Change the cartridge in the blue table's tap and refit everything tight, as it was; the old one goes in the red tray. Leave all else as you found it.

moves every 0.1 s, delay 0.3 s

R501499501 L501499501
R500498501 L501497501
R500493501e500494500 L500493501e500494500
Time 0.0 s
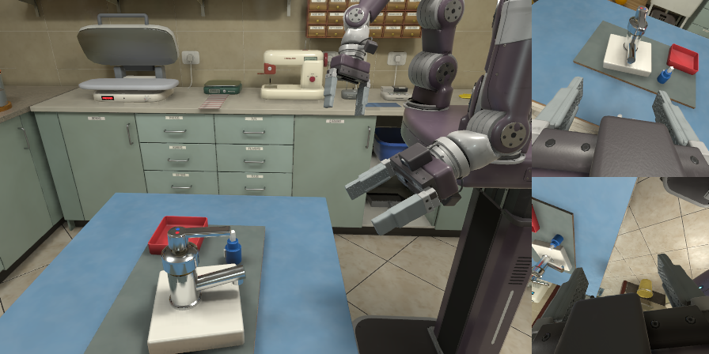C525 R550561478487590459587530538094e606463517 L537573373415550486482498598094e599478400

R501487501e499487500 L500487501e499488499
R501482501e499481500 L501481501e499482499
R501478501e501479500 L501477501e501478501
R501472501e504478501 L501472501e503475504
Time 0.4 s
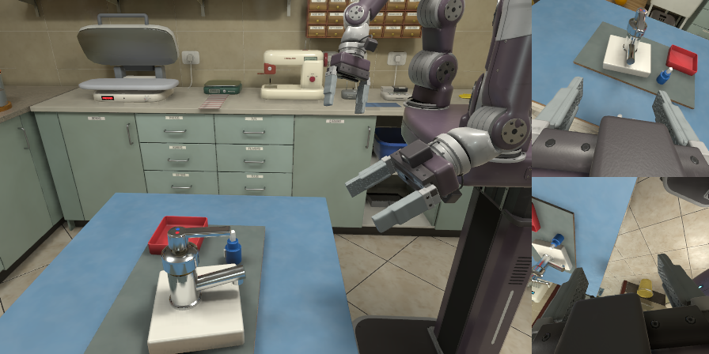C525 R549559478487590459587530538094e606463517 L536571373415550486482497598094e599477400

R501474501e503478501 L501474501e502477503
R500478501e500479500 L501478501e500479500
R500480501e499479500 L500479500e499480499
R500480500e500480500 L500479500e500480499
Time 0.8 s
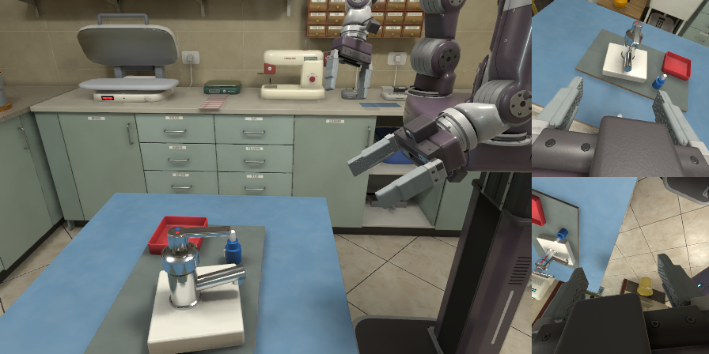C525 R550549478487590459587530538094e607454518 L537560373415550486482497598094e599468401

R501480500e500480500 L500480501e500480499
R501480501e500480500 L501480501e500481500
R501479502e500479500 L501478501e500480500
R501479501e500479500 L501479501e500480500
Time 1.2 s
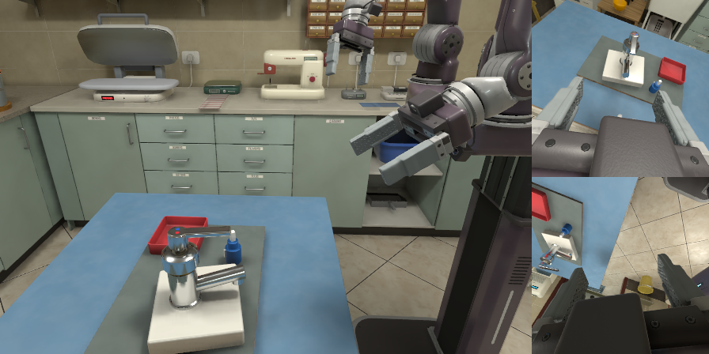C525 R549539478487590459587530538094e607443518 L537550373415550486482497598094e599456401

R501478501e500479500 L500478501e500479500
R500478501e500479500 L500478501e500479500
R500479501e499479500 L501479501e499479499
R501480501e499479500 L501479501e499480499
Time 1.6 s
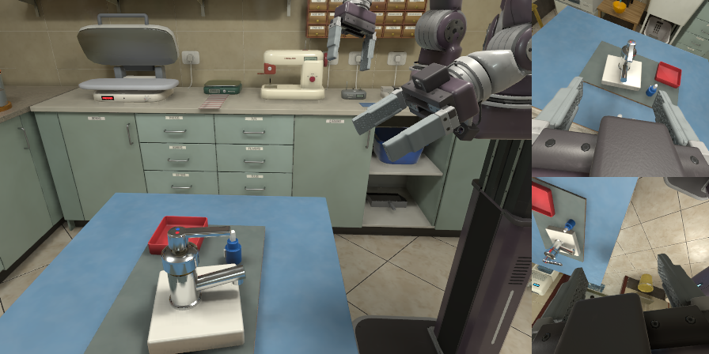C525 R550531478487590459587530538094e607436518 L537543373415550486482497598094e599450401

R501481501e499479500 L500480501e499480499
R500483501e497480499 L500483501e497483496
R500489501e496485499 L501489501e497488496
L501495501
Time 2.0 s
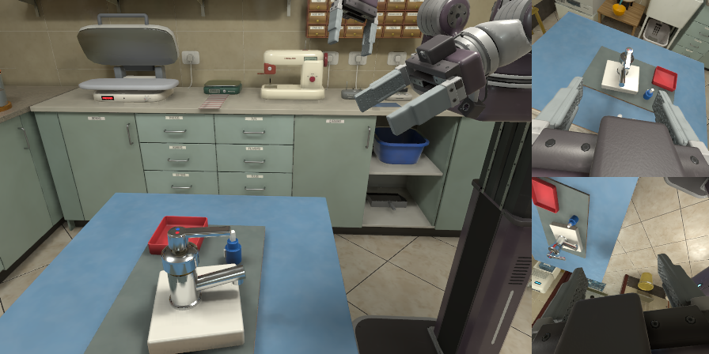C525 R550522478487590459587530538094e607426518 L537533373415550486482497598094e599440401

hold
R501499501
hold
hold
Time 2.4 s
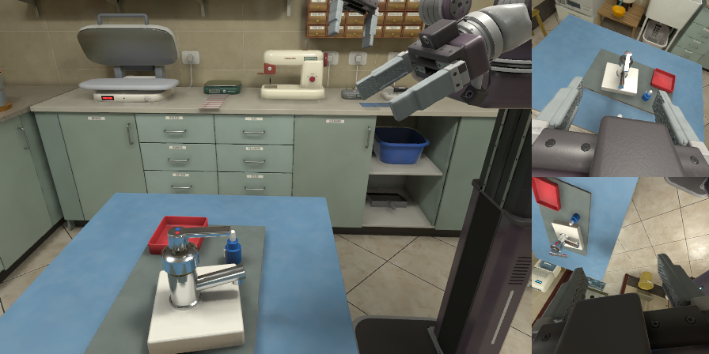C525 R549519478487590459587530538094e606420517 L537530373415550486482497598094e598435399

hold
B502505504
B505513510
B508522518
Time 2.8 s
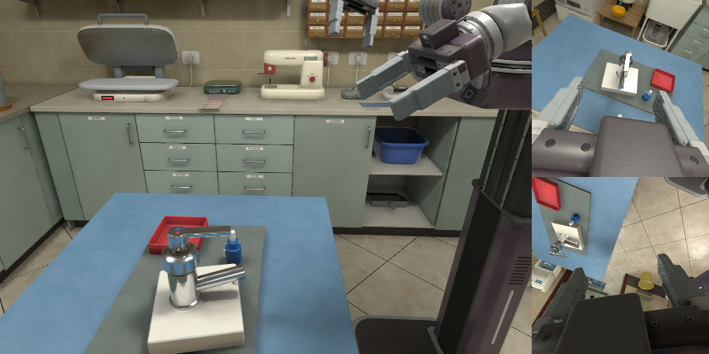C525 R550519478487590459587530538094e606420517 L537530373415550486482497598094e599435400

B511532525
B514541532
B517547538
B519553543
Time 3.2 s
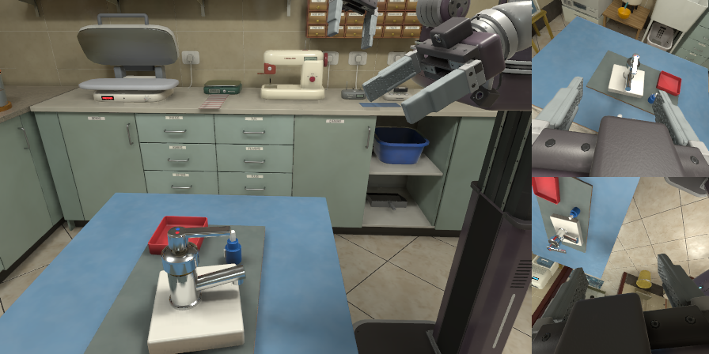C525 R547518470489590458586530541094e603420511 L538529364415550482478498598094e599435394

B520558546
B521562549
B521564551
B521564551
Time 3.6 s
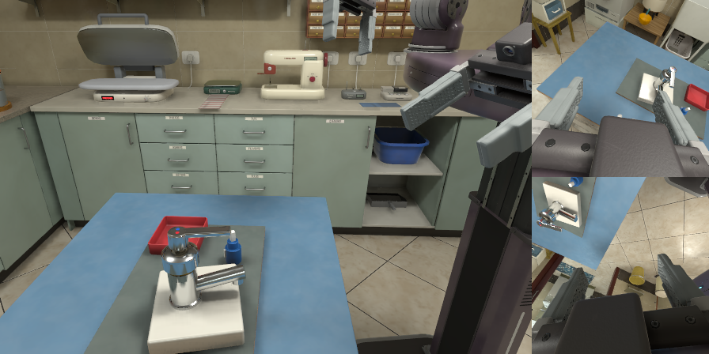C525 R540519437494590457580530552094e591420488 L543530331418550473467498594094e600435371

B521563550
B521563550
B520559548
B518554543
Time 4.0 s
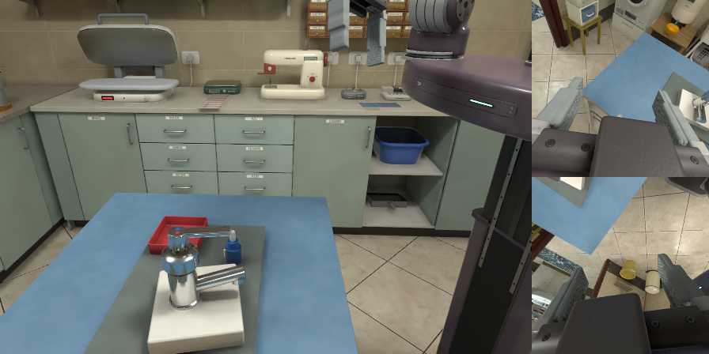C525 R537519395501590457572530563094e580420455 L557530291423550461453497588094e607435340

B517548538
B514540532
B512532526
B509524519
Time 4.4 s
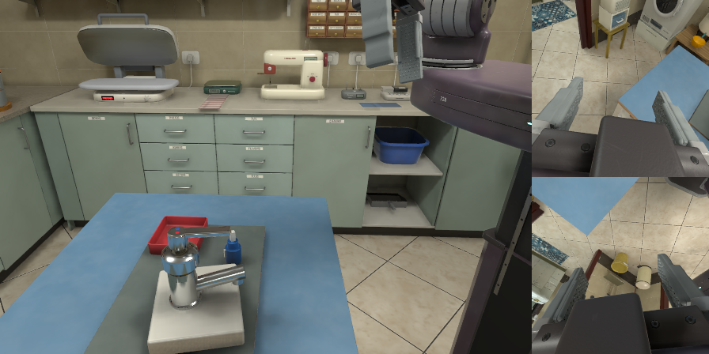C525 R540519357507590458562530573094e574420421 L574530257429550450441497581094e617435312

B505514511
hold
hold
R500499504499498501500 L499498505 B500500500
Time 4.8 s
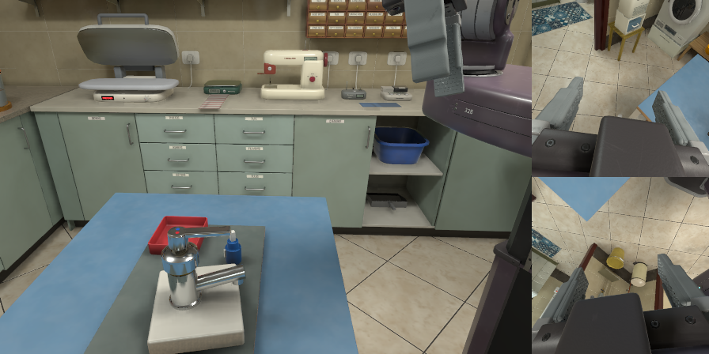C525 R543518338510590458557530577094e573420403 L585530241433550445436497577094e624435297

R500499502498487506500 L496501508501501500500
R501500498498473512500 L490505511502503499500
R501500497497463517500 L481508521503505498500
R500500500496458520500 L472510534504508498496
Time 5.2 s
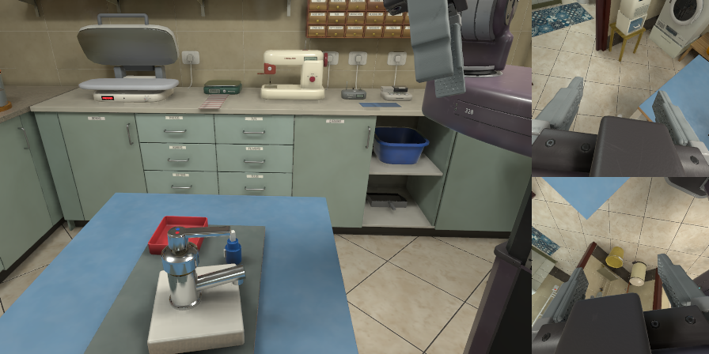C525 R543518339510590457549533581094e573420401 L584530243433550446436497577094e625435295

R500499502495461519500 L467511543504510497500
R499499504496467516500 L464512548504511497500
R495502507499481510500 L464512548504512497500
R490506510501495506500 L465513546504512496496
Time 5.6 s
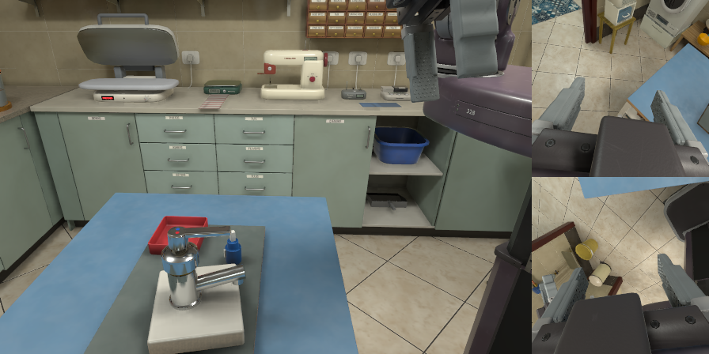C525 R544519338510590458495542590094e573421400 L575534252430555454442495582090e621435297

R480513518503503507500 L465513545503512496500
R472518527505507510500 L464512545503512497500
R466521534507508512500 L465513546503512497500
R462523538508509513500 L465512547502511496496
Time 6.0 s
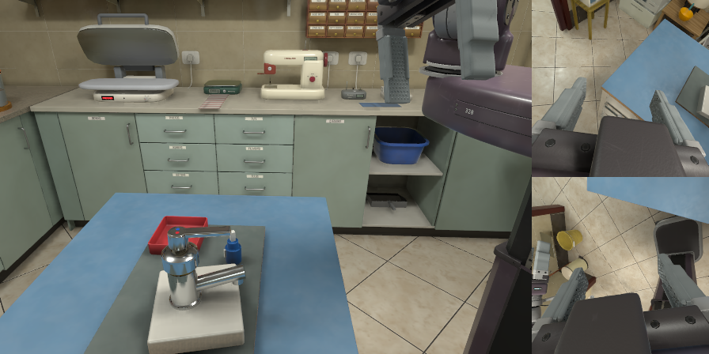C525 R540520341506591459468541586094e573421401 L560539272427561469456494590086e612436301

R461525539510509512500 L465512547502511496500
R462525539510509511500 L466512546502510497500
R461524539508508512500 L466512545501509497500
R462523537506507512500 L467512543501508497496
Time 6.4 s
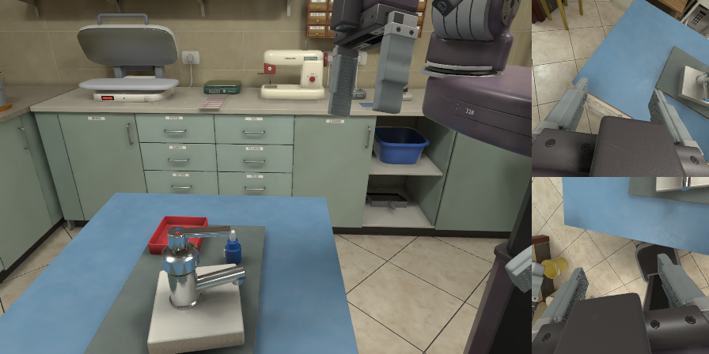C525 R523531357484594471474524593094e567423399 L543546293427567484472493596082e597439309

R469519532503506511500 L473510536501506498500
R476516527501505510500 L479507529500504499500
R480514524500504509500 L483505526500504499500
R480513523500503509500 L483505526500503499500
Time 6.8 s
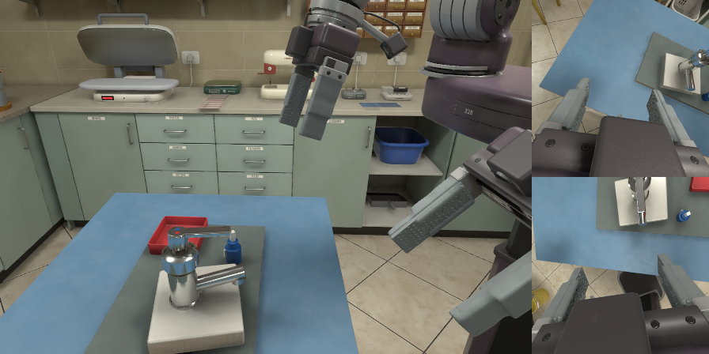C525 R509540370469593481480513597094e559426398 L531551309429570491481493598078e588442317

R478513524501503509500 L480506525500503499500
R477514524501502509500 L479507525500502499497
R474515525501502510500 L478508527500502498500
R469517530503503512500 L473509533499502498500
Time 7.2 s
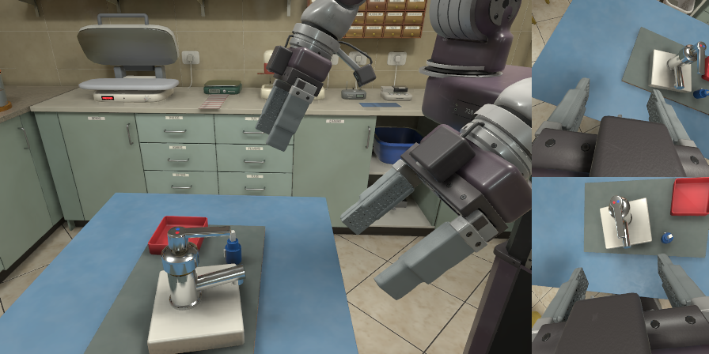C525 R499546379456588484483510598094e559435401 L522554320430571494486494599078e582446324

R465520535504503514500 L470511539499502499497
R464521537504503515500 L468511542499502499500
R464521537503502514500 L468511542499501499500
R464521537501500513500 L467511542499500499500
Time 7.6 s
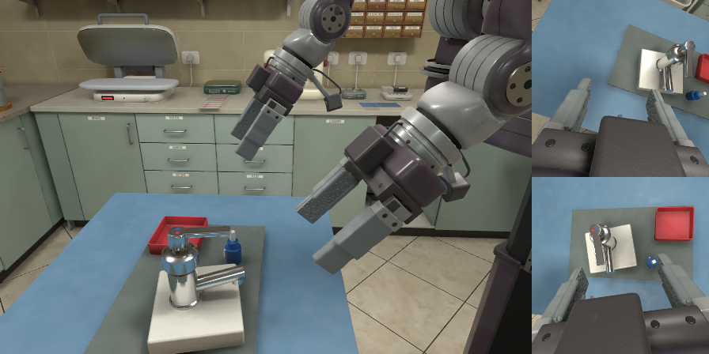C525 R487553391443581488485504599094e550442403 L511558333432573495488496599072e576450332

R465520534499498512497 L467510540499499500496
R468518531498497512500e478537527 L467510540499498500500
R473516527497497510500e484535526 L468511540499498500500
R481511519497498507500 L472512536499498501500
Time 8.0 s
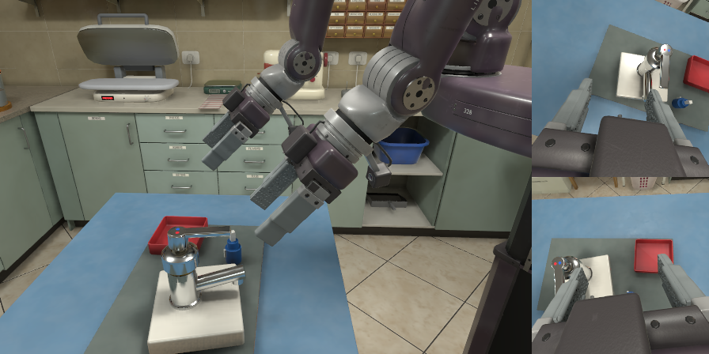C525 R470563406428569490485499599094e536456410 L496564351433574494488498599068e568458344

R489506511498499505500 L476513531
R496501504 L484511519499499501500
L493508509
L498503502
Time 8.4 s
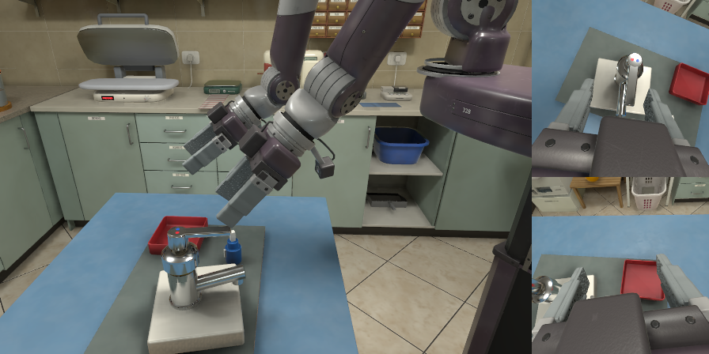C525 R459570417421559484480500598091e529469421 L482570368434574490485500599068e560469355

hold
hold
hold
hold
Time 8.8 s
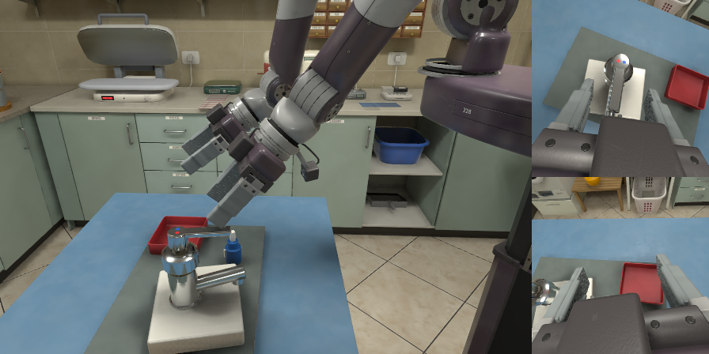C525 R458570417420558484480500598091e528471422 L479573372434574489484501599068e558477359

R502499500
R503498499 L502498498
hold
R502498499 L503498499
hold
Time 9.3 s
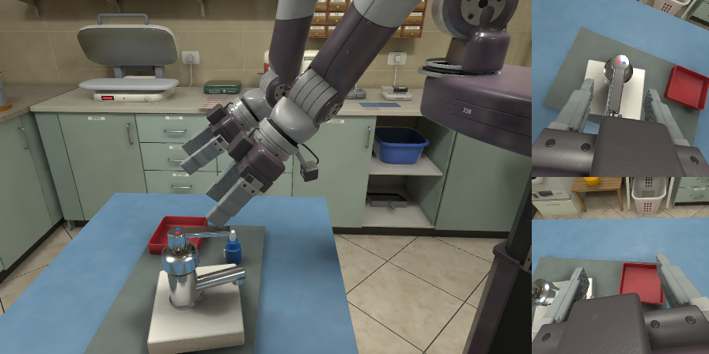C525 R458570417420558484480500598091e528471422 L479573372433574489484500599068e558476359

hold
L500500499500500500495
L495504498
L489509497500500501491
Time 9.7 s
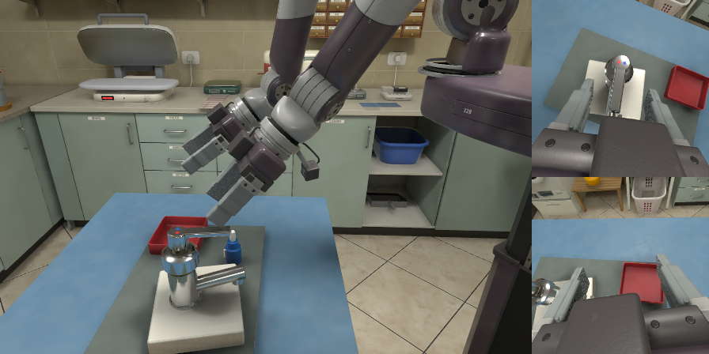C525 R459570417420558484480500598091e528471422 L479572372433574489484500599068e558476359

L479516496
L471522495
L473521495
L479516496
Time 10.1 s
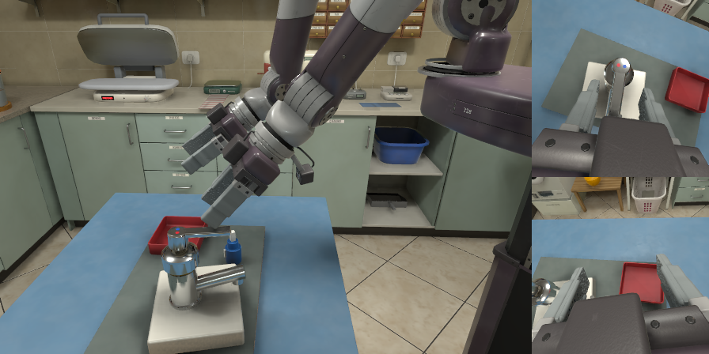C525 R459570417420558484480500598091e528471422 L476575371433574489484501599054e557480359

L488509498
L495504499501501500497
L499501500501500500497
hold
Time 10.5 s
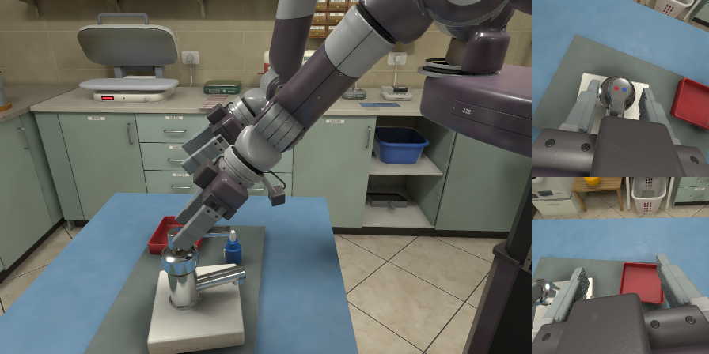C525 R458570417420558484480500598091e528471422 L464584369433574489484501599054e552495357

hold
L501498499500500501476
hold
hold
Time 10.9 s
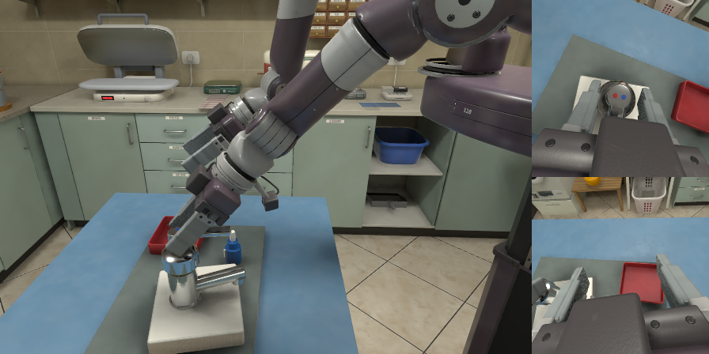C525 R459570417420558484480500598091e528471422 L463585369434574489484500599051e552498356

hold
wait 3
L502494500
L502489500
L502480501
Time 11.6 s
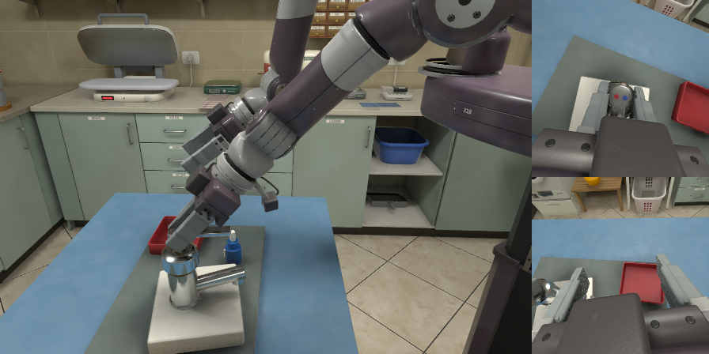C525 R458570417420558484480500598091e528471422 L463585369433574489484500599031e552498356

L502472501
L502473501
L503480500
L505488498500501500500
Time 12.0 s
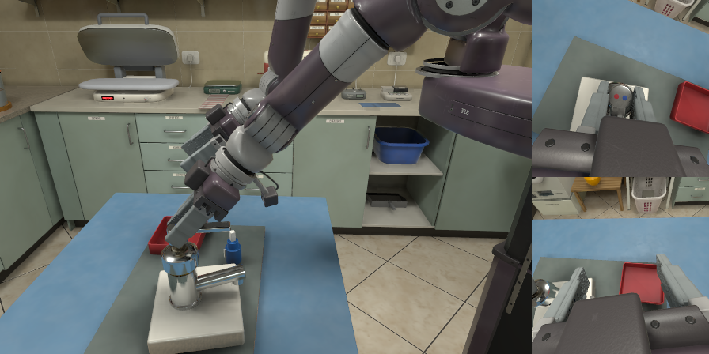C525 R458570417420558484480500598091e528471422 L463580369434574489484500599031e552493356

L506488497500503500500
L515494494500507500500
L525500492501511501500
L533506491502514501500
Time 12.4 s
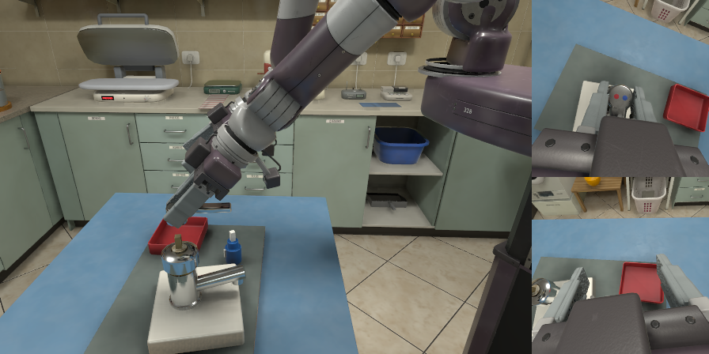C525 R459570417420558484480500598091e528471422 L463574369433573490486500599031e553488356

L535509491502514501500
L534512491501514501500
L534519490501515503500
L534527490501515504500
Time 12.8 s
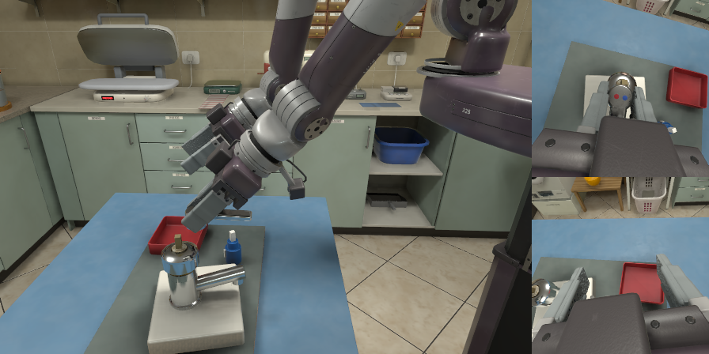C525 R459570417420558484480500598091e528471422 L475575366431572505505498600031e557479349

L533536492502515504500
L530541493502513505500
L530545493501513505500
L529545492501512506500
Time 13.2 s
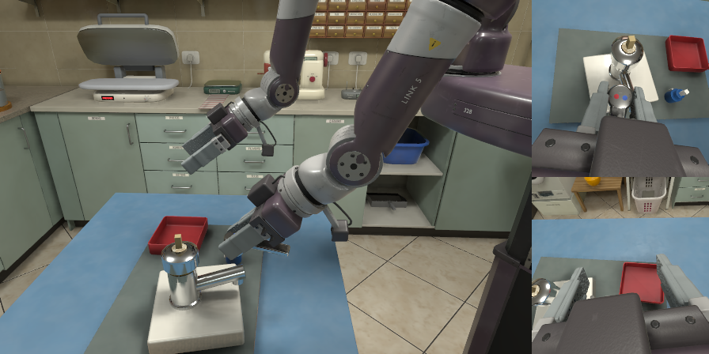C525 R459570417420558484480501598091e528471422 L488584362430569519524497597031e562483344

L528544492501511507500
L528544492501510507500
Re498501500 L523541493500508505500e517549485
L515535495500506504500
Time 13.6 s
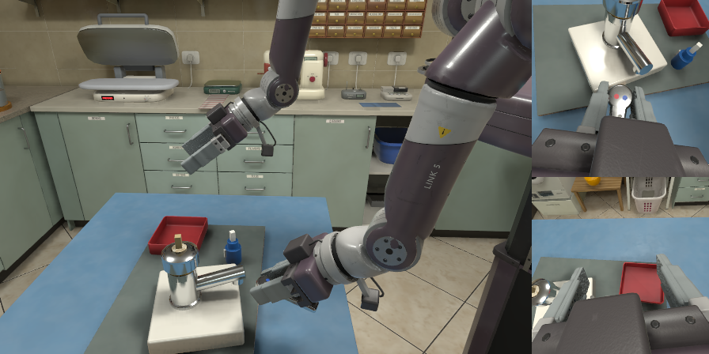C525 R458570417420558484480500598091e528471422 L500604359430563534541497591031e561499337

L509526497
L503515499
L501509499
L500504499
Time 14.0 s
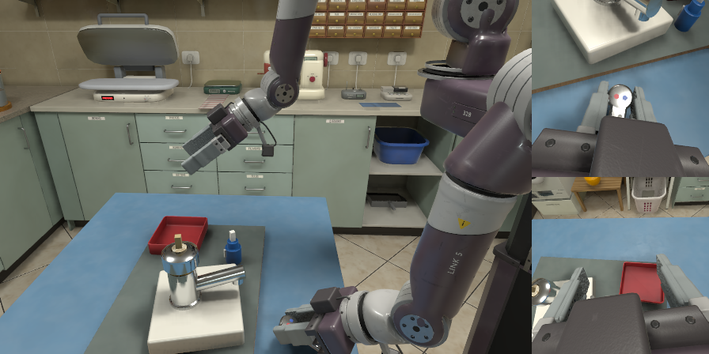C525 R459570417420558484480500598091e528471422 L508621357430558542551499586031e566519331

L502502499
hold
hold
L502501499500500499521
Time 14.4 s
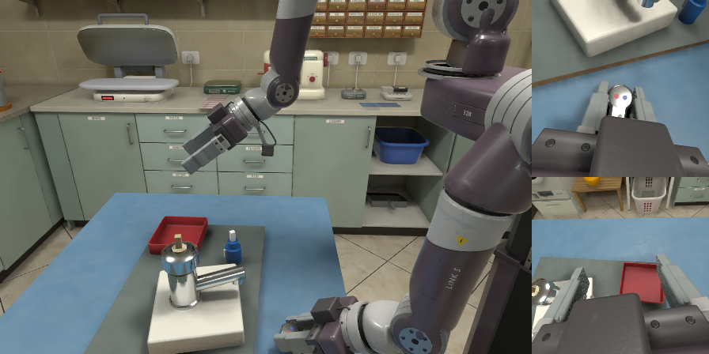C525 R459570417420558484480501598091e528471422 L508624357430557542551500586031e567524331

L502498499
L504493498
L504485497499500500494
L500478496500500501500
L493475497500501501481
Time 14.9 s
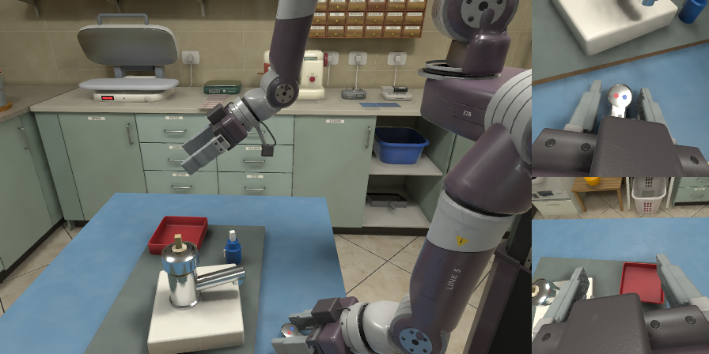C525 R458570417420558484480500598091e528471422 L508624357430558542551499586052e567524331

L476478500501502501500
R502499498 L459484503501503501484
R505501489500497500500 L450488505501504502500
R509504477500495500500 L449490505501504502490
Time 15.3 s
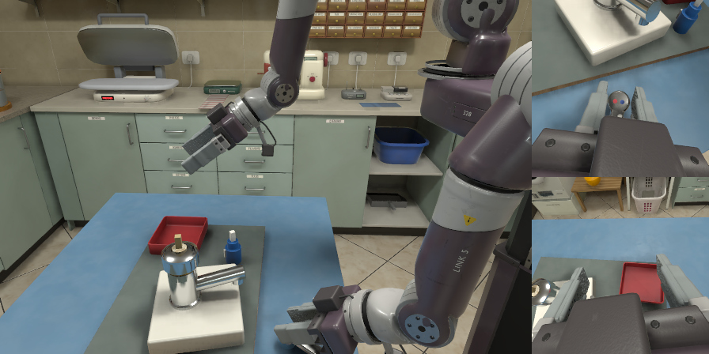C525 R459570417420558484480500598091e528471422 L506615356430557543552500585032e565515330

R514508462501492499500 L452493504501503502500
R518511452501489498500 L459496503501502502495
R521512447501487498500 L473503502501502502500
R521512446500487499500 L487510501
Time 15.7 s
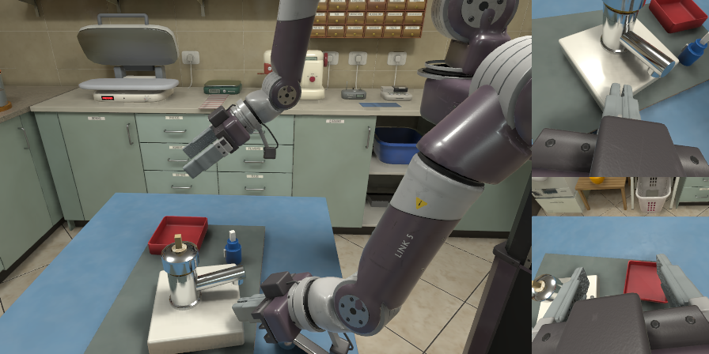C525 R460571412421558481477501597091e528471420 L486611358431555547556500583002e560518329

R520512447500487499500 L496512500
R517512450500487499500 L500510501
R509512462500491499500 L502509501
R500511476500495499500 L504510500
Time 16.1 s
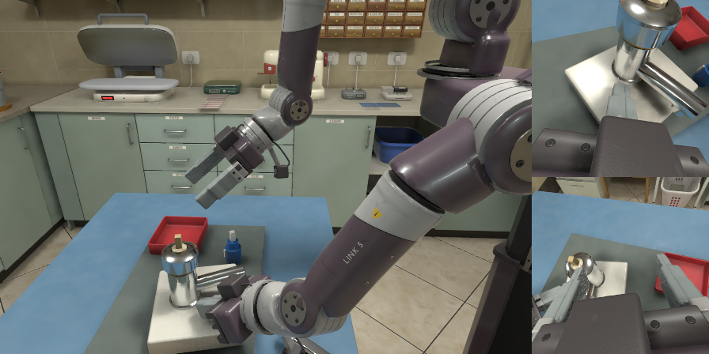C525 R468576391427560469461500592091e527474409 L473613359432553550559500581000e557528329

R498507489
R499502497500499500500
hold
hold
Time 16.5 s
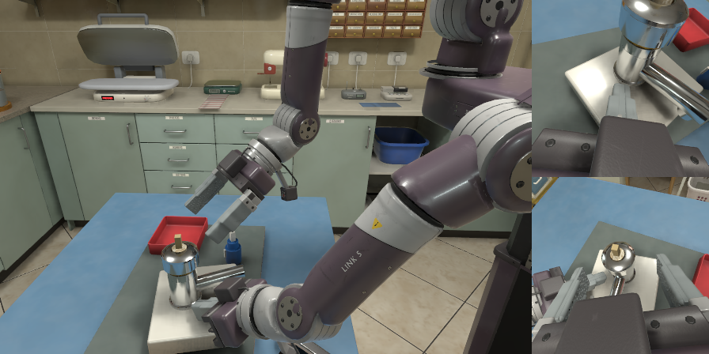C525 R472581374432561460449500586091e526479401 L472614360430551550559501581000e557532329

hold
R500499499
R497503497500500500494
R491509494
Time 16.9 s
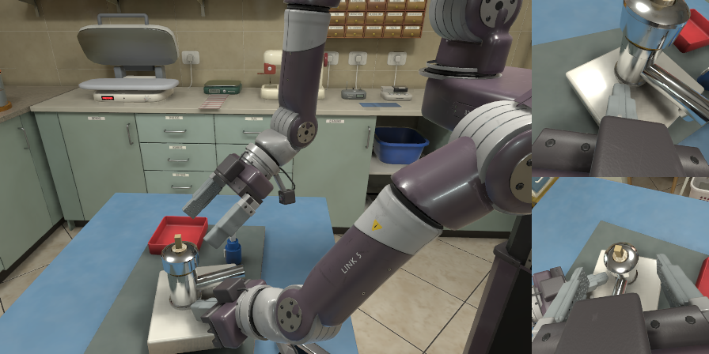C525 R471582374432561459448500586091e526480400 L472614359430551550559501581000e557532329

R484516491500500500494
R478521487
R480520488
R488513492
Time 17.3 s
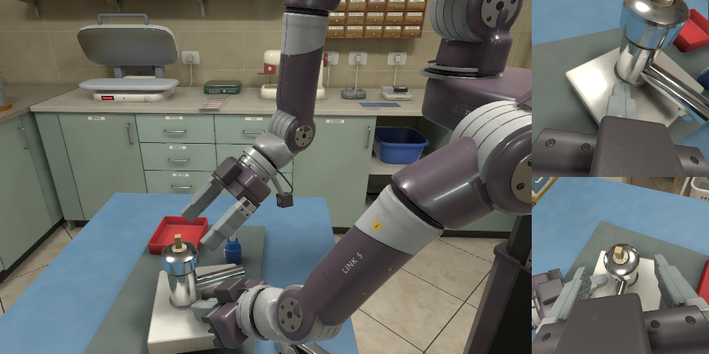C525 R470584372432561459448500586085e524482399 L472614359430551550559501581000e557532329

R495505496
hold
hold
R500499500500500500469
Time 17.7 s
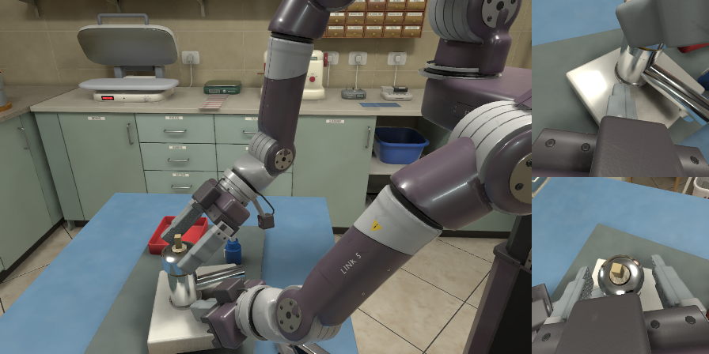C525 R462592368432561459448500586078e521491396 L471614359430551550559501581000e557532329

hold
hold
hold
hold
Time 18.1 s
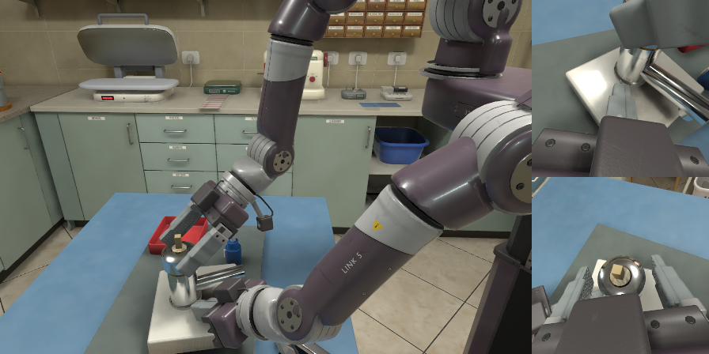C525 R461592367432561459448500586078e521491396 L472614359430551550559501581000e557532329

hold
hold
hold
hold
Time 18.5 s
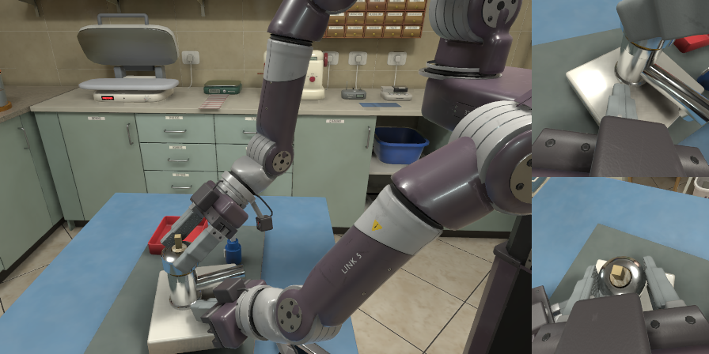C525 R461592367432561459448500586059e521491396 L472614359430551550559501581000e557532329

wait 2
R501498500
R501496500
R501492500
R501489501
R501486500
R501490500500500500500
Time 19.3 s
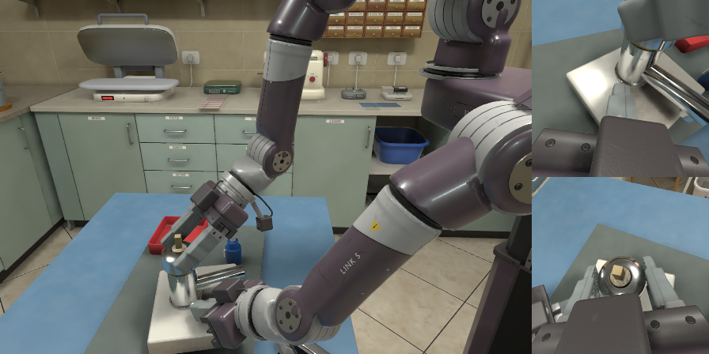C525 R461592367433562459448500586058e521491396 L471614359430551550559501581000e557532329

R500498500
hold
hold
hold
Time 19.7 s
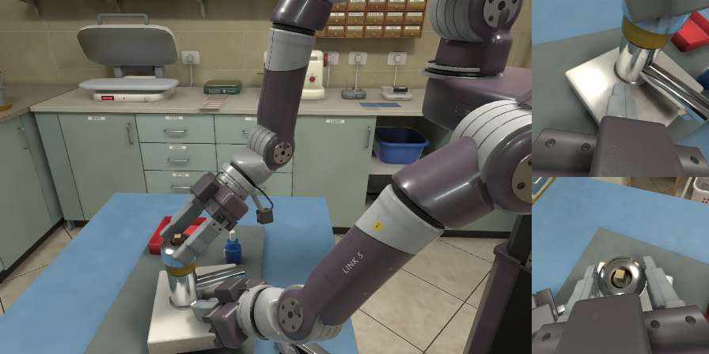C525 R462588367432561459448500586058e521488396 L472614359430551550559501581000e557532329

hold
hold
hold
R500500500
hold
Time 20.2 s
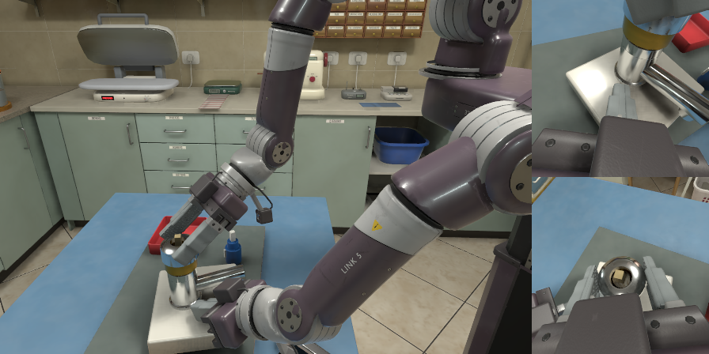C525 R461589367433562459448500586058e521488396 L472614359430551550559501581000e557532329

hold
R500487500
R500475500
R500470500
R501471500
R500477502
R501486507500502500500
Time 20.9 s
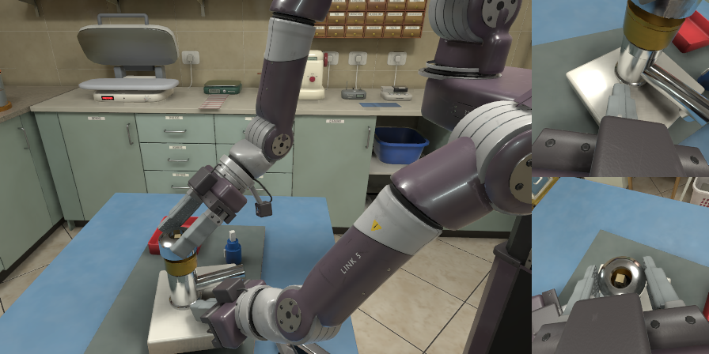C525 R461582368433562459448500586058e523480397 L471614359430551550559501581000e557532329

R502494521500506500500
R503501536500510500500
R505508547500513500500
R506515553501515500500
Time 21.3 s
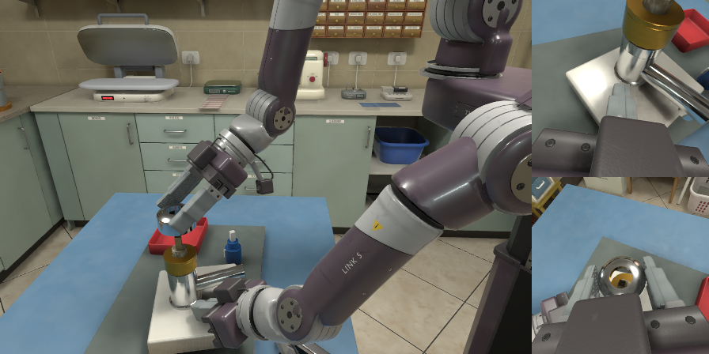C525 R462574369432562460449500586058e525474398 L472614359430551550559501581000e557532329

R506521553501516500500
R506525551500516500500
R507527551500516500500
R507528551501516500500
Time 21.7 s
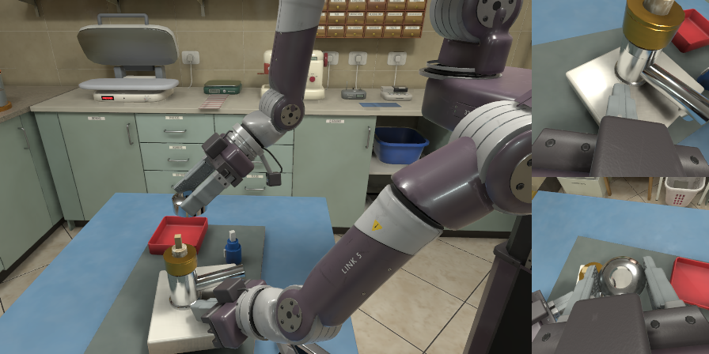C525 R464578391426562475468500595058e525477408 L472614359430551550559501581000e557532329

R507529551501516500500
R507528550501516500500
R508528551500517500500
R508528551500517500500
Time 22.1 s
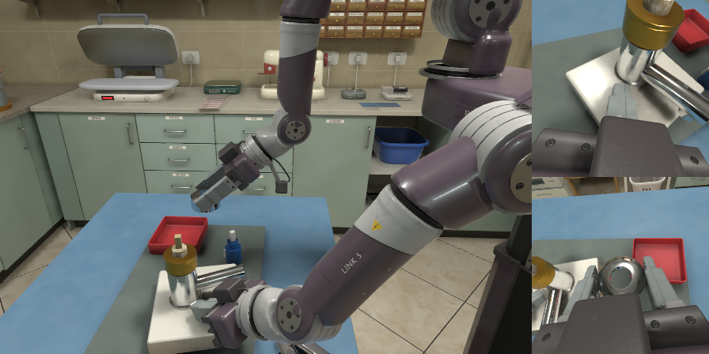C525 R466589410422562490487500599058e524485415 L472614359430551550559501581000e557532329

R508528550501516500500
R508528549501516500500
R509528549501516500500
R509528548500516500500
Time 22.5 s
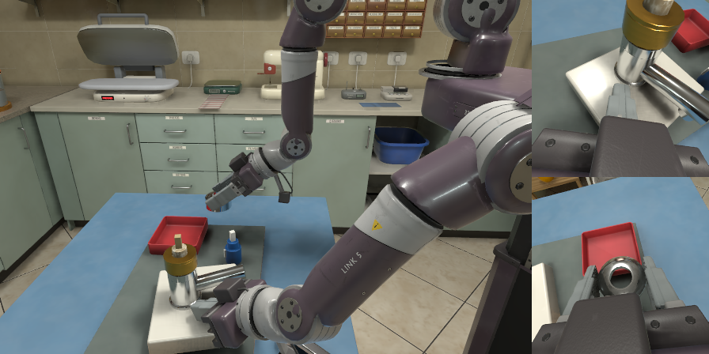C525 R469601432422562508511501599058e523497425 L472614359430551550559501581000e557532329

R507527537500512499500
R505527526501508499500
R503522513501505500500e507525502 Le502504501
R501516503
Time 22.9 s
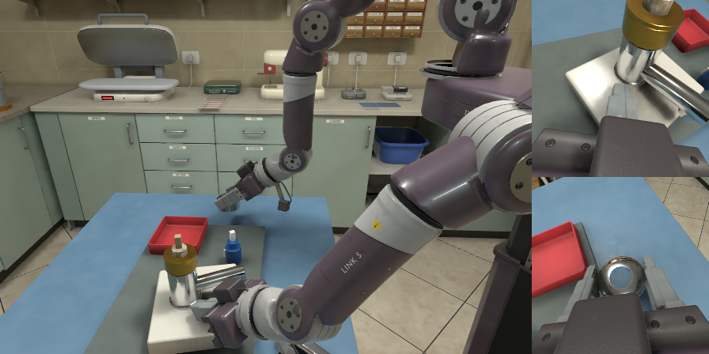C525 R472613453425561526533501594058e525509434 L472614359430551550559501581000e557532329

R501509499
R501505499
R500503499
hold
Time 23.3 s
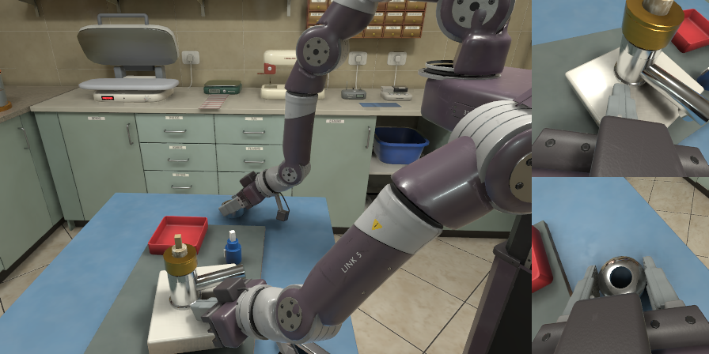C525 R473623461428561532541500591058e527520436 L472614360430551550559501581000e558532329

hold
hold
R500501499500500499520
R500499499
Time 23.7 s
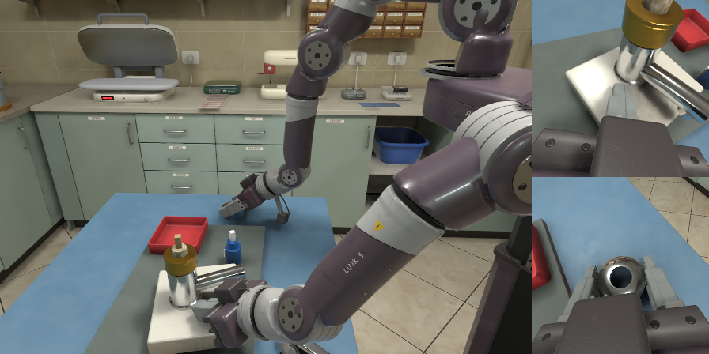C525 R473623460428561532541500591058e527521436 L472614359430551550559501581000e558532329

R500492499
R500482499
R500472494499499499500
R499465487497499498500
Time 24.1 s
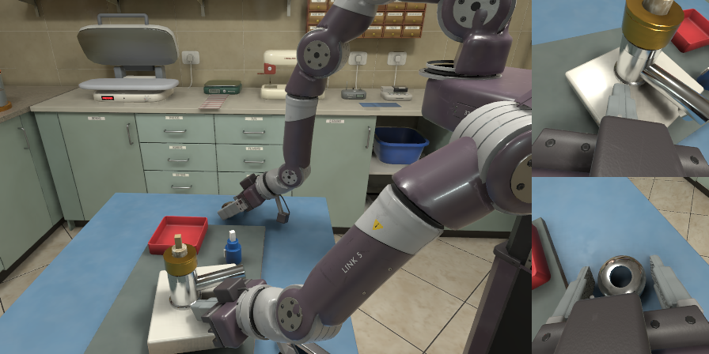C525 R473623460428562532541500591078e527519436 L472614360430551550559501581000e558532329

R496467473493498495500
R494473460490496492500
R493476451489495490500
R493477448489495488500
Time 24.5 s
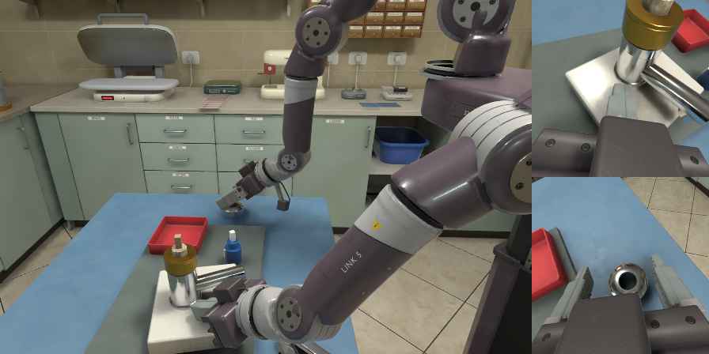C525 R473613458429563530540501592078e526508435 L472614360430551550559501581000e558532329

R493478447489495487500
R494477446490495487500
R495477448492496486500
R494477448493496486500
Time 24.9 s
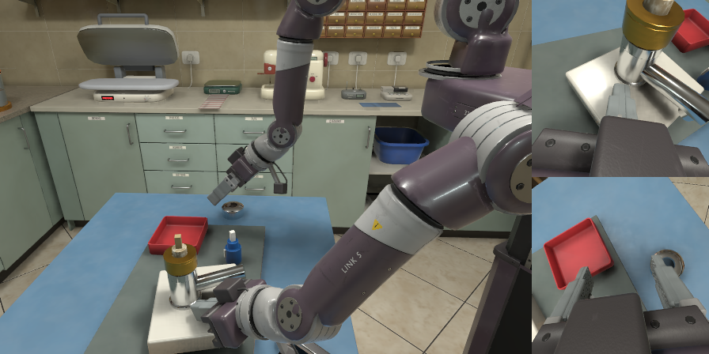C525 R471602439437576516536510593078e523491426 L472614359430551550559501581000e558532329

R494477447494497485500
R495477448495497485500
R495477447496498485500
R496478446498498484500
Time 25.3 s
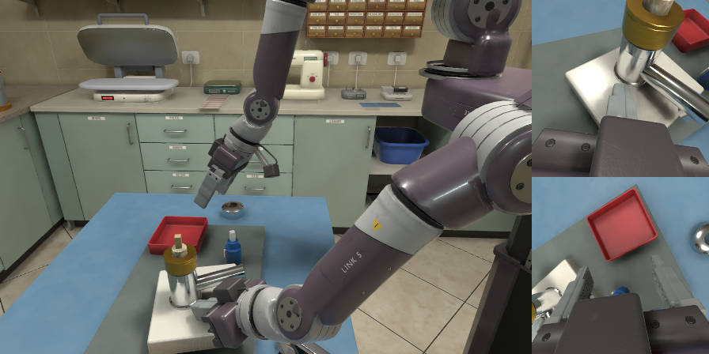C525 R468591414456590502533514593078e522475411 L472614360430551550559501581000e558532329

R495481445499499484500
R496485446500499484500
R496490448501500485500
R496495454502500487500
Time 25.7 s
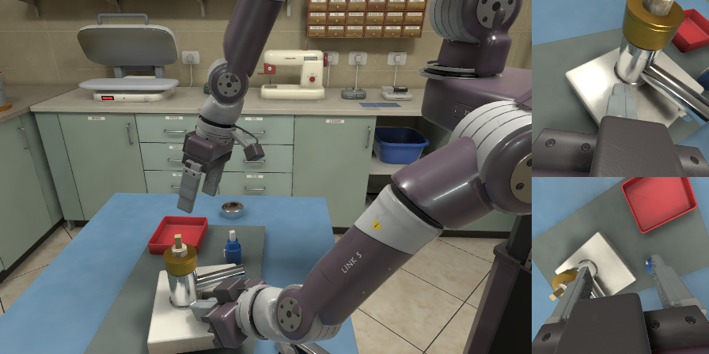C525 R466582395474597497533512594078e520469402 L472614360430551550559501581000e558532329

R498502468501500491500
R499507483500500495500
R500505493500500498500
hold
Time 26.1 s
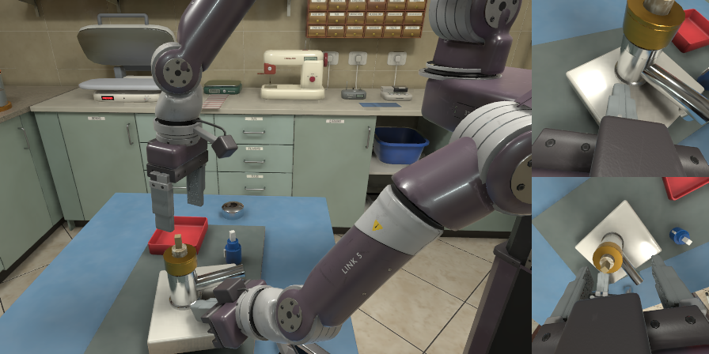C525 R465578374496600499535502594078e516474390 L472614359430551550559501581000e558532329

hold
hold
R500506500
R500514500500500500493
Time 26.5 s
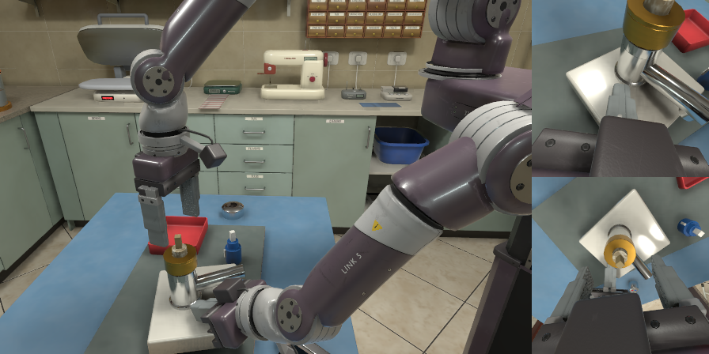C525 R464580369500600500535500594078e515478387 L472614359430551550559501581000e558532329

R500523499
R500529499500500500497
R501529500
R500524500
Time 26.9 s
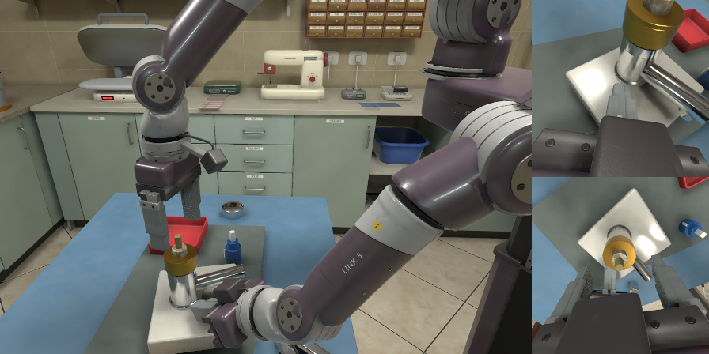C525 R464583369500600500535500594071e514481387 L472614359430551550559501581000e558532329

R500516499
R501507499
R501502500
hold
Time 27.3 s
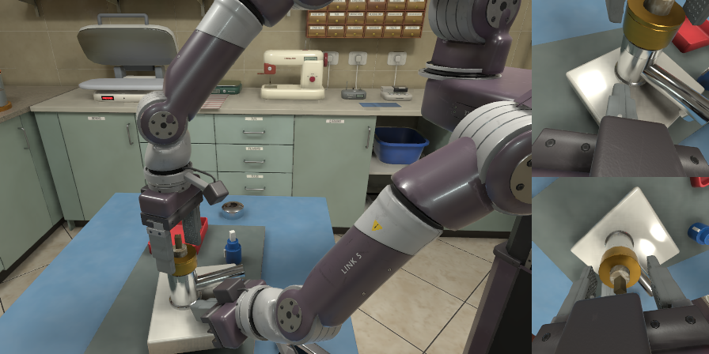C525 R464595369501600500535500594068e512491386 L472614359430551550559501581000e558532329

hold
R500499500500500501475
hold
hold
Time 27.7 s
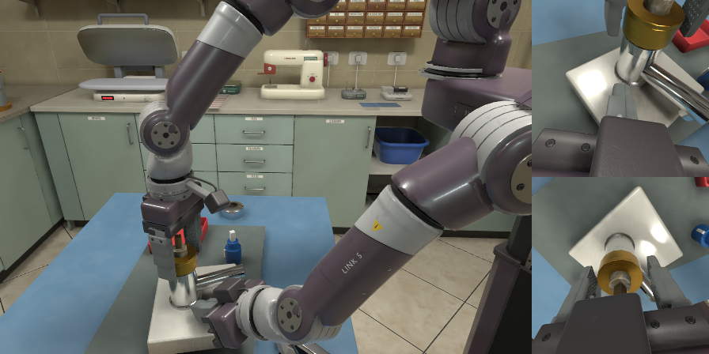C525 R464597369500600500535500594068e512492386 L472614359430551550559501581000e558532329

R501500500
R501500500500497499500
R501500500500485499500
R501500500500471500500
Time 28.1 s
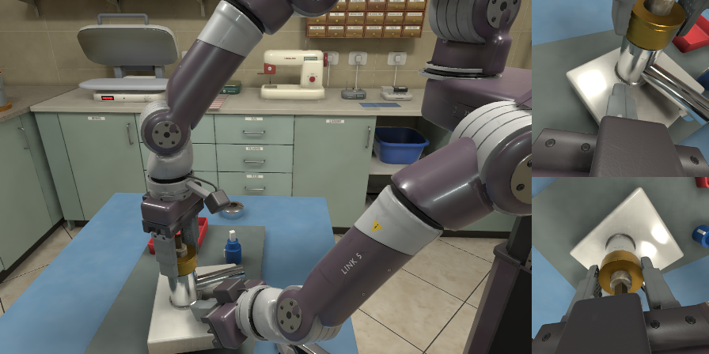C525 R464596369499600500535500594053e512492386 L472614359430551550559501581000e558532329

R501500500500459500500
R501500500501452500500
R501500501501450500500
R501500501501449500500
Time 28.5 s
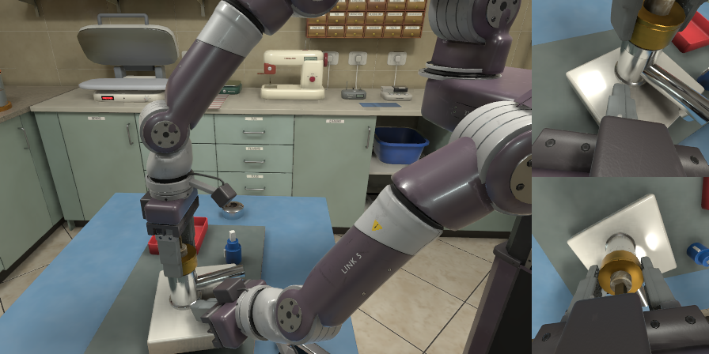C525 R464596369500600500496500600053e512492386 L472614359430551550559501581000e558532329

R501500501501449500500
R501500501501448500500
R500500501501449500500
R500500501501449501500
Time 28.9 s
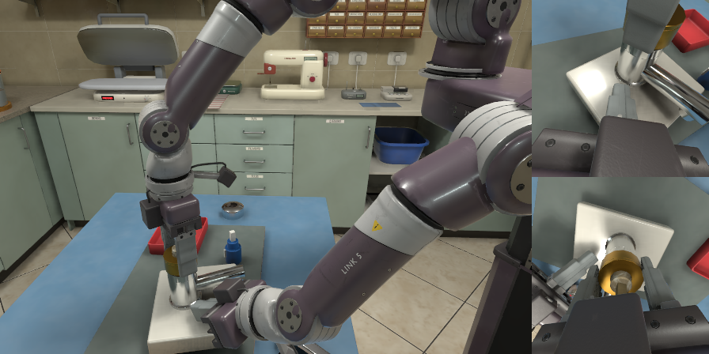C525 R464596369500600499435501576053e512492386 L472614359430551550559501581000e558532329

R500500501501449501500
R500500501500448501500
R500500501500449501500
R500500501500449501500
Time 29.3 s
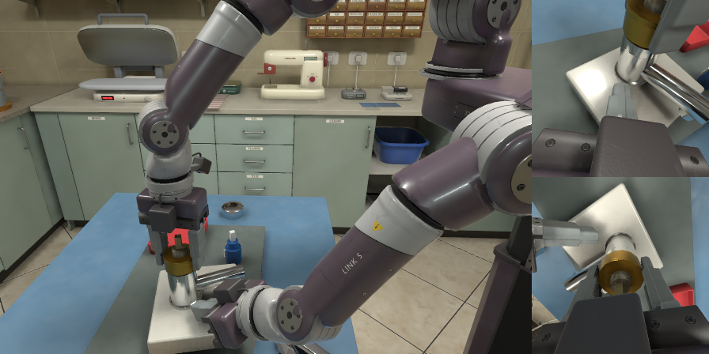C525 R464596369501600500400501510053e512492386 L472614359430551550559501581000e558532329

R500500501500449501500
R500500501500449501500
R500500501500449501500
R500500501500450501500
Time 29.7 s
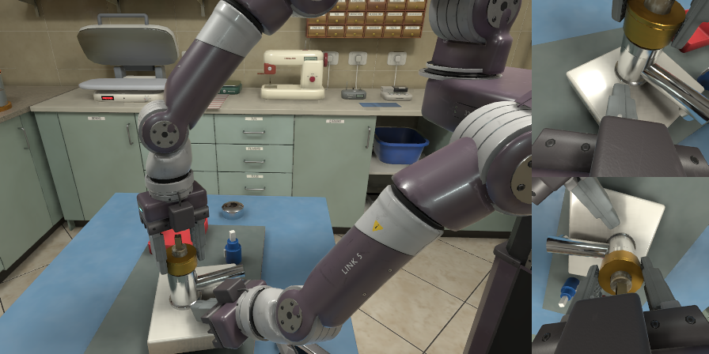C525 R464596369501600500422501438053e512492386 L472614359430551550559501581000e558532329

R500500501500455501500
R500500500500463501512
R500500500500478500500
hold
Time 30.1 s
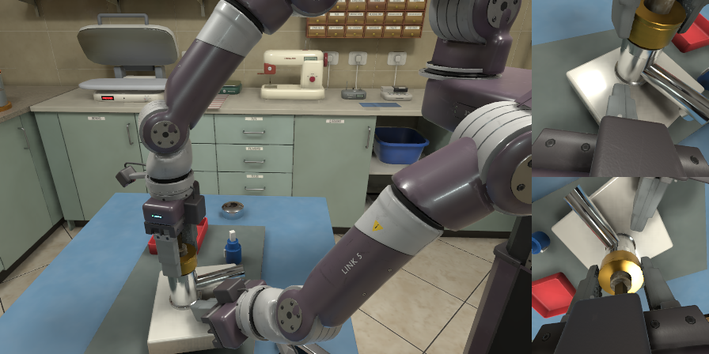C525 R464596369500600500485500401053e512492386 L472614359430551550559501581000e558532329

R499499500
R500499500500503501500
R500499500500516501500
R500499500500531500500
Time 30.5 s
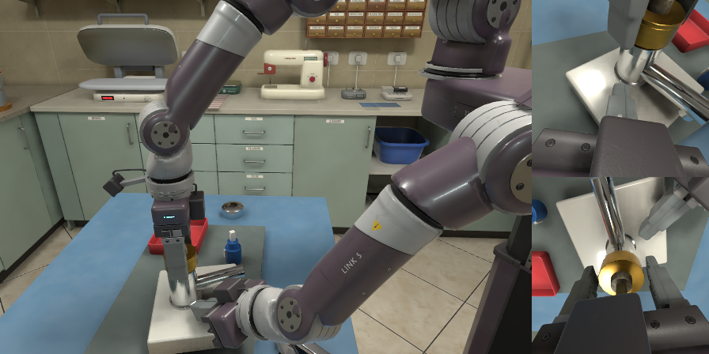C525 R464596369501600500512500401065e512492386 L472614359430551550559501581000e558532329

R500500500499543500500
R500500500499550500500
R500500500500554500500
R501499499500554500500
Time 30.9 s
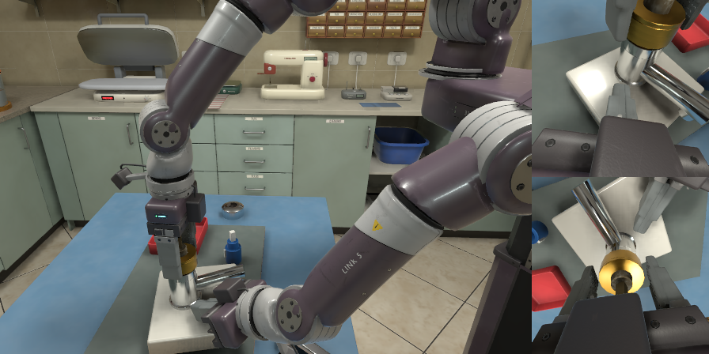C525 R464596369500600500471500404065e512492386 L472614359430551550559501581000e558532329

R501499499500554500500
R500499500500554500500
R500500500500555500500
R500500500500553500500
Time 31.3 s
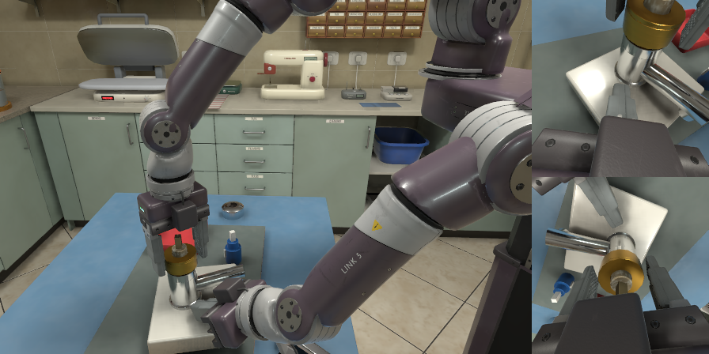C525 R464596369500600500411500454065e512491386 L472614359430551550559501581000e558532329

R501500500500553500500
R501499500500553500500
R500499499499554500500
R500500500499554500500
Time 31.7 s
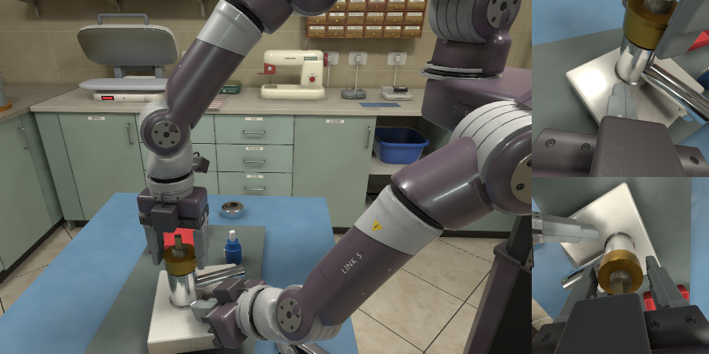C525 R464596369500600500403500524065e512491386 L472614359430551550559501581000e558532329

R500500500500554500500
R500500500500553500500
R500499500500553500500
R501499500499554500500
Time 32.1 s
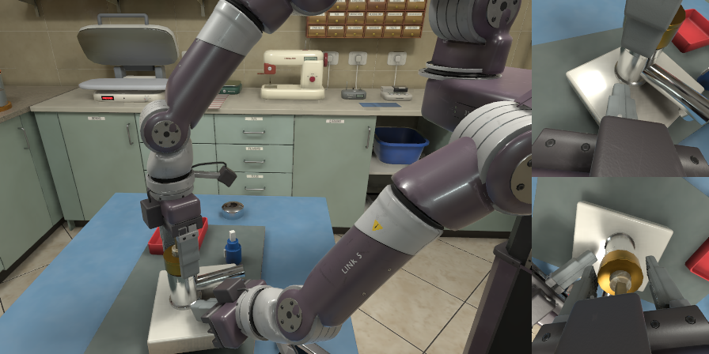C525 R464596369500600500450500587065e512491386 L472614359430551550559501581000e558532329

R501499499499554500500
R500500500500554500500
R500500500500554500500
R500500500500554500500
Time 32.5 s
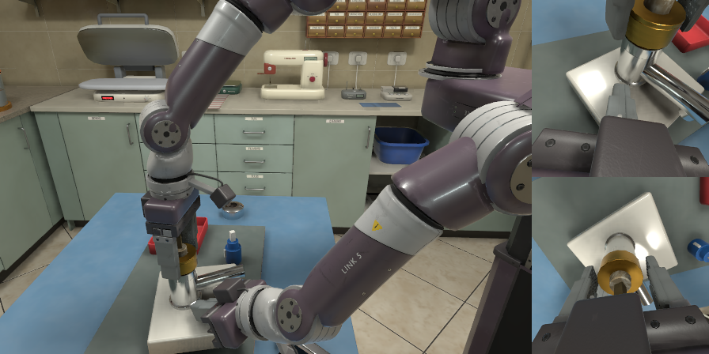C525 R464596369500600500528500596065e512491386 L472614359430551550559501581000e558532329

R500499500500554500500
R500499500500553500500
R501499499499554500500
R501500499500554501500
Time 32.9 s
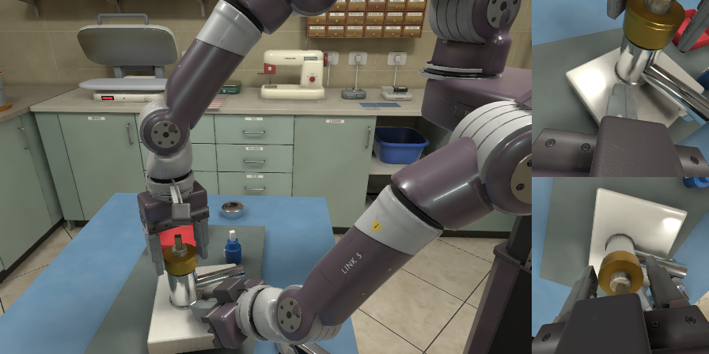C525 R464596369500600500589500546065e512492386 L472614359430551550559501581000e558532329

R500500500500553500500
R500500500500553500500
R500499500500547500500
R501499500500539500500
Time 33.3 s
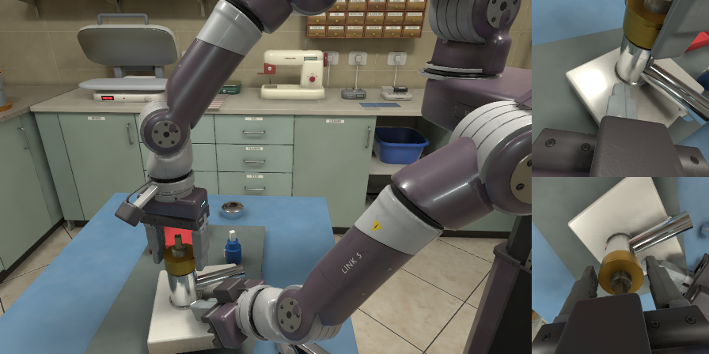C525 R464596369500600500594500467065e512491386 L472614359430551550559501581000e558532329

R501500500500522500500
R500500500500507500500
hold
R500499500500500501478
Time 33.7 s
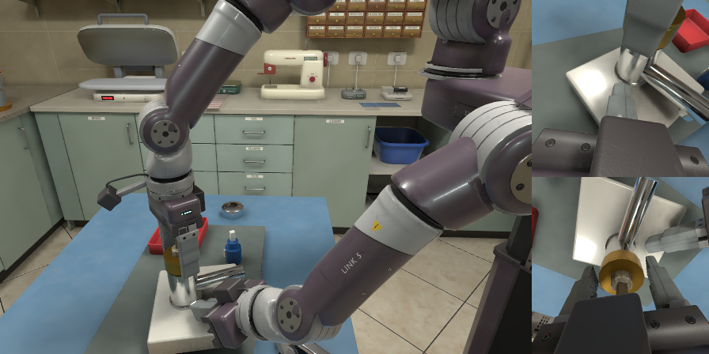C525 R464596369500600500555500416065e512491386 L472614359430551550559501581000e558532329

hold
R501500500500500500500
hold
hold
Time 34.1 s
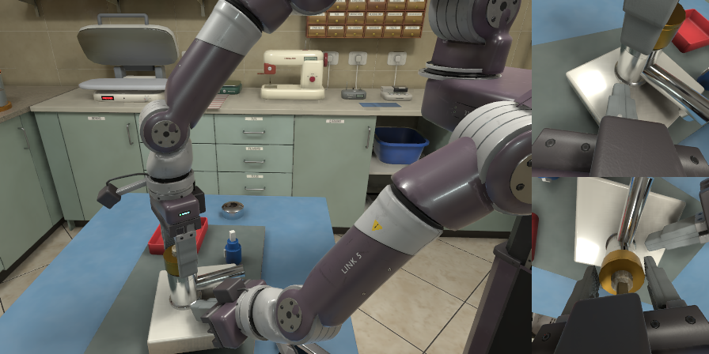C525 R464596369500600500554500416053e512491386 L472614359430551550559501581000e558532329

hold
R500500500500484500500
R500500500500467500500
R500500500501456500500
R500500501501450500500
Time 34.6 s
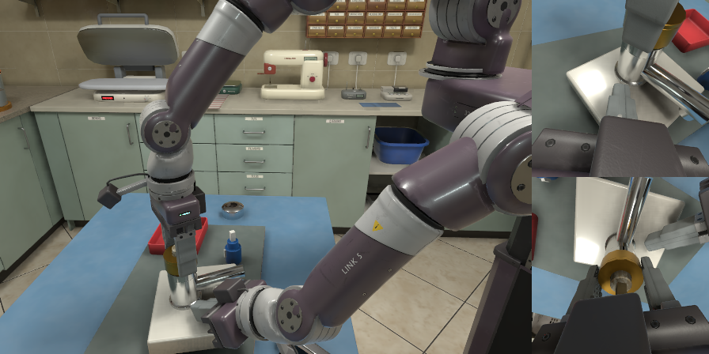C525 R464596369500600500556500417053e512491386 L472614359430551550559501581000e558532329

R500500501501446500500
R500500501501446500500
R500500501501446500500
R500500501501447500500
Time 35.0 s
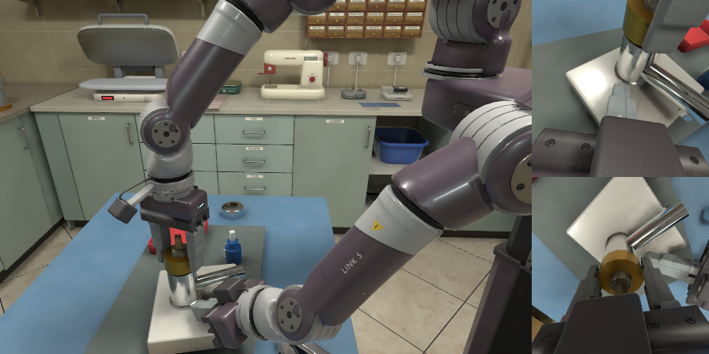C525 R464596369500600499596500471053e512491386 L472614359430551550559501581000e558532329

R500500500501446500500
R500500500501445500500
R500500500500446500500
R500500501500447500500
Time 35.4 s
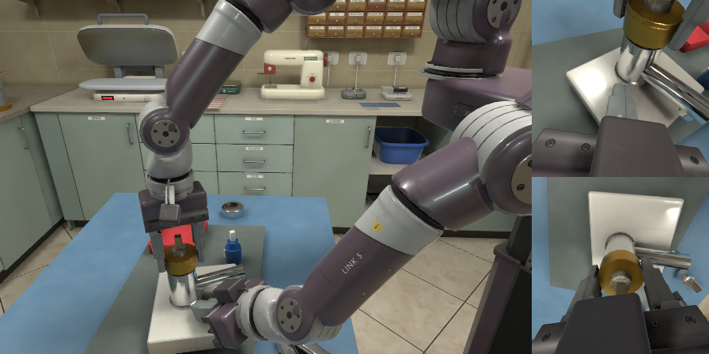C525 R464596369500600500587500549053e511491386 L472614359430551550559501581000e558532329

R500499501500446500500
R500499500500446501500
R500499500500446501500
R500499500500447500500
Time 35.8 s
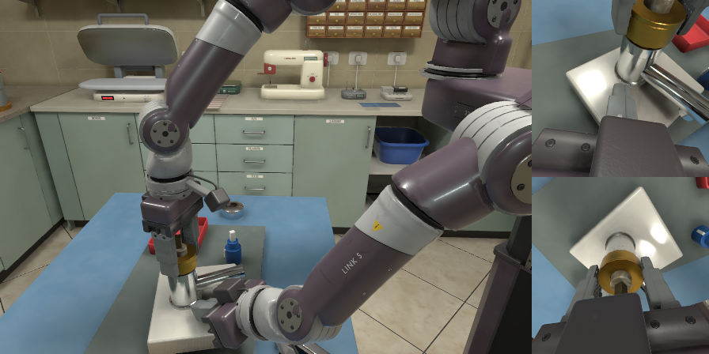C525 R464596369501600500524500597053e511491386 L472614359430551550559501581000e558532329

R500499500500446500500
R500499500500446500500
R500499500500446500500
R500499500500446501500
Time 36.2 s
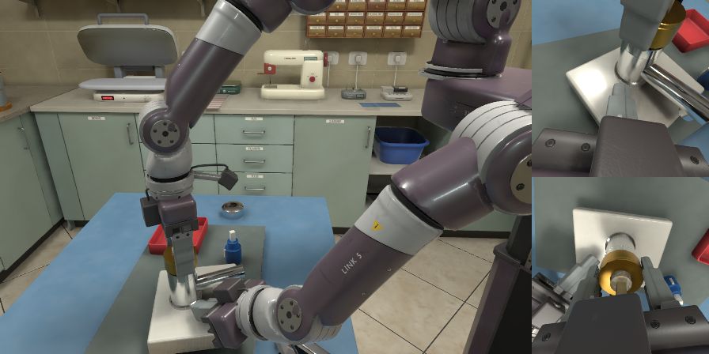C525 R464596369500600500446500584053e511491386 L472614359430551550559501581000e558532329

R500499500500446501500
R500499500500447501500
R500499500500447501500
R500499500500446501500
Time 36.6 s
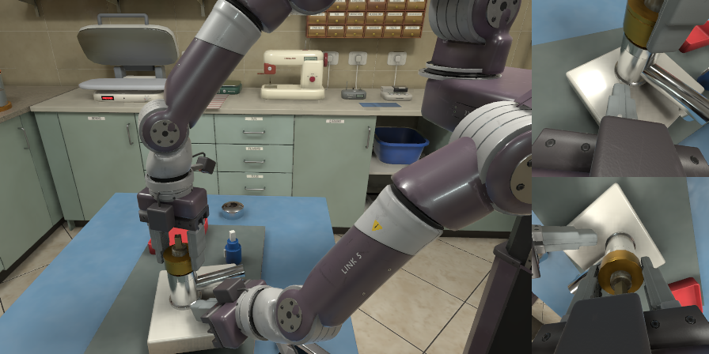C525 R464596369501600500402501519053e511491386 L472614359430551550559501581000e558532329

R500499500500446501500
R500499500500446501500
R500499500500446501500
R500499500500447501500
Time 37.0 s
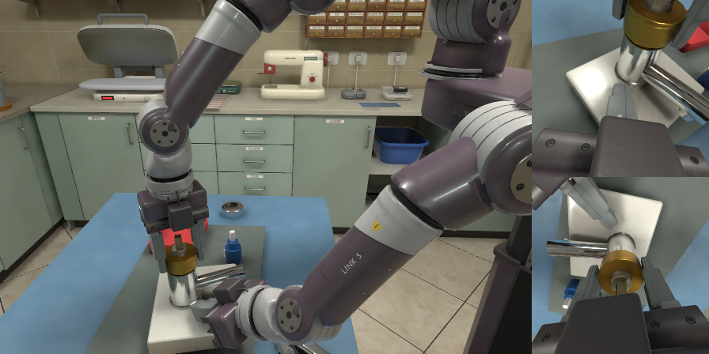C525 R464596369501600500418501442053e511491386 L472614359430551550559501581000e558532329

R500499500500453501500
R500499500500462501512
R500500500500477500500
hold
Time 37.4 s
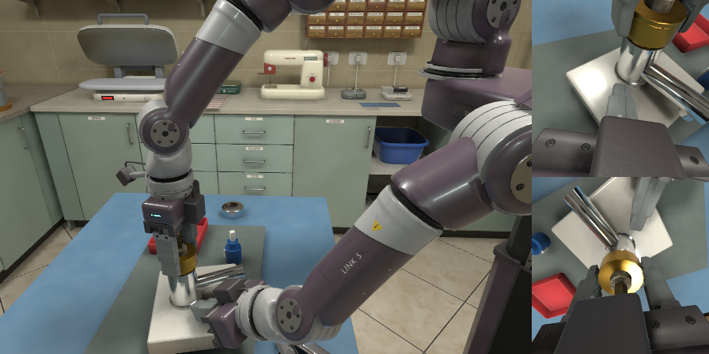C525 R464596369500600500483500401053e511491386 L472614359430551550559501581000e558532329

hold
R500499500500503501500
R501499500500516500500
R501499500500531500500
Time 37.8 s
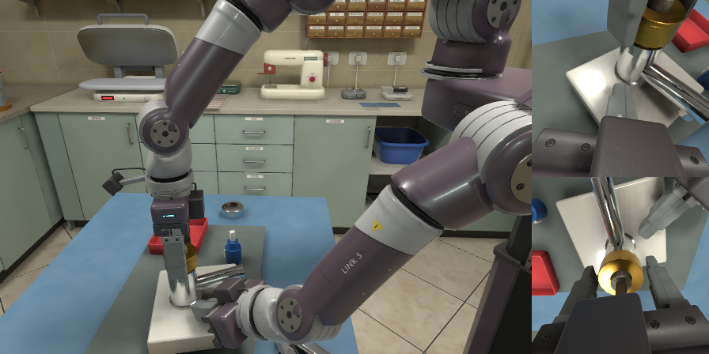C525 R464596369500600500512500401065e511491386 L472614359430551550559501581000e558532329

R500500500500543500500
R500500500500550500500
R500500500500553500500
R500499500500554500500
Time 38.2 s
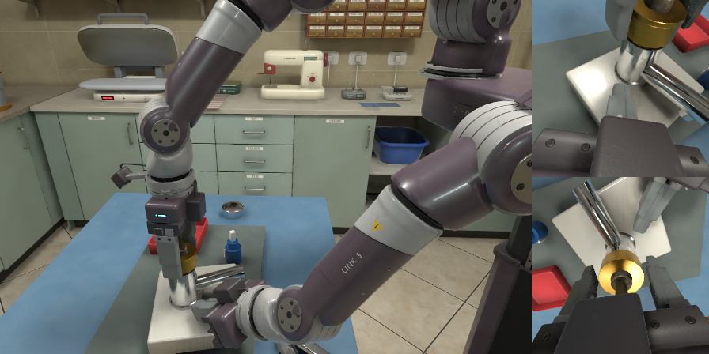C525 R464596369500600500480500402065e511491386 L472614359430551550559501581000e558532329

R501499500500554500500
R501500500500554500500
R500500499500554500500
R500499499500554500500
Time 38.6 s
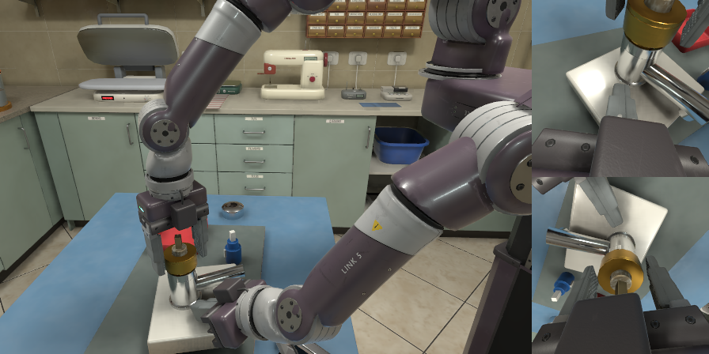C525 R464596369500600500416500446065e511491386 L472614359430551550559501581000e558532329

R501499500500554500500
R501500500500554500500
R500500500500554500500
R500500500500553500500
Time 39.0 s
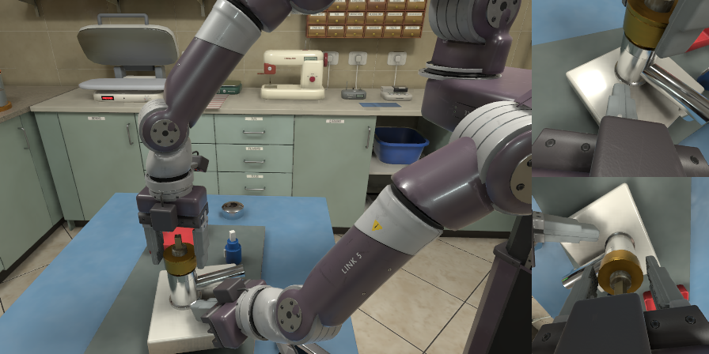C525 R464596369500600500403500523065e511491386 L472614359430551550559501581000e558532329

R500499500500554500500
R500499500500553500500
R500499500500554500500
R501500500499554500500
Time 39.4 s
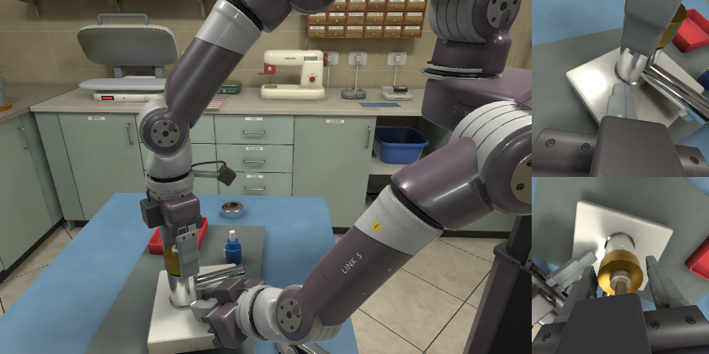C525 R464596369500600500450500587065e511491386 L472614359430551550559501581000e558532329

R501500500499554501500
R500500500500554500500
R500499499500554500500
R500499499500554500500
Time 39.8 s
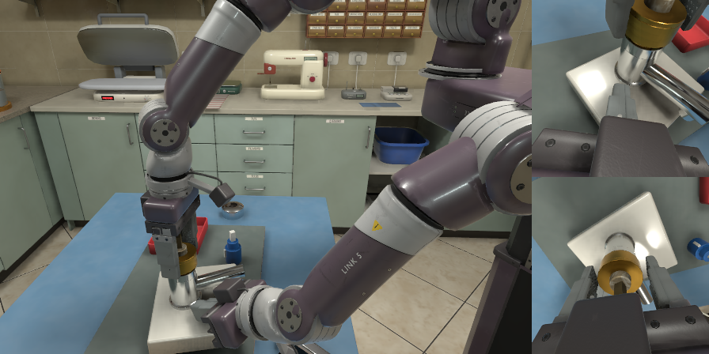C525 R464596369500600500528500596065e511491386 L472614359430551550559501581000e558532329

R501500500500553500500
R501500500500553500500
R500499500500554500500
R500499500500554500500
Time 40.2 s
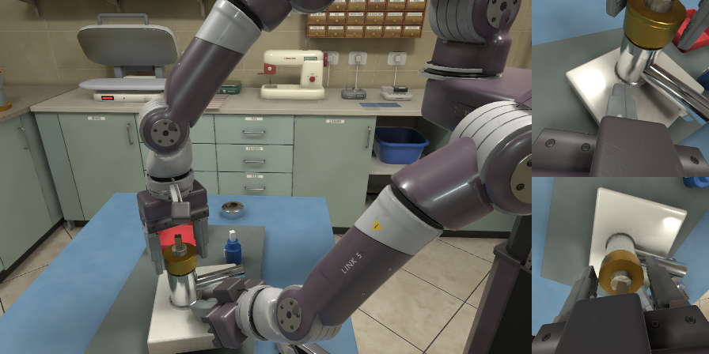C525 R464596369500600500589500546065e511491386 L472614359430551550559501581000e558532329

R500500500500554500500
R500500500500553501500
R500500500500547501500
R501499499500538500500
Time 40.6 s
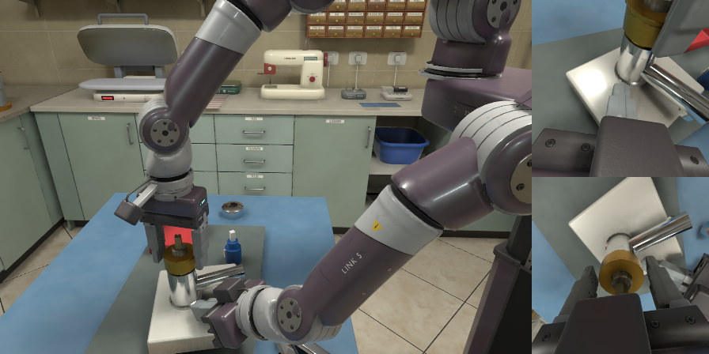C525 R464596369500600500595500467065e511491386 L472614359430551550559501581000e558532329

R501499500500523500500
hold
R500500500500501500500
R500500499500500500478
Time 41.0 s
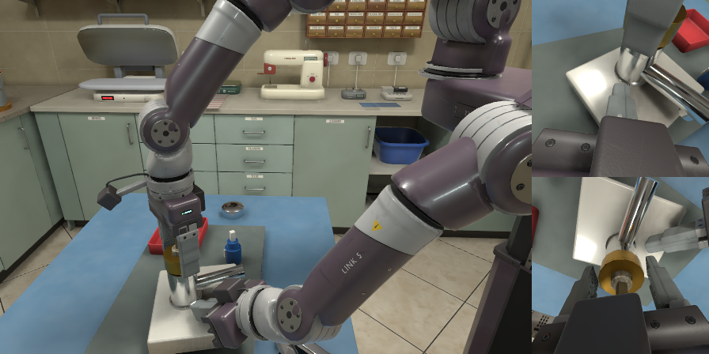C525 R464596369500600500555500416065e511491386 L472614359430551550559501581000e558532329

hold
hold
hold
hold
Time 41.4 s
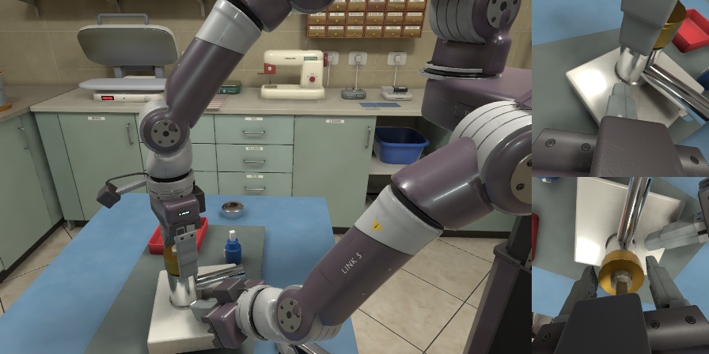C525 R464596369500600500554500416054e511491386 L472614359430551550559501581000e558532329

hold
R500499501500484500500
R500499501500467500500
R500499501500456500500
R500499500500449500500
R500499501500446500500
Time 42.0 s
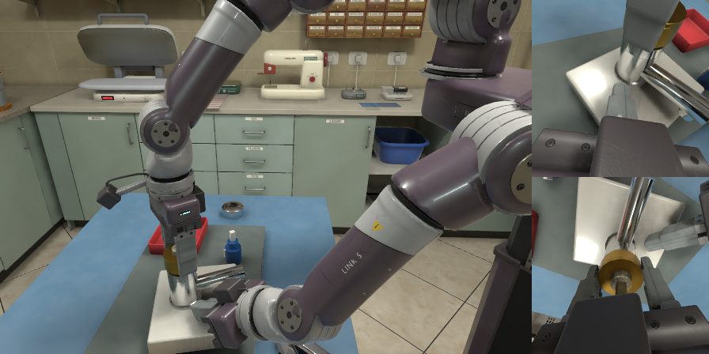C525 R464596369500600500561500421053e511491386 L472614359430551550559501581000e558532329

R500499501500446500500
R500499501500447500500
R500499501500446500500
R500499501501446500500
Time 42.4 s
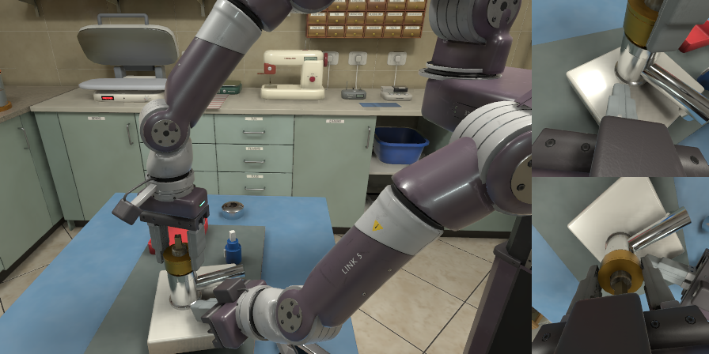C525 R464596369500600500600500491053e511491386 L472614359430551550559501581000e558532329

R500499501501446500500
R500499501500446500500
R500499501500446500500
R500499501500445500500
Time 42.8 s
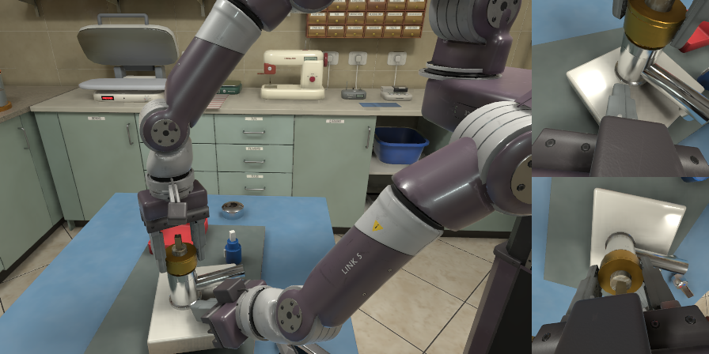C525 R464596369500600500582500558053e511491386 L472614359430551550559501581000e558532329

R500499501500446500500
R500499500501447500500
R500499500501447500500
R500499500500446500500
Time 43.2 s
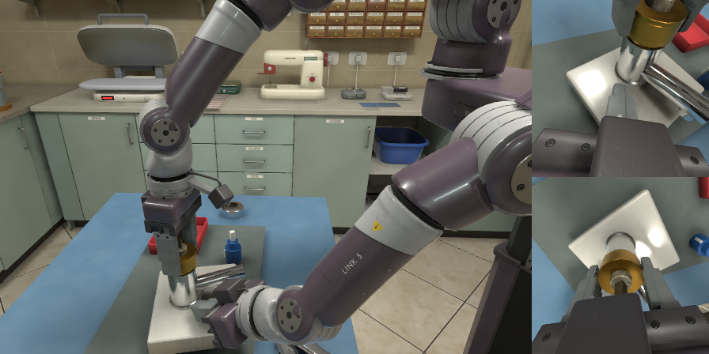C525 R464596369500600500503500600053e511491386 L472614359430551550559501581000e558532329

R500499500500446501500
R500499500500446501500
R500499500501446500500
R500499500501446500500
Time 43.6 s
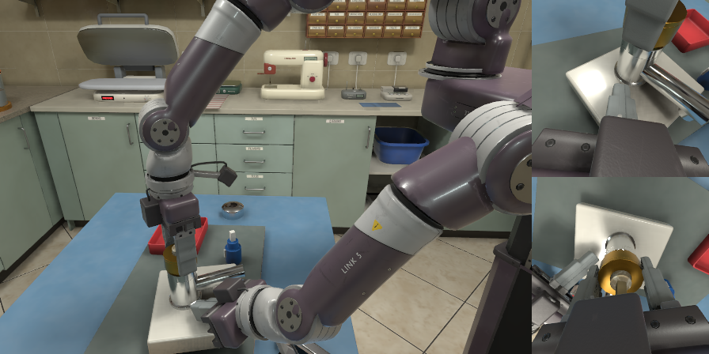C525 R464596369501600500438501578053e511491386 L472614359430551550559501581000e558532329

R500499500500447501500
R500499500500446501500
R500499500500446501500
R500499500500447501500
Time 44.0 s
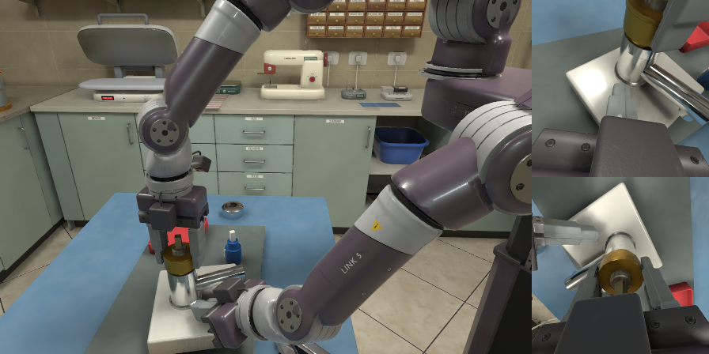C525 R464596369501600500400501509053e511491386 L472614359430551550559501581000e558532329

R500499500500446501500
R500499500500446501500
R500499500500447501500
R500499500500453500500
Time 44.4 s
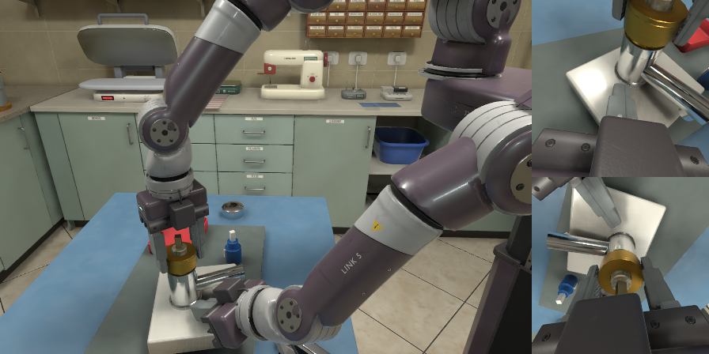C525 R464596369501600500425501434053e511491386 L472614359430551550559501581000e558532329

R500499500500462500512
R501499500500477500500
hold
hold
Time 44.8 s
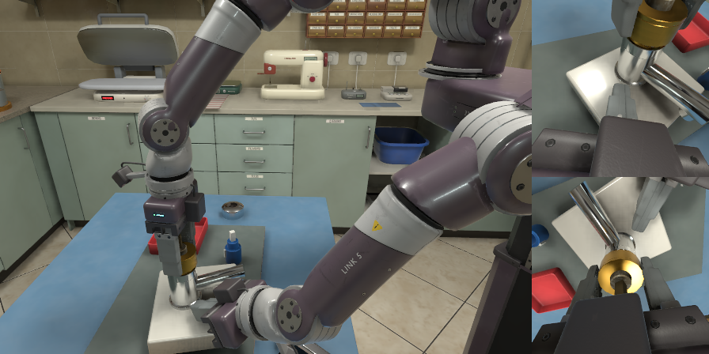C525 R464596369500600500492500400053e511490386 L472614359430551550559501581000e558532329

R500500500500503500500
R500500500500516500500
R500500500500531500500
R500499500500543500500
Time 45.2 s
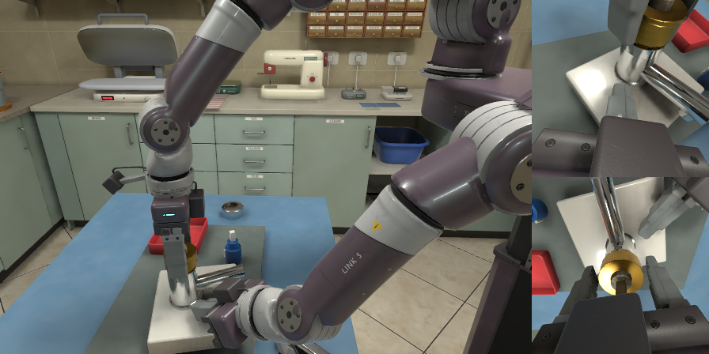C525 R464596369500600500512500401065e511490386 L472614359430551550559501581000e558532329

R501499500500550500500
R501500500500553500500
R500500500500554500500
R500500500500554500500
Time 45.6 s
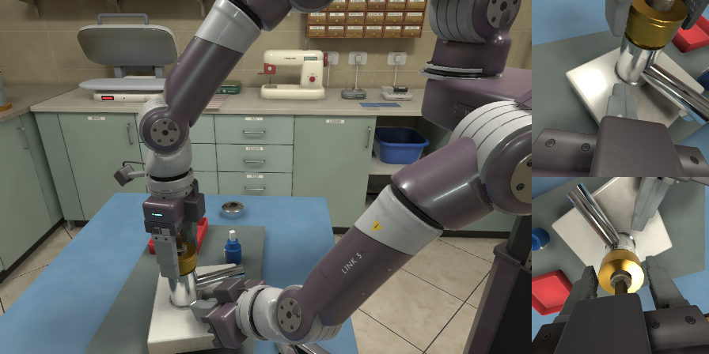C525 R464595369500600500462500408065e511490386 L472614359430551550559501581000e558532329

R501500500500554500500
R501500500500554500500
R500499499500554500500
R500499499500554500500
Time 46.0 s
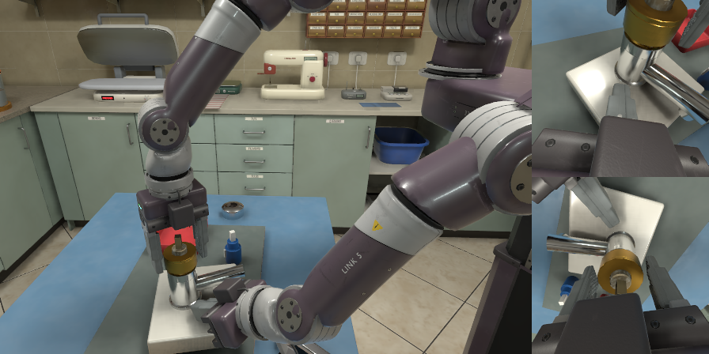C525 R464596369500600500411500454065e511490386 L472614359430551550559501581000e558532329

R501499500500554500500
R501500500500553500500
R500500500500554500500
R500499500500554500500
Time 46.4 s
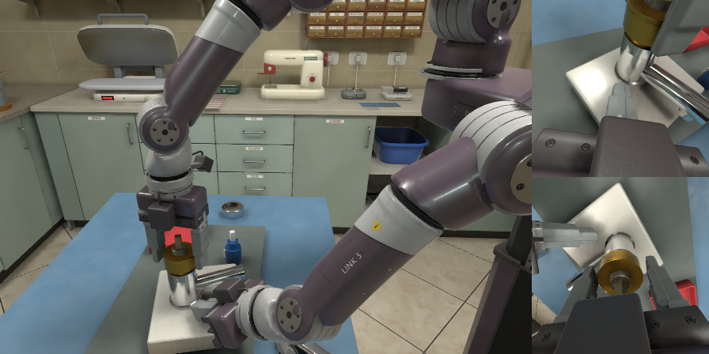C525 R464596369500600500406500534065e511490386 L472614359430551550559501581000e558532329

R500499500500554500500
R501500500500554500500
R501500500500554500500
R500500500499553500500
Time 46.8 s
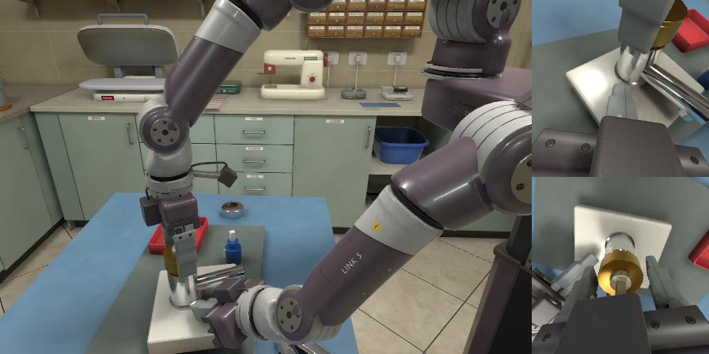C525 R464596369500600500459500591065e511490386 L472614359430551550559501581000e558532329

R500499500499554501500
R500499500500554500500
R500499499500553500500
R500500499500553500500
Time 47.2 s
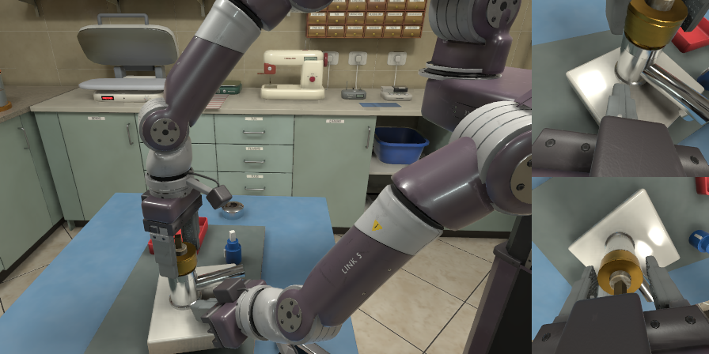C525 R464596369500600500537500593065e511490386 L472614359430551550559501581000e558532329

R501500500500554500500
R501500500500554500500
R501499500500554500500
R500499500500554500500
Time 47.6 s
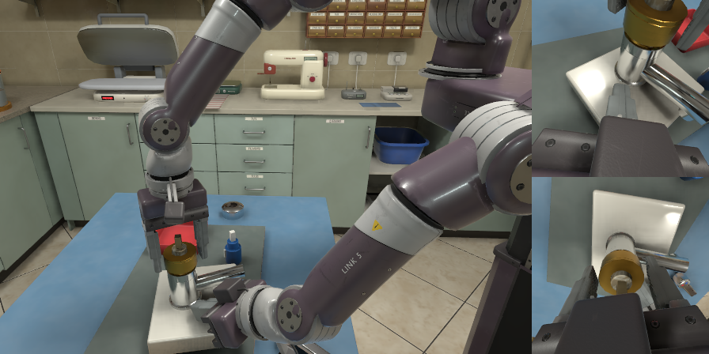C525 R464596369500600500593500537065e511490386 L472614359430551550559501581000e558532329

R500500500500553500500
R500500500500547501500
R500500500500538501500
R501499499500522500500
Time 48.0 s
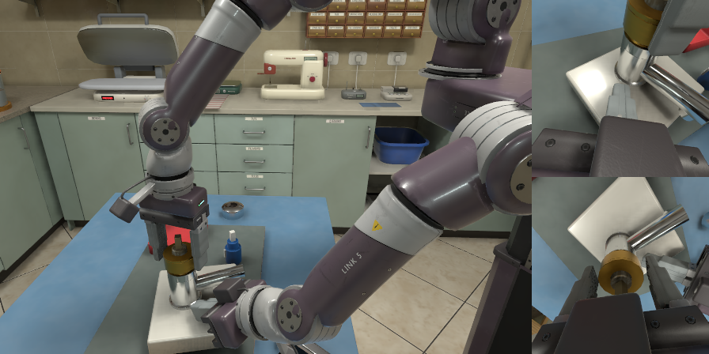C525 R464595369500600500591500458065e511490386 L472614359430551550559501581000e558532329

hold
R500499500500501500500
R500500500500500500478
hold
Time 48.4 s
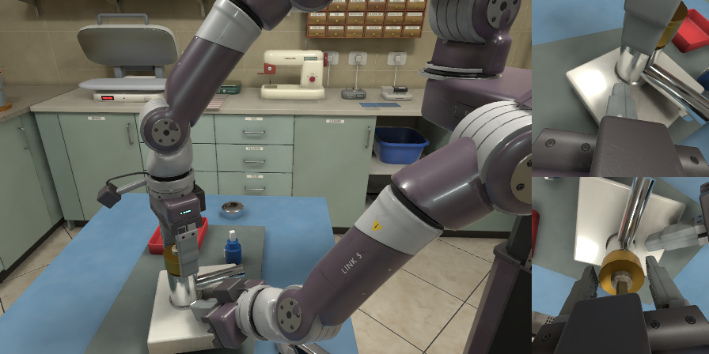C525 R464596369500600500555500416065e511490386 L472614359430551550559501581000e558532329

hold
hold
hold
hold
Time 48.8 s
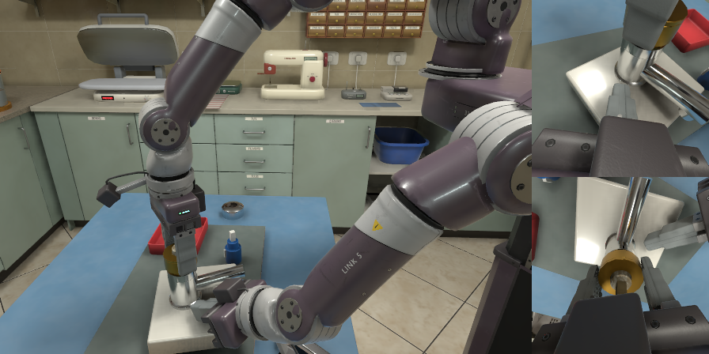C525 R464596369500600500554500416053e511490386 L472614359430551550559501581000e558532329

R500500500500485500500
R500500500500468500500
R500500500500457500500
R500500500500451500500
R500500500500448500500
R500500500500448500500
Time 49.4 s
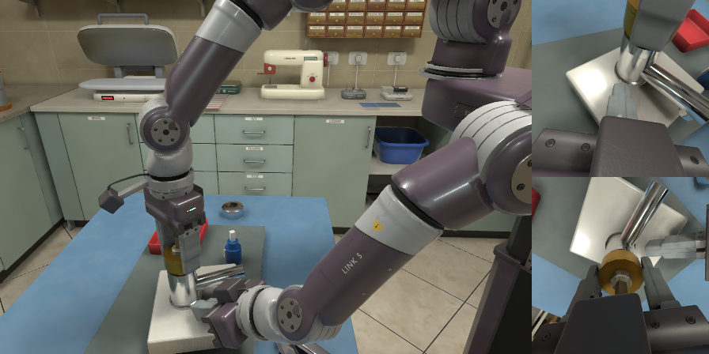C525 R464596369500600500577500437053e511490386 L472614359430551550559501581000e558532329

R500500500500447500500
R500500500500448500500
R500500500500448500500
R500500500500447500500
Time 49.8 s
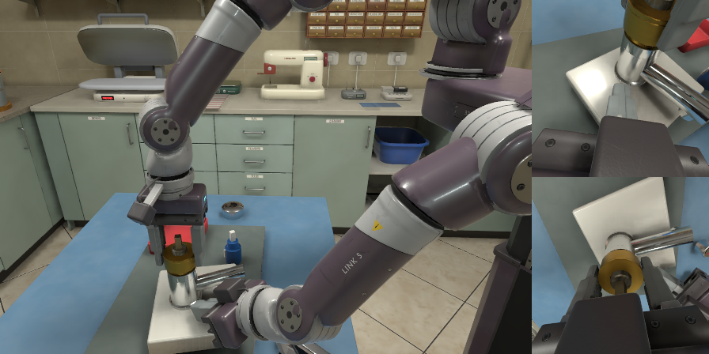C525 R464595369500600500600500509053e511490386 L472614359430551550559501581000e558532329

R500500500500448500500
R500500500500448500500
R500500500500447501500
R500500500500447501500
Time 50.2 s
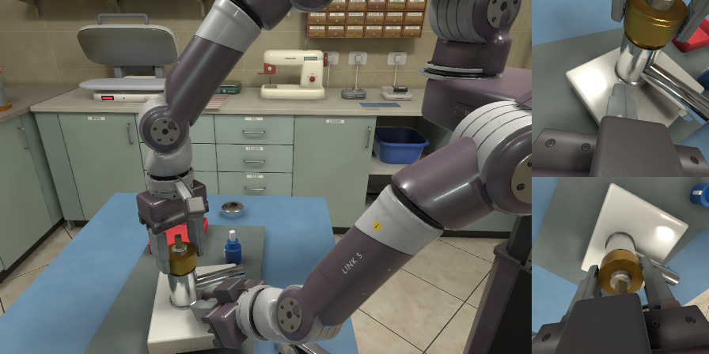C525 R464595369500600500564500577053e511490386 L472614359430551550559501581000e558532329

R500500500500447500500
R500500500500448500500
R500500500500448501500
R500500500500447501500
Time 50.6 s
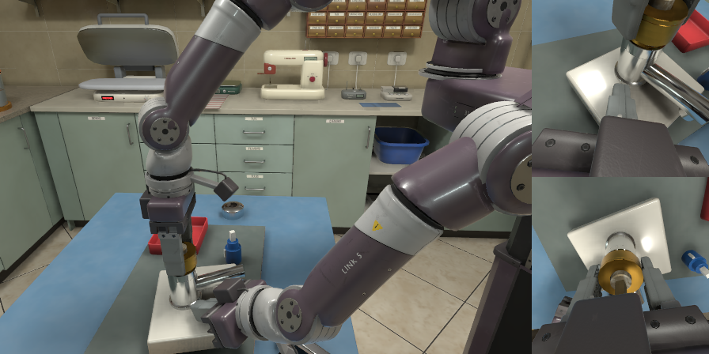C525 R464595369500600500491500600053e511490386 L472614359430551550559501581000e558532329

R500500500500448500500
R500500500500448500500
R500499500500448501500
R500499500500448501500
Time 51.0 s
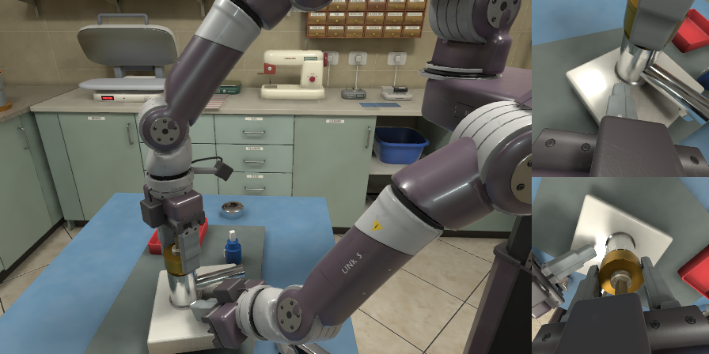C525 R464595369500600500423501564053e511490386 L472614359430551550559501581000e558532329

R500500500500454500500
R501499500501463500500
R500498500501478500500
R500496500
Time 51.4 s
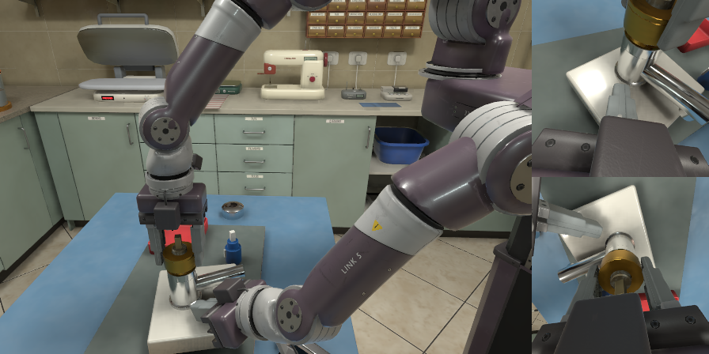C525 R464595369500600500401500485053e511490386 L472614359430551550559501581000e558532329

hold
hold
hold
R500485500
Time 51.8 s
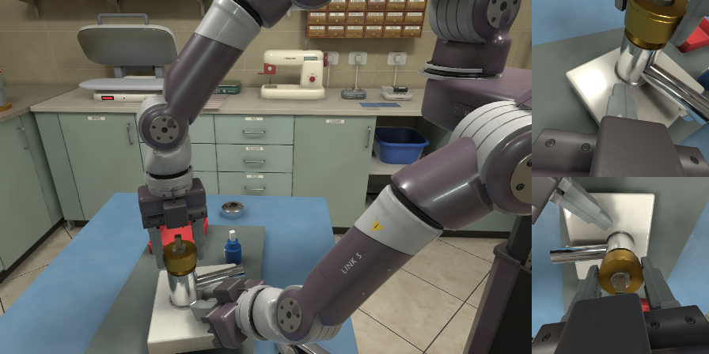C525 R464594369500600501406501466053e511490386 L472614359430551550559501581000e558532329

R500471500
R501465500500500500500
R502467500
R502476500
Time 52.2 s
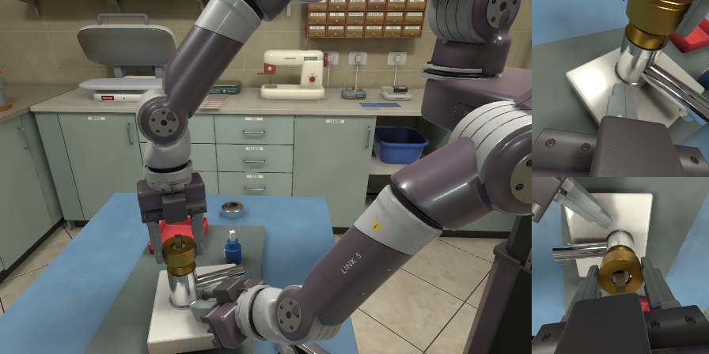C525 R464590369500600500406500466053e512487386 L471614359430551550559501581000e558532329

R505485501
R514488506500502500500
R525487510500505500500
R538489515500506499500
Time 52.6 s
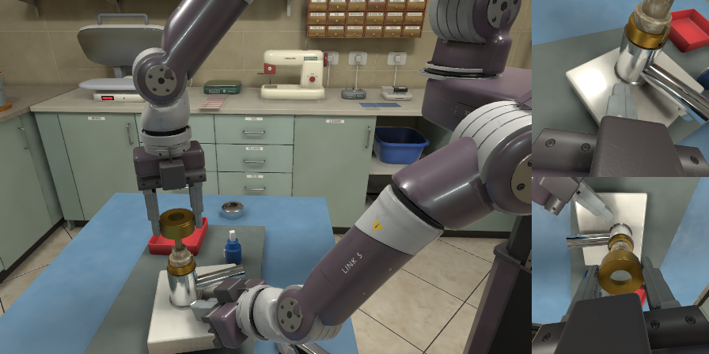C525 R465579369500600500406500466053e514477387 L472614359430551550559501581000e558532329

R546494518500507499500
R546504518500508499500
R541515516500507499500
R534529513500506499500
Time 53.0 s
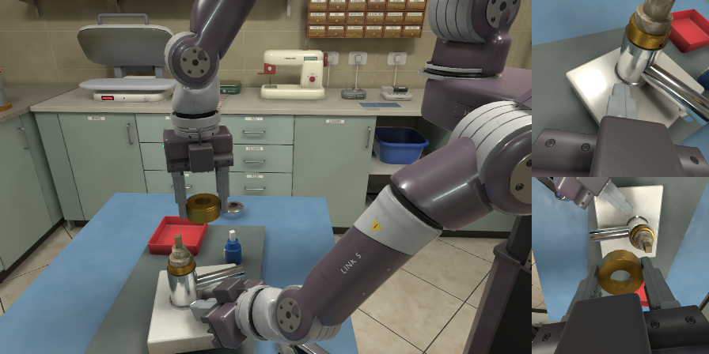C525 R480574375499600500403499474053e522463390 L472614359430551550559501581000e558532329

R529539511500505500500
R527546511500505500500
R525547510500505500500
R526547510500504500500
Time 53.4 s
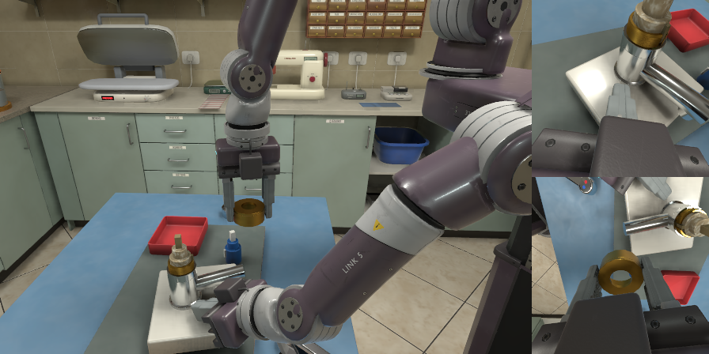C525 R494583381500600500402500483053e524463391 L472614359430551550559501581000e558532329

R525546510500504500500
R524545509500504500500
R522544508500504501500
R515537506
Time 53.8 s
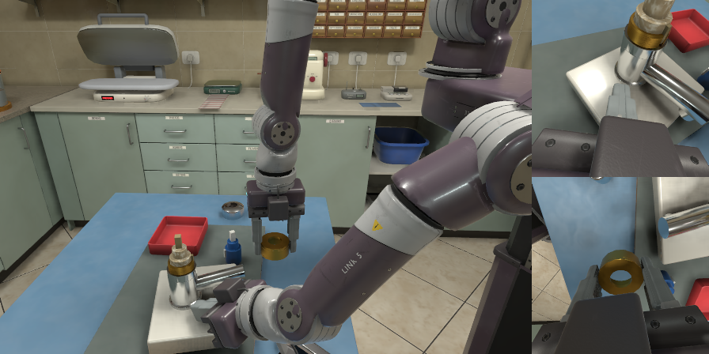C525 R505604386501600500401501489053e520477391 L472614359430551550559501581000e558532329

R510530504500501500500
R505520502500501500500
R501512500
R501507500
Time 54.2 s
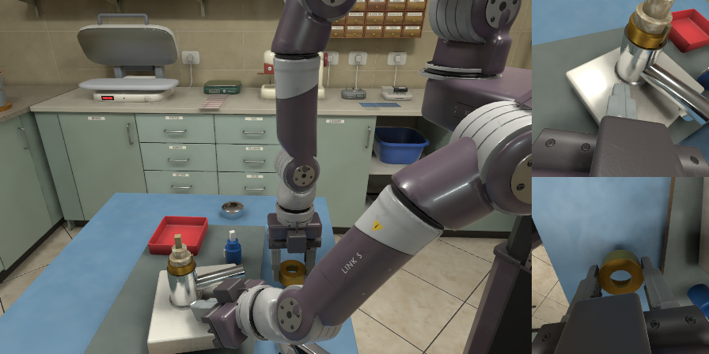C525 R513622389500600500400500494053e518493390 L472614359430551550559501581000e558532329

R500503500
hold
hold
R500501500500500500517 L505511500
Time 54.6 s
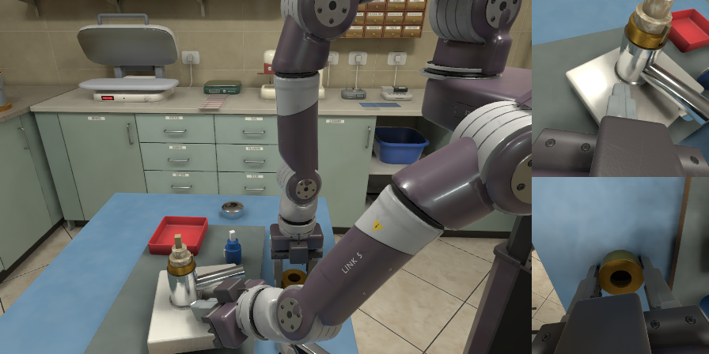C525 R513626389500600500400500495053e518500391 L472614359430551550559501581000e558532329

R500498500
R500490500 L506512500
R500481499 L507513500
R498468498e498469499
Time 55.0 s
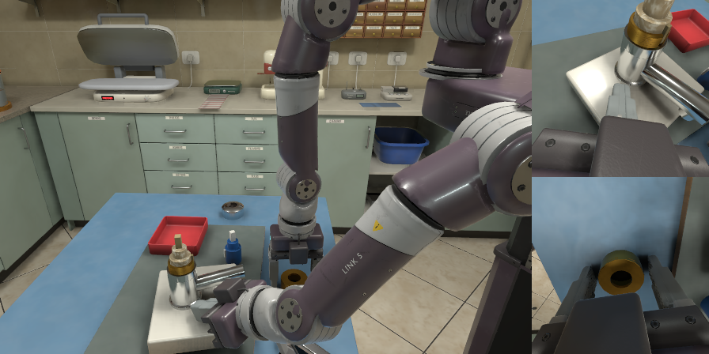C525 R513627389500600500400500495070e518500391 L472614359430551550559501581000e558532329

R494457497500500500494
R488452495500499500500
R484450494500499500495
R482448493500499499500 L507514501
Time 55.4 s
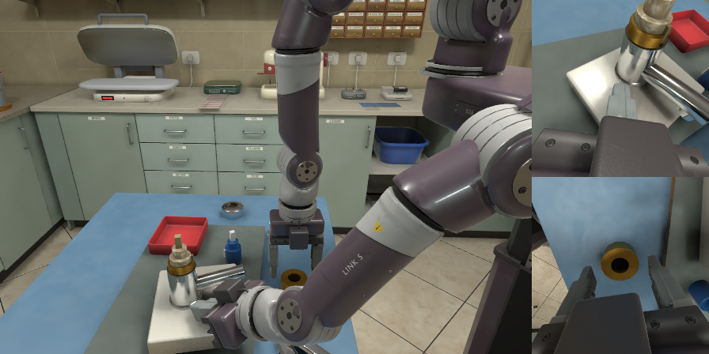C525 R513616389500600500400500495070e518492390 L472614359430550550559501581000e558533329

R481449492500498499496
R477454491
R472460489501498499500
R462472485501497499500
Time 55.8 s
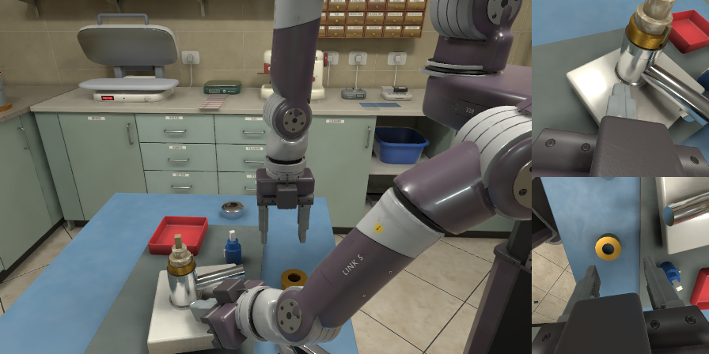C525 R506594386499600500400499493055e521471391 L471614359430550550559501581000e558533329

R454485481500497500500
R449492479500497500500
R448494479500497500500
R450496480500497500500
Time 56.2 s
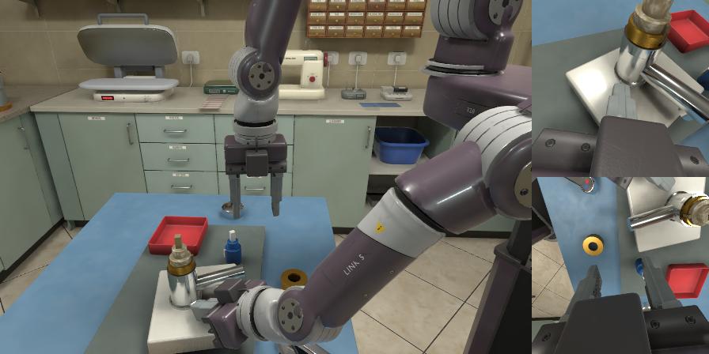C525 R493579381500600500401500490055e524460391 L472614359430550550559501581000e558533329

R455499482500497501500
R468504487
R482509493
R493507497
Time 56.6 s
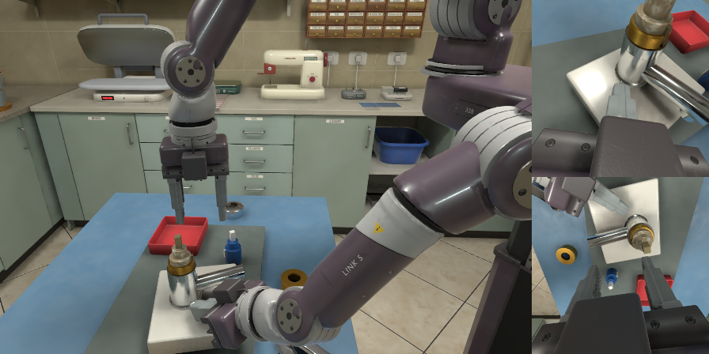C525 R471577372501600500401501485055e517469388 L471614359430550550559501581000e558533329

hold
hold
R500503500500499500493
R499508500500499500476
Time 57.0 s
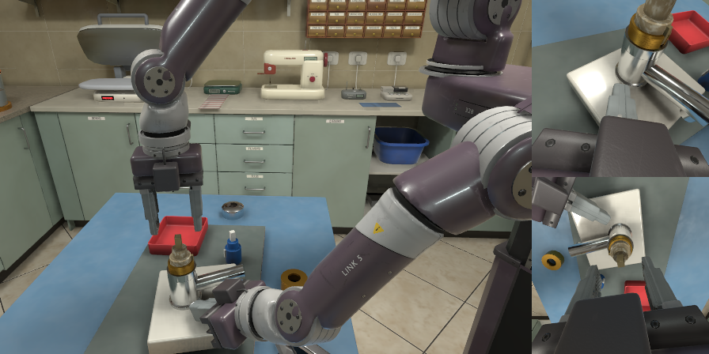C525 R464580369500600500401500484055e513477386 L471614359430550550559501581000e558533329

R499514501
R500518501500500500493
R500516500
R500510500
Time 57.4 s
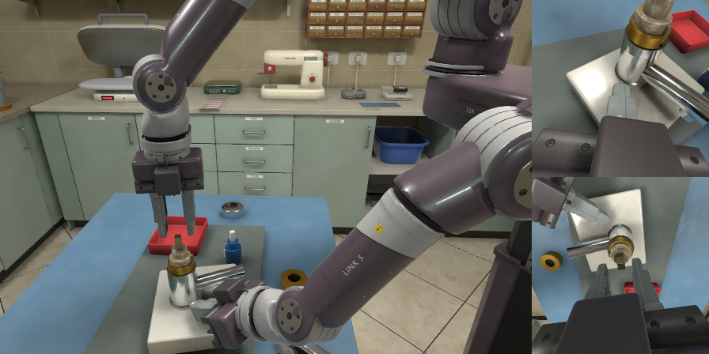C525 R464583369500600500401500483031e513479386 L471614359430550550559501581000e558533329

R500505500
R500501500
hold
R500500500499500500476
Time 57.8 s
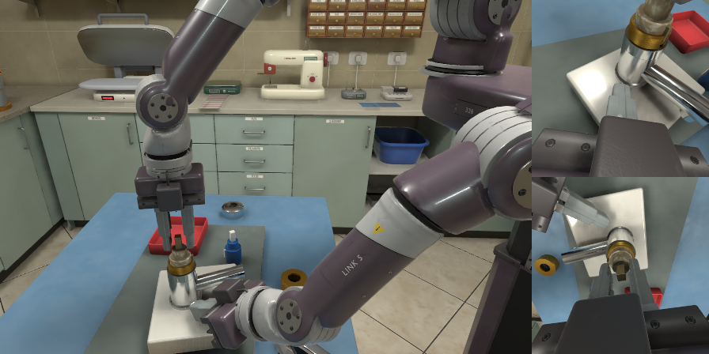C525 R464588369500600500401500483024e512483386 L471614359430550550559501581000e558533329

hold
hold
hold
hold
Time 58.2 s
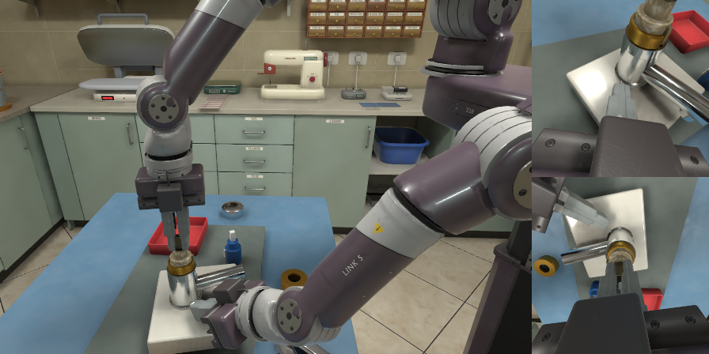C525 R464588369500600500401500483009e512483386 L471614359430550550559501581000e558533329

hold
R500499500
R500498500
R500495500
R500491500
R500487500
R500486499
R500488499
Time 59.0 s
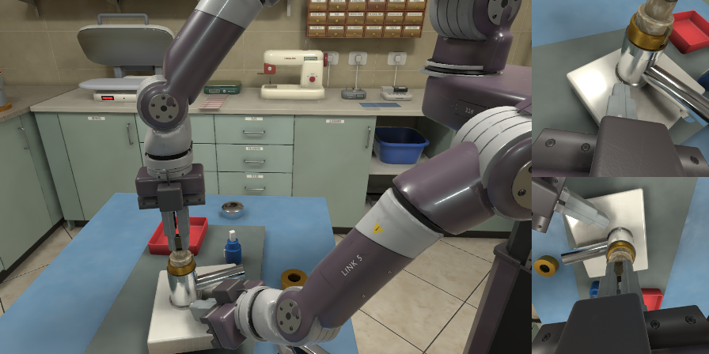C525 R464588369500600500401500483009e512483386 L471614359430550550559501581000e558533329

R500487499
R500488500
R500491500
hold
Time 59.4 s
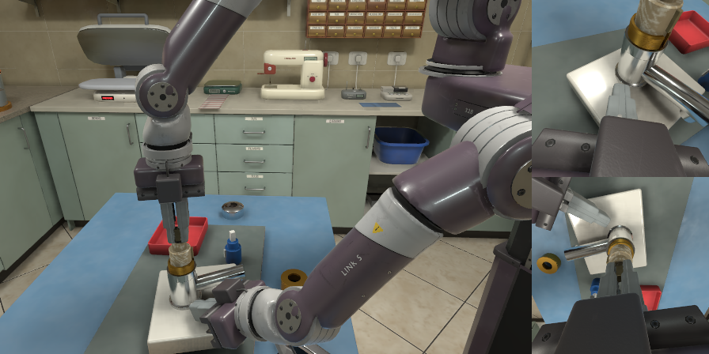C525 R464584369500600500401500483009e513480386 L471614359430550550559501581000e558533329

hold
hold
R500497500
R500492500
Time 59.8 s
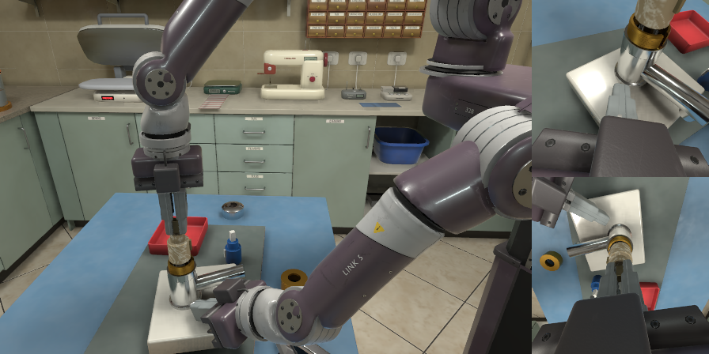C525 R464580369500600499401500483009e513477387 L472614359430550550559501581000e558533329

R501490500
R501490500
R500486501501501500500
R499479504501503500500
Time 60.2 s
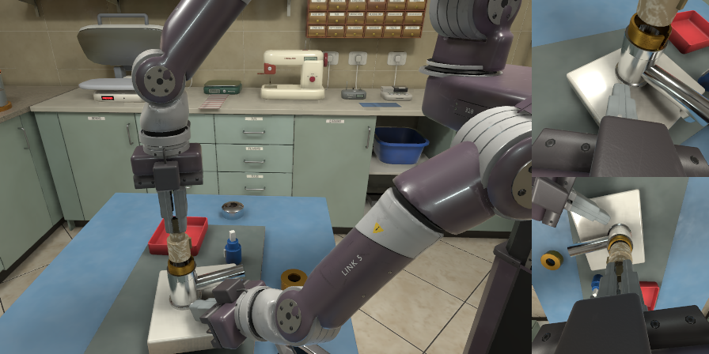C525 R464579369500600500401500483009e513476387 L471614359430550550559501581000e558533329

R497466510500506499500
R496455517500509499500
R496450520500511500500
R495450521500511500500
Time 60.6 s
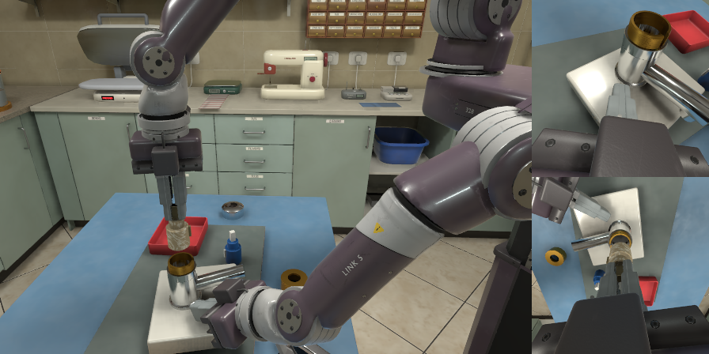C525 R464571371500600500401500487009e516469389 L471614359430550550559501581000e558533329

R496458519500511499500
R496470517500510499500
R495484518501511500500
R493508524501514500500
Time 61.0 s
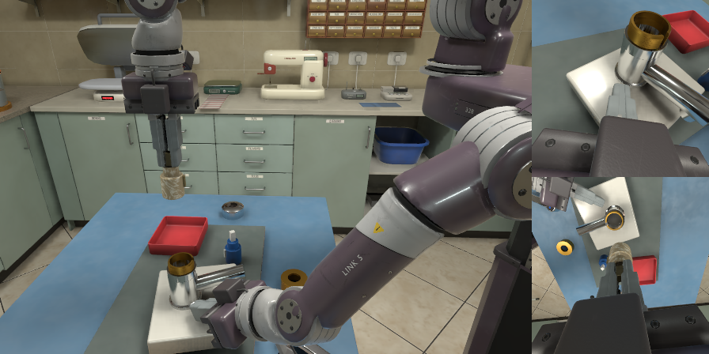C525 R462550379499600500400499502009e520457395 L471614359430550550559501581000e558533329

R493531529500516499500
R492542531500517500500 L507513500
R492545531500517501500
R493545531500517501500 L507512501
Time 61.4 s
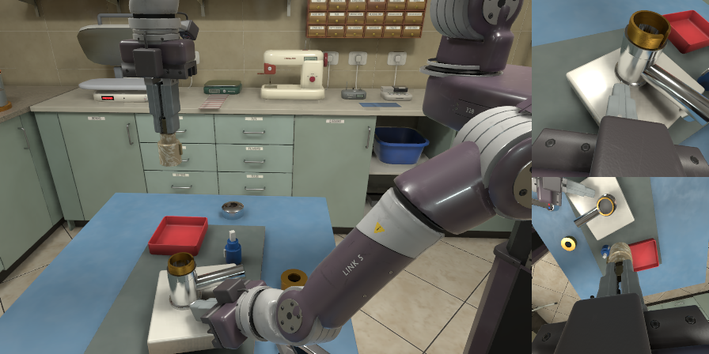C525 R461546387500600500402500518009e519456398 L471614359430550550559501581000e558533329

R493545530500517501500 L507511500
R494545530501517500500 L507510500
R494545531501517500500
R493545531500517501500
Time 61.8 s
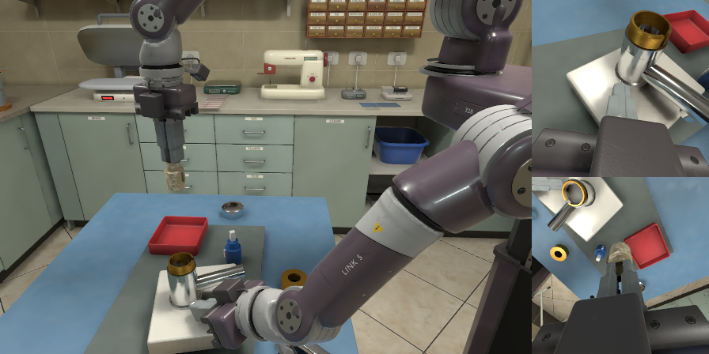C525 R457565400501600499409501542009e513467405 L471614359430550550559501581000e558533329

R493545530500516502500
R494543528501515501500e488535517 Le500504501
R496542524501513501500 L507510500
R498538514500508501500
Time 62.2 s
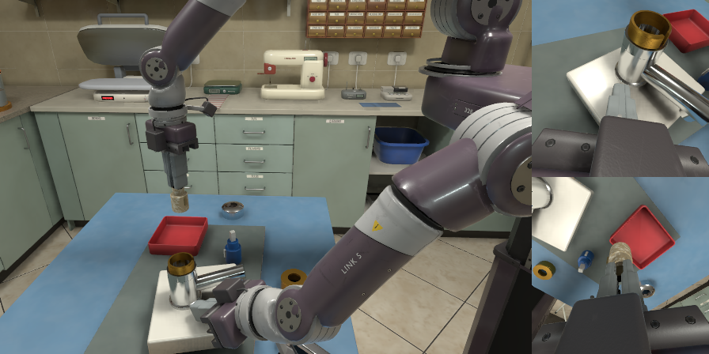C525 R454585414501600499423501564009e507484413 L471614359430551550559501581000e558532329

R499531505500503501500
R500522500
R500515499
R500509499
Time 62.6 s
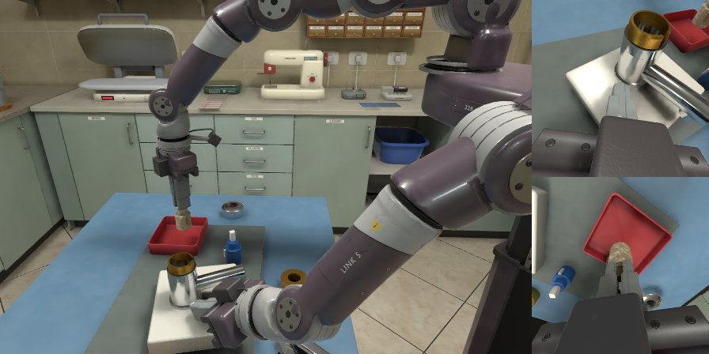C525 R452603424501600499436501577009e504500419 L471614360430551550559501581000e558532329

R500505500
hold
hold
hold
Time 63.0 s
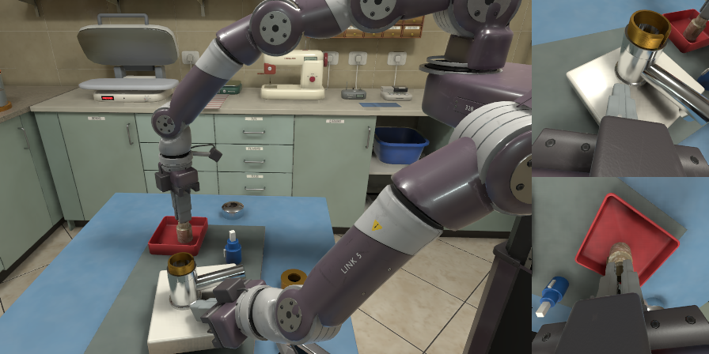C525 R452610424500600500436500577009e504508419 L472614359430551550559501581000e558532329

R501501499500500500526
R501499499
R500491500
R501482499
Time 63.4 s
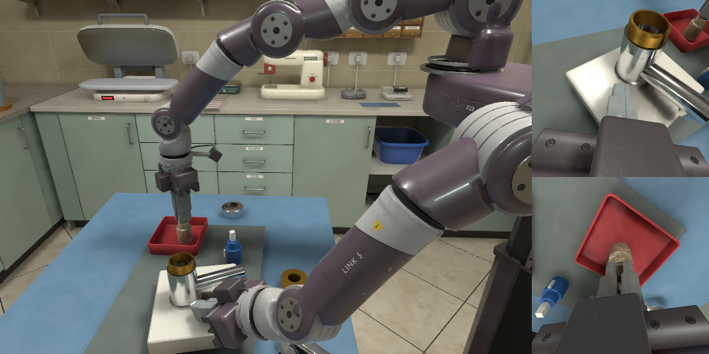C525 R452610424500600500436501577011e504509419 L472614359430551550559501581000e558532329

R505474497500503501500
R511472494500506500507
R519481489500511500500
R526493484500516500506
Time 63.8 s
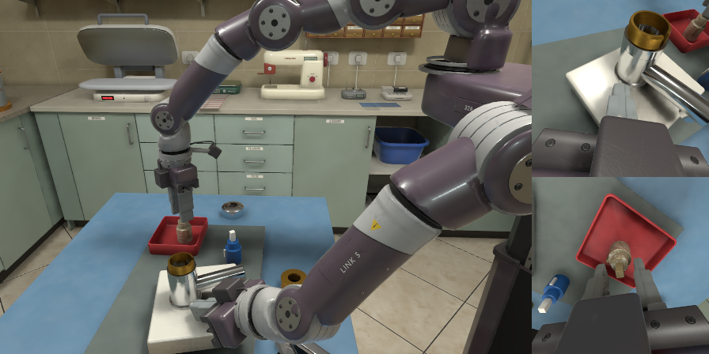C525 R452605424500600500437500578035e504500419 L471614360430551550559501581000e558532329

R530499482500518499500
R531500482500519499505
R531500482500518499500
R531501482500518499505
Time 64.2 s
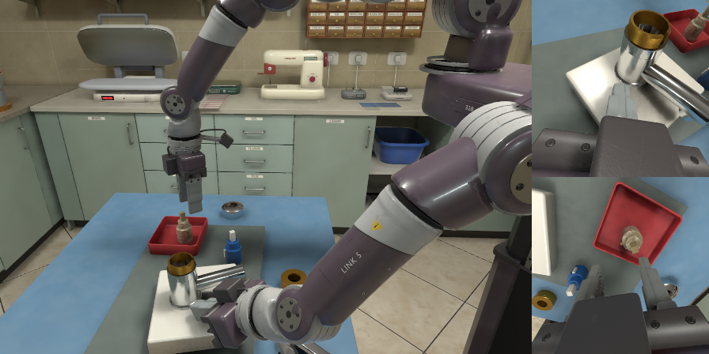C525 R459599420499600500450500586048e505489417 L472614359430551550559501581000e558532329

R530501482500517500500
R529502483499516500500
R521504488499511499500
R513506493500509499500
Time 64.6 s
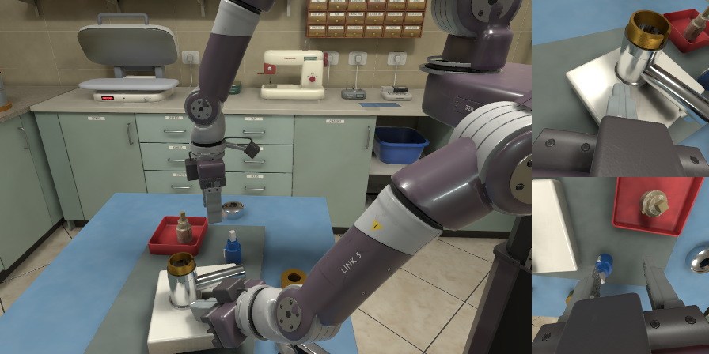C525 R474600411500600500479500598058e508480410 L471614359430551550559501581000e558532329

R506504496500516500500
R502501499500527500503
R500499500500536500500
R500499500499542500500
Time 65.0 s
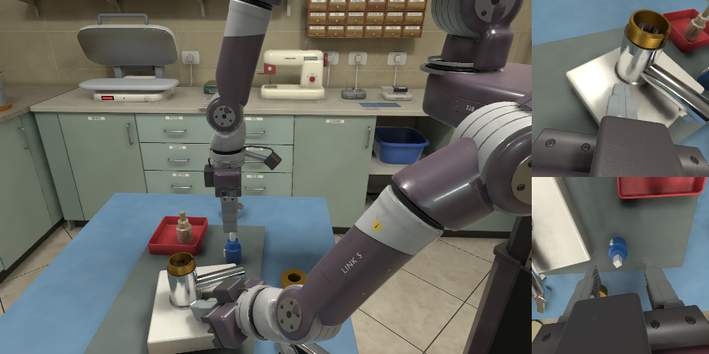C525 R481601407500600500494500600058e508480408 L472614359430551550559501581000e558532329

R501500499499545500500
R501500499500544500500
R501499499500539500500
R500499500500532500500
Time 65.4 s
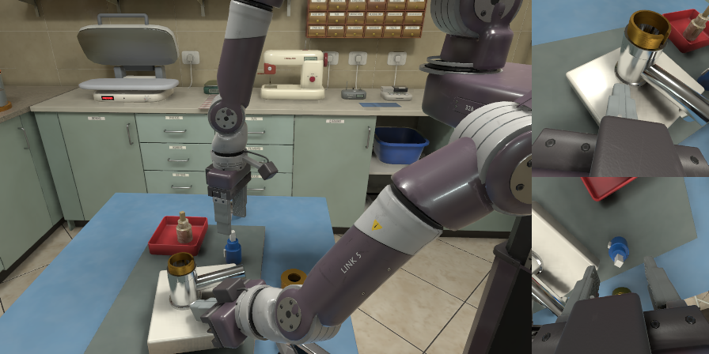C525 R482602407500600500543500590061e508480408 L471614359430551550559501581000e558532329

R500500500500518500500
R501500500500506500500
R501499499500501500500
hold
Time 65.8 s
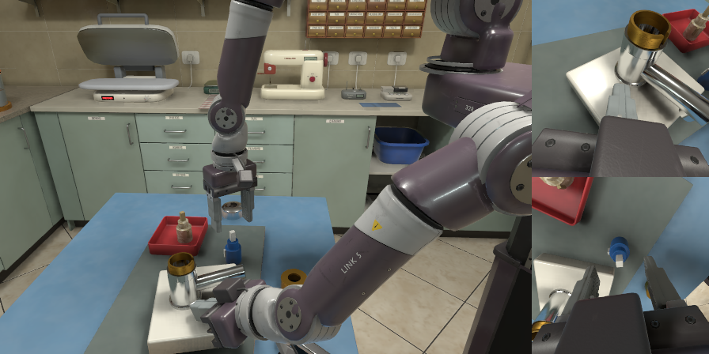C525 R482602407500600500586500551061e508480408 L471614359430551550559501581000e558532329

hold
R500504500500499500491
R500509500500499500471
R500514499
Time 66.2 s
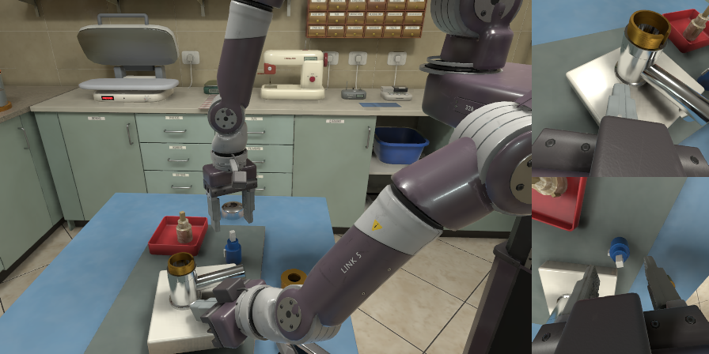C525 R482602407500600500589500546061e508480408 L471614359430551550559501581000e558532329

R501518498500500500492
R500516498
R500511499
R500505499
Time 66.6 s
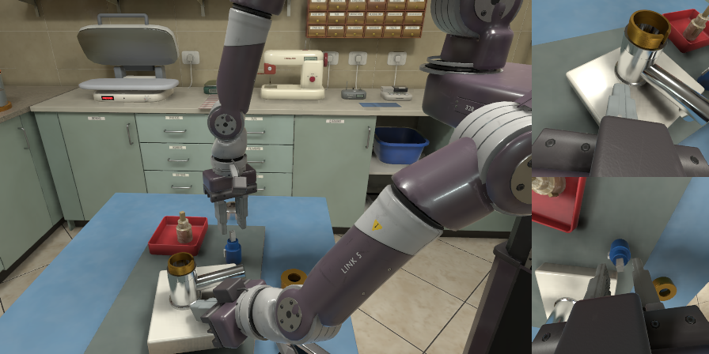C525 R482605407500600500588500547032e508484408 L472614359430551550559501581000e558532329

hold
hold
R501499500500500500476
hold
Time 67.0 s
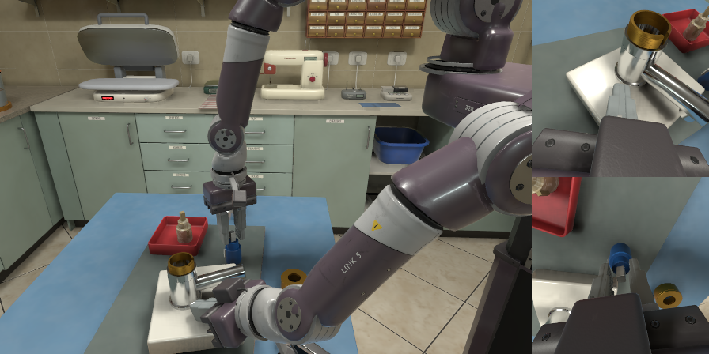C525 R481611406500600500588500547024e507489408 L471614359430551550559501581000e558532329

hold
hold
hold
hold
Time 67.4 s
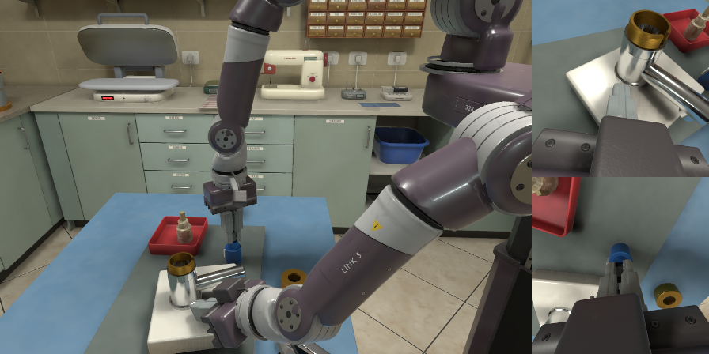C525 R482611406500600500588500547009e507489408 L471614359430551550559501581000e558532329

R501498500
R501490500
R500480499500499500500
R498468496500497500500
R497460491500495500500
R493460482500490500500
R489463474500484500500
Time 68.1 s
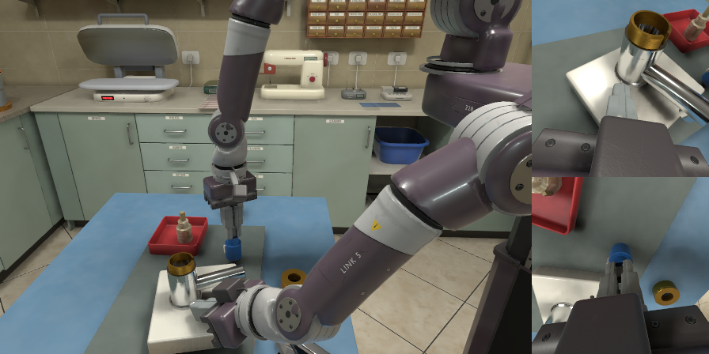C525 R481607406500600500588500547009e508485408 L471614359430551550559501581000e558532329

R487464471500482499500
R486465470500482499500
R486470469500481500500
R486476469500481500500
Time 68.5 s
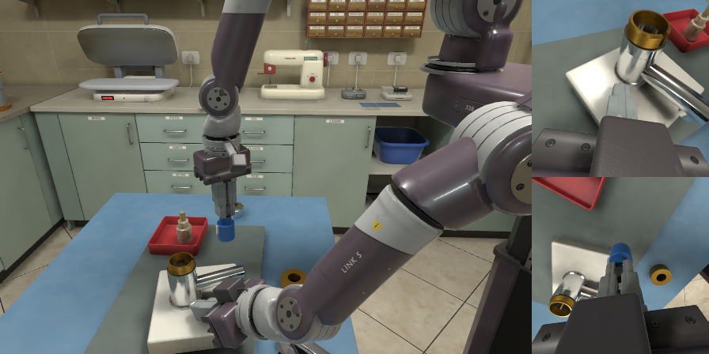C525 R478588398499600500578501563009e512469401 L472614359430551550559501581000e558532329

R486484468500481500500
R486493468500482500500
R486497469500482500500
R486498470499483500500
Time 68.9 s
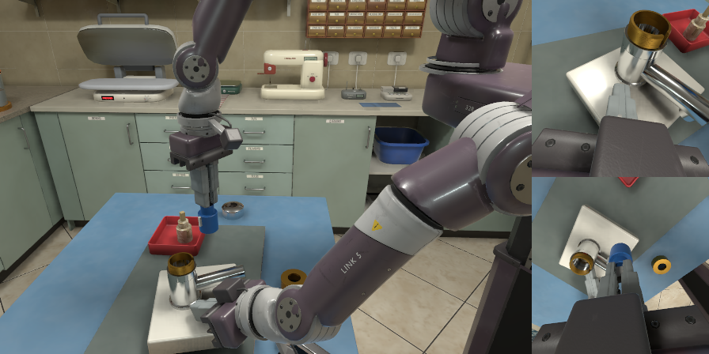C525 R472576385500600500557500582009e514466394 L472614359430551550559501581000e558532329

R490503477499487501500
R494506486500490501500
R498505494500482500500
R499501499500470500500
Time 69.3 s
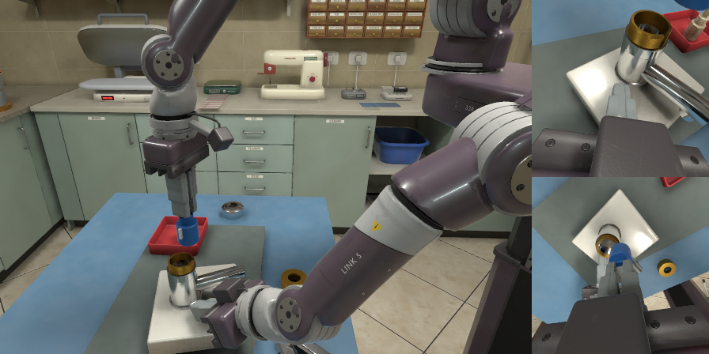C525 R466575373501600500537499593009e513470388 L471614359430551550559501581000e558532329

R500500501500460500500
R501499500500454500500
R501499500500451500500
R500500500500450500500
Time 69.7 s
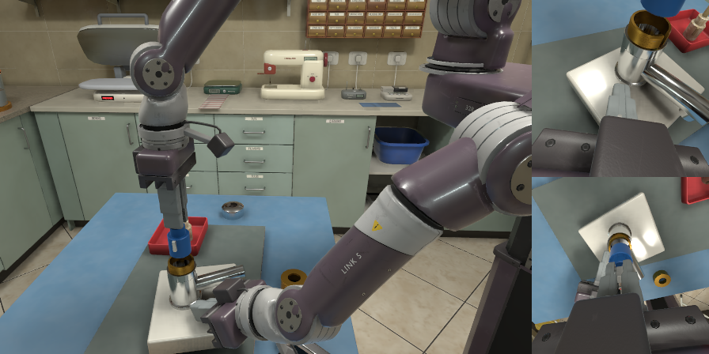C525 R464577369500600500508500600009e513473386 L471614359430551550559501581000e558532329

R500500500500449500500
R501499500500450500500
R500499500501450500500
R500500500501451500500
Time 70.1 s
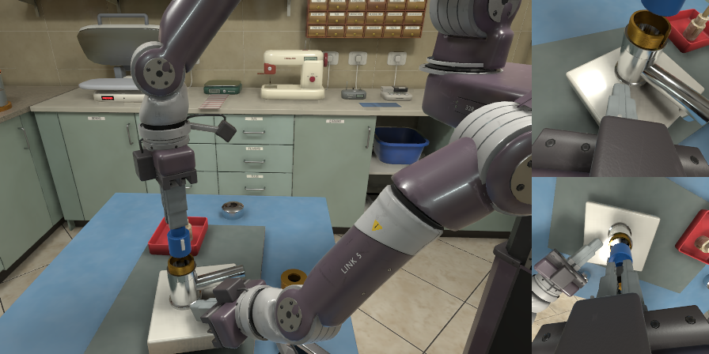C525 R464577369500600500440500580009e513473386 L472614359430551550559501581000e558532329

R501500499500457500500
R501499500500465500500
R500499500500479500500
hold
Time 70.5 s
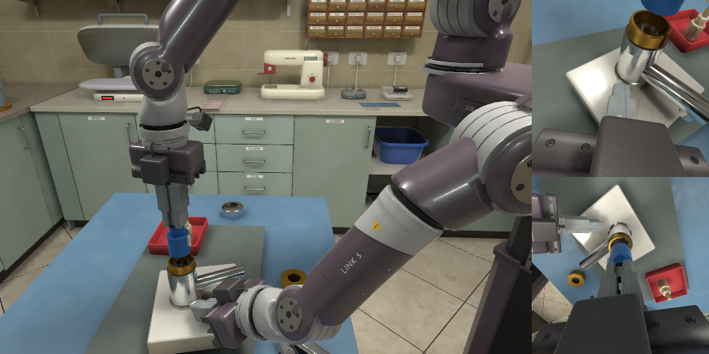C525 R464577369500600500400500510009e513473386 L472614359430551550559501581000e558532329

hold
hold
R501501499500500500500
R501503499
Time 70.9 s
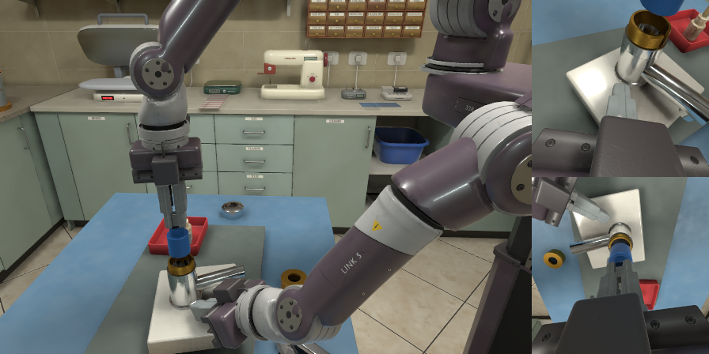C525 R464577369500600500401500484009e513473386 L472614359430551550559501581000e558532329

R501505499
R500506499
R500507500
R500507500
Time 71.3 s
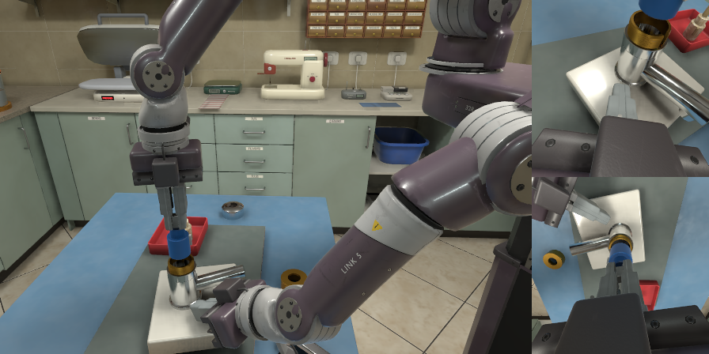C525 R464579369500600500401500484009e512474386 L472614359430551550559501581000e558532329

R501507500
R501509500
R500510500
R500510500
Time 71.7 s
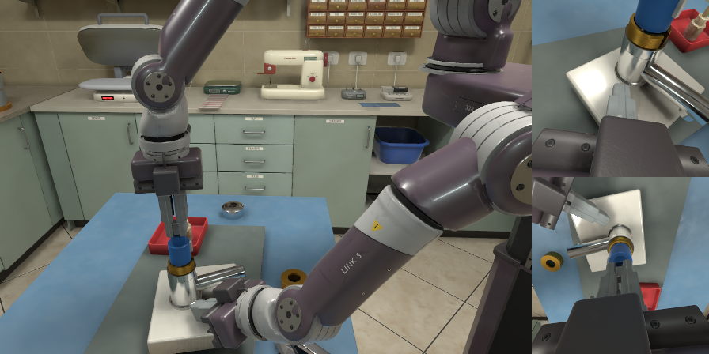C525 R464582369500600500401500484009e512476386 L471614359430551550559501581000e558532329

R500509500
R501509499
R501506499
R501504500
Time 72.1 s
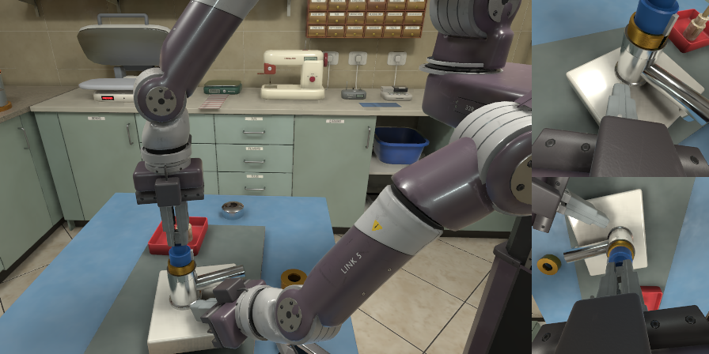C525 R464586369501600500401501484009e511480386 L472614359430551550559501581000e558532329

R500504500
hold
hold
R501502500500500500526
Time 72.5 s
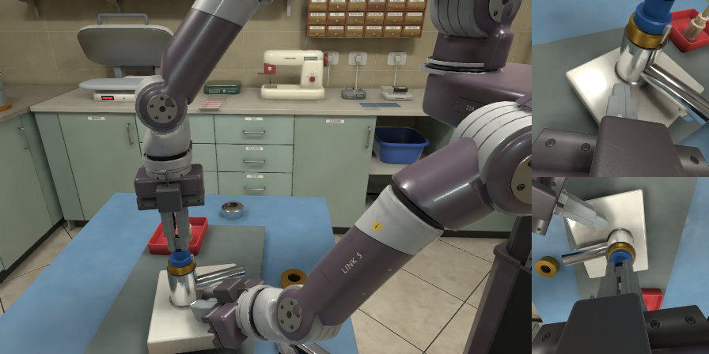C525 R464588369500600500401500484009e511482385 L472614359430551550559501581000e558532329

R501499500
R500492500
R501484500500499501504
R507478503500498500500
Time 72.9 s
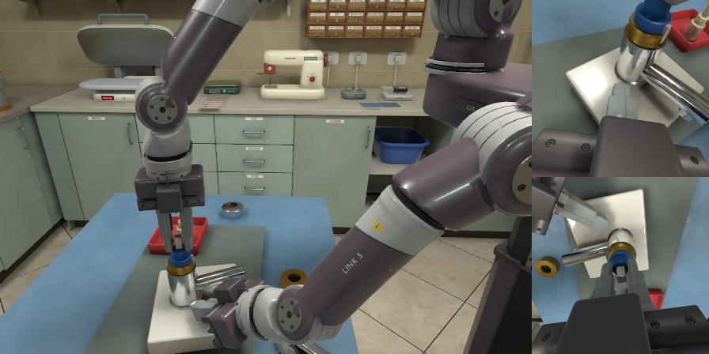C525 R465588369501600500401501484034e510482385 L472614359430551550559501581000e558532329

R513475505500496500512
R526483510500492500500
R539495515500489500514
R547502519500487499500
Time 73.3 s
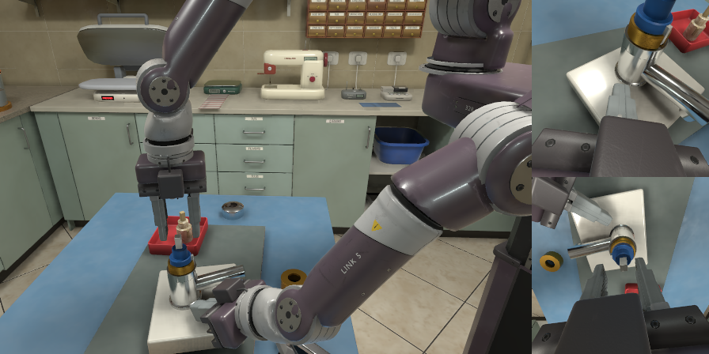C525 R466581370500600500402500482050e512476386 L471614359430551550559501581000e558532329

R550506521500485499513
R550509521500485499500
R547512519501486500504
R541521516501489500500
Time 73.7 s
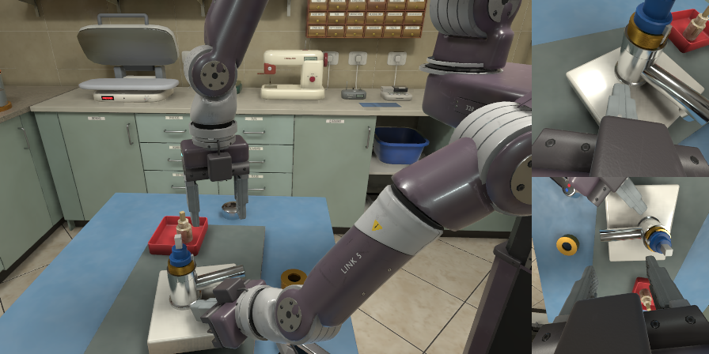C525 R483579376500600499406500465077e518464388 L472614359430551550559501581000e558532329

R534532513500491499500
R528542511500492499500
R523547509500493500500
R519547507500495500500
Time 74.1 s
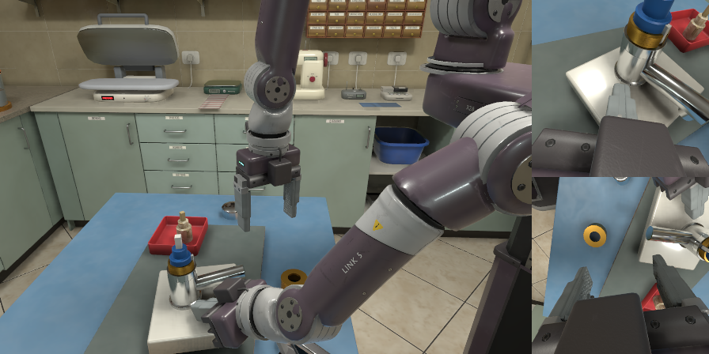C525 R502587384499600500414499448082e521461391 L472614359430551550559501581000e558532329

R516545506500496500500
R510533504
R505520502500499500500
R502510501
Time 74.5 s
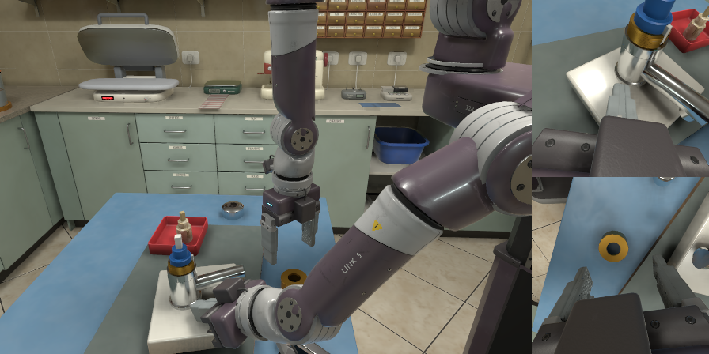C525 R512607388500600500420500440082e516478390 L472614359430551550559501581000e558532329

hold
hold
hold
R500506500500500501494
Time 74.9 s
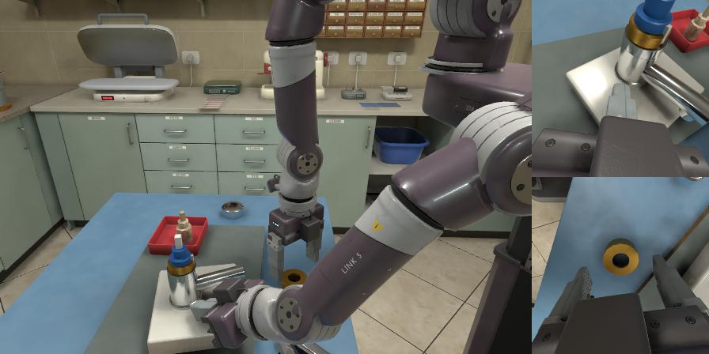C525 R513615389501600500421500439082e515488390 L472614359430551550559501581000e558532329

R500514500500500501488
R501521500
R500524500
R500518500
R500509500
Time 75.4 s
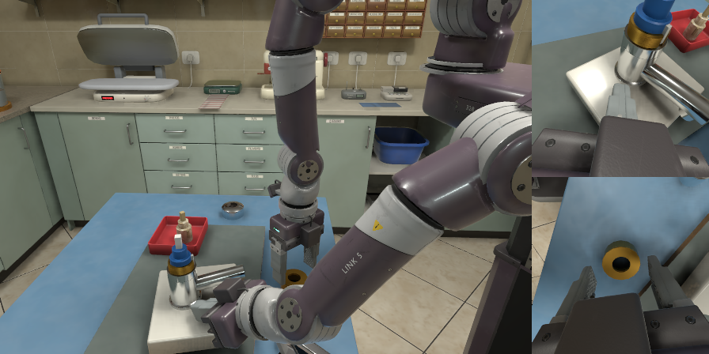C525 R513619389500600500421500439070e514491390 L472614359430551550559501581000e558532329

R501503500
hold
hold
R500499500500500500473
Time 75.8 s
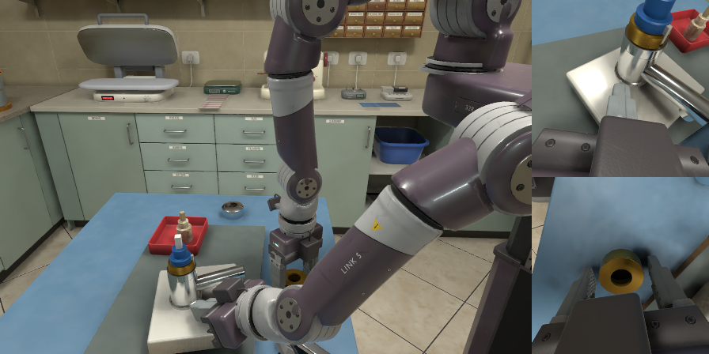C525 R513626389500600500421500439070e514499389 L471614359430551550559501581000e558532329

hold
R500500500
hold
hold
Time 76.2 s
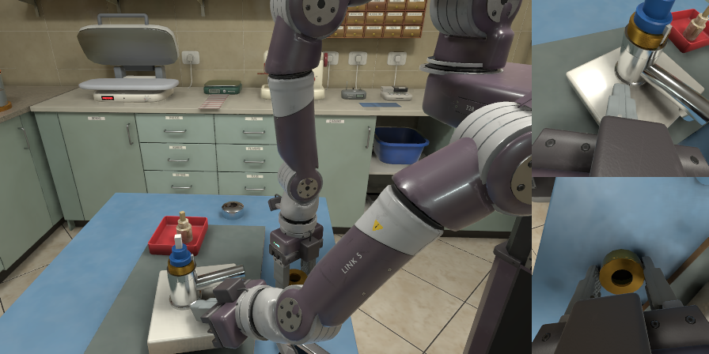C525 R514626389500600500421500439052e514499390 L472614359430551550559501581000e558532329

hold
R500499500
R500493500
R500484500
R498472499
R495461497
R487455494
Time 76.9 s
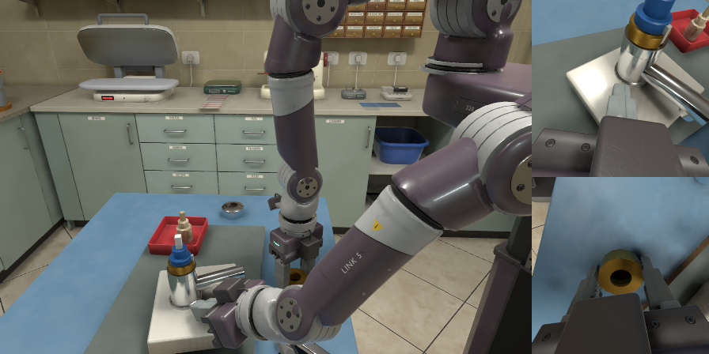C525 R513624389499600500421500439052e514496390 L471614359430551550559501581000e558532329

R479454491
R474455489500499499500
R471454488
R471455488
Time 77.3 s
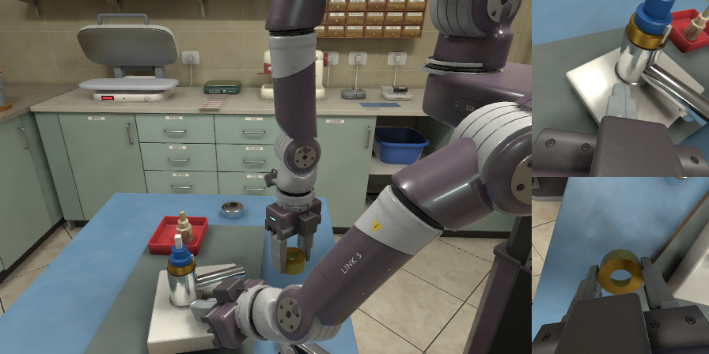C525 R510610388499600500421499439052e515483390 L472614359430551550559501581000e558532329

R470454487500499500500
R468459486
R465466485500499500500
R459479483
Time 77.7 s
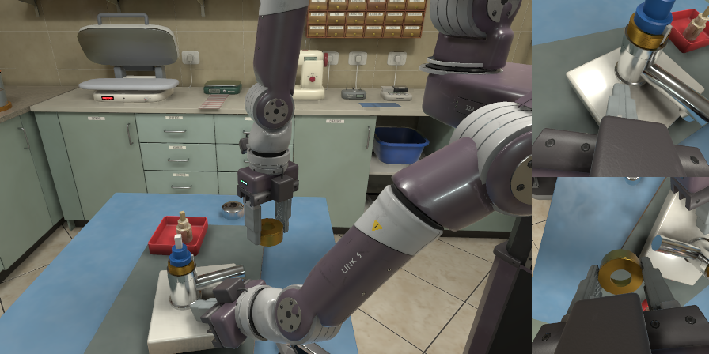C525 R499590383500600500421500438052e519467390 L471614359430551550559501581000e558532329

R454492481500499500500
R453502481
R457506482
R470508487
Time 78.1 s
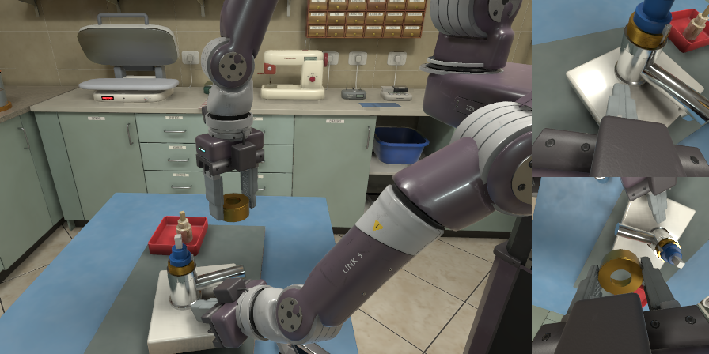C525 R484576377500600500422500437052e520461390 L472614359430551550559501581000e558532329

R484508493
R495505498
R499502500
hold
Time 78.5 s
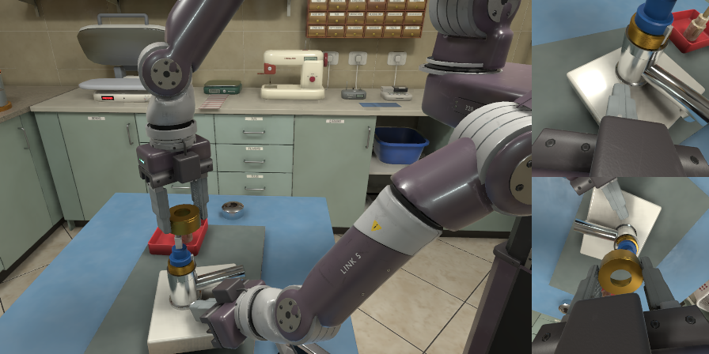C525 R466578370501600500423501437052e513473387 L471614359430551550559501581000e558532329

hold
R500504499
R501509499
R501516499
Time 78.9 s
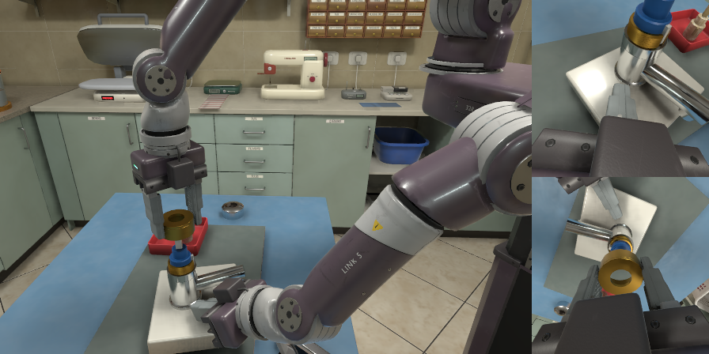C525 R465579369500600500423500437052e512475386 L472614359430551550559501581000e558532329

R500522499
R500521499
R500516500
R500511500
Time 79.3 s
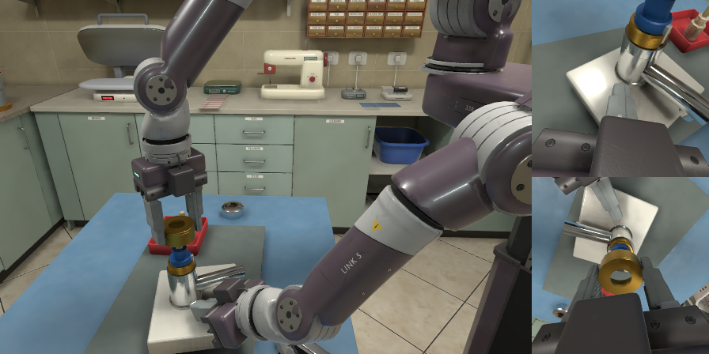C525 R465583369500600500423500437052e512478386 L472614359430551550559501581000e558532329

R501508500
R500506500
R500506500
R501507500
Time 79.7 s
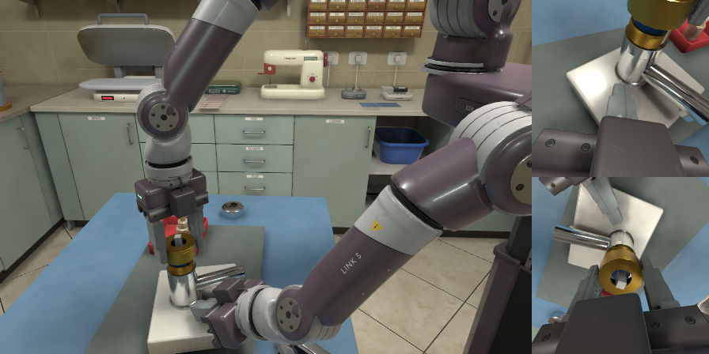C525 R464591369500600500423500437052e510485385 L471614359430551550559501581000e558532329

R501507500
R501505499
R501503499
R501504499
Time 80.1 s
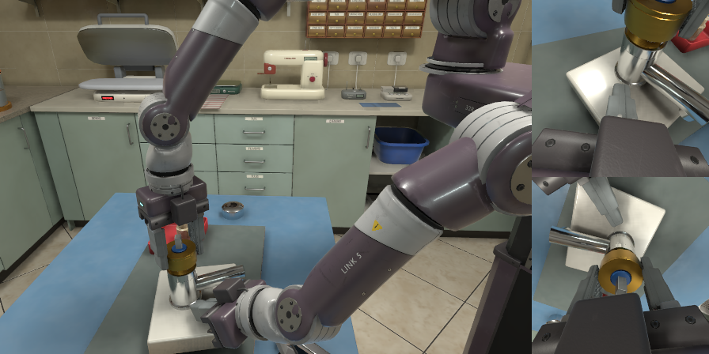C525 R464594369500600500423500437052e510487385 L472614359430551550559501581000e558532329

hold
hold
R501504499500515500500
R501504499500531500500
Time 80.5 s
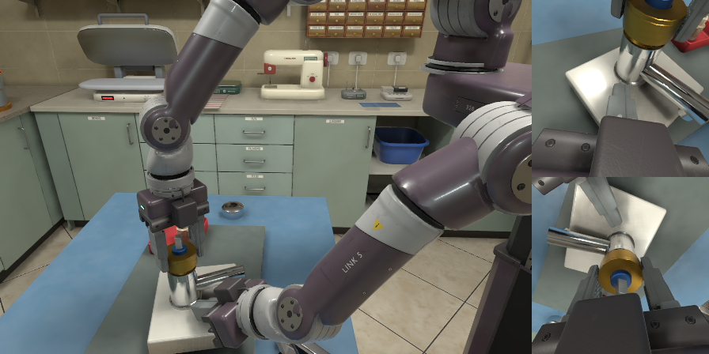C525 R464595369500600500423499437052e510488385 L472614360430551550559501581000e558532329

R501504499500542500500
R501504499499548500500
R501504499499551500500
R501504499499552500500
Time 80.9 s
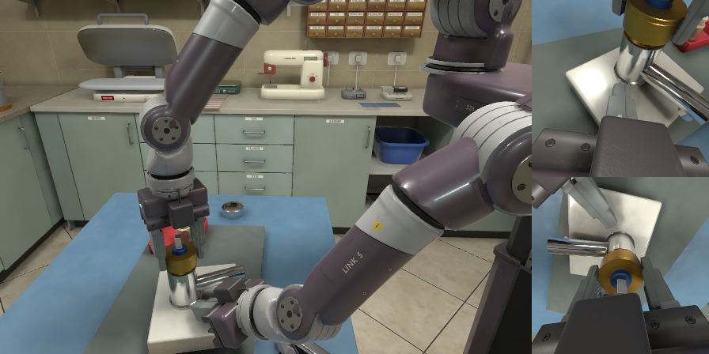C525 R464595369499600500407499462052e510488385 L472614359430551550559501581000e558532329

R501504499499552500500
R501504499499551500500
R501504499499552500500
R501504499499551500500
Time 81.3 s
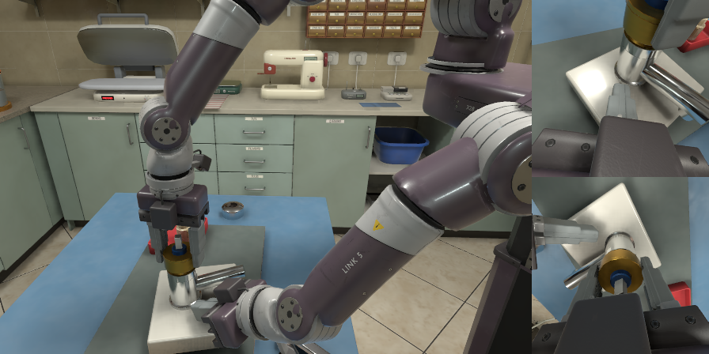C525 R464595369500600500404499527052e510488385 L472614359430551550559501581000e558532329

R501504499499552500500
R501504499499552500500
R501504499499552500500
R501504499499552501500
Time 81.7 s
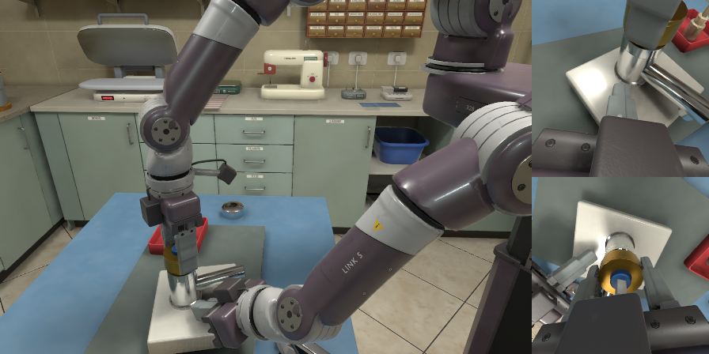C525 R464595369500600501450499586052e510489385 L472614359430551550559501581000e558532329

R501504499499552501500
R501504499498552501500
R501504499498552501500
R501504499498552501500
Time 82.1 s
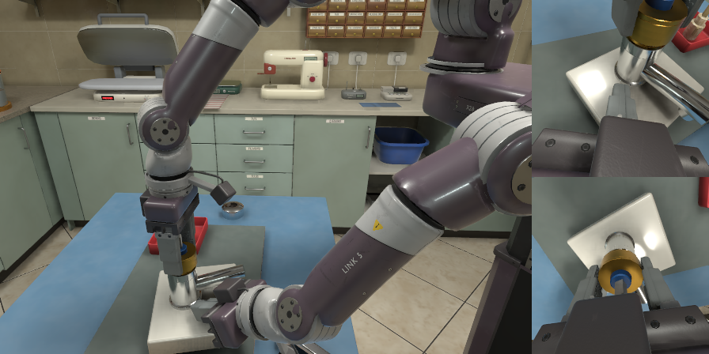C525 R464595369500600501524499597052e510489385 L472614359430551550559501581000e558532329

R501504499499552501500
R501504499499552501500
R501504499499551501500
R501504499499553501500
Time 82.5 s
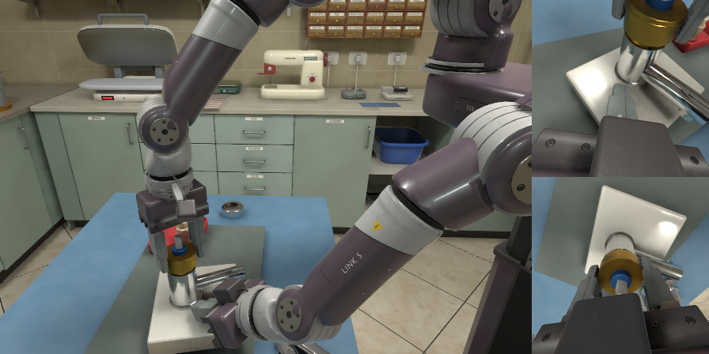C525 R464595369501600501590499544052e510489385 L472614359430551550559501581000e558532329

R501504499499553501500
R501504499499551501500
R501504499500546501500
R501504499500537501512
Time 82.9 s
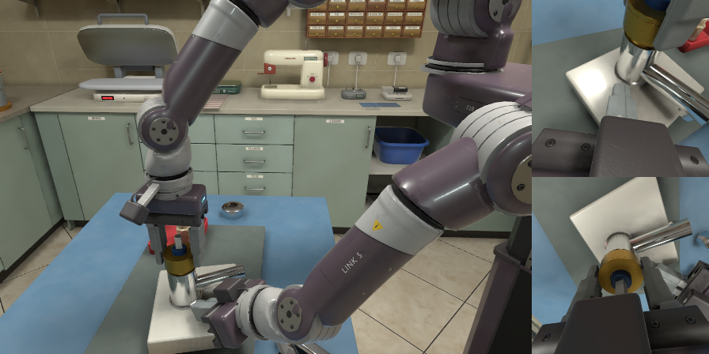C525 R464595369501600500598499479052e510489385 L472614359430551550559501581000e558532329

R501504499500522501500
hold
hold
R501499501500497500500
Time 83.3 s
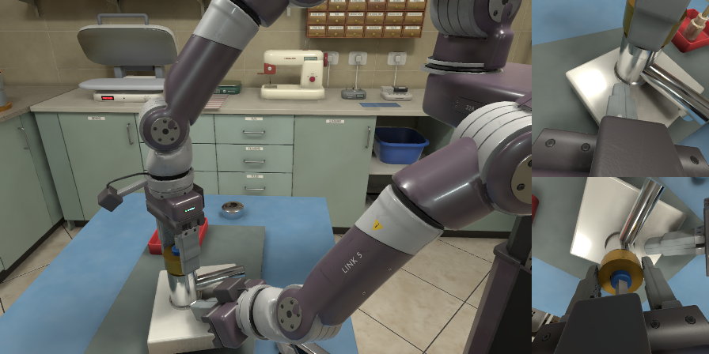C525 R464596369500600499564499423065e510489385 L472614359430551550559501581000e558532329

R501499501500484500500
R500499500500470500500
R500500499500458500500
R500500500501451500500
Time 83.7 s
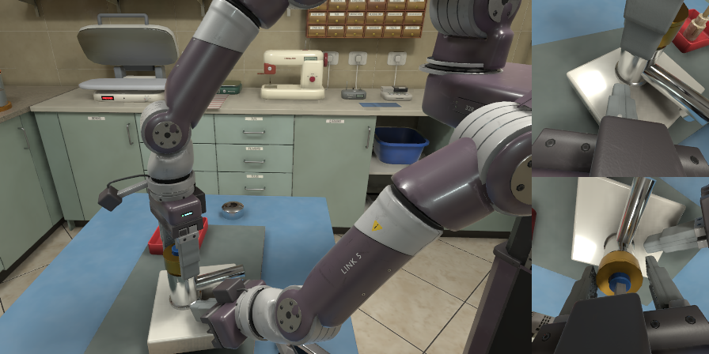C525 R464596369500600499562500421064e510489385 L472614359430551550559501581000e558532329

R500500500501448500500
R501500500500447500500
R501499500500447500500
R501499500500447500500
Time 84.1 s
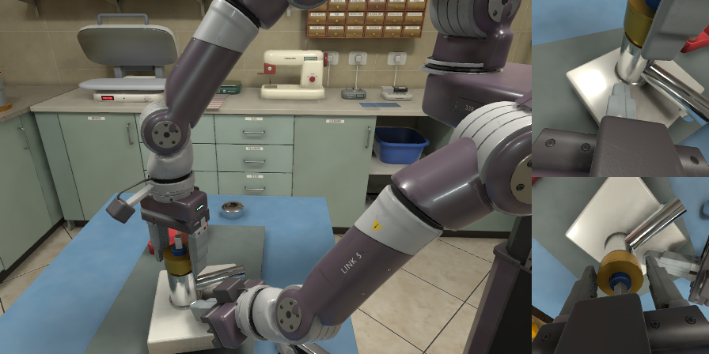C525 R464596369500600500594500466064e510489385 L471614359430551550559501581000e558532329

R501500500500447500500
R500500500500447500500
R500500500500447500500
R500500500500448500500
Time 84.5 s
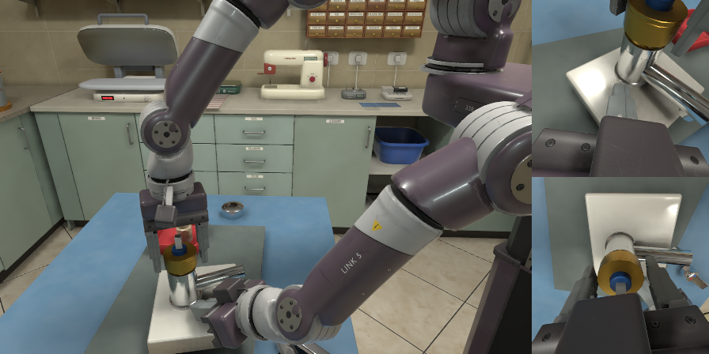C525 R464596369500600500586500552064e510489385 L472614359430551550559501581000e558532329

R501500500501447500500
R501499500501447501500
R501499499500446500500
R500500500500448500500
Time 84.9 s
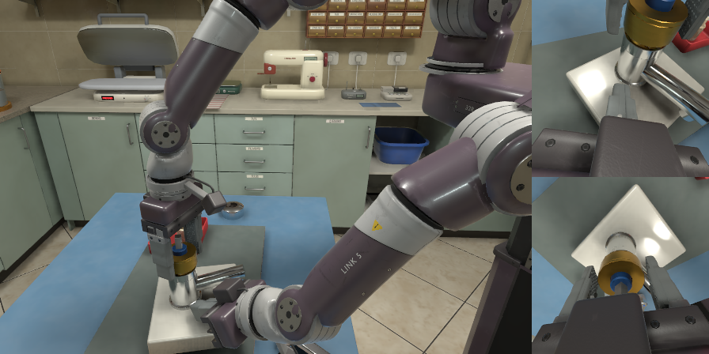C525 R464597369500600499532501595064e510490385 L472614359430551550559501581000e558532329

R500500500500447500500
R501500500501447500500
R500499500501447500500
R500499500500447500500
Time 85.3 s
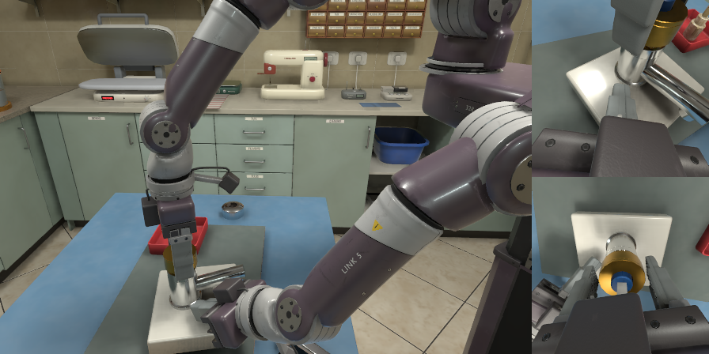C525 R464596369500600500455500589064e510490385 L472614359430551550559501581000e558532329

R500500500500448501500
R501500500500447501500
R501499499500447500500
R500499499501448500500
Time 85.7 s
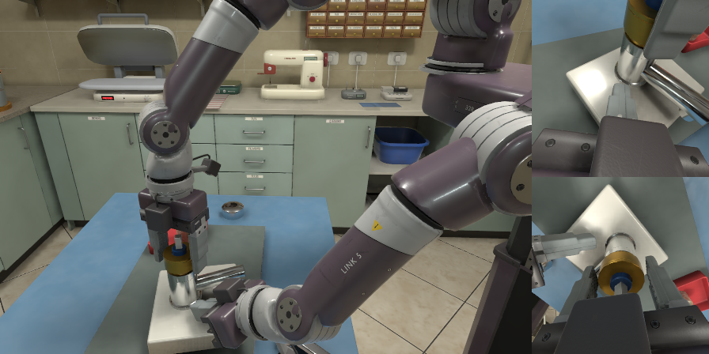C525 R464596369500600500405500530064e510490385 L472614359430551550559501581000e558532329

R500500500501448500500
R500500500500447500500
R500499500500447500500
R500499500500448501500
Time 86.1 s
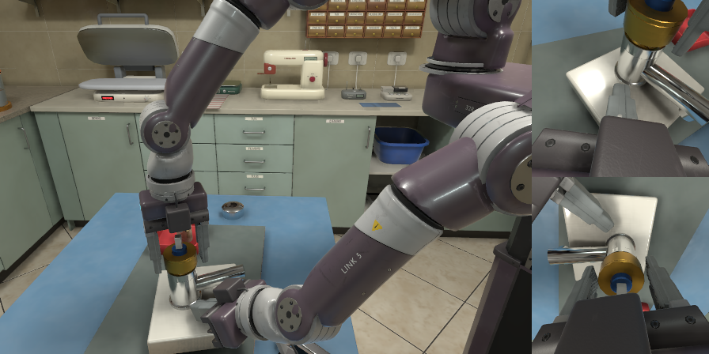C525 R464596369500600500412500453064e510490385 L472614359430551550559501581000e558532329

R501500500500453501500
R501500500500463500500
R500499500500478500500
hold
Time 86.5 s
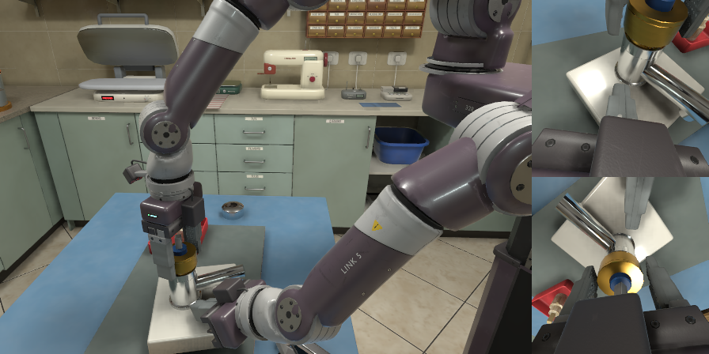C525 R464596369500600500472500404064e510490385 L471614359430551550559501581000e558532329

hold
R501500499500501500478
hold
R500499500500500500500
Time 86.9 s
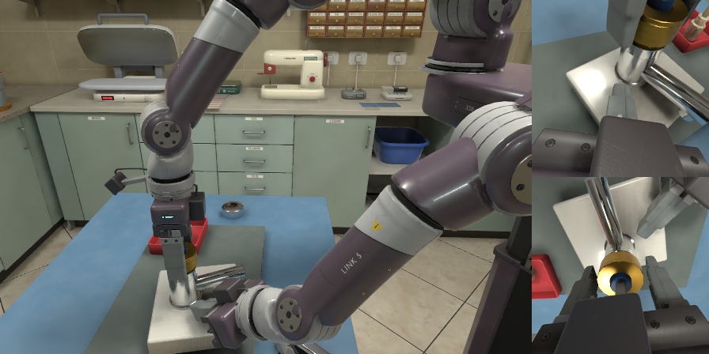C525 R464596369500600500507500400064e510490385 L472614359430551550559501581000e558532329

hold
hold
hold
R500499499500515500500
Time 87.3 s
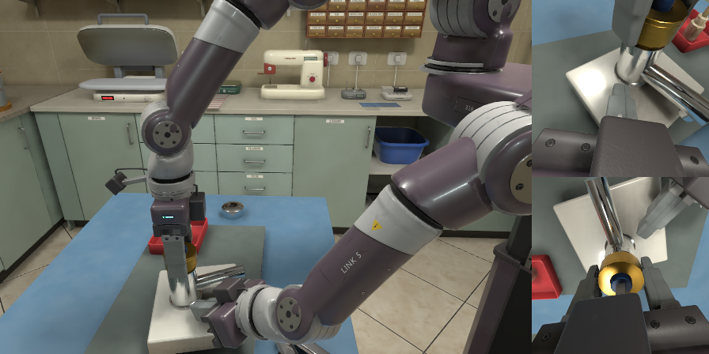C525 R464597369500600500507500400053e510490385 L472614359430551550559501581000e558532329

R500499499500532500500
R500499499500544500500
R500500499499550500500
R500500499499552500500
R500500499499553500500
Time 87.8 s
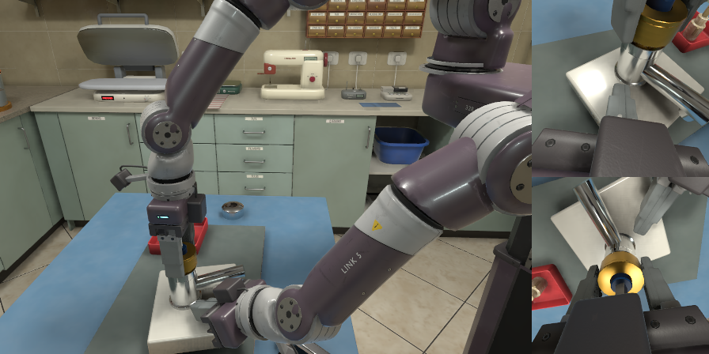C525 R464597369500600500476500403053e510490385 L472614359430551550559501581000e558532329

R500500499499553500500
R501500500499553500500
R501500500499554500500
R501500500499554500500
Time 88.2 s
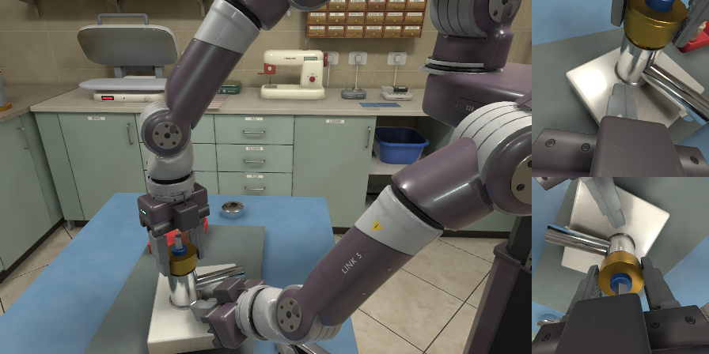C525 R464597369500600500420500440053e510490385 L472614359430551550559501581000e558532329

R501500500499552500500
R501500500499552500500
R501500500499553500500
R501500500499554500500e498498499
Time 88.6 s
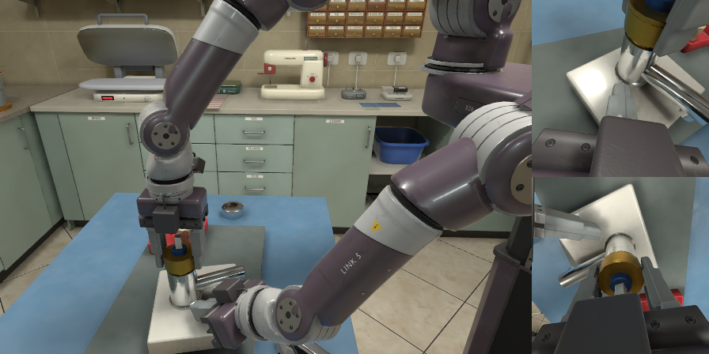C525 R464597369500600500401500516053e510490385 L471614359430551550559501581000e558532329

R501500499499553500500
R501500499499553500500
R501500499499553500500
R501500499499553500500
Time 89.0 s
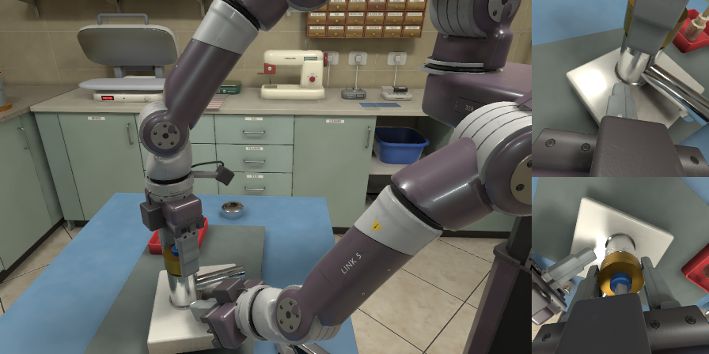C525 R464597369500600500450500587053e510490385 L471614359430551550559501581000e558532329

R501500499499554500500
R501500499499554500500
R501500499499553500500
R501500499499553500500
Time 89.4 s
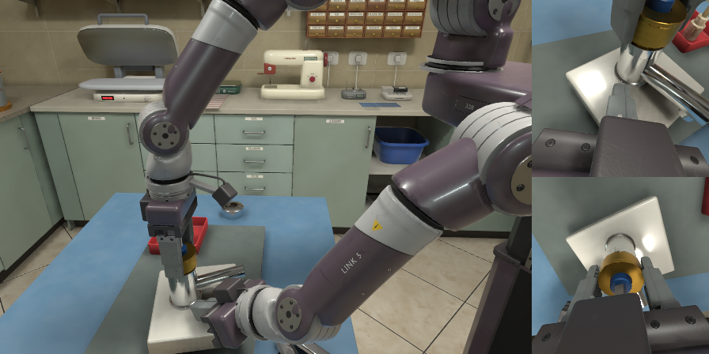C525 R464597369500600500517500599053e510490385 L471614359430551550559501581000e558532329

R501500499499552501500
R501500499499554501500
R501500498499553501500
R501500498499554501500
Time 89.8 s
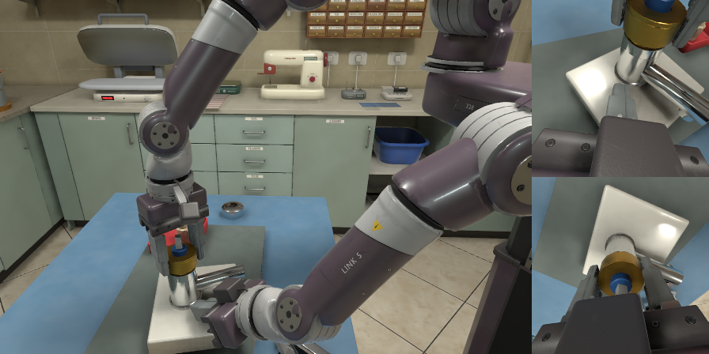C525 R464597369501600500582500557053e510490385 L472614359430551550559501581000e558532329

R501500498499553501500
R501500499500551501500
R500500499500547500500
R500500499500538500512
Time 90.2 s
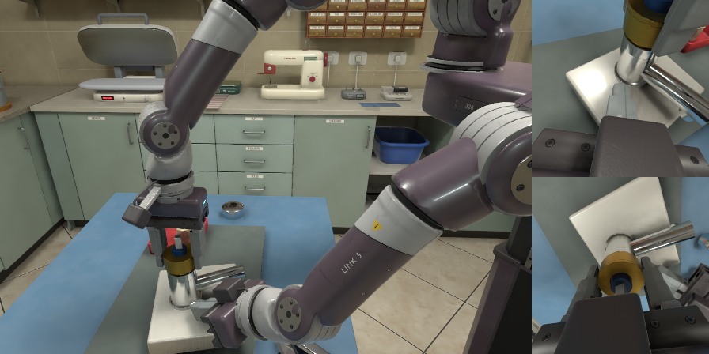C525 R464597369500600500598500480053e510490385 L471614360430551550559501581000e558532329

R500500499500522500500
hold
hold
R501499500500497501500
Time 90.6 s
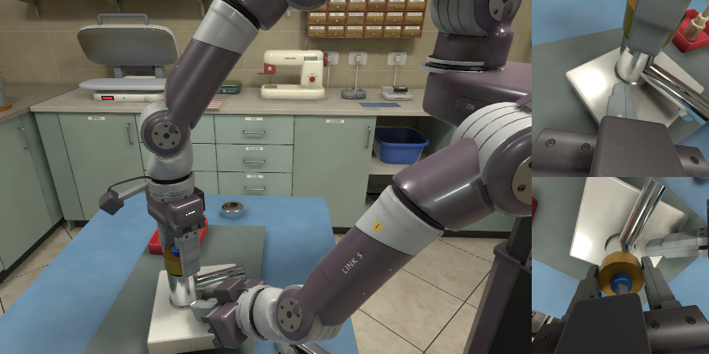C525 R464597369500600500563500423065e510490385 L472614359430551550559501581000e558532329

R501499500500485501500
R500499499500470500500
R500499499500457500500
R500499500500450500500
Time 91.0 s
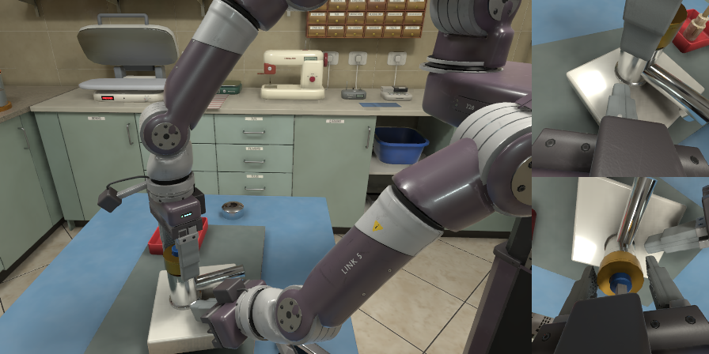C525 R465597369500600500561500421065e510489385 L472614359430551550559501581000e558532329

R500500500500448500500
R500500500500448500500
R501500500500446500500
R501499500501446500500
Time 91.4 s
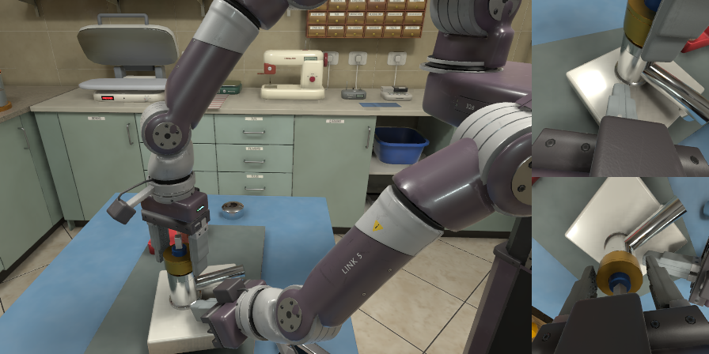C525 R464597369500600499594500466065e510490385 L472614359430551550559501581000e558532329

R500499500501447501500
R500499500500448500500
R500500500500448500500
R500500500500447500500
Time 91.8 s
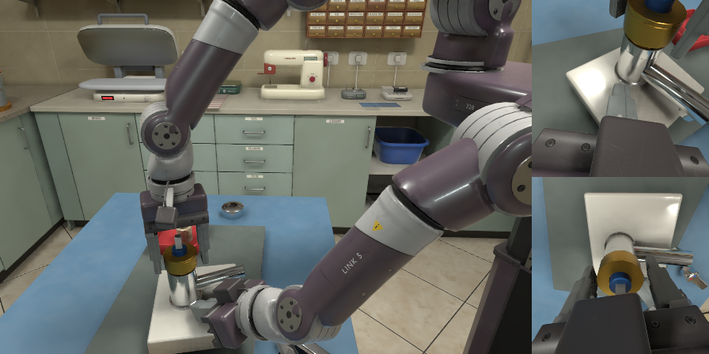C525 R464597369500600500590500544065e510490385 L472614359430551550559501581000e558532329

R501500500500447500500
R501499500501447500500
R500499500501447500500
R500500500500448500500
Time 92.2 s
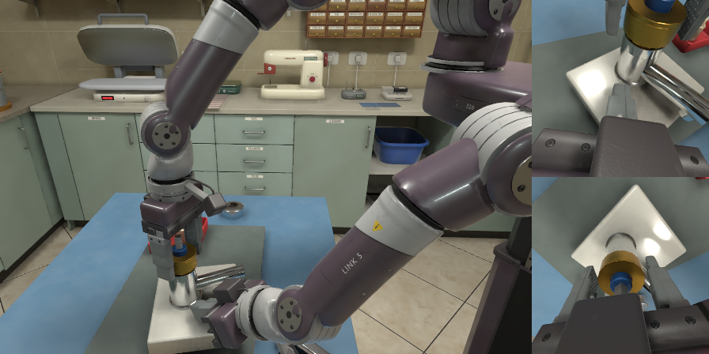C525 R464597369500600499523501597065e510490385 L472614359430551550559501581000e558532329

R501500500500448500500
R500499500500447500500
R500500500501447500500
R500500500501447501500
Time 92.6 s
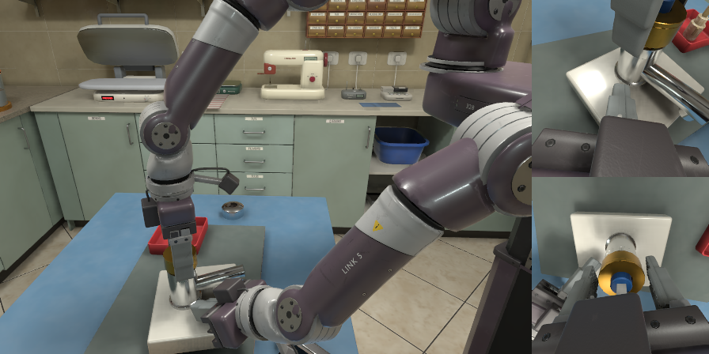C525 R464597369500600500455500589065e510490385 L472614359430551550559501581000e558532329

R500499499500447501500
R501499499500448500500
R501500500500448500500
R501500500500447500500
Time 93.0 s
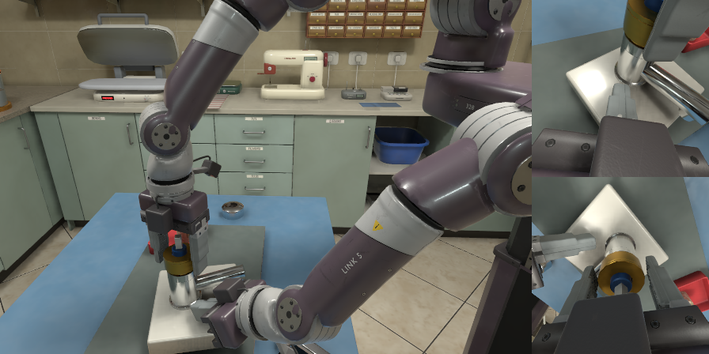C525 R464597369500600500405500530065e510490385 L472614359430551550559501581000e558532329

R500500500501447500500
R500500500501447501500
R500500500500447501500
R500499500500449500500
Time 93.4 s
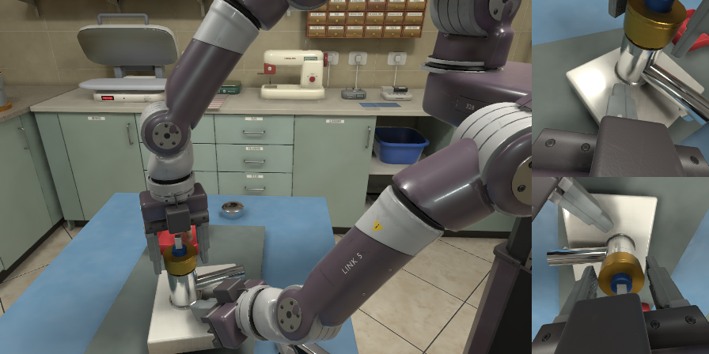C525 R464597369500600499411500453065e510490385 L472614359430551550559501581000e558532329

R501499500500454500500
R501500500500462500500
R500500500500479500500
R500500500500493500500
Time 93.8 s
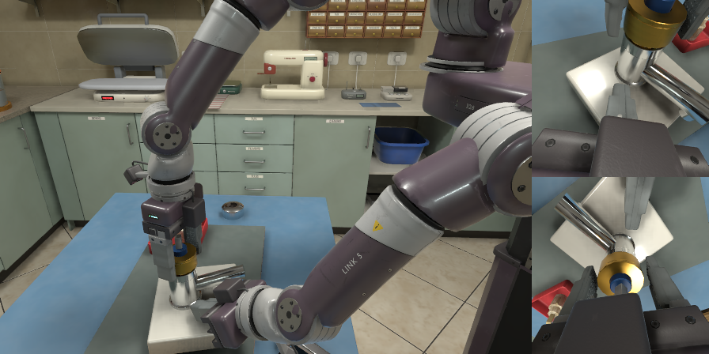C525 R464597369500600500471500404065e510490385 L472614359430551550559501581000e558532329

hold
R500499500500500500478
hold
hold
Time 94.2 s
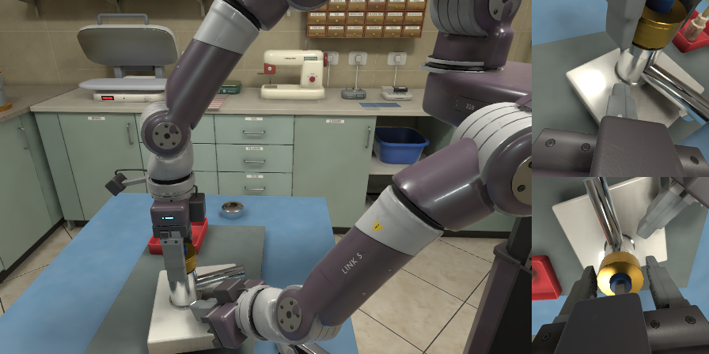C525 R464597369500600499507499400065e510490385 L472614359430551550559501581000e558532329

hold
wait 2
R500499499500516500500
R500500499500532500500
R500500499500543500500
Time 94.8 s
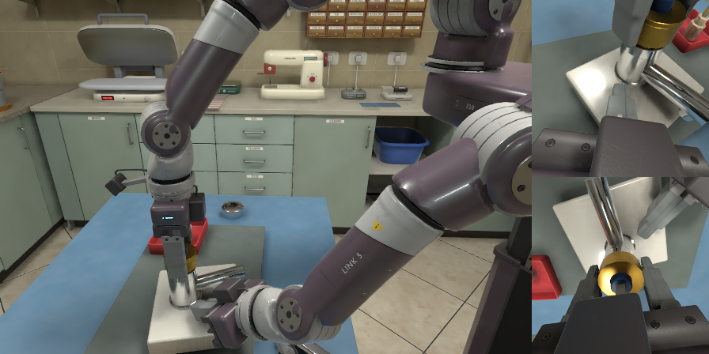C525 R464597369500600500507500400053e510490385 L472614359430551550559501581000e558532329

R500500499500550500500
R500500499500553500500
R501500499500553500500
R501500500499553500500
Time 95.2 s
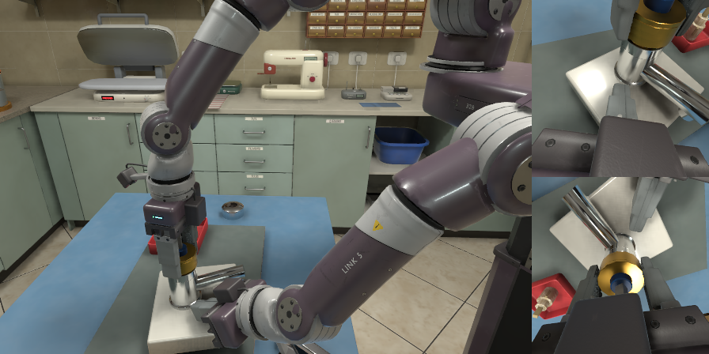C525 R464597369500600500467500406053e510490385 L472614359430551550559501581000e558532329

R501500500499553500500
R501500500499553500500
R501500499499553500500
R501500499499552500500
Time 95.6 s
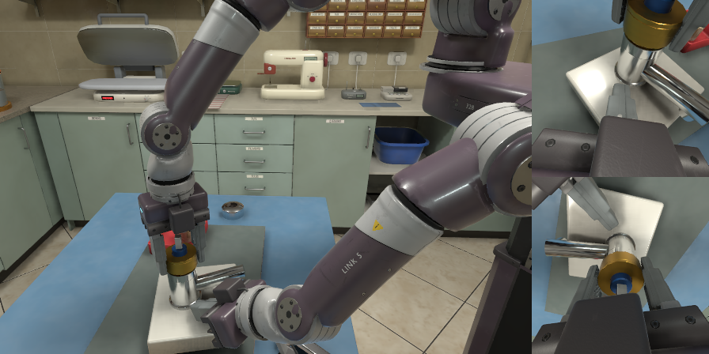C525 R464597369500600500409500457053e510490385 L471614359430551550559501581000e558532329

R501500499499553500500
R501500499499553500500
R501500499499554500500
R501500499499553501500
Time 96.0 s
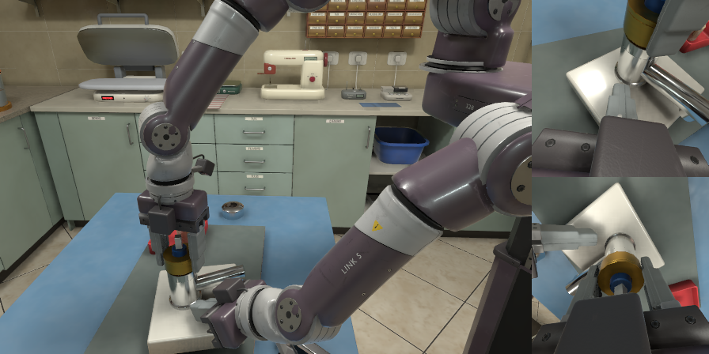C525 R464597369500600501410500543053e510490385 L471614359430551550559501581000e558532329

R501500499499552501500
R501500499499553500500
R501500499499553500500
R501500499499553500500
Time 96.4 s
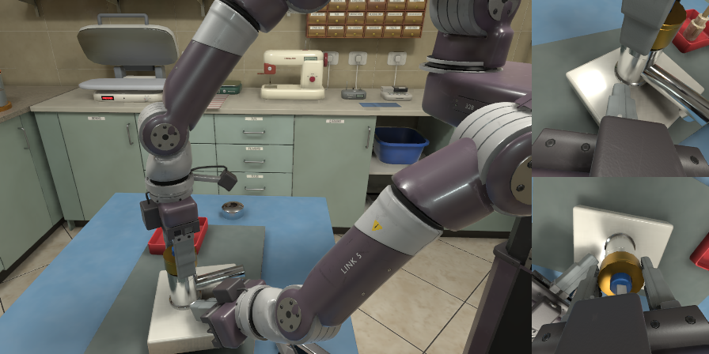C525 R464597369500600500459500591053e510491385 L471614359430551550559501581000e558532329

R501500499499553500500
R501500499499553501500
R501500499499553501500
R501500499499553501500
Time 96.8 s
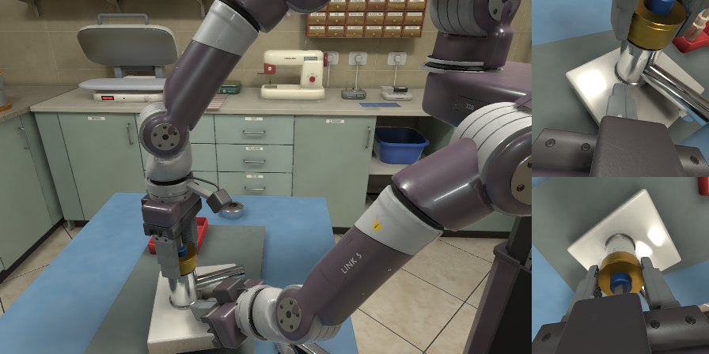C525 R464597369500600500537499593053e510491385 L471614359430551550559501581000e558532329

R501500499499553501500
R501500499499554501500
R501500499499554501500
R501500499499553501500
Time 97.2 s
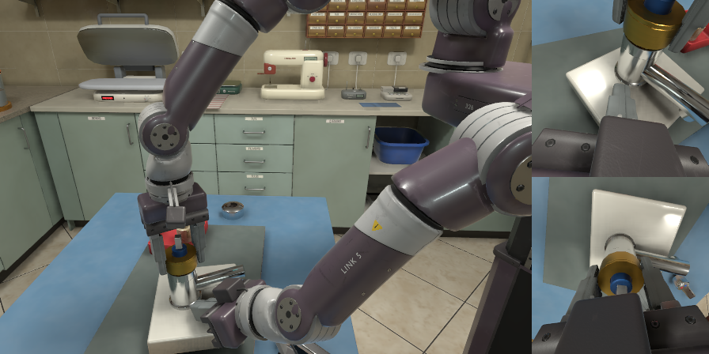C525 R464597369501600500592499539053e510491385 L471614359430551550559501581000e558532329

R501500499499552501500
R501500499500546501500
R500500499500537501512
R500500499500522501500
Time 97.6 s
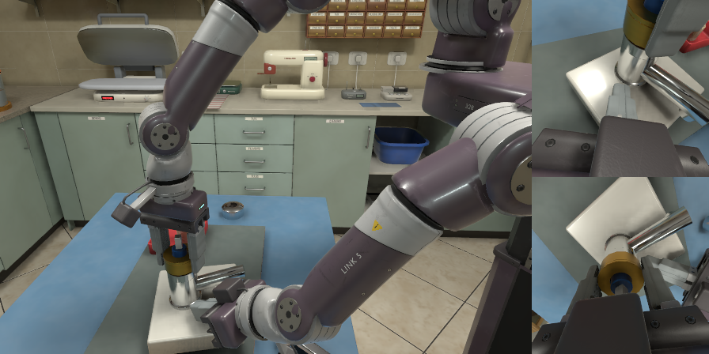C525 R464597369501600500592499461053e510491385 L471614359430551550559501581000e558532329

hold
hold
R501499500500497500500
R501499500500484500500
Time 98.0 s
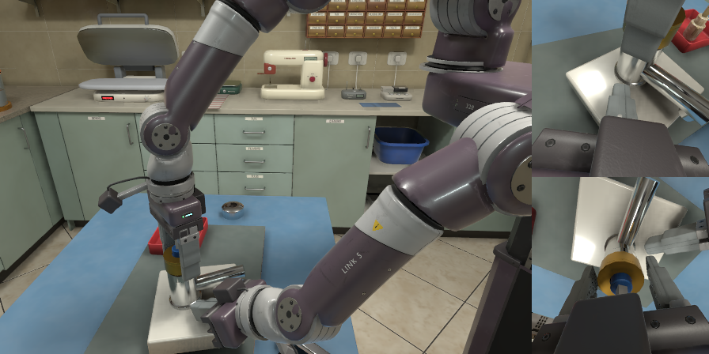C525 R464597369500600500558500418065e510491385 L472614359430551550559501581000e558532329

R500500500500470500500e497498499 Le500504501
R500500500500458500500
R500500500500450500500
R501500500500448500500
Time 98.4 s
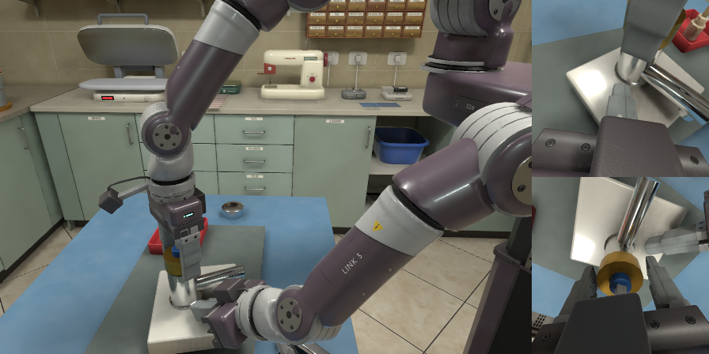C525 R464597369500600499570500429065e510490385 L472614359430551550559501581000e558532329

R501499500500447500500
R500499500500446501500
R500499500500448501500
R500500500501448500500
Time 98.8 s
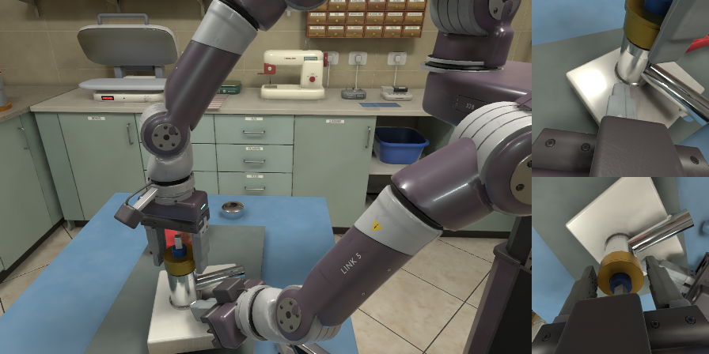C525 R464597369500600499599500484065e509490385 L471614359430551550559501581000e558532329

R500500500501447500500
R501500499500447500500
R501499499500448500500
R500499500500447500500
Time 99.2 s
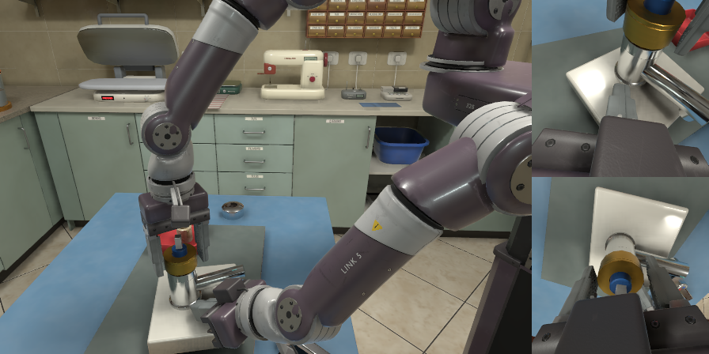C525 R464597369500600500580500560065e510490385 L472614359430551550559501581000e558532329

R500499500500447500500
R500500500501447500500
R500500500501447500500
R501500500500447500500
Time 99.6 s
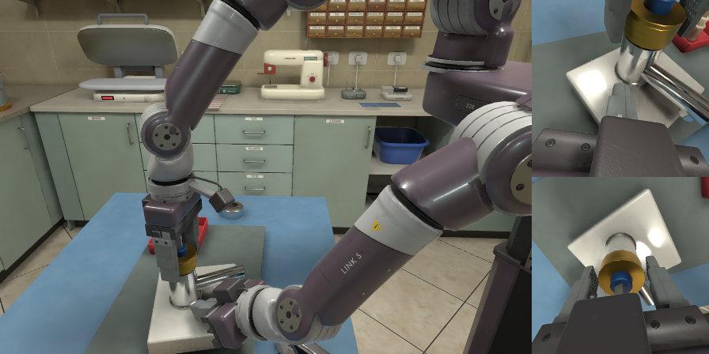C525 R464597369500600499513501599065e510490385 L472614359430551550559501581000e558532329

R501499500500447500500
R500499500500447501500
R500500500500447501500
R501500500501447500500
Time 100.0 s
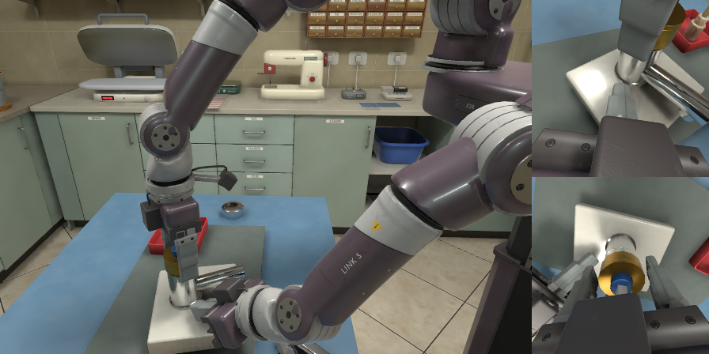C525 R464597369500600500438500579065e510490385 L471614359430551550559501581000e558532329

R501499500501447500500
R500499500500448500500
R500500500500447500500
R500500500500447501500
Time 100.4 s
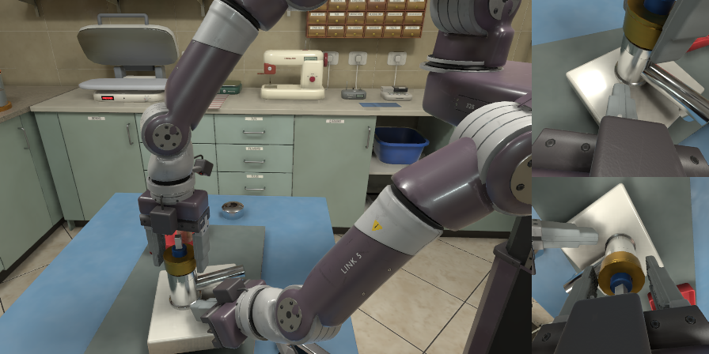C525 R464597369500600500401500510065e510490385 L472614359430551550559501581000e558532329

R501500500500447501500
R501499500501447500500
R500499499501448500500
R500500499500453500500
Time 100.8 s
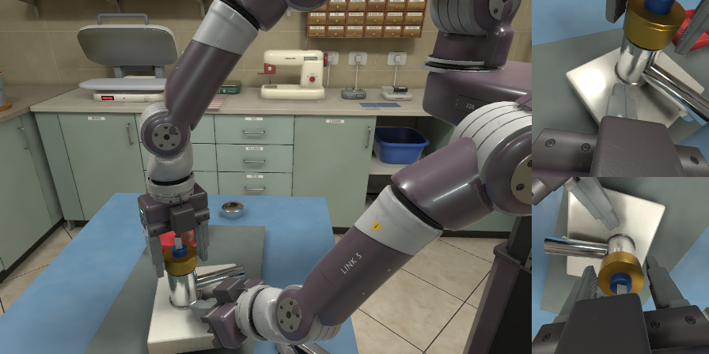C525 R464597369500600500423499437065e510490385 L471614359430551550559501581000e558532329

R500500500500462500500
R500500500500478500500
R501499500
hold
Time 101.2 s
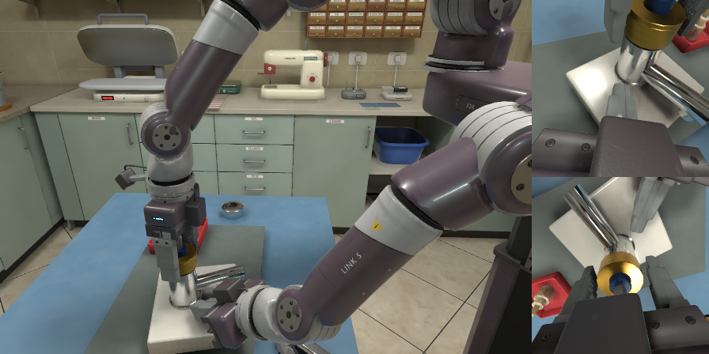C525 R464597369500600500487500401065e510490385 L472614359430551550559501581000e558532329

R501500500500500500478
R500500500
hold
hold
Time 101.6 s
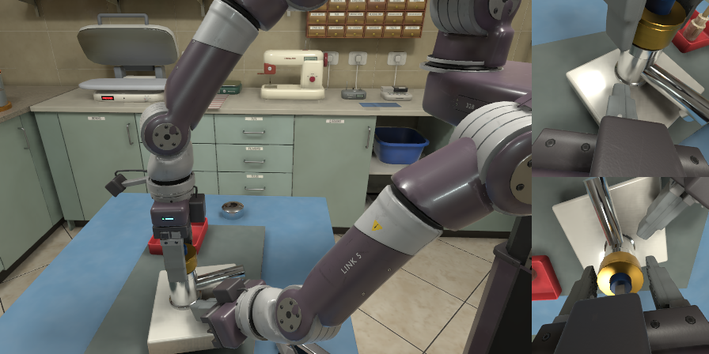C525 R464597369500600500507500400065e510490385 L471614359430551550559501581000e558532329

hold
hold
R500500499500515500500
R500500499500532500500
R500500499499543500500
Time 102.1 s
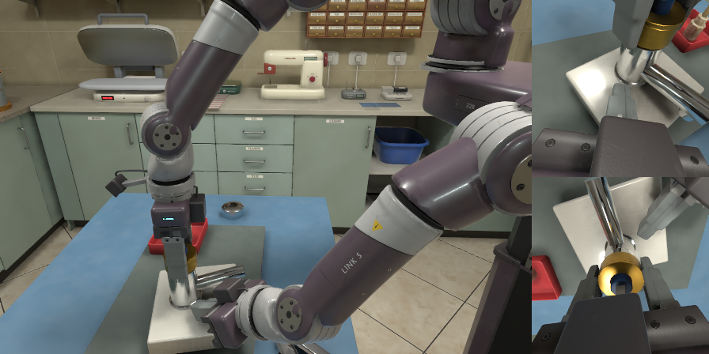C525 R464597369500600500507500400052e510490385 L472614359430551550559501581000e558532329

R500500499499548500500
R500500500499550500500
R500500500499552500500
R500500500499551500500
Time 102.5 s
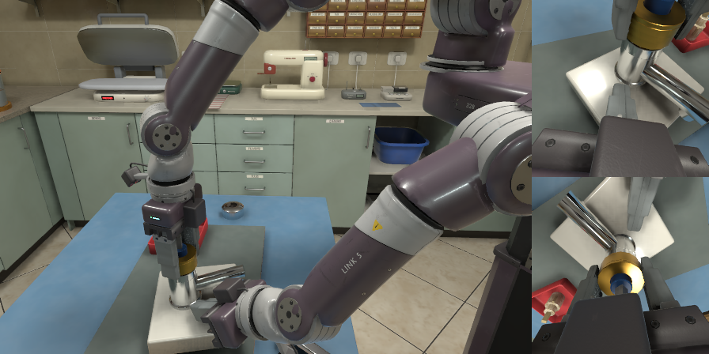C525 R464597369500600500459500409052e510490385 L472614359430551550559501581000e558532329

R500500500499551500500
R501500500499552500500
R501500500499552500500
R501500500499552500500
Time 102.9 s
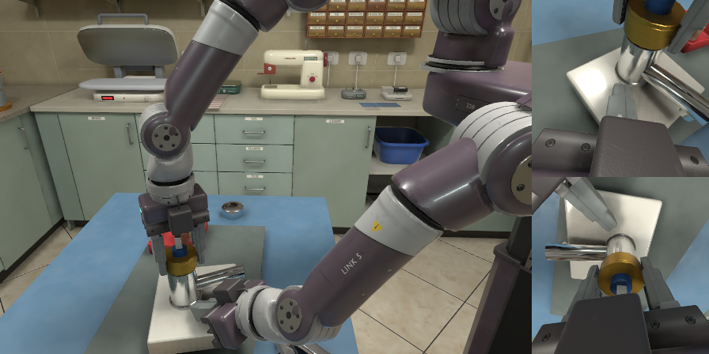C525 R464597369500600500407500463052e510490385 L471614359430551550559501581000e558532329

R501500500499551500500
R502500500499551500500
R502500500499550501500
R502500500499546501500
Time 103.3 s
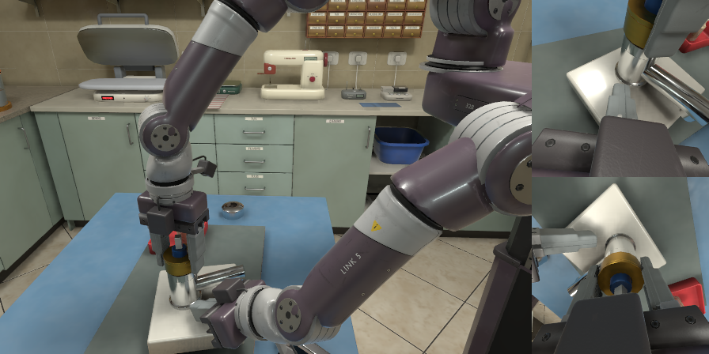C525 R464597369500600500408500539052e510490385 L471614359430551550559501581000e558532329

R502500500499538500500
R502500500500526500500
R502500500500517500500
R502500500499515500500
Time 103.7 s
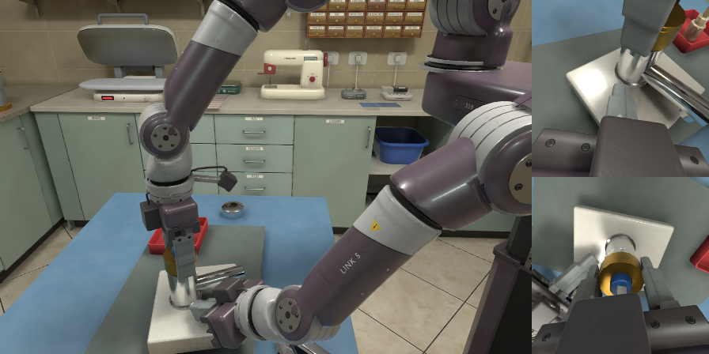C525 R464597369500600500455500589052e510490385 L471614359430551550559501581000e558532329

R502500499499517500500
R502500499499519500500
R502500499499520500500
R502500499500520500500
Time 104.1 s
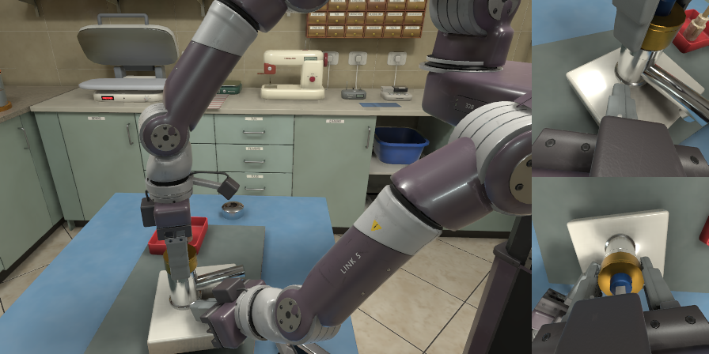C525 R464597369500600500479500598052e510490385 L471614359430551550559501581000e558532329

R502500499500520500500
R500500499500518500500
R500499499499515500500
hold
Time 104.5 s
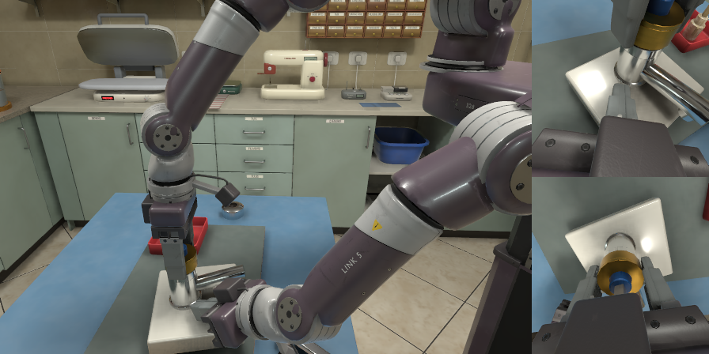C525 R465597369500600500504500600054e510490385 L472614360430551550559501581000e558532329

R501500499500505500500
hold
hold
R501500499500505499500
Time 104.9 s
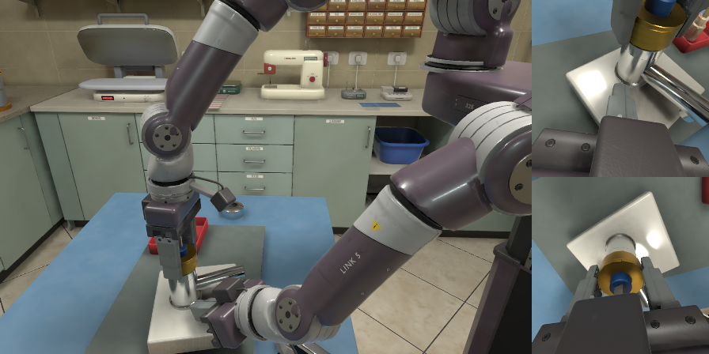C525 R464597369500600500519500598053e510490385 L471614359430551550559501581000e558532329

R501500499500508499500
R501500499500511500500
R501500499500513500500
R501499499500512500500
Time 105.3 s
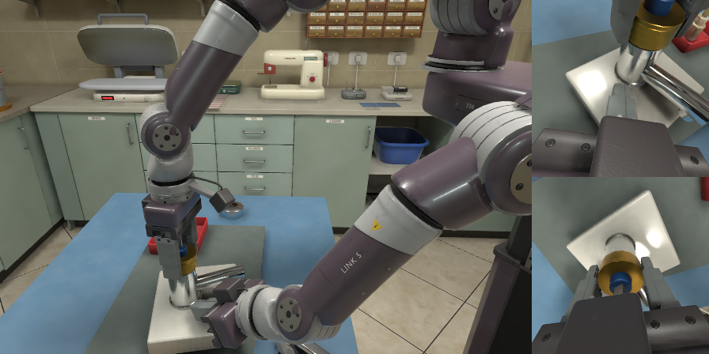C525 R464597369500600500522500597053e510490385 L471614359430551550559501581000e558532329

R500499500500509500500
R500499500500508500500
hold
hold
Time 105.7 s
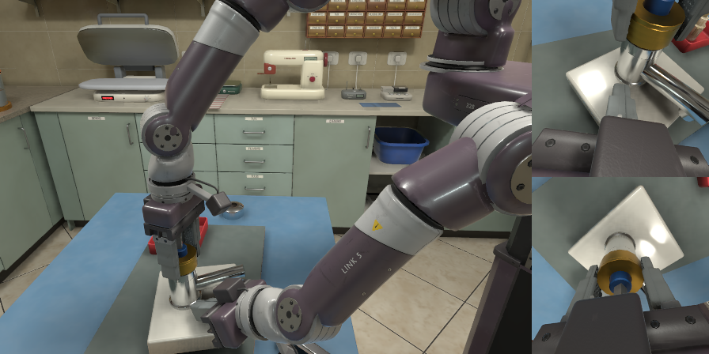C525 R465597369500600500534500594053e510490385 L472614359430551550559501581000e558532329

R501499499500503500517
hold
hold
R500500500
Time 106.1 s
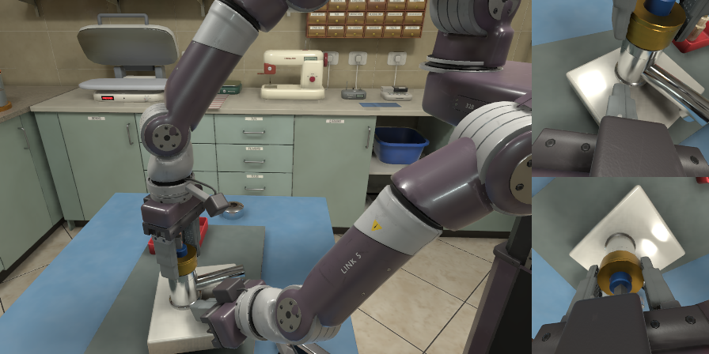C525 R464597369500600500538500593053e510490385 L471614359430551550559501581000e558532329

R500499500
R500494500
R500486500
R501474500
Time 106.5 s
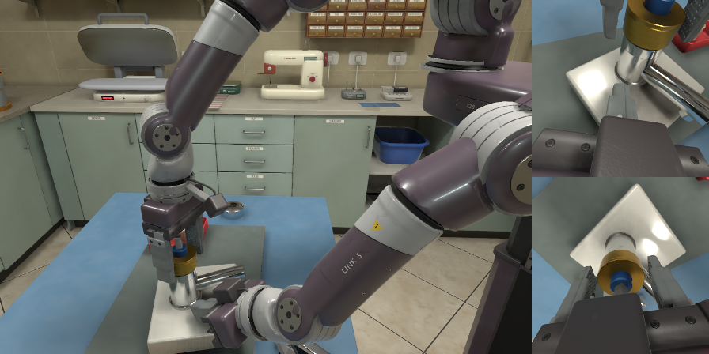C525 R465597369500600500540500592070e510490385 L472614359430551550559501581000e558532329

R501465501500500500503
R502463505499499501500
R503468512499499503509 L507509500
R505480525498499507500 L507508500
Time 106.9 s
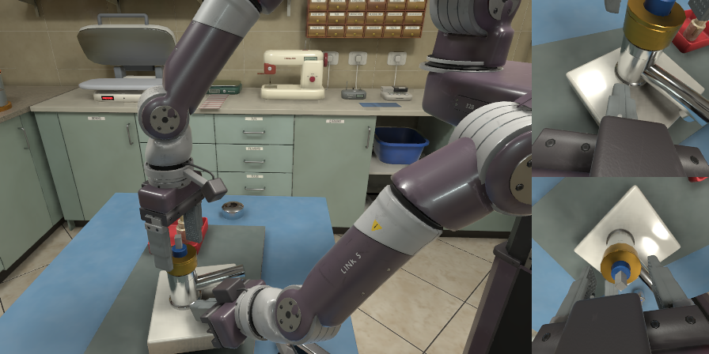C525 R465589369500600500540500592071e511485385 L471614359430551550559501581000e558532329

R508494537498498511507 L506507501
R510504546499498514500 L505506501
R510511549499499515500
R511516550500499515500
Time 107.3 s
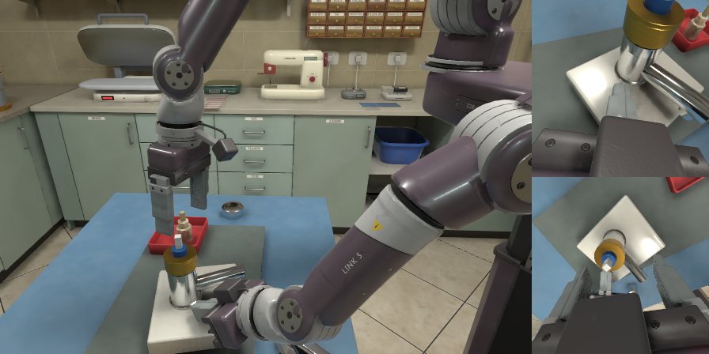C525 R466578377492600497539506592089e514470390 L472614359430551550559500581000e557532329

R511519550502500515500
R511521549504501515500
R511523551505501516500
R511522551507502515500e494526530 Le500503501
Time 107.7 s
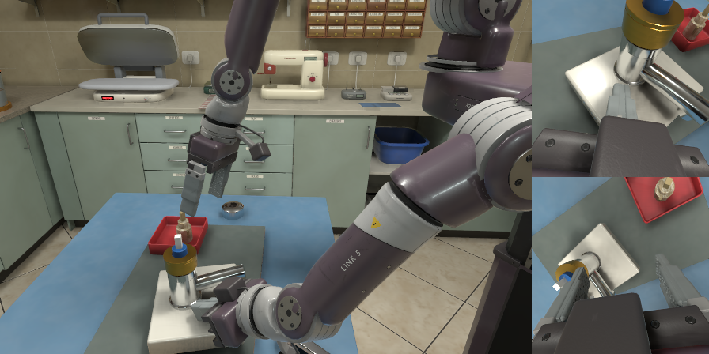C525 R470584397470595496534514593089e517466402 L472614360431552550559500581000e557531329

R512522551507503515500e495530531
R511522550509504514500e498535531
R512522550510504514500
R512521550512505513500
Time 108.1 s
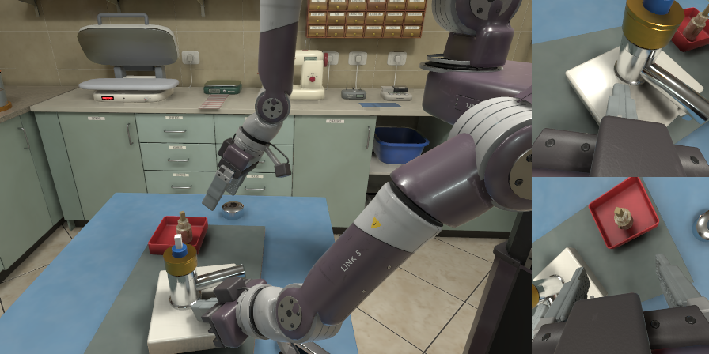C525 R475593419449586503533516593089e516474415 L472614359431552550559500581000e557531329

R512521549513506512500
R511522545512505510500
R510523539511505509500
R507519525507504506500
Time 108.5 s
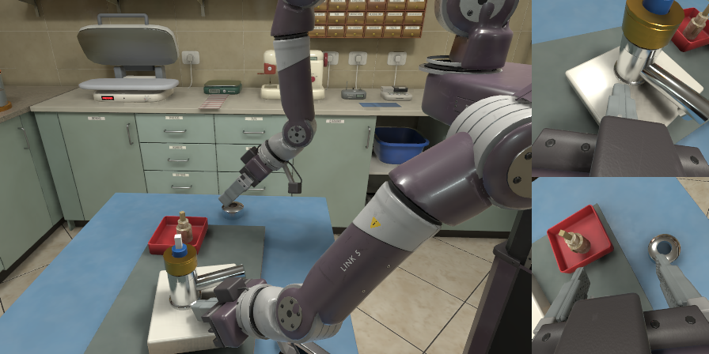C525 R479603441434573519536508593089e517489429 L472614359431552550559500581000e557531329

R505514512504502503500
R502507504
hold
hold
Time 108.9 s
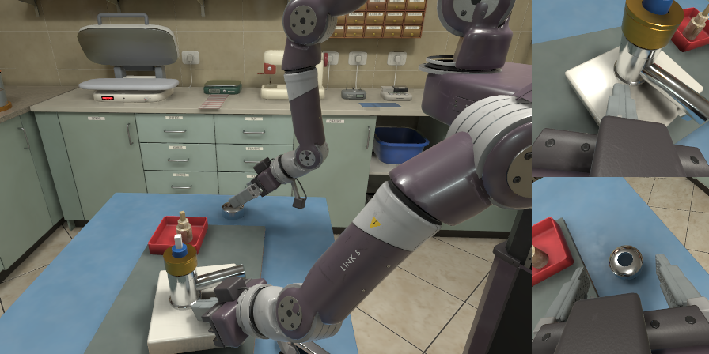C525 R483612456428562532541500591089e521507439 L472614360431552550559500581000e557531329

hold
R494507502500500500496
R488515506500500500490
R482521509
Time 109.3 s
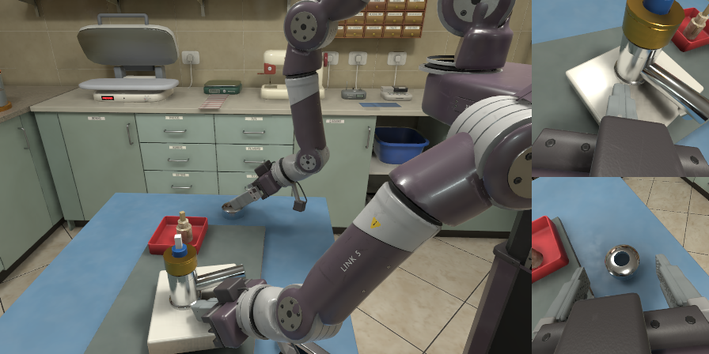C525 R483613456428562532541500591089e521508439 L472614359431552550559500581000e557531329

R479523510
R485516507
R493507503
R498502500
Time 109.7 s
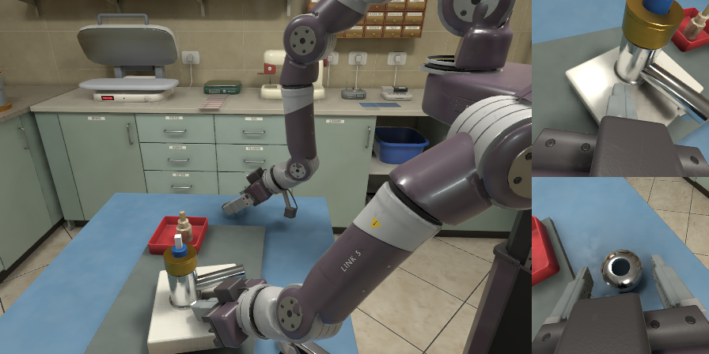C525 R476620459428562532541500591079e521514439 L472614359430552550559500581000e557531329

hold
hold
R501499500500500500469
hold
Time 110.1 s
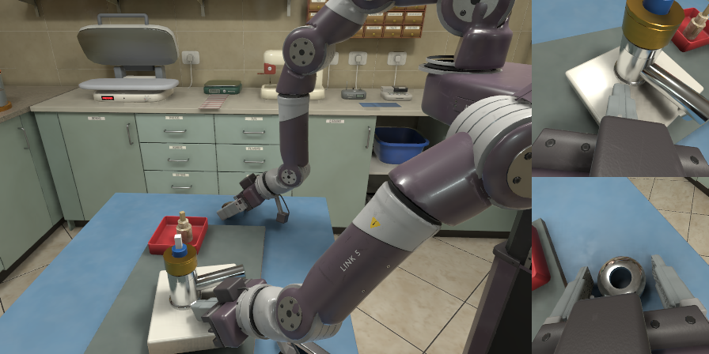C525 R473624460428562532541500591079e521519439 L472614359431552550559500581000e557531329

hold
hold
hold
hold
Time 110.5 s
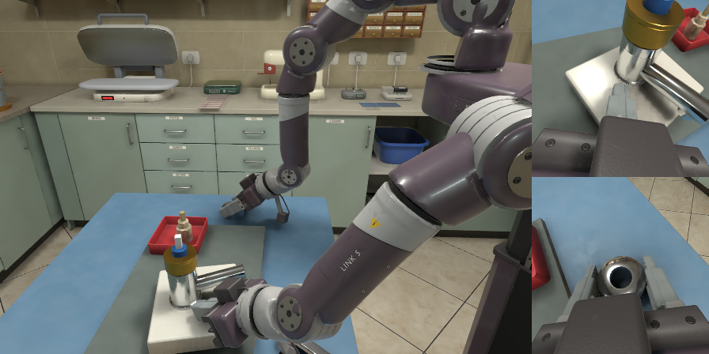C525 R473624461428562532541500591058e521519439 L472614359431552550559500581000e557531329

R500498499
R500491500
R500482499
R500470494500499500500
R498462487501496500500
R496463473501492500500
R494468459500488500500
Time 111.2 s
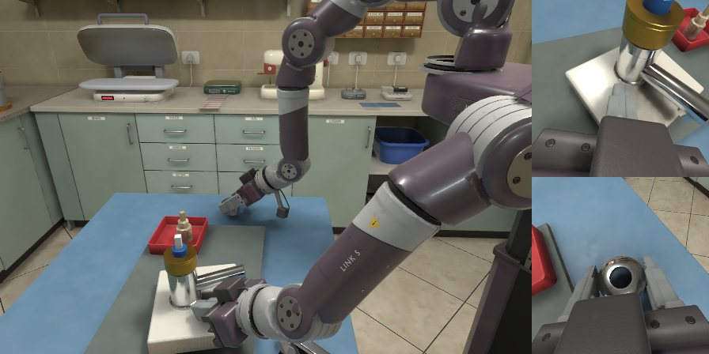C525 R473618460428562532541500591058e520516439 L472614359431552550559500581000e557531329

R492471452500485500500
R492472449499484501500
R493472448499484501500
R493472449500484500500
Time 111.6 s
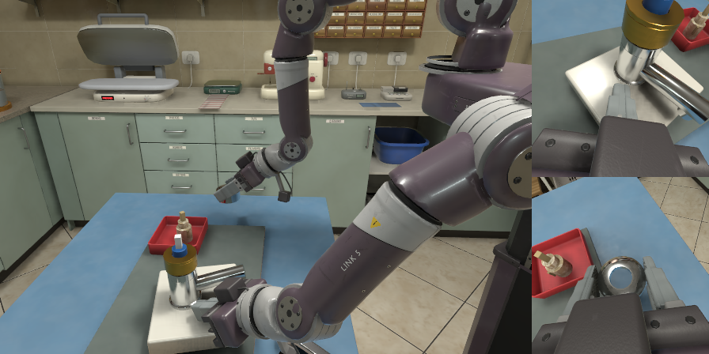C525 R471604447425562523528499596058e518500434 L472614359431552550559500581000e557531329

R492471448500483500500
R493471447500483500500
R493471447499483500500
R494471447499483500500
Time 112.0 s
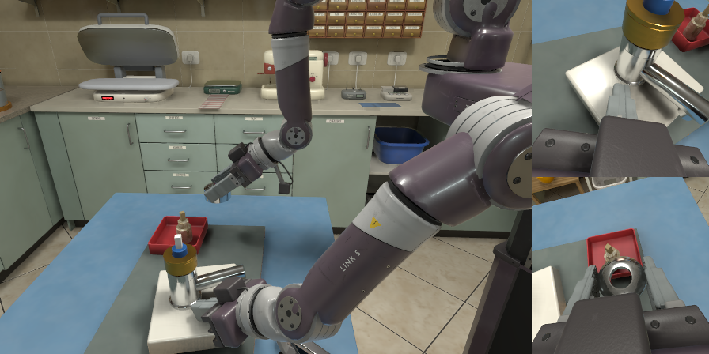C525 R468592425422562505506499600058e516488424 L472614359431552550559500581000e557531329

R494472448500484501500
R494473447500484501500
R494481445499484500500
R494489444499483500500
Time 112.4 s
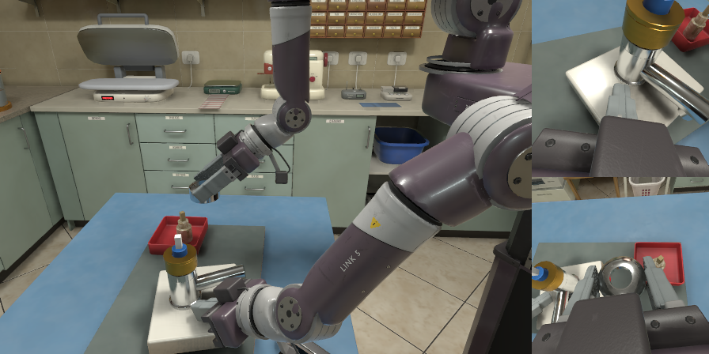C525 R465580403423562486482500598058e517477413 L472614359431552550559500581000e557531329

R494498444500484500500
R495503449500486500500
R497508465499490501500
R499512481499494501500
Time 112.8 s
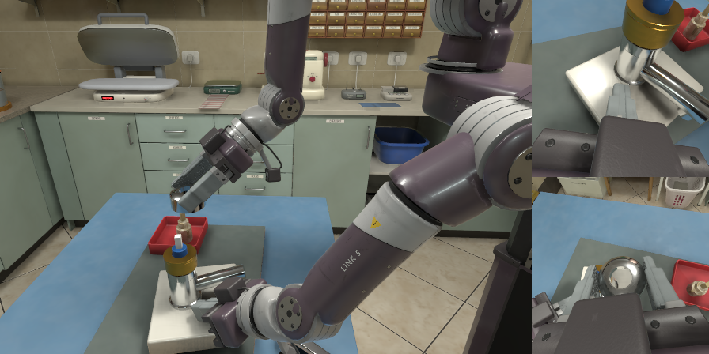C525 R462573380428562469460500592058e519470402 L472614359431552550559500581000e557531329

R501512493500497500500
R502510498
R501512500
R501515500
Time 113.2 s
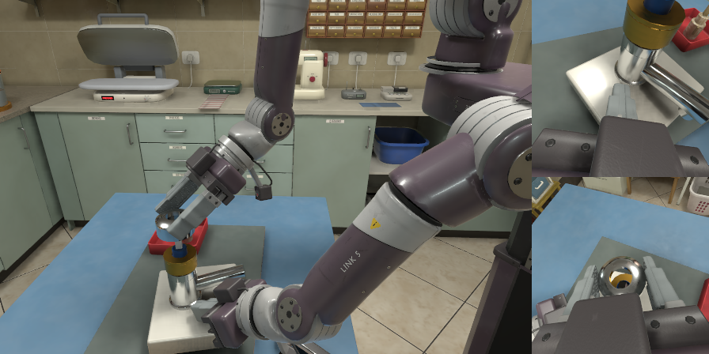C525 R461578367432562460449500586058e518475396 L472614359430552550559500581000e557531329

R500513499
R501509499
R501504500
R501500500
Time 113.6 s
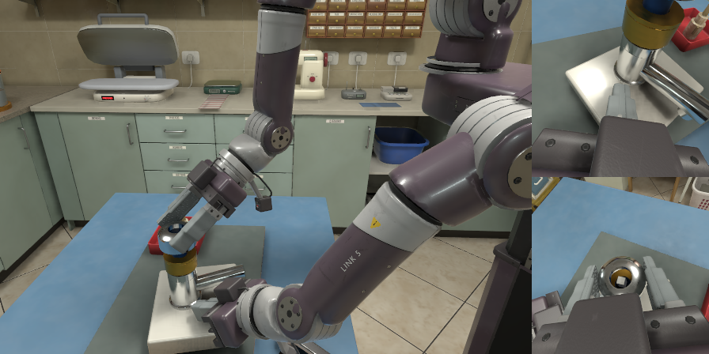C525 R461583367433562459448500586058e516480395 L472614359430552550559500581000e557531329

hold
hold
R500502499501500498500
R499504498503500495500
R499505498504500493500
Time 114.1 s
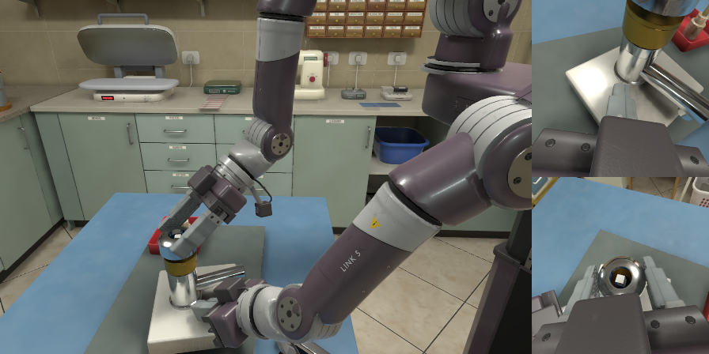C525 R461585367433562460448500586058e516482395 L472614359431552550559500581000e557531329

R500505499504500494500
R502504500
R503502501
R504501501499500502500
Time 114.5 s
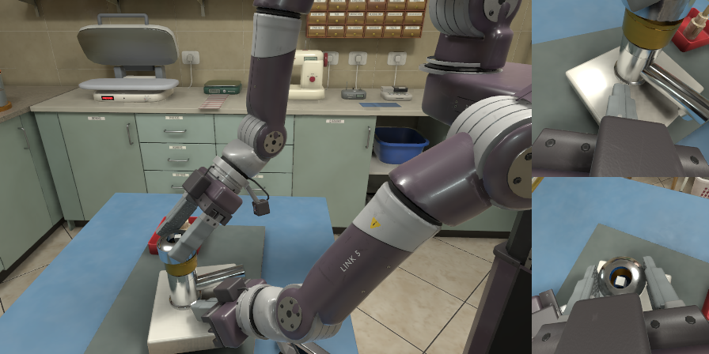C525 R460587367437568462448500586058e515482394 L472614359431552550559500581000e557531329

R504501501498500504500
R503502501497500505500
R503503501497500505500
R502505500498500503500
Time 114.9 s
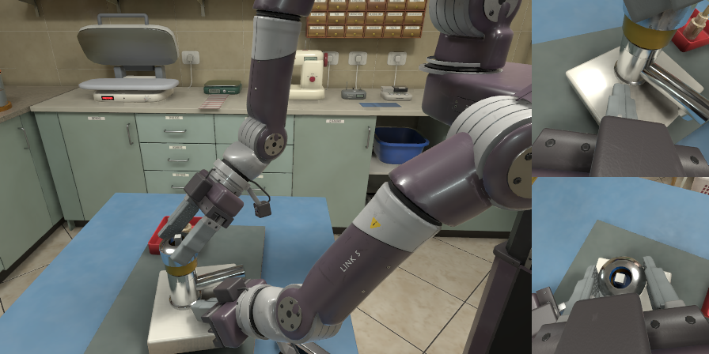C525 R461589367437568462448499586058e515482394 L472614359430552550559500581000e557531329

R501508500
R500508499
R500506499
hold
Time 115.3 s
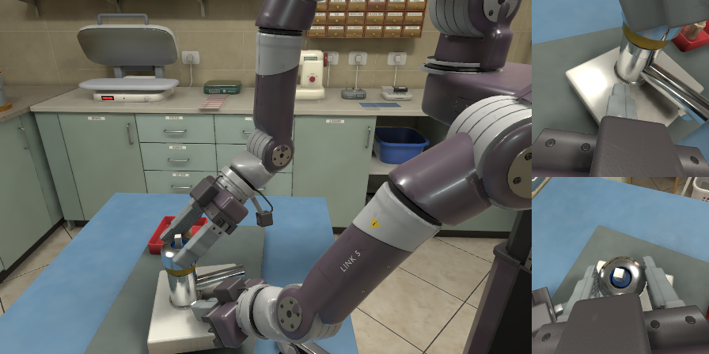C525 R461591367432562460448499586058e515487394 L472614359430552550559500581000e557531329

R501502500
hold
hold
R501505500
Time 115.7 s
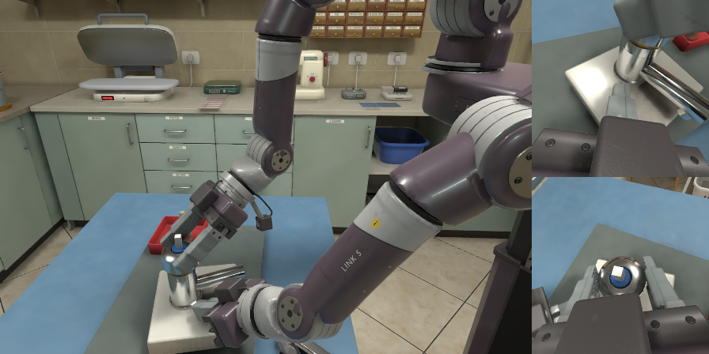C525 R461592367433562460448500586058e515489394 L472614359431552550559500581000e557531329

R501507500
R501509500
R501510500
R501511500
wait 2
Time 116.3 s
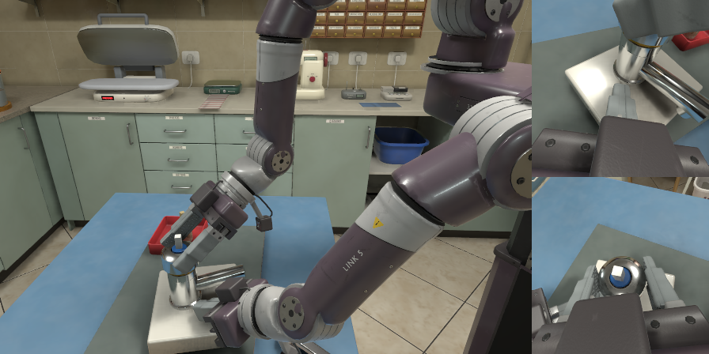C525 R461592367432561459448500586058e514490394 L473614359431552550559501581000e557531329

R501506500
R501501500501500498513
R501500500
hold
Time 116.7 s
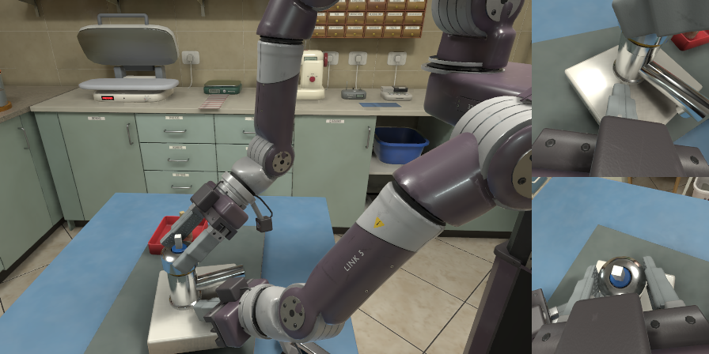C525 R461592367432561459448500586058e514490395 L473614359431552550559501581000e557531329

hold
R502497500
R503492500
R503487501
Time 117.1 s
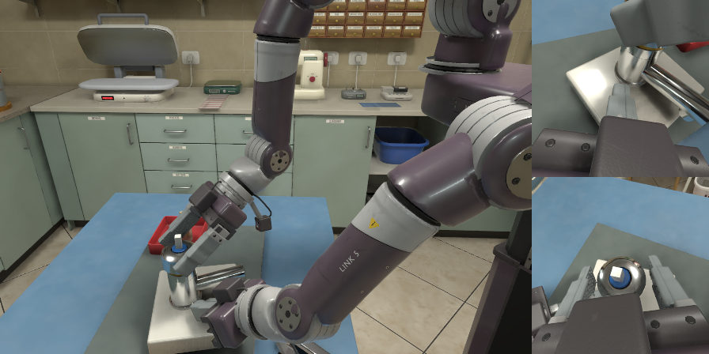C525 R461593367433562460448500586071e515489394 L472614359430552550559500581000e557531329

R503484501
R503484501499500501500
R502490501
hold
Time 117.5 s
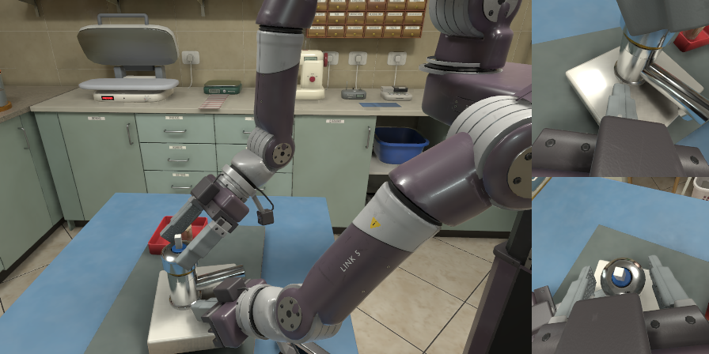C525 R462588368433562460448500586071e515485395 L472614359431552550559500581000e557531329

hold
R501499499500500500464
hold
hold
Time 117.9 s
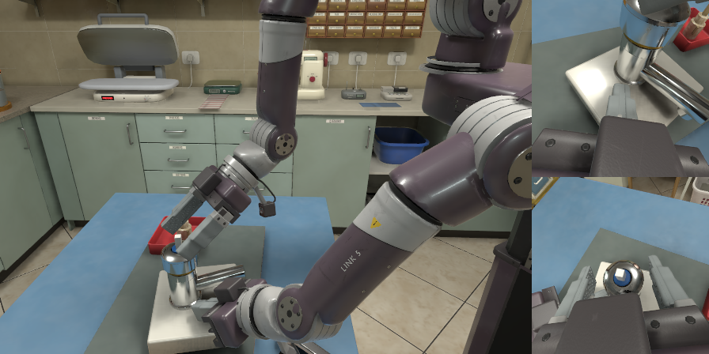C525 R463586368432561459448500586071e516483395 L472614359431552550559500581000e557531329

hold
R500500500
R500502500
R501505500
R501509499
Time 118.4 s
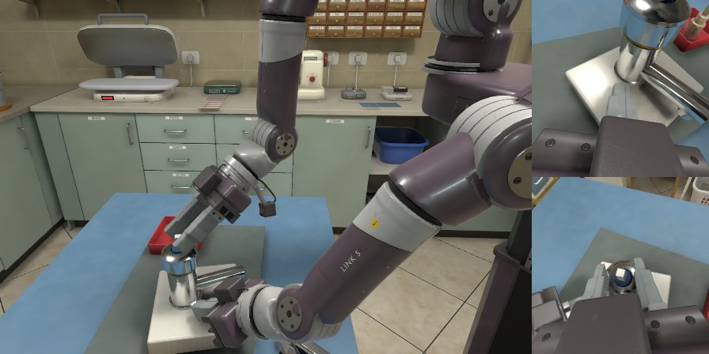C525 R463585368432561459448500586035e516483395 L472614359431552550559500581000e557531329

R501511500
R503514501
R503517501
hold
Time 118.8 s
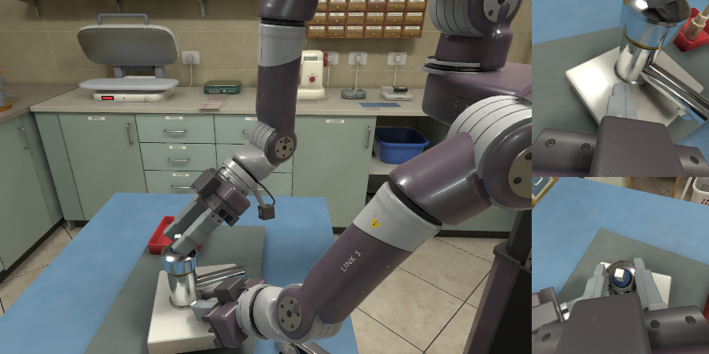C525 R462587368431560459448500586036e515485395 L472614359431552550559500581000e557531329

R504517501
hold
hold
R504519501
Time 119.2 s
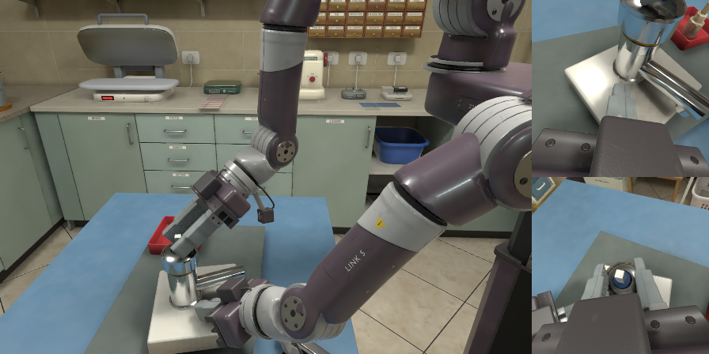C525 R462587368430558458448500586036e515486395 L473614359431552550559501581000e557531329

R504520501
R504520501
hold
hold
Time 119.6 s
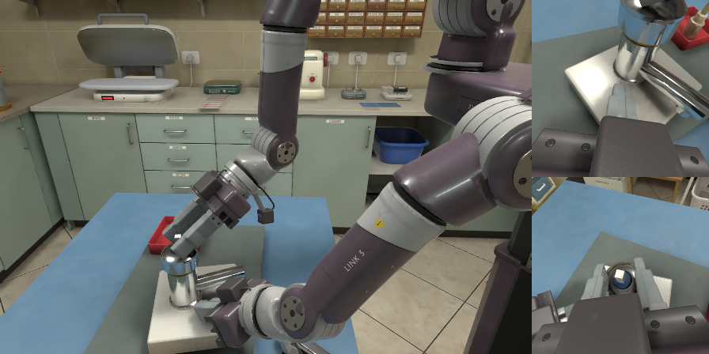C525 R462587368430557458448500586036e515487395 L473614359431552550559501581000e557531329

R503514501
R504509501 L500505500
R502503501 L502501499
R502497501502500496540 L506495498500500499510
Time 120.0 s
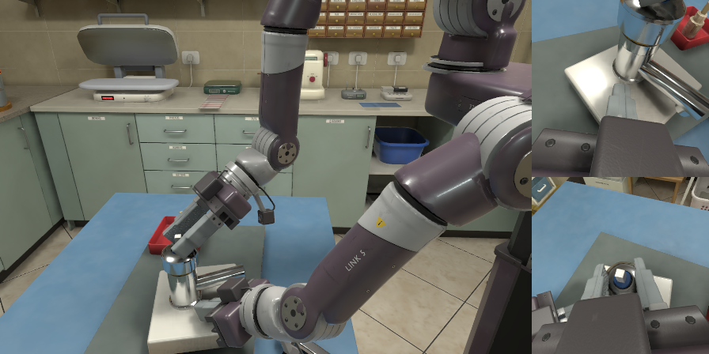C525 R462587368430557458448500586036e515487395 L473614359431552550559501581000e557531329

R502496500501500498540 L513487496500500499508
R503496500501500500540 L523482493499499499509
R508494503 L537487492499499499500
R511491507 L547496491499498499515
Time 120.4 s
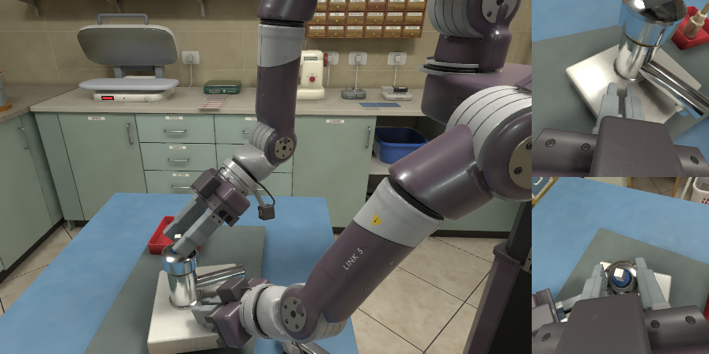C525 R462587368432561459448500586071e516483395 L475612358431553550558500581006e556525328

R513487516500502500500 L552503490499498499500
R511484526499504500500 L554507489499498498517
R505485539499507501500 L555509489500497498500
R497487548500510501500 L554509490500497499511
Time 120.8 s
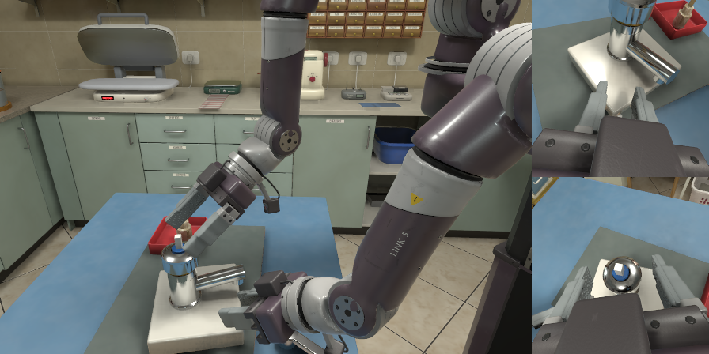C525 R465584370432561460449500586080e517481396 L490608355431554547556500583034e558514327

R491488552500512501500e502494516 L550510490499498499500e519503495
R488488555500513502500 L543511491499498499503
R487489555499512502500 L529509494
R487490556499512501500 L518507497500499499500
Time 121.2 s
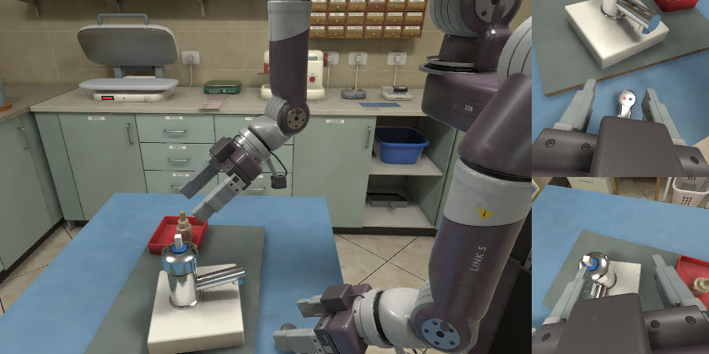C525 R466578388427561468459500591080e518475406 L512612350430557544553500585062e563511325

R488490552500512501500 L508504498
R490491545501510502500
R493492532501507502500
R497495519500505501500
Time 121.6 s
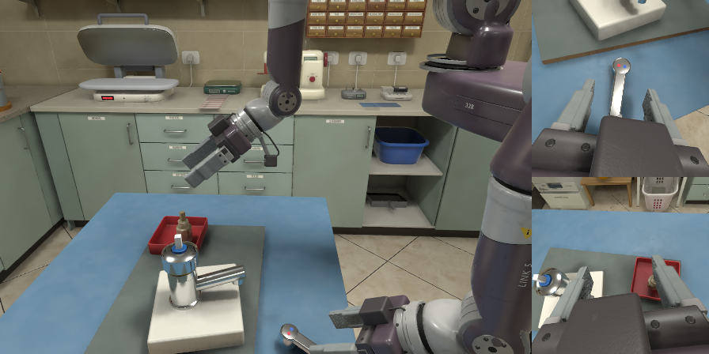C525 R460573412421559480476501597080e519472420 L523615348430558542551500586065e568513324

R499497508
R500498502
hold
hold
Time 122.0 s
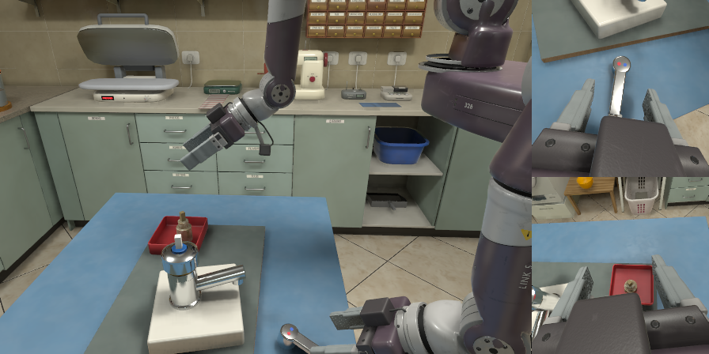C525 R457571424419557488485500599080e520471427 L523615348430558542551500586065e568513323

hold
hold
R503499499 L502500500
L502500501
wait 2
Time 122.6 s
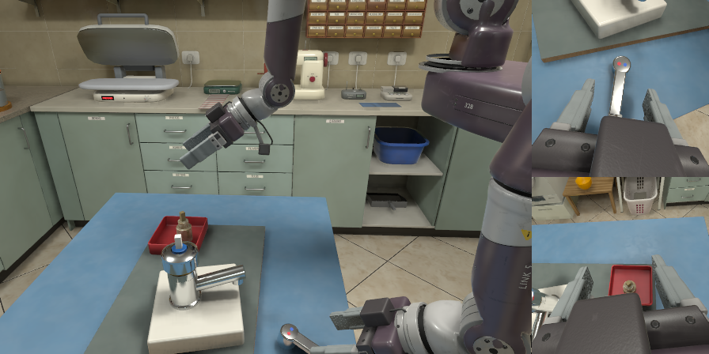C525 R457571424419557488486500599080e520471427 L523616348430558542551500586065e568513323

hold
L495502503500500500497
L488505507500500500489
L479509513
L472512517
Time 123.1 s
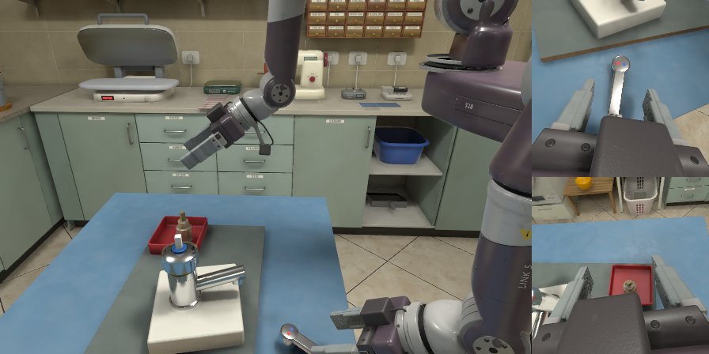C525 R457571424419557488486500599080e521471427 L523616349430558542551500586065e568513324

L475513516
L482511512
L490507506
L496504503500499500497
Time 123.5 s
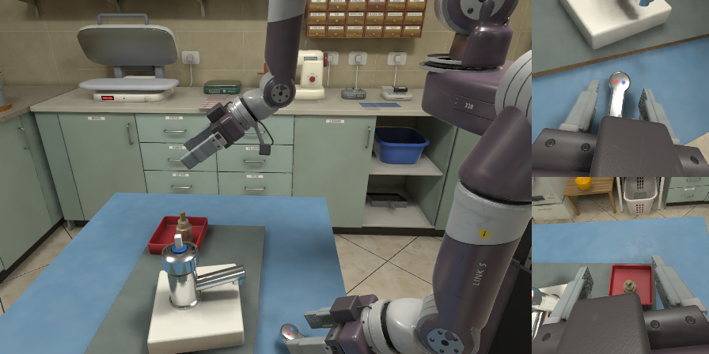C525 R457571424419557488486500599080e521471427 L511622355430558542551500586054e566520330

L499501501
hold
hold
L501499499500500500474
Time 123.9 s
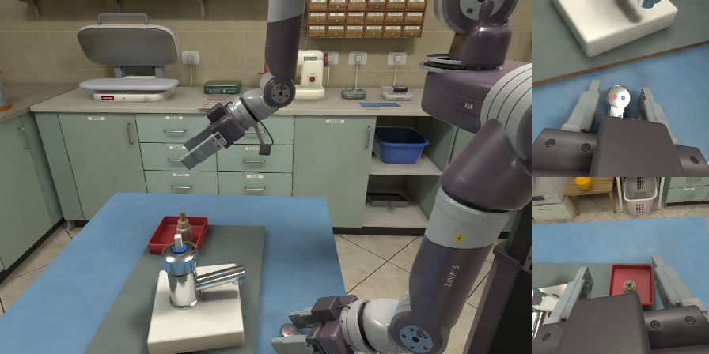C525 R457571424419557488486500599080e521471427 L508624357430558542551500586051e566523331

hold
hold
hold
L501499500500500501494
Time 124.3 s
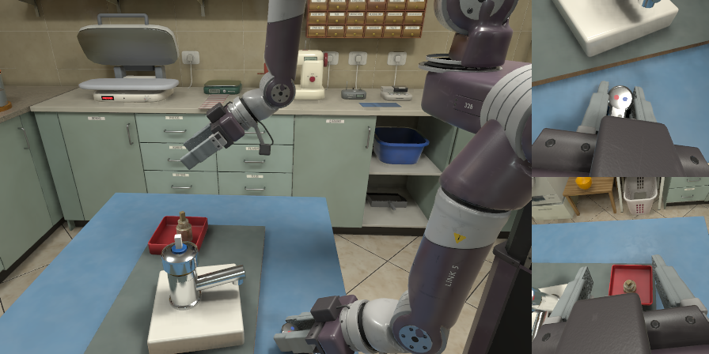C525 R457571424419557488486500599080e521471427 L508624357430558542551500586031e566524332

hold
L501498500
L501491500500500500500
L501480500
L498468500500499499500
L492459501500497498500
L482456504499492495500
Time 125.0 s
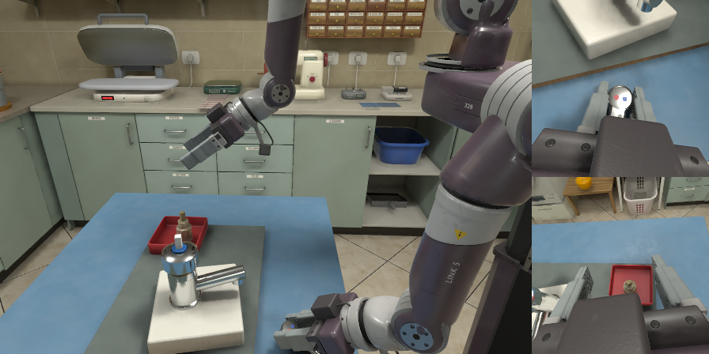C525 R457571424419557488486500599080e521471427 L508622357430558541551500586031e566522332

L473457505499488493500
L468458506499486492500
L466457506499484492500
L465456505498483493500
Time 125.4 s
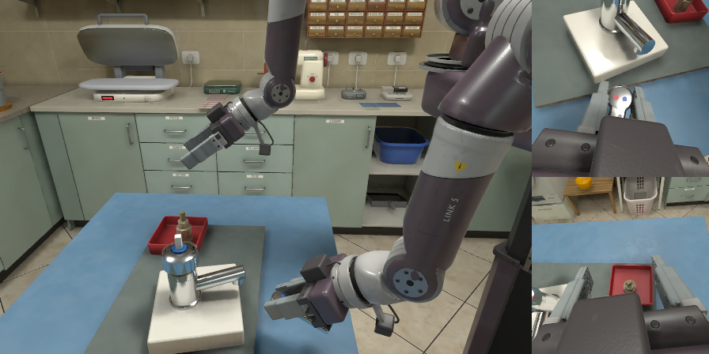C525 R457571424419557488486500599080e521471427 L502605358430562535543498590031e564505334

L467457505498483494500
L467459506499483496500
L469464507499484496500
L470477506499485497500
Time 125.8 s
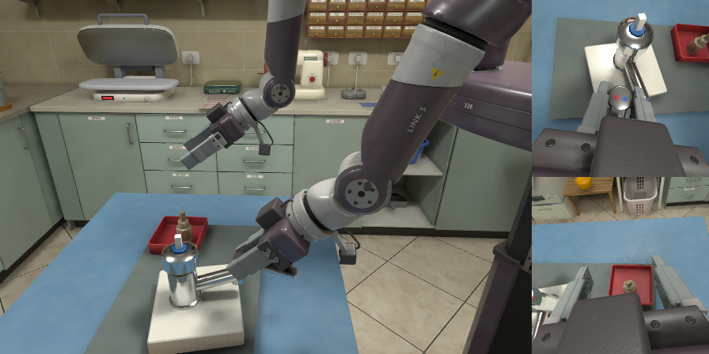C525 R457571424419557488486500599080e521471427 L485586360431571514517497598031e562486343

L470489505498484498500
L476500504498486499500
L486506503499491499500
L493505501500495500500
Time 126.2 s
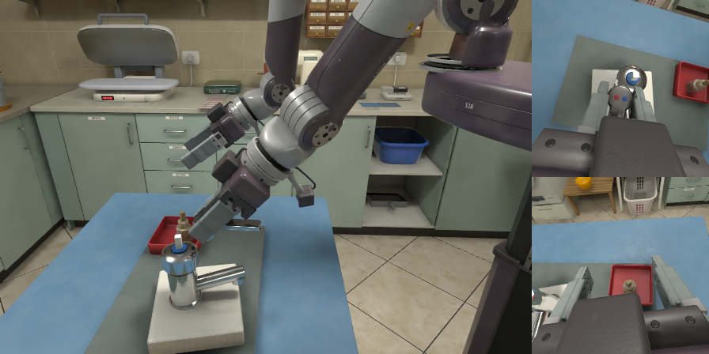C525 R457571424419557488486500599080e521471427 L473576363433574499497499600031e556480349

hold
hold
hold
hold
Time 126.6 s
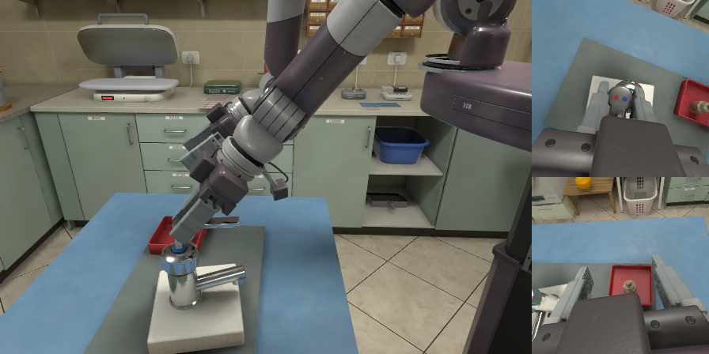C525 R457571424419557488486500599080e521471427 L466578364435575490484500599031e552486353

hold
hold
hold
hold
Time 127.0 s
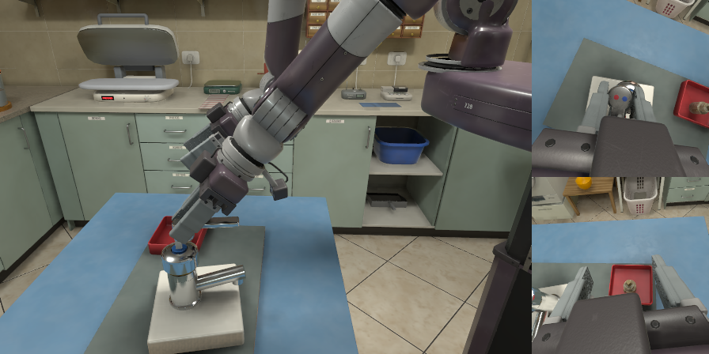C525 R457571424419557488486500599080e521471427 L466578364435575490485500599031e552486354

L502499501
L499500504500499500500
L496501507500498500500
L493500509500497501500
L495500509
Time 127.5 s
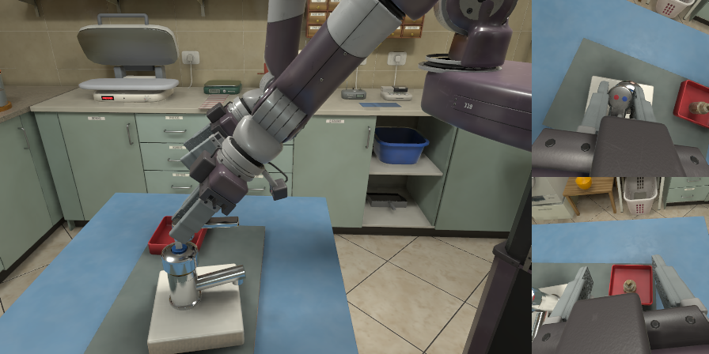C525 R457571424419557488486500599080e521471427 L466578365435575490484500599031e552486354

L497500506500499500500
L500502503
L502505500
L502507499
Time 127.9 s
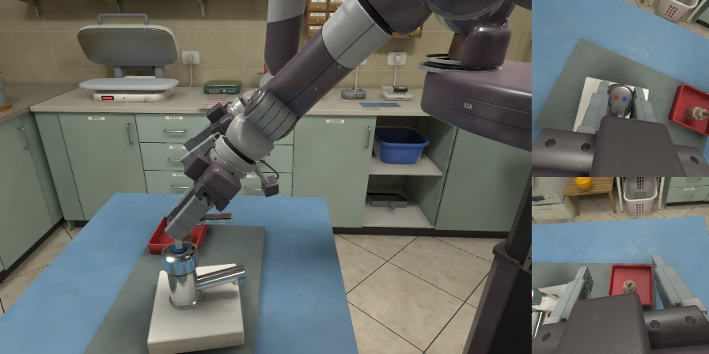C525 R457571424419557488486500599080e521471427 L463579369435575487481500598031e552493356

L502510499
L503511499
L503513499
L503513499
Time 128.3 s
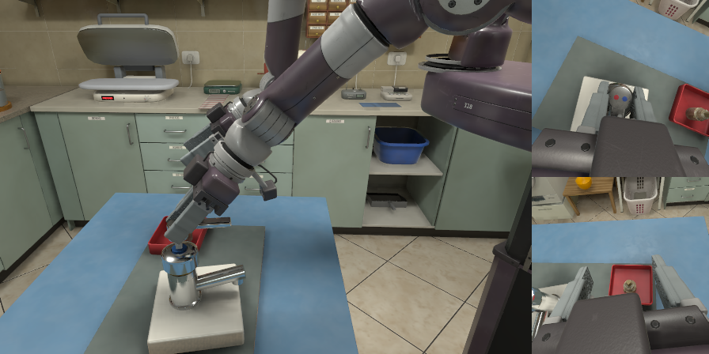C525 R457571424419557488486500599080e521471427 L462582369435575487481500598031e552495356

L503510499
L503508499
hold
hold
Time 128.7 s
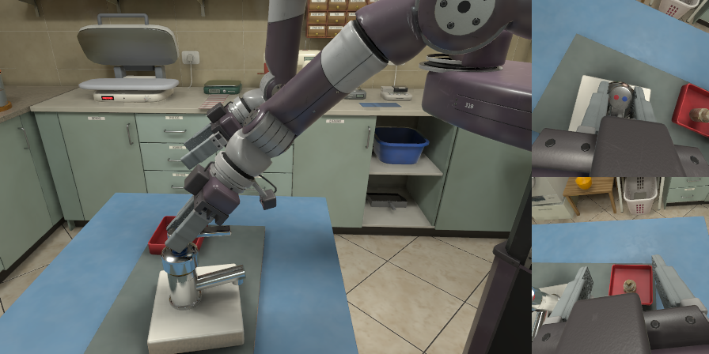C525 R457571424419557488486500599080e520471427 L462585369434574487481500598031e552500356

L503504499500500499525
L505499500500500499529
L512492501
L523485502501500500508
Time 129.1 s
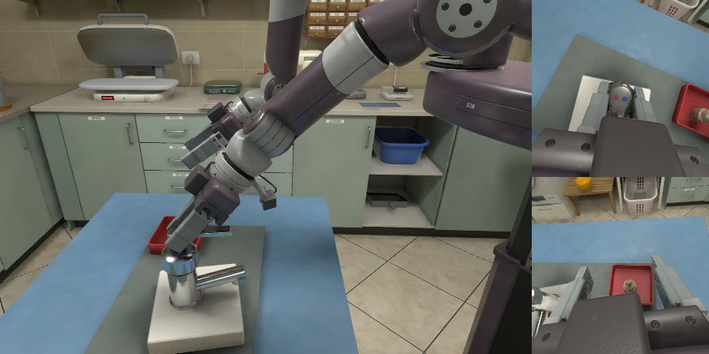C525 R457571424419557488486500599080e520471427 L463586369435575487481501598042e552501356

R504497499 L538479504
L548474506
L550470507
L546470506
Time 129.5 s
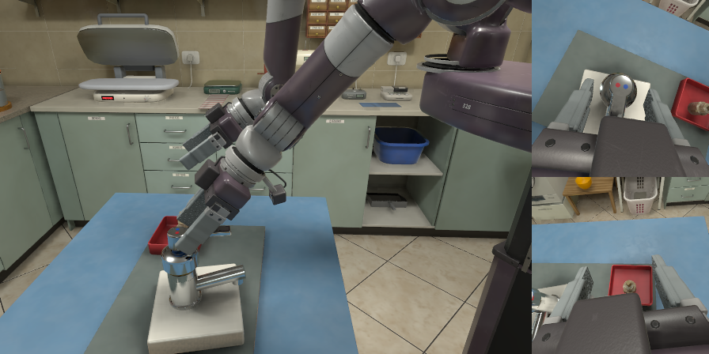C525 R457571424419557488486500599080e521471427 L468582370435575487481500598068e553493357

L537474504
L527481502499499499503
L515490500
L506496499
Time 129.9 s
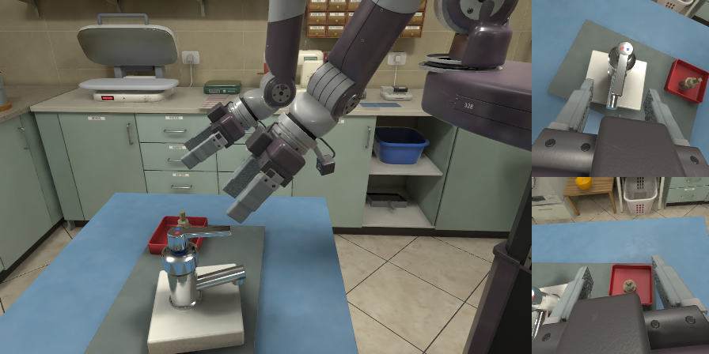C525 R457571424419557488485500599080e521471427 L489569373435575488481500598068e562468362

hold
hold
hold
hold
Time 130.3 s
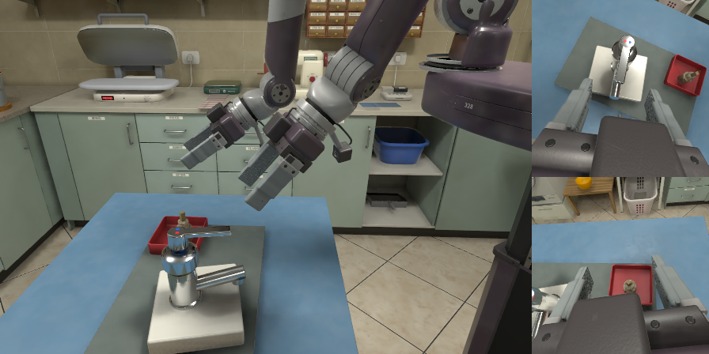C525 R457571424419557488486500599080e521471427 L492566373435575487480501598071e564465362

hold
hold
hold
hold
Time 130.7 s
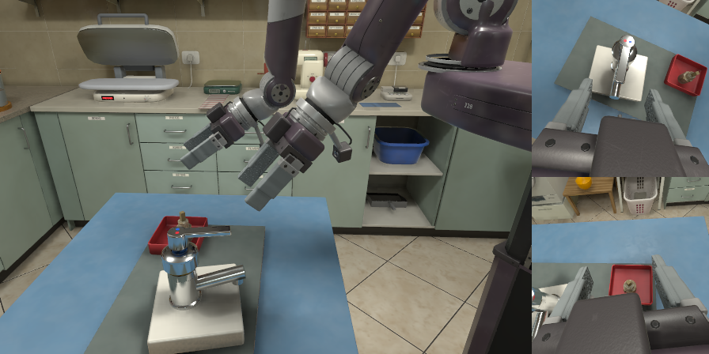C525 R457571424419557488486500599080e521471427 L493566373435575487480501598071e564465362

hold
hold
hold
hold
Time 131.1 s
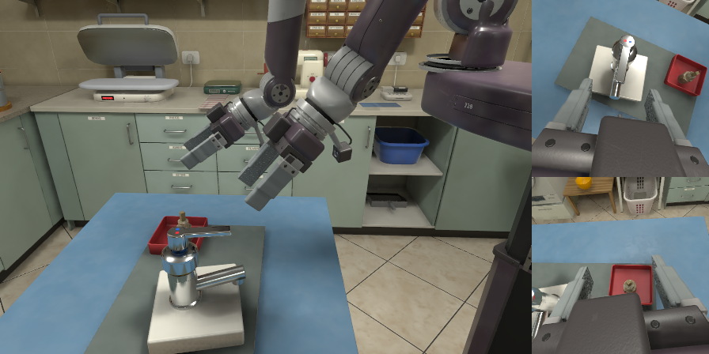C525 R457571424419557488486500599080e521471427 L493566373435575487480501598071e564465362

done
